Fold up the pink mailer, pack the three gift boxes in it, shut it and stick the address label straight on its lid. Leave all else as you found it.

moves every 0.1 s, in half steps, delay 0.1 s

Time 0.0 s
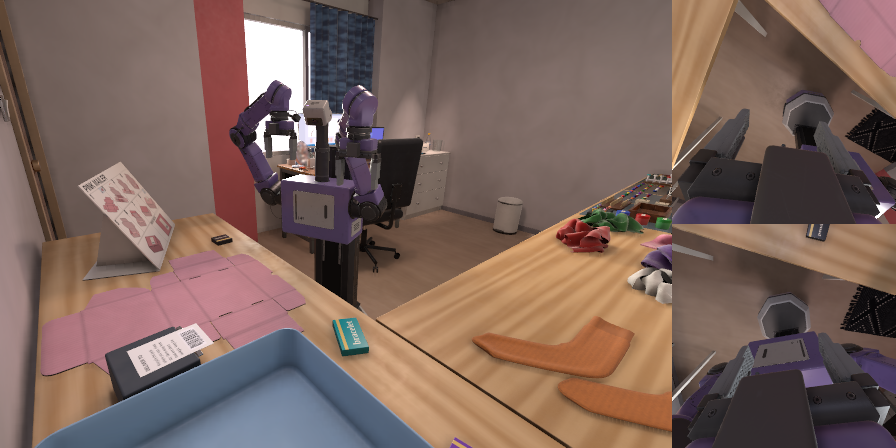C519 R449542557500600500410500543094e400525613 L515550481500600500410500543094e511525560

hold
R500498500 L500498500
R500490500e500490500 L500490500e500490500
R500480500e500480500 L500480500e500480500
R500468500e498468499 L500468500e499468502
R500458500e498456499 L500456500e500456500
R500446500e502448501 L500446500e500448500
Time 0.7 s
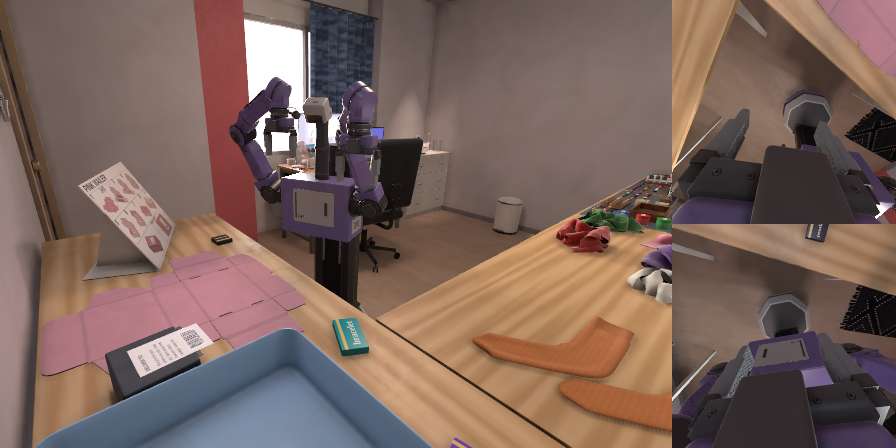C519 R449537556500600500410500543094e400521613 L515546481500600500410500543094e511521560

R500434500e506440501 L500434500e505442499
R500430500e508438502 L500432500e506440497
R500432500e506438501 L500432500e506440497
R500436500e503440502 L500436500e503440499
R500440500e502440501 L500440500e502440501
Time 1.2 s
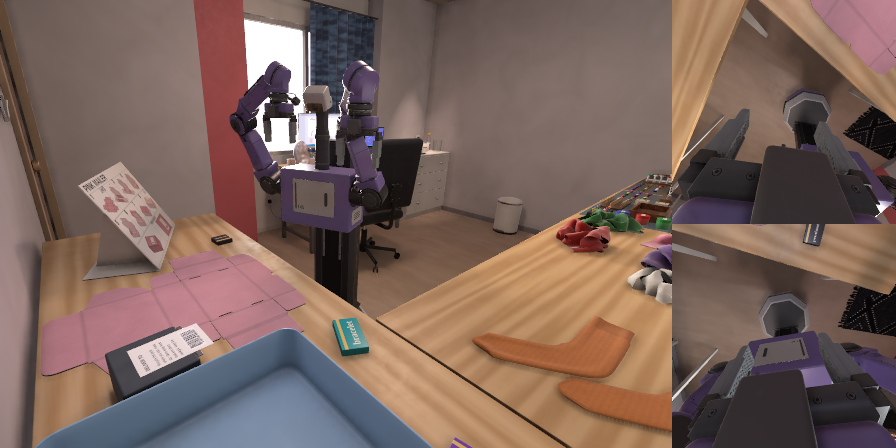C519 R449525556500600500410500543094e401509614 L515533481500600500410500543094e512509559

R500440500e500442500 L500440500e500440500
R500444500e497442501 L500442500e499442502
R501442503e500442500 L500442500e499442502
R499444502e497442501 L500444500e499442502
R499440502e500442500 L500442500e499442502
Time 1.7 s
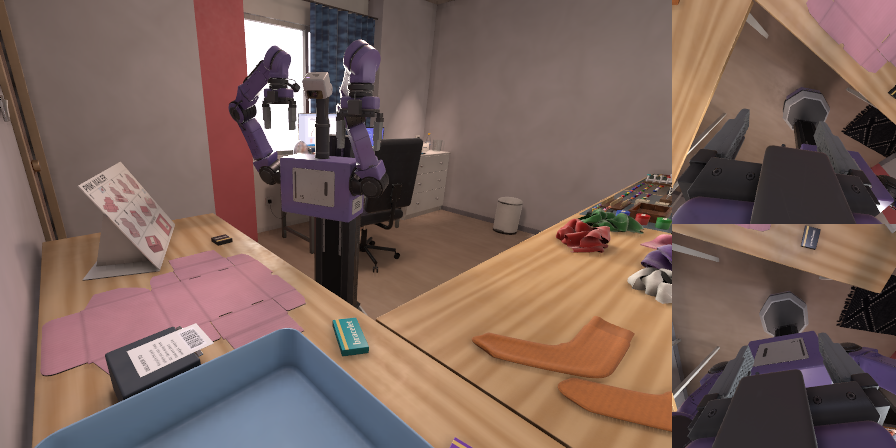C519 R449513557500600500410500543094e401498614 L515521481500600500410500543094e512498559

R500440500e500442500 L500440500e500442500
R500442500e500442500 L500442500e500442500
R500442500e501442498 L500440500e500442500
R500444500e500442500 L502444501e499442502
R500442500e500442500 L500442500e499442502
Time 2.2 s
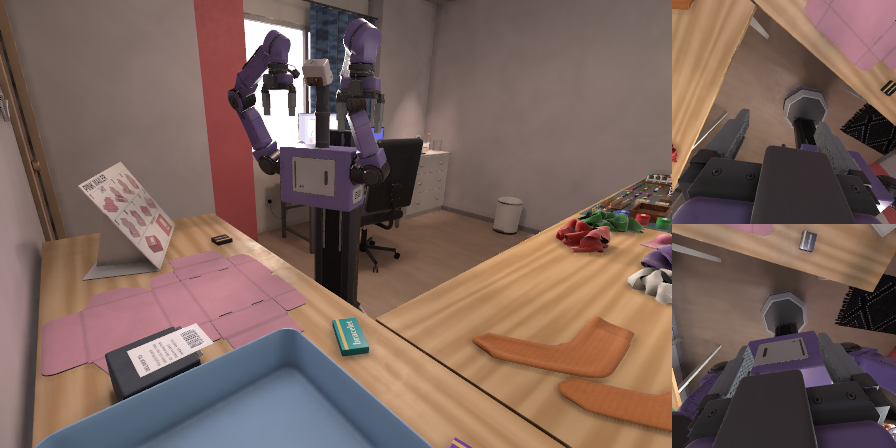C519 R449501557500600500410500543094e401486614 L515509481500600500410500543094e512487559

R500442500e500442500 L499444502e499442502
R500442500e500442500 L499442502e499442502
R500442500e500442500 L500442500e500442500
R500442500e500442500 L500440500e500442500
R500442500e500442500 L500442500e500442500
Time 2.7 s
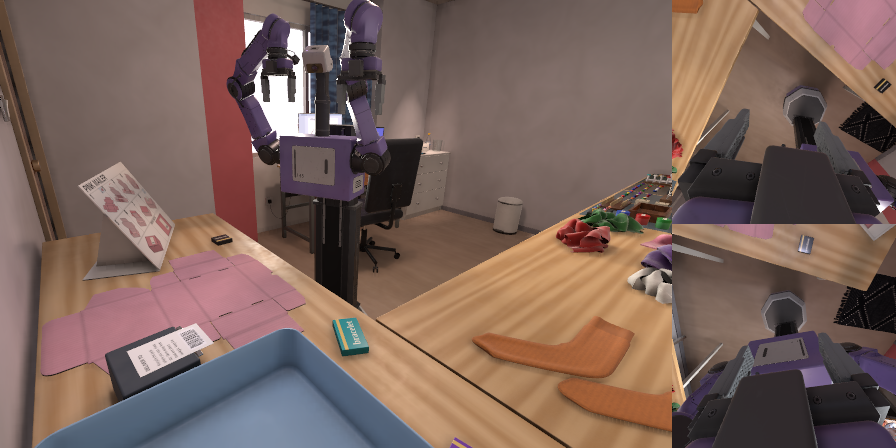C519 R449490556500600500410500543094e401475614 L515499481500600500410500543094e512475559

R500442500e500442500 L500442500e500442500
R500442500e500442500 L500444500e500442500
R502446501e498444499 L500446500e497442501
R502452501e492446498 L500452500e494444503
R500462500e490454497 L500462500e491452504
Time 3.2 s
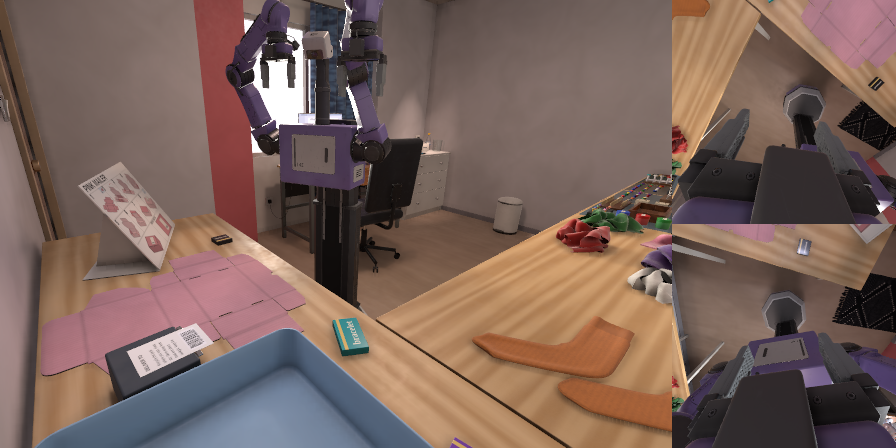C519 R449480557500600500410500543094e401464614 L515488481500600500410500543094e512464559

R500474500e492468498 L500474500e494466503
hold
R500494500
hold
hold
hold
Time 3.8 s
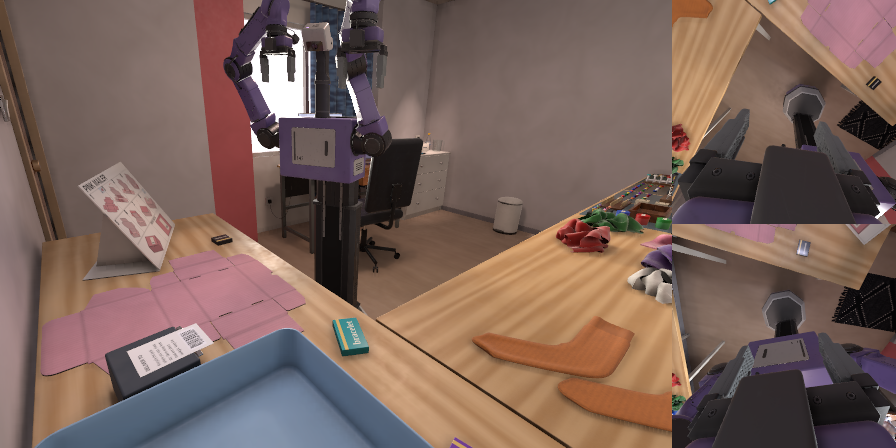C519 R449476556500600500410500543094e400460613 L515485481500600500410500543094e511460560

R498500499
R494502494497498501500
R490506485495496501500
R485508478490494501500
R481512468486492504500e487506499
R477514459482490503500e486506501
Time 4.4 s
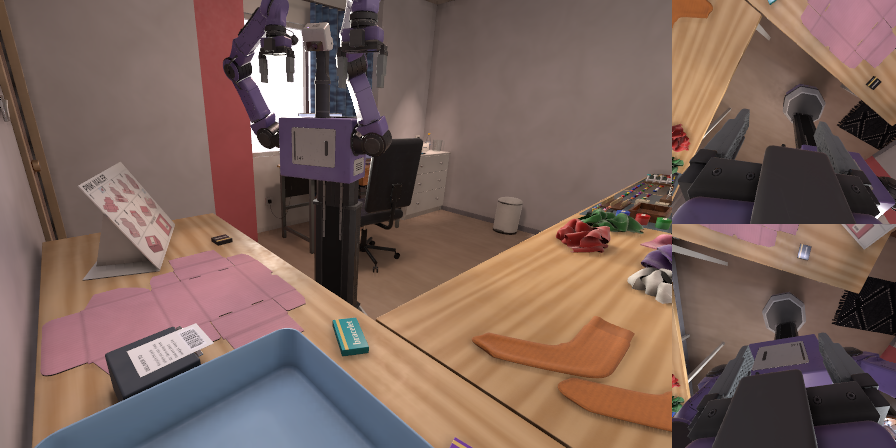C519 R448477554500600497409501541094e398460613 L515485481500600500410500543094e511460560

R473518450479486504500e481508501
R471520442476484502500e478510499
R469522434473482503500e473514498
R469522425468480503500e469516498
R472522420464478502500e467518497
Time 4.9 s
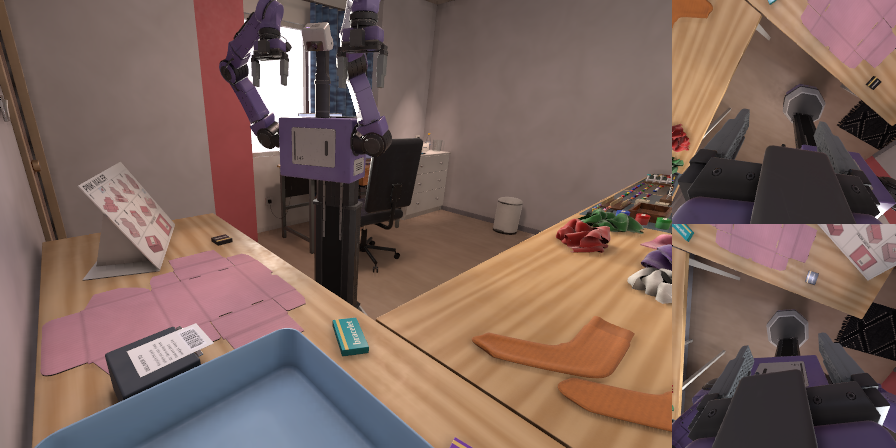C519 R442481544499598482405504532094e394463612 L515485481500600500410500543094e511460560

R475520414461476500500e464522498
R480520410457476498500e462524499
R486518407454474496500e459528499
R494514406451472493500e456530500
R500508408448470491500e455532502
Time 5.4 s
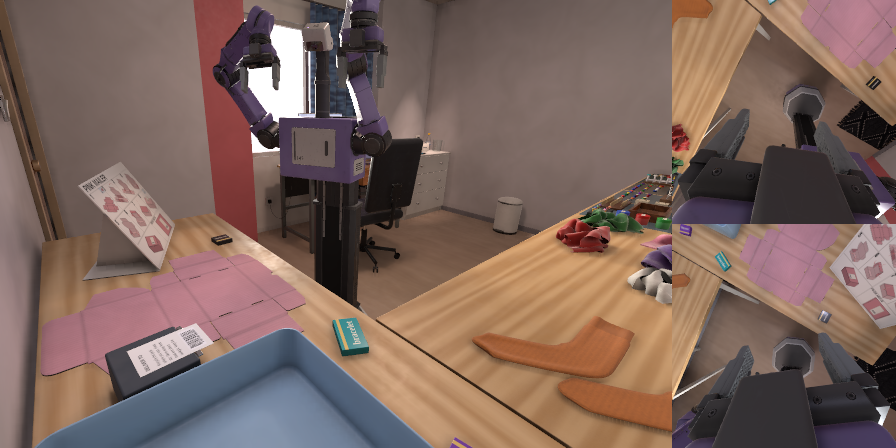C519 R438486524505588453401512511094e387467612 L515485481500600500410500543094e511460560

R509502413445468487500e454534504
R517496418443468483500e451538504
R524490426440468480500e450540506
R530482436439468477500e452542507
R534472445437468473500e454544508
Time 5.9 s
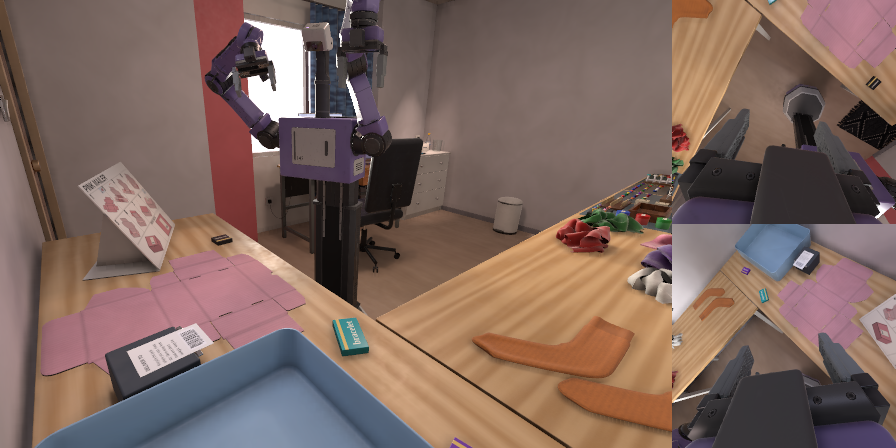C519 R441485508527564428404522484094e378474612 L515485481500600500410500543094e511460560

R533460454434470471500e455546506
R528448459429476466500e457548503
R528434468426478464500e460550498
R533426482425474462500e465550494
R548430509429462464500e468550488
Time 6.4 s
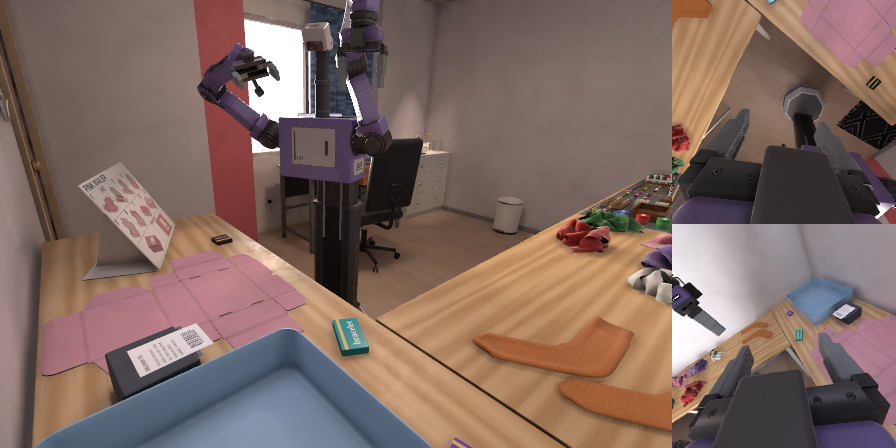C519 R446477500547524415413528460094e370483612 L515485481500600500410500543094e511460560

R566446542437446469500e473548487
R583476577447432479500e474548485
R592516606463418493500e474550485
R592560629477410508500e477552484
R582604642493408524500e477550487
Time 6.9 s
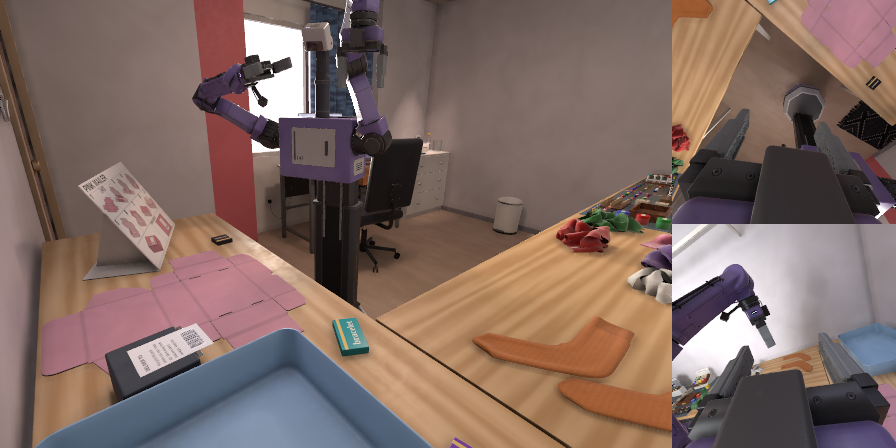C519 R460470511577484438441519422094e365492610 L515485481500600500410500543094e511460560

R568646647507410541500e481548489
R544680645517416556500e483546490
R515704635525426569500e484544491
R484720620528440583500e485542494
R452726599531454591500e487538495
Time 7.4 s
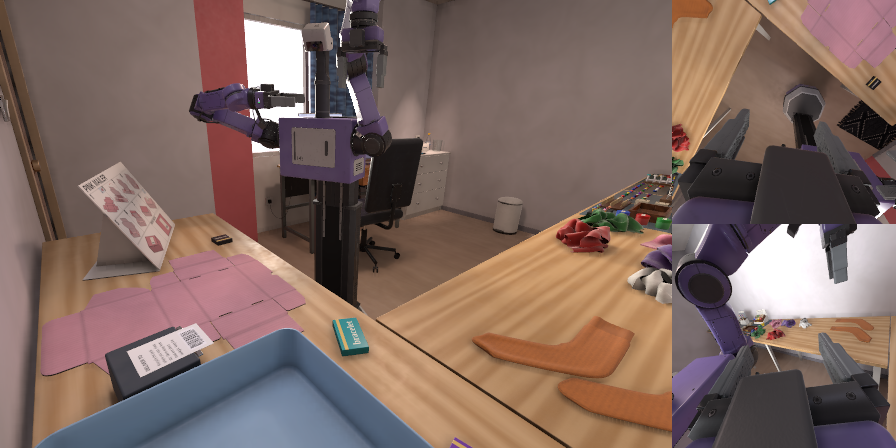C519 R470500539599512490488515402094e361502608 L515485481500600500410500543094e511460560

R425724579529468598500e489538496
R402710559526480600500e490534497
R385692540521492600500e492532498
R372670521515502598500e494526499
R367648507508510595500e493528500
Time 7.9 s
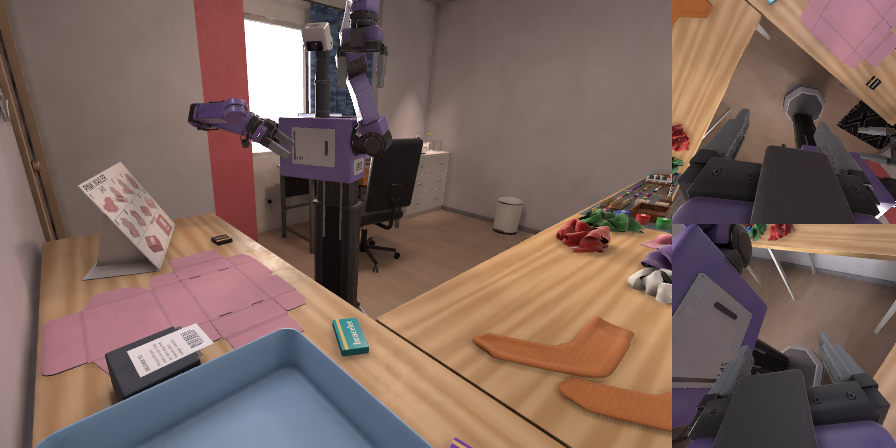C519 R452544553568572514491528404094e359509608 L515485481500600500410500543094e511460560

R367622495505516588500e495526497
R372598486500520581500e498520496
R381576483495520573500e497518498
R392558480491520564500e497514501
R407542481490518554500e497514501
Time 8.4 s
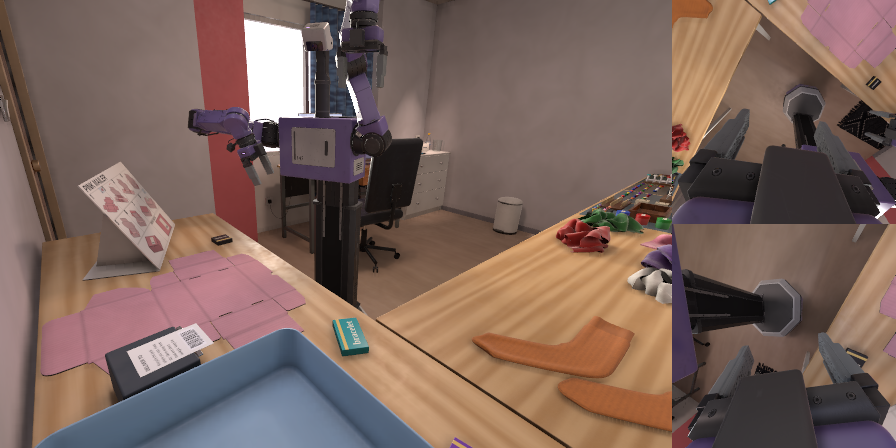C519 R430563551528596510470518407094e358513608 L515485481500600500410500543094e511460560

R422530483490516545500e497512501
R439520486492514534500e497512501
R456512489493510524500
R473508491496506516500
R487504495498504508500
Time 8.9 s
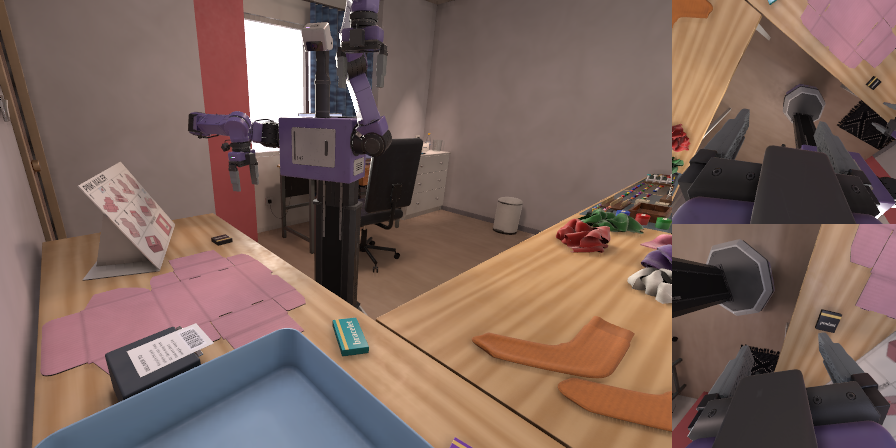C519 R416568548502600502458503410094e358515609 L515485481500600500410500543094e511460560

hold
hold
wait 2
L498508499502498501500
L497524498506492501500e506500494
L493550496512484502500e511498488
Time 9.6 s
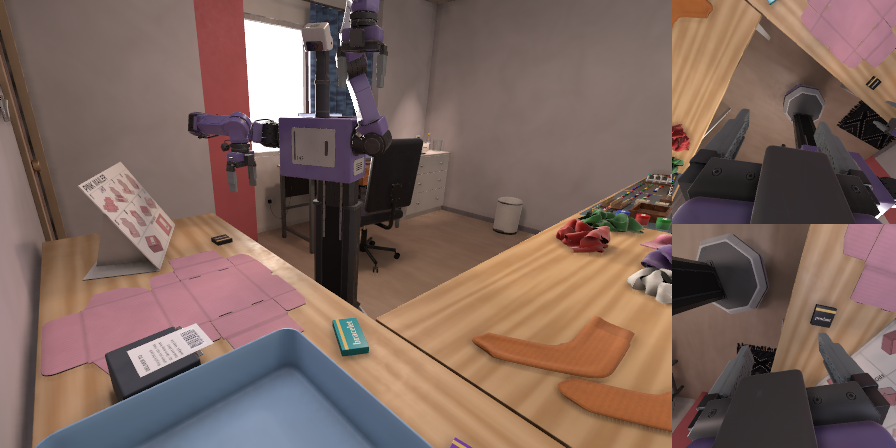C519 R415568548501600502457502410094e358515608 L515485481500600500410500543094e511460559

L488576493520476502500e518498480
L481604496527470502500e523498472
L473628503533464498500e529498466
L462648518538460494500e535500463
L453664533541460489500e541500457
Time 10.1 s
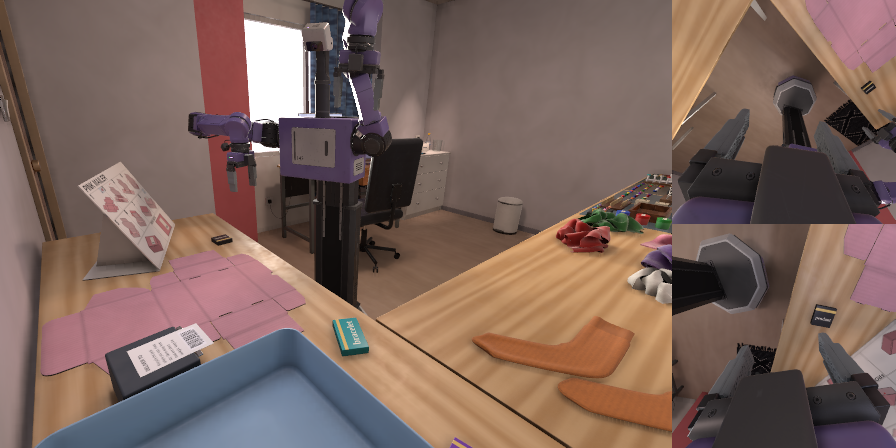C519 R415568548501600502457502410094e358515608 L510506481497598519403493522094e516459554

L450678555542466478500e544506447
L463688573545480466500e544514431
L480694588543500453500e545528413
L495690594537520447500e549542399
L499676594526536450500e552554394
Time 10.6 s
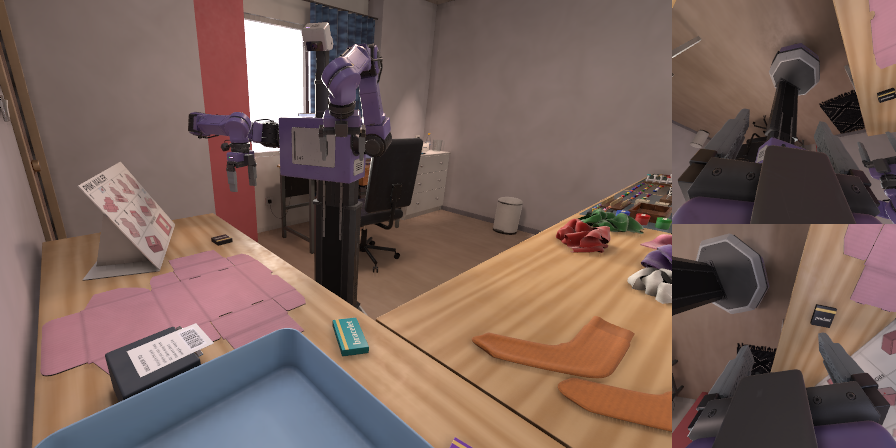C519 R415568548501600502457502410094e358515608 L504539493512589545401509509094e524463541

L497654590514546460500e555562396
L486632582499550474500e558570402
L470610568485552489500e563574410
L451590553473548507500e566578420
L435570537464542523500e569578429
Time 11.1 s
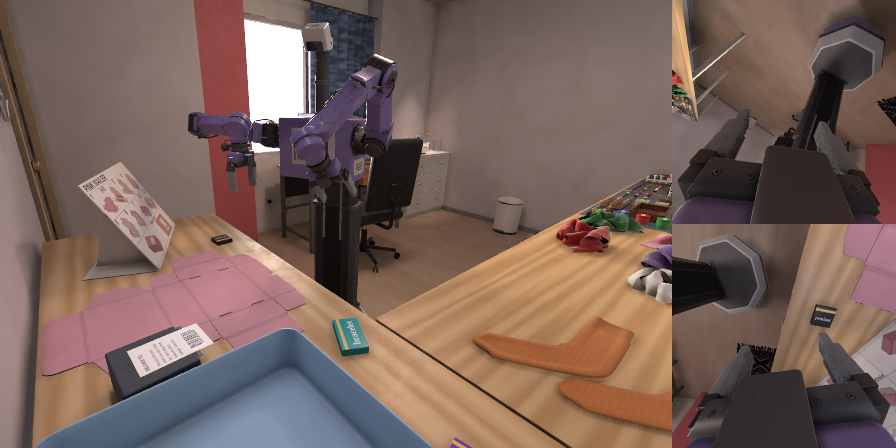C519 R415568548501600502457502410094e358515608 L501569510547580537414531541094e536476522

L422548524459532536500e569578440
L412526512455524546500e570576450
L408506503456516553500e566572462
L409490494458508557500e563566471
L415476488462502554500e559558478
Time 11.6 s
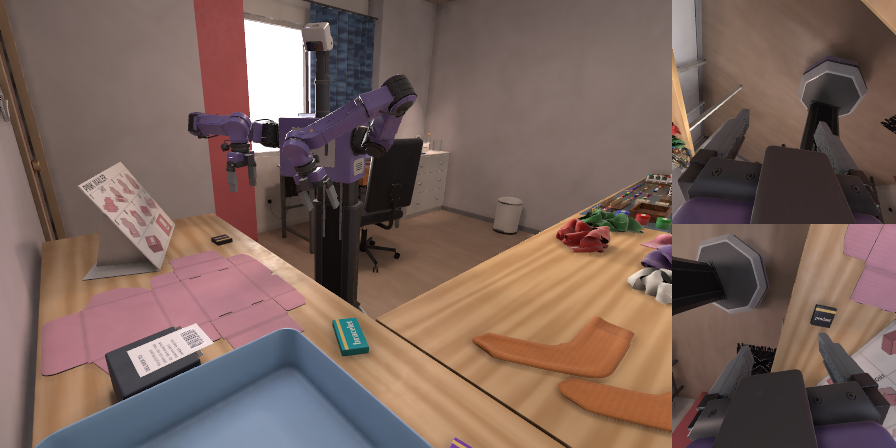C519 R415568548501600502457502410094e358515608 L486575513529595508415522548094e548490512

L426468485467498550500e548550484
L440464484472496544500e543542490
L455468486479496536500e535530495
L469476489485496526500e525522496
L483484493
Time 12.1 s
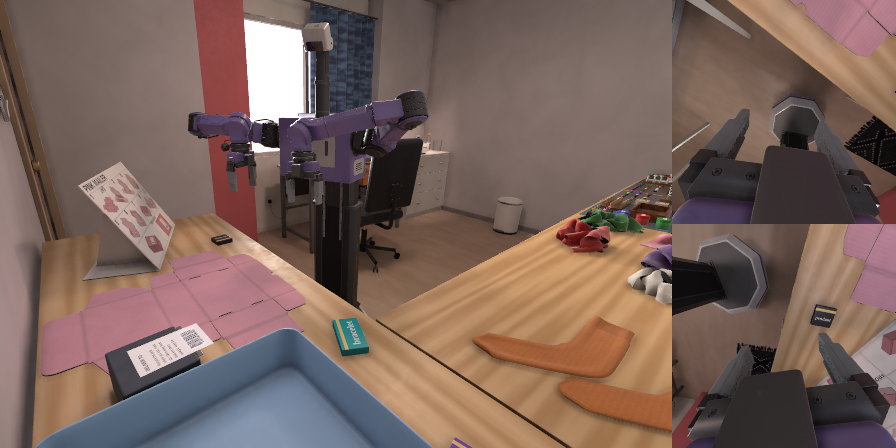C519 R415568548501600502457502410094e358515608 L473569510498599487410504544094e556498510

hold
hold
hold
hold
B500500501
B501500506
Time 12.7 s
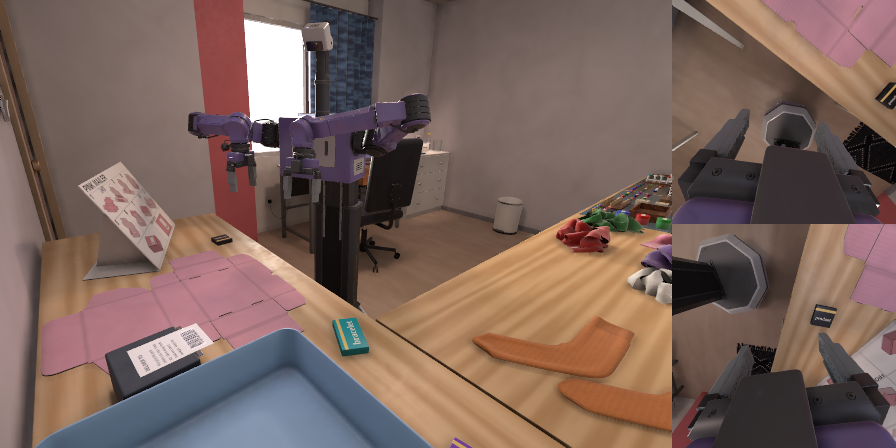C519 R415568548501600502457502410094e358515608 L472568510495599485410502543094e557499510

B503500515
B506500526
B508500537
R502500497 B509500547
B511501555
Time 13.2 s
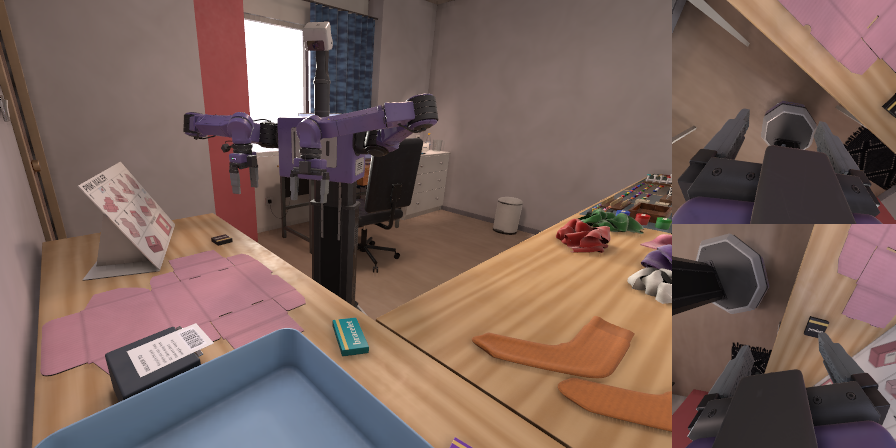C519 R422568537501600502466502406094e358515592 L482568505497599485406502534094e566499515

B513501562
L503500499 B514501568
R501500498 B515501574
B516501578
L503500502 B517501581
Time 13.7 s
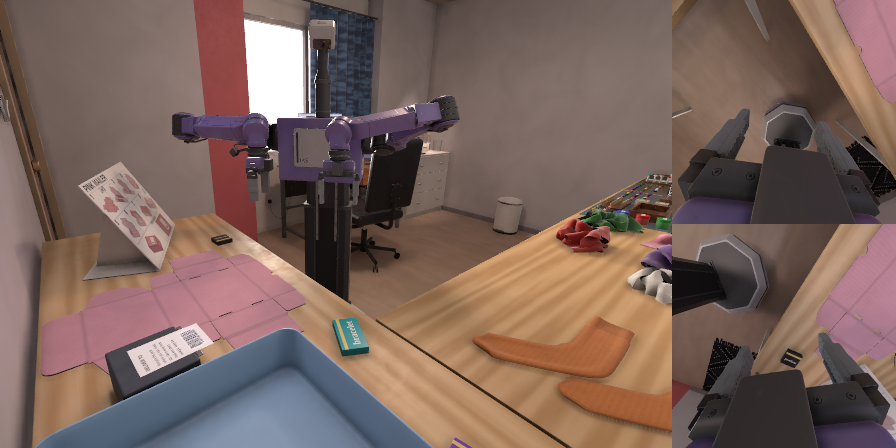C519 R442568515500600502491502400094e367515552 L508568500501599484400502509094e588499530

B517501583
R502500501 L502500501500498500500 B517501584
B517501582
B517501579
B516501575
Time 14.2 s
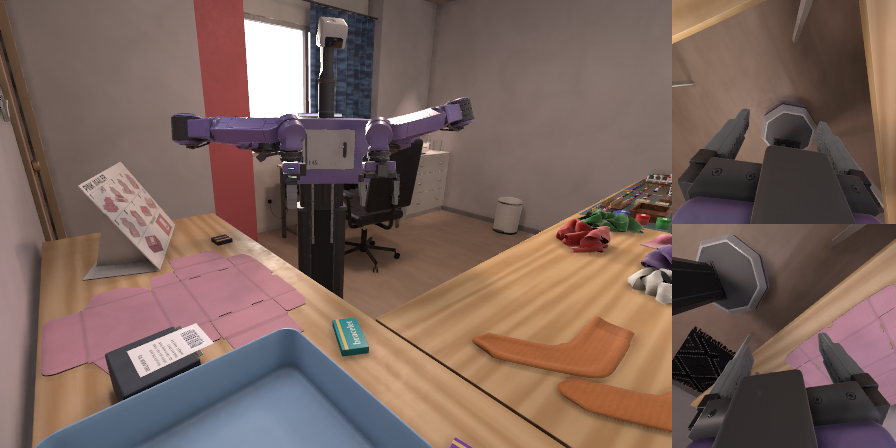C519 R472568497500600502521502402094e389515510 L540568502505599485402502478094e607499555

B514501570
B513501563
B511501556
L497498501 B510501547
B508501538
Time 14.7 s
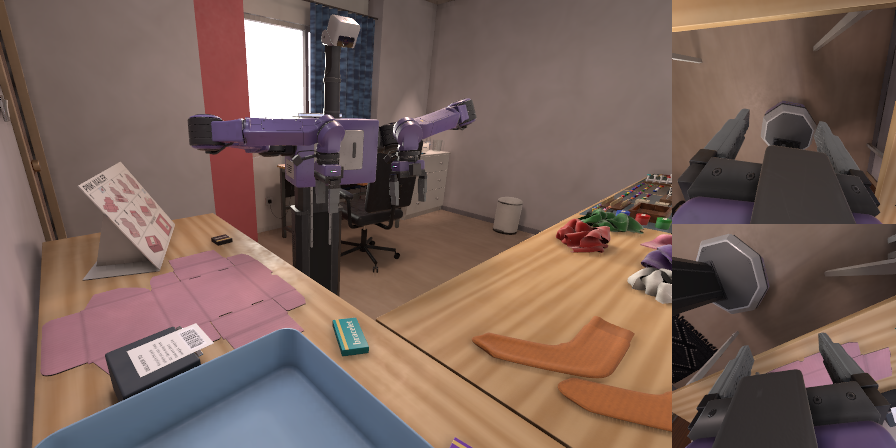C519 R497568490499600502542502409094e414515484 L562568510508599487410502457094e615499576

R497500501 B506501527
B503500517
R496498500 L496500500500502500500 B502500506
B507500498
B517500490
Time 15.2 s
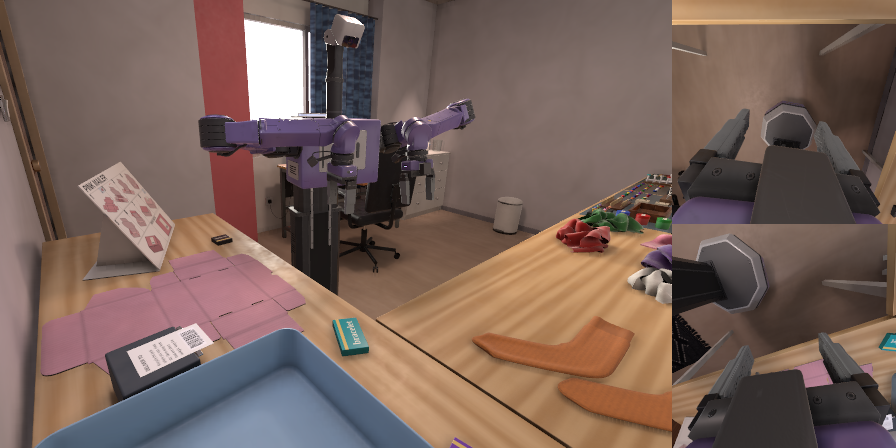C519 R503568489499600502547502412094e421515477 L567568512509599487412502452094e617499580

R500502496 B529500482
B540499475
B550499469
B558498466
L499500497 B564498464
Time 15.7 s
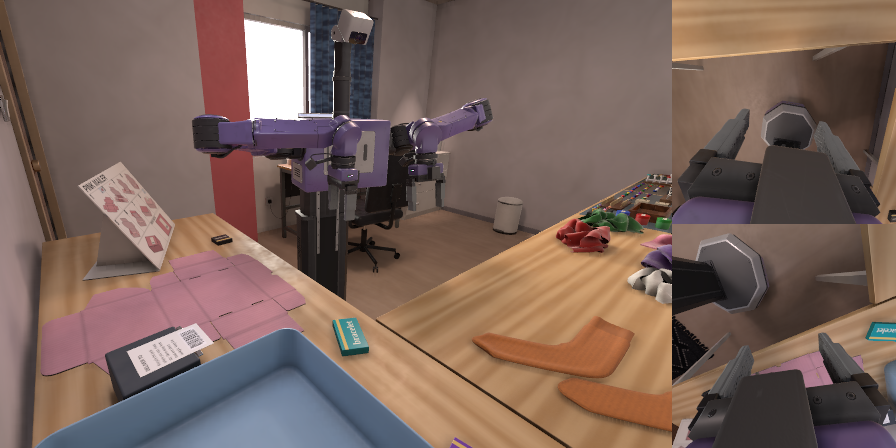C519 R504568468499600502539502408094e420515464 L570568485508599486408502461094e625499549

L499500497 B567498462
B567498462
B564498462
B560498465
B554498470
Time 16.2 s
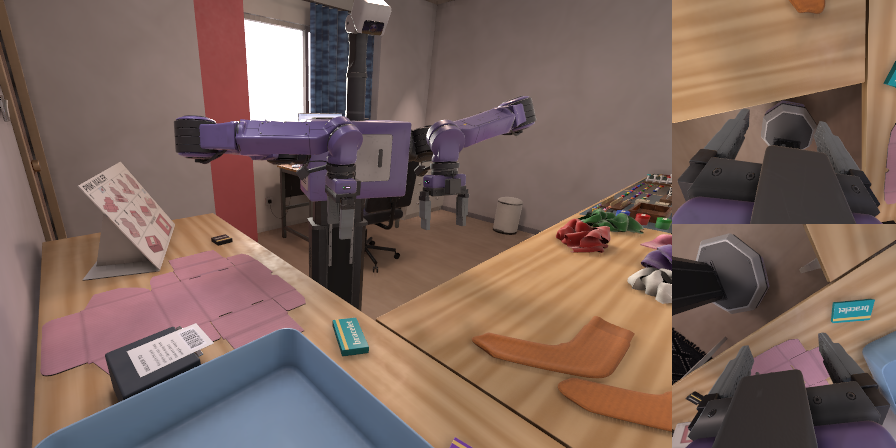C519 R501568433499600502525502403094e418515444 L568568440506599486403502475094e633499500

B546499475
B535499481
B523500487
L500496507 B511500493
B502500496
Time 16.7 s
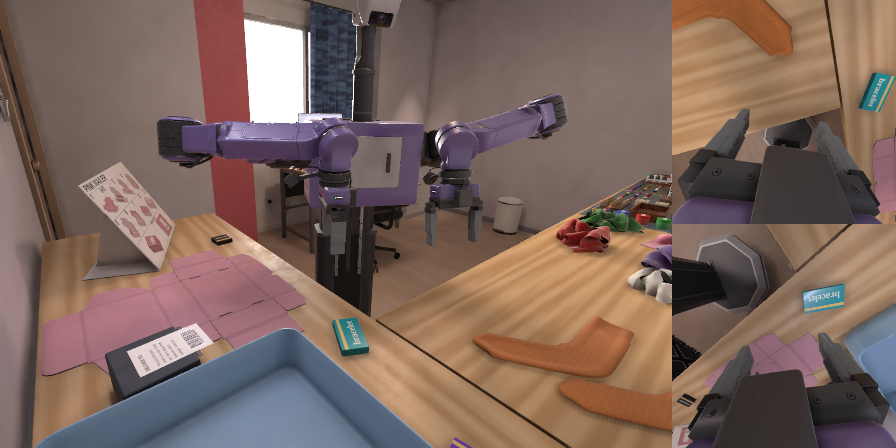C519 R498569420500600502520502402094e416515434 L566569424505599486402502480094e634499476

B498500489
B498500479
B498500469
L498502496 B497500460
L497500498 B496500451
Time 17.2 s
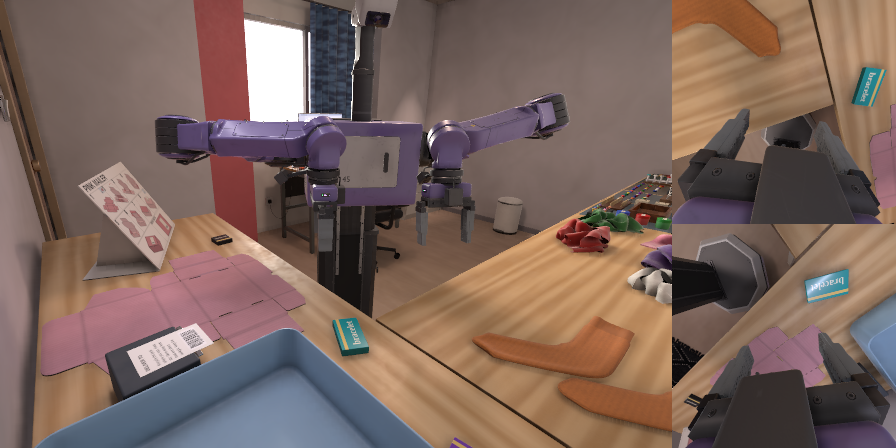C519 R488568424500600502510502400094e409515445 L556568421503599485400502490094e630499468

R498498503 B496500442
B496500435
R497500501 B495500430
B494500425
L497500501 B494500421
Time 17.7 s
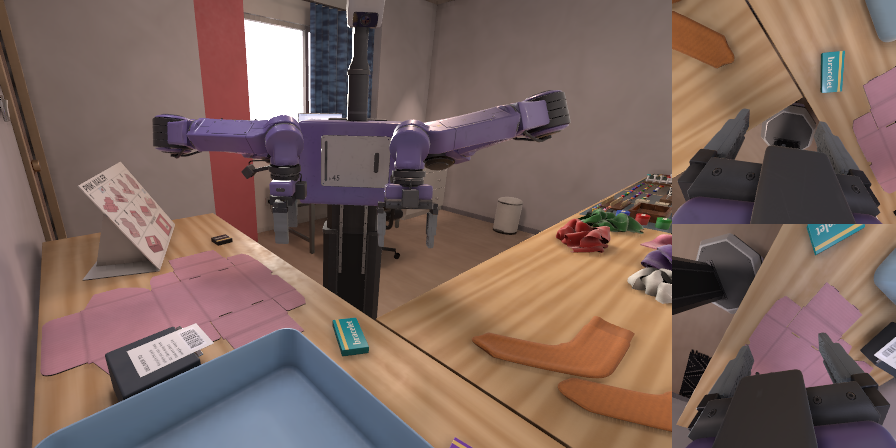C519 R467568435500600502488502401094e393515475 L532568417500599485401502513094e613499444

B494500418
B494500416
L500500500 B494500416
B494500417
B494500419
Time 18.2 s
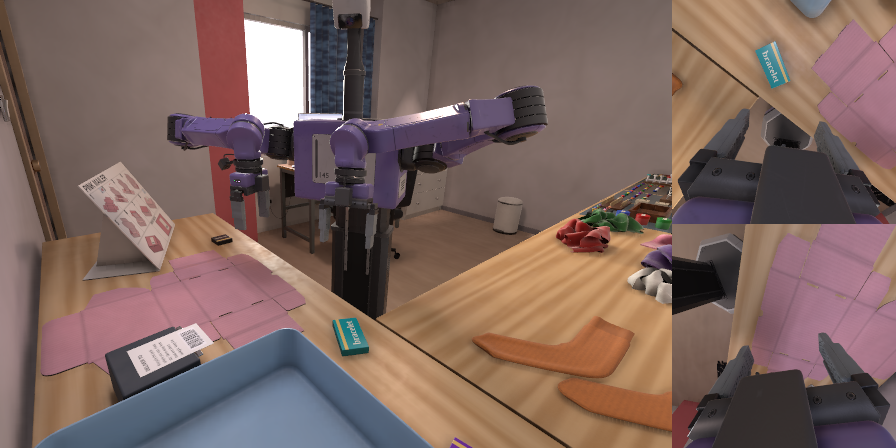C519 R443568457501600502458502409094e384515517 L500568420495599485409502542094e585499422

B495500422
B495500427
B495500433
B495500439
B496500446
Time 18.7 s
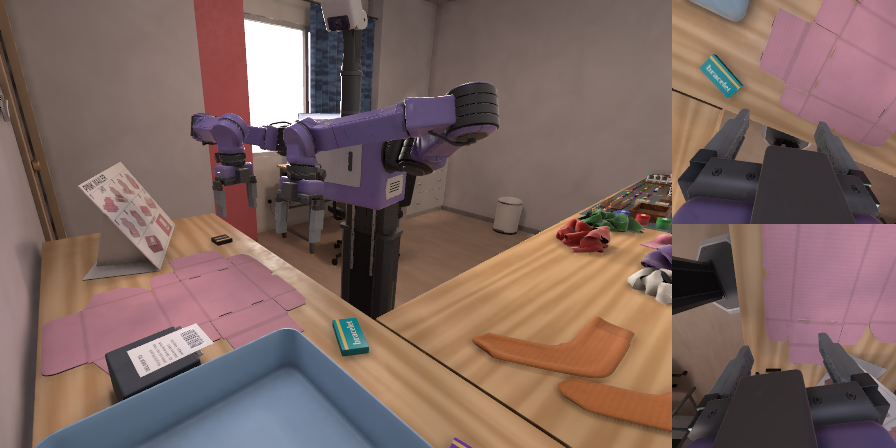C519 R428568481501600501436502423094e387515554 L474568431492599487423502564094e556499410

L503500499 B497500455
B497500464
R501500498 B498500474
B499500484
R502500497 L503500499 B499500494
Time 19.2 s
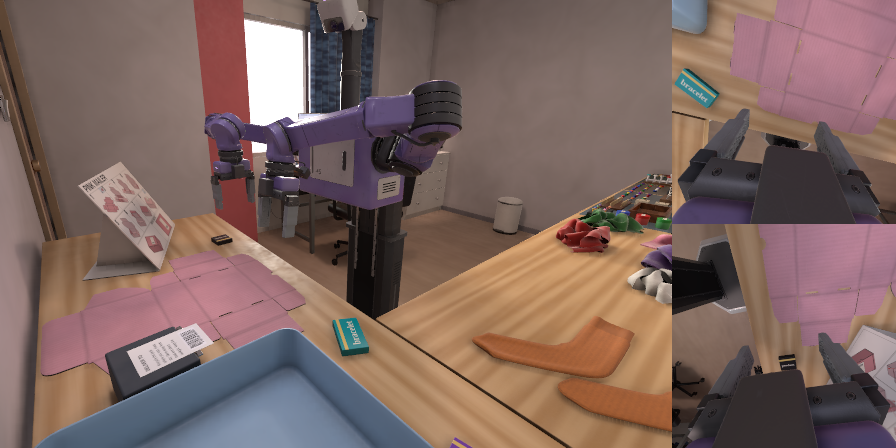C519 R424568494501600501427502431094e392515571 L463568438490599488431502573094e542499407

R502500497
hold
hold
hold
L500500500
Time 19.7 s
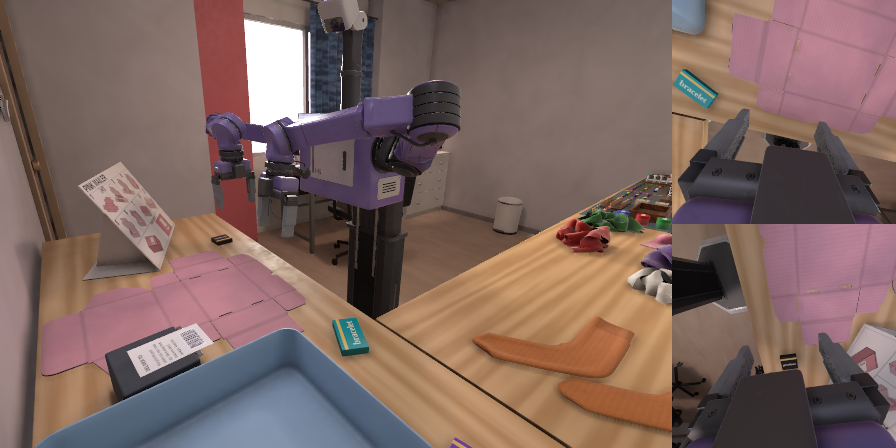C519 R424568493501600501427502431094e392515571 L463568438490599488431502573094e543499407

hold
hold
R524522486500502500481 L468532491500502500500
R547546474500502500462 L437562482500504500500
R568568463500504500500 L409590473500506500500e415548500
R572574458500504500479 L398602469500506500500e408558503
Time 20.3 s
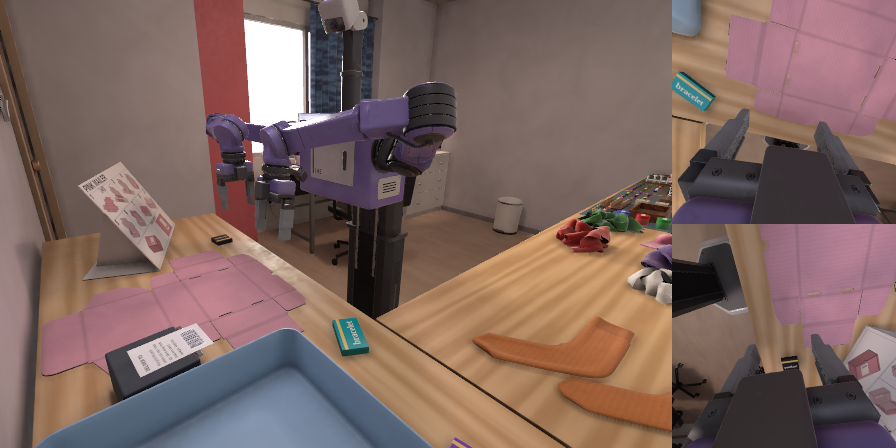C519 R428572491501600502427502432056e392516565 L458573436490599488432502573094e536502407

R578576457500504500500 L396606468499506502500e408568507
R579574458498506499481 L398606469499506502500e409568515
R581576459 L401608471499506502500e416574519
R579576458498506499488e514542411 L407610472499506502500e419574525
R574580459e519548414 L430614481e437578522
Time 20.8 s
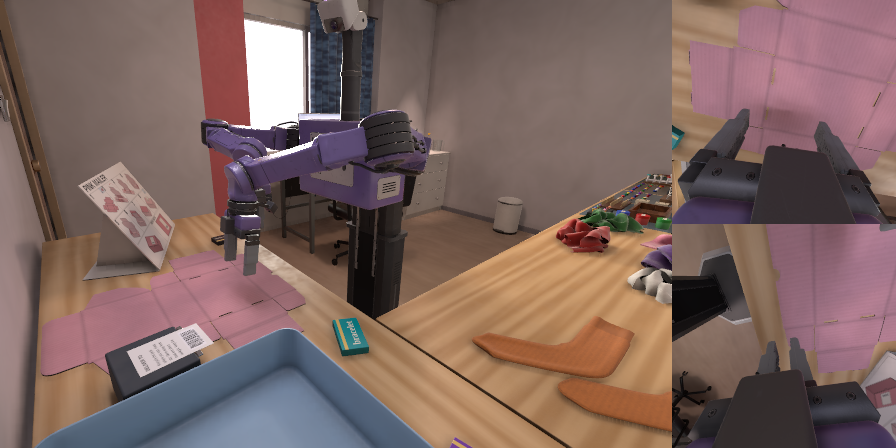C519 R443587483501600502425502434006e393522547 L439594430490599489435502576094e518515410

R566586462497504501495 L459610488
R551596472e522560441 L482594495
R534598480497502501500e517560462 L495572497
R518576489e512548479 L498544499
Re508530491
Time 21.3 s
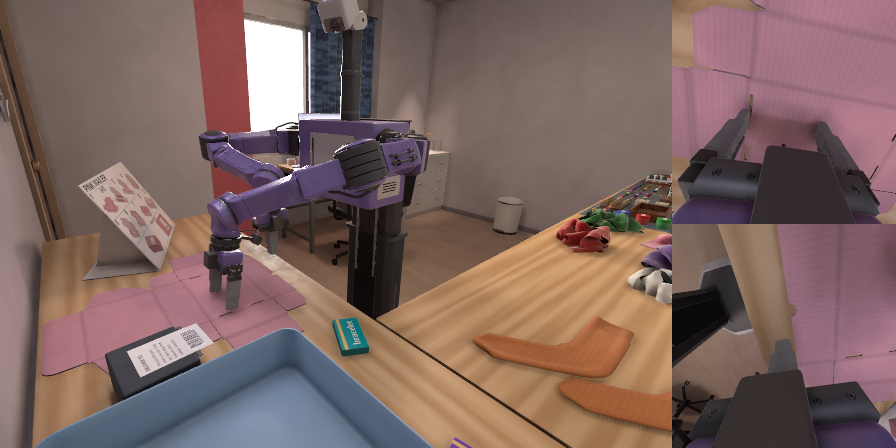C519 R455606477501600501423501436000e397532536 L432612428489599489436502577093e512525412

L500520500
L500520500498500499500
R497504498
hold
hold
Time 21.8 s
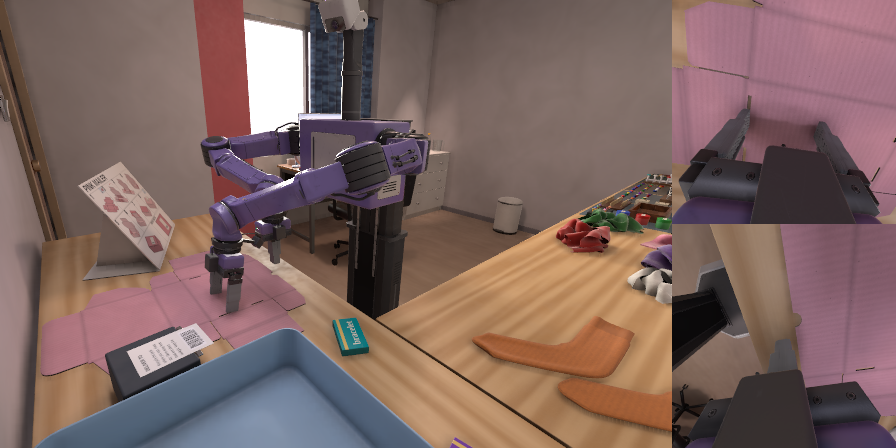C519 R455608477501600501423501436000e398534535 L432612428488599489436500577093e512525412

hold
hold
R495500497
R493500496
hold
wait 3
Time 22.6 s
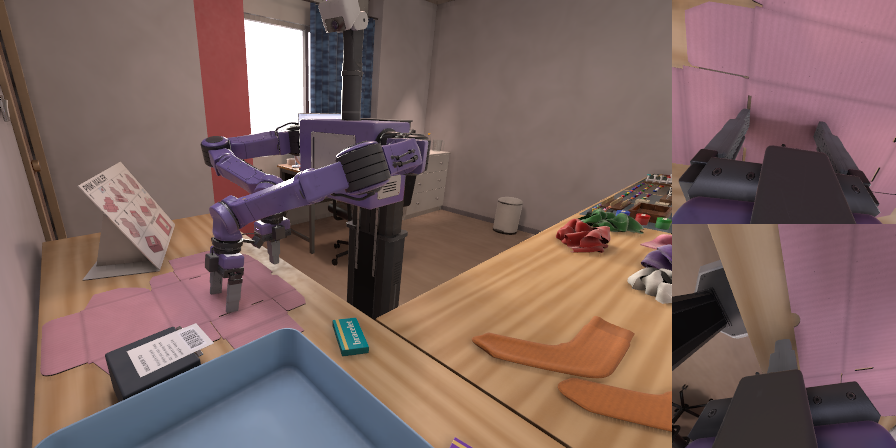C519 R455608477501600500423501436000e398534536 L432612428488599489436500577093e512525412

R498516496 L500524500
R496530495 L500528500
R496536495501500498500
R492530493
R487520490502500497500
R481510485e502512501
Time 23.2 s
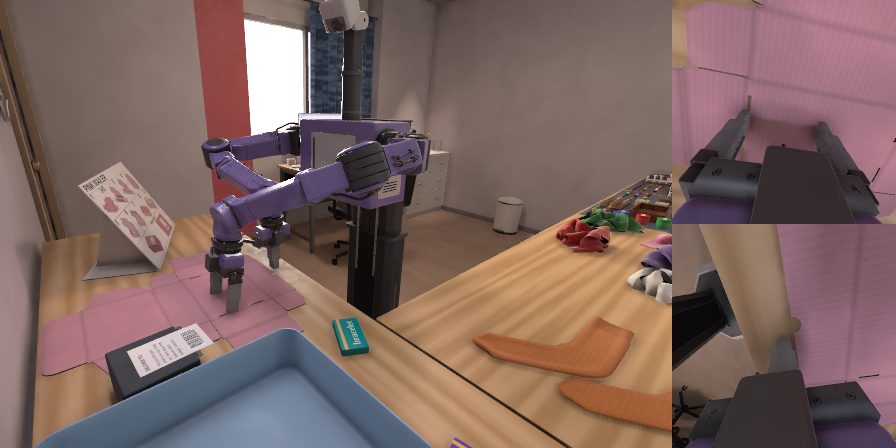C519 R454613476501600501423501436000e398537535 L432612428488599489436500577093e512525412

R478506483
R477506480
R479504484499500502500
R479504484
R479500484494500506500
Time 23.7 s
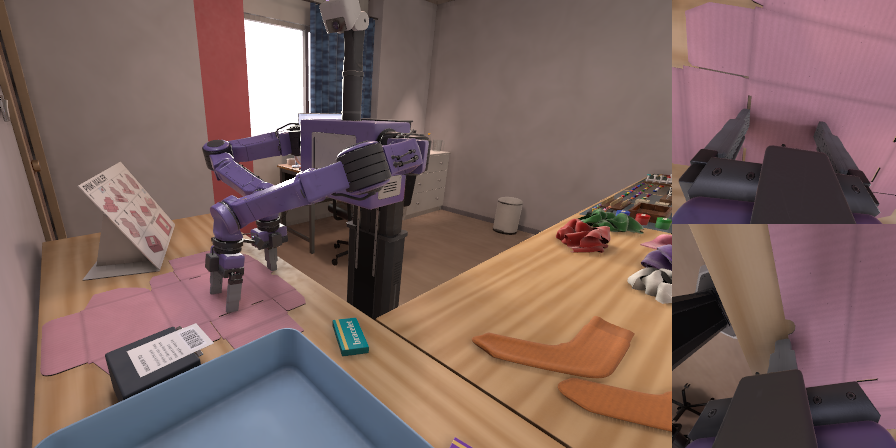C519 R453613475503600502423504436000e398537535 L432612428487599489436500577093e512526412

R479498484491500511500 L500530500
R483494486486500517500
R486488488483500522500
R487482486476500530500e500482493
R486478485473500535500
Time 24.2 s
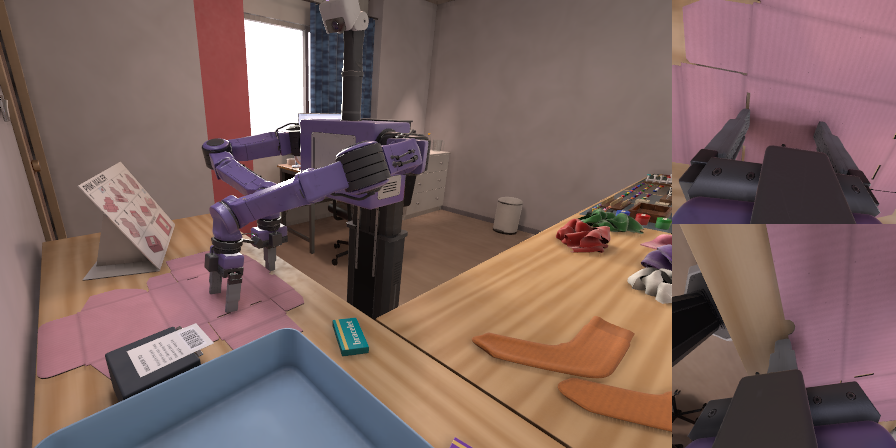C519 R452612474495600496423493436000e398535535 L431612428487599489436500577093e512525412

R482472483472500532500
R478464478477500528500
R473460475
R466458471490500510500
R454460471e492478518
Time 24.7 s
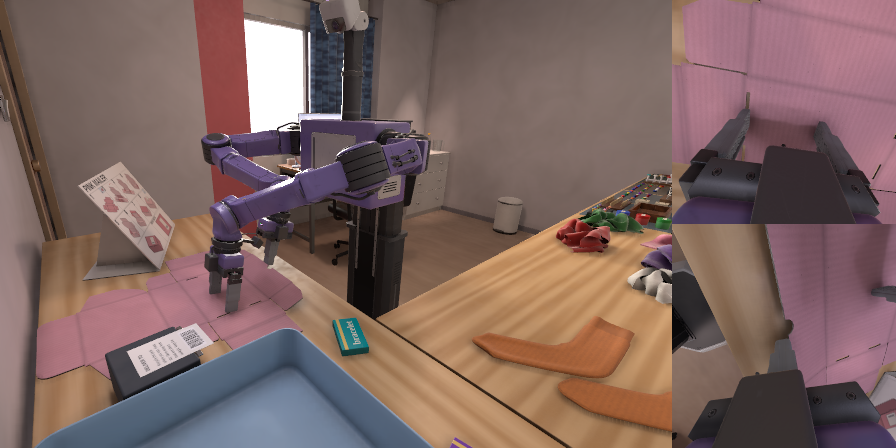C519 R449605473478596482426471439000e398530533 L431612428487599489436500577093e512525412

R440464475e486486533
R425474482502502497500
R412484489508502491500
R400494493512504486500
R401504496514502483500
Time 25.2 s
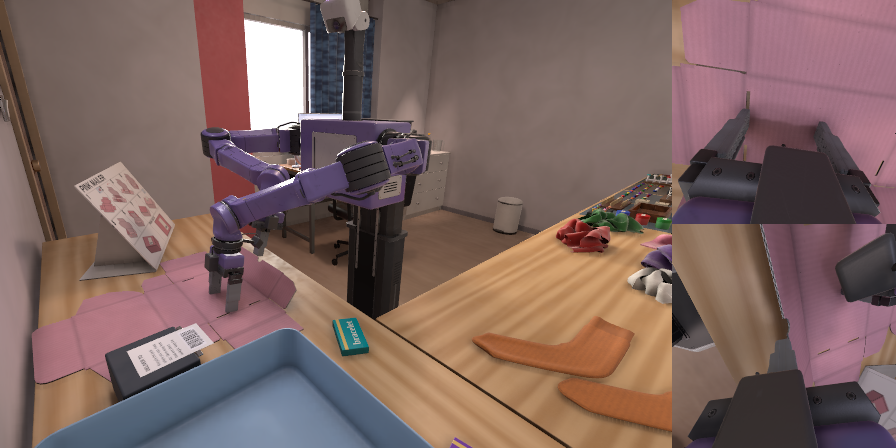C519 R439599470480596483426473438000e395527541 L431612428487598489435500576093e512525412

R411508498515502481500e489510544
R420514495515500481500e492516534
R431526488e497522517
R445532480507500492500
R460536477
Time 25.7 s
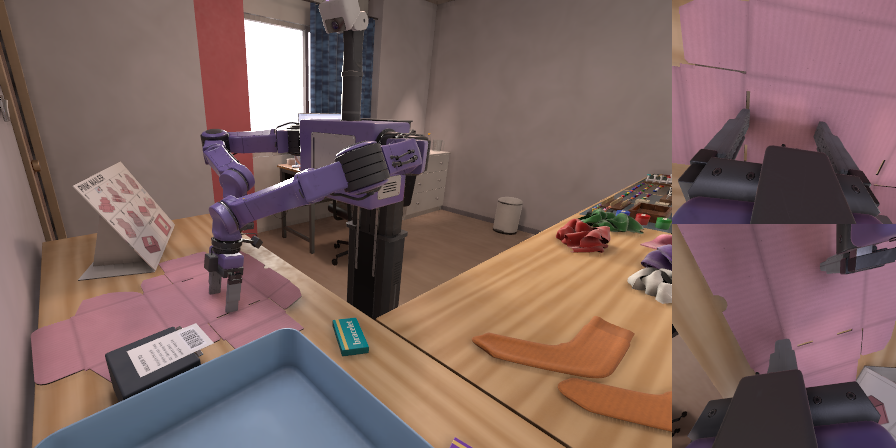C519 R424601469491599492423488437000e393530547 L431612428488599489435500576093e512525412

R472534480501500498500
R481528485
R489518491
R501494503
R514474515
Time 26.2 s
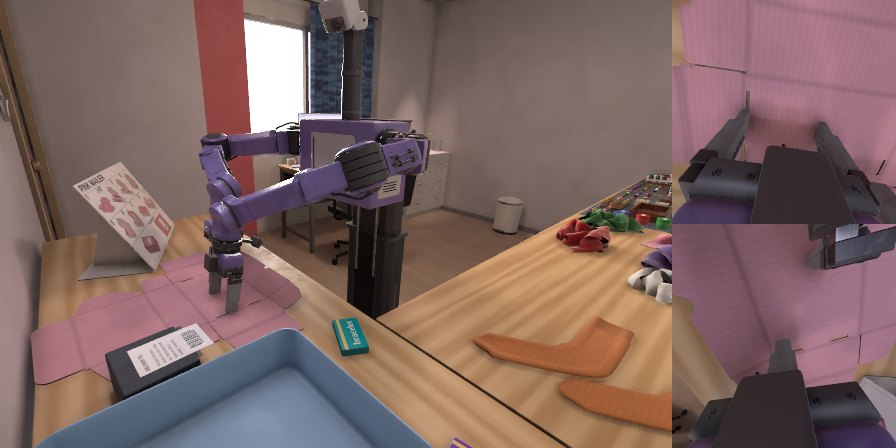C519 R419606466492599493423489437000e394532546 L431612428488599489435500576093e512525412

R529460526e495480518
R538460534
R545470537
R546474540501502498510
R535454543502506497506e493472524
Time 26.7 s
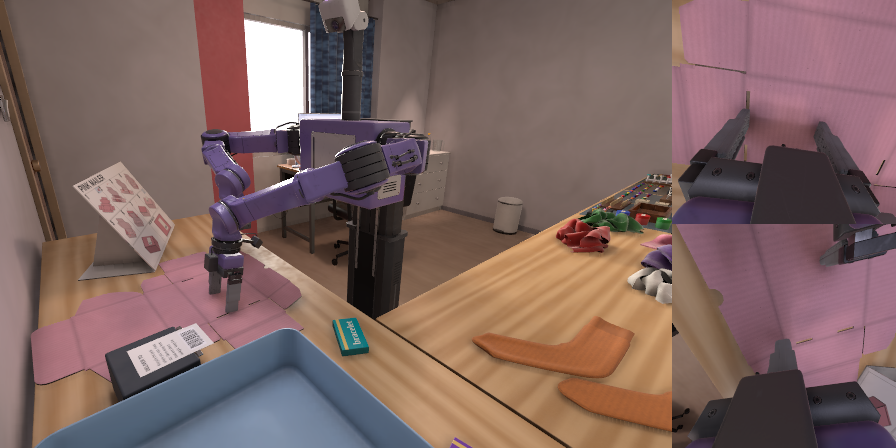C519 R427599473492599493423489437000e393528549 L431612428488599489435500576093e512525412

R518430540503512495511e495458534 Le496510502
R489430528503524495500e495458536
R460448514503536495516e497468529
R438472499501544494500
R429484492501548494509
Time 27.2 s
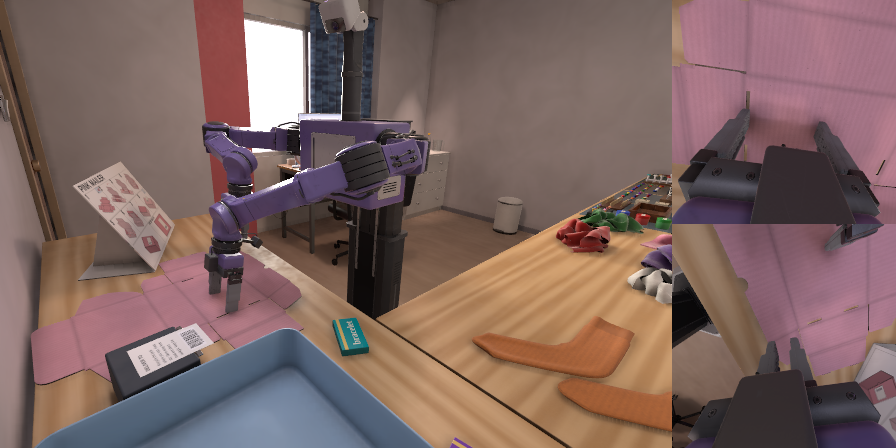C519 R426588479493600495414492450019e392521556 L431612428488599489435500576093e512525412

R426494488501550494500
R427496483500552496508
R429502480500552496500e500500504
R431506476500552496508
R434514474500550496500
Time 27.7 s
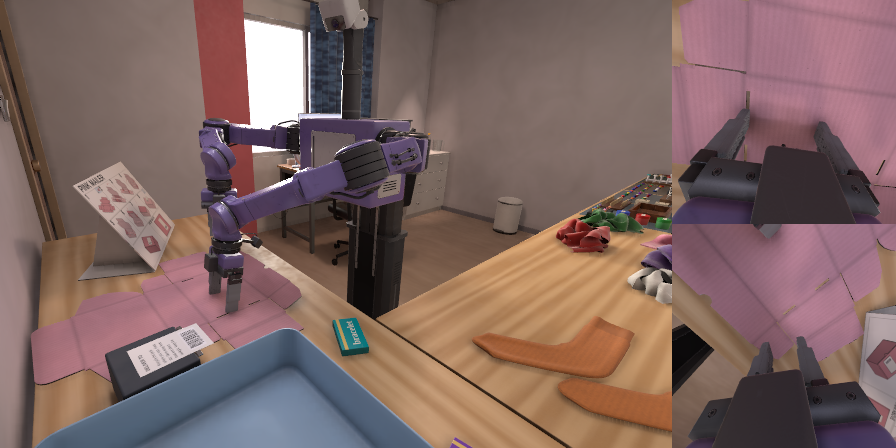C519 R414587476495600497402495479044e392520557 L431612428488599489435500576093e512525412

R437518469499550495508
R441526466499550495500
R443530463499550495509
R444534461500550496500e504518465
R446536458500550496508
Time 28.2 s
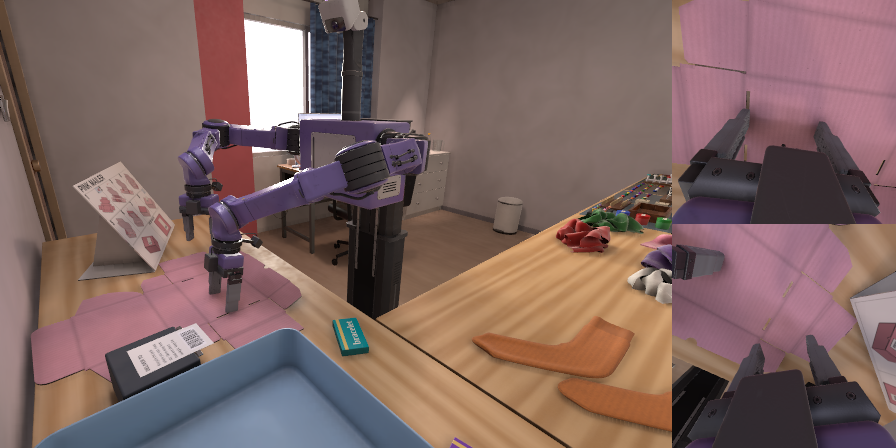C519 R402590471498600497401498513061e392521553 L431612428488599489435500576093e512525412

R446538458500552496500
R446538458498552496509
R446536458498552496500
R446536458498550496508
R446536458500550496500e511522456 Le494512506
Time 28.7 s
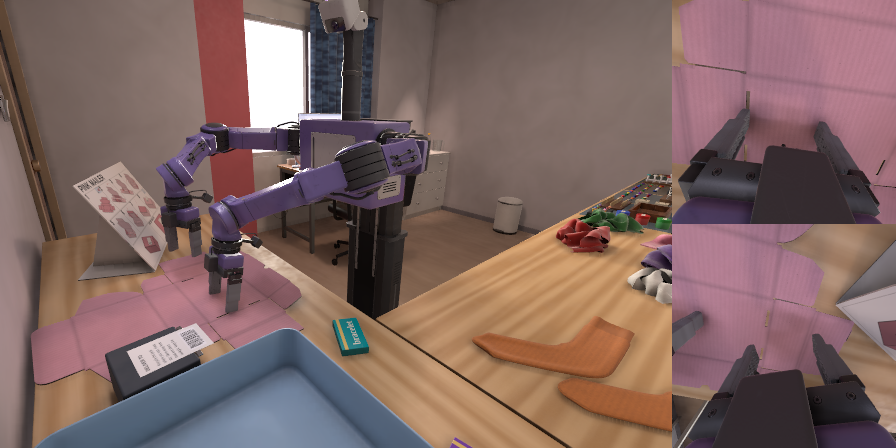C519 R391598462500600497413502550086e394524545 L431612428488599489435500576093e512525412

R446538458500550496508
R446538458500550496500
R449536460498548496500
R462528469499536497500
hold
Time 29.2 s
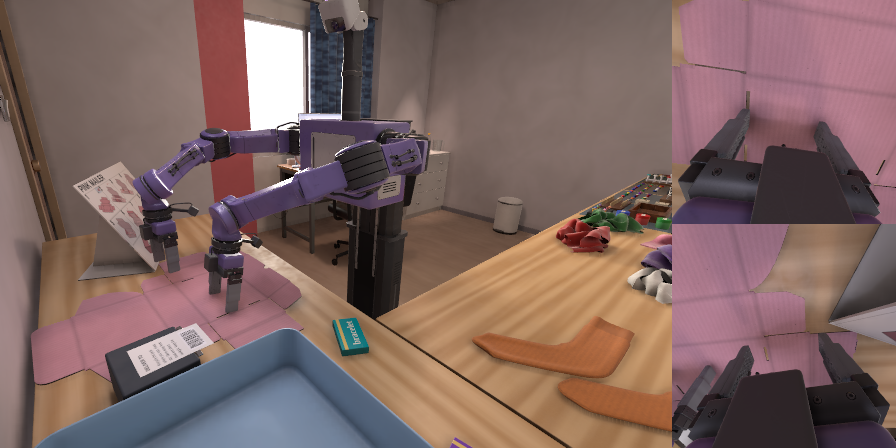C519 R383604455502600497432504573094e397529535 L431612428488599489435500576093e512525412

hold
hold
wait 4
R497506498
hold
hold
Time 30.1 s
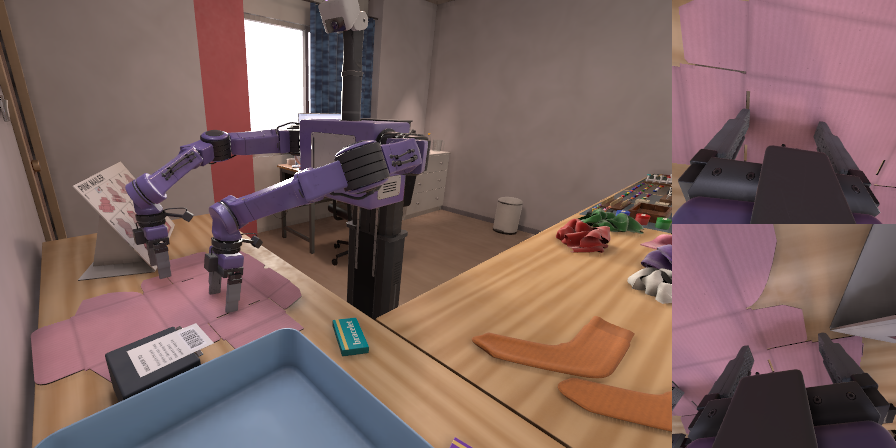C519 R381605454502600497436504577094e398529534 L431612428488599489435500576093e512525412

hold
R498504496
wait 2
R511470504500490500495
R528440511500478500486e486470533
R547436522500466500500
R564458530500456500491
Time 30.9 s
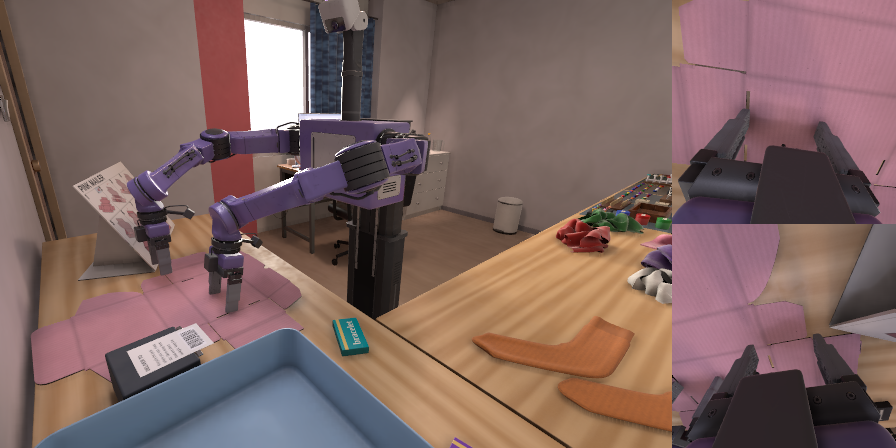C519 R384600455502600496432504573080e396526538 L431612428488599489435500576093e512525412

R571482534502450501500
R575498534503446499492e489494540
R577504535503446499500e490502538
R577506535501446498491
R576508537500446500500
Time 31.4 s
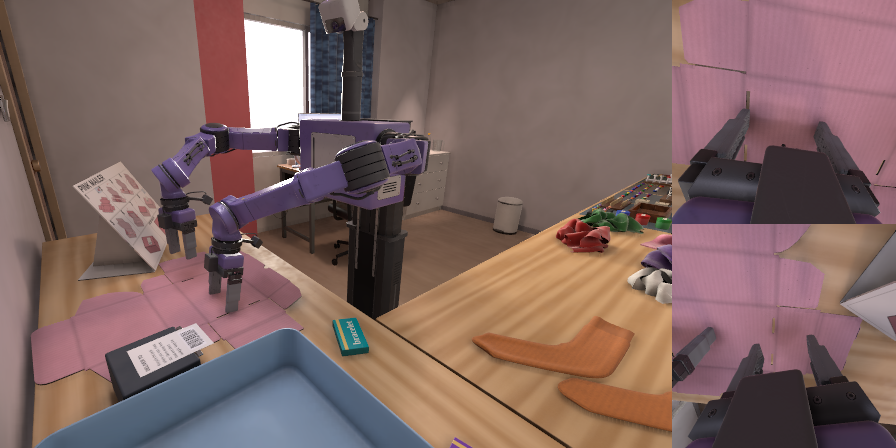C519 R399596463503600498410503543054e394524545 L431612428488599489435500576093e512525412

R576506537502446501491
R576508537502446501500e495506520
R577506535503446499491
R577508535503448499500
R575506534501448498492
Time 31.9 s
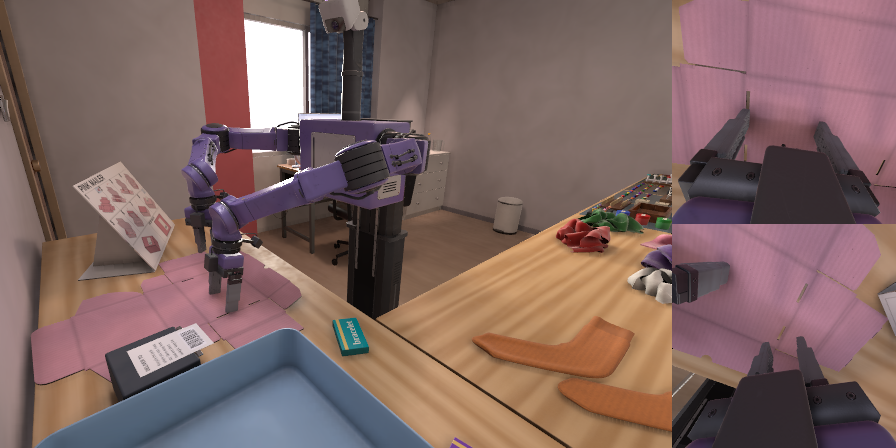C519 R413597470502600499401502511036e393524550 L431612428488599489435500576093e512525412

R577508535500448500500
R574506536500446500491e498508508
R574506536502446501500e498510503
R574506536503446499491e500510500
R577508535503448499500e500506493
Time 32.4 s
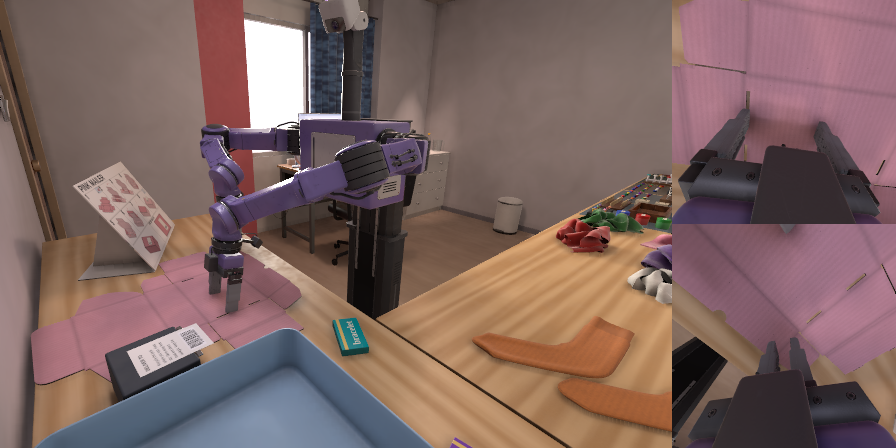C519 R428597477502600499403502476010e392525551 L431612428488599489435500576093e512525412

R578508533502448501490e503508486
R583516524502448501500e504512472
R589528510500448500500e510520455
R591552478501460498500e520534424
R582566453501474498500e533546406
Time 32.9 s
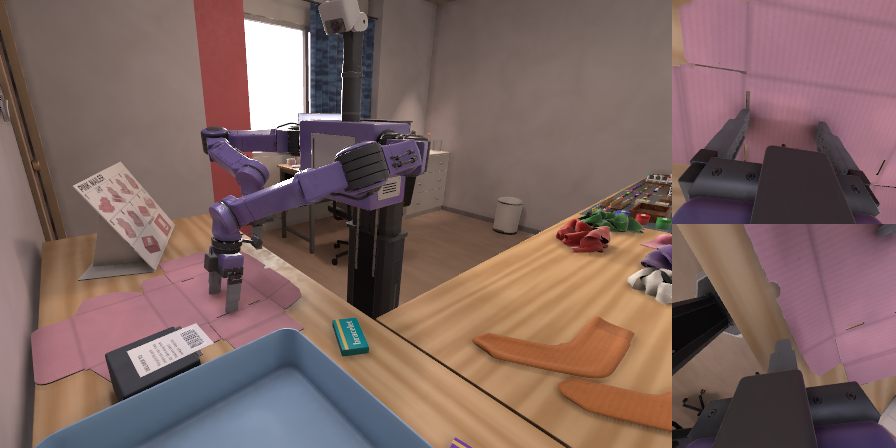C519 R445600483501600500418501443000e394528545 L431612428488599489435500576093e512525412

R559558453501486498500e530542423
R532538468
hold
hold
hold
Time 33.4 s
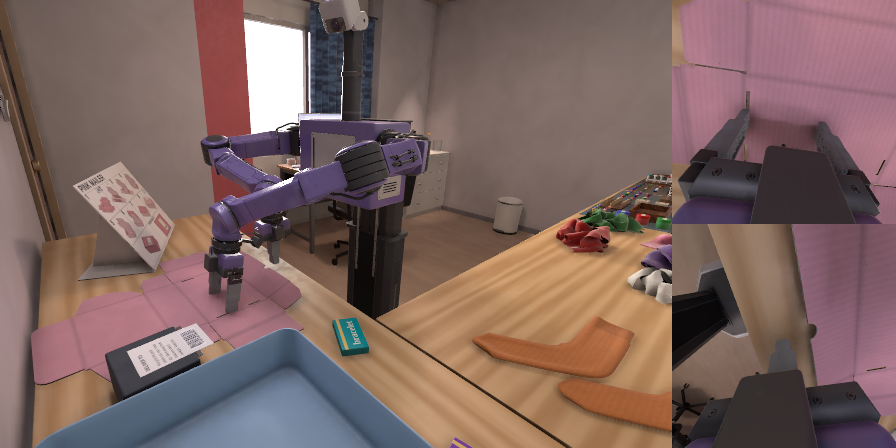C519 R455608477501600501423502436000e398533535 L431612428488599489435500576093e512525412

hold
R498502496
hold
hold
R498500496
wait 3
R477516496500494500500
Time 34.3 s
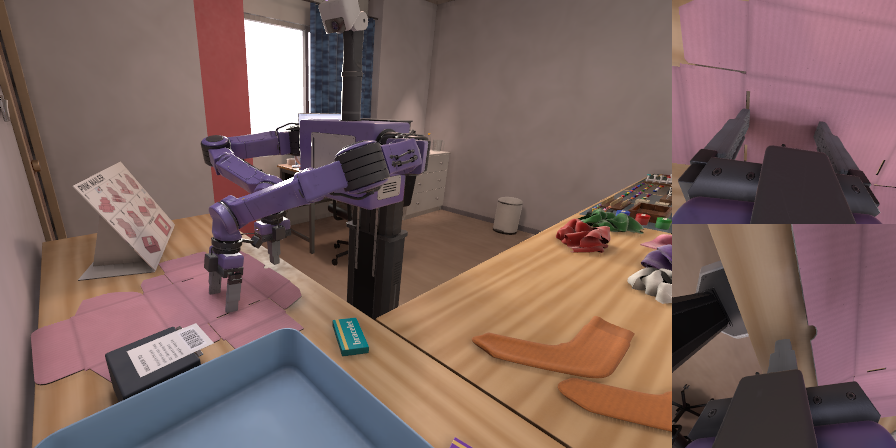C519 R455608476501600501423502436000e398533535 L431612428488599489435500576093e512525412

R462530494500488500500 L503530499
R460536493
R470532492501492498500
R476520489
R479512484
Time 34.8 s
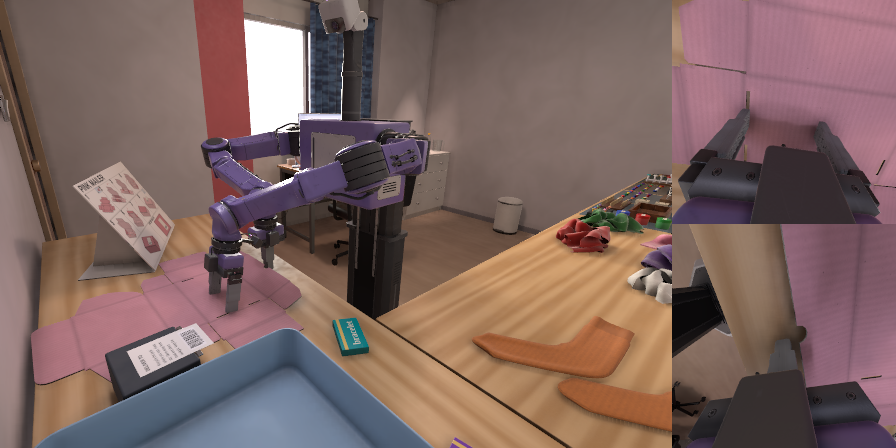C519 R450613475502600501427502432000e397536537 L431612428488599489435500576093e512525412

R477506480e503510499
R473506475
R477506480
R482504483498500503500
R483502486496500507500
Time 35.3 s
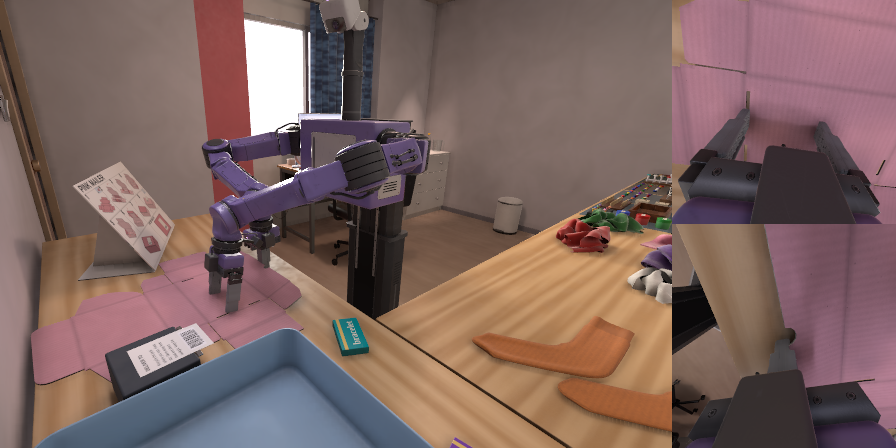C519 R448613474502600502427503432000e397537537 L431612428487599489435500576093e512525412

R485498487492500509500
R486494488488500514500
R486492488483500518500
R486488488476500526500
R486482488473500531500e500486496
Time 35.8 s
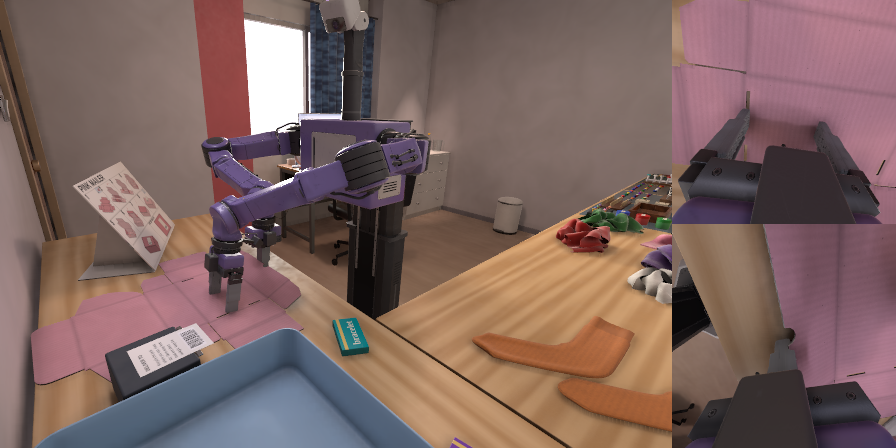C519 R446611473491599491427487432000e397535537 L431612428487599489435500576093e512525412

R485474487473500531500
R484468484476500526500
R482462483
R477460480
R464460482
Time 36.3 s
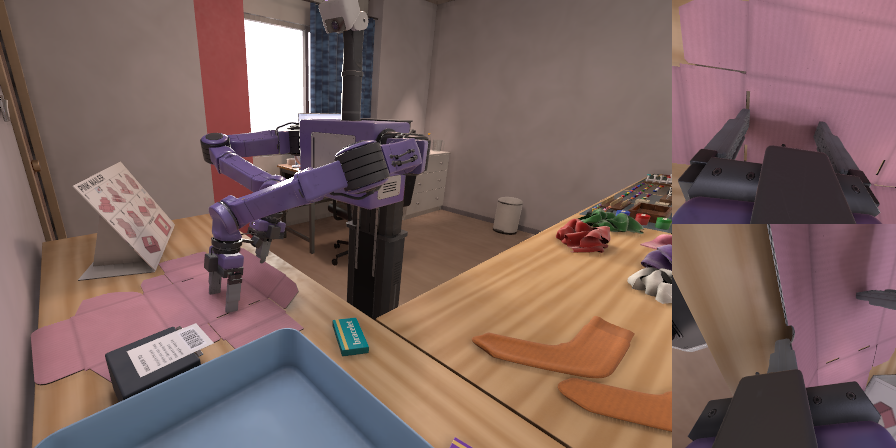C519 R444605470478595479430470435000e397531537 L431612428488599489435500576093e512525412

R452464484
R435470488505500496500e484484539
R423478493510500490500e485494547
R413488494513500485500e487502548
R409496494517500482500e490504542
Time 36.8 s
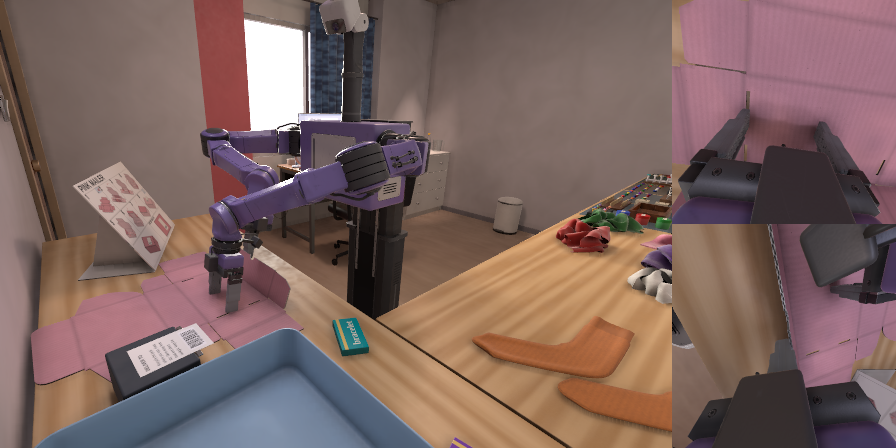C519 R434599468481597482429474434000e394528543 L431612428488599489435500576093e512525412

R409508494518500480500 Le496514502
R411518490517502482500
R424530484512502486500
R439536477
R456540477504500498500
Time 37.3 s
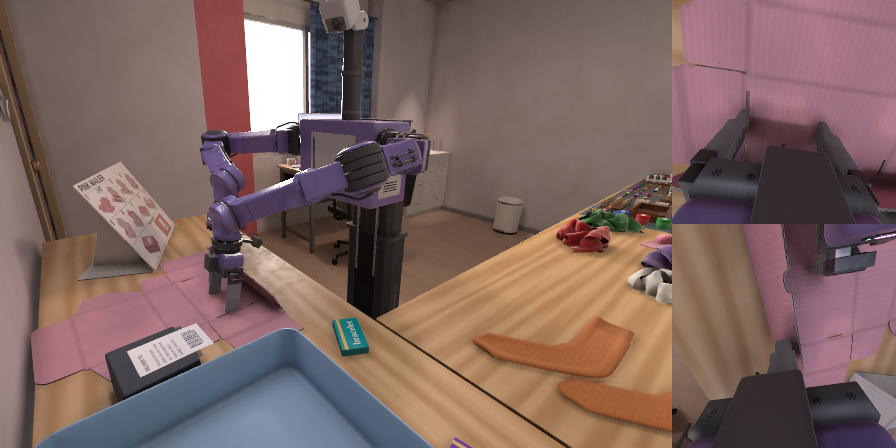C519 R419601466492599492427489432000e393530547 L431612428488599489435500576093e512525412

R468540479
R476534486
hold
R490510501
R499490513
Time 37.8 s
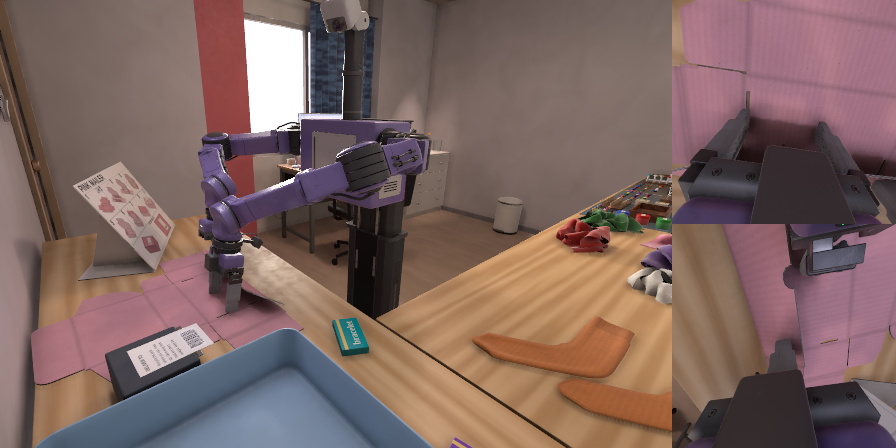C519 R417604464493599492427489432000e394532545 L431612428487598489435500576093e512526412

R515476527
R528468539e493478524
R541474544e493486528
R543478545503500499510
R534456545504504498506
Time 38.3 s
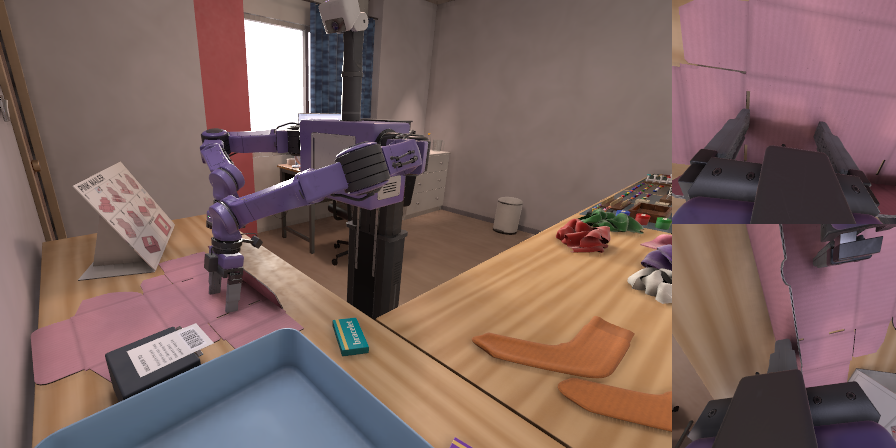C519 R423599471492599492427489432007e393528550 L431612428488599489435500576093e512526412

R516430544503512495503
R488430530503524495500
R461448512501536494516e498468527
R440472496501544494500e499486518
R429486487501550494509
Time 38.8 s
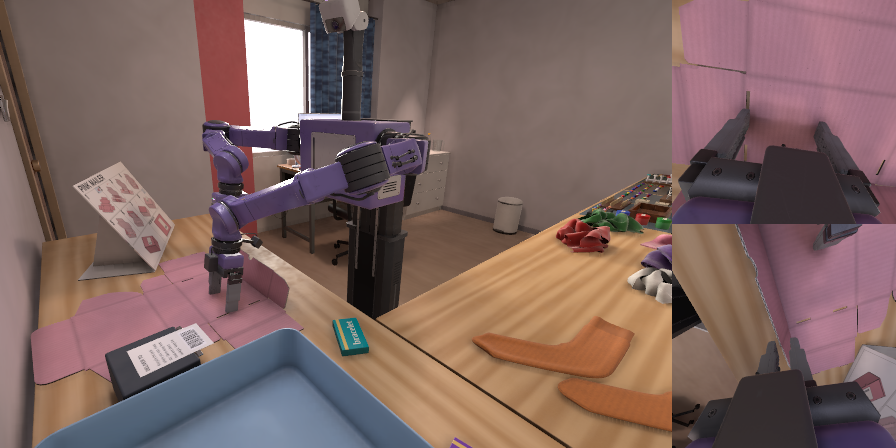C519 R421588476493600494417491445019e392521556 L431612428488599489435500576093e512526412

R427494483501550494500
R428498482501552494508
R431502476501550494500
R433506473500550496508e502500485
R437514469500550496500e502506480
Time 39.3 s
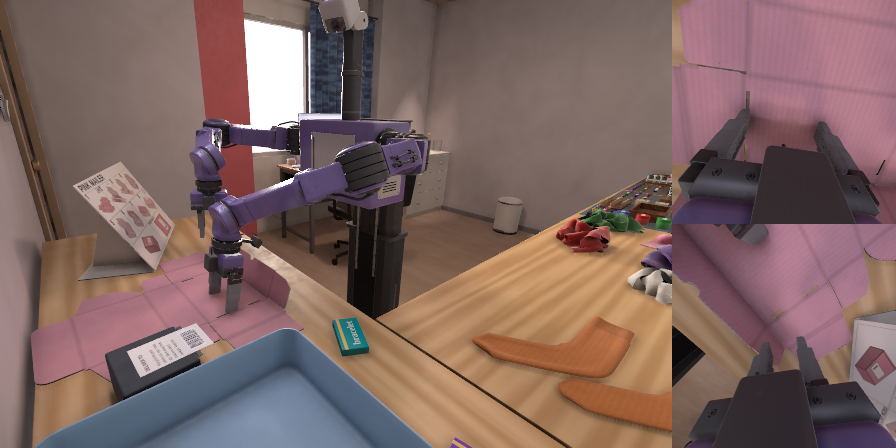C519 R408587473496600496403495476044e392520555 L431612428488599489435500576093e512525412

R438520467500552496509e502510476
R443526463500552496500
R445530459499552495508
R446534458499550495500
R447536456499550495508
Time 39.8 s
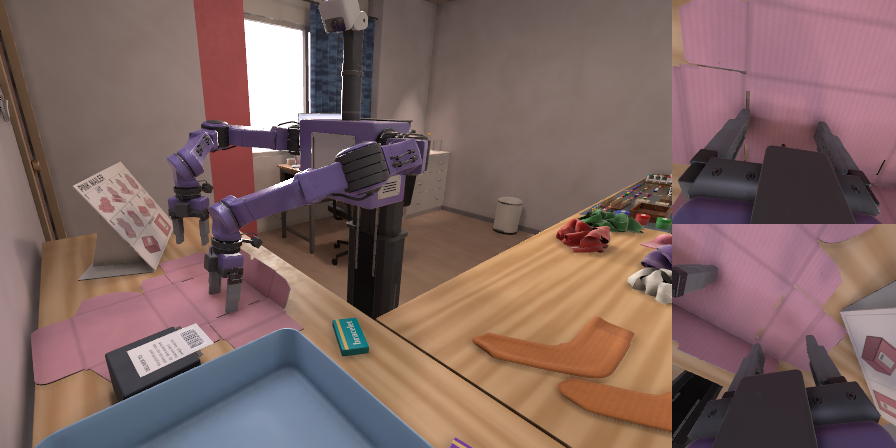C519 R396592465499600498401499514069e393522550 L431612428488599489435500576093e512526412

R448538454500550496500e511516453
R448538454500550496509e512522451
R448538454499552497500e512524451
R448538454499552497508
R450538455499552497500
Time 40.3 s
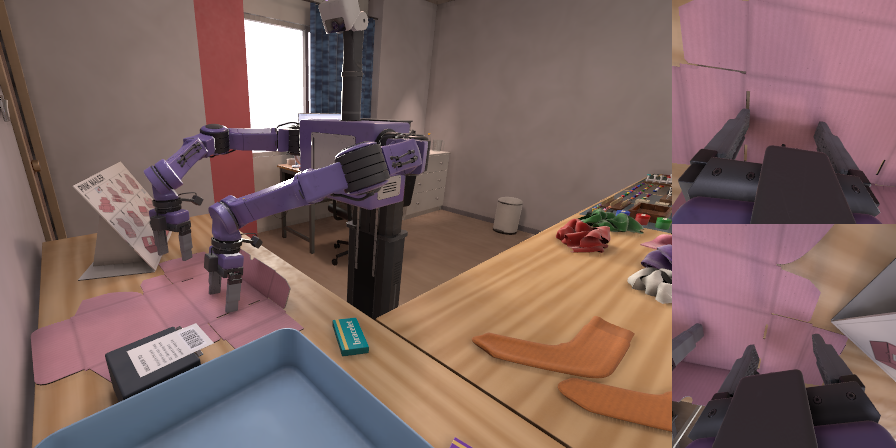C519 R387598458500600498410501544086e395525540 L431612428488599489435500576093e512526412

R450538455499550495508
R450538455499550495500
R451536456499548495500
R464528466499536497500
hold
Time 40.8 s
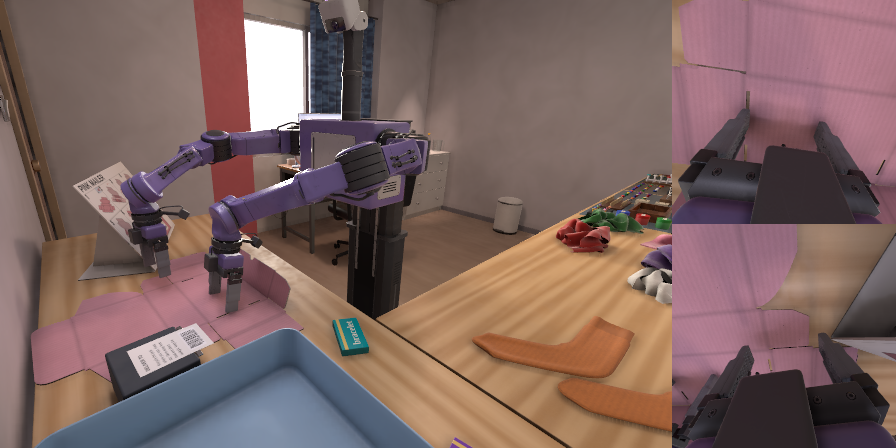C519 R378605449503600497431504572094e400530529 L431612428488599489435500576093e512526412

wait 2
R495504497
R495504497
hold
R495508497
R495526497
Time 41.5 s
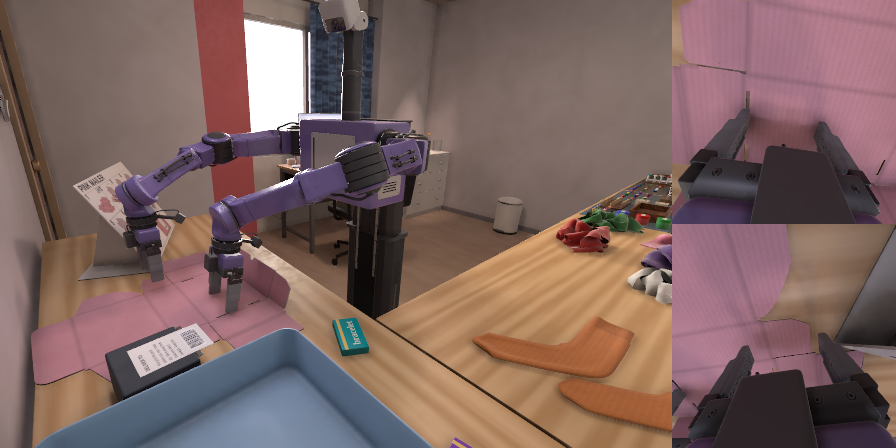C519 R378605449503600496432504573094e401530528 L431612428488599489435500576093e512526412

R497546498
R498552496e508532493
R500546493
R502530492
R504518489
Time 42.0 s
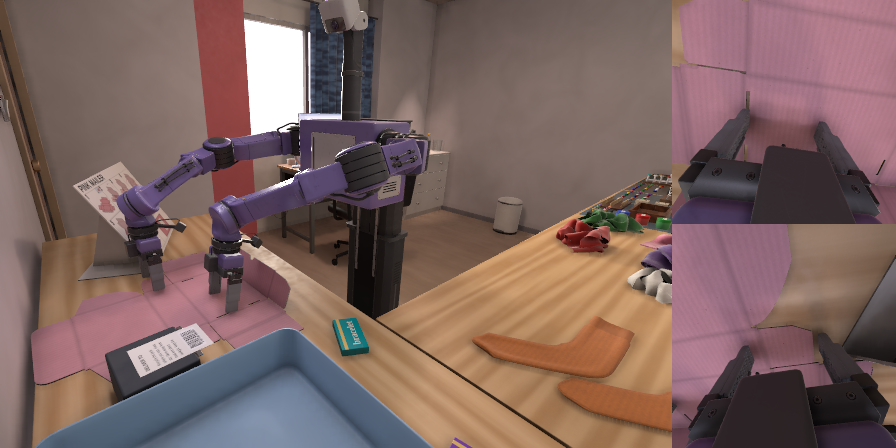C519 R378612448503600497432504573094e403535526 L431612428488599489435500576093e512526412

R505510487
R508508486
hold
R504506489
R503502490
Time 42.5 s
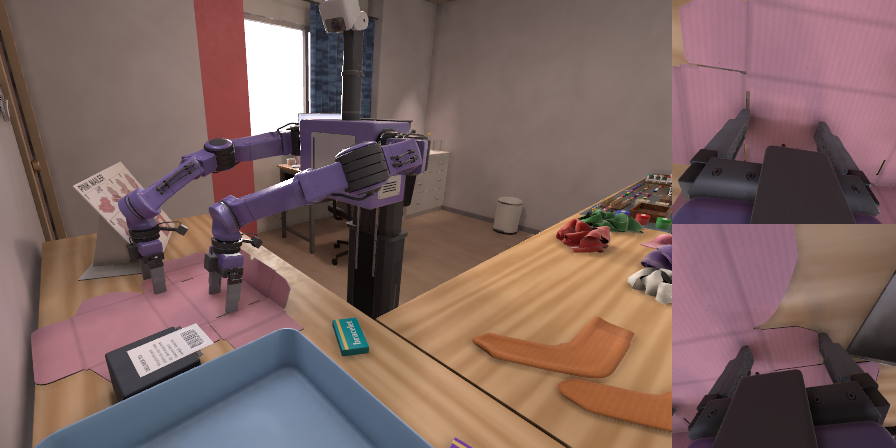C519 R379613447502600498432503573094e404535524 L431612428488599489435500576093e512526412

R503498490
R503492490
R503484490
R504476489
R508468486
R512462479
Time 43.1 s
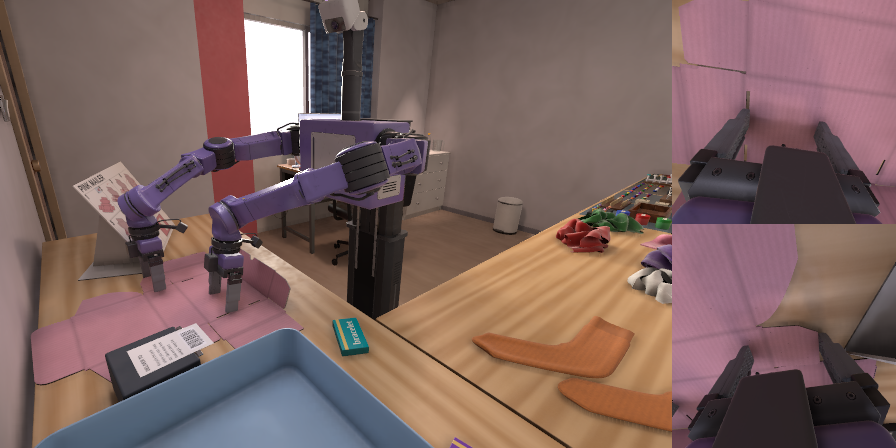C519 R379609447502600497432503573094e403533525 L431612428488599489435500576093e512526412

R517456475499498497485
R521452471
R528454463498498496474 L503532499
R536462458
R544476451496500495478
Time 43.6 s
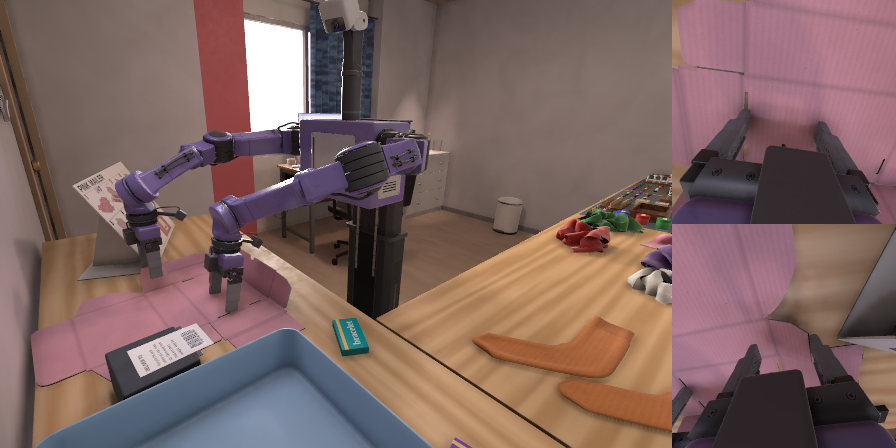C519 R381599445501600498432502573064e404527523 L431612428487599489435500576092e512526412

R546490448e519502471
R545514445497500494480e527516465
R543532449e531524462
R537548455499500497492e535528460
R529564461e537536464
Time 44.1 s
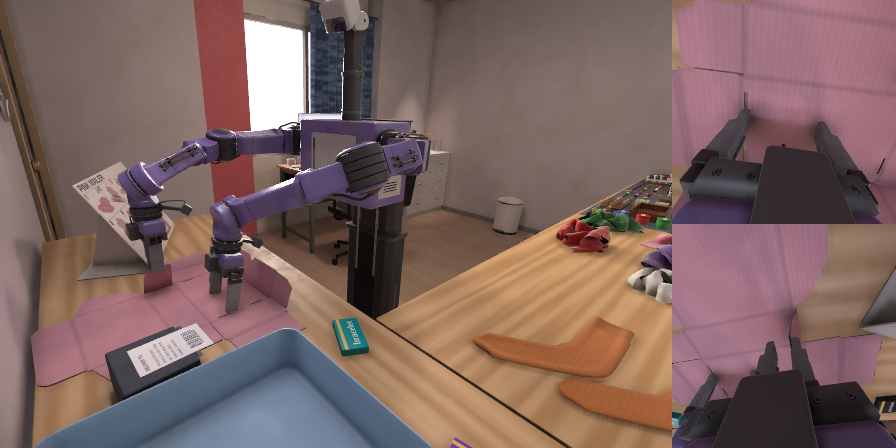C519 R390596435502600497432504573013e410528516 L431612428487599489435500576092e512526412

R522574469
R517576475
R513566477
R509548484
R503524490498500499512
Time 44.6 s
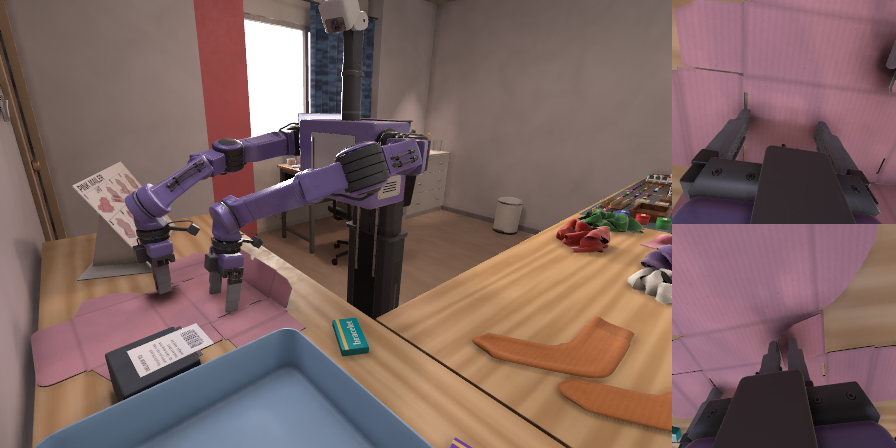C519 R395609430502600497432504573014e417536510 L431612428488599489435500576092e512526412

R495474497
R484430507500500500523
R459406523497500505500e445442544
R434410538496500511515e436442563
R413438552493500517500e433456577
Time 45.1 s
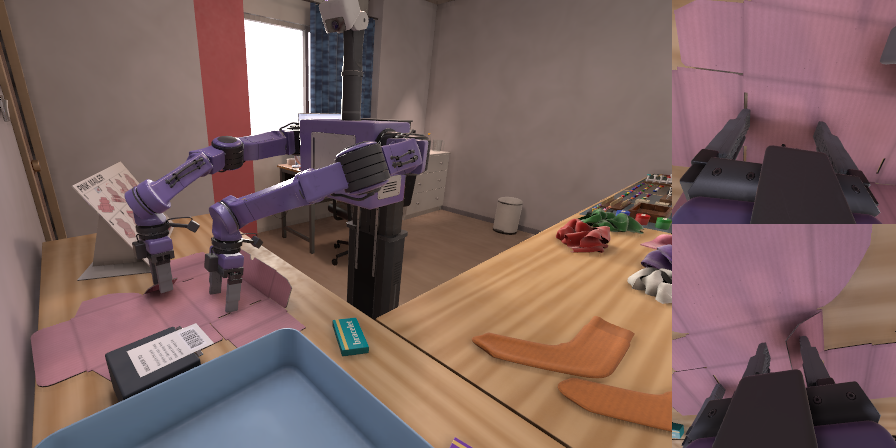C519 R391598433500600495432503573059e410529515 L431612428488599489435500576092e512526412

R405470556492500518485
R428520542494500515500
R455554523
R483558506
R491540499
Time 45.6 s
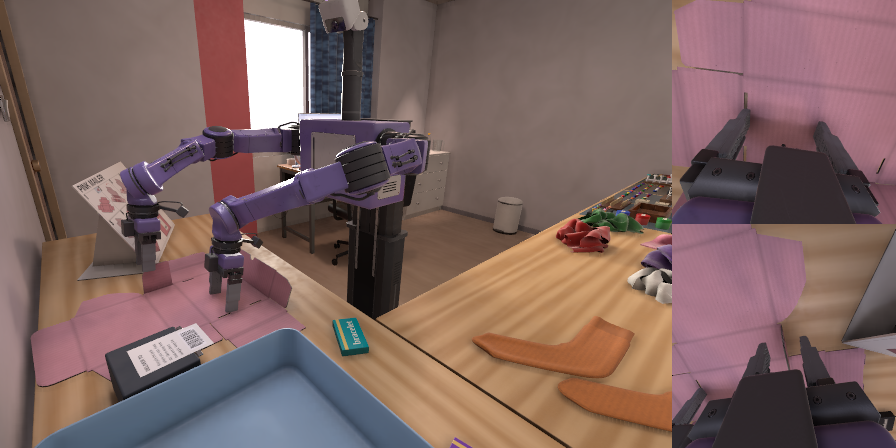C519 R379598440491599491432500573044e403527524 L431612428488599489435500576092e512526412

hold
hold
hold
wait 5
R496508495
hold
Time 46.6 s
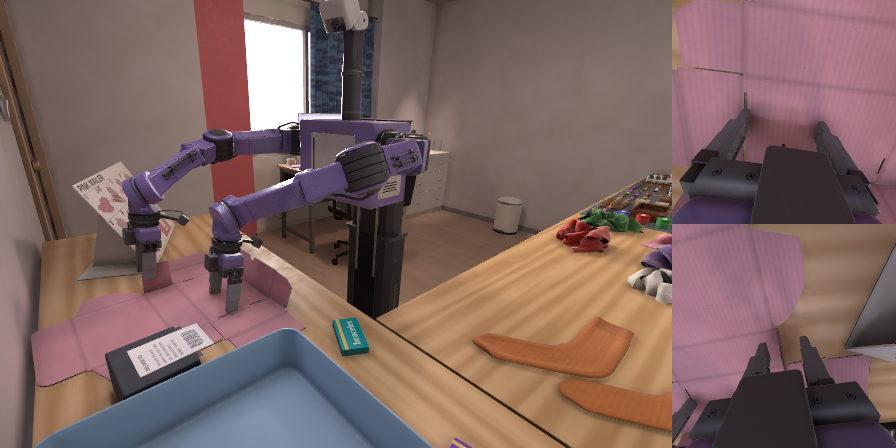C519 R379601441491599491432500573044e403528524 L431612428488599489435500576092e512526412

hold
hold
hold
R501504491501498498494
R503504486
R503504486501498498494
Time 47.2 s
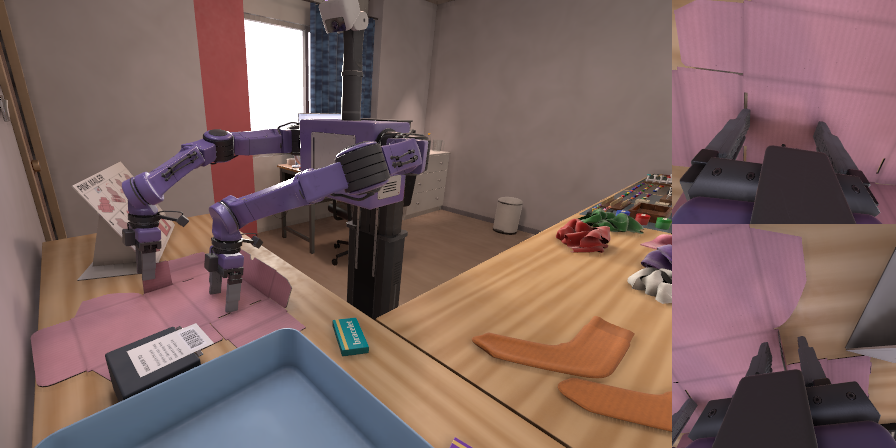C519 R379602440491599491431500572038e404528523 L431612428488599489435500576092e512526412

R501504489
R500504493500498500494
hold
R498504496500500500494
hold
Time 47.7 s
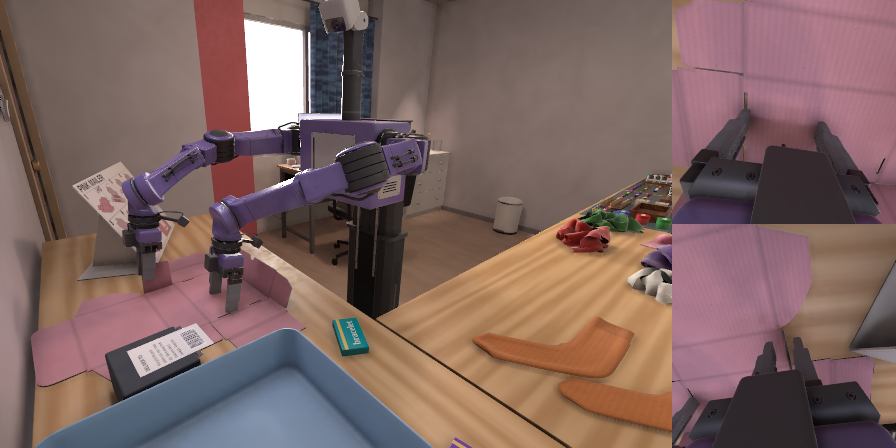C519 R380601439491599491431500572021e404528522 L431612428488599489435500576092e512526412

R495504497500500500494
hold
R495506497500500500495
hold
R498506496501500498497
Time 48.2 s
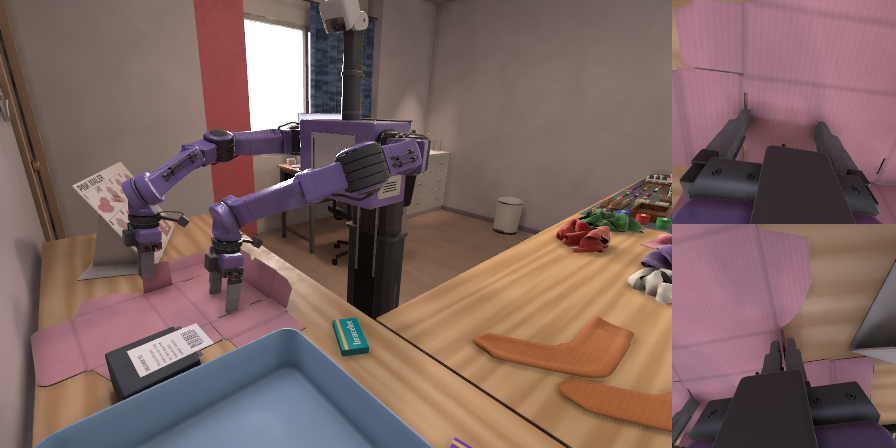C519 R380601439491599491431500572007e404528523 L431612428488599489435500576092e512526412

hold
R498504496501500498497
hold
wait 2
R500500500499500502500
R502494504498500503500
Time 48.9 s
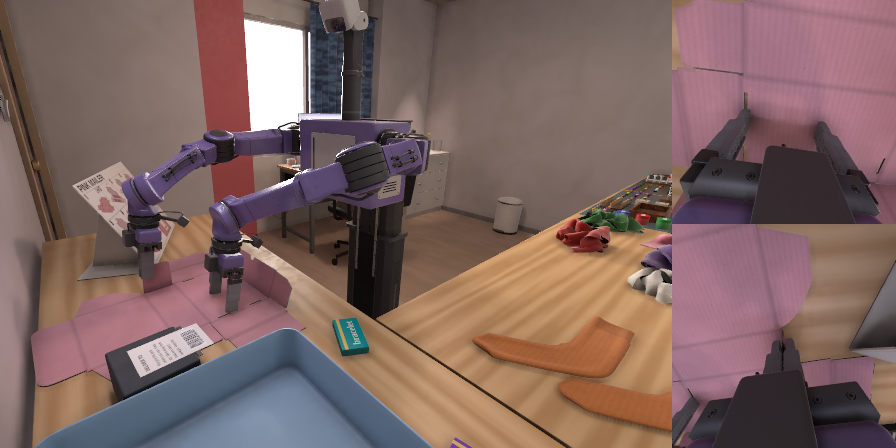C519 R380601439491599491431500572006e404528523 L431612428488599489435500576092e512526412

R508488509497500505500e481484533
R514482515494500506500e474482541
R519480520493500508500
R524478523491500508500
R529478526491500508500
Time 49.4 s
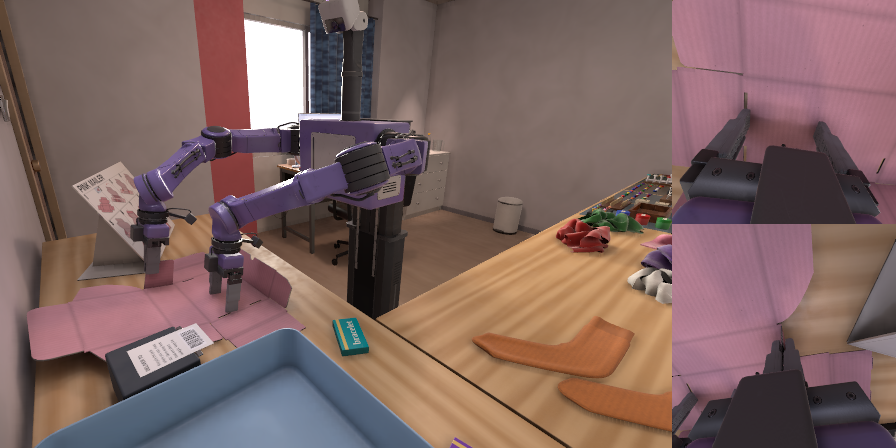C519 R383599442486598487431500572006e400524530 L431612428488599490436500577092e512526412

R532478528491500508500
R535474532491500508500
R537480533492500509500
R537484533491500508500e485480547
R537492533492500509500
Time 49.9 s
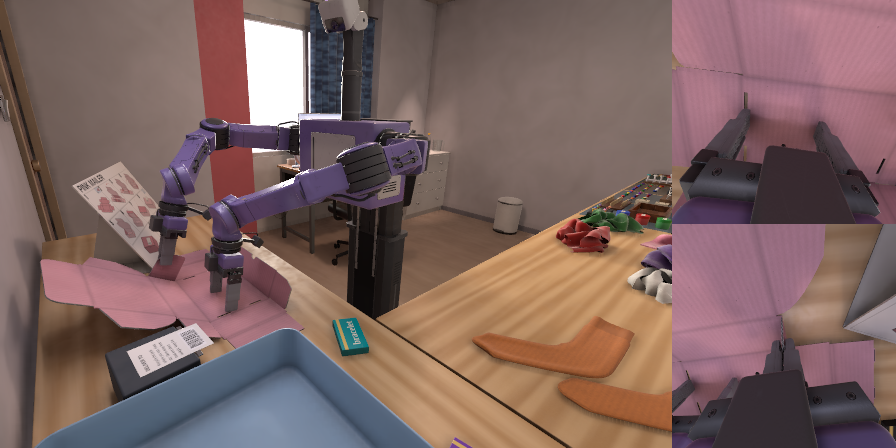C519 R390596449478595479431500572007e396519539 L431611429487599492438498578093e513526412

R537498533491500508500
R537504533491500508500
R538510531491498508500
R539516529492498507500
R537522528493498508500
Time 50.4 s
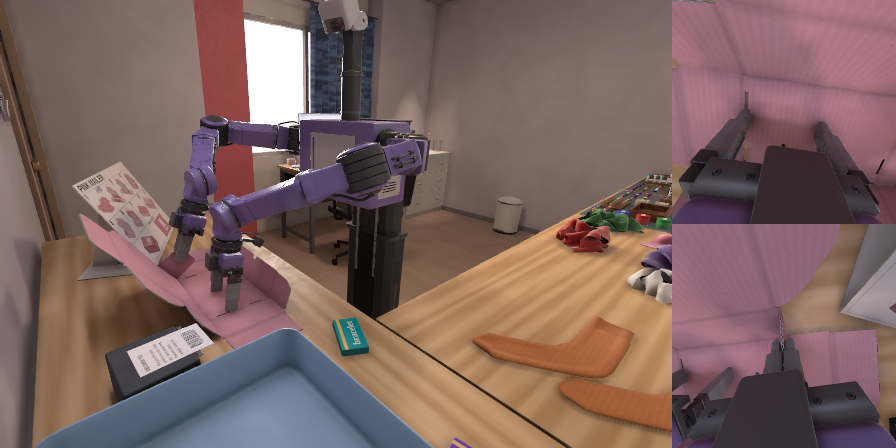C519 R396598456470591472431500573004e394517546 L431612429488599491438500579093e512526412

R537528524493498508500e495516518
R530522515495498504500e497516510
Re498514508
hold
hold
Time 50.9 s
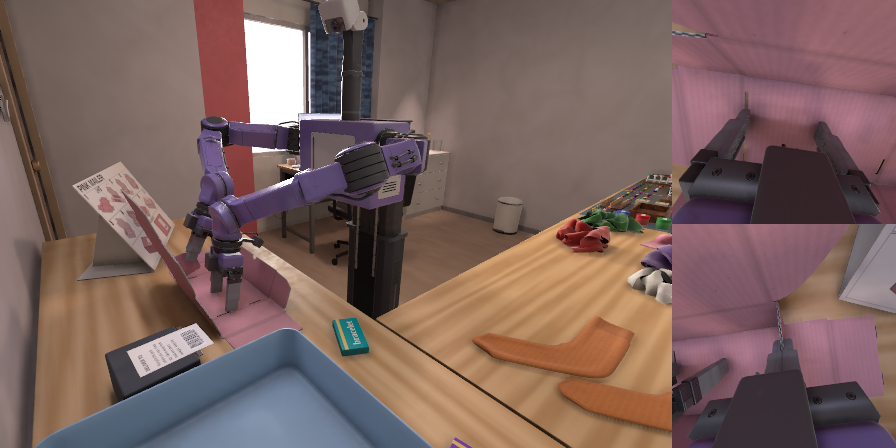C519 R399599459466589468432500573003e393519549 L431612429488599490438500579093e512526412

hold
R506510497
R507512500502498497490
R515516511499502502500
R524522523494506506500
R526528527494506506500
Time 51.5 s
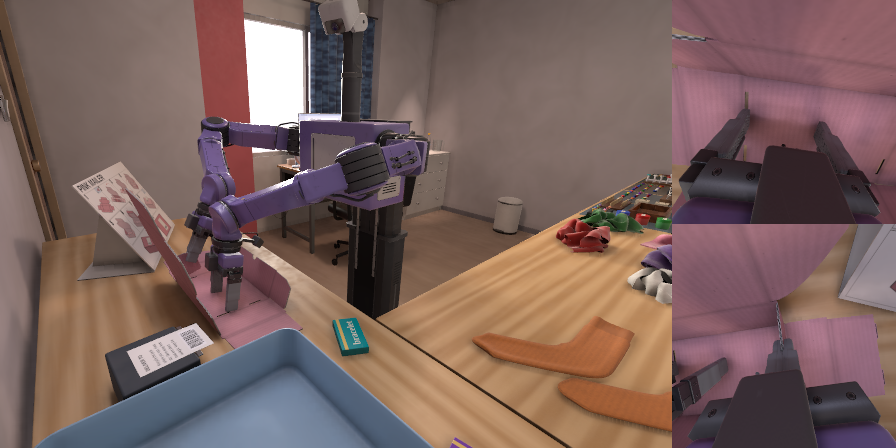C519 R400600460463587467433500574003e393519549 L431612429488599491438500579093e512526412

R526530524
R520534518
R515538513
R511538509
R508538507
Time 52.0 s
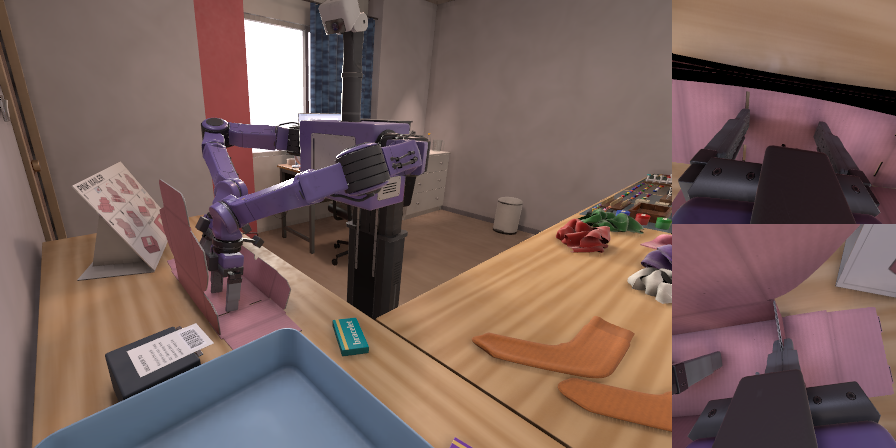C519 R403604463459584465434500575003e393521550 L431612429488599490438500579093e512526412

hold
hold
hold
hold
R502532504 L510496478501492505484
R502534504 L520466465505490515471
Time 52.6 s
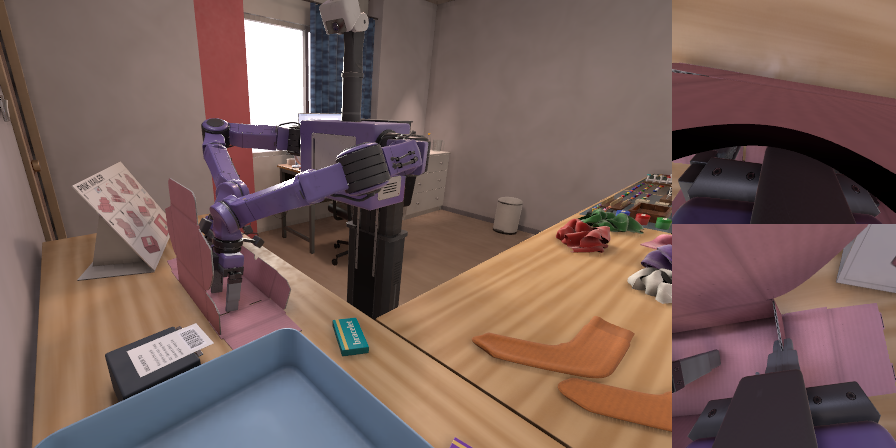C519 R403604463460584464434501575002e393521550 L432612429488599490438500578081e512526412

R498498496500500500500 L496506495500500500500
L496504495500502500516
hold
hold
hold
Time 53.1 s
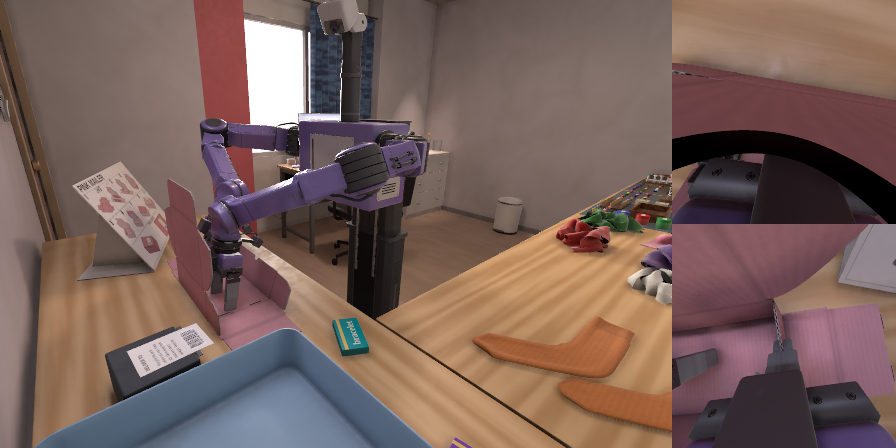C519 R403604463461585465434501575002e393520550 L431612428488599491438500579083e512526412

R499506502500500500500 L501488498500500500497
R501516503 L502468497502498501494
R501526505503500499500 L510440487504496509500e533472482
R503530506504500498500 L518422476509494517487e567470467
R503532506 L529432461515490527500e598482457
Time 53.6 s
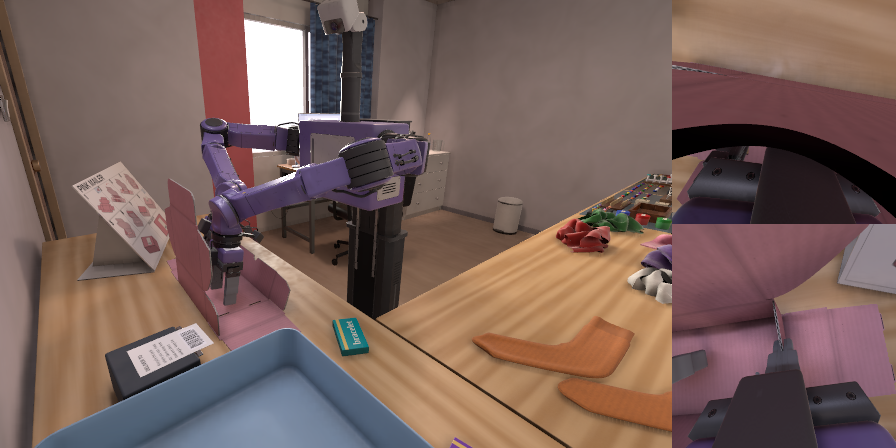C519 R403604463460584464434500575002e393520550 L433603426483598493437495577064e517522410

L532452452520488534487e620498456
L534472448521486540500e631516460
L534478445522484542486
L535482446522484542500
L535482446522484542487
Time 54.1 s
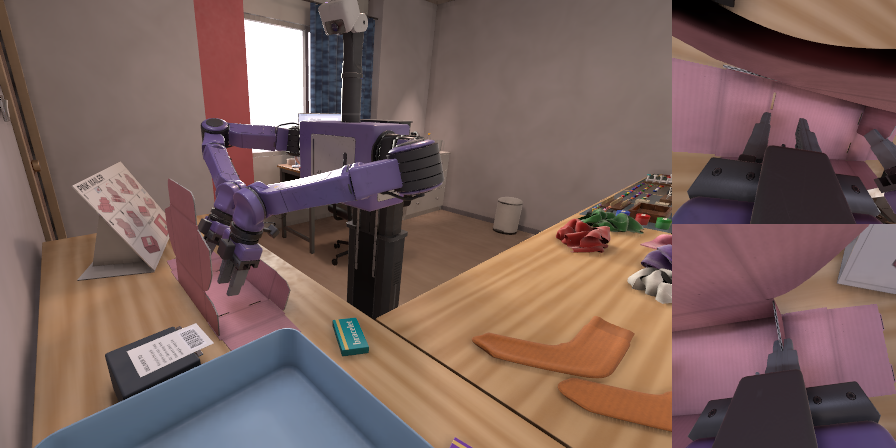C519 R403604463460584464434500575002e393521550 L440597418460591502434470569037e541524403

L536482445524484543500
L536480445524484543487
L535482444524484543500
L529482441524484543488
L508486433522486542500
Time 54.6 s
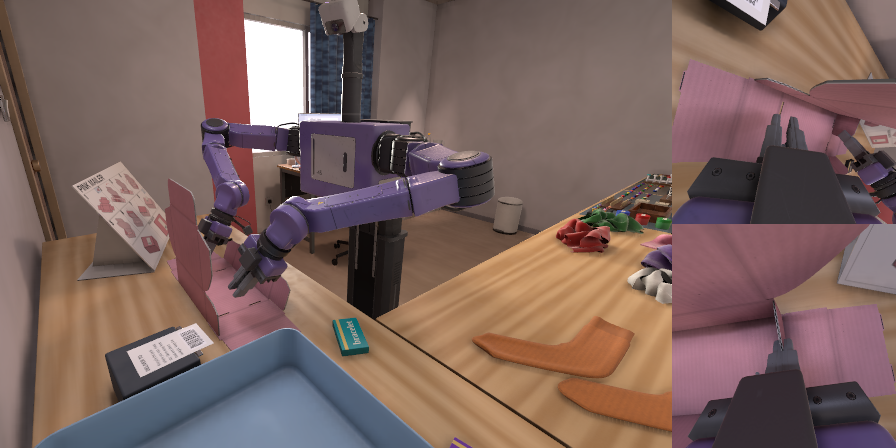C519 R403604463460584464434500575002e393521550 L447593408434575509441441556000e564529404

L482492423519486539500
L444506422514490529500
L415522426e433540492
L414542444
L431558463
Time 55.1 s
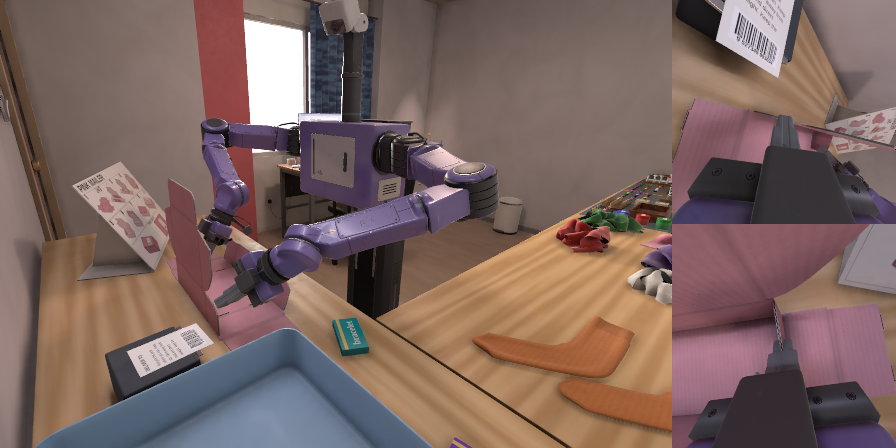C519 R403604463459584464434500575002e393520550 L438594394421561511450427546000e560535403

L453568478500498500500
L470568488
L498550499496504495500
L527528513492510491500
L547510531484520484500
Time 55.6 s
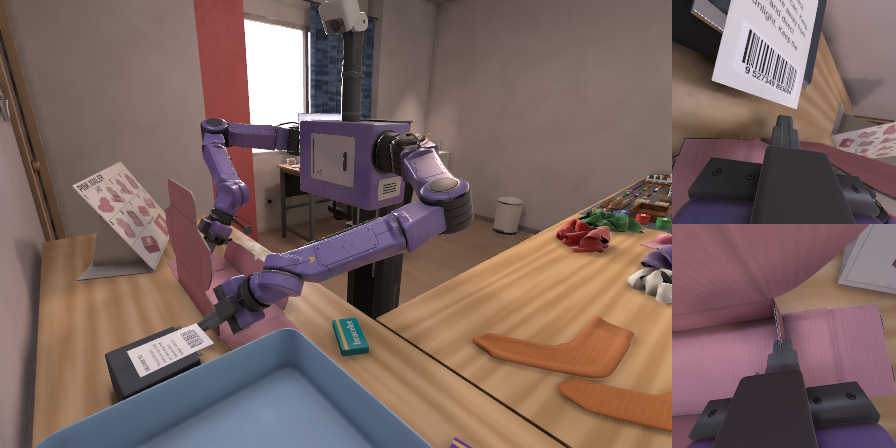C519 R403604463460584464434500575002e393520550 L434604392422562511450428548000e553540404

L554502547478526478500e530466496
L543502550475524474500e516462496
L530504547476516473500e505466496
L519504543479510472500
L513504542481506473500
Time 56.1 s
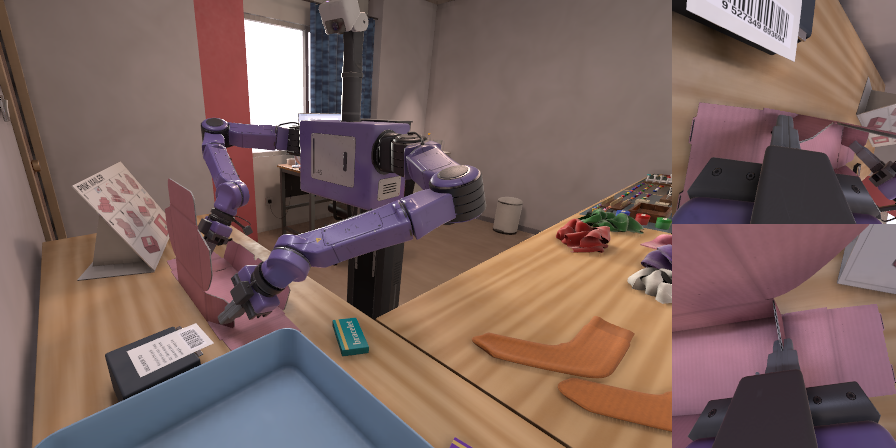C519 R403604463460584464434500575002e393520550 L443604401434575510447445564000e556534403

L507504541482506471500
L501504542482506471500
L497504542483506469500
L493502544480504470500
L483502550477504468500
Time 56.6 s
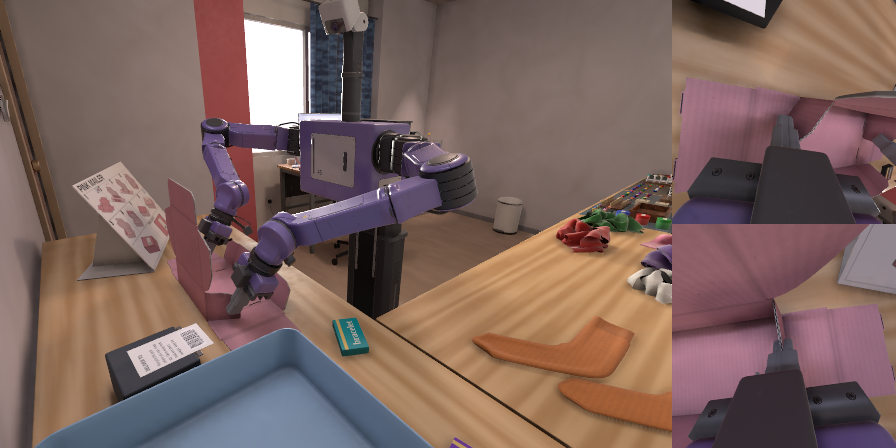C519 R403604463459584464434500575002e393520550 L444605410452588502440466573000e549528402

L473502559470502469500e403472509
Re500512496 L460502562462500469500
L446504561460500473500
L430504554465500480500
R501530505 L416506546474500490500
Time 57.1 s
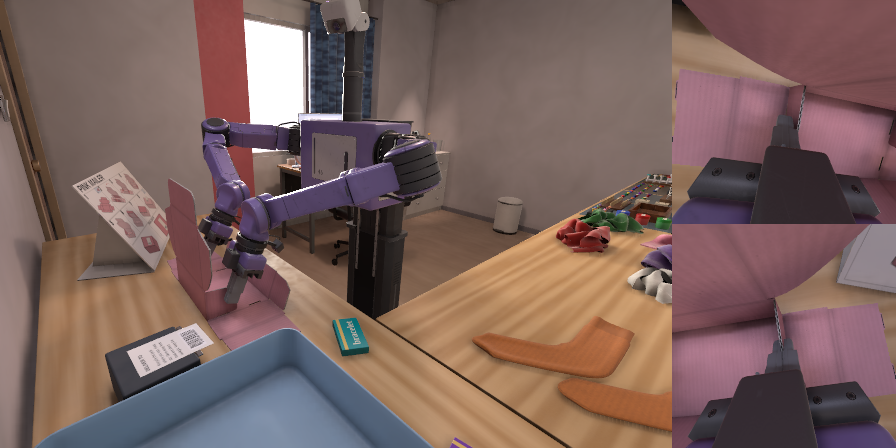C519 R404604463459584465435500576003e393521550 L437604419468593482437494577000e528523405

R501530505506500494500 L419502521482500499500
R501530505506500494500 L434500503
L455500497495500504500
L480498495500500500500
L529484494508500491500
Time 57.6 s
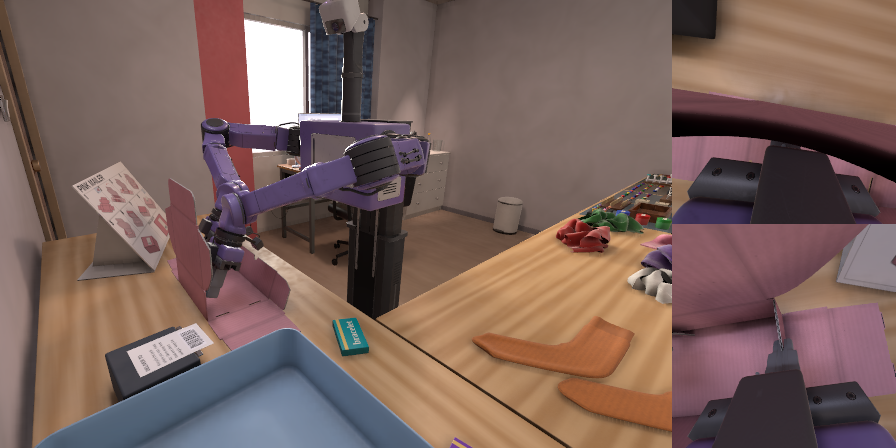C519 R404604463459584465435500576002e393521549 L426604422469591474436500577000e516522410

L572464486515500481500e558474475
L592436472520502472500e577464470
L588418463523506467510
L571420476516520472507
L558438499510534478503
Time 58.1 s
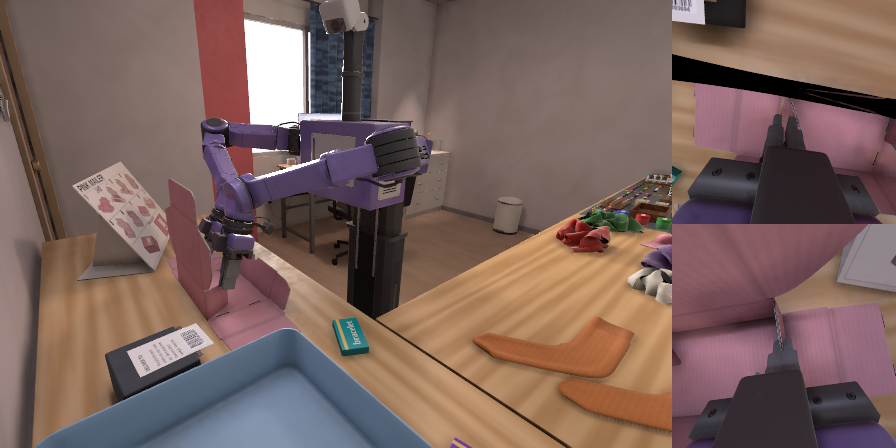C519 R404604463459584465435500576002e393520549 L442591417484598486441502580004e528516406

L549458519502544485500
L542472527497548489507e536490493
L533482526493550492500e529498494
L527490525493552492509
L520496521493552492500
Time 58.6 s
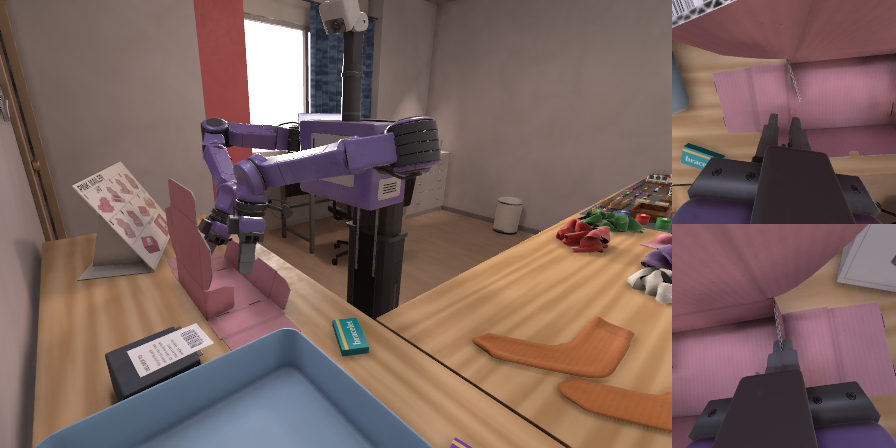C519 R404604463459584465435500576002e393520549 L449586422486598488466506594027e535513405

L517500519495552493510
L513502517494550494500
L512504516494550494509e511508497
L510504515492550493500e509512496
L510504515492552493510
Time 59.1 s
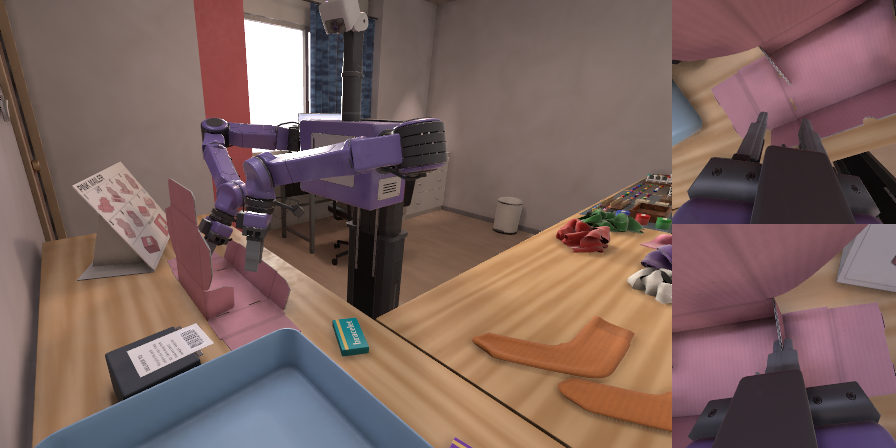C519 R404604463459584465435500576002e393520549 L453586426486598489501511599046e537514404

L508504514492552493500
L508504514492552493509
L510504515492550493500
L511504513494550494510
L510504515494550494500e508510498
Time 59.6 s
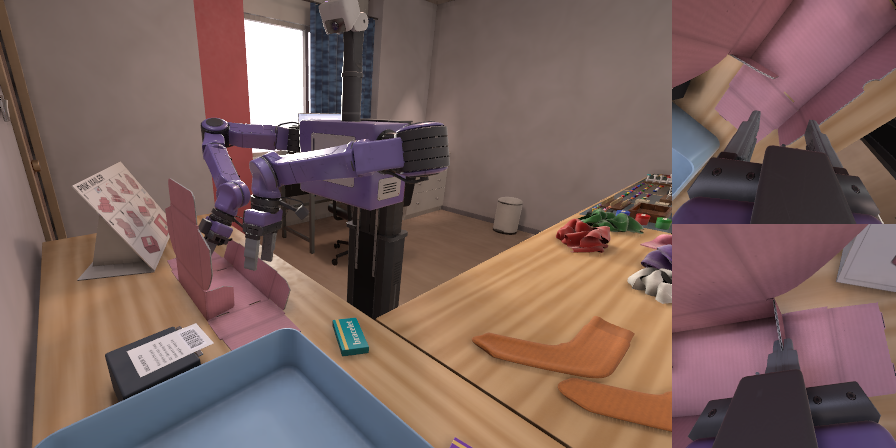C519 R404604463459584465435500576002e393520549 L455586429486598488535516592075e538515404

L510504515495550493509e509512496
L510504515493550492500e506510497
L510504515492550493510e503508499
L509504512492550493500e503508499
L509504512494548494500
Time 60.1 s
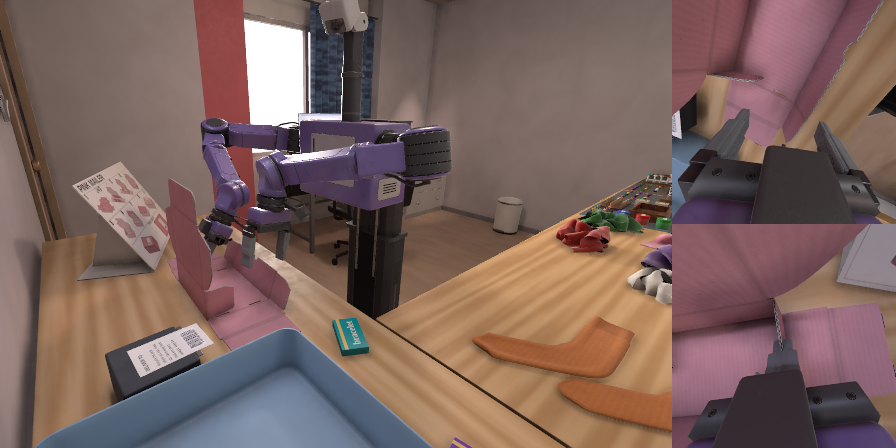C519 R404604463459584465435500576002e393520549 L458587433486598488567518572094e539517403

L507502508496536495500
hold
L499502502
hold
hold
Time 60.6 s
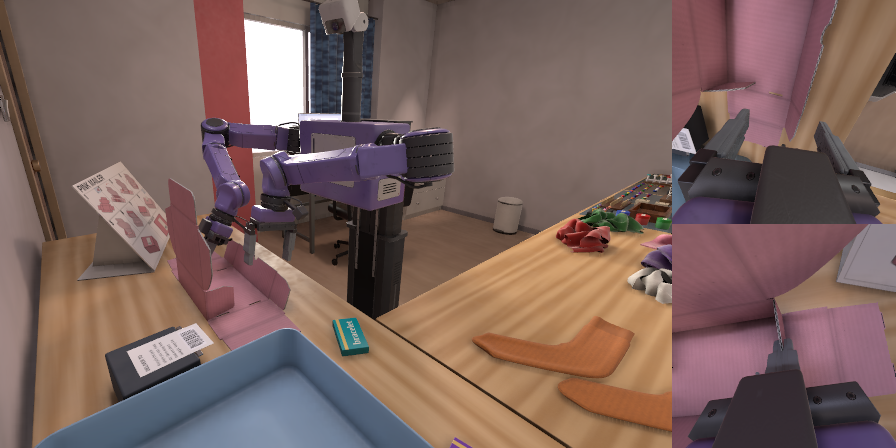C519 R404604463459584465435500576002e393520549 L459587434486598488576518563094e540517403

hold
hold
L495504497
L491504495
hold
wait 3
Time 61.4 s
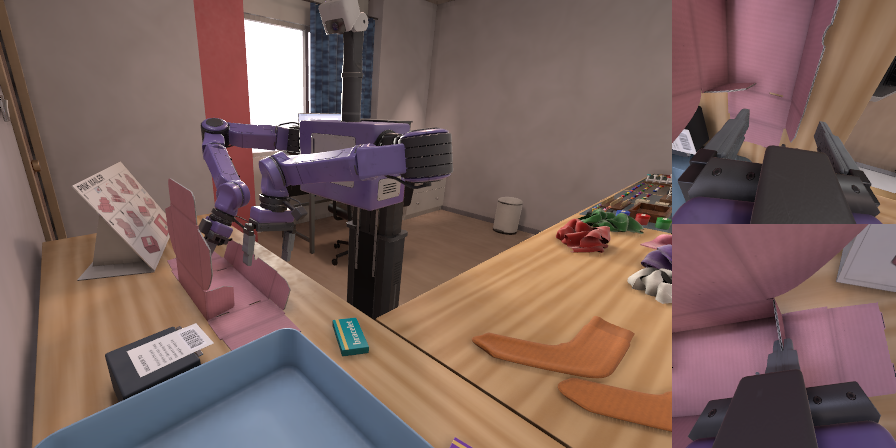C519 R404604463459584465435500576002e393520549 L459587433486598489576518563094e540517403

L493534496
L486562492
L471564481e479534500
L460546470
L450526462
L450520462
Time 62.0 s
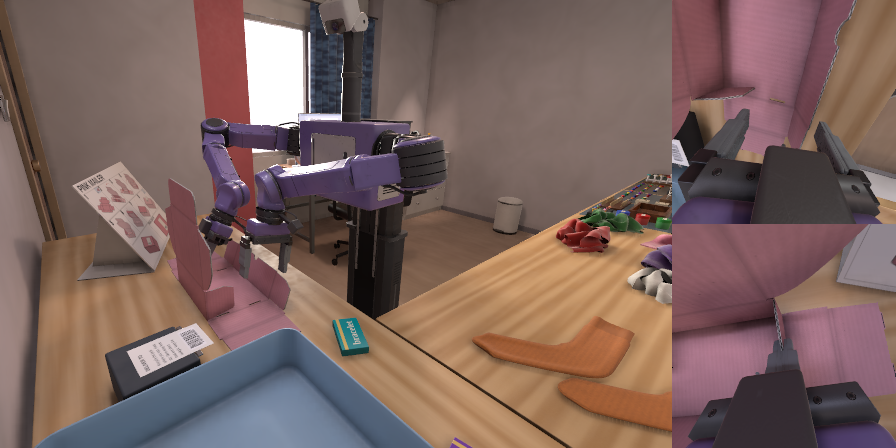C519 R404604463459584465435500576002e393520549 L455595431487598489576517563094e536522403

L461522471
L478528483
L489530491
L496528495
L498526499
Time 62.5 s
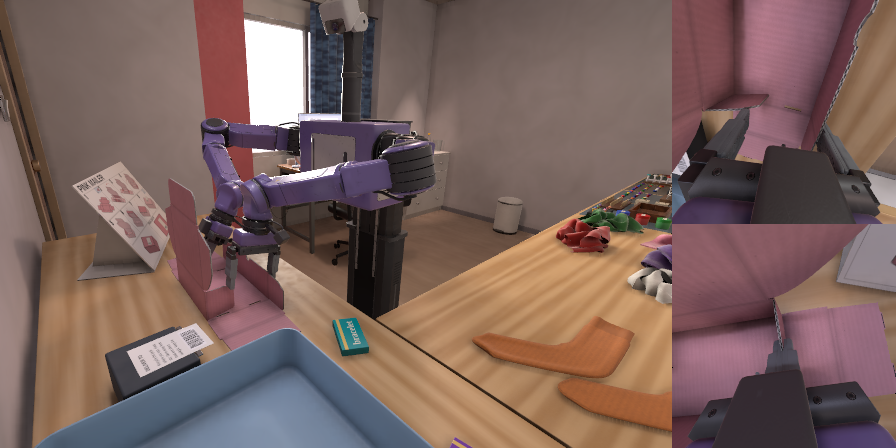C519 R404604463459584465435500576002e393520549 L450599427486598488576518563094e533524404

L498528499e501518498
hold
hold
hold
hold
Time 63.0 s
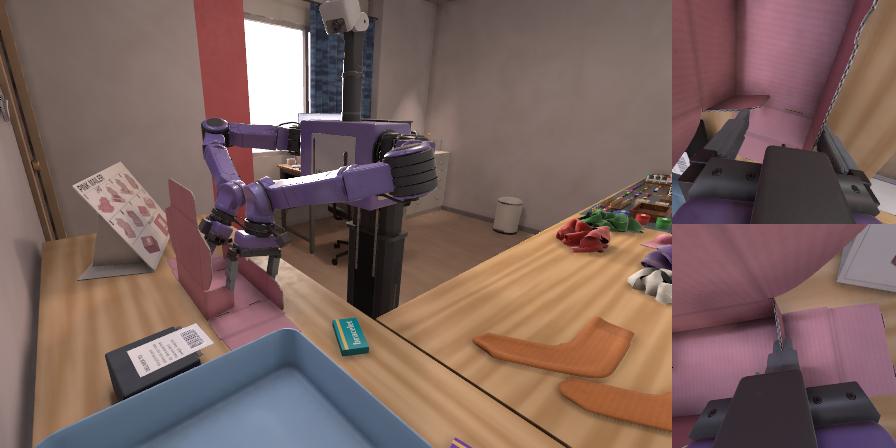C519 R404604463459584465435500576002e393520549 L450600426483598487575521562094e534525404

R499514502502500497500 L501526498
R497510498500500500514 L501530498505502491500
R497506498499500502500
hold
hold
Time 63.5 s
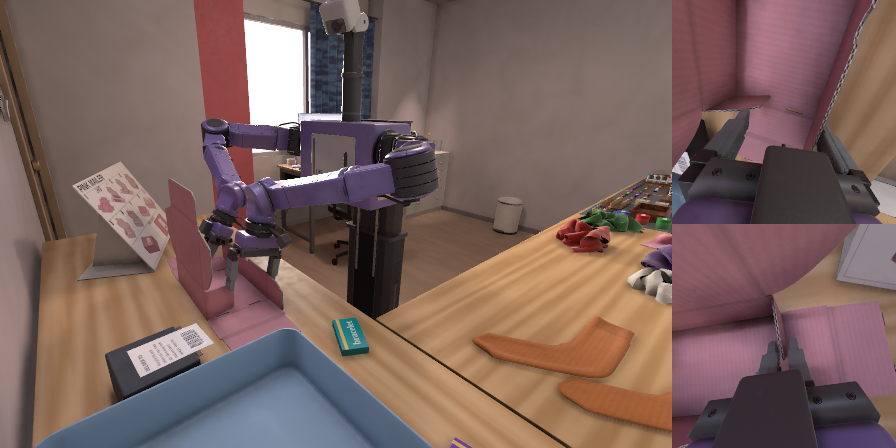C519 R404605463458584464435500576016e393521549 L449600426482597486575522562094e534526404

R499496497
R514468512502500497500e498484520
R528438528507502492493e498466531 L503528499
R534424540514502483500
R533428547522502473496
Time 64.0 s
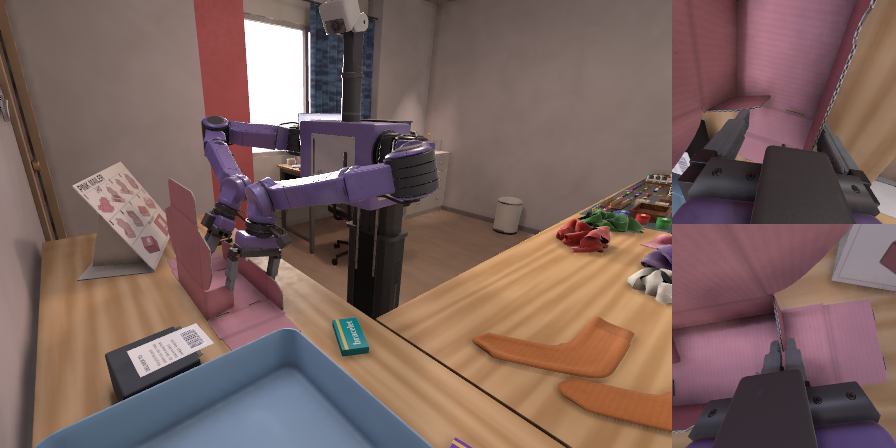C519 R407597467461586466435500576009e393517553 L449600427482597486575523562094e534526404

R531440550528504468500
R532452553530504464495
R546468565526502467500e503476539
R559488578523502472500e500488544
R569514588e499502541
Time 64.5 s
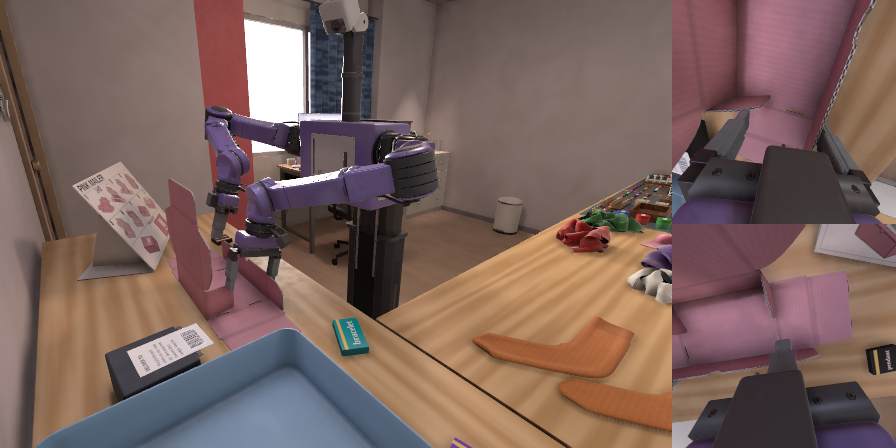C519 R415588479479596482437501578000e393510561 L449600427482597486575523562094e534525404

R570538586
R555566566
R534590540
R513606517e491552483
R496608502
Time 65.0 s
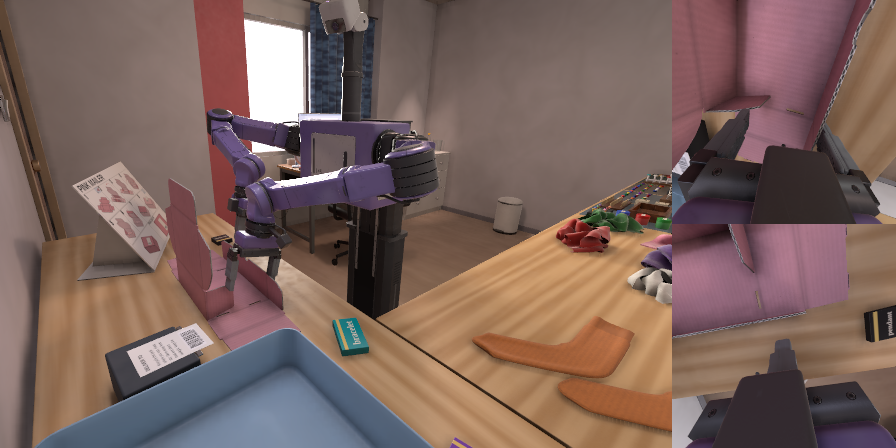C519 R425600491482597486437500578000e392514564 L449600427482597486575523562094e534525404

R471582497501500498500
R448550494499500497500
R430522485492500493500
R425510473486500485500
R430502458484498475500
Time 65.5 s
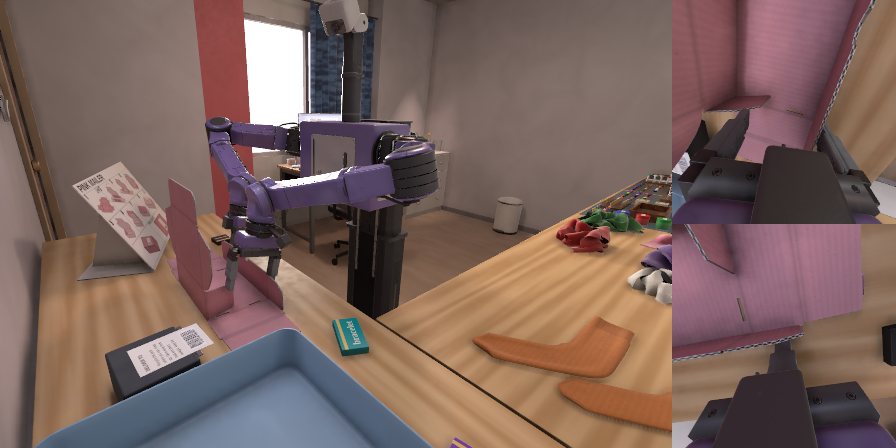C519 R416610489487598482437506578000e392520567 L449600427482597486575523562094e534526404

R438496439484498468500
R453492420489496466500e498514483
R471490405497496468500e497512445
R497486404508496474500e498504418
R517484410514496483500
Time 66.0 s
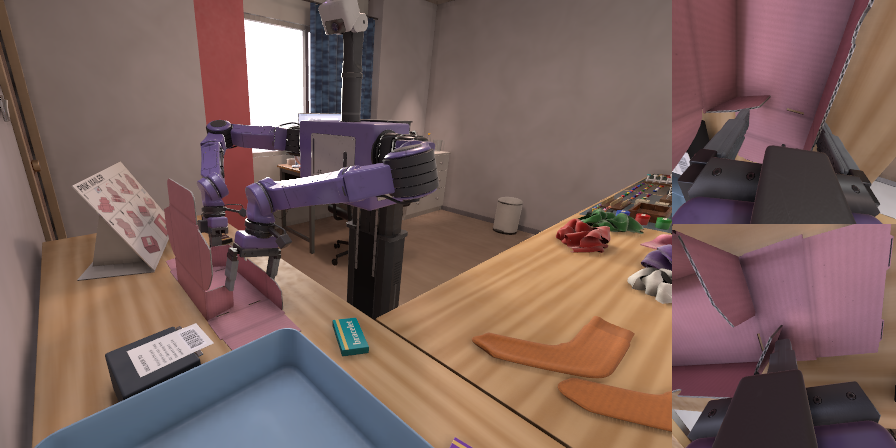C519 R409608476506598479438520576000e391522563 L449600427482597486575523562094e534526404

R538484422523498497500
R552488438529498510500
R564492453530500517500
R571498469524500518500e533472399
R564502486515500513500
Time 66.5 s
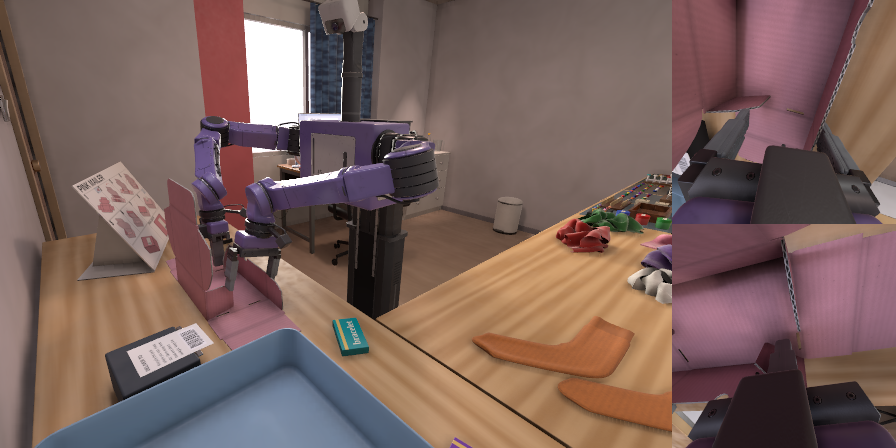C519 R420606465503600496437505578000e396517540 L449600427482597487575523562094e534526404

R552504498
R531504502503500502500
R511502501
R469486501
R429466508e487490539
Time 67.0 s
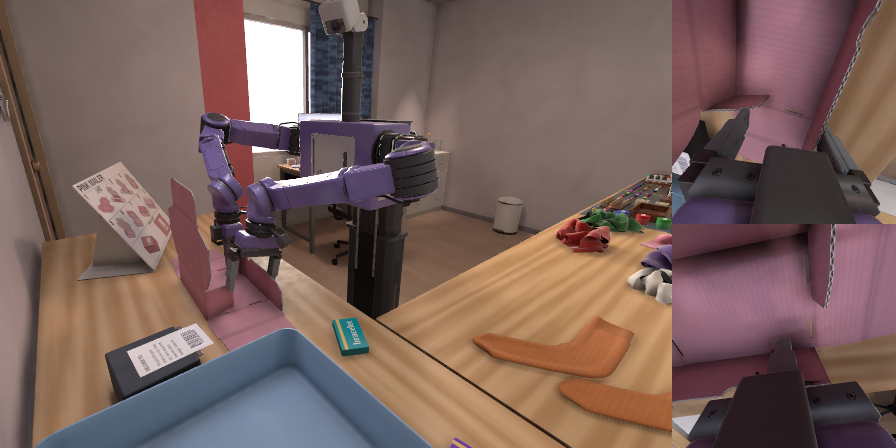C519 R424605465499600499437500578000e398516536 L450603426484598488576520562094e534526404

R406438522e482478563
R410420545e481470581
R416422567500500500500e483472594
R414442578e485486599
R404474583e487500603
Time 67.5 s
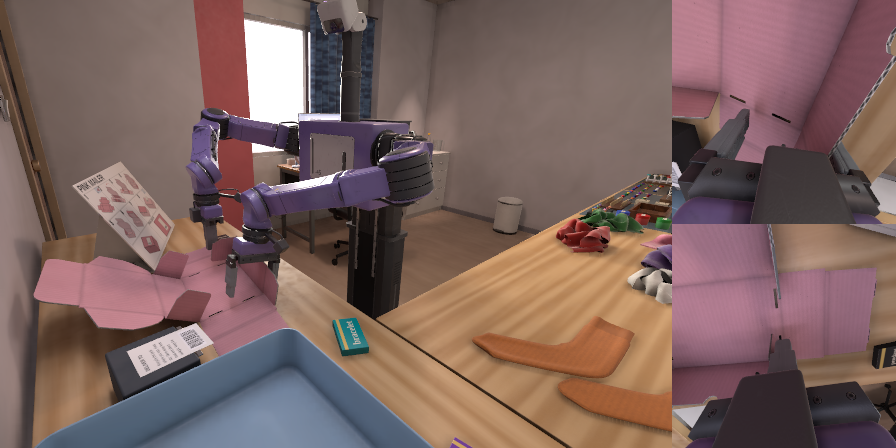C519 R408592473500600499437501578000e394511552 L450603427486598489576518562094e533527404

R395502587e490514598
R394528592e493526593
R401544593e497534590
R410560593
R420570588
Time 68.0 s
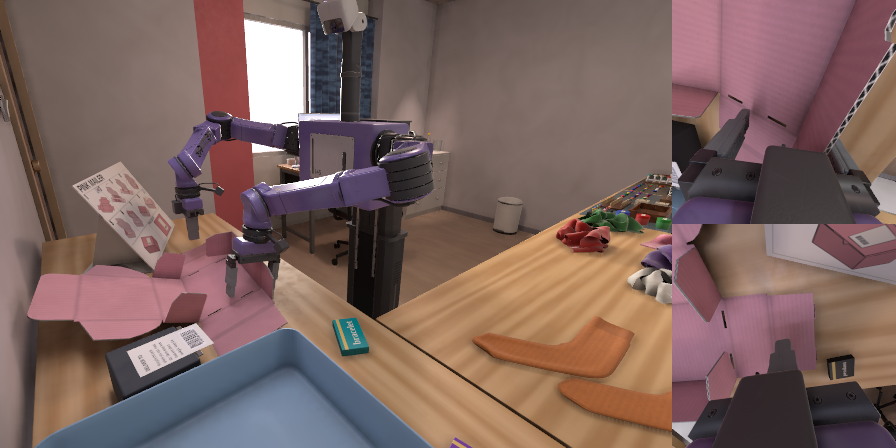C519 R386598492500600499437501578000e392516570 L450604426487598489576517562094e533526404

R438580568
R460584546
R479564525
hold
hold
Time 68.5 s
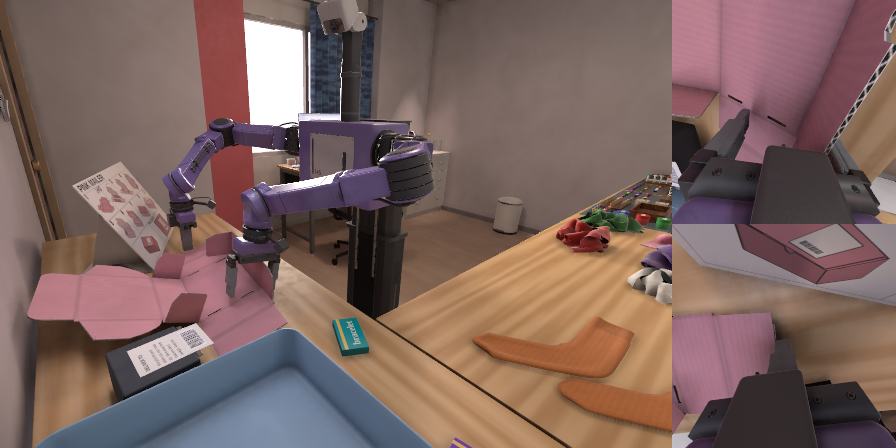C519 R380610499500600500437500578000e392521575 L450604426487598489576517562094e533526404

hold
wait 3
L502500501
R503496502 L503500502
hold
hold
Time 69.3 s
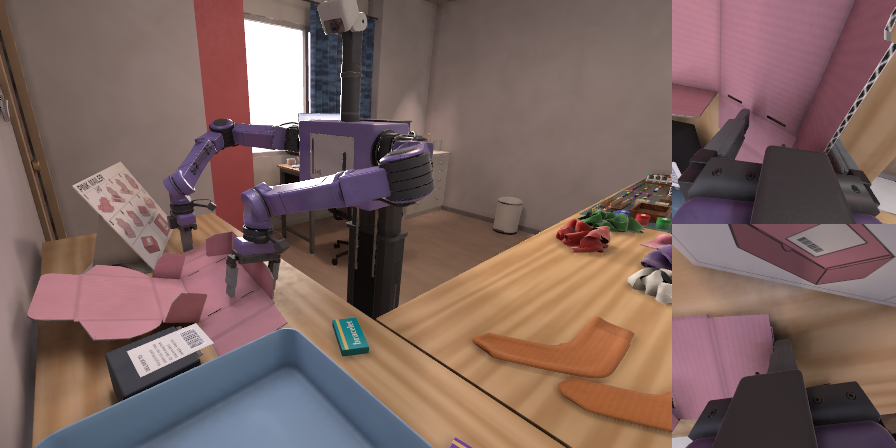C519 R380610500500600499437500578000e392521576 L450604427487598489576517562094e533526404

L502498501
hold
hold
hold
R501454503e504492514
R502412501499502502510e507478527
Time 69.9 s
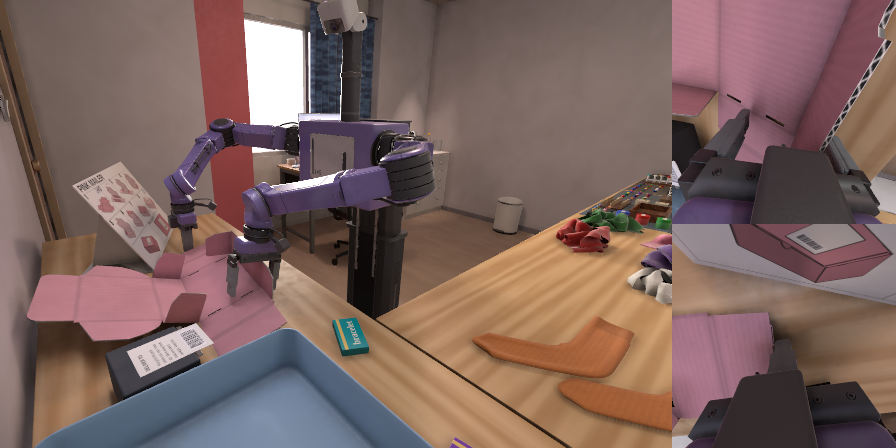C519 R380607500500600499437500578000e392521576 L450603427487598489576517562094e533526404

R516382484498504503508
R535382463497506505514
R557396436497510505500
R571412416496510507512e500450440
R577428401496510507500e500454419
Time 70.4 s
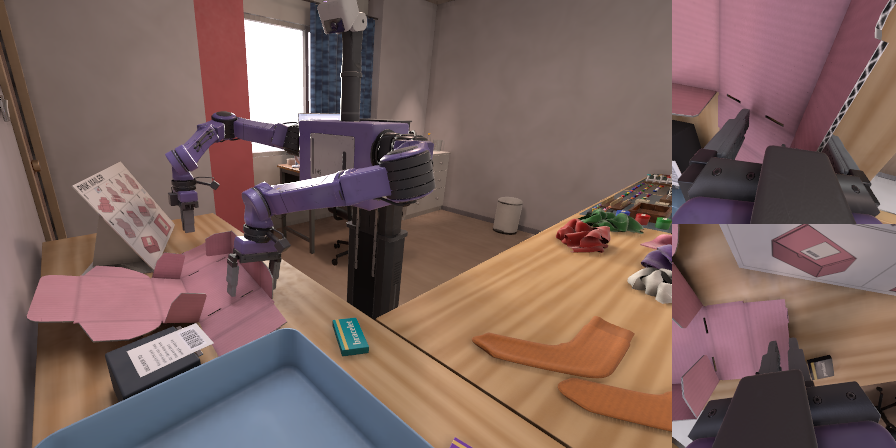C519 R388586490496600497441500581028e393512575 L450603427487598489576517562094e533526404

R579440393496508507515e504456405
R577456385496506507500e508460389 L500500500
R574472379496504507515e515468377
R574484372e522478370
R571494372497502505512e530486367
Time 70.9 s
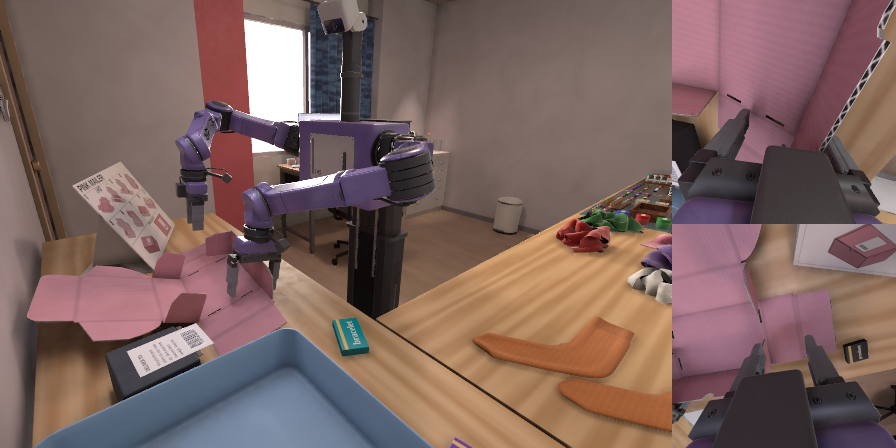C519 R403579467491599496444499583069e395505553 L450603427487598489576517562094e533526404

R564520380497500505500e533504374
R556550394497500505500e533522385
R538588425e523544412
R522616457e510558441
R507630483e502568460
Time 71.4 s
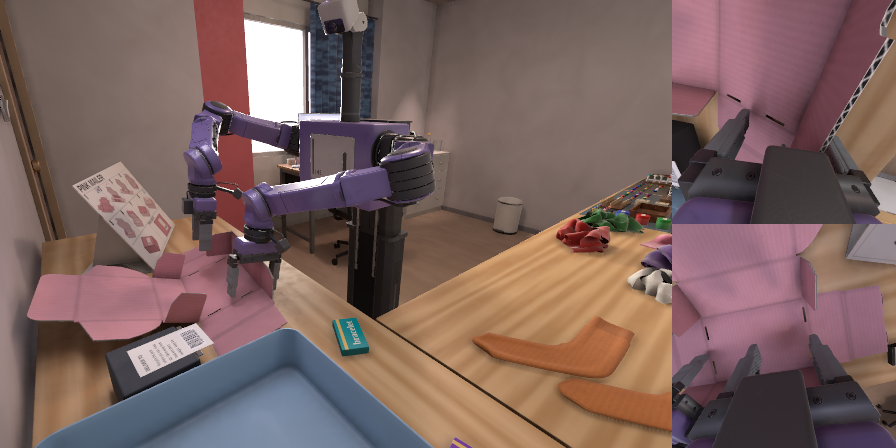C519 R412592451489599495445498583070e401509532 L450603427487598489576517562094e533526404

R500626496e499568474
R497602501
R499578502 L502492501
R499556502 L507454504
R499546502 L511412509500496500497e517458498
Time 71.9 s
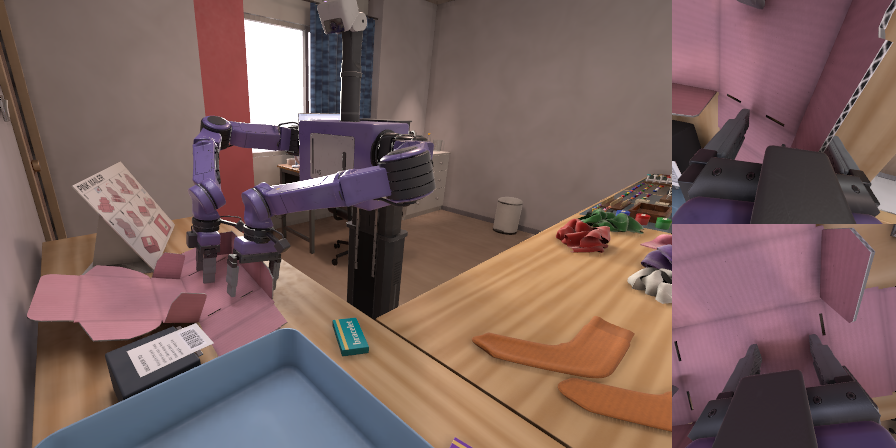C519 R412608450489599494445498583070e401519528 L450602427487598489576517562094e533525404

R499542502 L502396504503484499500
R499536502 L491408495505470499497
R500528500 L478438483507458500500
L467466474508450498496
R499526502 L461486471508448498500e466486511
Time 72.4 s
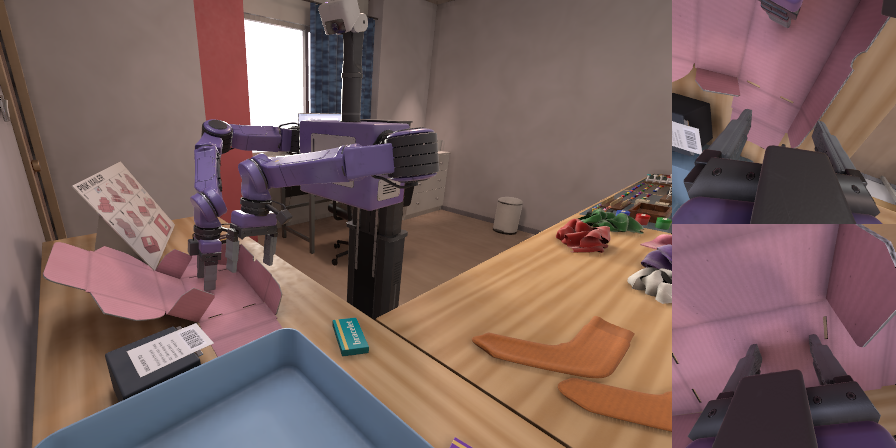C519 R412612450489599493445500583069e402521527 L448586425489599490560515578084e533517405

L458494469510446499497e465496510
L458498469510448499500
L459498467510448499496
L459498467508448498500
L457498466508446498497
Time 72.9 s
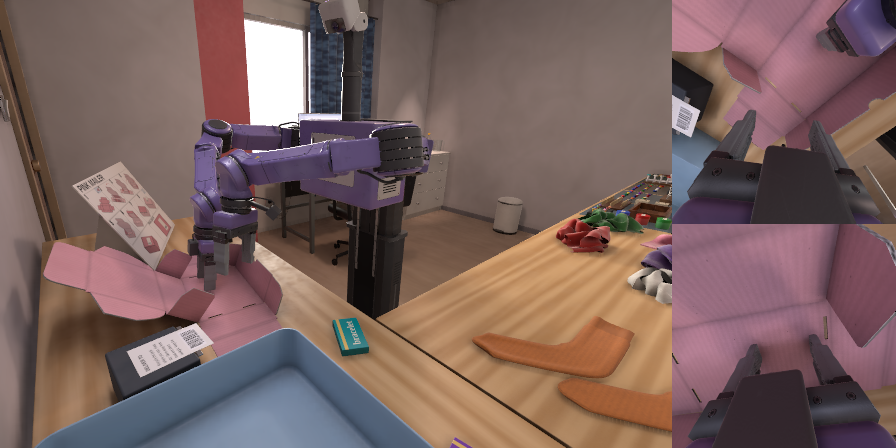C519 R412612450489599493445500583069e401521527 L442585420493599492532509594077e526515407

L457498466507446500500
L456498468509446501496e466500515
L458498469509448501500e463502516
L458498469510448499497e462504518
L458498469508448498500e461504519
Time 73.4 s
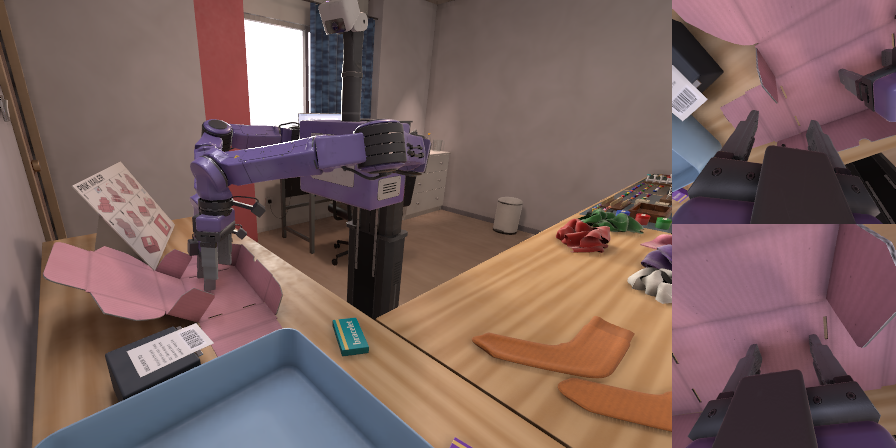C519 R412612450489599493445500583069e401521527 L433584414496600497493503600067e518515410

L458498469508448498497
L458500469507448500500
L457502466509448501495
L456512468509446501500
L458526469507450500481
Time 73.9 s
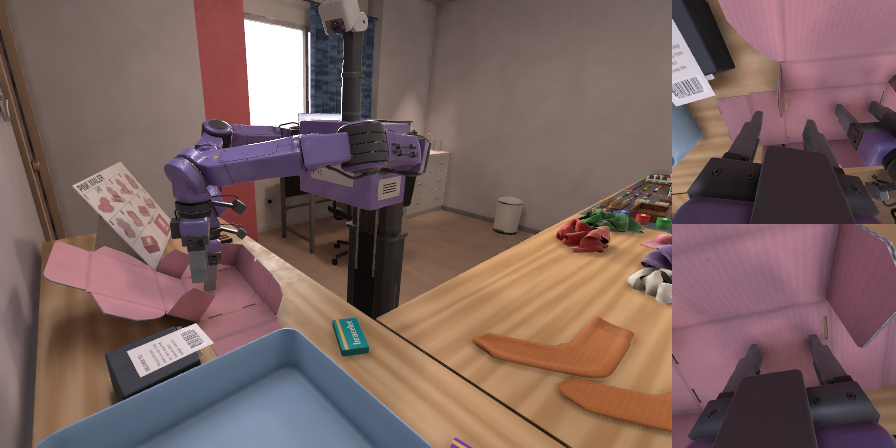C519 R412612450489599493445500583069e401521527 L425584408497600501458498591045e510516414

L467556477505462499500
L481580485e471546514
L491572492
L496548495
hold
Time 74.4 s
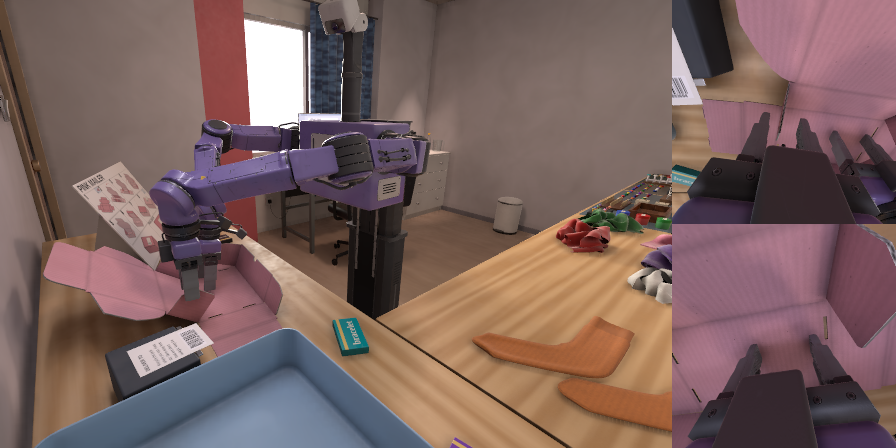C519 R412612450489599493445500583069e401521527 L423595406497600503447496585040e505522417

hold
hold
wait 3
L494504494
L493504492
hold
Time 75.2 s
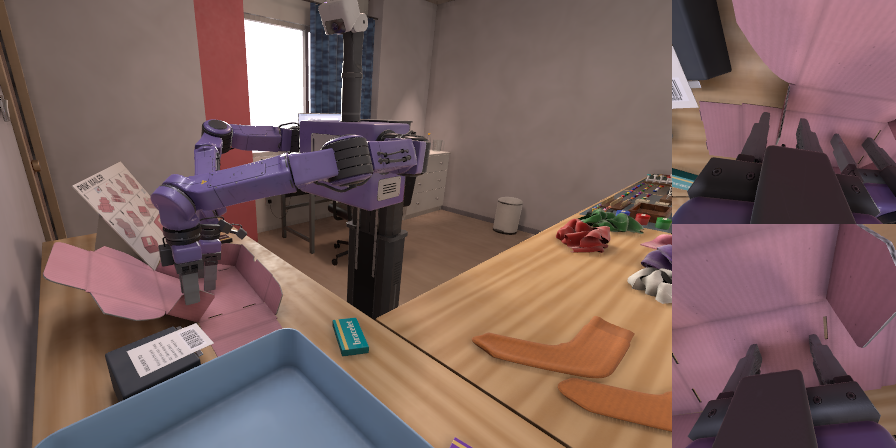C519 R412612450489599493445500583069e401521527 L422595406497600502447496585040e504523417

hold
hold
L498504496500498500492
R499528502 L496504495
R499530502 L494504494499498497492
hold
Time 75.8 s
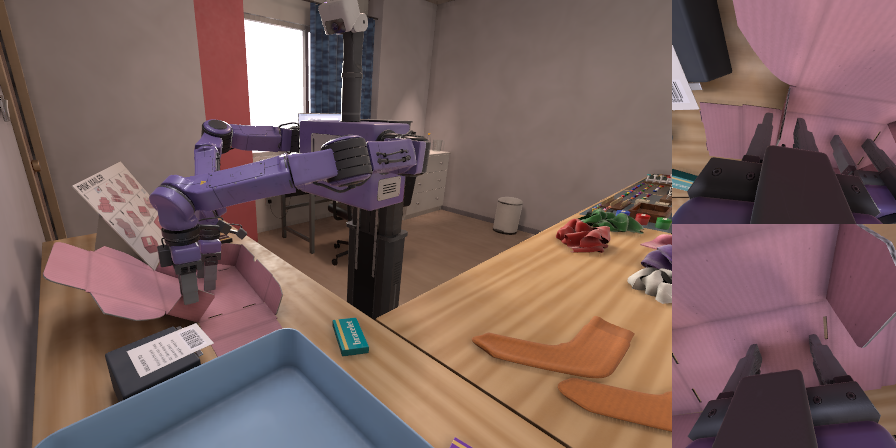C519 R412612450489599493445500583069e401521527 L422595406497600502446496584023e504523418

L494504494499500497492
hold
L496506495500500500493
hold
L498504496500500500497
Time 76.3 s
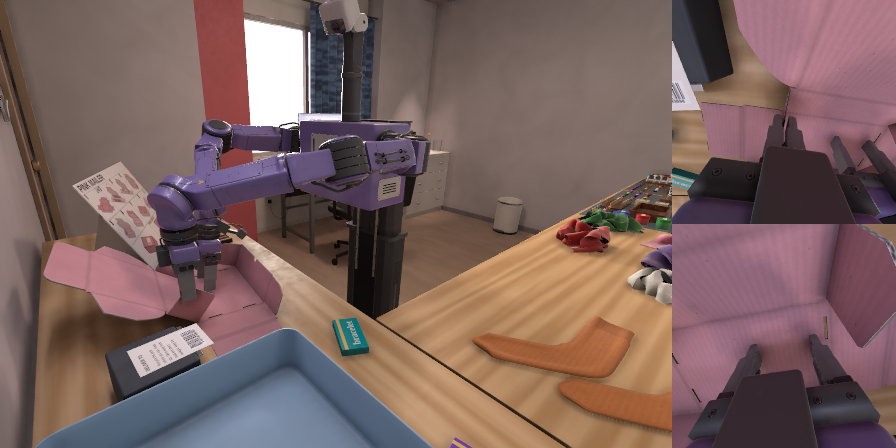C519 R412612450489599493445500583069e401521527 L422595405498600502446497584008e503523418

L498504496
L498504496500500500497
L501504498496498500500
L505502503492496502500
L512502507489496507500
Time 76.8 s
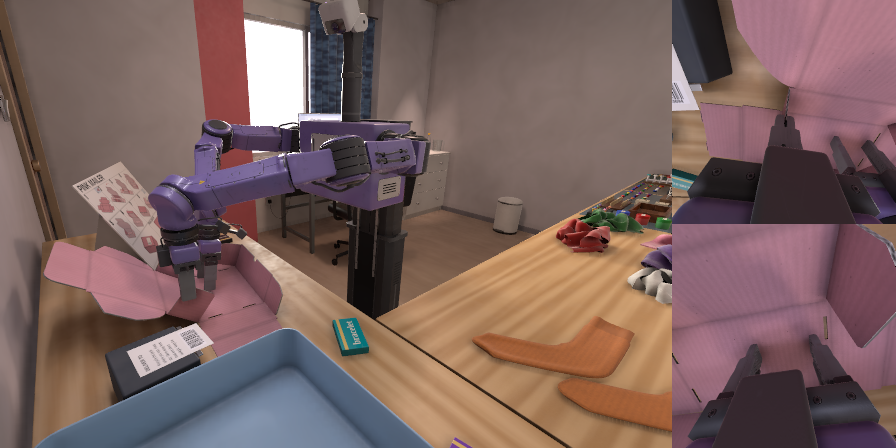C519 R412612450489599493445500583069e401521527 L422595406497600500446499584002e504522417

L521502512489496512500
L530504515487498515500e560474463
L538508522486500520500
L543514525485500522500
L543518525485500522500
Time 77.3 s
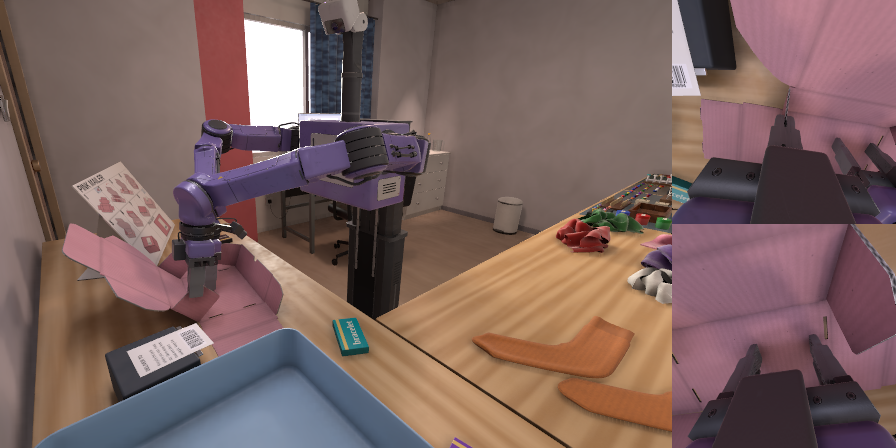C519 R413612450489599493444500583069e401521527 L427595409482598488444500583003e516517411

L542524524485500522500
L540530523485500522500
L538536522485500522500
L535538520486500520500
L524534514
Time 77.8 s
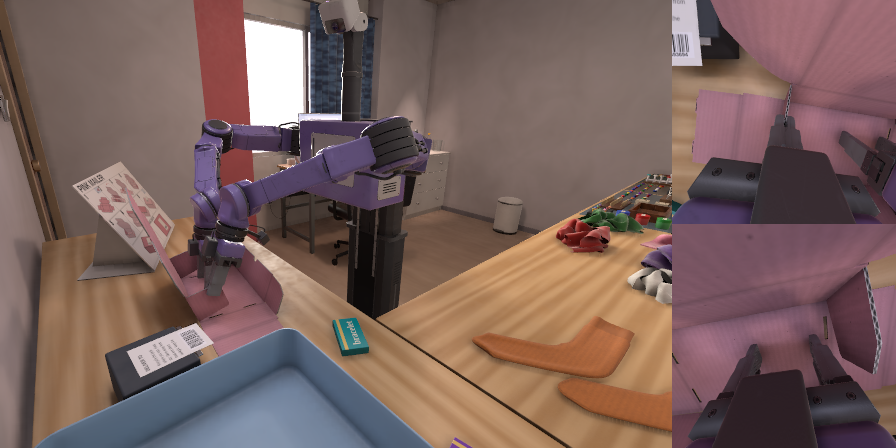C519 R413612450489599493444500583069e402521527 L433598413467592478445500583003e526514407

hold
L508518502501500498500
hold
hold
hold
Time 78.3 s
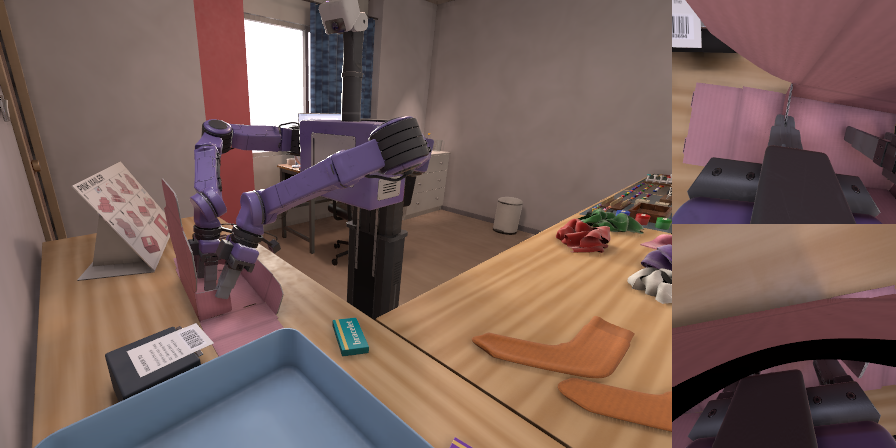C519 R413612450489599493444500583069e402521527 L435600415461588474445500583002e528514406

L503520499502498497500
L503528499501498498500
L504536500e497520498
R499526502 L504540498500500500500
R499506502e499502502 L500538496
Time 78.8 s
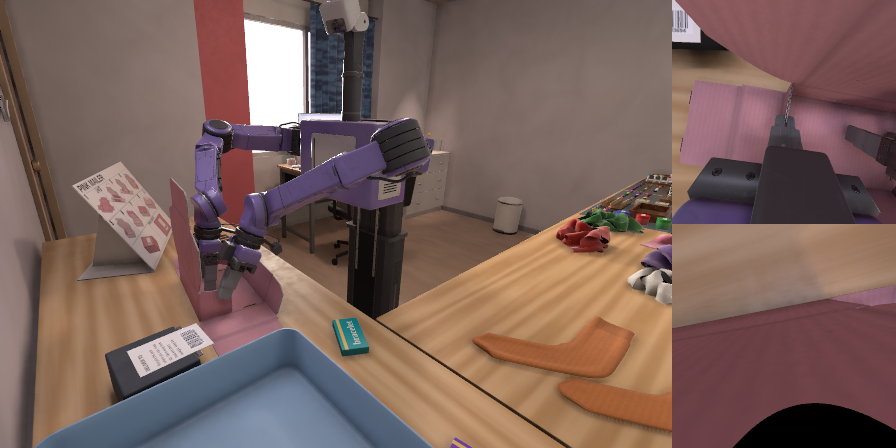C519 R413612450489599493444500583069e402521527 L436601415460588473444500583002e528515406

R499480502504500500491e498486508
R499436502e497464514
R497392498502500501488e497440521
R494364503e497426530
R488366516501500498484e494428543
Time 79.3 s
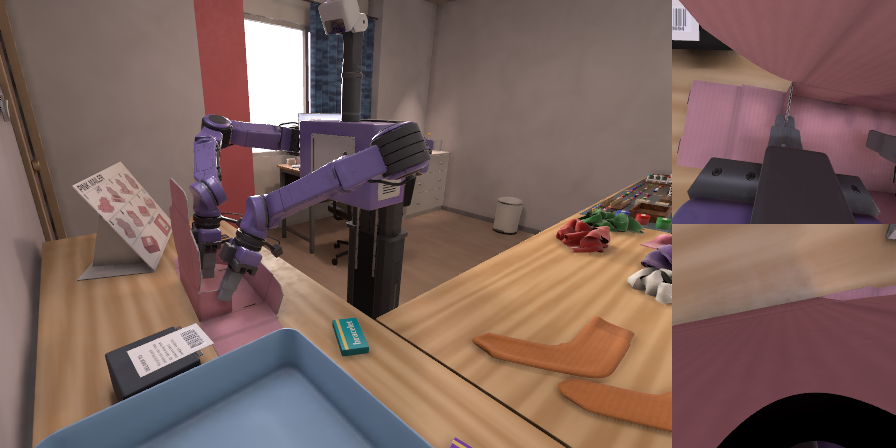C519 R413599451488599493444499583048e401514530 L436602415459587473444500583002e529516406

R473402551504500493500e481448570
R457444588506500490485e469470598
R444482618507500488500e464492620
R439504631507500488490e467506631
R437516634507500488500e474516635
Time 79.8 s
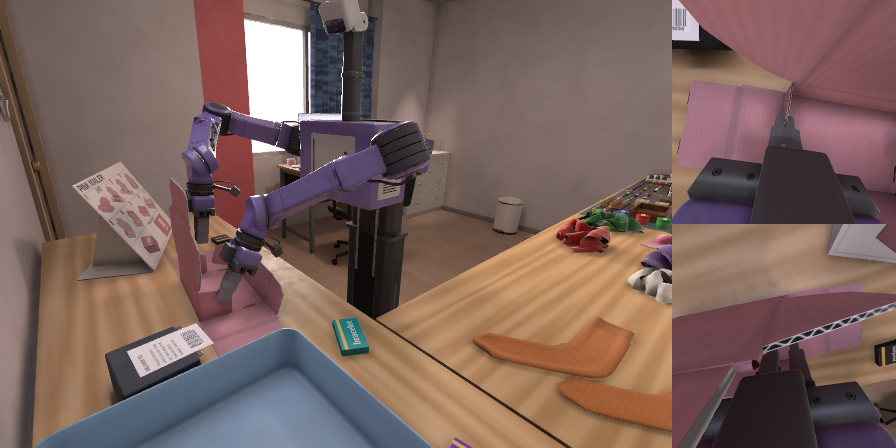C519 R405586467493600496444500583004e395508548 L436602415459587472445500583002e529516406

R435526633507500488495e482524632
R431542629508500491500e489532623
R429560620507500492500e496540615
R429578612e501548602
R432588599
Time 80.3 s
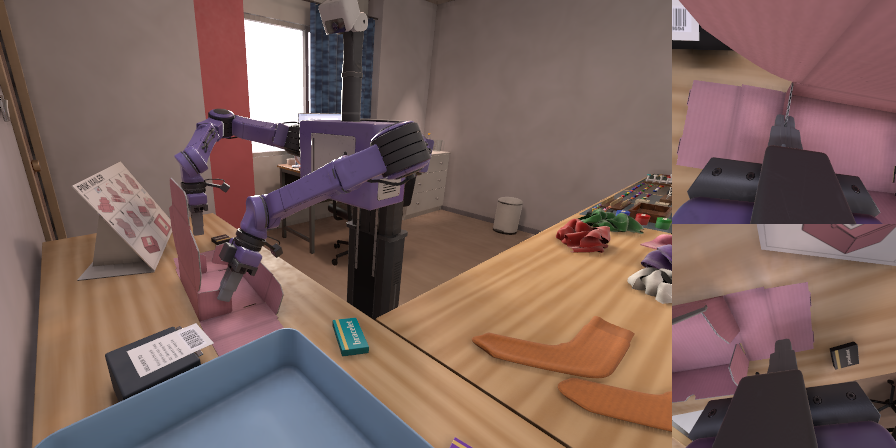C519 R392594492499600499444500583000e393514572 L436602415459587472444500583002e529516406

R446596575
R461594549
R477572524
hold
R495520501500500500500
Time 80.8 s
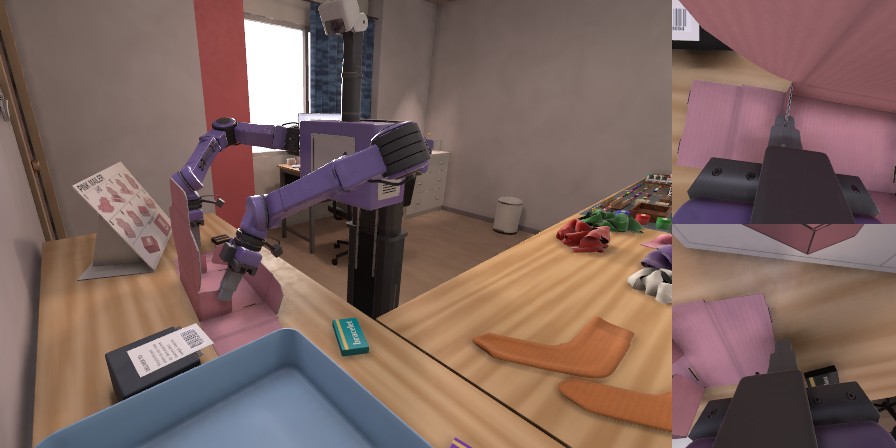C519 R385609503499600500444500583000e393521579 L436602415459587472444500583002e529516406

hold
hold
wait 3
R495504493
R493504492
hold
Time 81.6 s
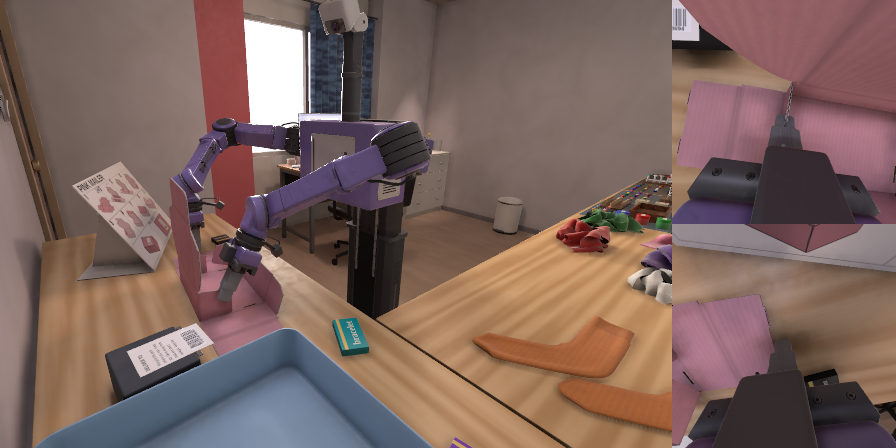C519 R385610503499600499444500583000e393521579 L436602415459587472444500583002e529516406

R495504493
hold
hold
hold
R498514496502500501500
R499526495503500502500
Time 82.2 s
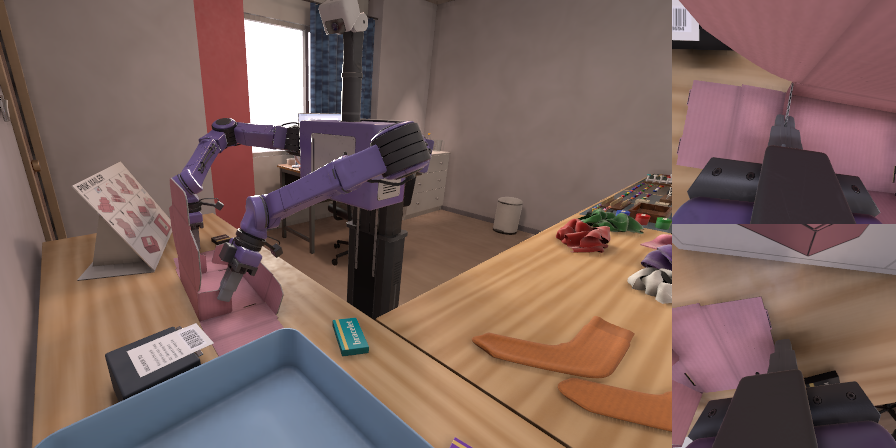C519 R384611502499600499444500583000e393521578 L436602415459587472445500583002e529516406

R501528494
R501524491503500502500
R502514488
R504508484
R506506481
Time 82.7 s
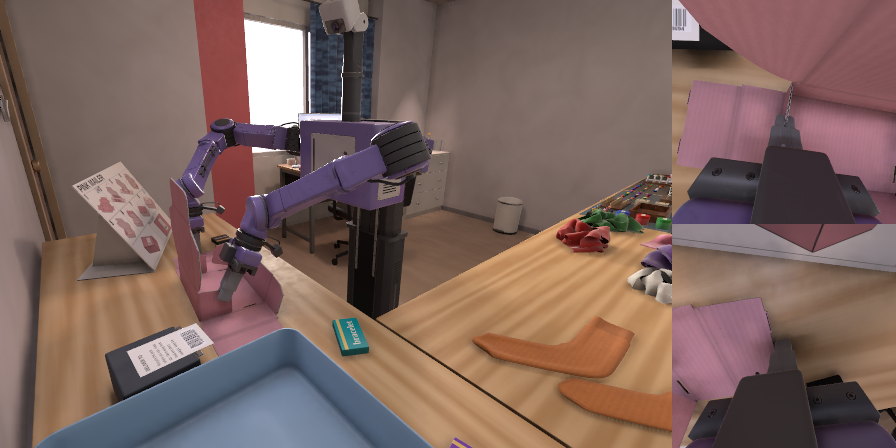C519 R385613502498600501444498583000e392521575 L436602415459587472444500583002e528516406

R506502481498500496500
R504494484491500492500
R504486484482500487500
R505476482471502481500
R507466479463500476500e515518566
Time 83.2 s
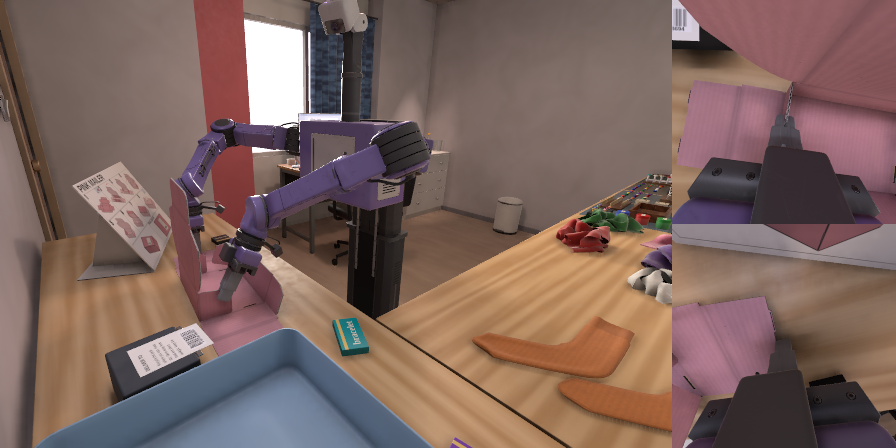C519 R386611501504600493444508583000e393521578 L436602415459587472444500583002e529516406

R513460473457500471500e519518571
R516456468457500471500e519518564
R523456456465500477500e512512539
R530456443475500483520
R534464437486500492500
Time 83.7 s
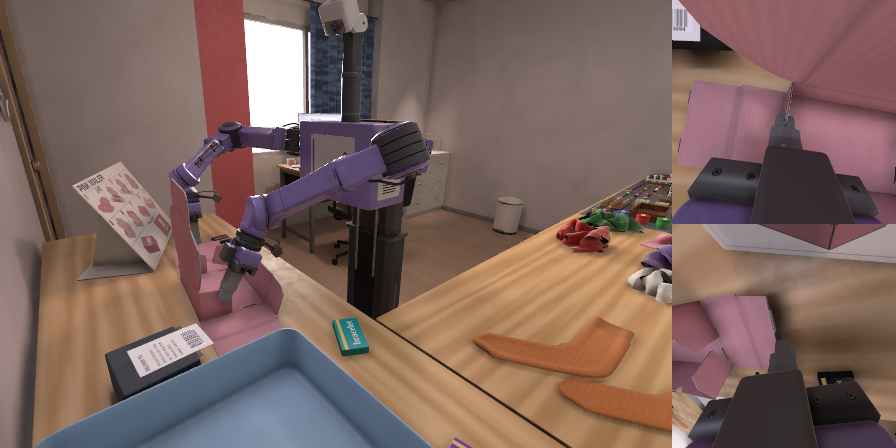C519 R388602497518594472447533578000e396524589 L436602415459587472444501583002e529516406

R535472435498500499540
R498508492500500500500 L495504497501502498500
R499514495
hold
hold
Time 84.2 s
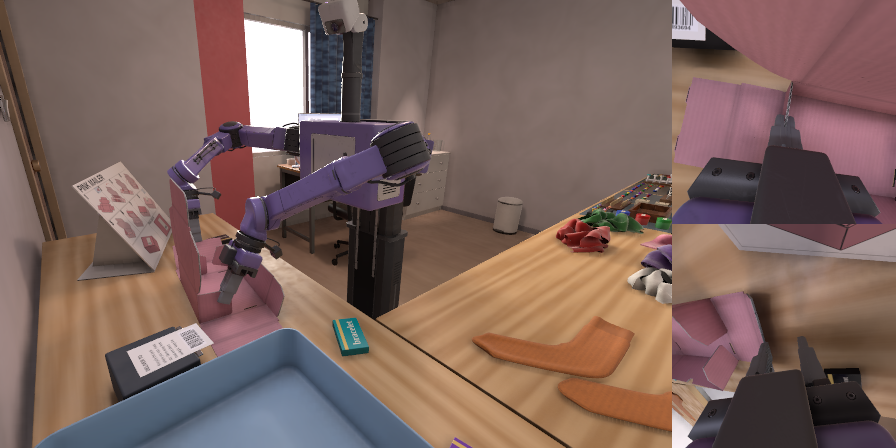C519 R388602496518594472447533578038e396524589 L436603413460587471442501582002e529516406

R501508494500500500467
hold
hold
hold
hold
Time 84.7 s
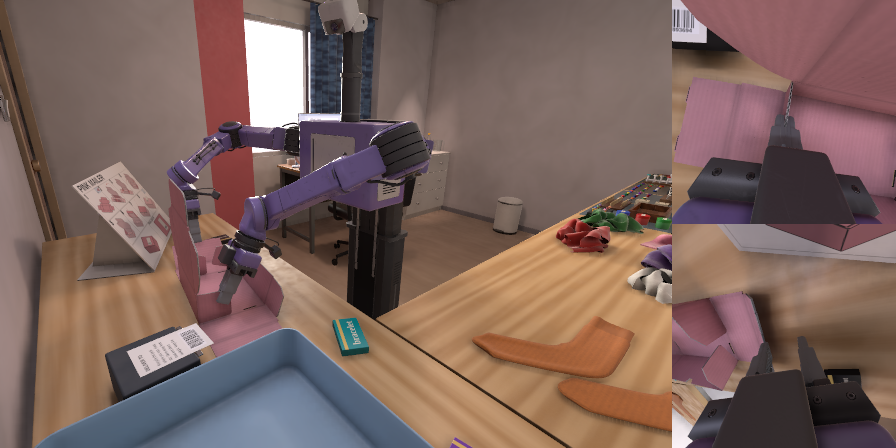C519 R388602496519594472447534578019e396524589 L436603414460587471443501582002e529516406

hold
hold
R494500519497502498500 L499500502
R485504535491502495500 L497498501502502497500
R480518539486502492500 L497496498
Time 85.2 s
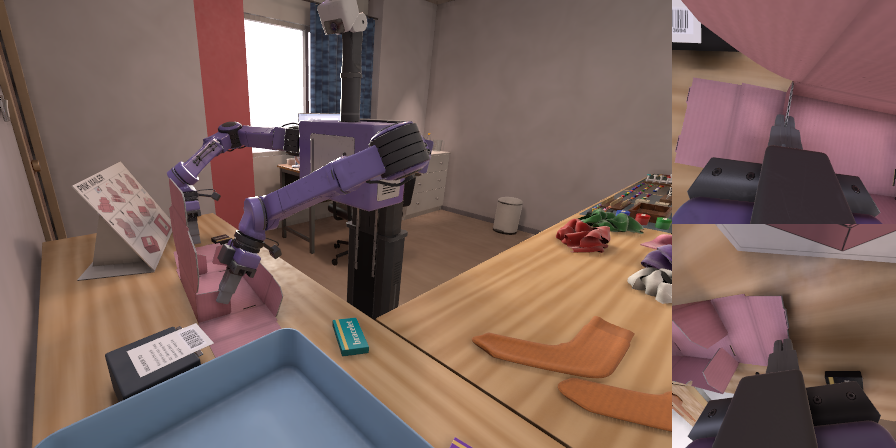C519 R387603498520593470448536578001e396524591 L436603414461588473444501583002e528516406

R482534531481500489500 L495494497503500495500
R491544516479500488500
R500544500480500486500
R508532486482500487500
R513520477486500492500
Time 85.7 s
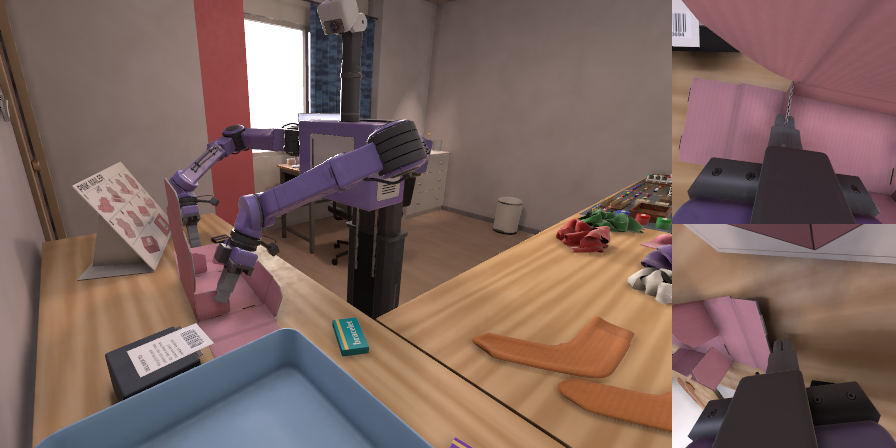C519 R386610501527587459452549573001e398528595 L435602414462589474444501583002e528515406

R516508477491500495500
R516500477
R513490482
R510480487
R509468489 L499500502
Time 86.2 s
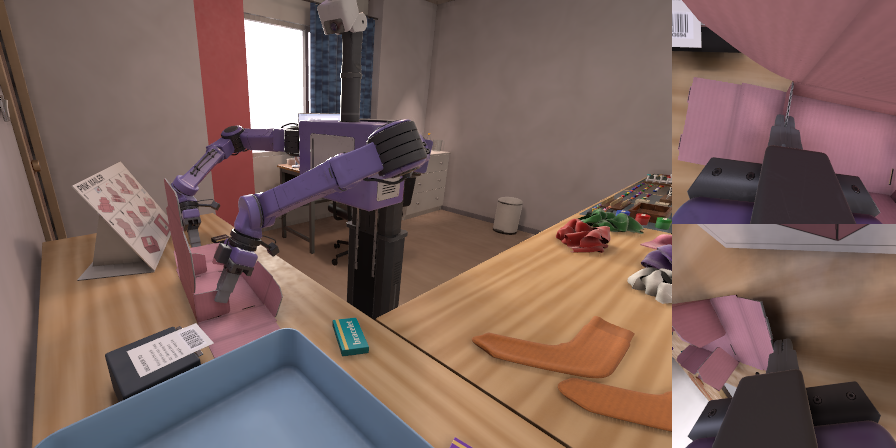C519 R389609496529585456453552571001e397528593 L435602413463589474444501583002e527515406

R510460487
R514448476502500501500
R521442468507500504519
R526442459514500508500e487478470
R527450458518500513500e484476459
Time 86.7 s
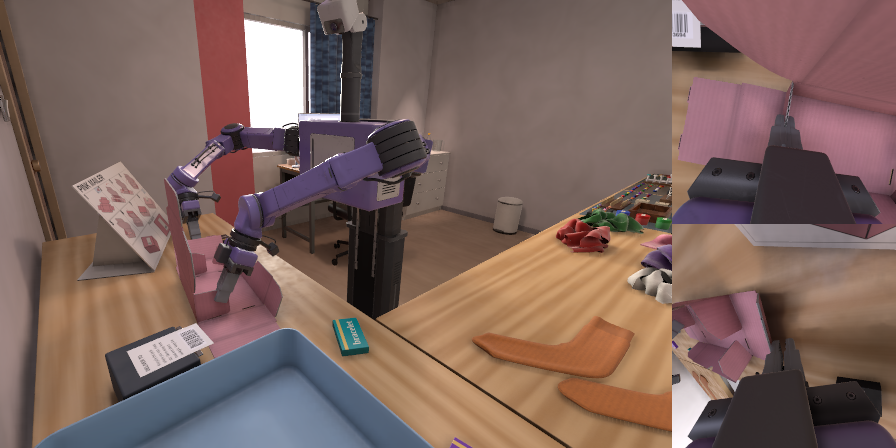C519 R391600492527587459452550572019e397525592 L435602414463589474444501583002e527515406

R521468468516500512500
hold
hold
hold
hold
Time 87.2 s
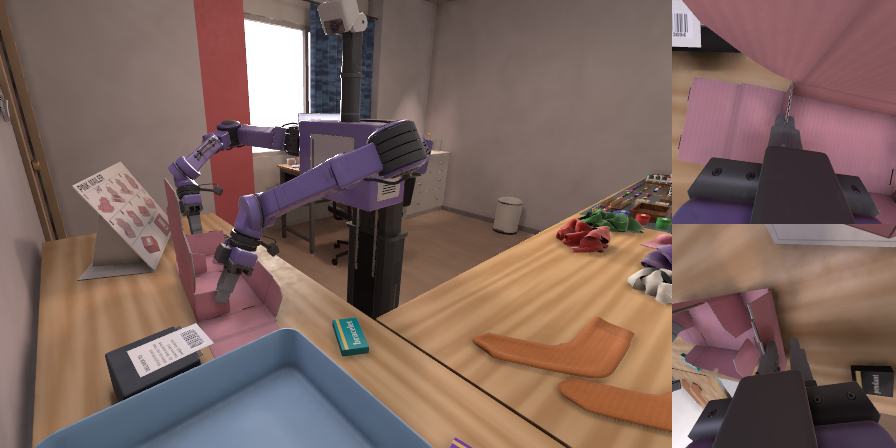C519 R394596488522591465450542576019e395522587 L435602413462589474444501583002e527515406

R501500498
hold
hold
hold
R507518495495502497500
R515532490490502494500
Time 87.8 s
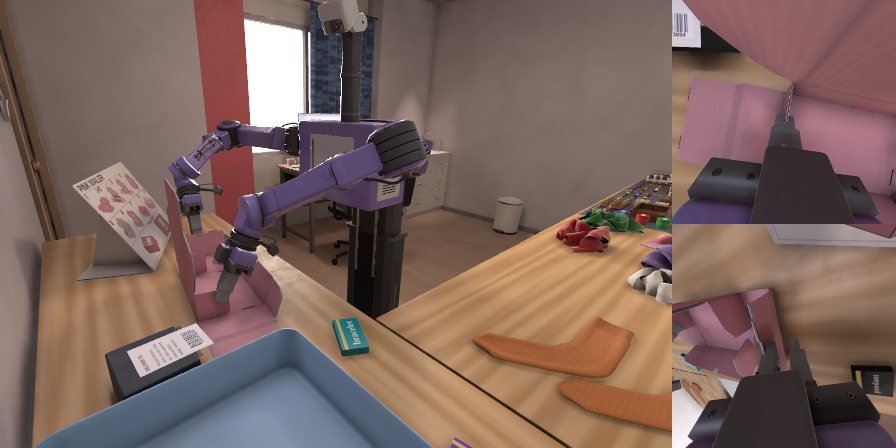C519 R394596488523591464450542576019e395522587 L435602413462589474444501583002e527515406

R520526481492502493500
R523502472497502498516
R523480467507502504500
R523468465513500510535
R522464466517500510500 L501502498
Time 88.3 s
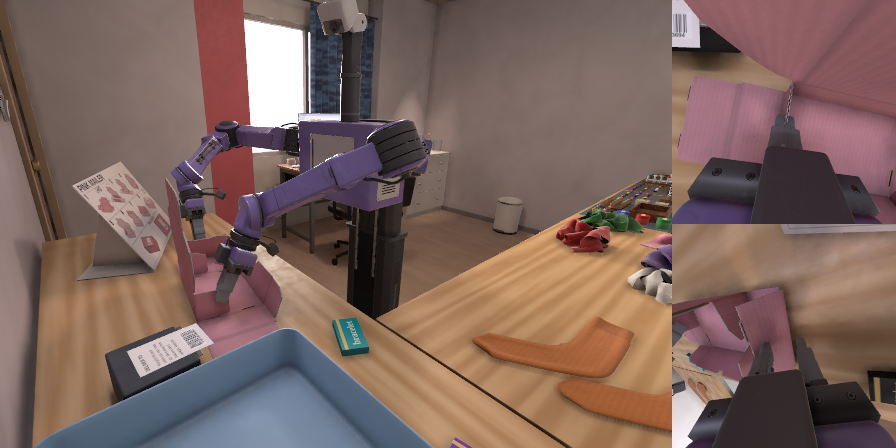C519 R398596483522591465451541577057e394522583 L435602414462589474444501583002e527515406

R520462470517500510522 L501504498
R520466470512500507500
R521474468507500504514e495484465
R527488458500500500500e494496462
R532502449495500497488
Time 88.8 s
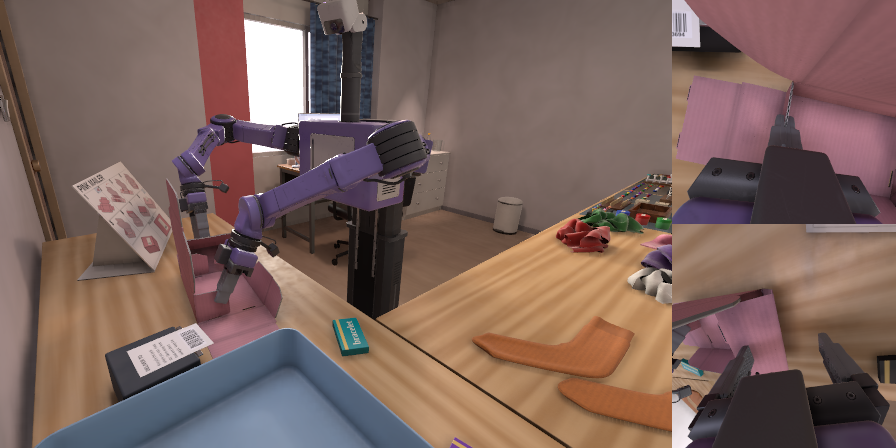C519 R403591476519594471450535579094e393517574 L435602413462589474444501583002e527515406

R540516435490500494500
R543524428486500492468
R541526432
R535524446493500496476
R520516470
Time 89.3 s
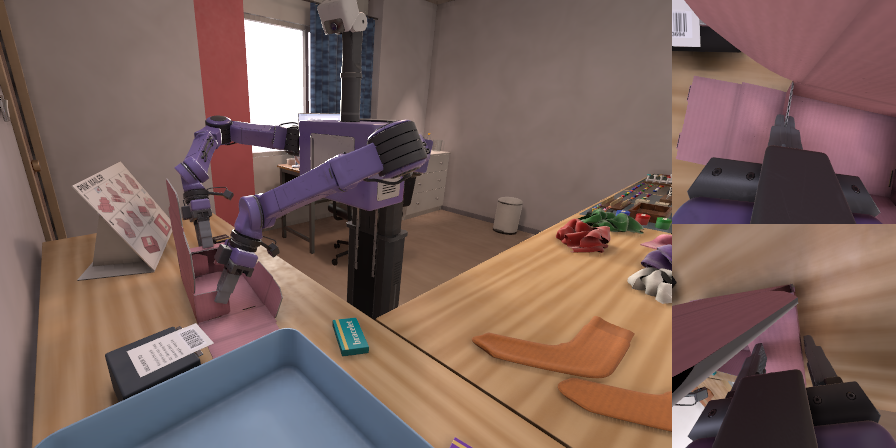C519 R410593465522591464451542577035e392518564 L435602413462589474444501583002e527515406

R508516491
hold
hold
hold
hold
L499500502
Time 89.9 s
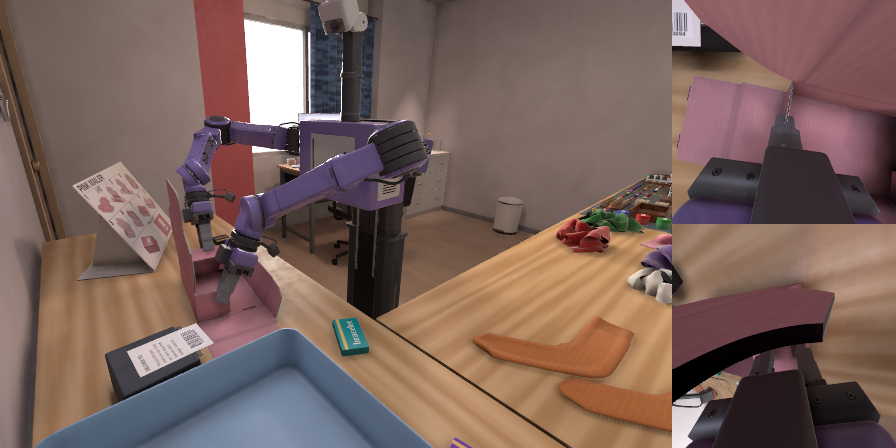C519 R411594463522590463451543576033e392518563 L435602414462589474444501583002e527515406

L501498503
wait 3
R506506501492500493509e498520520
R513500498480502486519
R515490495471502481500
R510484494467502481500
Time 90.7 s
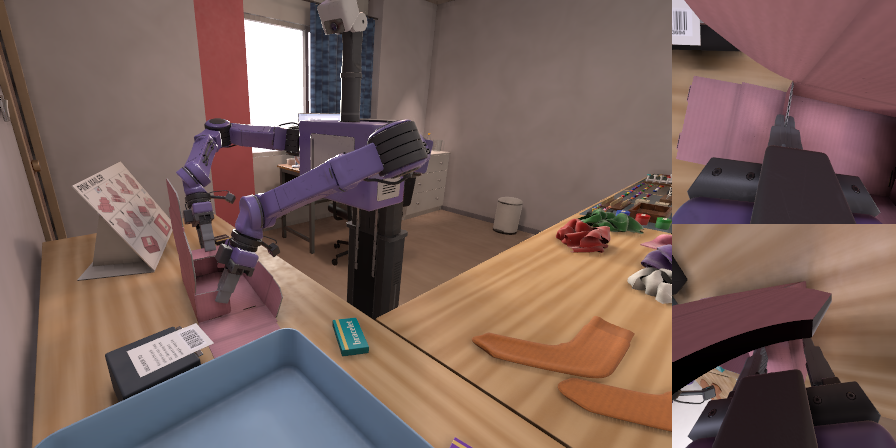C519 R413594462528585455455553572052e391522566 L435602414462589474444501583002e528515406

R505486496476500486500
L500500500
hold
R500500500
hold
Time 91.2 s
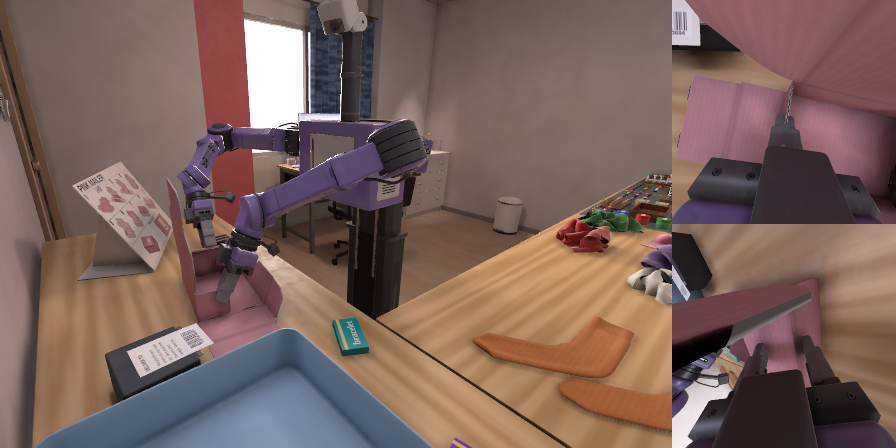C519 R413592462532579448458561567052e392525571 L435602414463589474444501583002e528515406

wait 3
R502500501
R502500504
R504498505
hold
hold
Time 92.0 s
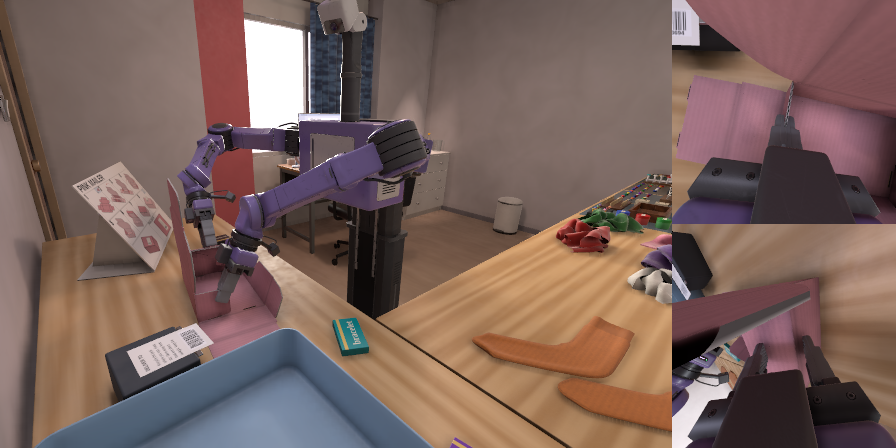C519 R413592463532579448458561567052e392525572 L435602414462589474444501583002e528515406

hold
hold
R500508500510502506489
R499514502523502513479
R496520502533502519500
R499524502538502522500e500464431
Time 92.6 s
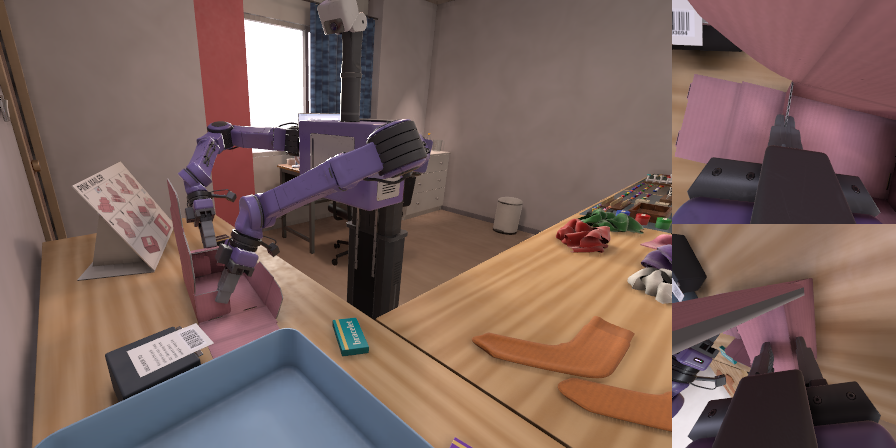C519 R413592463528584454456554572033e391521568 L435602413463589473443501582002e527515406

R498532499540500523500e503470423
R499540497542500524500
R499550497543502529500
R499558497543502534500
R499566497538502534500
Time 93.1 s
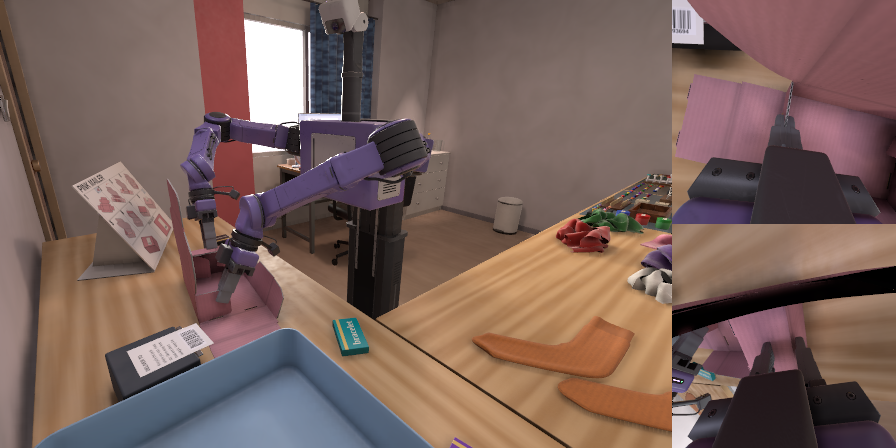C519 R413592463514596474450529582031e393513555 L436602413463589473443501582002e527515406

R496504495501500498500 L496504495500500500500
hold
hold
hold
R498506496
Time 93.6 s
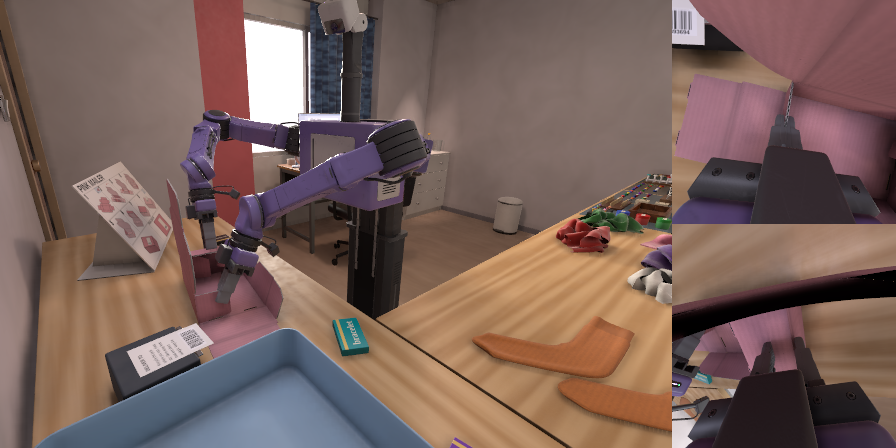C519 R413592463515596474451530582031e393513556 L436602413463589473443501582002e527515406

hold
R497506498 L498504499
R497502498
R496482500
R495462501501502505500
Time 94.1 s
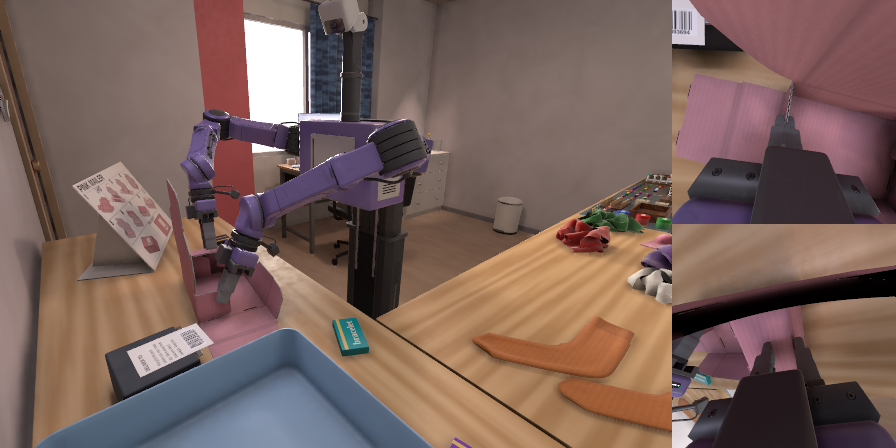C519 R413591463514596475450529582031e393512555 L435602413463589473442501582002e527515406

R495446501503502515500e508464502
R496442502506504526500e513450494
R499446502509504537500e520440477 L501504498
R497452501512506544500e525436464
R497456501513506546500
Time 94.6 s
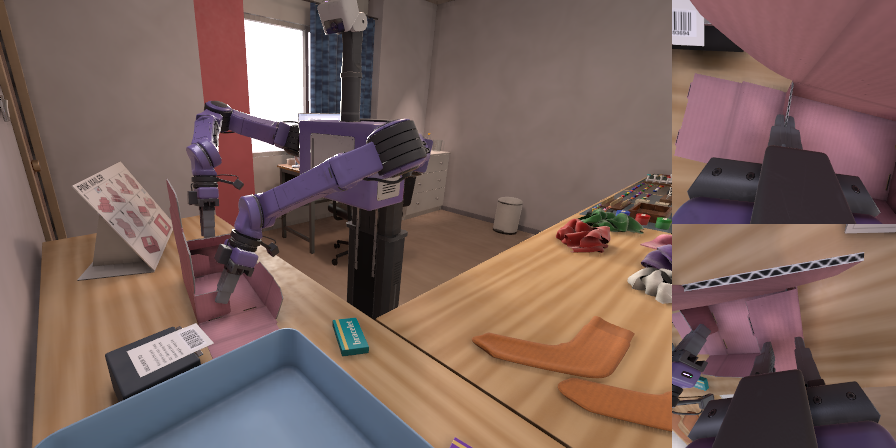C519 R412581463497598478448517584031e396503554 L435602413463589473443501582002e527515406

R496460500512506544500
R496472500507504532500 L501504498501500498500
hold
hold
R498498499501500503500
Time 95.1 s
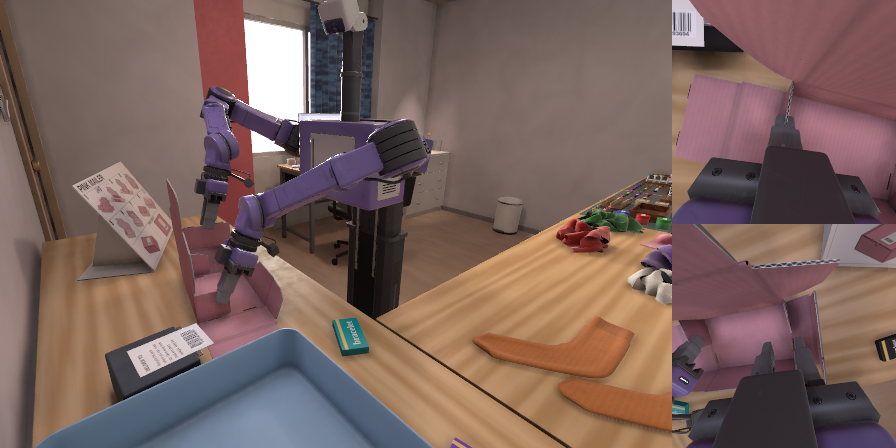C519 R412576463477596483449503586031e400495548 L435602413463589473443501582002e527515406

hold
hold
R500544493497500510514
R498584487494498519521e501524459
R493614484491498525500e500540444
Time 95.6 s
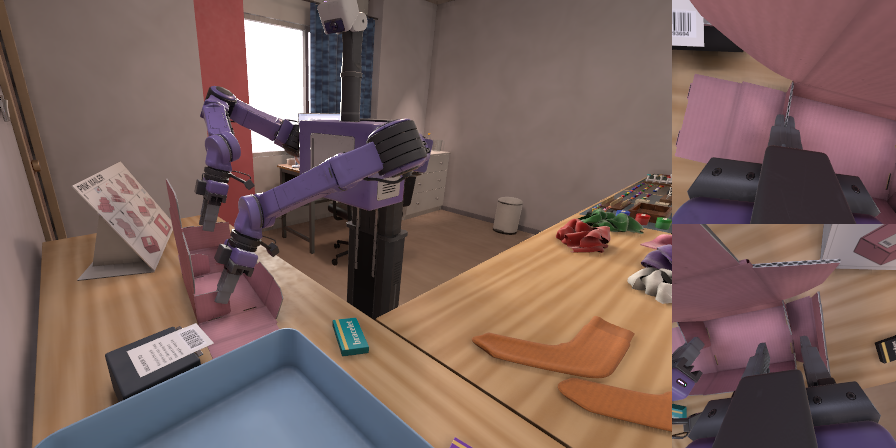C519 R411580463473595482448502586052e401496545 L435602413463589473443501582002e527515406

R488614481492498523500e498548443
R481604480
R478588483496500507470
R476560493
R481532505497500501460
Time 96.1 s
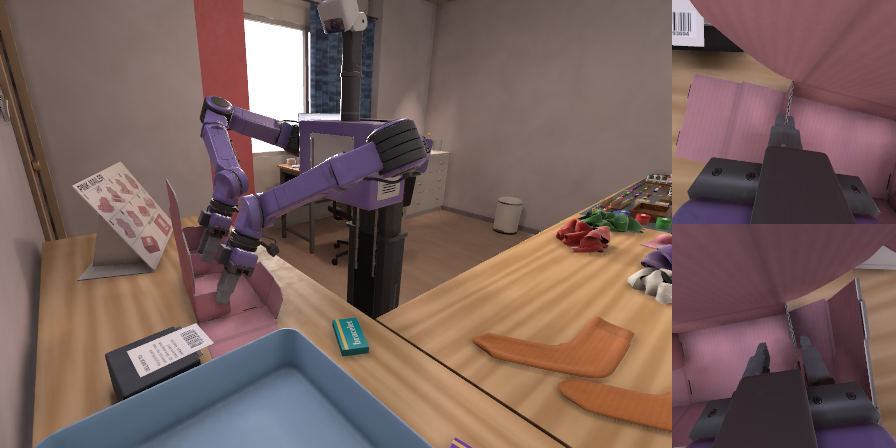C519 R408600459464591478448500585022e400504536 L435602413463589473443501582002e527515406

R487512511499498502478
R492506509500498500500 L499504502
R497506505
R498508503
R498514503499500502500
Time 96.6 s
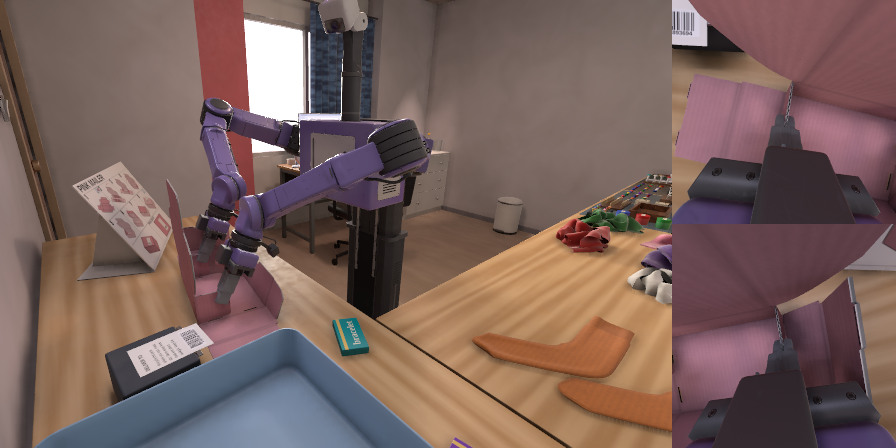C519 R406600461463590478448500585002e400505538 L436602412463589473442501582002e527515406

R501522503
R501528503498502503500 L498506503
R501534503498502503500 L496508502502502497516
R501534503e498520492
L497506498
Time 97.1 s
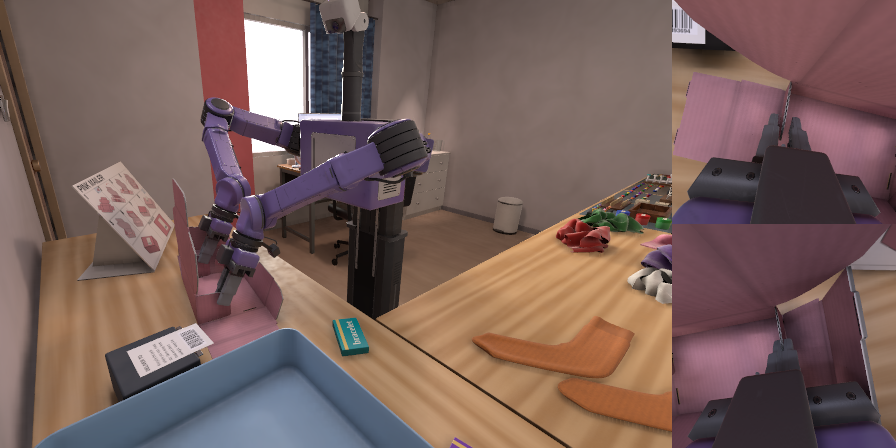C519 R407601461460588475448500586002e400505537 L436603413463589473443501582018e527515406

hold
L501496498
L514464508501502498500
L529428519500508496504
L536418521501518489500e548452497
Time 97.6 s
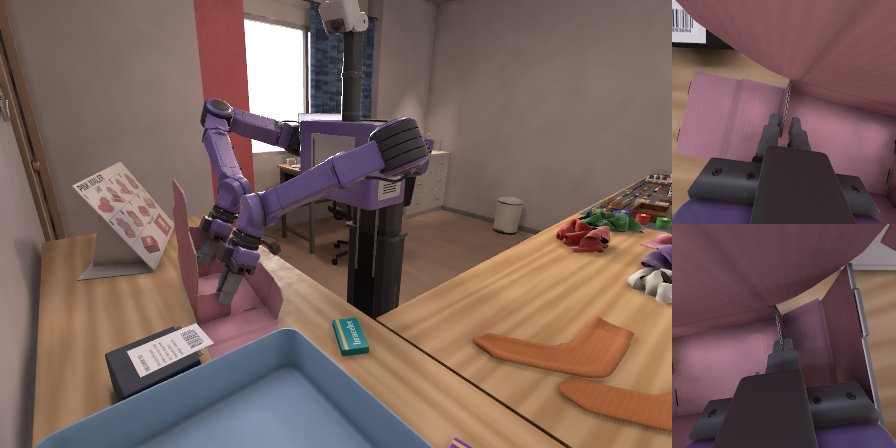C519 R407602461459588475449500586002e400506537 L439596415463589474445502583022e529512406

L538430517502530480507e543464497
L532454512503538474500
L527468506503542471504
L521480503502544473500
L520484502501544475506
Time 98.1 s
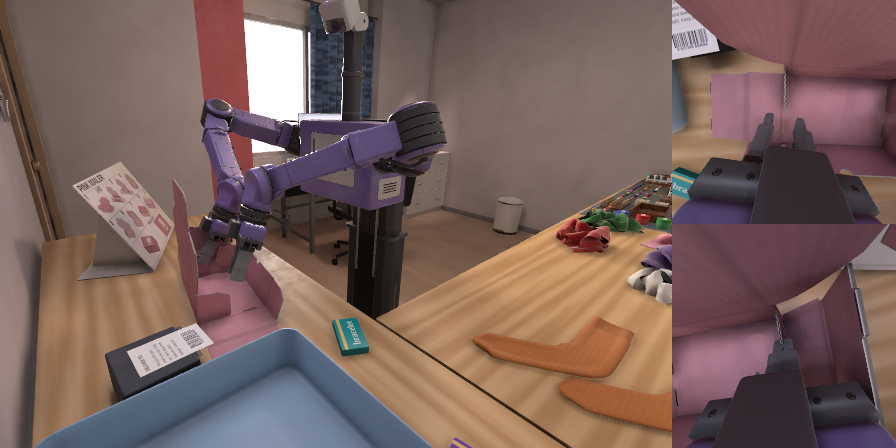C519 R407602461459588475449500586002e400505537 L445588417472594482465507593030e536507406

L519490504499546478500
L519492504498546480507e508504498
L516496504496548484500
L515500506495548485507
L512502507495548488500
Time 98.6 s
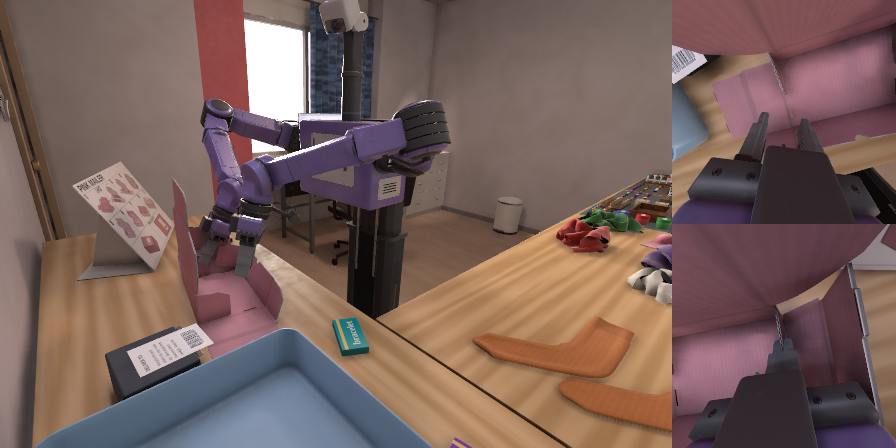C519 R407602461459588475449500586002e400506537 L449586419479597488497512599050e537507405

L511502509494548490508
L511504509493550492500
L511504509493550492507e509510496
L511504509493550492500e509512496
L511504509493550492507e509512496
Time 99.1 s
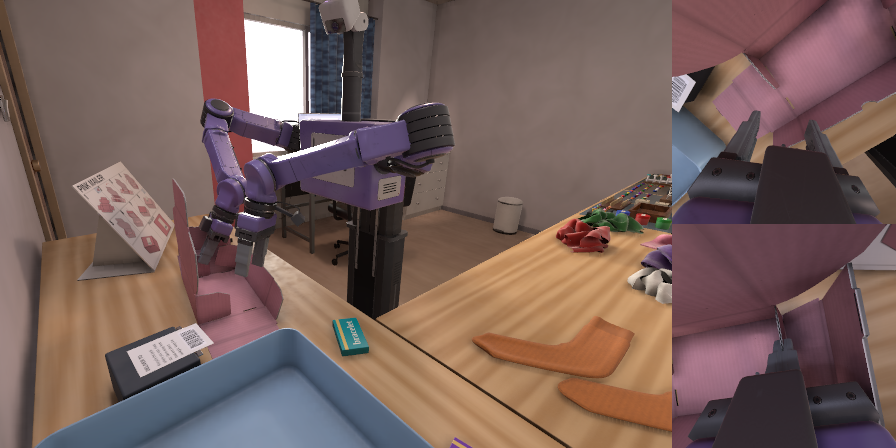C519 R407602461459588475449500586002e400506537 L452586421481598490531515594065e539508405

L511504509493550492500e509510496
L511504509492550491507
L511504509492548493500
L511504509492548493508
L511504509493548492500
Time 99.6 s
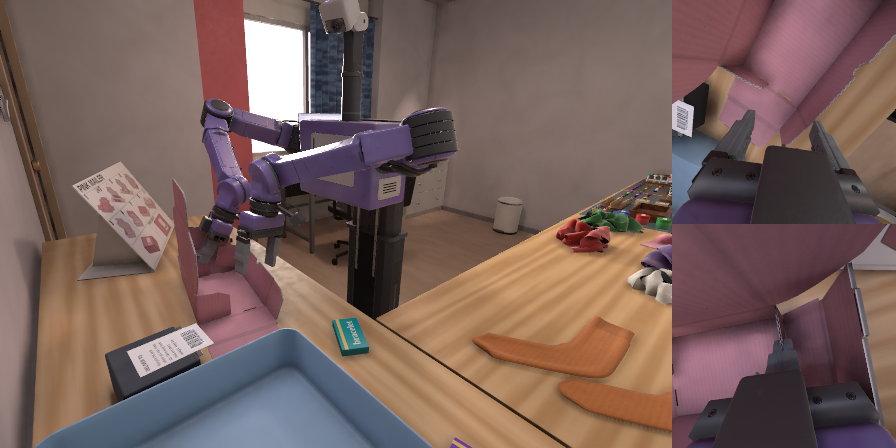C519 R407602461459588475449500586002e400505537 L455586423483598491563518575087e541510404

L511504509493550492507
L509504508493550492500e506512497
L509504508493548492500
L507504504494534494500
hold
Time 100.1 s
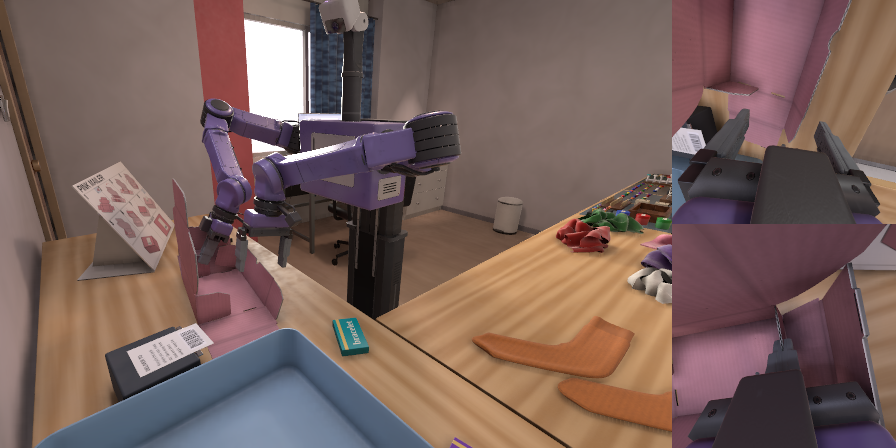C519 R407602461459588475449500586002e400506537 L458586425485599491584517552094e542511404

hold
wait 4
L495504497
L493504496
hold
hold
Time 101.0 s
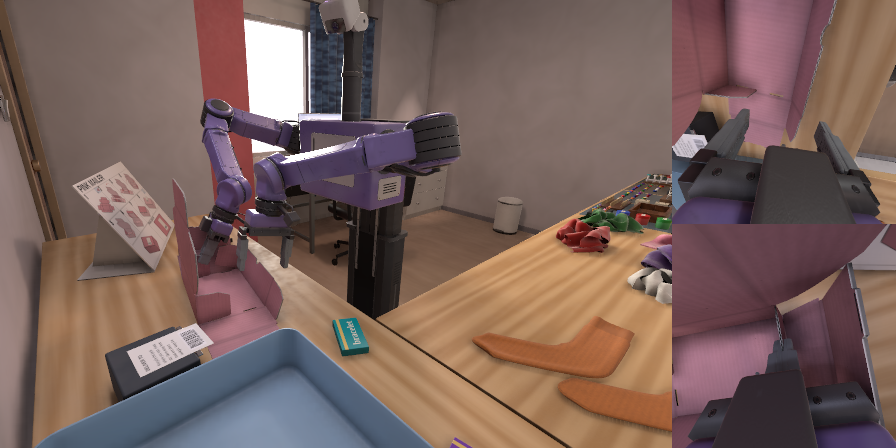C519 R407602461459588475449500586002e400506537 L458587425485598491584517551094e542511404

hold
L490534497
L485562494
L471566486
L457548478
L448530470e461522503
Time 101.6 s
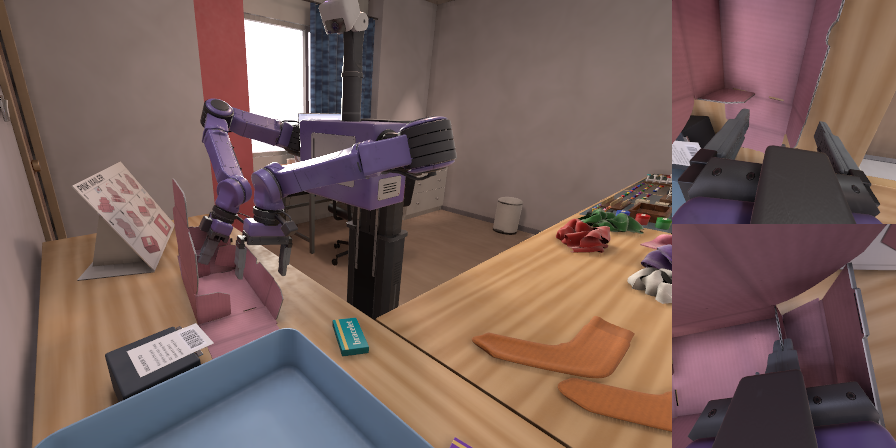C519 R407602461459588475449500586002e400505537 L455594424486599491584517551094e538514404

L446522469
L458524476
L474528485
L488528493
L495528497
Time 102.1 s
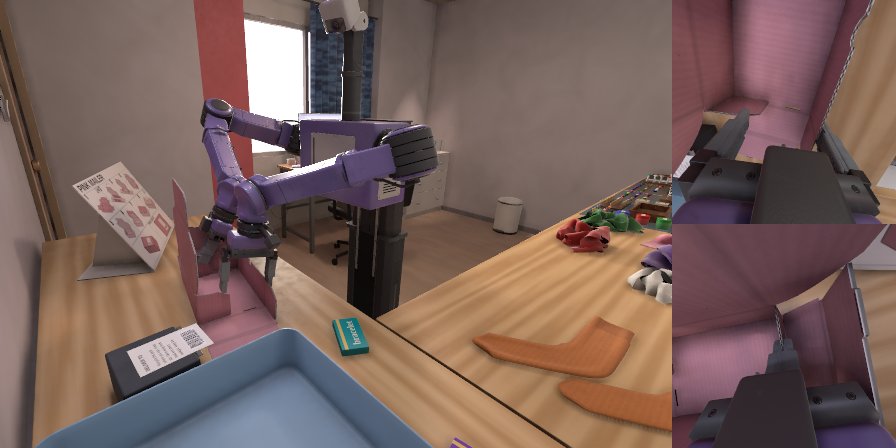C519 R407602461459588475449500586002e400505536 L448598420486599491585517551094e532517404

L499528497
L499530497
hold
R498528503 L500528500
hold
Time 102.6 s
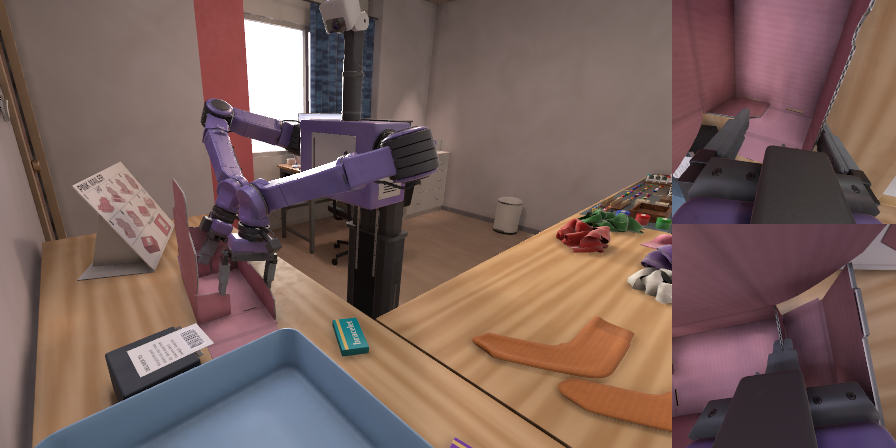C519 R407602461459588475449500586002e400506536 L448599420482598489584521550094e533518404

hold
R499514502502500497500 L500528500
R502502501501500498514 L501530498
R502498501500500500500 L501532498
hold
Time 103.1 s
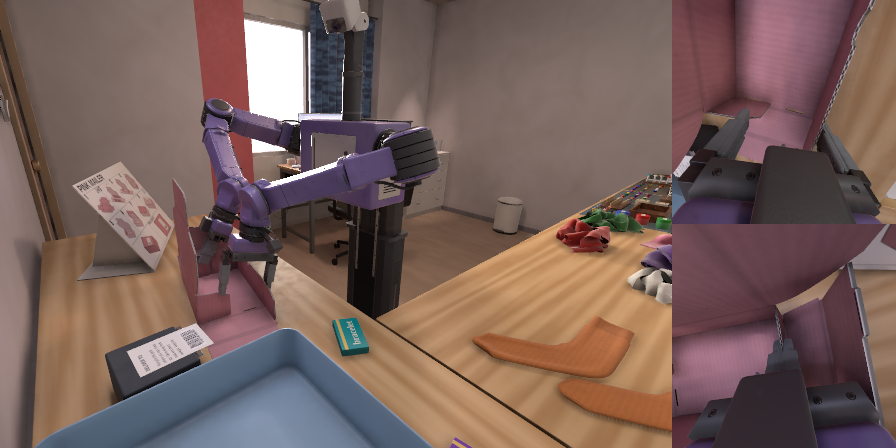C519 R407602462459588475449500586016e400505536 L448600420481598488584522550094e533518404

hold
R498496496
R512468502502500497500e501482514
R527432509503500495495e505460528 L503530499
R529406514507500483500e503450548
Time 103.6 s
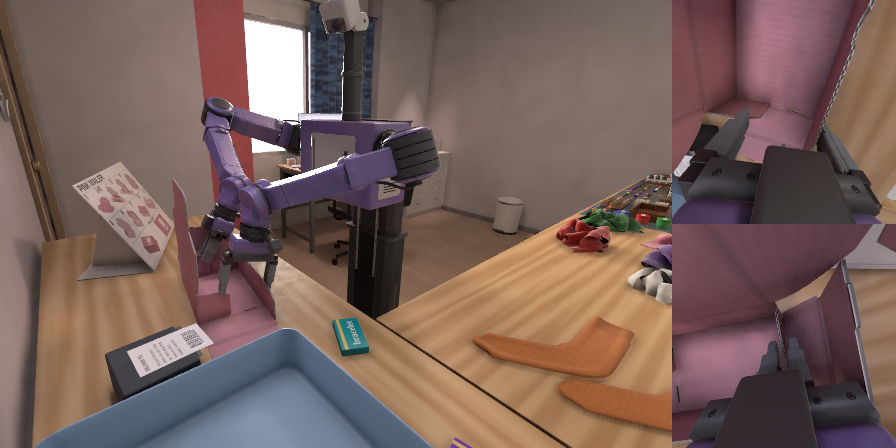C519 R409598462459588475449501586016e400502538 L448600420481597488583522550094e533518404

R521400516511498472500e500454560
R508406514516498463500e494468566
R498416515518496457497e491486564
R486432524512496454500
R473448540509494452503
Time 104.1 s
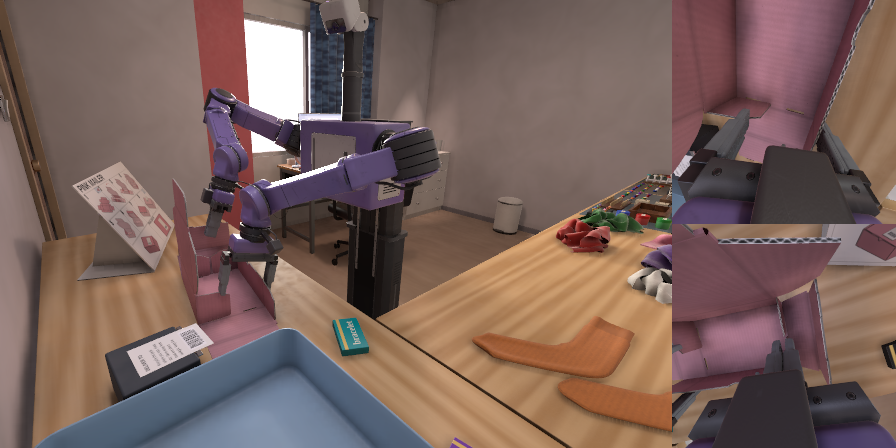C519 R412580466477596482448503585006e399497550 L448600420481597488583523550094e533518404

R454472561500494452500
R440494576495494453506
R440528576487496458500e480574627
R450556563483498465506e487580608
R467582541483498474500e491576576
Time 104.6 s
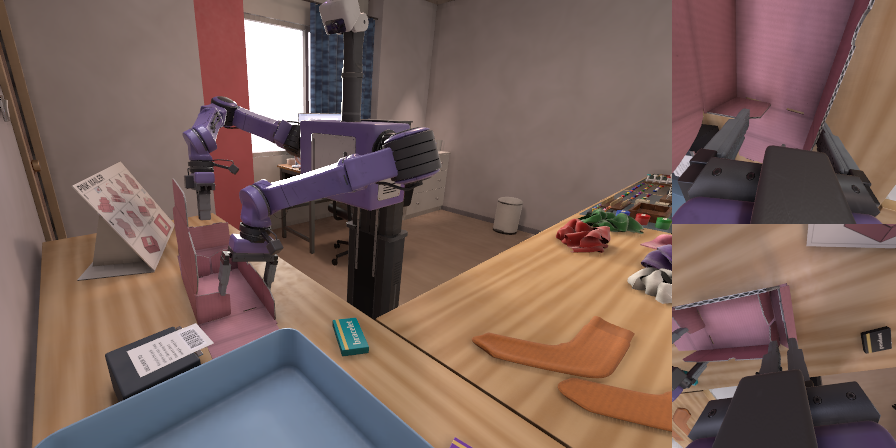C519 R403577480510597478449523583020e394507573 L448600420481597488583523550094e534518404

R480594519483500481515e495562545
R495584497486500488500e495548518
R504564481491500492523e494528494
R509536473e494512478
R512514470500500500521e495498472
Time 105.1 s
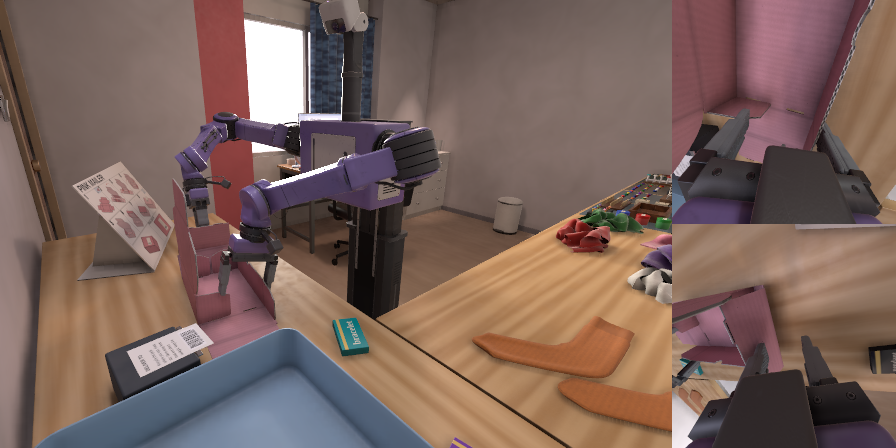C519 R402591481518594470451535580058e393516577 L448600420481597488583523550094e534518404

R514498467
R516490463502500501514
R522496453499500497500
R526506443496500495488
R534518429491500492500
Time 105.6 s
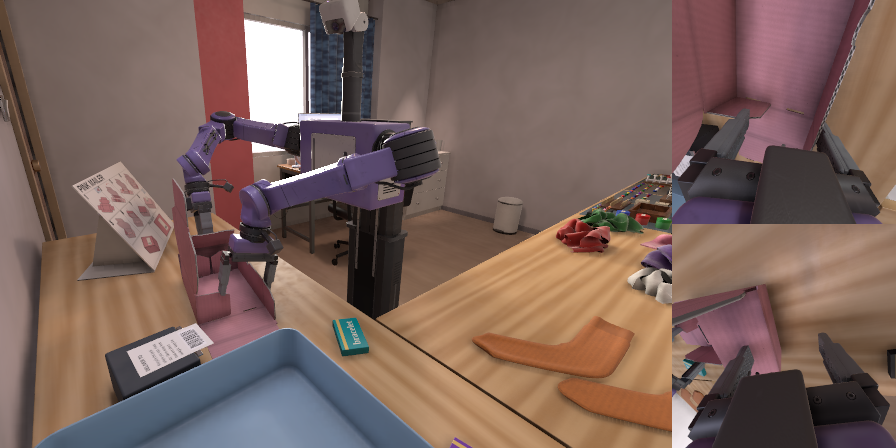C519 R407590474519593470451536580090e392514570 L448600420481597488583523550094e533518404

R538528422488500493465e494520441
R537530427490500494500 L503522499
R528528442493500496476 L503514499
R515520465 L503506499
R504514484 L503502499
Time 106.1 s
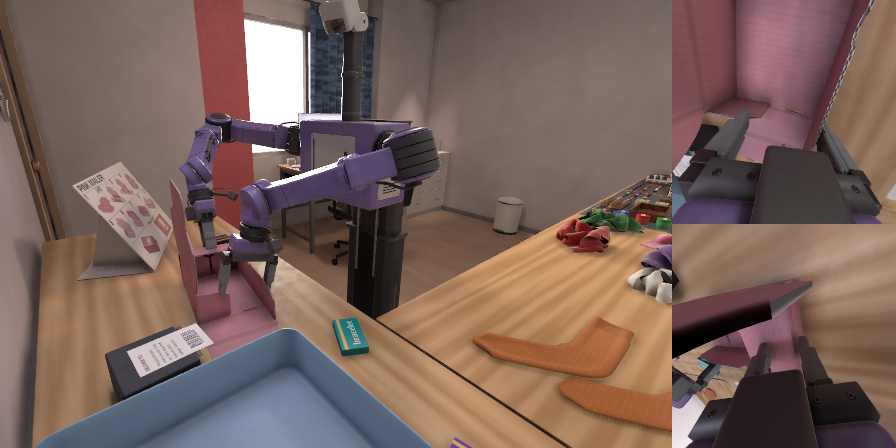C519 R413594463522591464453542578033e392516561 L448600420481598488584522550094e533518404

R499510495 L503502499
hold
hold
hold
R497508498502500501500 L501506498
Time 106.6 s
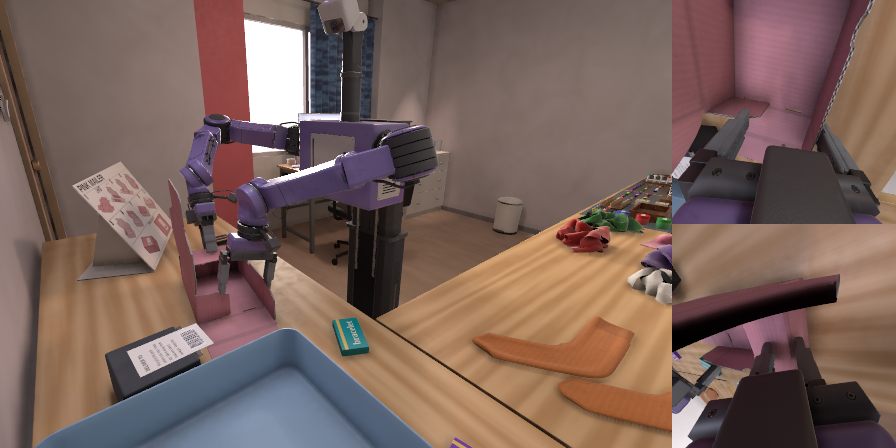C519 R413594462522591464453542577032e392517560 L448599420484598490584519551094e533517404

R498510496507500504500
R498514496514500508500 L501504498
R499518495519500511500
R500520493523500513500
R501522494523500516500
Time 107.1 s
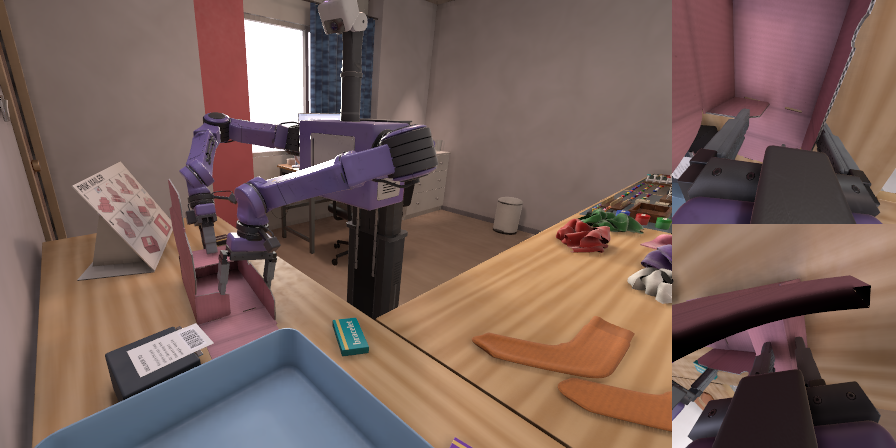C519 R413596462518594470451535580032e393514555 L448599420485598490584518551094e533517404

R500520496522502517500
R500520496521502519500
R499522497520502518500
R499520497519500520500e516486452
R500522500517500519500e516492452
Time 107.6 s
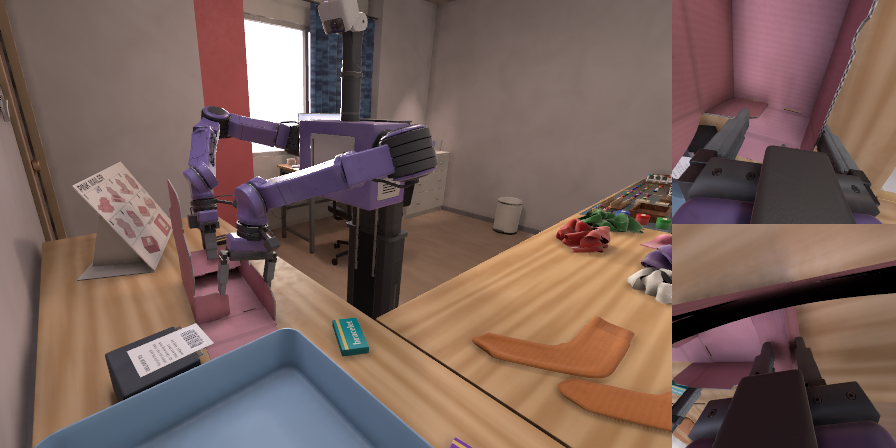C519 R414599461506599485449516584032e396509544 L448599420485598491584518551094e533517404

R500520500516500521500e517492454
R500520500514500520500
R498516499512500516500
hold
hold
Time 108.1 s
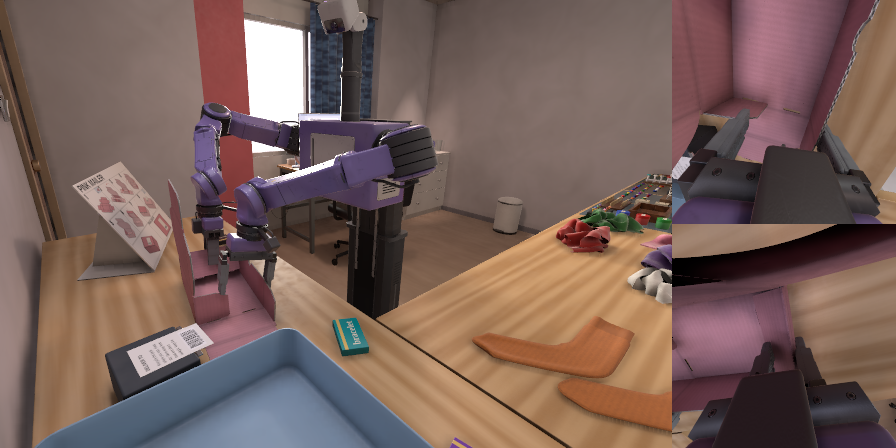C519 R414601461494600493448503585032e399508537 L448599420485598491584518551094e533517404

hold
hold
R499514502501500514500
R497524501499500530500
R499530502492500542500
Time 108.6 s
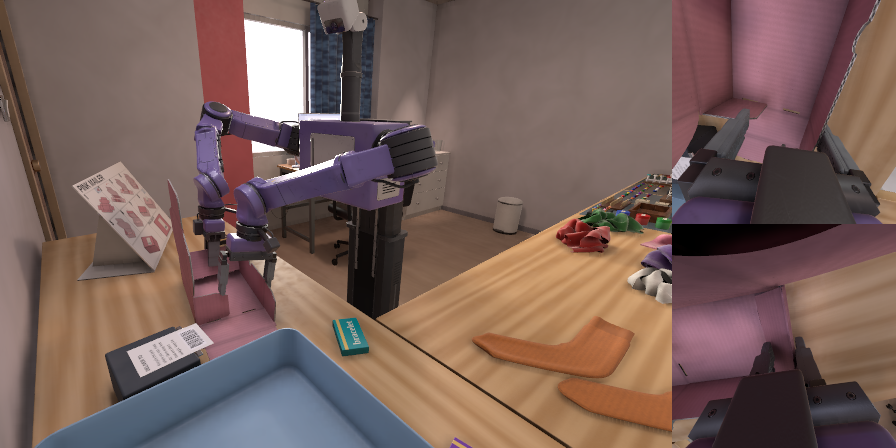C519 R413603461488599494448499585032e400506534 L448599420485598491584518551094e533517404

R499530502485498547500e527478460
R498528503479498545500
R500526504476496542490
R499518506481498529500
R498508508487498515490
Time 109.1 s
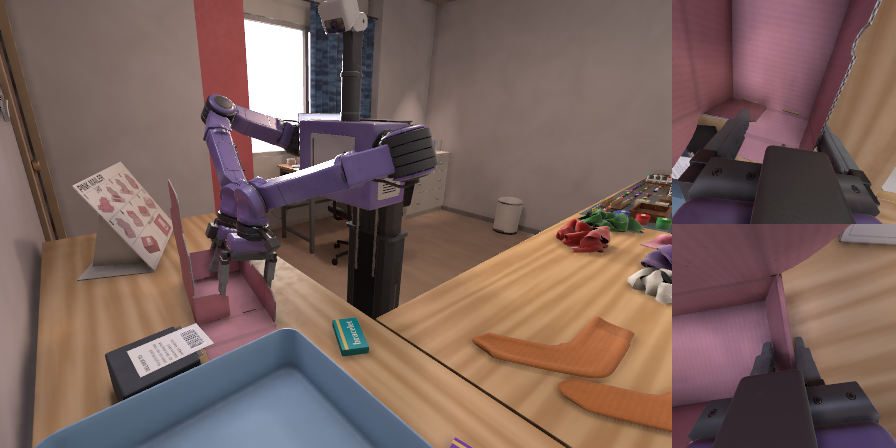C519 R413606462461590481448496585027e405502528 L448599420485598490584518551094e533517404

R494502510494500506483
R490496513498500503490
R491496511501500503492
R492496509502500501492
R496498507502500501492
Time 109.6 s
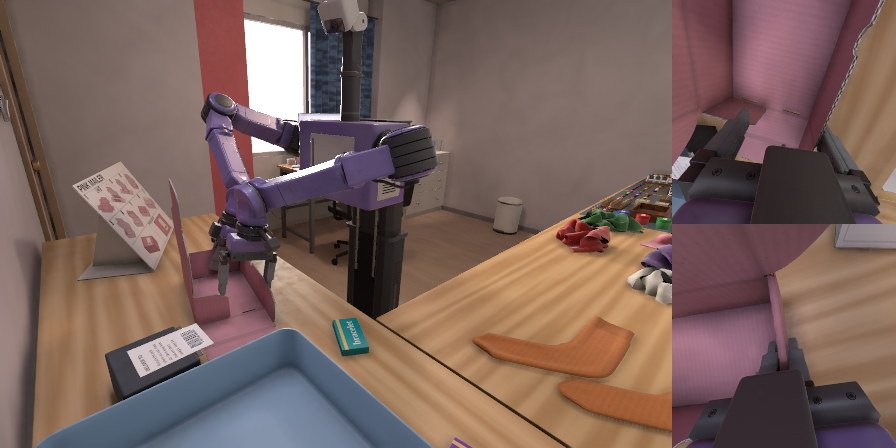C519 R412606463459588477448498586015e405501530 L448599420485598491584518551094e533517404

R497500505502500501493
R498496503502500501493
R498494503 L500502500
R498494503502498501500
hold
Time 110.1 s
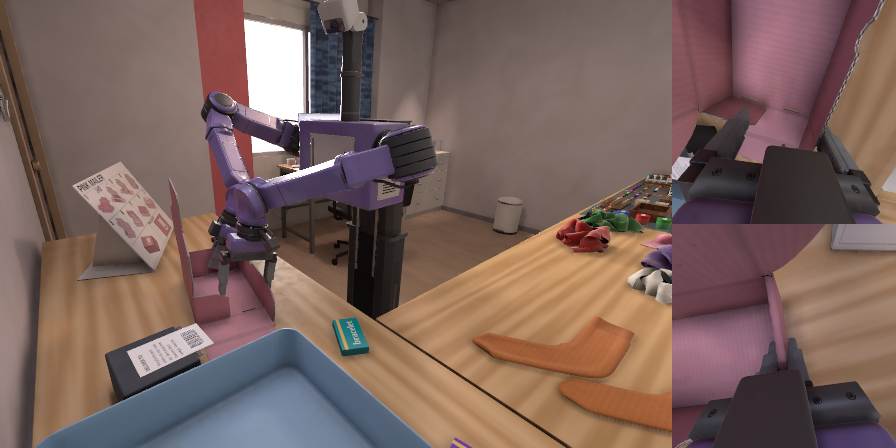C519 R412605464458588478449498586013e405500530 L448599420485598491584517551094e533517404

R500498500
hold
hold
hold
hold
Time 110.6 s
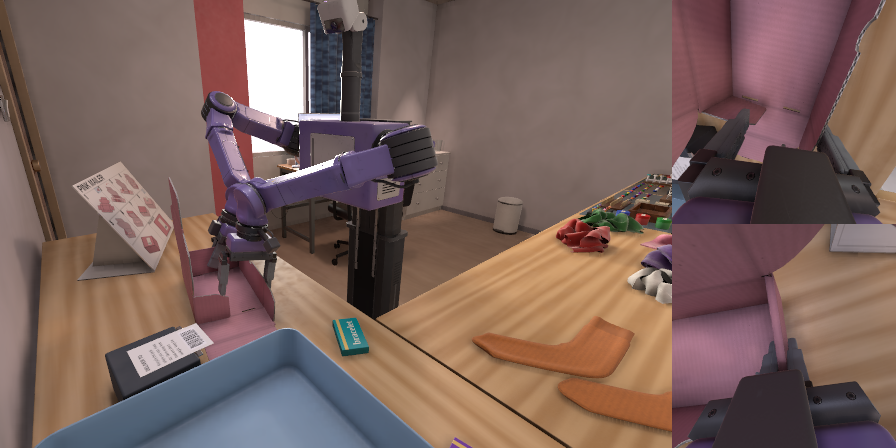C519 R412605464458588478449497586013e405500530 L448599420485598491584517551094e533517404

hold
hold
hold
hold
R501512498501500498507
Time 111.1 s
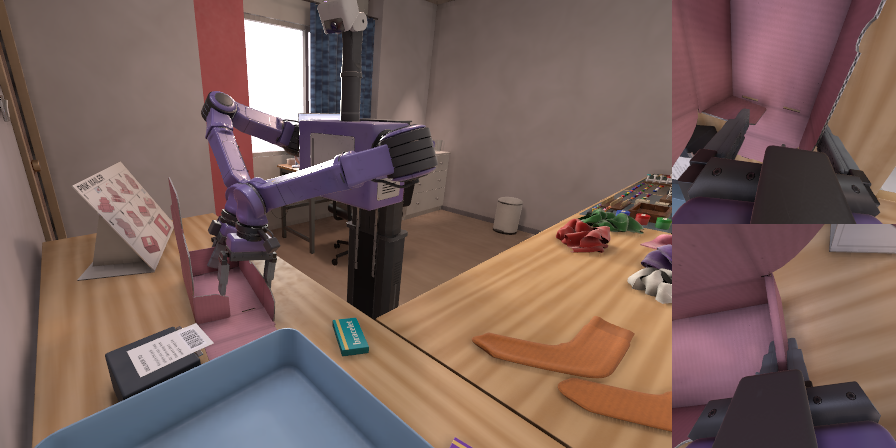C519 R412605464458588478449497586013e405500530 L448599420485598491584517551094e533517405

R500522500503500499500
R498526499
R497524501
R498524499502500501507
R498530499
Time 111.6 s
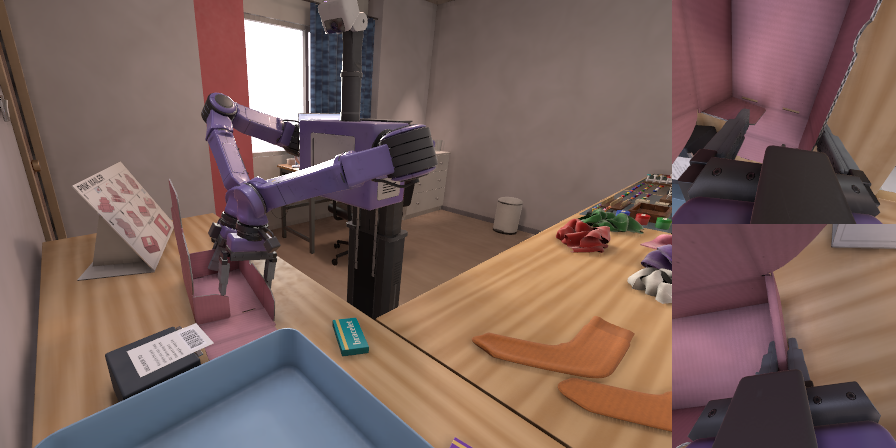C519 R412608464459588478449498586015e405502529 L448599420485598491584517551094e532517404

R498530499
R498528499
R498532499503500502500
R498534499
hold
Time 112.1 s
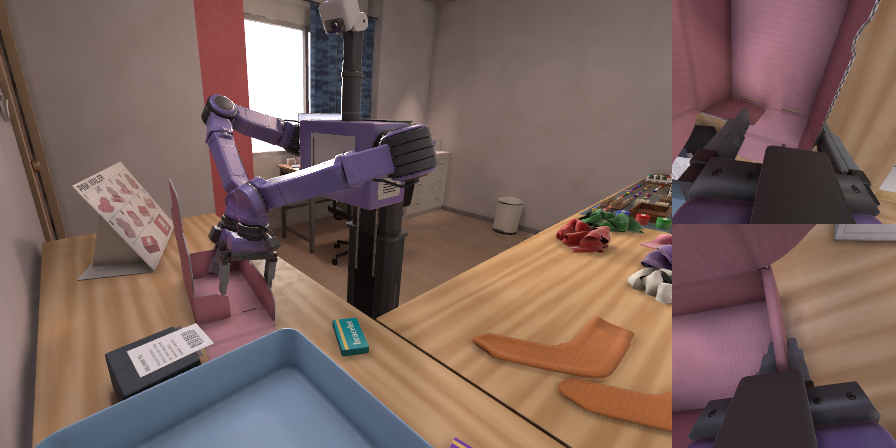C519 R412610464460589479449498586015e405503529 L448599420485598491584517551094e532517405

R497530498
R496524500e501516489
R496520500e500514493
R494518499
hold
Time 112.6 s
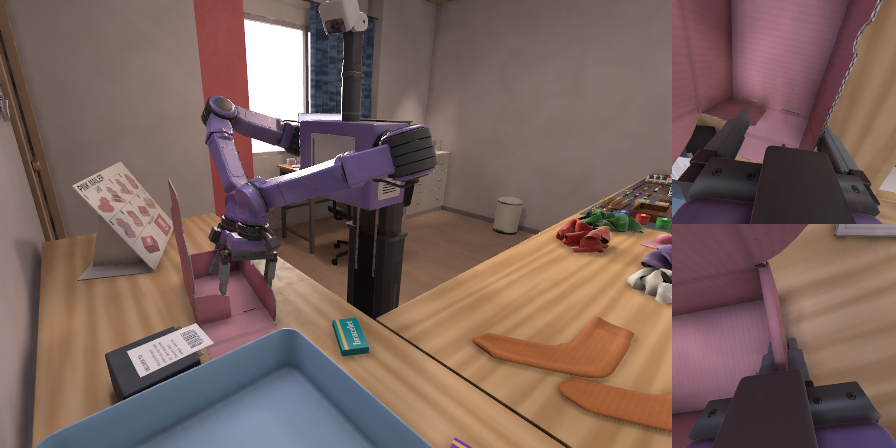C519 R412610464461589479449498586015e404504529 L448599420485598491584517551094e532517405

hold
hold
R495518497499498506490 L514460496e525486496
L530422496503498499491e549466496
L540414495503484502500e560462495
R496518500 L541436496505470503491
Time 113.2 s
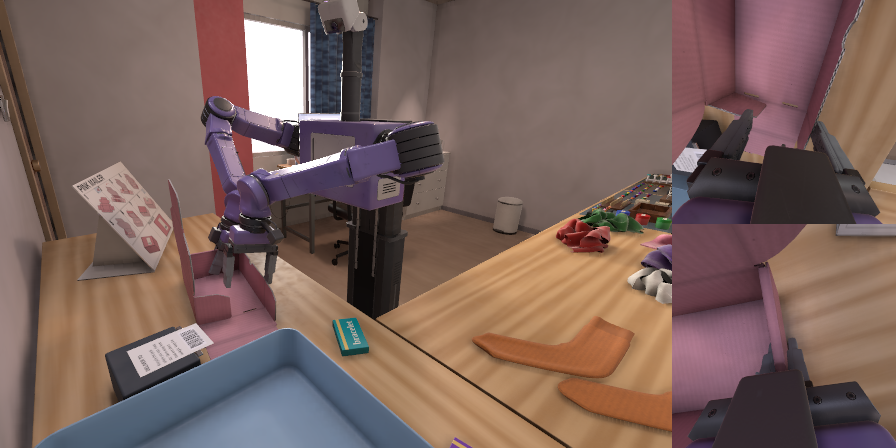C519 R412610464461590479449498586013e404504529 L453589420485598491582518554075e538513404

L533468498507456504500
L528490500510450503491
L523500500509448505500
L522506499509448505491
L521506500509448505500e522500499
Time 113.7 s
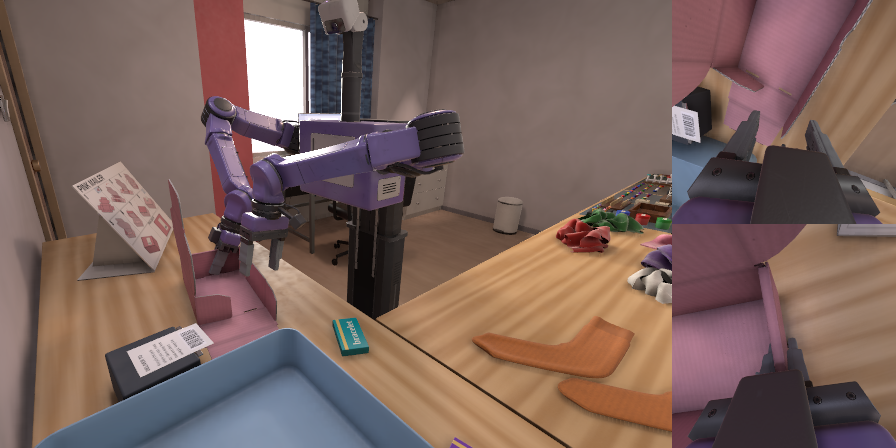C519 R412610464461590478449498586013e404504529 L458586420484598491562517577058e545510404

L521508500509448505491
L521508503509448505500
L522508501509448505492
L522508501509448505500
L521508500509448505491
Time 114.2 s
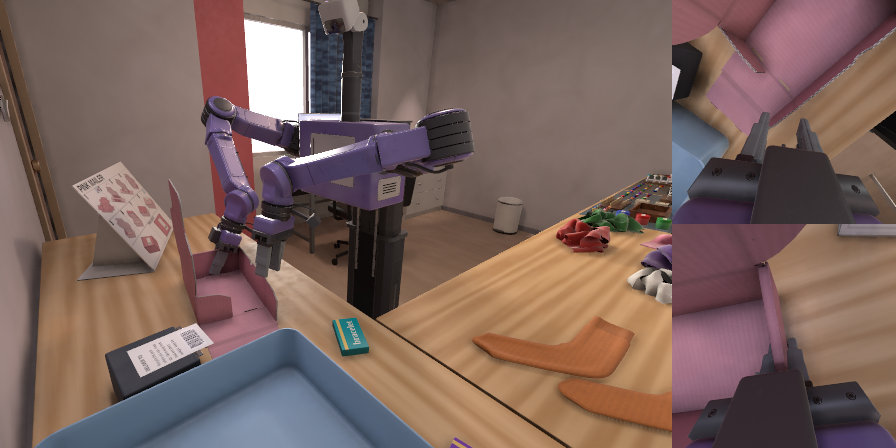C519 R412610464461590478448499586013e404504529 L463588421483598491527513595032e549509404

L521506500509446505500e521500500
L521508500509446505491
L521508500509448505500
L521508500509448505491
L521508500509448505500
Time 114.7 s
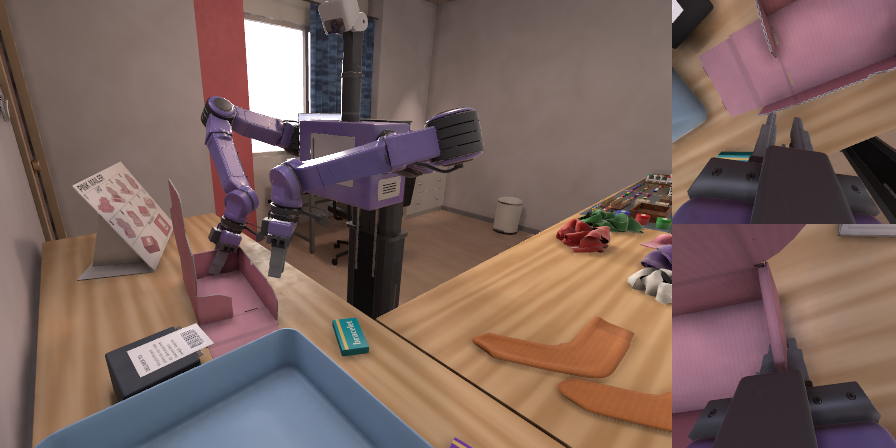C519 R412610463462590478448499585013e404504529 L467589421483598490492508599014e553509404

L520508502509448505494
L521512500509448505500e521506500
L520520502509448505494
L516544500509452505500
L513570498507460504500
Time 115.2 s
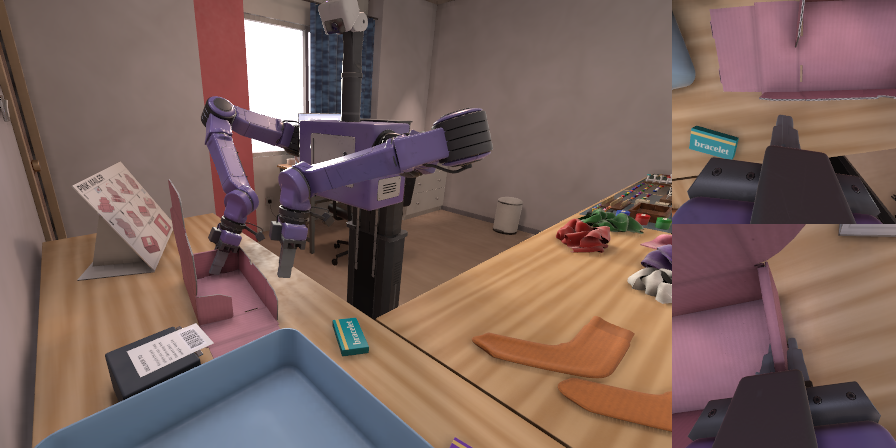C519 R412610463462590478448499585013e404504529 L472593422483598490458502591000e556510404

L505598496505474503500
L498608492e468542491
L487586474e472538493
L476554457502498501500e482528495
L461524443509500505500
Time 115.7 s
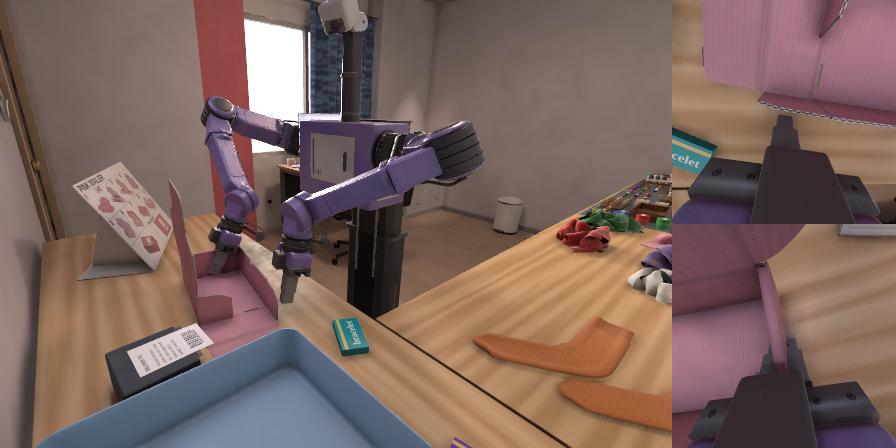C519 R413610463462590478448499585013e404504529 L471608419483598490450500587000e552516403

L449510441517500507500
L434502451528500507500
L421498464536502502500
L410492488536502498500
L406490511530504492500e413518508
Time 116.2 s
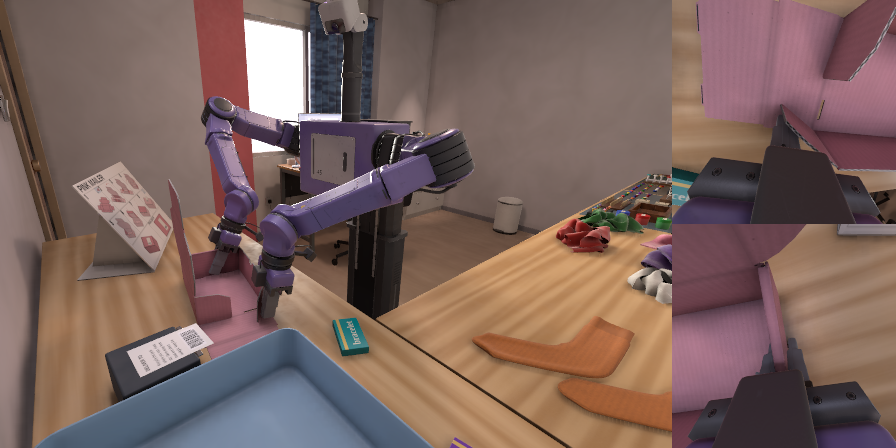C519 R412610464461590479449499586013e404504529 L459609410481598507451484586000e545519403

L413486535520504486500
L426484552509504480500
L445484563492502477500
L464486571479502476500
L485492574472502480500e426460533
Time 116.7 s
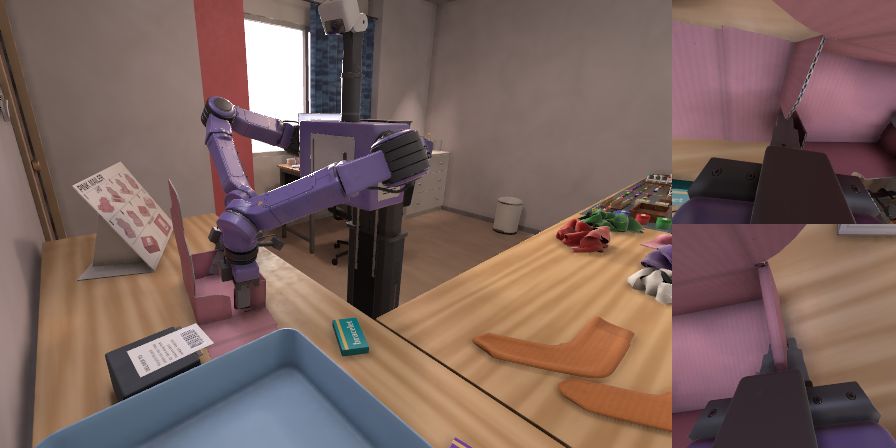C519 R412610464461590478449499586013e404504529 L445606421495599510450489586000e525517407

L503496575474500485500
L516502565483500490500
L521502549
L516502528
R493516500 L508500507
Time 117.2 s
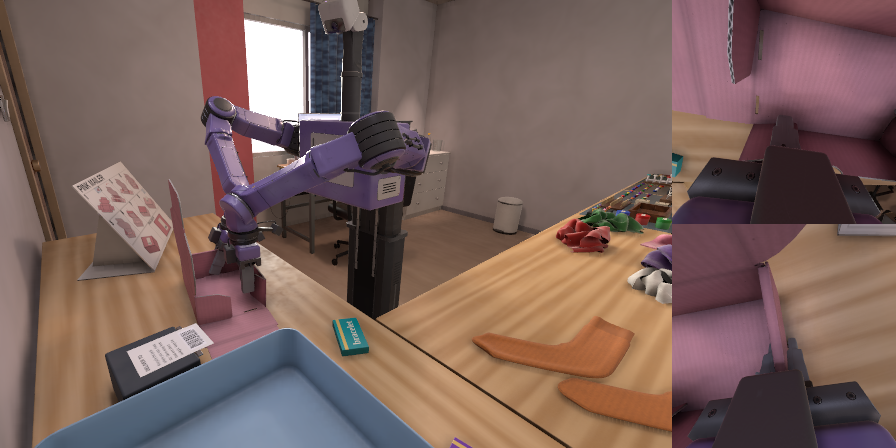C519 R413610463462590478448499585013e404504529 L448606432500600500450500587000e518512410

R493510500 L489484466
R492502502 L476464429e513502494
R486502504502500508500 L482436411500498500500
R477502508500498507500 L498420411500496500500
R464502511500492507500 L510424418500492500500
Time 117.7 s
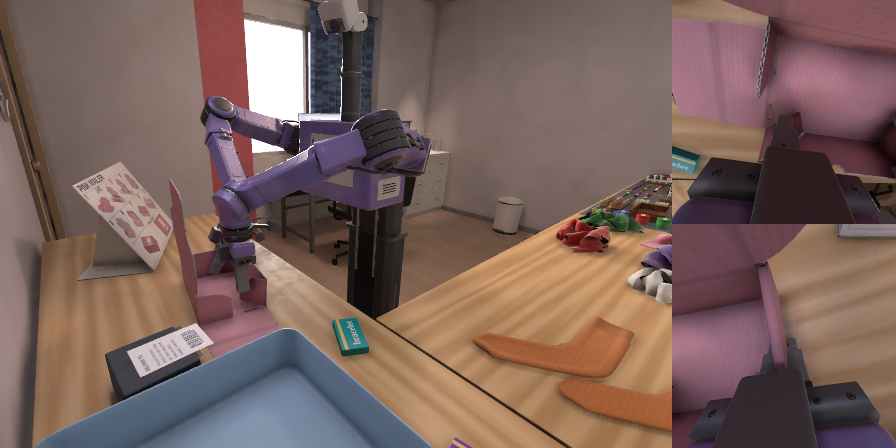C519 R411610464461589477447498585013e404504530 L446596419500600500449500586000e522510409

R452502519501490505500 L517444422500488500500
R441504522501484505500 L520474421500484500500e532498488
R436504523502484504500 L525500420498482499500e530508487
R439504523502484504500 L533526422500484500500e532522484
R445504519501486505500 L544544424500486500500e535526483
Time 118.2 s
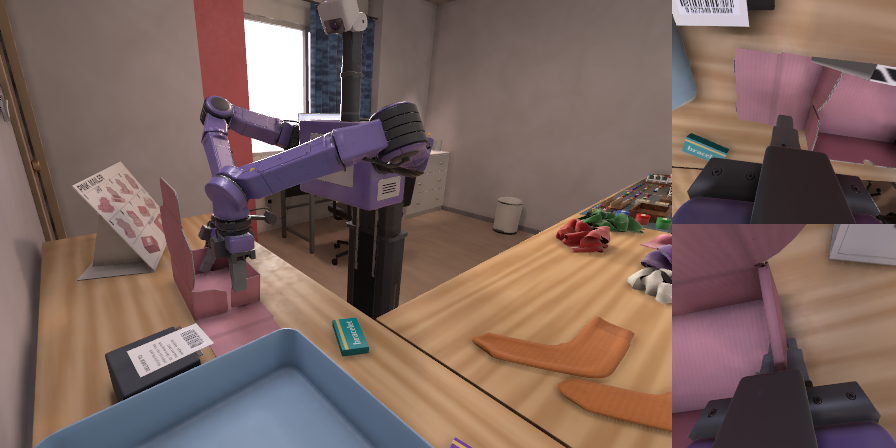C519 R402610467463589474440498580013e400503538 L450592405500600500442500581000e529509407

R459504516501488505500 L553560420500488500500e540534482
R471504511 L557570420e538538482
R481512505 L548582436e527546485
R487518502 L533584454
R489520503 L518566476
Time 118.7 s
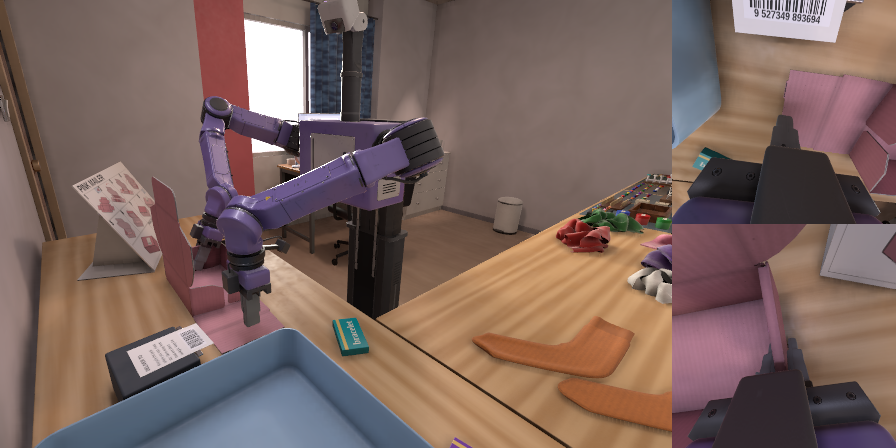C519 R398610469465590473436498577013e398504542 L460606392500600501437500578000e535516404

hold
hold
hold
hold
hold
hold
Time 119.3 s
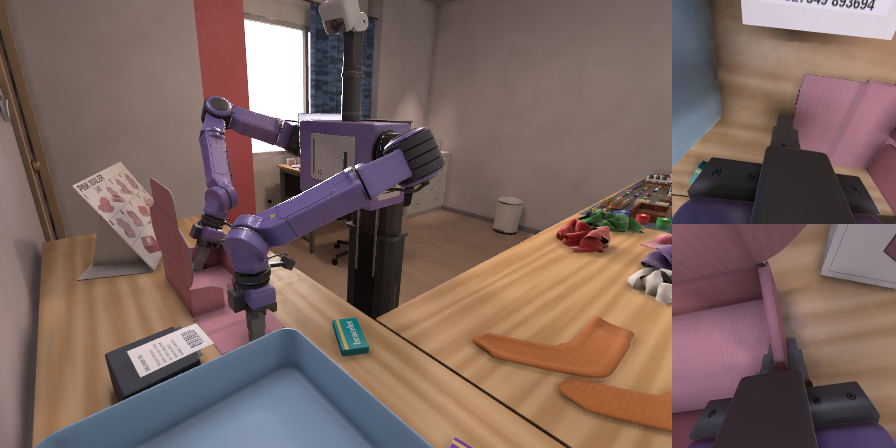C519 R397610469465590473436498577013e398504542 L461610391500600500437500578000e535518404

hold
L496500500
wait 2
L498510499498500499500
L501520498498500496500
L500524500496500495500
L496520502
L492514507
L490508510
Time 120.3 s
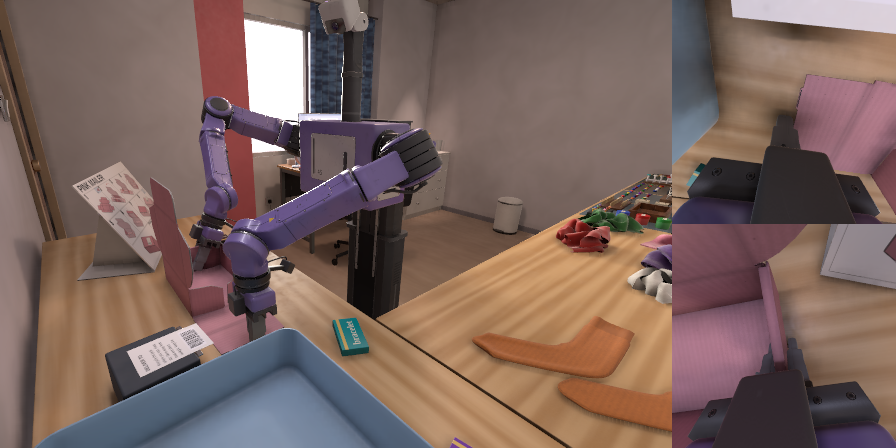C519 R397610469465590473436498577013e398504542 L461613391502600498437502578000e533519404

L489502512
L489498512503500502500
L491490508510500506500
L490482510518500513500
L487472511528500520500
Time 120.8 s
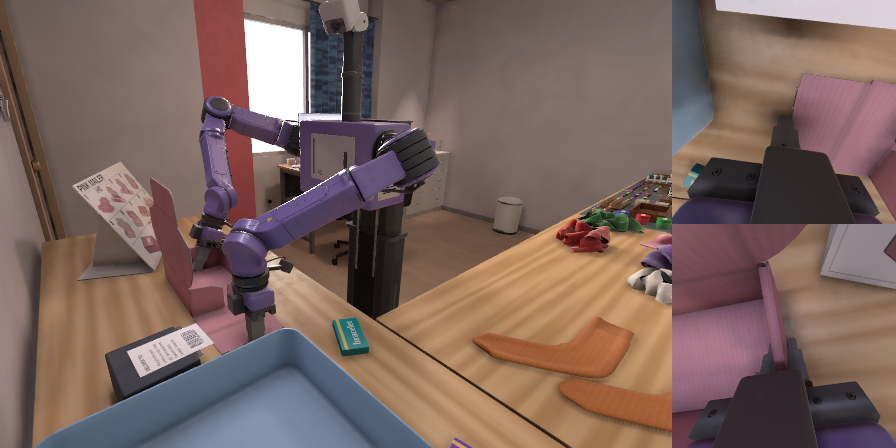C519 R397610469465590473436498577013e398504542 L460612392501600500437500578000e534519404

L485466514535500527500
L483460518539500532500e557522489
L478456522541500533500e553524491
L473450531538502531500e541522493
L464448542537502528500e532516497
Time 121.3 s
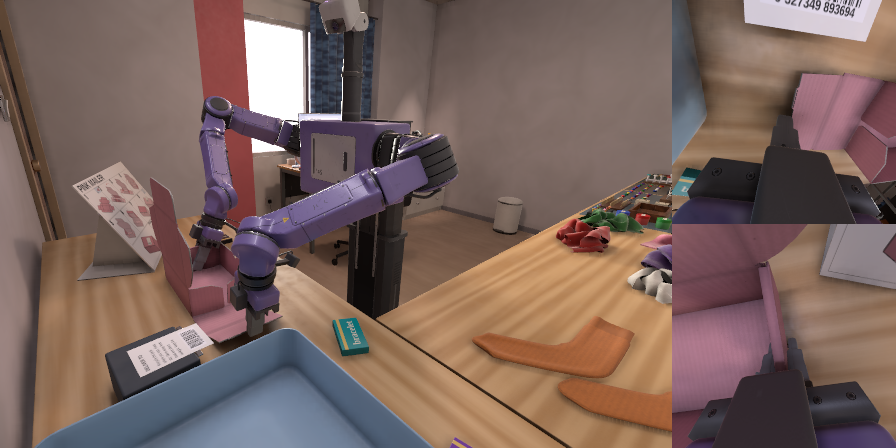C519 R397610469465590473436498577013e398504542 L459604394481595524440469574000e544522402

L456446553532502525500e517510498
L450448559531500522500e505512499
L450464559526500519500
L455482555520500514510
L462494547508500507508
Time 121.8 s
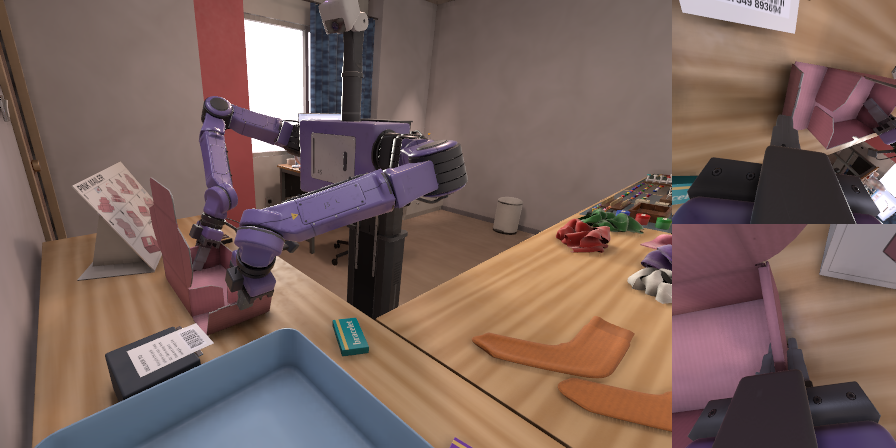C519 R397610469465590473436498577013e398504542 L450595404468585541446448566000e545524402

L466502538497500498500
L476504526492500493500
hold
hold
hold
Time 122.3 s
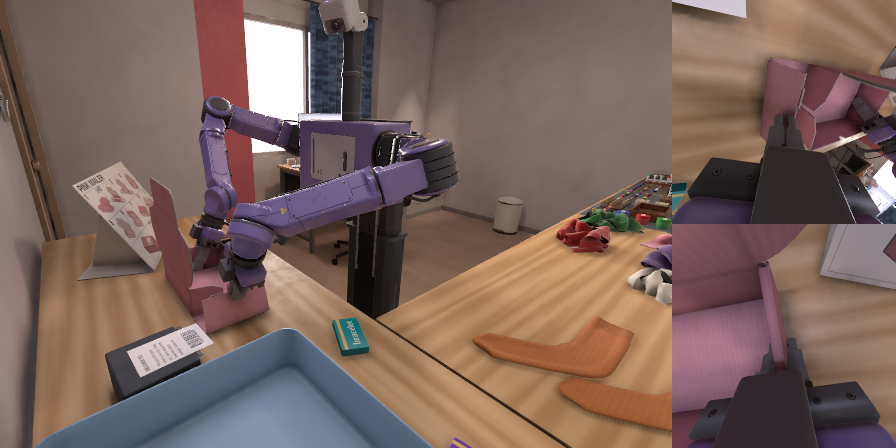C519 R397610469465590473436498577013e398504542 L446595409469587539445450567006e542522403

hold
hold
hold
L508506486506500506494
L521514471513498510500
L535528455519498515500
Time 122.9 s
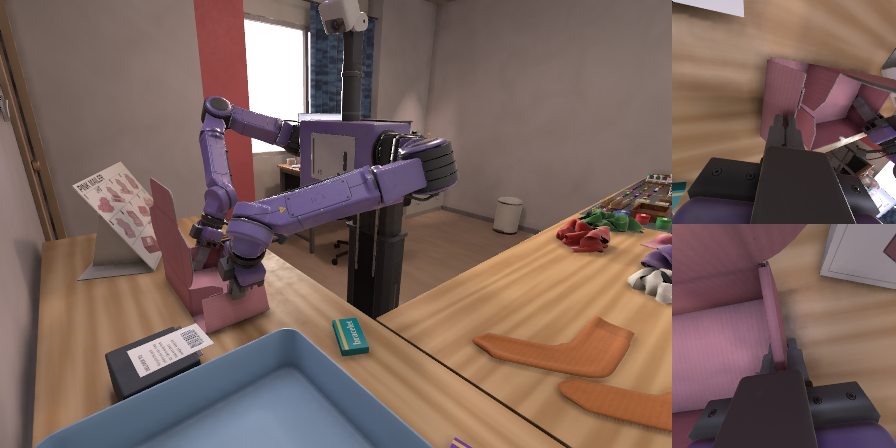C519 R397610469465590473436498577013e398504542 L447595409468586540446449567000e544523402

L538542450522498517500
L528560463518500513500
L513572482512500507500
L492568502
L486550513
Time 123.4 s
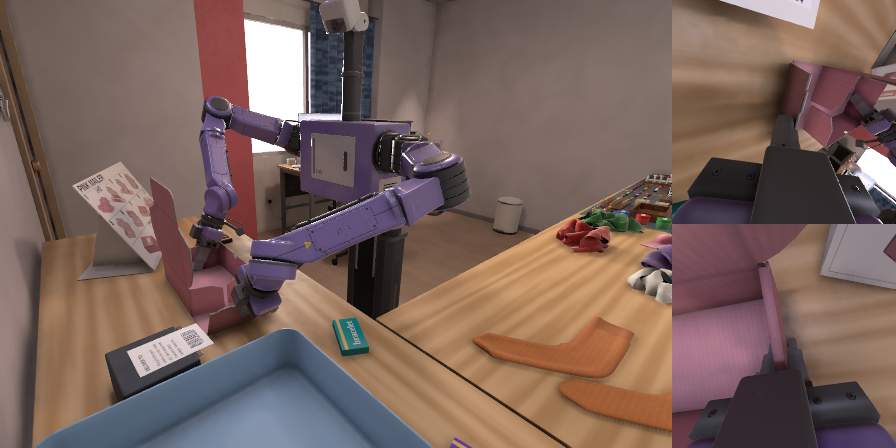C519 R397610469465590473436498577013e398504542 L453604402460577549451437560000e547531402

L483518518497500498500e490510501
L483484518491500492500
L479456520484500488500
L477444524479500484500
L472444528477500480500
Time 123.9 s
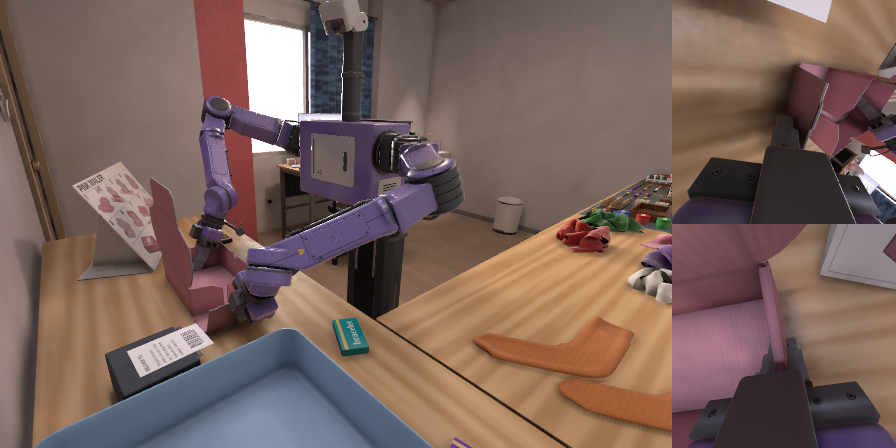C519 R397610469465590473436498577013e398504542 L450604405463581546449441562000e545528402

L471448530477500480500
L478464522483500486500
L486480513
hold
hold
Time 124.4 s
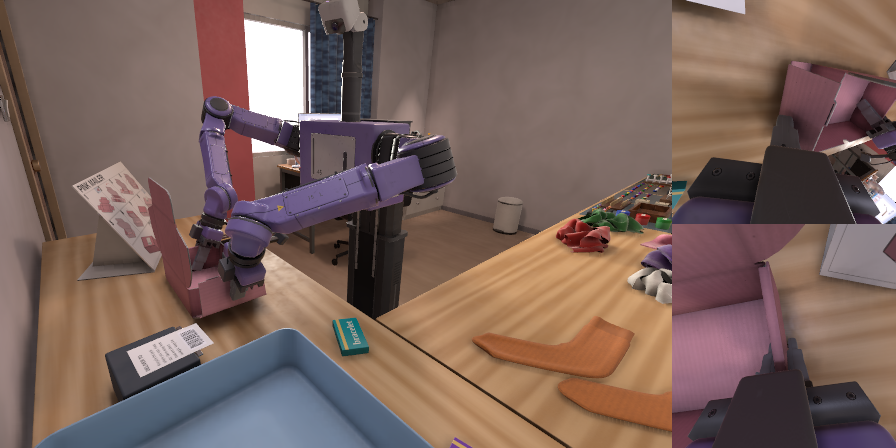C519 R397610469465590473436498577013e398504542 L446596410471589535443454569000e540520403

L496500500
hold
L496500500498500499530
L494496503496500495500
L492490507491500492540
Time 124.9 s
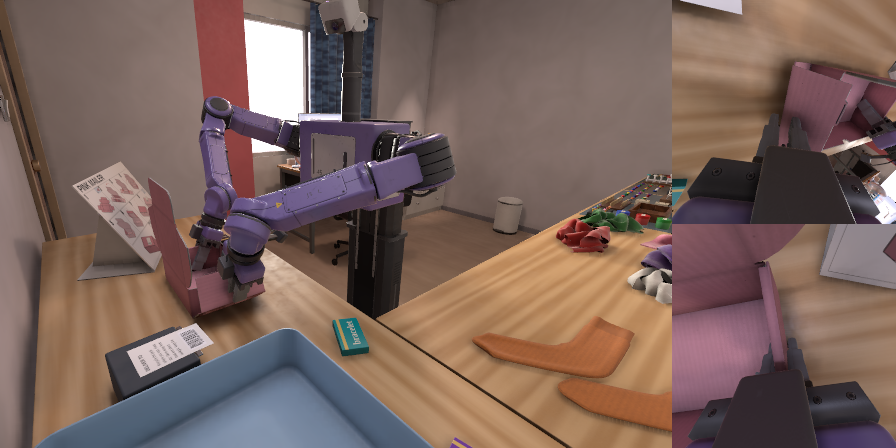C519 R397610469465590473436498577013e398504542 L446595410472590535443455569029e540520403

L488484509486500488528
L488478509485500487523
L484478516488500489500
L477478524492500493514
L468490535500500500500e476498505
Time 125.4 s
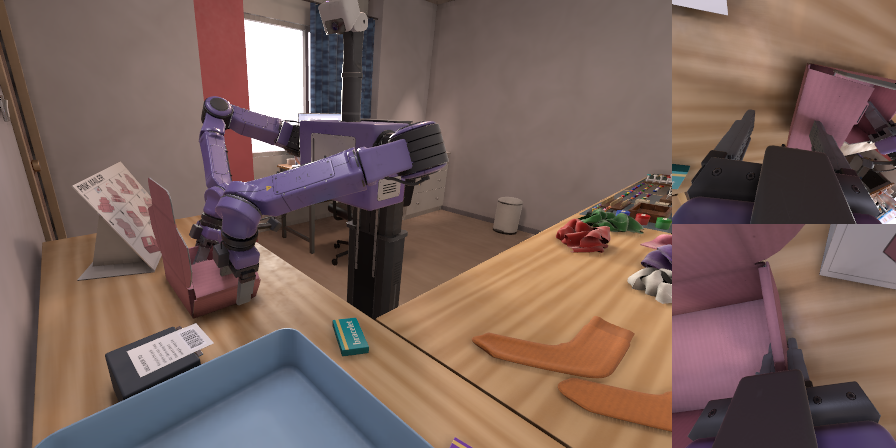C519 R397610469465590473436498577013e398504542 L444591413478594527440465572094e535514404

L461504544504500505488
L449518556509500508500
L444528565511500509474
L446528561509500508500
L458526550507500504476
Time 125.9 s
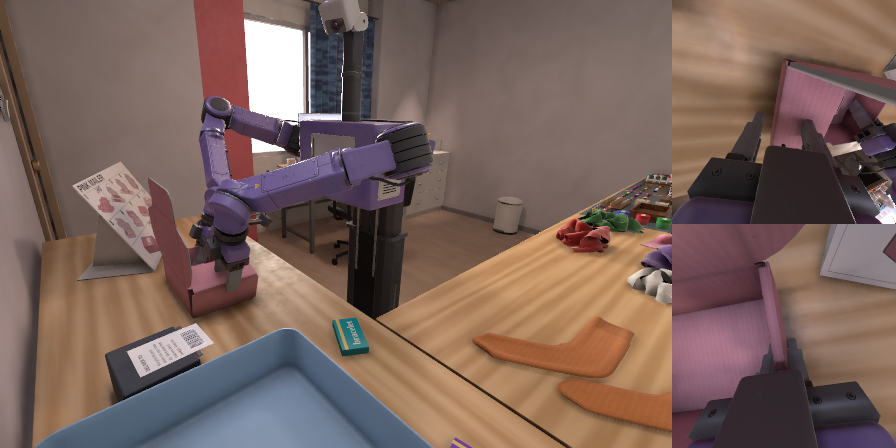C519 R397610469465590473436498577013e398504542 L435593423474591531442459570055e529517406

L475518527
L490514510
L498510499
hold
hold
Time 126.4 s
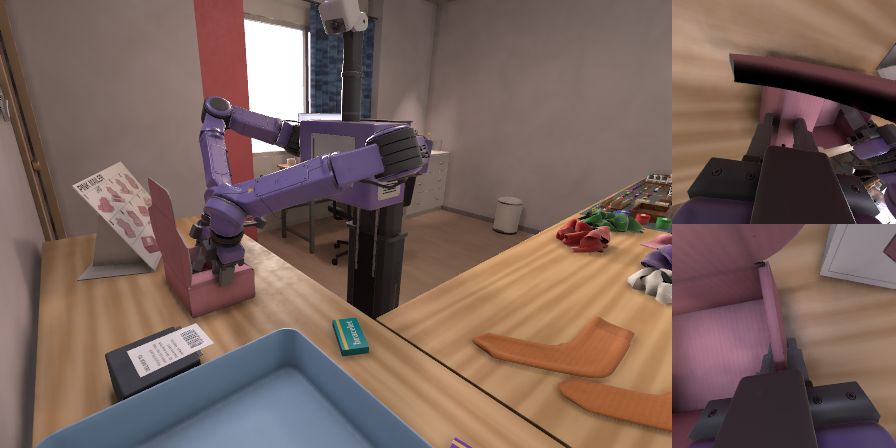C519 R397610469465590473436498577013e398504542 L433595426473591533442458570032e526518406

hold
hold
L498510499494500494500
L496514500488500489500e476494509
L495518501481500485500
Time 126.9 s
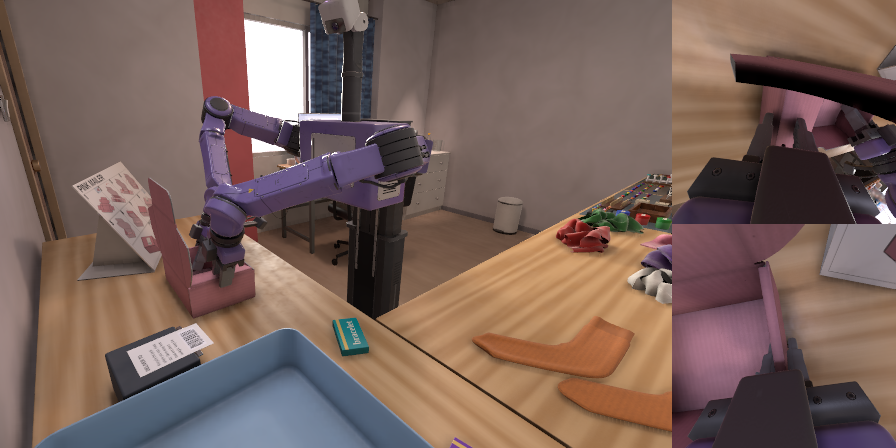C519 R397610469465590473436498577013e398504542 L433595427476592530441461571031e525517407

L495520501479500484500
L495520501477500484500
L496522500476500486500
L496522500476500486500
L496524500475498488500
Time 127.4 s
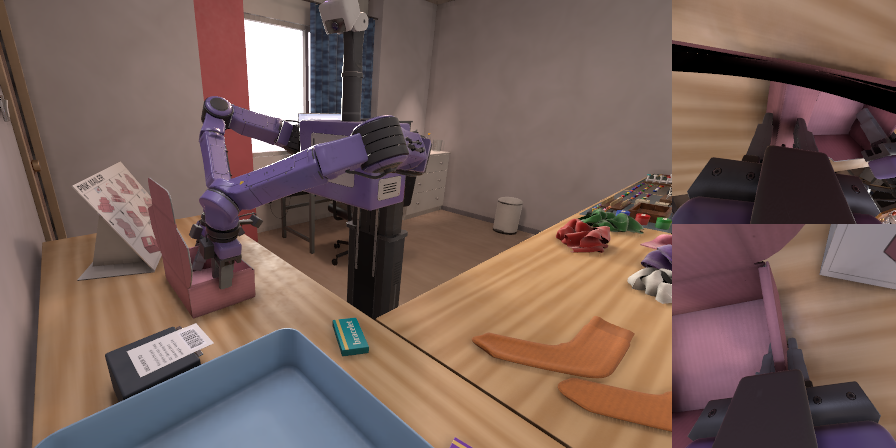C519 R397610469465590473436498577013e398504542 L432598427484597517438477575032e518513410

L496524500476498489500
L496524500475498491500
L496522500477500492500
L496520500477500492500e468490523
L496518500482500495500
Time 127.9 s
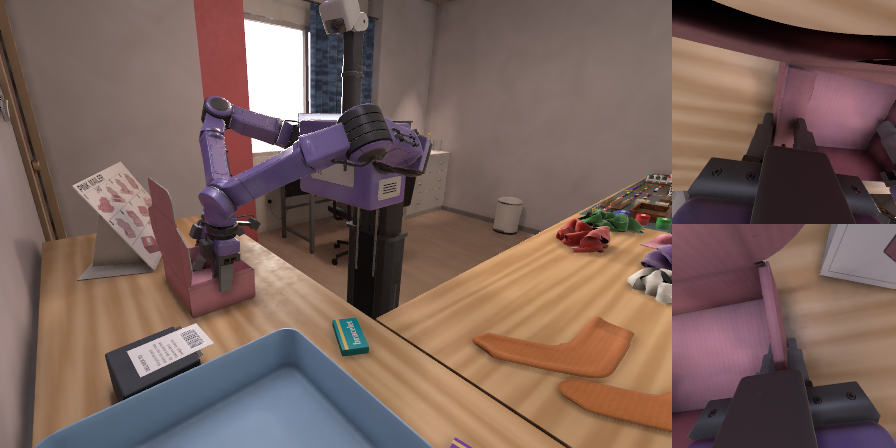C519 R397610469465590473436498577013e398504542 L432601427491600500437494577032e511509415

hold
hold
R493516500 L496508502
hold
hold
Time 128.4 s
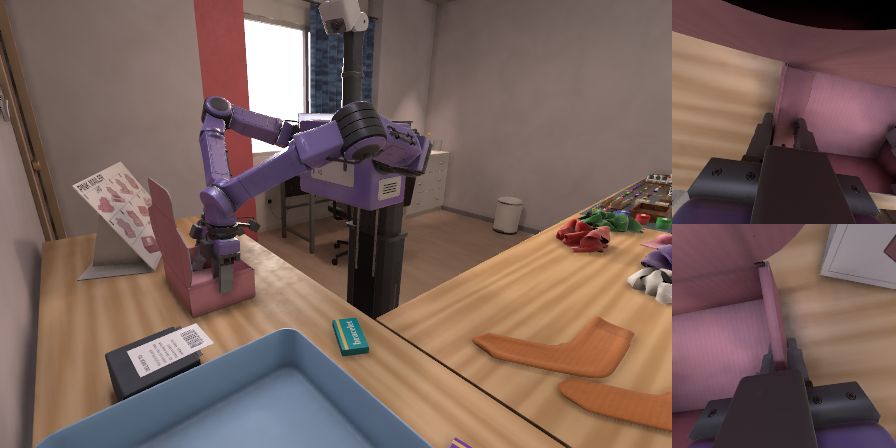C519 R397610469465590473436498577013e398504542 L432601426492600495437499577033e509508416

L497518501486500504500
L497526501472500512500
L498534499465500521500e485470522
L499532502464502530500e488468521
L501532503466502536500e489472519
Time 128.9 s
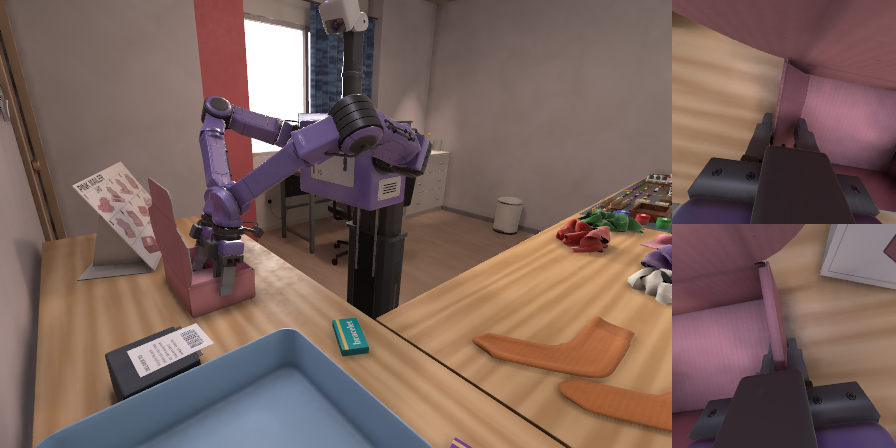C519 R397610469465590473436498577013e398504542 L432604426483596480436505577034e508504419

L500528504470504536490e488474521
L503522502480502528500
L504514500490502517500
L507506500498502508490
L508502493501500503490
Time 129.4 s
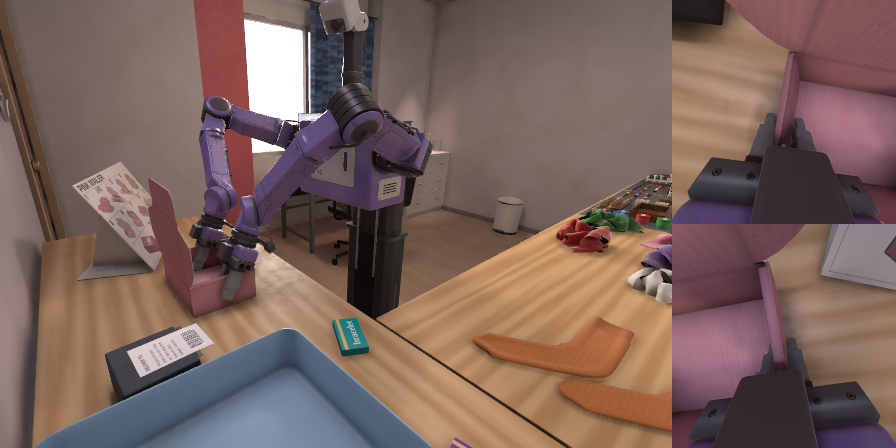C519 R397610469466590473435499576013e398504542 L433606425465588469437503577025e508500420

L507500495500500500490
L506500494499500497490
L503496495498500496490
L500492496498500496490
L499492497497500498491
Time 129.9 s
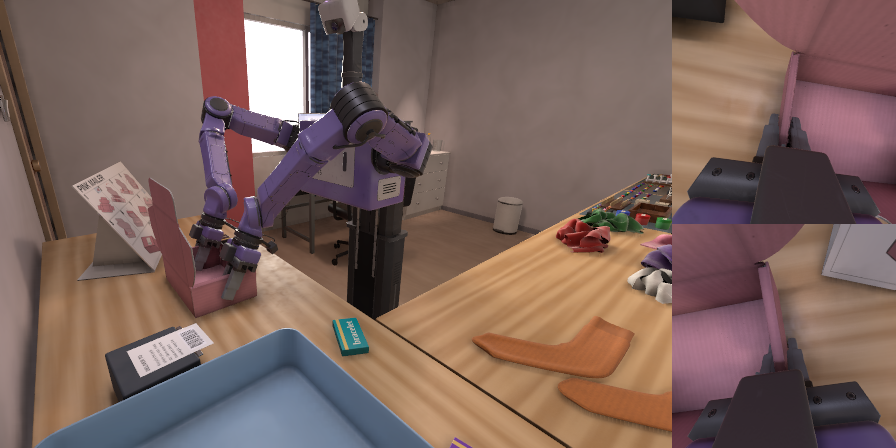C519 R397610469466590472435499576013e398504543 L434606425465589470436501577016e510500419

L499496497497500498492
L499498497497500498492
L499500497498502496493
hold
hold
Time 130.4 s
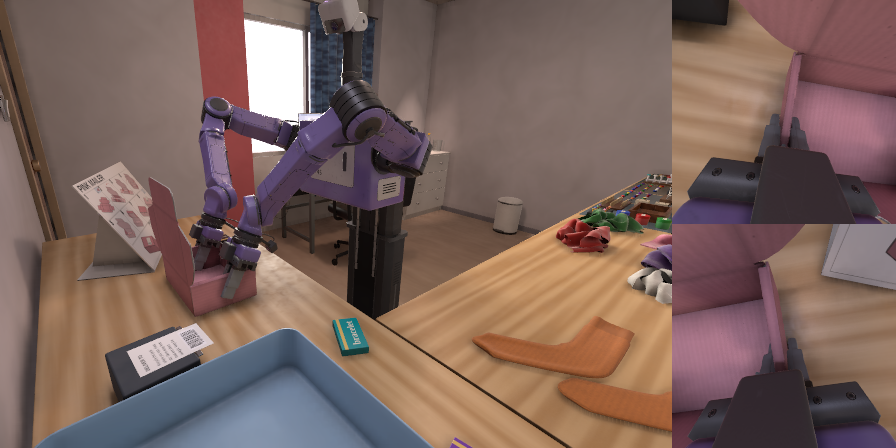C519 R397610469466590471435500576013e398504543 L434606425466589469436502577014e509499420

hold
hold
L501500498500500500500
hold
hold
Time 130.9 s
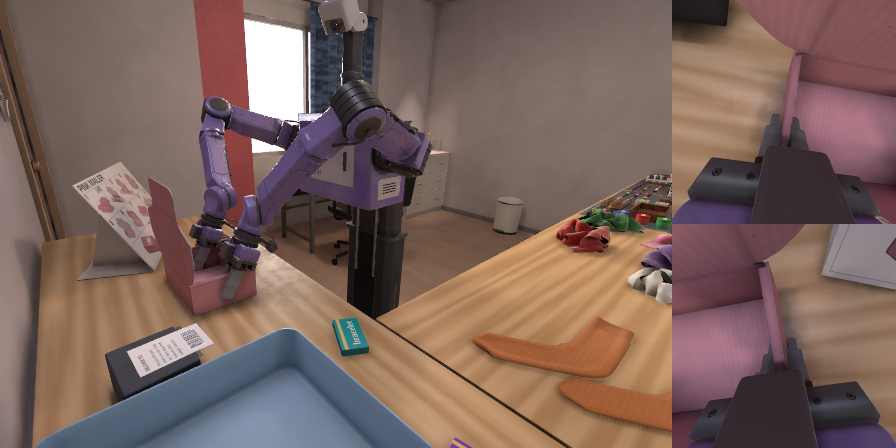C519 R397610469466590471435500576013e398504543 L434606425465588469436502577014e510499420

hold
hold
hold
hold
hold
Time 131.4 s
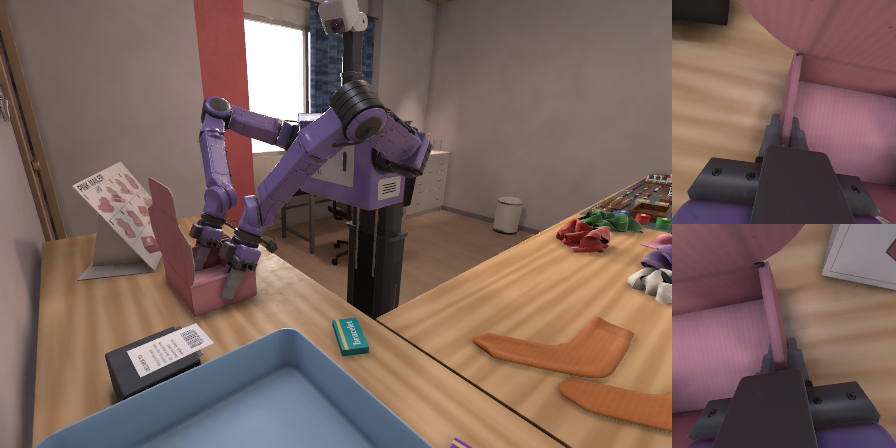C519 R397610469466590471435500576013e398504543 L434606424465588469436502577013e510499420

hold
hold
hold
hold
hold
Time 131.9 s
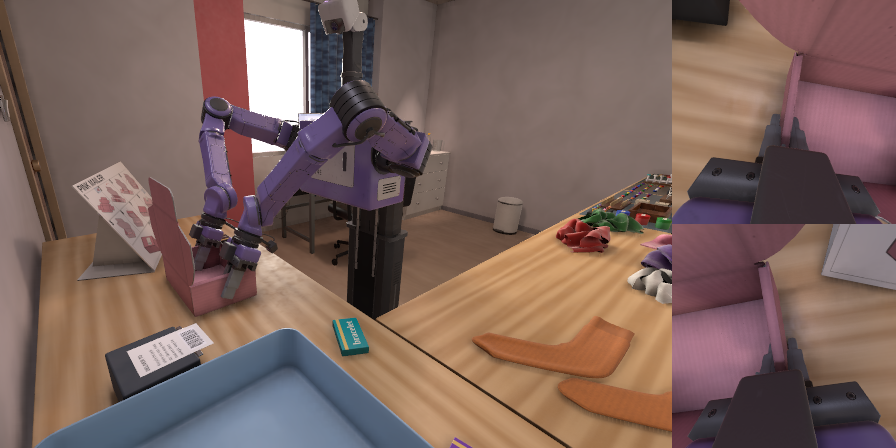C519 R397610469466590471435500576013e398504543 L434606424465588469436502577013e510499420

L498510499499502497507
L499522497
L499526497
L498526499497500498500
L499532497
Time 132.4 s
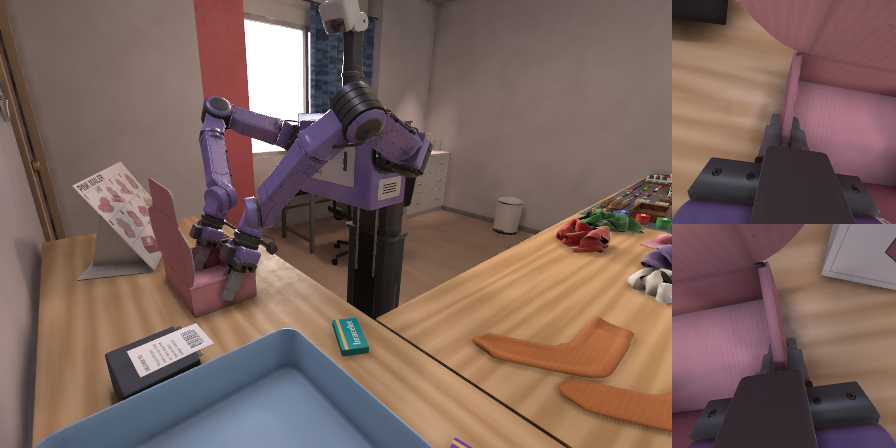C519 R397610469466590473435499576013e398504542 L434607424465588468436502577015e509500420

L498534499499500497507
R490516501 L500538500
L498534499
L498536499
L498538499
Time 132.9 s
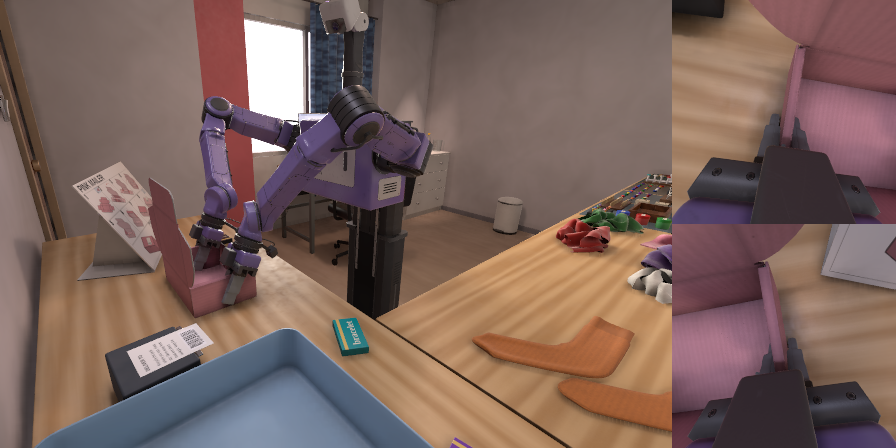C519 R397610469466590473435499576013e398504542 L434609424466589469436502577015e508502420

L497536498
hold
L497528498
L497524498
hold
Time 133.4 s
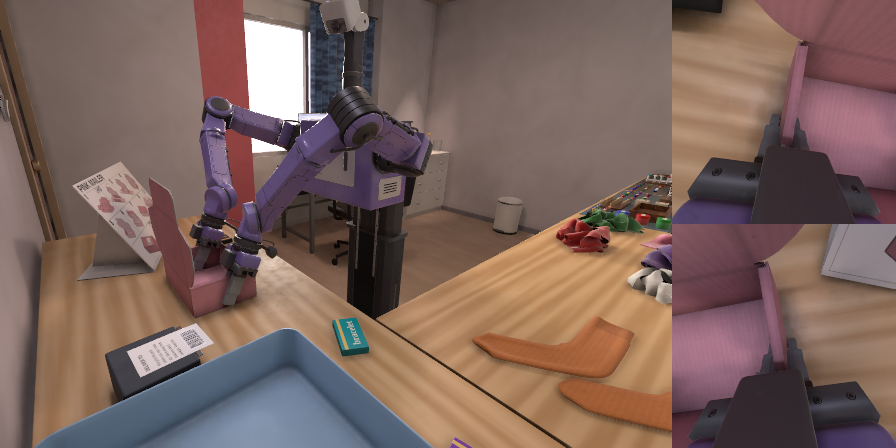C519 R397610469466590473435498576013e398504542 L434610425467589470436502577015e507502420

L495524497495502501500
hold
L498522496e495518497
hold
hold
hold
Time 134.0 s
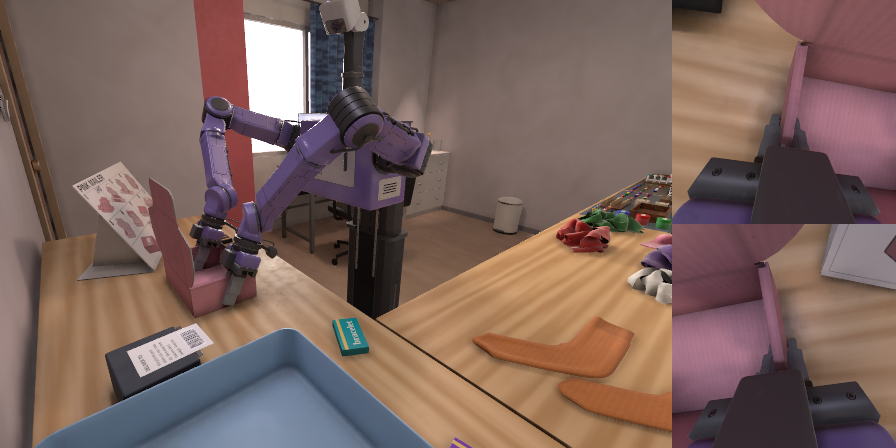C519 R397610469465590472436498576013e398504542 L434610425467589470436502577015e508502420

L498516496495502501490
L496508495
L496504495
L495500497495502501493
L495500497495502501493
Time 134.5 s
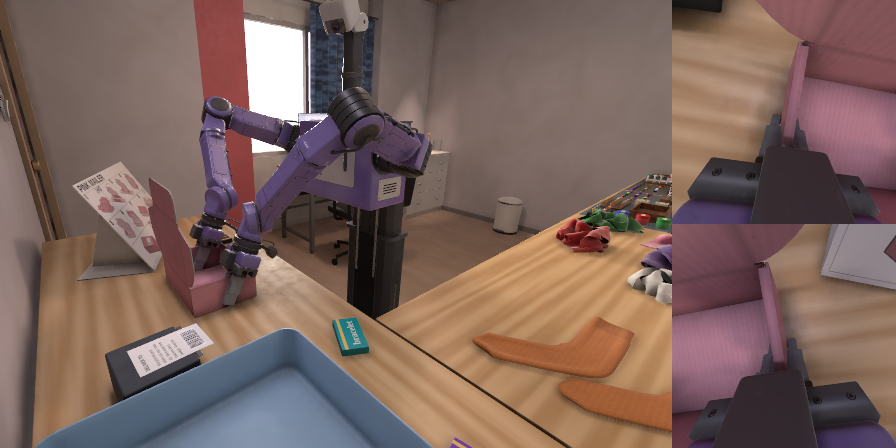C519 R397610469465590472436498577013e398504542 L434610424467590470436502577013e508502419

L497500498495502501493
hold
R490518501
hold
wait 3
L496504495490502501506
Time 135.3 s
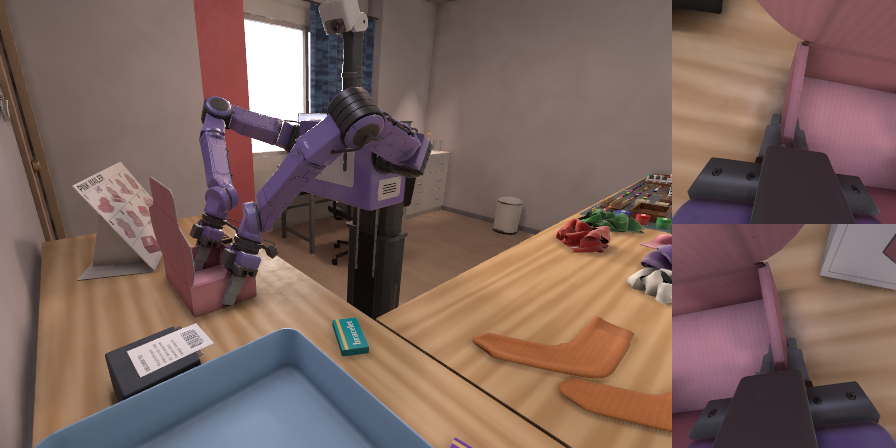C519 R397610469465589472436498577013e398504542 L434610424467589470436502577013e508502419

L495508493
L495514493489502503500
L495522493
L495528493
L497532494
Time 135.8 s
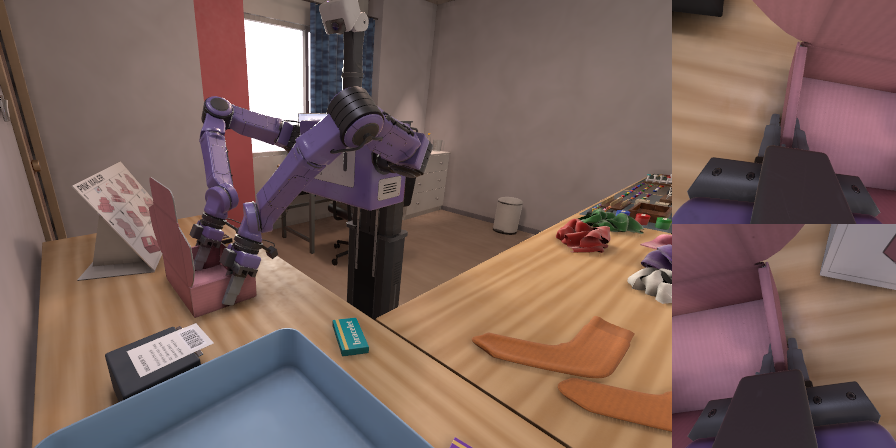C519 R397610469465590473436498576013e398504542 L434610424466589468436503577014e508502420

hold
L497532494493502500506
L497528494
L496524495
hold
L496522495
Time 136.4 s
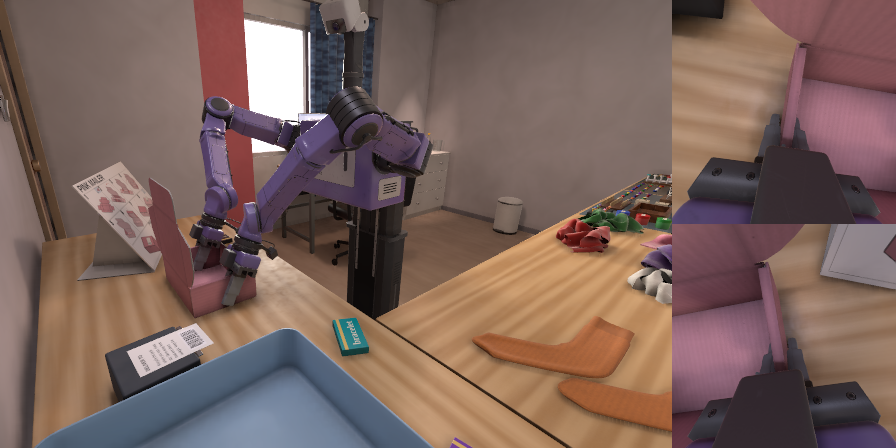C519 R397610469465590472436498577013e398504542 L434610424466588468437504577014e507502420

hold
hold
R499500506500500507527 L504506500495500501525
R507480511 L513484510
R525444521e507460527 L527448525e527454502
R539406532499502506500e513438546 L541408537
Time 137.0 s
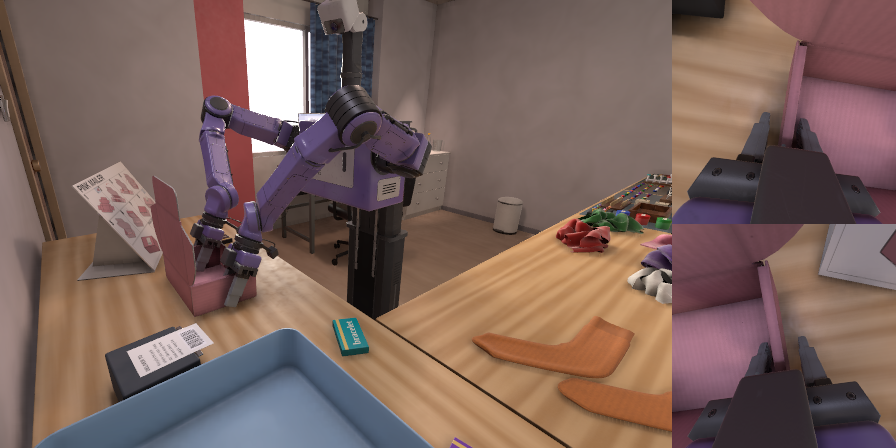C519 R399607471464589473436497577040e399502543 L436607426466588467437505577039e508500420

R550380542498506503500e518422561 L557380542498498503500
R551380552497512501504e525420565 L571376536500492500506
R535406559499524497500e523434561 L585406509505478499500
R517438563500536493504 L594442480511464497505
R501468563499544490500 L602474455514454496500
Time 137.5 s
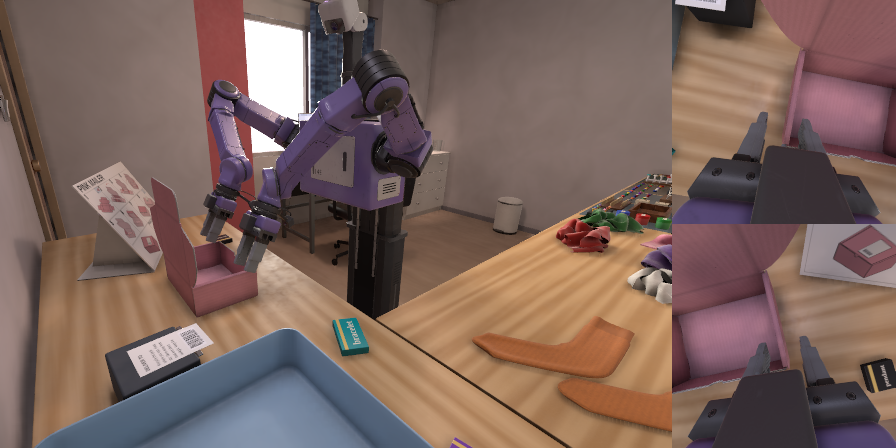C519 R406587481461589477446499584048e402488556 L451587429470589465428503570050e523484421

R495486562500550488503 L606490443515450497505e587482481
R490496561500552488500 L606498439515448497500e588492479
R489500560500552488504 L607500437516448496505e593498479
R489502560500550488500 L606502439516448496500e592500484
R489502560500550488503 L606502439516448496505e595504487
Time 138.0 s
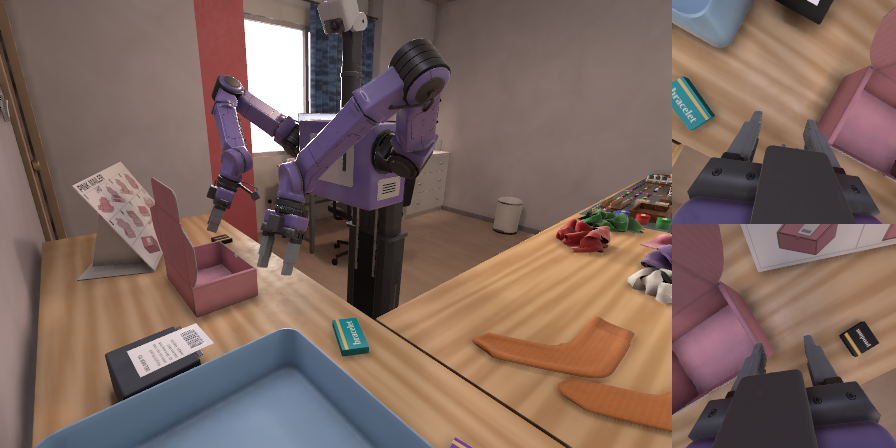C519 R404586493463592489478503597059e404485563 L471586417483593466409498542066e541482418

R489502560497550489500 L606502439516448496500e596508490
R489502560497550489504 L606502439515446497505e598510494
R490502559497550489500 L605502441515446497500e598514498
R490502559500550488503 L605502441515446497505e596518502
R490502559500550488500 L603504441516448496500e594520505
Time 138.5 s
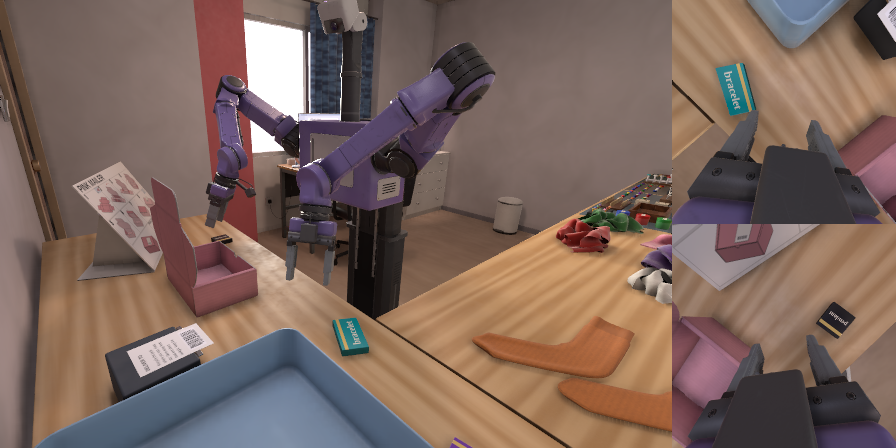C519 R402586505468595499512505599065e404485571 L492586405495596472400497508075e560484417

R491502560500552488504 L602512443516448496500e584522507
R492502558499552490500 L590542448514454496500e558532496
R492502558499550490503 L575570458511462497500e530538485
R491502557499550490500 L549568471508476498500
R491504557500550488504e509508549 L527544485504486498503
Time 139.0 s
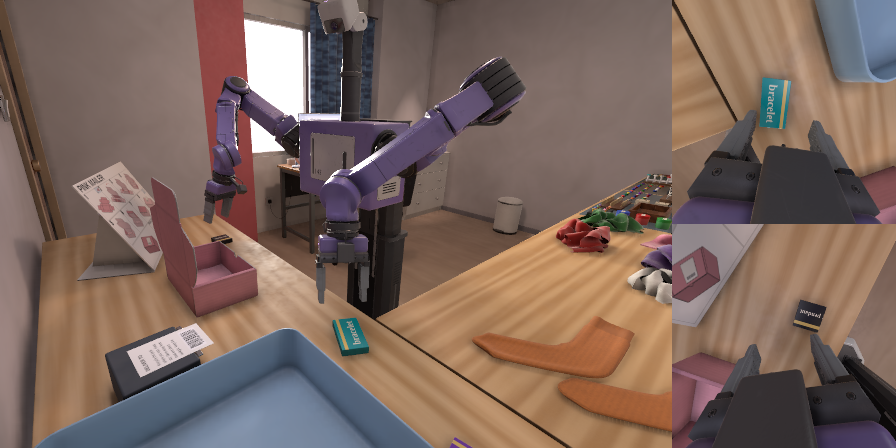C519 R400587515475597507542504591072e406485579 L506594397502598480401499483075e572490416

R491508557498550487500
R491516557498550487500 L504506500
R493542553499546490500e496522528 L502502501500500500500
R493566544501540491500e483530509
R497562530e482526499
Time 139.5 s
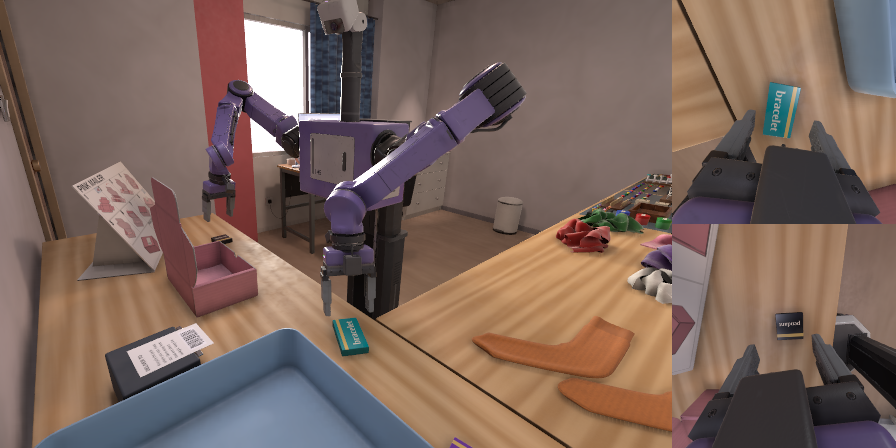C519 R398592526486598512569501573076e406488587 L508596397503598481402499480078e571491415

R497540517499514497503
hold
R501504503500502500500
hold
R500500500
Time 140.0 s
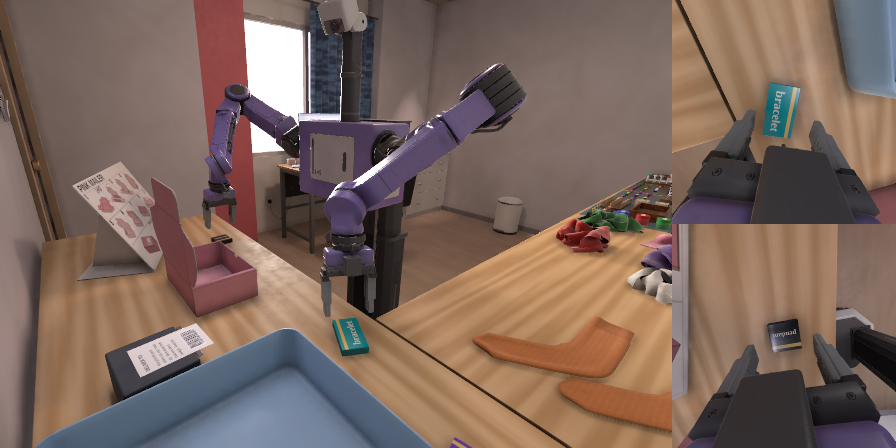C519 R398597528488598513573500568079e405490586 L508597397503598481402499480078e572491415

L500500500
hold
hold
hold
hold
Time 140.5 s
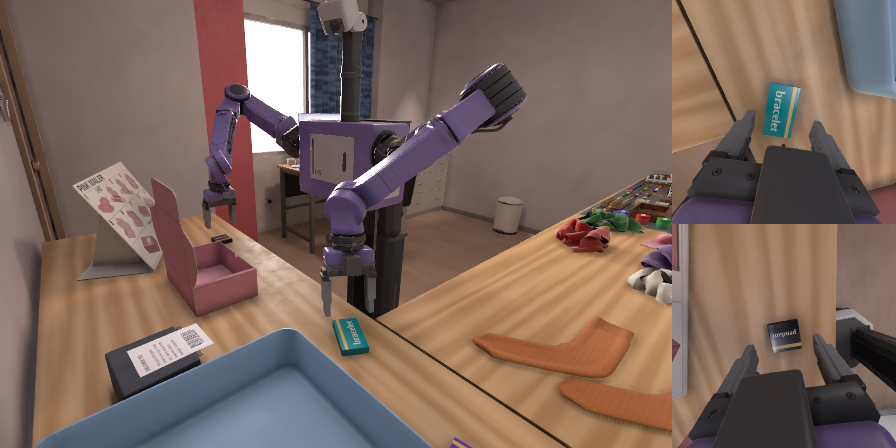C519 R398597528488598513573499568079e405490586 L508597397503598481402499480078e572491415

hold
L503498499
hold
hold
L502500501
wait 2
R501534498500500500496 L503534499503500499496
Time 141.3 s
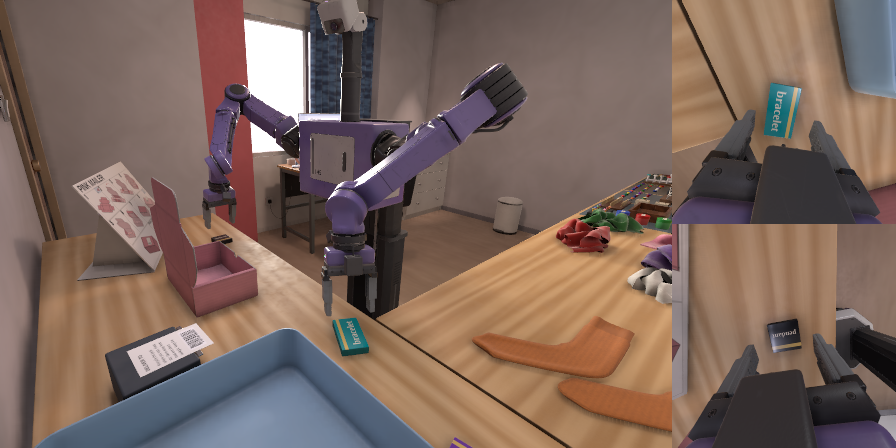C519 R398597528488598513573499568079e405490586 L508596397503598481402499480078e572491416

R501564498e472528468 L505566499504498500500
R501576498500500500496e468534463 L505580499
R499568497e472534468 L501572498503498499496
R501554498500500500495 L500556500502500501500
R502542501 L502544501500500500496
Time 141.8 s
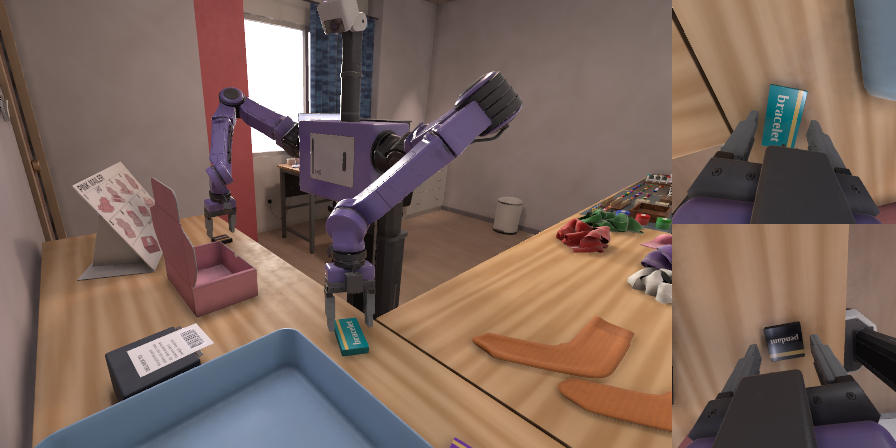C519 R398609527489598514573499568066e400496580 L509609396504598483402500479070e567496411

R502528501 L502528501
hold
hold
R500502500497500501496 L500502500500500500496
hold
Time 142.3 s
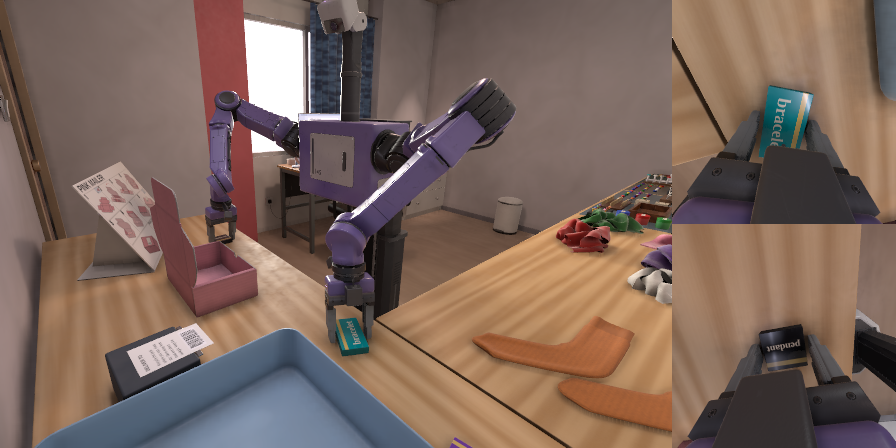C519 R398612527488598513573499568062e398497578 L509612396504598483402500480062e565498410

R500500500500500500496 L499500502500500500496
R500500500500500500500 Le510506499
R500500500500500500496 L500500500500500500496
R500500500
R500500500500500500496 L500500500499500502496
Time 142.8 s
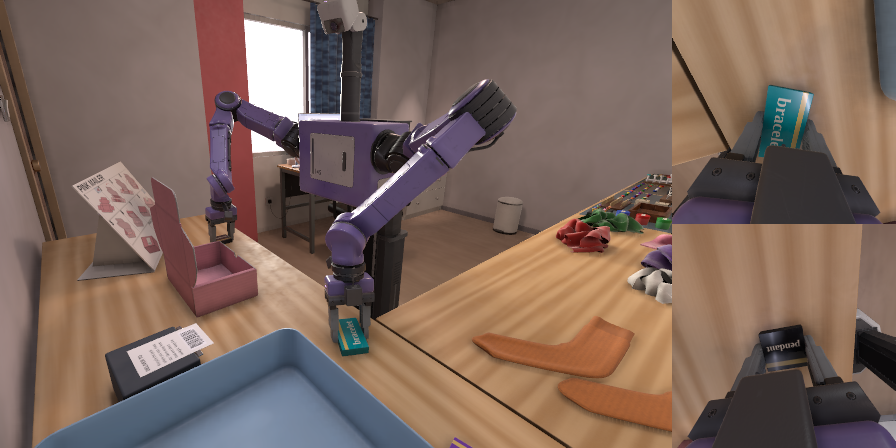C519 R398612527488598513573500568056e399497578 L509612396504598483402500480055e566499410

hold
L500500500500500500496
hold
hold
hold
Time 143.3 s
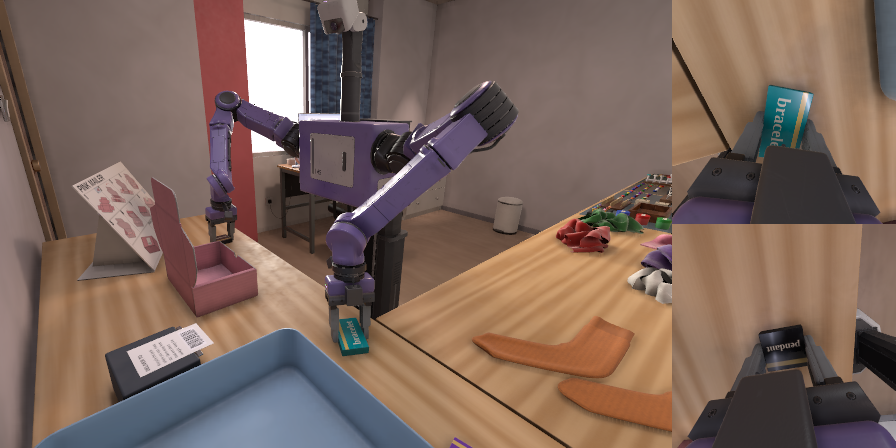C519 R398612527488598513573500568055e399497578 L509612396504598483402500480054e566499410

hold
hold
hold
R499500502
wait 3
R499478497 L496456502500502500500
R500458496500498500500e514482520 L490414506500504500500
R501438494e521474528 L467384518500512500500
R503434495500496500500 L444386533500522500500
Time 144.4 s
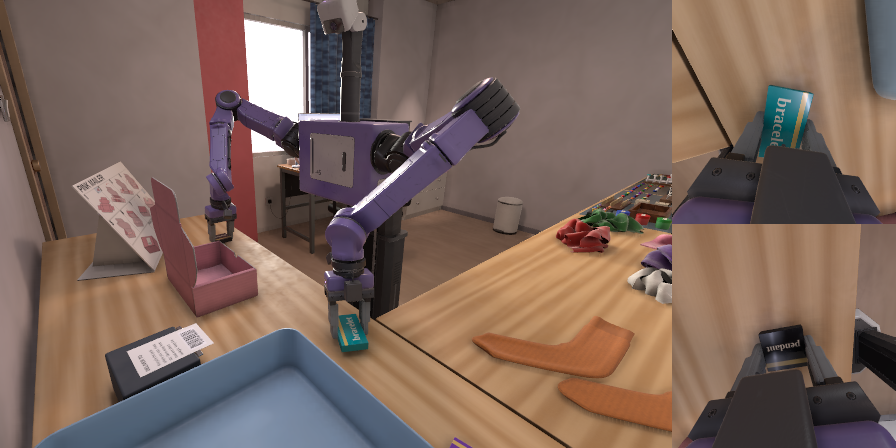C519 R398607527488598513573500569055e400495580 L507603397503598483402500482054e569494413

R502436488500492500500 L414406545500532500500
R503444479500486500500 L393428554500540500500e434462506
R504448472500482500500 L380446560501544498500e415472500
R506452469500478500500 L374456564502546501500
R507458467500478500500 L373460565502546501500
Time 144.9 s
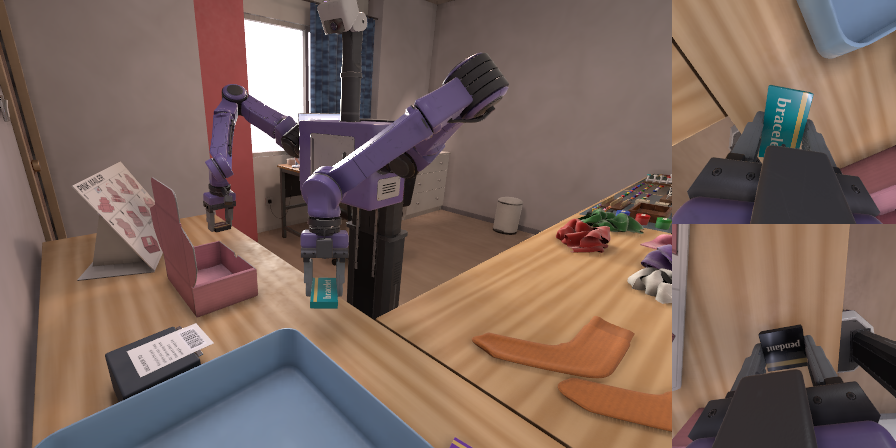C519 R398597524487598512568500574055e404490583 L490589405500598482400501503054e557486415

R508466466500476500500 L371464569502548501500e399486507
R507472463500476500500 L370468571502548501500e398494509
R507478463500476500500 L368476570502548501500e397502510
R507480463501476498500 L366482569501548503500e395510514
R507482463500476500500 L366488569501548503500e393518517
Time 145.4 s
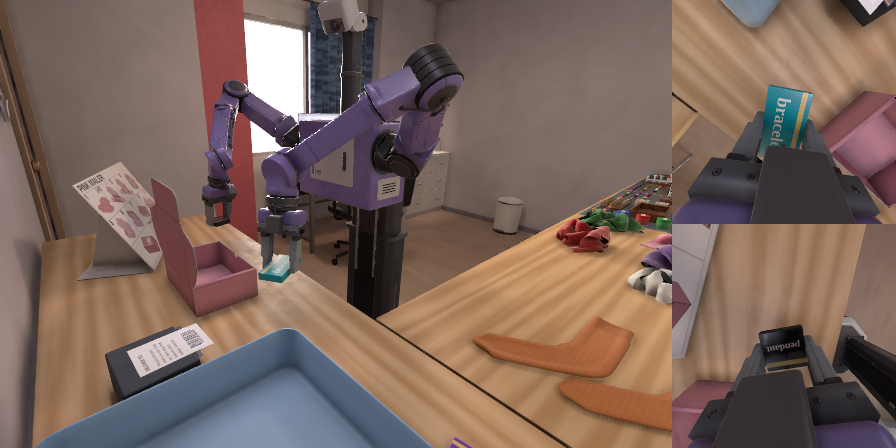C519 R400591517485598510555500584055e404487579 L465582418495598483406501535054e536484417

R507484463500476500500 L365494570501548503500e392526519
R507484463500476500500 L365498570501548503500e392532523
R507486463500476500500 L365502570501546503500e392540528
R509486464498476499500 L368508570502546501500e396546533
R510486462498476499500 L382534561502542501500e401558531
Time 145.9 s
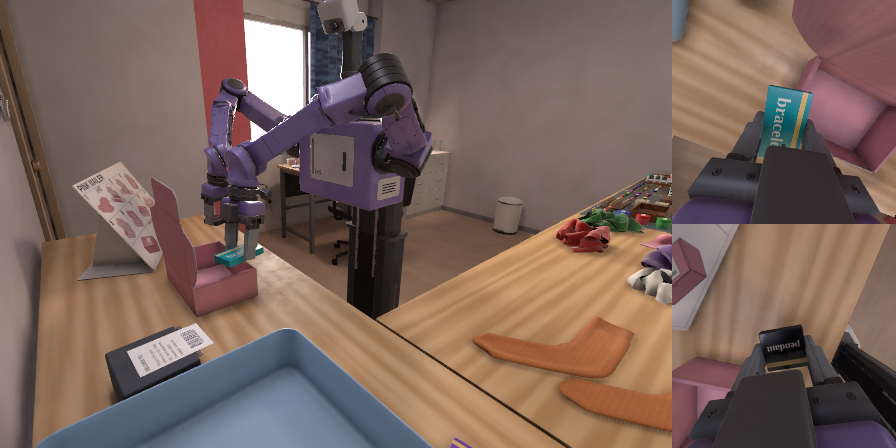C519 R401588509484598508540500591055e404486574 L439581431490598486422501562054e515490421

R510486462498476499500 L400564549501536503500e412570525
R510486462500476500500 L436598528501526503500e429576515
R508486461500476500500 L467620509e449576505
R510488462500476500500 L490624497e463570500
R510488462500476500500 L500614493e473564498
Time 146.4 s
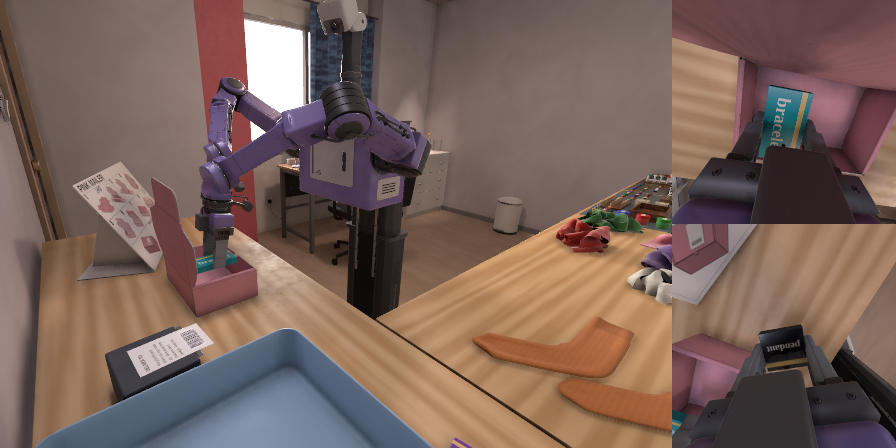C519 R403585501483598504523500597055e404486570 L423598438487599489436500577054e501504424

R510488462500476500500 L502590492e479552500
R507490463500476500500 L502566497e486538501
R508492461500476500500 L501540498
R509492464498478499500 L501520498499500502513
R509494473498484499500
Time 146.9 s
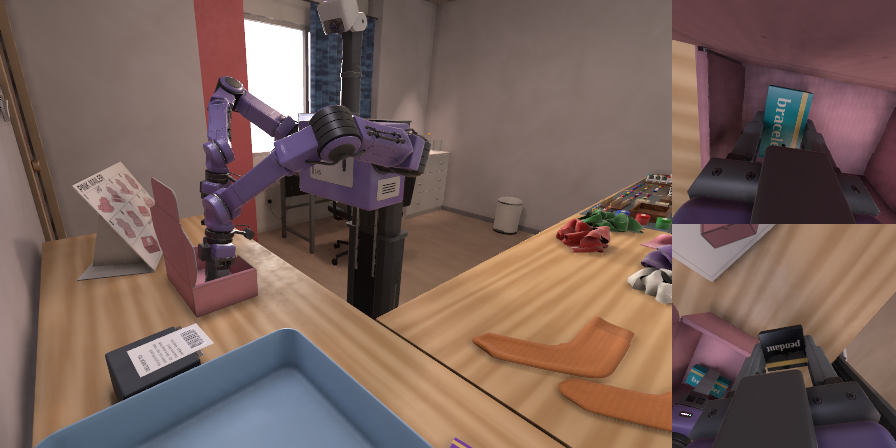C519 R405583495483598502509499600055e403486564 L423611437487599489436500577054e499511424

R504496484
R501498494
R499500497500498500500 L500492500
R502498488500492500500e496508491 L499454502
R506496478500486500500e496508484 L498408503
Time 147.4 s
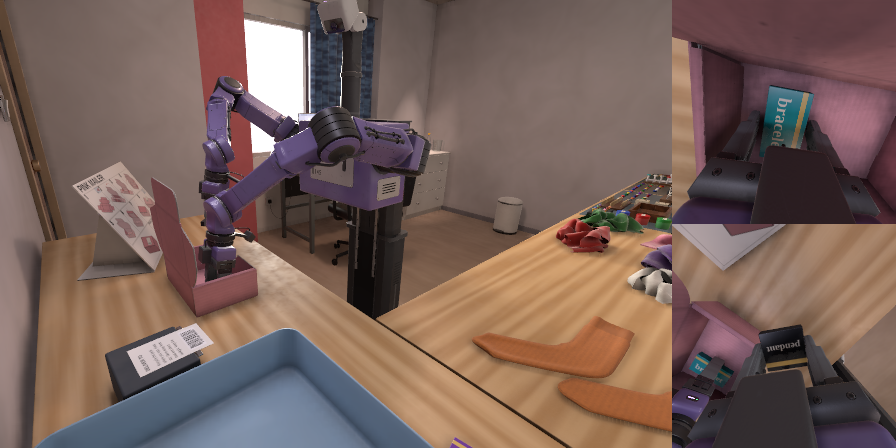C519 R406583492483599500503500600055e403486563 L423610437486598489436500577067e499510424

R509494468500480500500e496508479 L496370507
R509494464500478500500e498506476 L498356508
R510494462500476500500e498508471 L510370499
R509494459500474500500 L528394479501498498503
R512496447500468500500 L558434450501496498500e572460467
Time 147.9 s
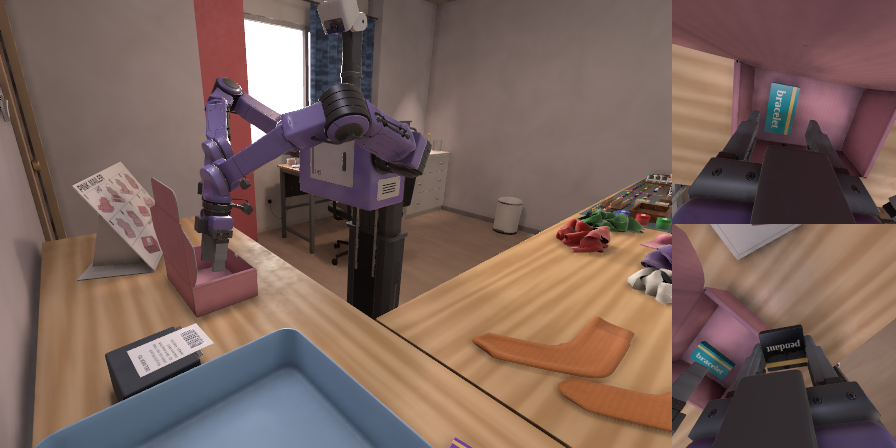C519 R407582485483599498488500599055e403488558 L424586437486598489436500577070e506497424

R515496433499460502500 L585468424e590474452
R520498421499454502500 L605492406501496498500e606486443
R521500415500450500500 L611502398500496500504e613494443
R521502415498450499500 L614506397500494500500e618502448
R522508418498450499500 L614506397498494499500e621508454
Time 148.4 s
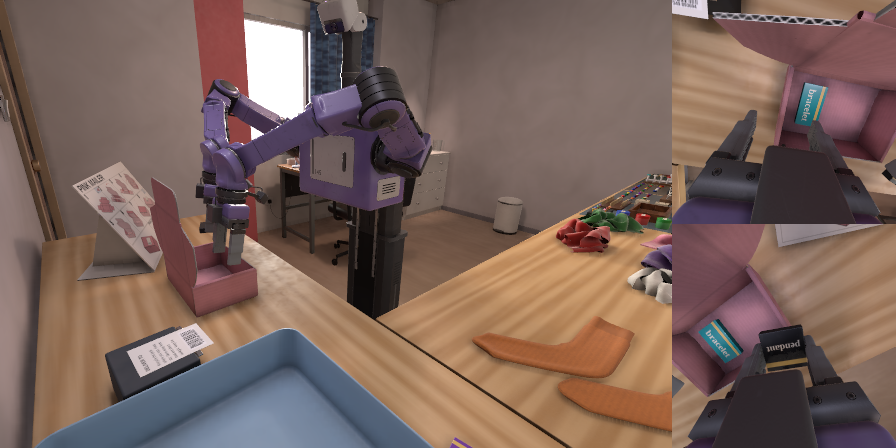C519 R411581472484599494462499593055e402491548 L441582423486598489434499575074e526493414

R522532425498450499500 L616508398499494497500e623516462
R524560438498454499500 L617508396499494497503e624522469
R521594464498468499500 L617508396e624528477
R517618491497482501500 L615508395501494498500e623534483
R513622510 L614508397e622540489
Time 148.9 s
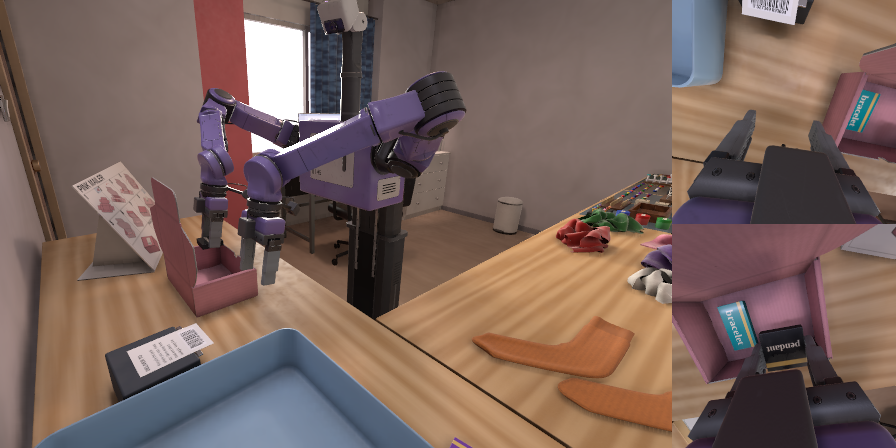C519 R415593460487599490436500577055e401500537 L466583401487598488431500572077e551497408

R509612517 L614508397500494500504e619546497
R506588513 L615508395498494499500e611550504
R502566508500500500500 L617508396e607554511
R502540504 L618508395499494497500e598558514
R501520503500500500513 L612508401
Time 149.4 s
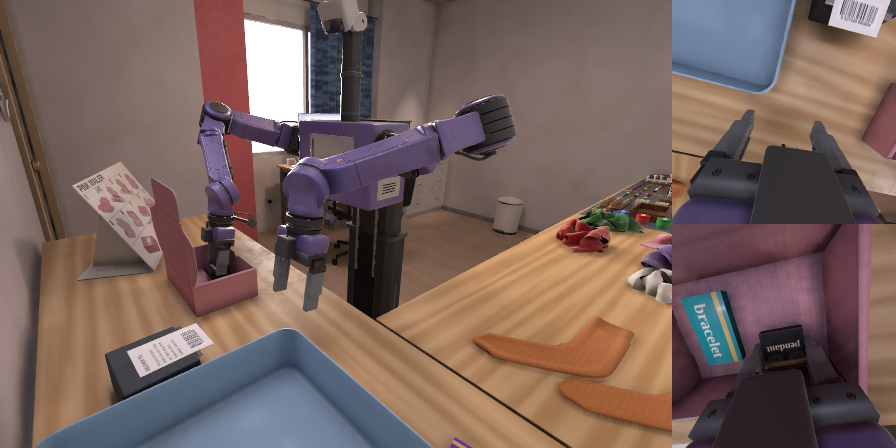C519 R416610462487598489436500576055e400509533 L486584383487598488429499570081e573507409

L583506428
L550504457498498499503
L520502481498498499500
R497494501 L511502488
R498456496 L535502467
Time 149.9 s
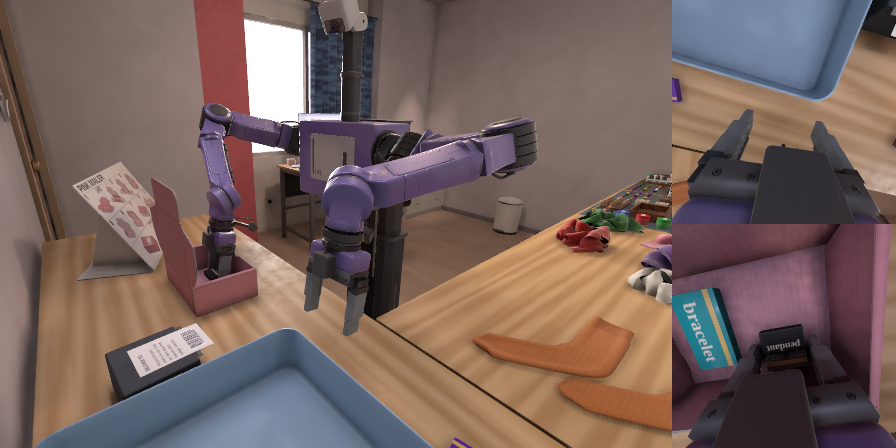C519 R416611462487598489436500576068e400509533 L498585372487598487427500569084e581513411

R498412492e503456523 L569504436500496500500
R495378485e506442529 L596504412
R496364486e509440533 L610506400500494500504
R501368505503498499500e509438544 L613508399
R508380534e506438561 L614508397499494497500
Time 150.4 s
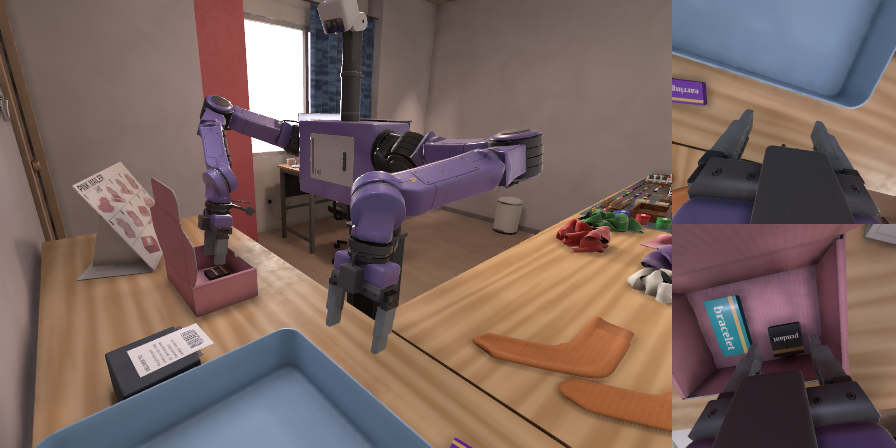C519 R416593460487598488436500576068e401499539 L513585359488598487426499567088e588520414

R520408574501496498500e500446585 L614506397
R530436605501494498500e496456604 L616504398498494499504
R538456628501494498500e495470617 L616506398500494500500
R540468636503494499500e497482623 L612514401500494500500
R542472639504494498500e500492629 L594544413
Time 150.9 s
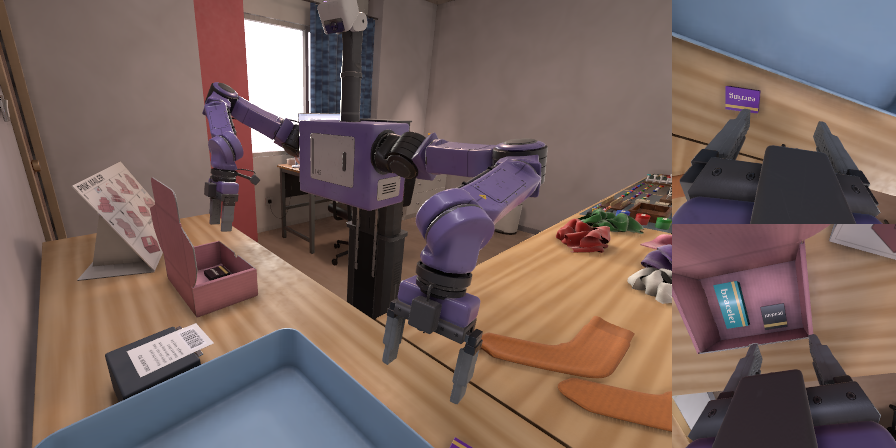C519 R421577479488599488433500574068e401491558 L538587337488599488423499564092e589521414

R540476631e505502625 L574572432498496499500
R532484597 L546566455
R520492558503498499500 L524542474
hold
hold
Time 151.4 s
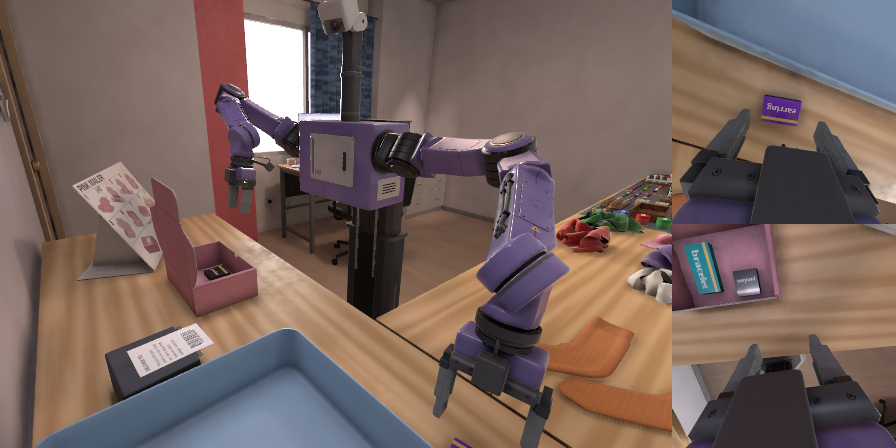C519 R426573496489599489431500573068e401491575 L547597329489599487422499563092e583520411

L499502497498500499500
hold
hold
L498532503500500500496
L498560503
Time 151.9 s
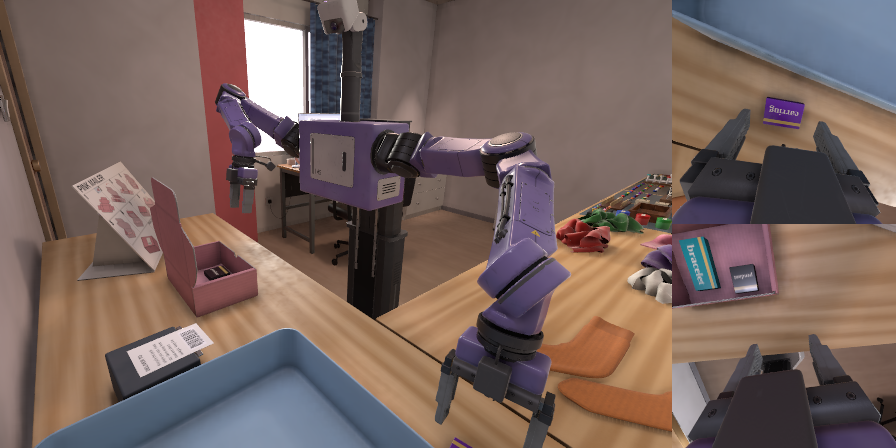C519 R426573497489599490431500572068e401491575 L547597328489598486422500563092e582520411

L500574504500500500496
L501566503
L499552502500500500496
L499542502
L500528500
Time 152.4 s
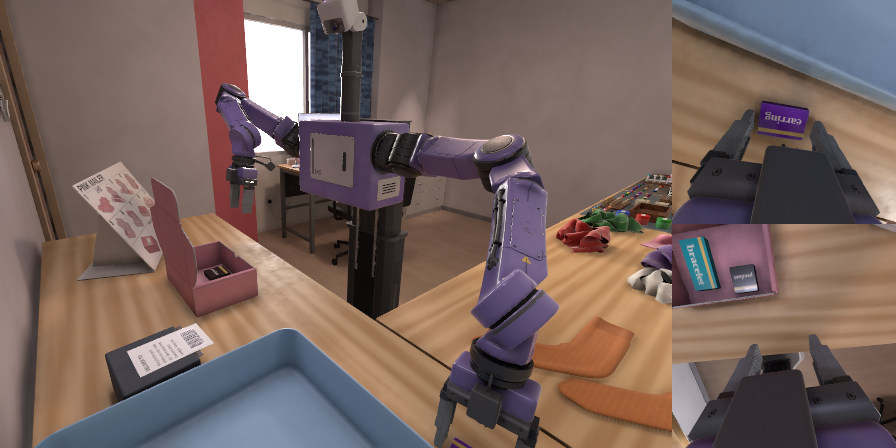C519 R426573496489599490431500572068e401491575 L547609329489599487422500563081e578522408

L500516500
hold
L502502501500500500496
hold
L500498500500500500496
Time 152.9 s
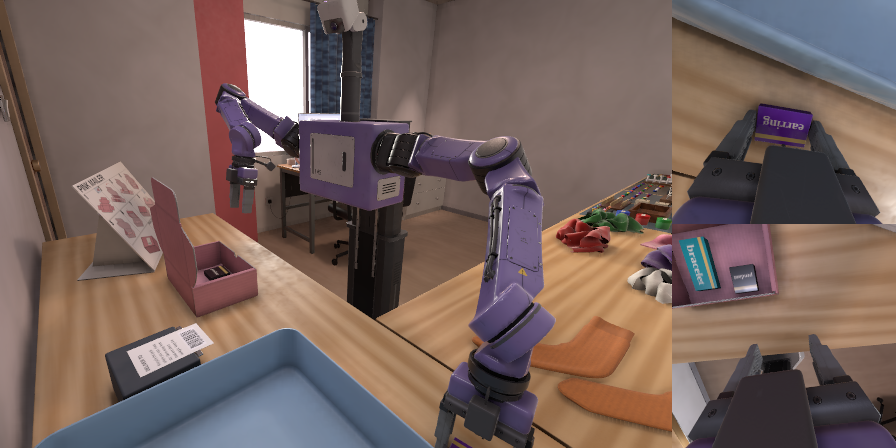C519 R426573497489599490431500572068e401491575 L547612329489599487422500563077e577522408

hold
L500500500500500500496
hold
L499500502500500500496
hold
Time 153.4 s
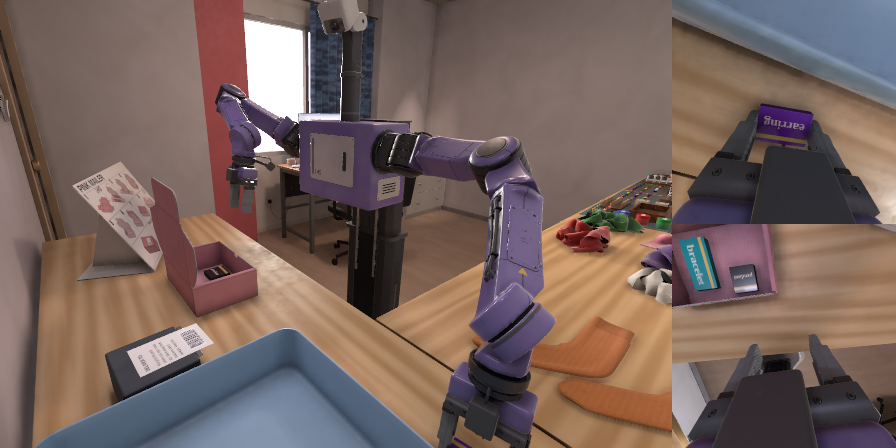C519 R426573497489599490431500572068e401491575 L547612329489599487422500563070e577522408

hold
hold
R480490491501484498497 L500452500
R462480483503470499496 L500406500
R448472475504456500496 L500364500e551484527
R443470474504452500496 L497352505
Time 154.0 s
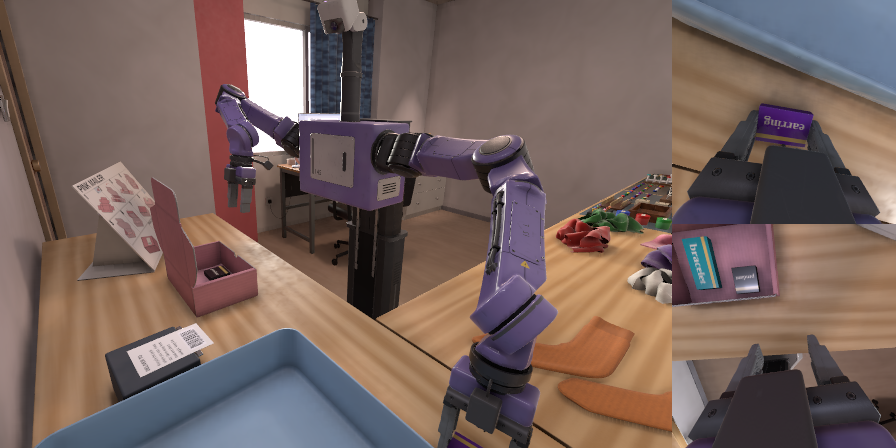C519 R422571494490599489423499564062e401492576 L547602329489598487422500563069e582520410

R440470472505450499496 L479364520
R439470470505450499496e490520494 L457388540500502500500
R439470470505450499497e490518490 L428426565
R439470470506450501496e490516485 L406460584500504500500
R440470472504450500496 L392482597500504500500
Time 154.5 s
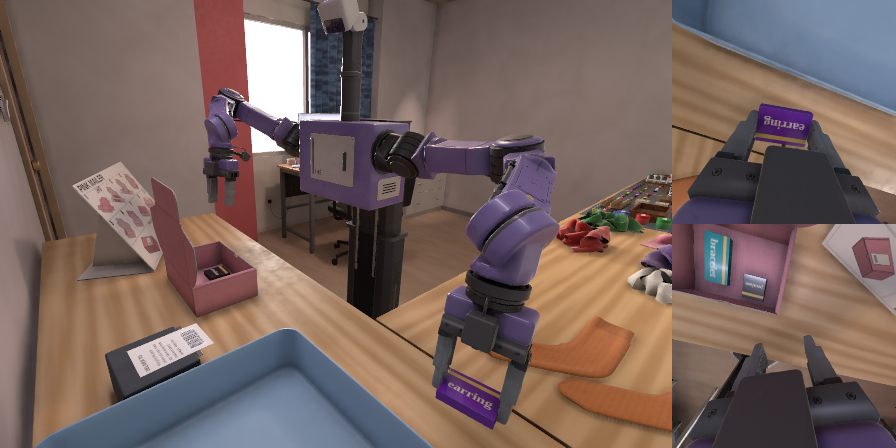C519 R410565488495599491406498534052e399496575 L538582337489598486423500564069e589521415

R440468472504450500496 L386492603500506500500
R441470471504450500496 L383496604
R439470470504450500496 L384500606500506500500
R440474468506448501496 L384500606
R440476468506448501496 L384502606502506501500
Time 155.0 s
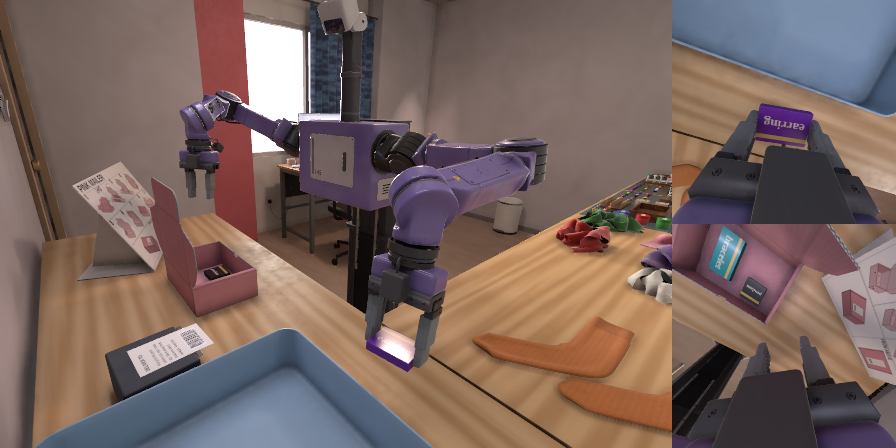C519 R399560483497600493400497504043e398497570 L518581354489598486425501566069e588519414

R441480466504450500496 L384500606
R442484464504450500495e492516454 L383502608502506501500
R441488462504450500500 L383502608
R442492460504450500496 L383502608502506501500e417440480
R441496457504450500500 L383502608e406442483
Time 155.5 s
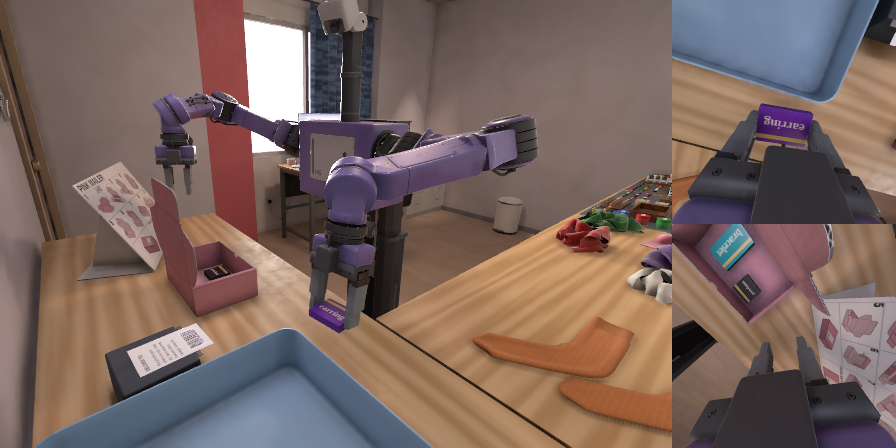C519 R387556475499600496406498467032e397499561 L493581376488598486427501568069e576507410

R442498456504450500497 L383502608502506501500e400446486
R443502454506450501500 L383502608e389448492
R446502458504452500500 L383502608502506501500e382454497
R461504468504464500500 L383502608e378458504
L383502608502506501500e374466511
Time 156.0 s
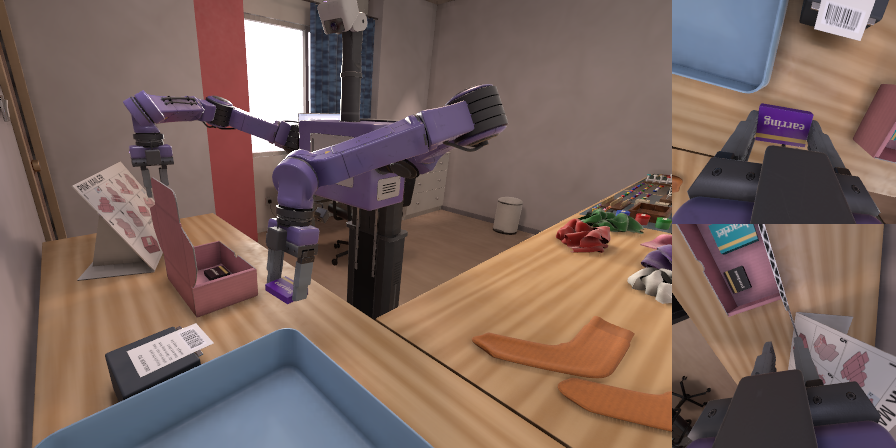C519 R377556467501600500420500440029e397503548 L472581393488598487429501570069e555497408

L382502610e372472519
L382500610502506501500e372478526
L382500610e372484535
L380500609501506503500e373492540
L380502609e375498549
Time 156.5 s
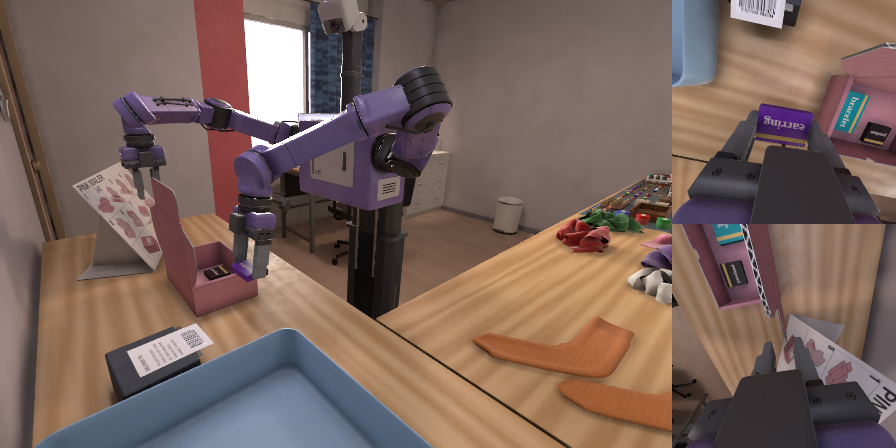C519 R375556466500600501424501435029e397504546 L449581413488599488431501572069e530493413

L382502610501506503500e377506554
L382502610e380512560
L382502610502506501500e383520567
L382502610e387526573
L383506608502506501500e393536579
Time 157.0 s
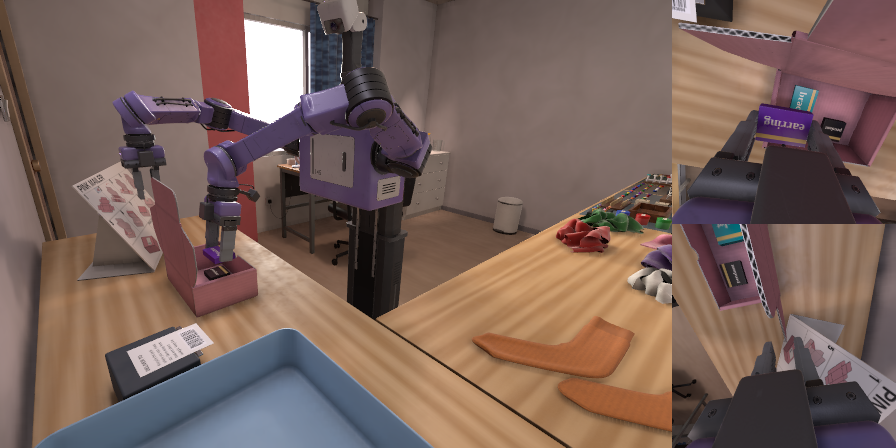C519 R375556466500600500424501435029e397503546 L426581433488598488433501574069e507495424

L388524599e397552579
L396552588e405570577
L419588562501504503500e420584563
L440618537e437592549
L462628515e453594533
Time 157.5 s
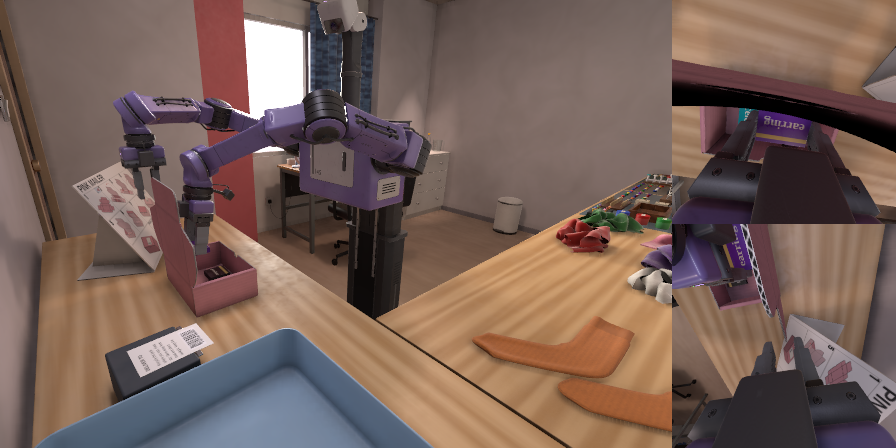C519 R375556466500600500424500435029e397503547 L407589449488599488435501576069e489508438

L475620504
L486598501
L492572502
L496544502
L499522502500500500513
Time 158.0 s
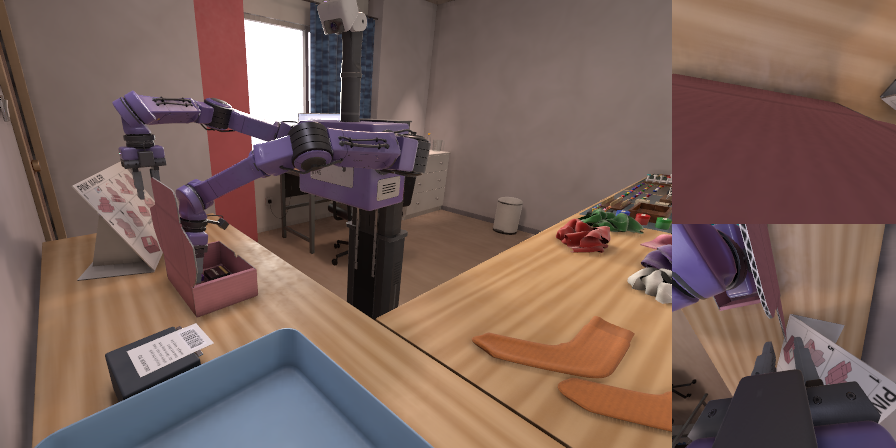C519 R375556466500600500424501435029e397503546 L402610450486598489436500577069e484520442

hold
hold
hold
L501492503
L503454502
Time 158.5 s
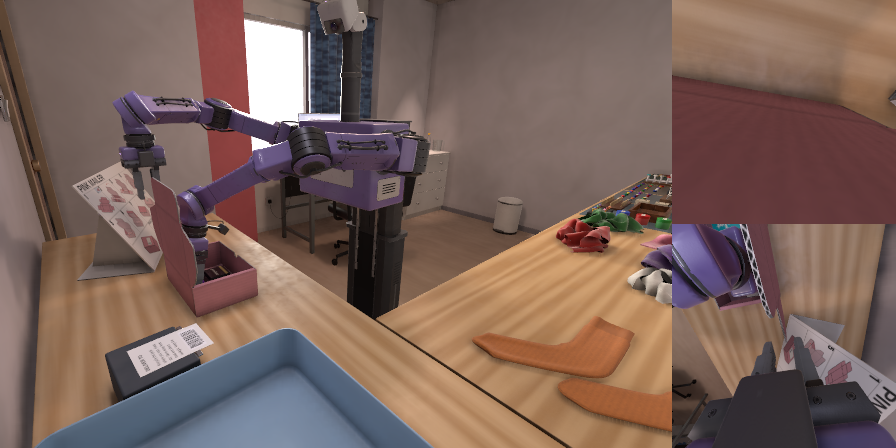C519 R375556466500600500424501435029e397504546 L402611450487598489436500576082e484521442

L508408502e517440482
L518370501e528414475
L530356501500504500495e538406469
L544360491499514497500e552406461
L559374478500528496496e566416450
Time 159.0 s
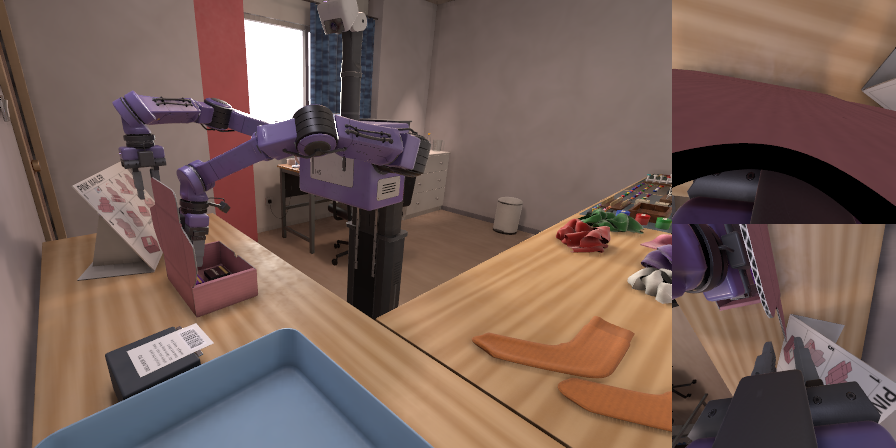C519 R375556466500600500424501435029e397503546 L406589450486598489437500578077e490506437

L569400464500540493495e573436441
L574424455500548493496e576456435
L576440451500552493495e577472434
L575450449500552493496e578482436
L575454449500554493495e578488441
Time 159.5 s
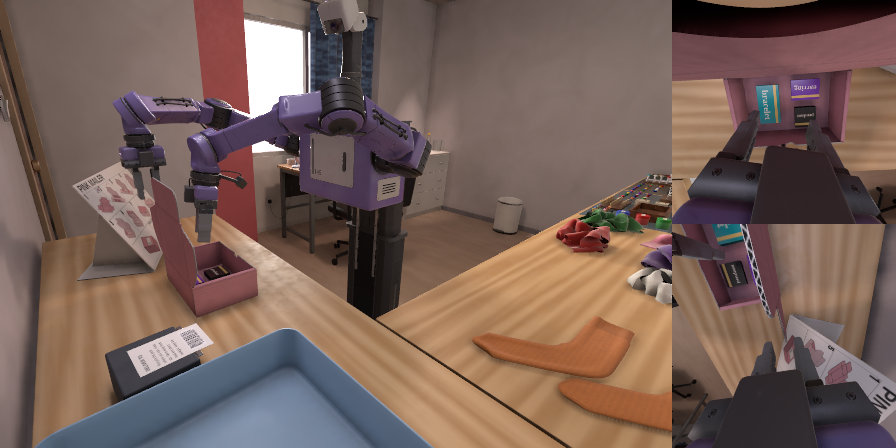C519 R375556466500600500424501435029e397503546 L419573442487599492463502593066e505496425

L575456446501554491500e577492445
L576456447501554491495e577496450
L575456446499554490500e577498454
L575456446498554492495e577502459
L572456447498554492500e574504464
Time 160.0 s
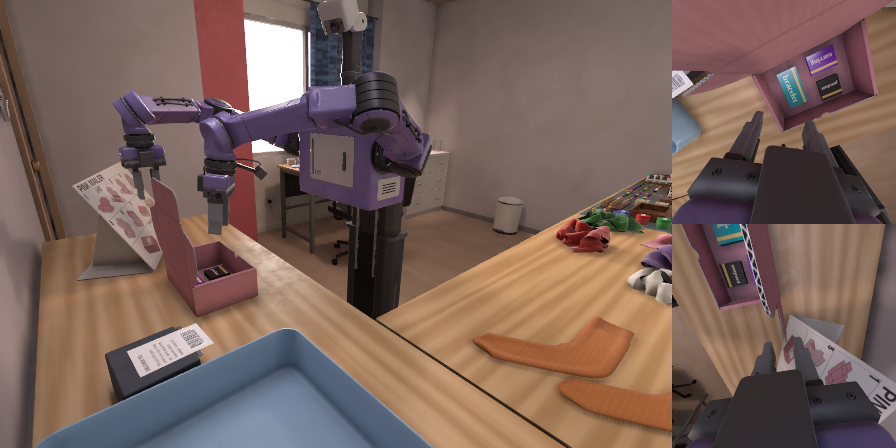C519 R375556466500600500424501435029e397503546 L434565432489599496498504600052e520495415

L563460446500554493495
L548464444500554493500
L530470443500554493495
L510476441500554493500
L492482442498552492495
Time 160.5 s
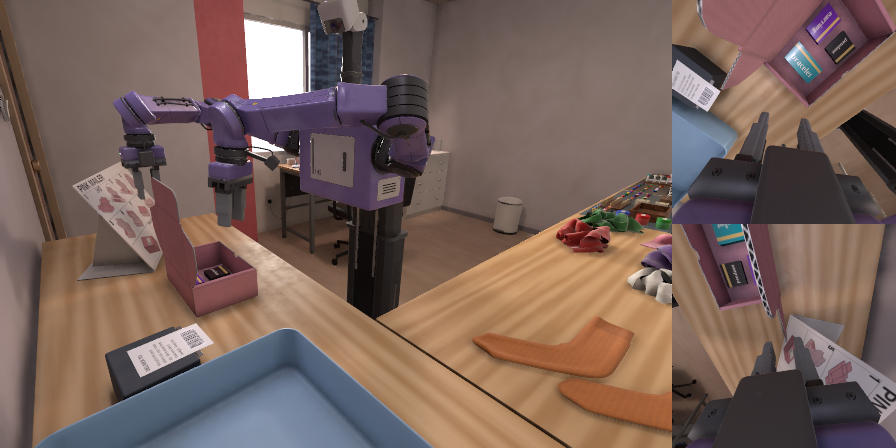C519 R375556466500600500424501435029e397503547 L443558421493600499534503594042e530497411

L472488440498552492500e465526501
L453492441498552492495
L441498438500552493500
L429500439500554493495
L428500440499550495500
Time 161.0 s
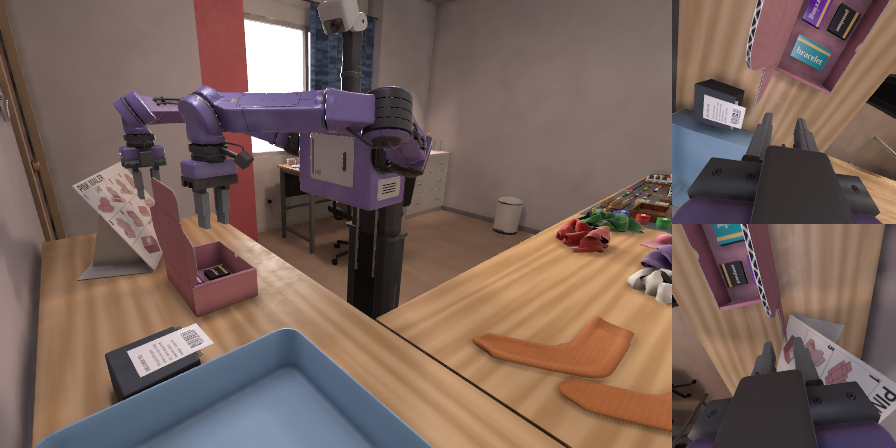C519 R375556466500600500424500435029e397503547 L435556409498600500565501576027e519502413

L446500458498538496500
hold
hold
hold
hold
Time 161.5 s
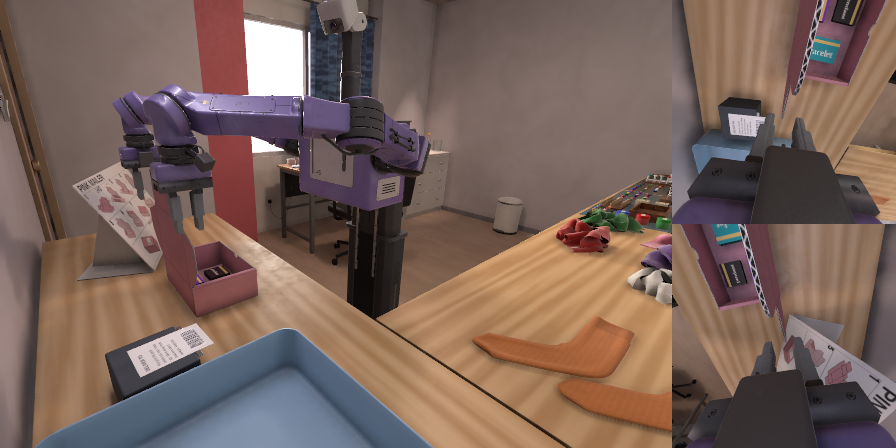C519 R375556466500600500424501435029e397503547 L428556404500600500577500564027e511505416

hold
R501530494500500500494 L495530501500498500494e496520495
R506556490 L491558504
R507572488500498500494 L493574505501498498494
R506568490 L493568505
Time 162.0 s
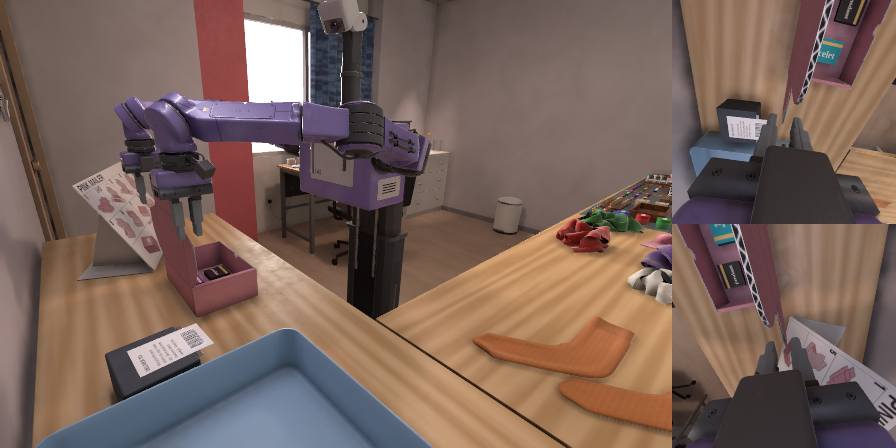C519 R376563465500600501424501435016e397506546 L427562404500600500576500565015e510509416

R504546493500500500494 L496546502500500500494
L498524503
hold
R502502501500500500497 L501504503502500501497
hold
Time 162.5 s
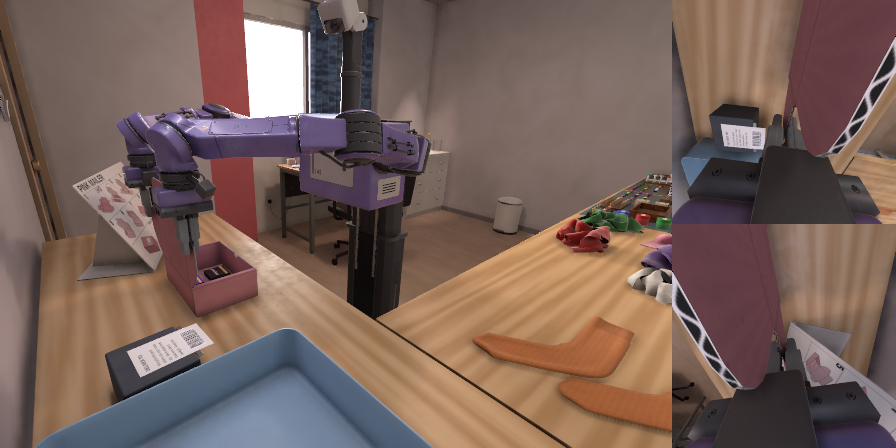C519 R377568464500600501424501435007e396508545 L427568405500600500576500565003e510511415

R498500499500500500497 L498504499500500500497
hold
R500500500500502500500 L500504500500498500500
R504500505499516502504 L504504505499484502504
R511502509496530502500e496494519 L510504510496468502500
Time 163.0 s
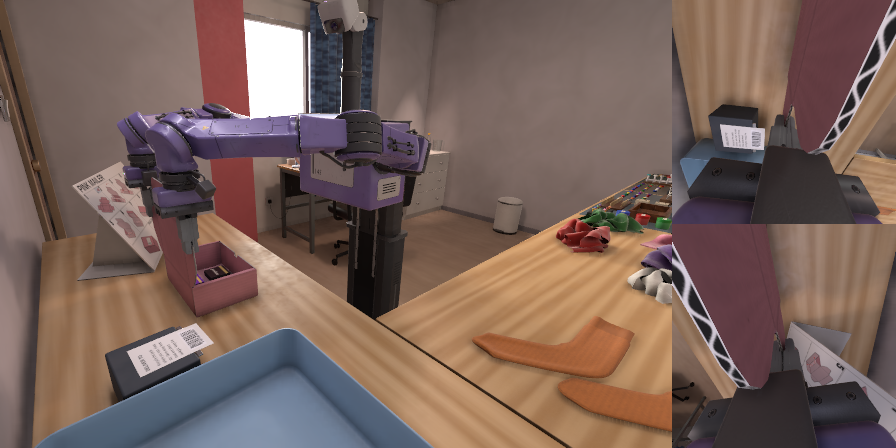C519 R377568464500600501423500436006e396508545 L427568405500600500575500566002e510511415

R518502513496542502500e497490526 L516504516495456504500
R522502515495548504500e497488529 L517504519497450505500
R523502513495550504500e500482528 L516506521497448505500
R525502512495552504500e500482523 L515506522497448505500
R526504510494552503500 L516506525498448508500
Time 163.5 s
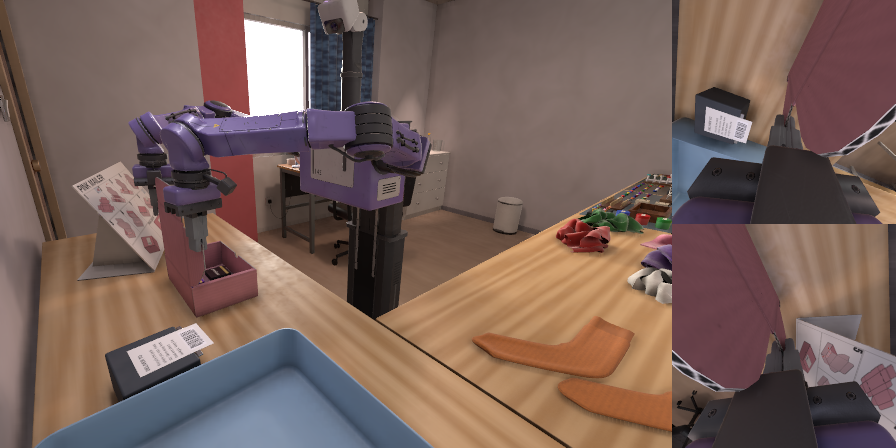C519 R381568467496600497406495466006e396505550 L430568409497600497549504587002e515507413

R529506510491552504500 L516508525497448510500e528480491
R530506508490552506500 L515508527496448511500e530482492
R531508506488550505500 L514510529496446511500
R531508506488550505500 L514510529497446514500
R532510504488550505500 L511512529497448514500
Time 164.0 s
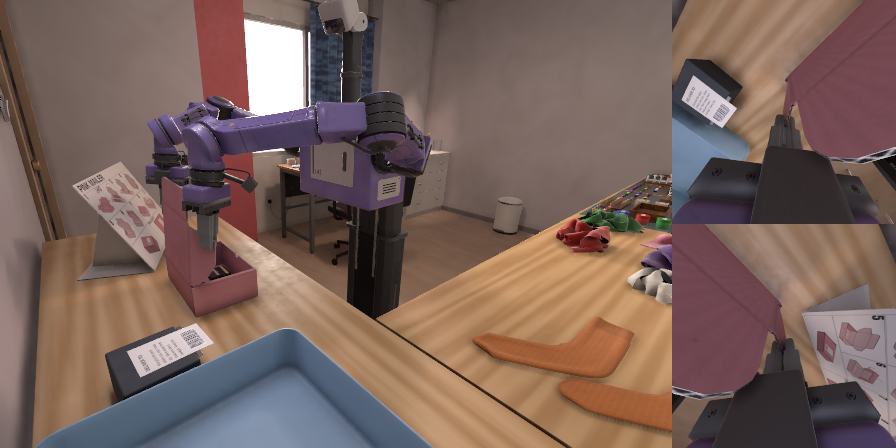C519 R386569469491599493400491498006e396501556 L433569414491599492519509598002e521502412

R531510502486550504500 L509512528498448515500
R531510502486550504500e504486514 L506512529499448513500e512480502
R531512499485550503500 L506514529499448513500
R530512496485550503500 L505514528501450514500
R528512495483550502500 L503514527501450514500
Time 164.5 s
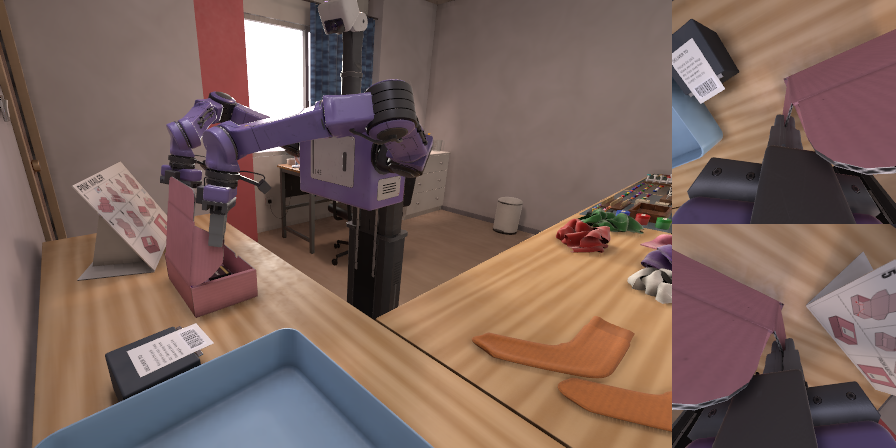C519 R392571470485598487406490532006e397498559 L435570419484598487483511598002e524498413

R528512495483550502500 L500514528502450517500
R527512493483550502500 L500514528502450517500e499480511
R527512493483548502500e507486495 L498514527503450518500
R526512492481546501500 L498514527504452516500
R524514491481544501500 L498514524504454516500
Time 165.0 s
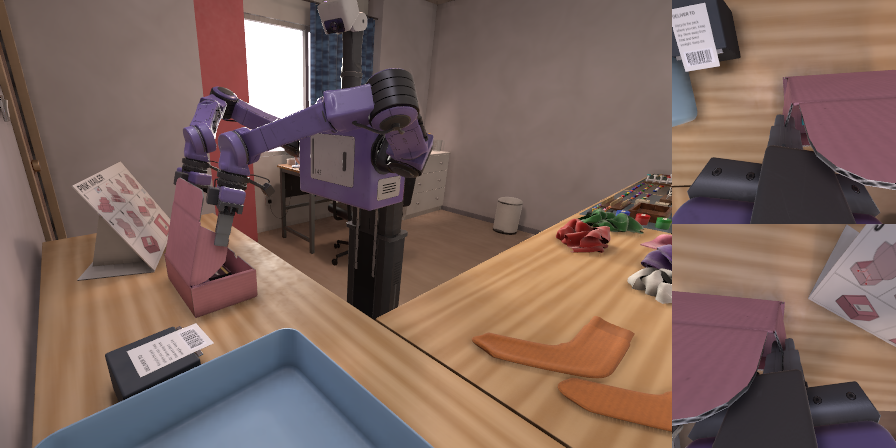C519 R397572469478596482422494563006e399494559 L435572425477595481451506587002e524493415

R523516492477540503500 L499516525502458520500
R524520495475536507500 L500520523498462524500
R522526501473528515500 L508526523490472529500e499480513
R523532508471518523500 L513532521485484530500
R520536514473506531500e499500497 L517538519478496531500
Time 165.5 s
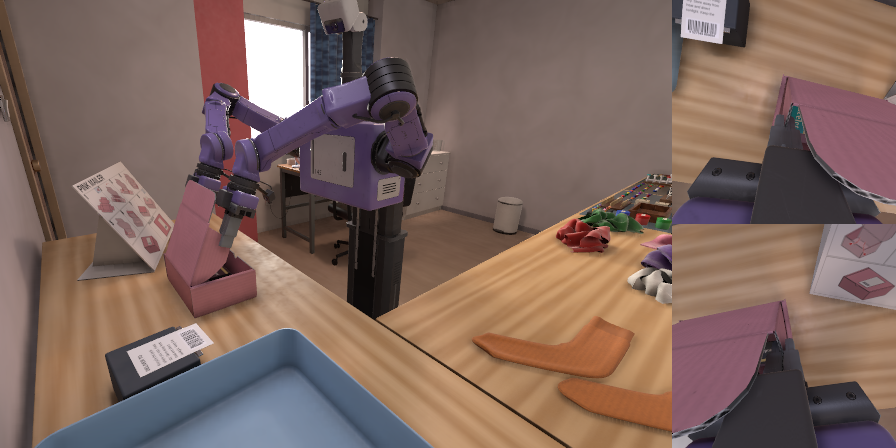C519 R402576469466590472439502579006e401491558 L436576429466589470432498573002e524489417

R519540515474496533500e494508494 L521540516473504531500
R516542516477490535500e492516486 L521542512470508529500
R513542517479488536500e491520479 L519542511469510526500
R512542516479490536500e489530471 L517542510469508526500
R511538513481492533512 L514538508473506524500
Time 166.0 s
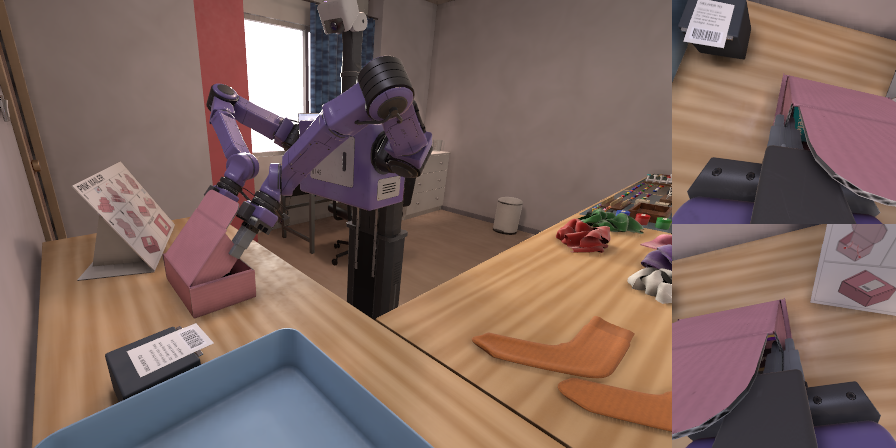C519 R405583472448573456435500576006e399494556 L439583431448572455435500576003e521490418

R507528508484494523500 L508526507481504517500
L504514505
hold
R503498502 L502504501499500502500
R519482515 L502502501
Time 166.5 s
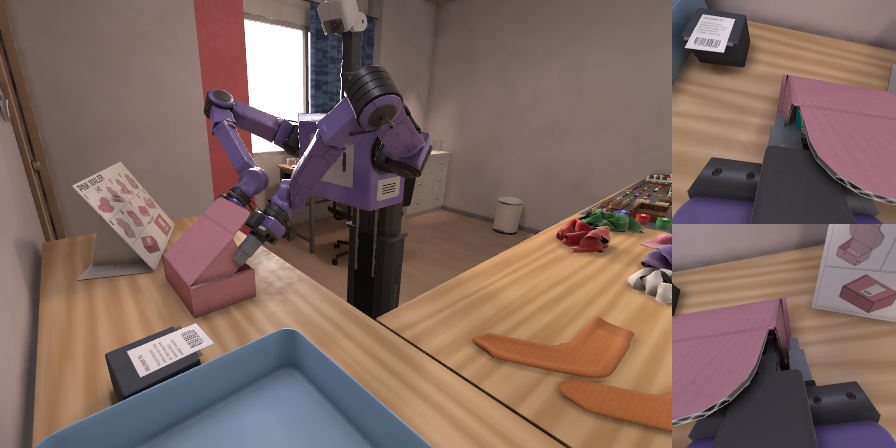C519 R406587474442565450433498575018e398497552 L440587432442564450436502577002e517493419

R533464526
R543454534506500494500
R539456536511502488500
R517470539517502482500
R489484544523502476500
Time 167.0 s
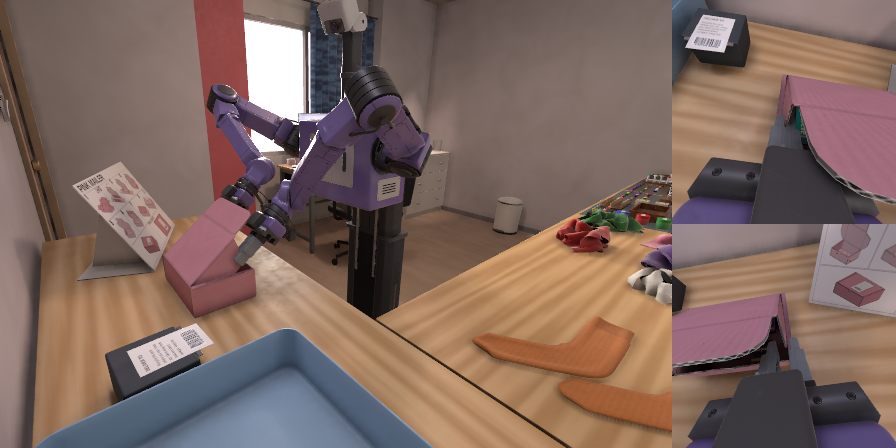C519 R412580480445569453434498575018e400491559 L440587432442564450436502577002e517493419

R454488557526500471500
R429486560527498465511e504522643
R418478531524490463500e502530617
R417474492520484461516e499526562
R417472448517476462500e493514500
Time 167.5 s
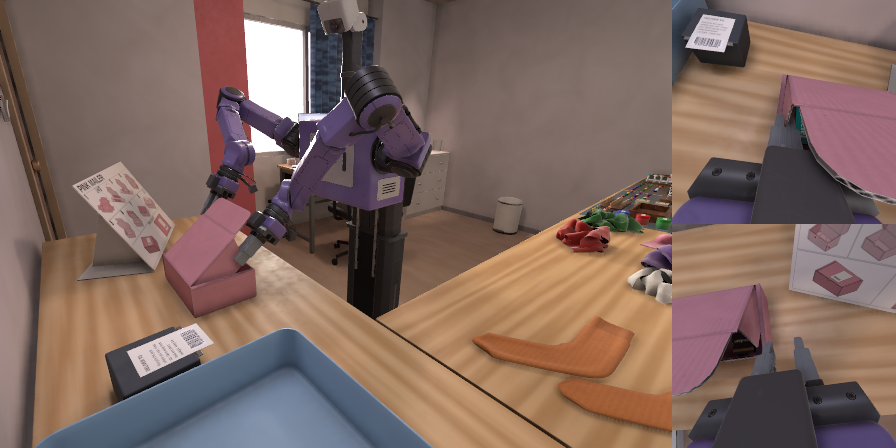C519 R399577488464587466431500573041e401494580 L440587432442564450436502577002e517493419

R422470419515472462512e485510457
R436476403512470463500
R454482395507468463511
R486498391507468463500
R517512385507468463512
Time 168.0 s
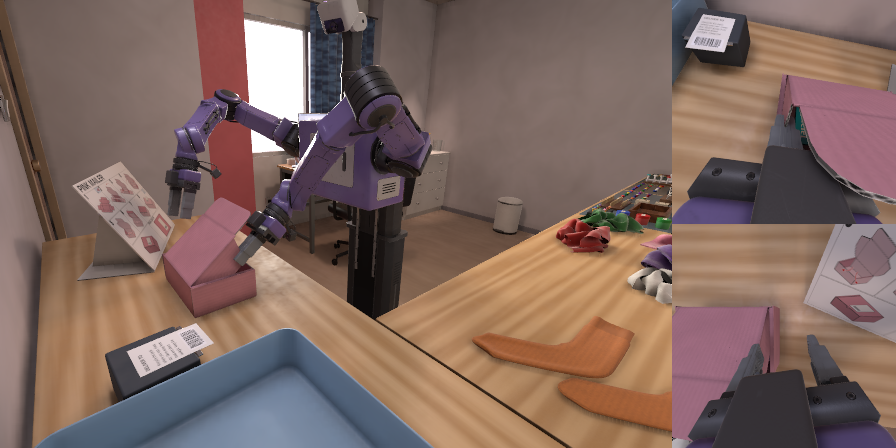C519 R388573468496595471419514557075e398497567 L440587432442564450436502577002e517493419

R546528383507468463500e490546372
R563536382507468463512e499556366
R571542384507468463500e508568362
R572544387509468464506e522574361
R566550402507472467500e529576374
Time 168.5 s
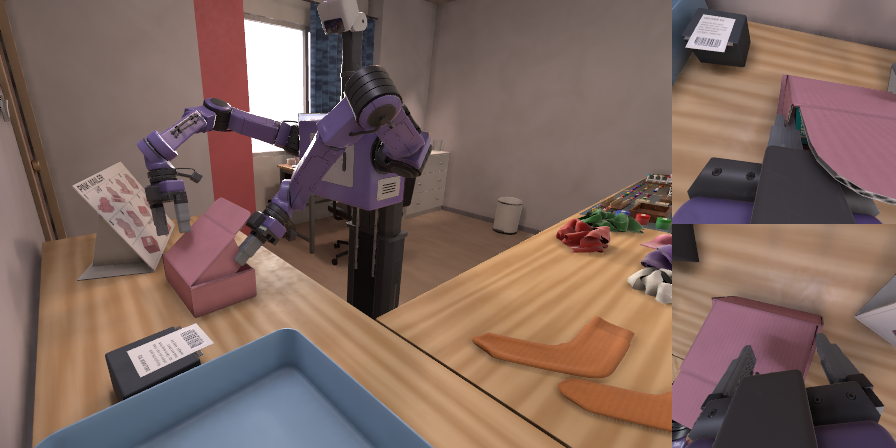C519 R399579446525594479415532541094e398507541 L440587432442564450436502577002e517493419

R554556422506478473500e531574393
R537558452e523558432
R521556475502492492500 L500502500500500500514
R509540492
hold
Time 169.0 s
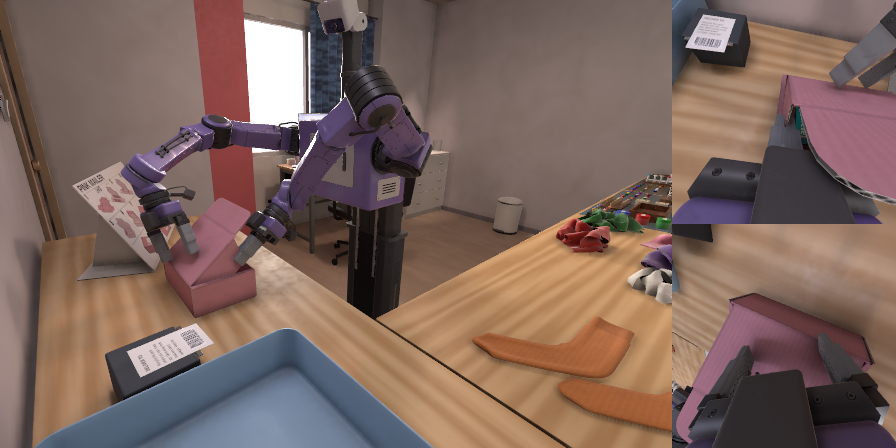C519 R404587438535592483415539535093e402517526 L441587432442564450436502577016e516493419

hold
L502496501
L525472521506500494500
L547442547509500489494
L547426580510500487500
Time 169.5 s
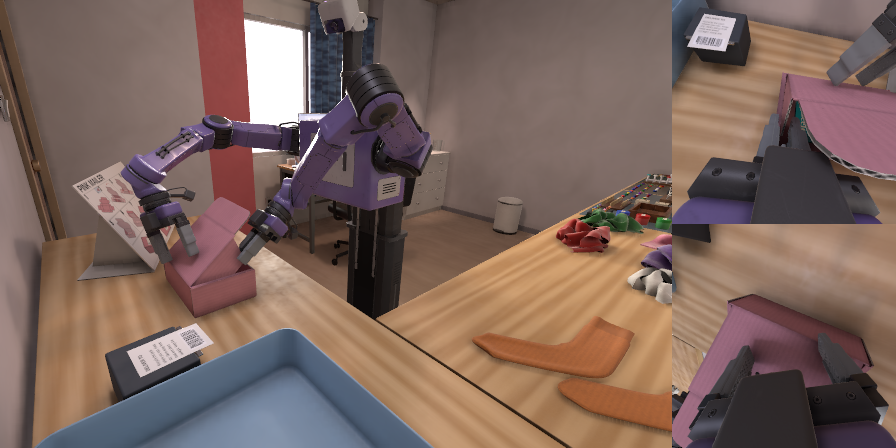C519 R404588437534593484414537535093e403517526 L444583435443566451436502577010e519490419

L529424606509500489497
L506430626509500489500
L488436634508500491497e462446578
L470432625507500492500e460456578
L451426610505498496500e462466570
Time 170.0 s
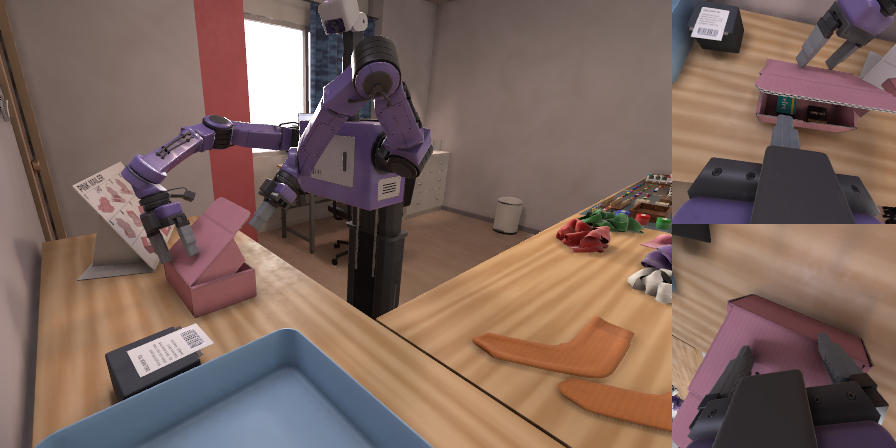C519 R404588437534593484414537535093e403517526 L445569458447572455436502577000e516477432

L424418576504498500500e468478556
L407416546502498504500e473490540
L422438520e483498522
L452464507e490500510
Le495502504
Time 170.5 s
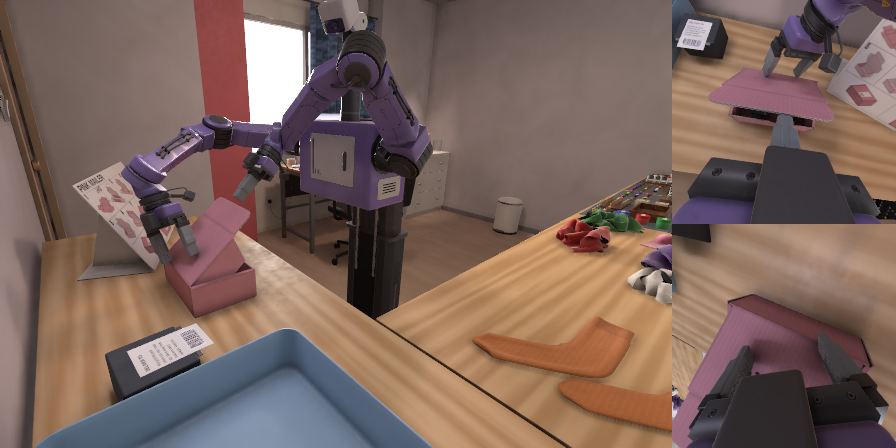C519 R404588437534593484414538535093e403517526 L432555468448572455435500576000e511475440

L494496499499500502500
L497498498
hold
L497502498
R506522501 L491512492499500502500
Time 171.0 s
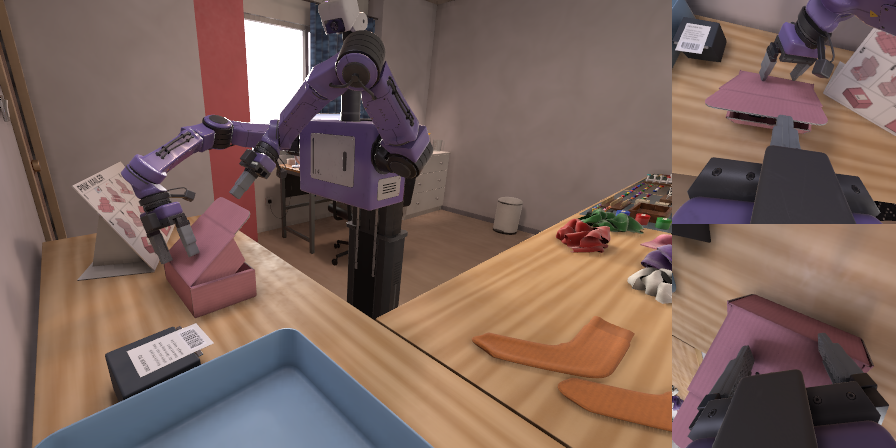C519 R404588437534593484414537535093e403517526 L431555468447572455435500576000e511474440

R506524501500498496500 L484522488498498503500
R506526501 L482524487
L485522489
L491520492
L496518495
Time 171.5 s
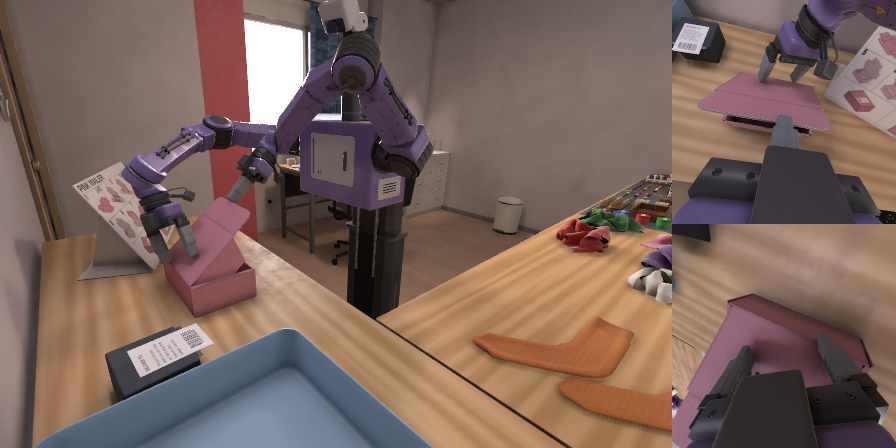C519 R404588437534593484414537535093e403517525 L429558466446570453434500576000e508476441

L500522500
L502528501500500500500e487510502
L503538502499500502500e483512506
L503546502496500502500e478514510
R504524500 L502556501495500504500
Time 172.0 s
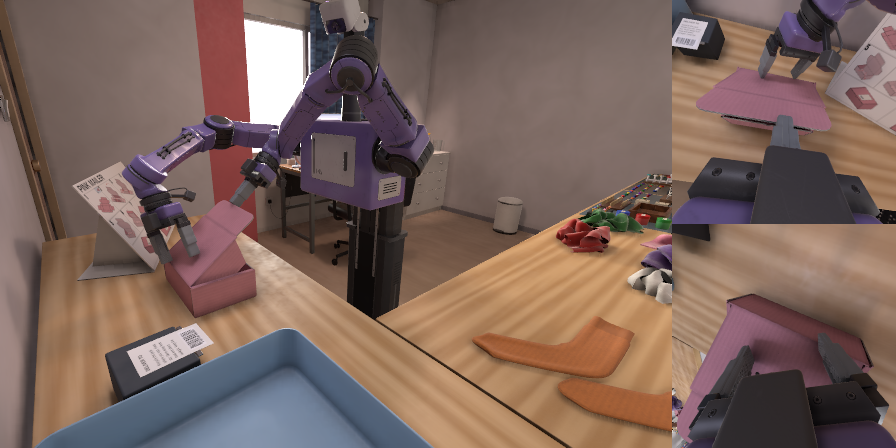C519 R404588437533593484413537534093e403518525 L431562468445569453435500576000e506477442

L498564496495500504500
L489570491495500504500
L481570485495500504500
L473568478495500504500e459536511
L471562474495500504500e462538506
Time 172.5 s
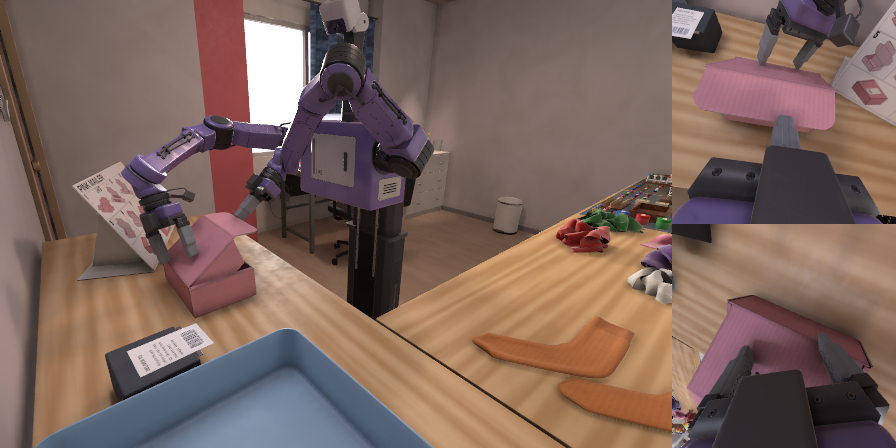C519 R404588437533593483413537534093e403518525 L432574469443566451435500576000e500481446

L468554472e467538502
L466548471e470536499
L467540469e479530497
L469530473499500502500e484526496
R508528502503498499500 L474524476
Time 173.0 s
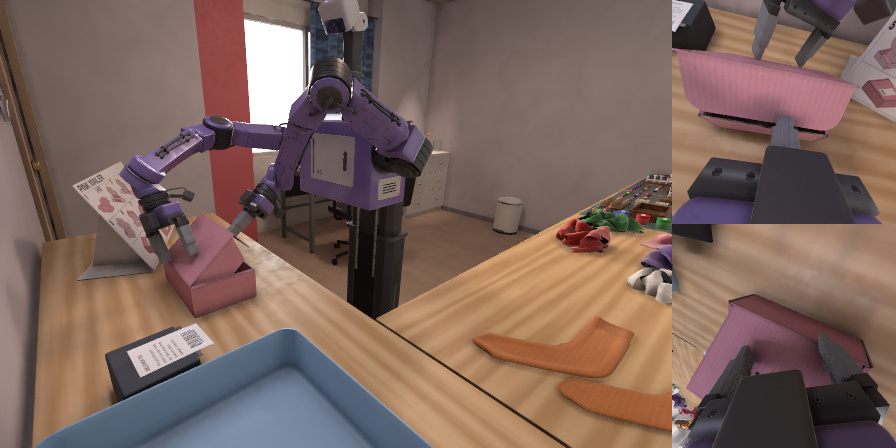C519 R404588437535592483414538534093e403518525 L426582464442565450435500576000e495487446

R508528502502498501500 L479522481
L484518484
hold
R506526501
hold
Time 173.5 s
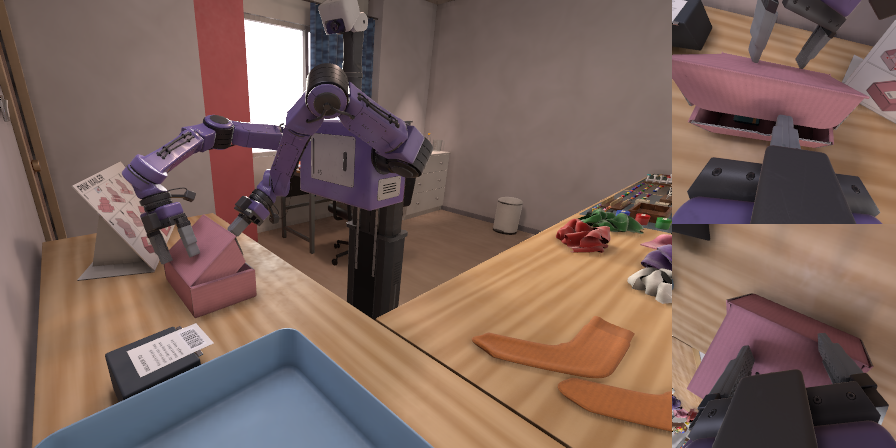C519 R404588438533593484413536534093e403517525 L424585462442564450435500576000e493489445

hold
R508528502502496501500 L498516499
R511532504505492507500 L502528501
R513534505506488513500 L505536503e483526502
R513536505507488516500 L505536503e483532493
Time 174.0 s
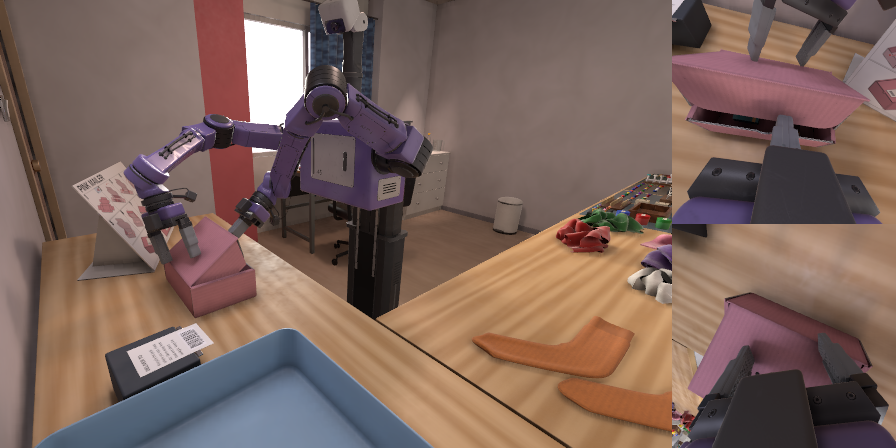C519 R405589438527595488410530531093e404516524 L425589463442564450435500576000e492491446

R513538505506488517500 L503528502e488532484
R513538505508488518500 L503520502e494528483
R513538505507490516500 L509508505e498518487
R511536504506492513500 L518494505
R511536504505494512500 L537470491497504498500
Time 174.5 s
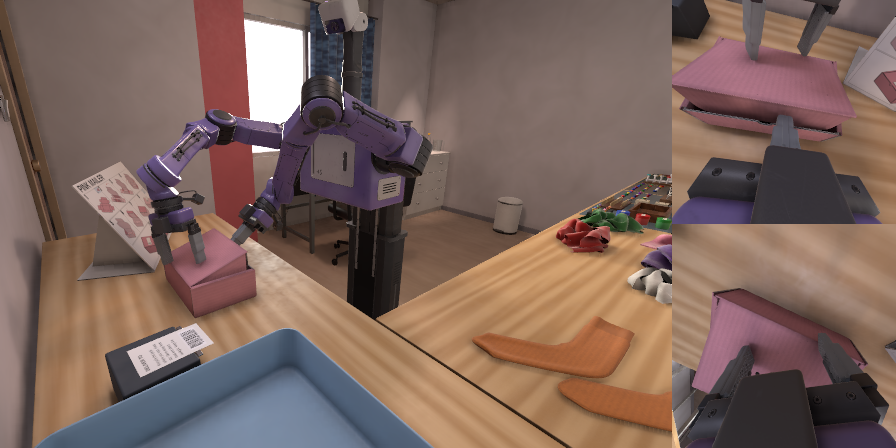C519 R406591439515599493405516527093e406513522 L427591465442564450435500576000e491495444

R509538505505494515500 L554448471492508493507
R509540505504496516500 L554446446486516485500
R510540503505496519500 L544456424480524479507
R508538502506498517500 L528470410475530474500e575466442
R506534501505498515500 L521478406474534473503e575474442
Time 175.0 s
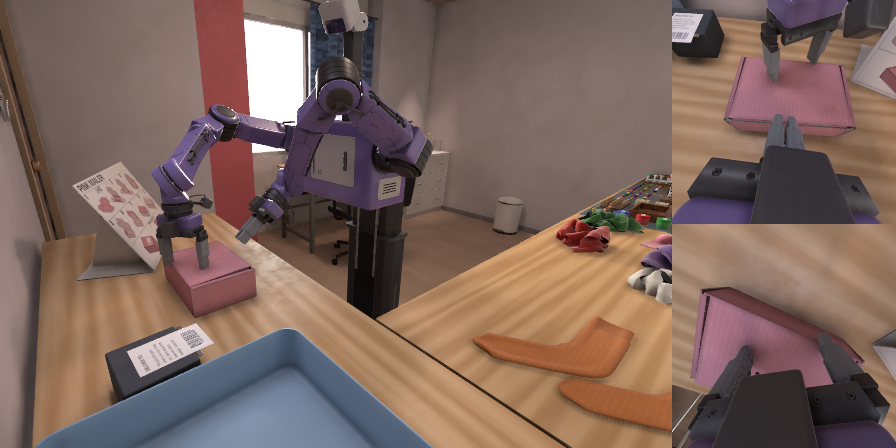C519 R407594439498600498403498525094e410509518 L437582453442565451447516583010e502486436

L520480405473534471500e575476446
R503526502 L519482403473534471503
R503516502501500498500 L519480403472534472500
R502500504500500496500e491502511 L519480403472534472503
R501460510500502496500e490480522 L518480404472534472500
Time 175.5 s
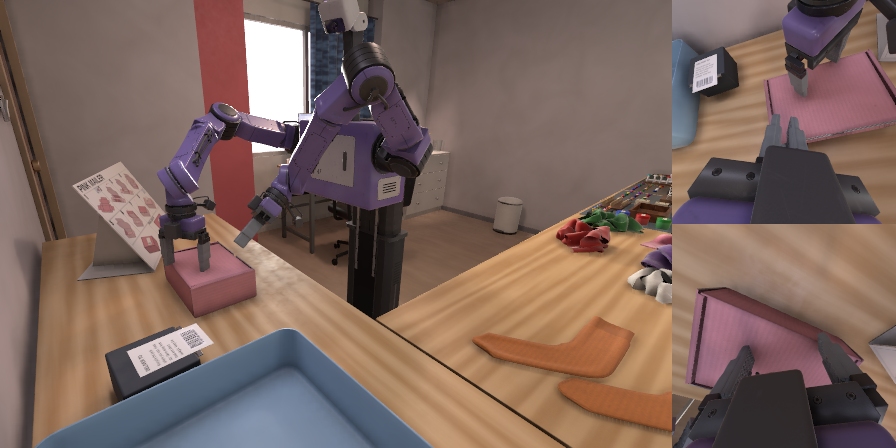C519 R407594439498600498403499525094e410509518 L441578435443567452472539588015e517481427

R496420523500508496484e488456537 L518480404472534472503
R482402552501522498500e482434559 L519482407472534472500
R474414582501536498476e476430578 L520482408472534472503
R465438605503546499500e473434595 L518486409472534472500
R460454613504552498486e474442602 L515490405472534472503
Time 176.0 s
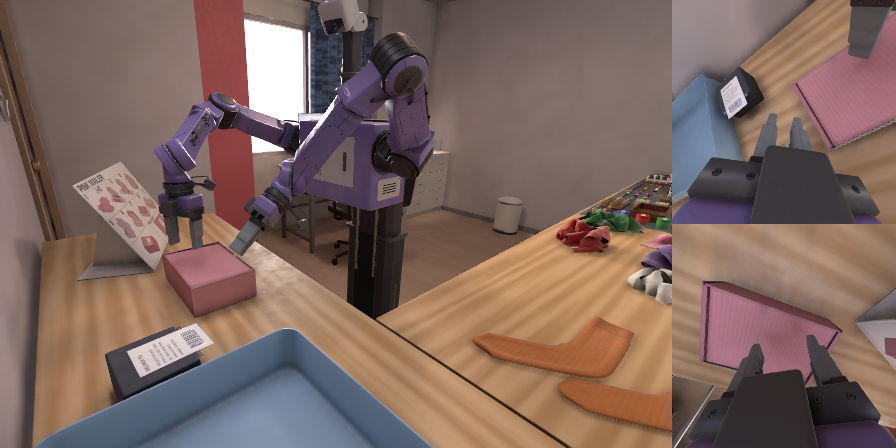C519 R404579449499600498408500539063e406498530 L445575418445569453499556583021e530477424

R458464617504554498500 L512494403472534472500
R460466618504554498486 L513496404472534472503
R462468619503554499500 L514498402470534471500
R465470614503552499500e495466601 L514500402470534471503
R473478584503538499500 L512506399470534471500
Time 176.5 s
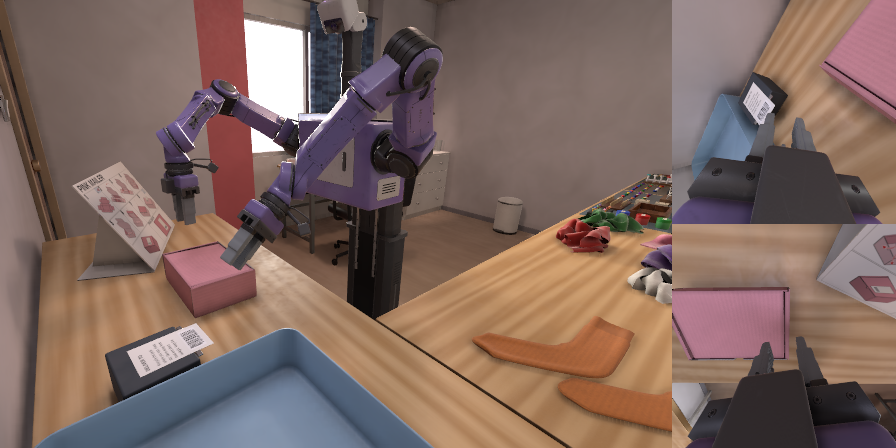C519 R395572471500600499427500569035e403489550 L447574399447570452528568568030e535475425

L508518398472532472500
L494546402476528477500
R499502506 L485570409482522483500
L484564435488514489500
L490542465
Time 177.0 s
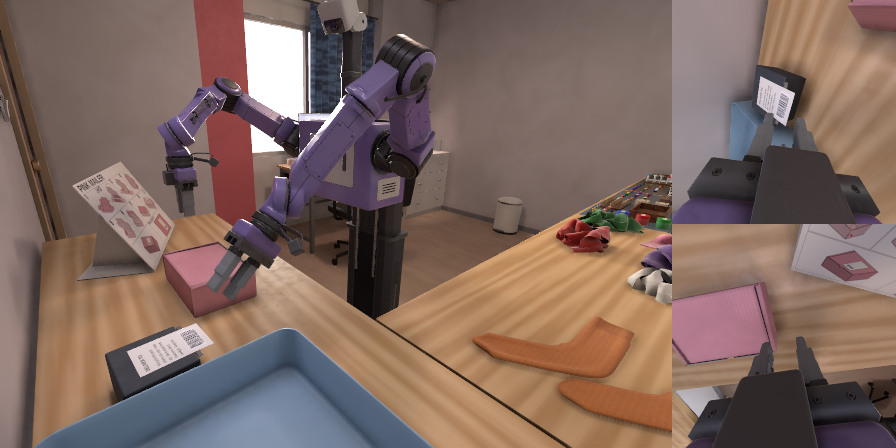C519 R393571477500600500434500575035e403488555 L446583380449571451550571550030e530481421

hold
hold
hold
hold
L483528481500500500497
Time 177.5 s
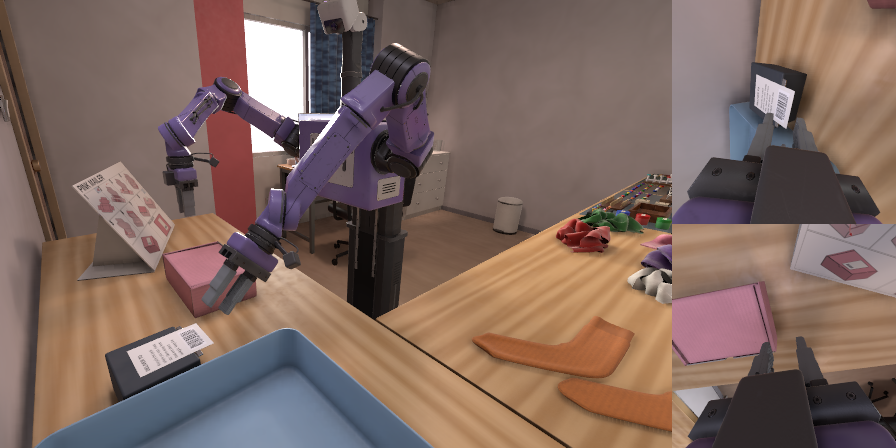C519 R393571477500600500434500575035e403488555 L446584380449570451551571549030e528483420

L466550467
L460560461500500500496
L464552466500500500493
L474530476
L484508484500500500493
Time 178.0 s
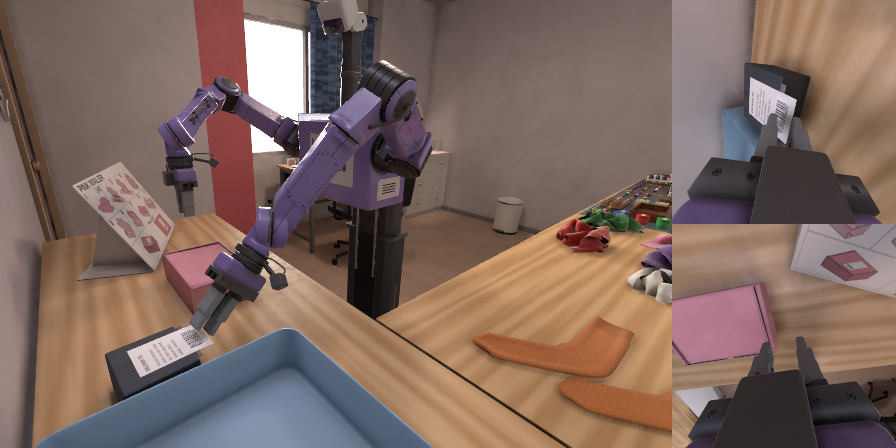C519 R393571477500600500434500575035e403488555 L440593374449571451551571549021e522492417

L488492489
L488484489499500502495
L491484492
L492486493500500500497
L496488495
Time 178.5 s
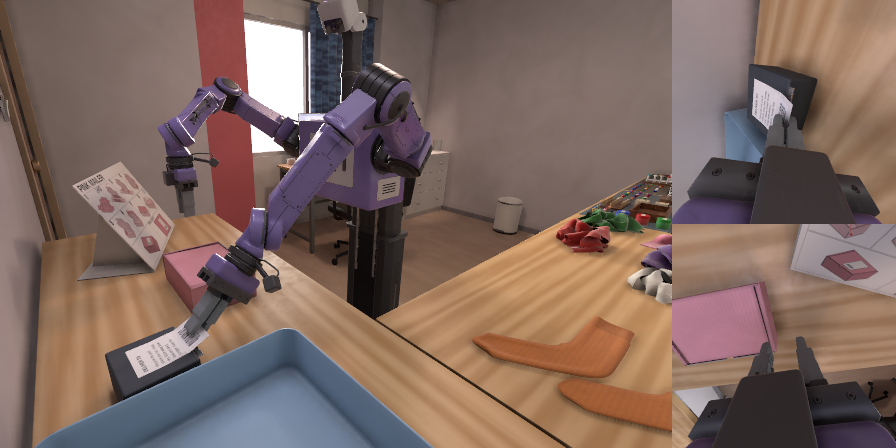C519 R393571477500600500434500575035e403488555 L438591371449570451551571549000e520491418

L500496500501500498507
hold
hold
hold
L500500500
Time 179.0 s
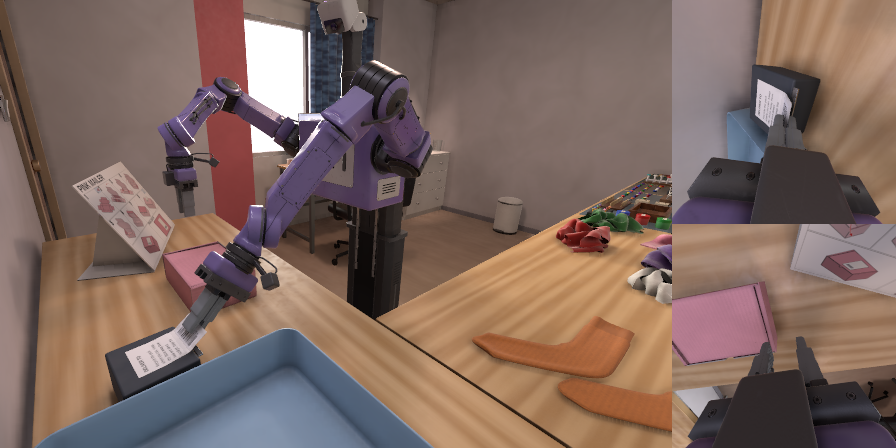C519 R393571477500600500434500575035e403488555 L438590371449571451551571549005e519490419

L500500500500500500495
hold
hold
hold
L502474504
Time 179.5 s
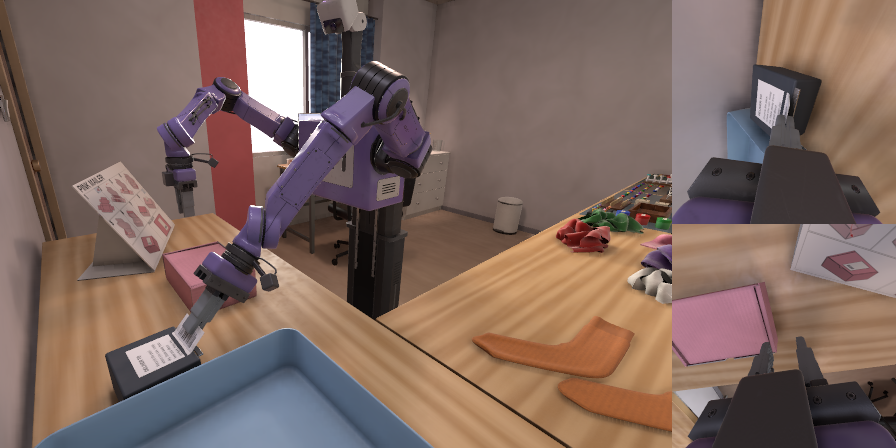C519 R394571477500600500434500575035e403488555 L438590371449571451551571549000e520490418

L504432505
L501392510e497412574
L501370522499500502500e493398600
L494384550497502505500e500412592
L484422585493502508500e513442558
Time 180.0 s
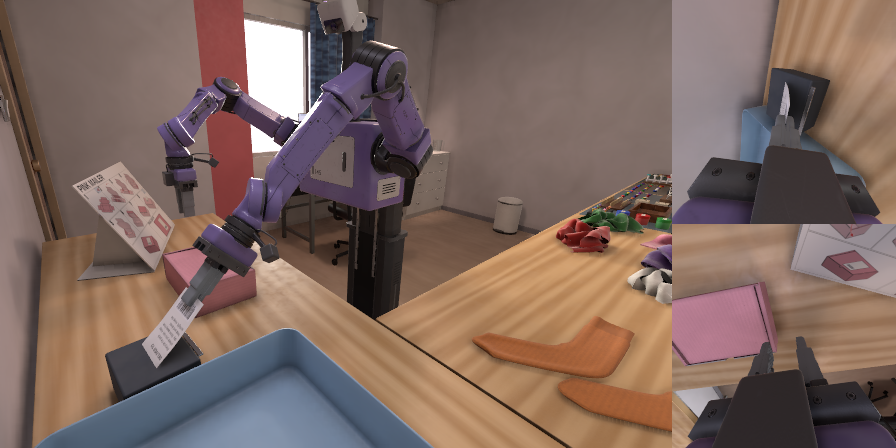C519 R393571477500600500434500575035e403488555 L437571376448569450550572548000e519476431

L473464616492502509500e517472523
L466494632492502509500
L464506639491504511500
L463510645490504510500
L462512647489504512500
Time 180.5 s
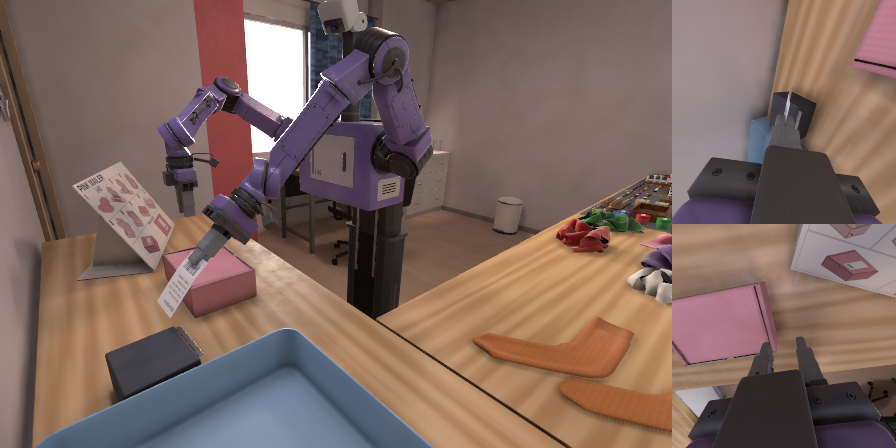C519 R393571477500600500434500575035e403488555 L431569401443563447546578543000e520473435

L462512647489504512500
L463514645490504513500
L463514645491504511500
L465514646491504511500
L465514646491506511500
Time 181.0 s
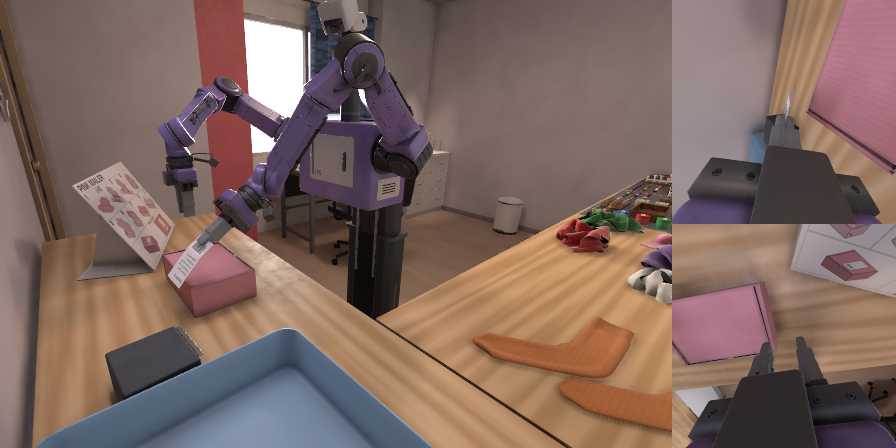C519 R393571477500600500434500575035e403488555 L424572427438555445541583537000e507475445

L465514646490506513500e432528567
L465514646490504513500e434546538
L471512624492504509500e445552515
L482506580e465540501
L492502539
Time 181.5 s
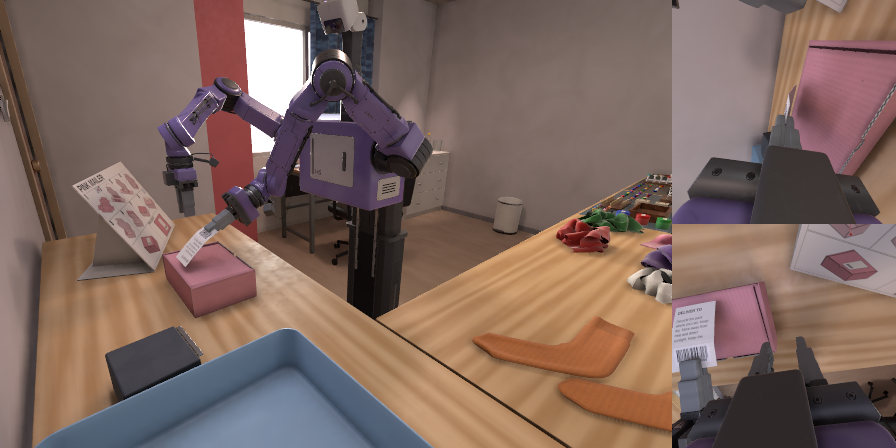C519 R393571477500600500434500575035e403488555 L417574453433547443536588530000e496482452

L498500512
hold
hold
hold
R498510487 L498514496e493518484
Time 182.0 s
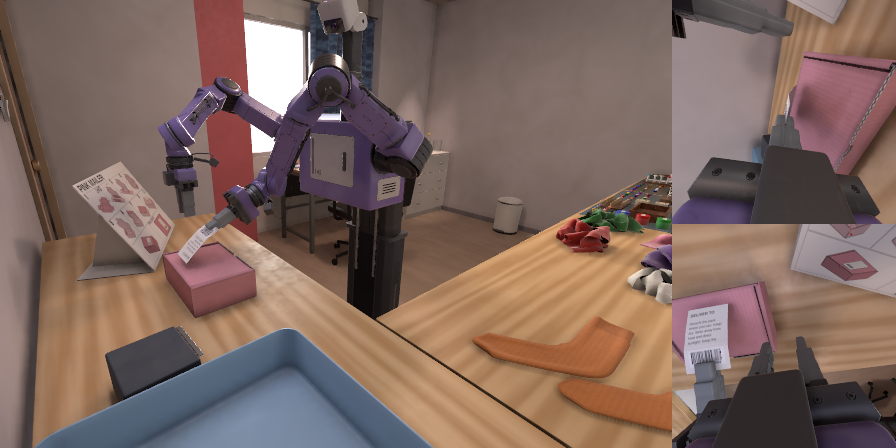C519 R393571477500600500434500575035e403487555 L417574454432547444536588530000e495483452

R496522475 L496526495e485534473
R496532463500502500500 L499534497e482540476
R494536458 L506536501e483534486
R494536458 L511536509e483536486
R495536460 L517538514e483544481
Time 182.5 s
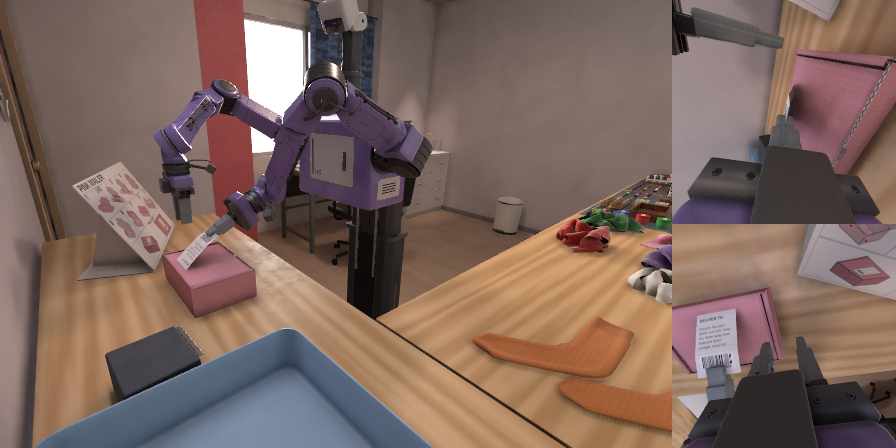C519 R392577470500600500435500576035e403490548 L417581454432547444536588530000e492489448

R495536460 L519544515500498500500e480548482
R496538459 L515546513e481554480
R494536458500502500500 L511548509e483556477
R495536460 L508544507500500500512e486550480
R496526470 L505530503
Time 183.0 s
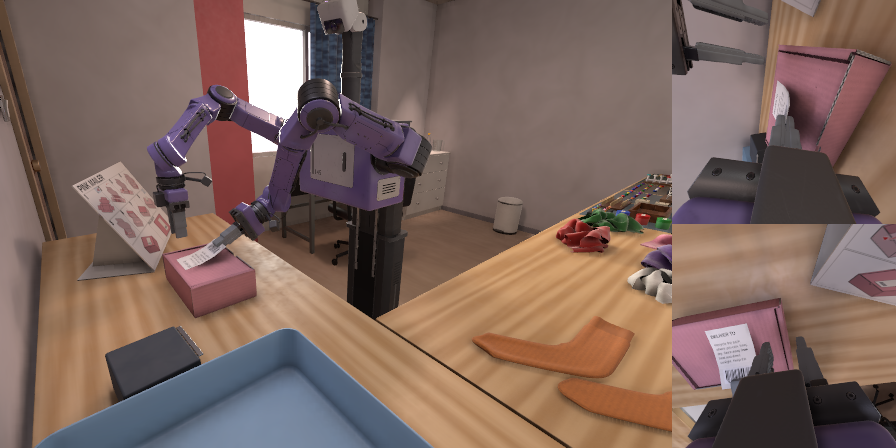C519 R392584462500600501436500576035e403496539 L420589457433547443536588530013e489499444

hold
hold
R505502496 L506500506
R522506473 L523484520
R544512447 L546468529500500500509
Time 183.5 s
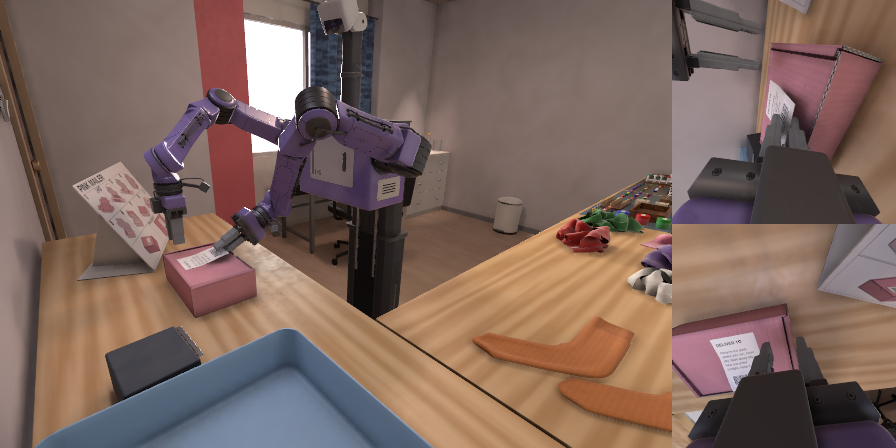C519 R393586459500600500436500576035e403497536 L421590458433547443536588530012e488500444

R561516426 L563458499e530456485
R568520421 L570456455500500500510e552446458
R562532432 L569458415501500498500e574446432
R550544445 L567458395505500496506
R531544467 L560458387509498489500
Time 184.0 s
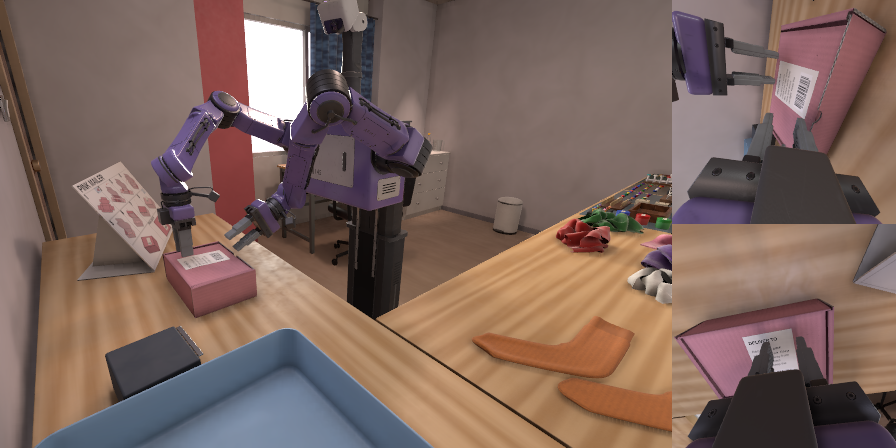C519 R404591447500600501436499577035e410501523 L433582450433548444537588531037e498490436

R516536484 L553454387514498483507
R506522497 L548452387517500478500
R504512500 L547450389521500475506
R505498503 L546452388522500473500e657462456
R511482509 L541452392521500475500
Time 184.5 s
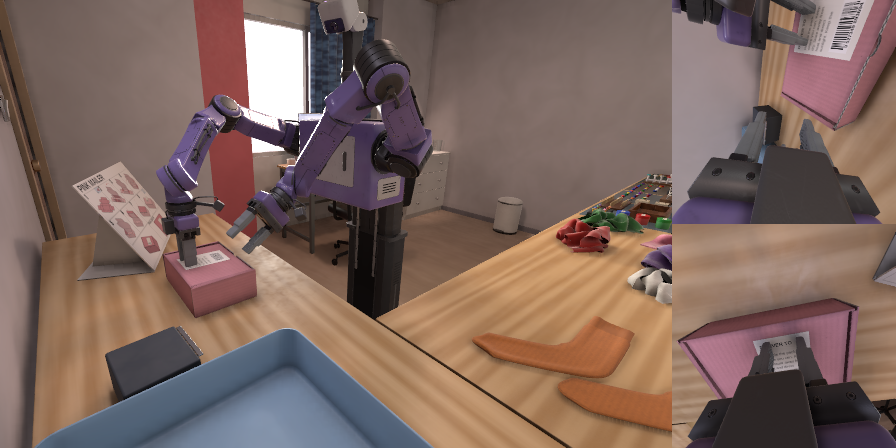C519 R405594445499600500436500577034e411503520 L444573428441563449548578540050e527480423

R532482525e493476524 L529464422516500484500
R550488542
R548510541
R530526529 L501496498501500498500
R512528511
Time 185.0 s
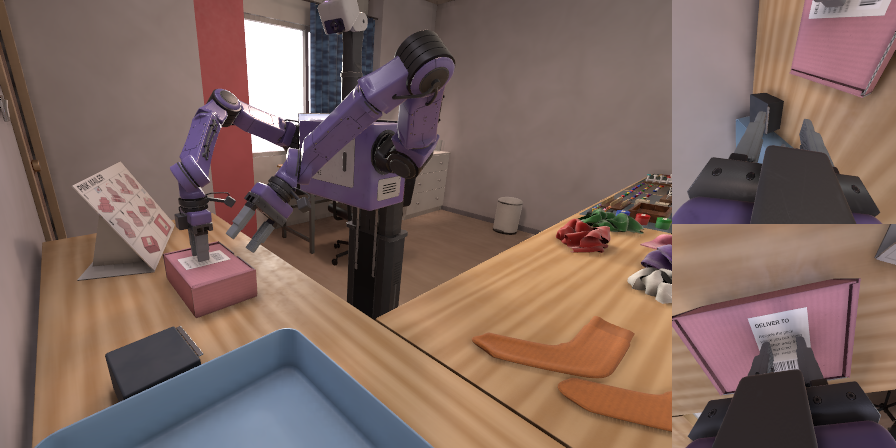C519 R412593451500600500436500577035e410499524 L448568418445570454554571546050e540478422

R505516503
R505496503
R511482509
R532482525
R550490542e500468523
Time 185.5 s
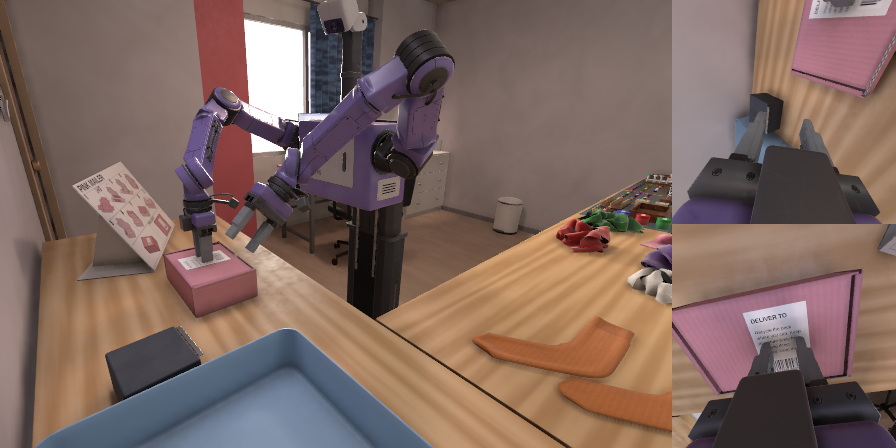C519 R414593452500600500436500577035e410497525 L447569418446571455554571546050e540477422

R548512541e498482515
R531528527
R512526511
R503512502
R501476503
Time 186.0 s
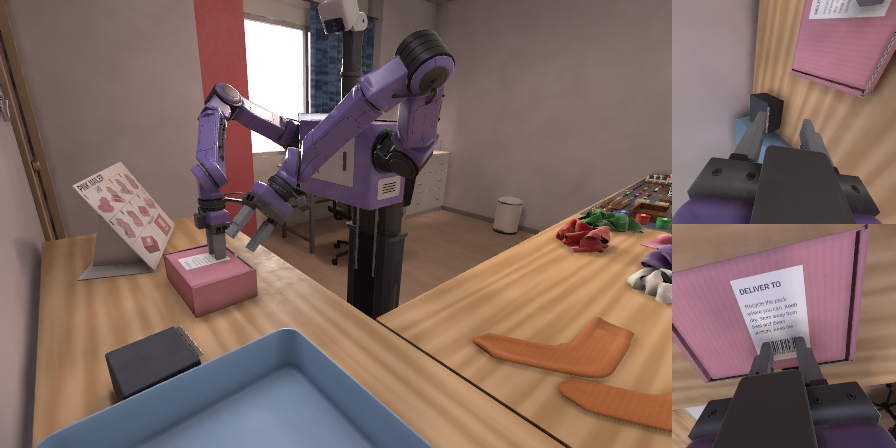C519 R420594457499600500436500576035e410494527 L448568418446571455554571546050e539477421

R498438508501500498504
R481410526e494458554
R463404548500500500504e488456578
R446418570e479464594
R437430582500500500503e479470601
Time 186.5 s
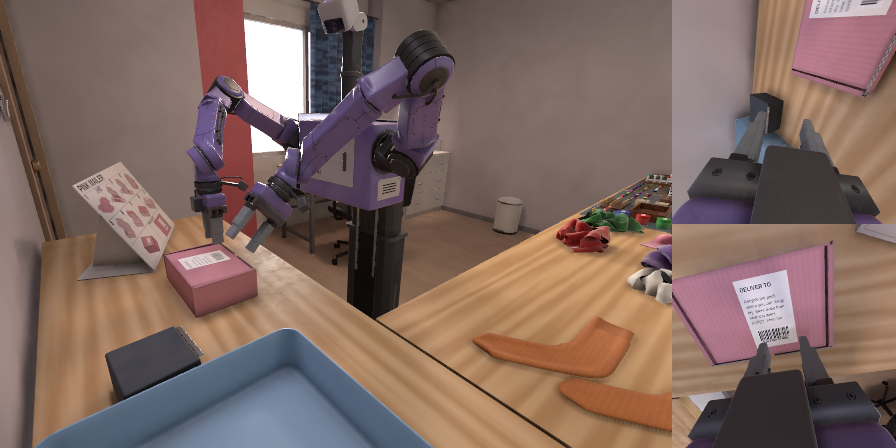C519 R416581463500600500436500577043e409487537 L448568418446571455554571546050e540477422

R431438588e481476606
R429440591503500499504e484482608
R428442593e487488608
R433444589e491494601
R452460564e495498573
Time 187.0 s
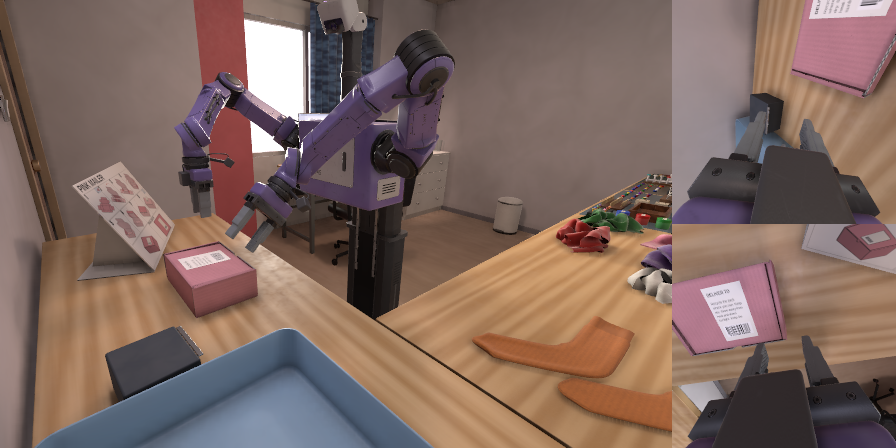C519 R402569480500600500436500577050e405484558 L448568418446571455554571546050e540477422

R472478537e499500541
Re500500516
hold
R499498502500500500500
hold
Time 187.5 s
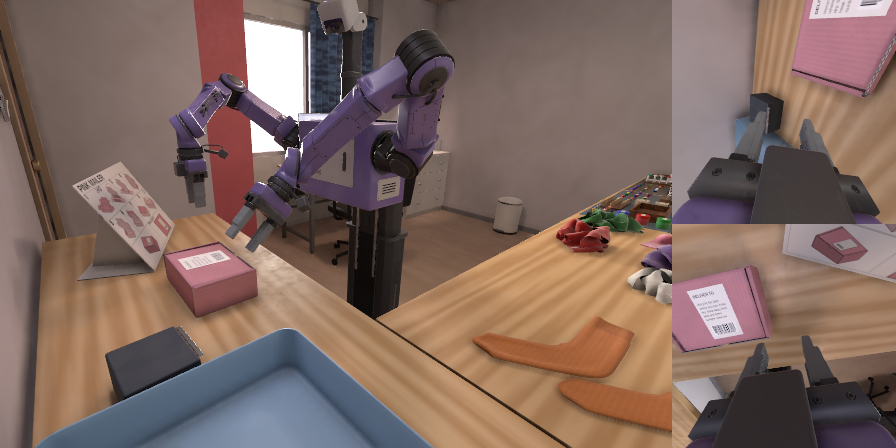C519 R398566484500600501436500577050e405484563 L448569418446571455554571546050e540477422

R499500502
hold
hold
hold
hold
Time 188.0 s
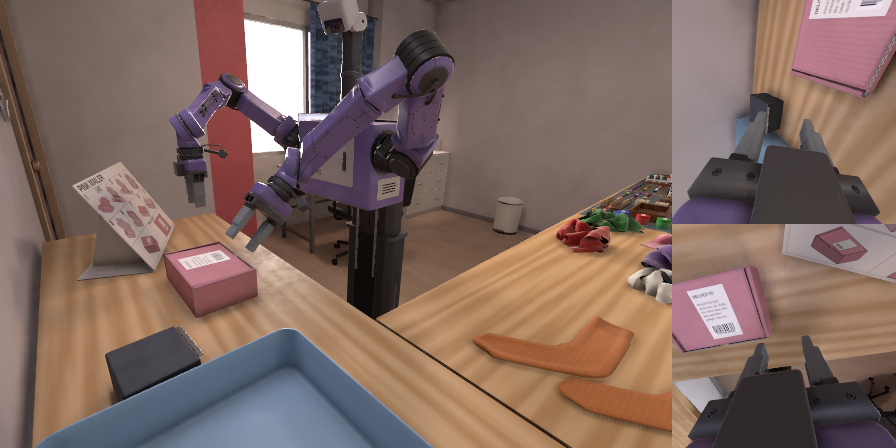C519 R398566484500600500436500577050e405484563 L448569418446571455554571546050e540477422

hold
hold
hold
hold
hold
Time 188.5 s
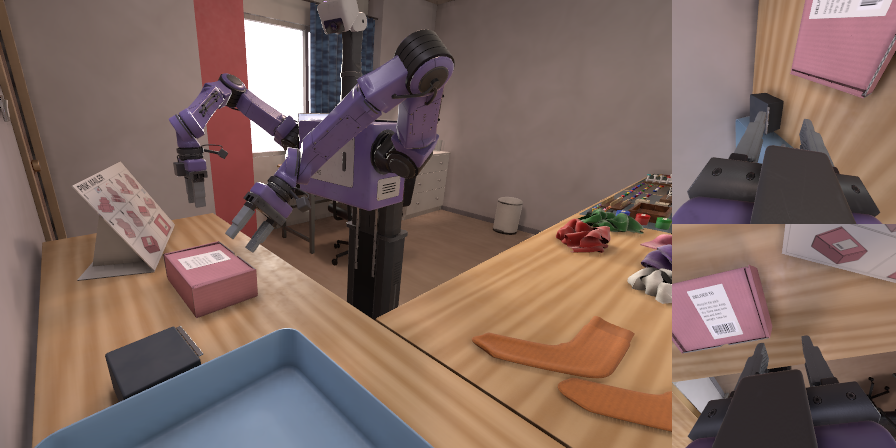C519 R398566484500600500436500577050e405484563 L447569418446571455554571546050e540477422

hold
hold
hold
hold
hold
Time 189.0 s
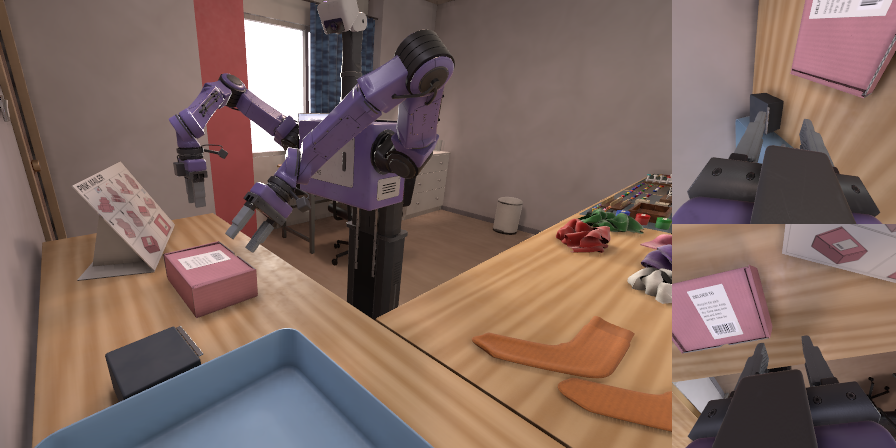C519 R398566484500600500436500577050e405484563 L447568418446571455554571546050e540477422

done
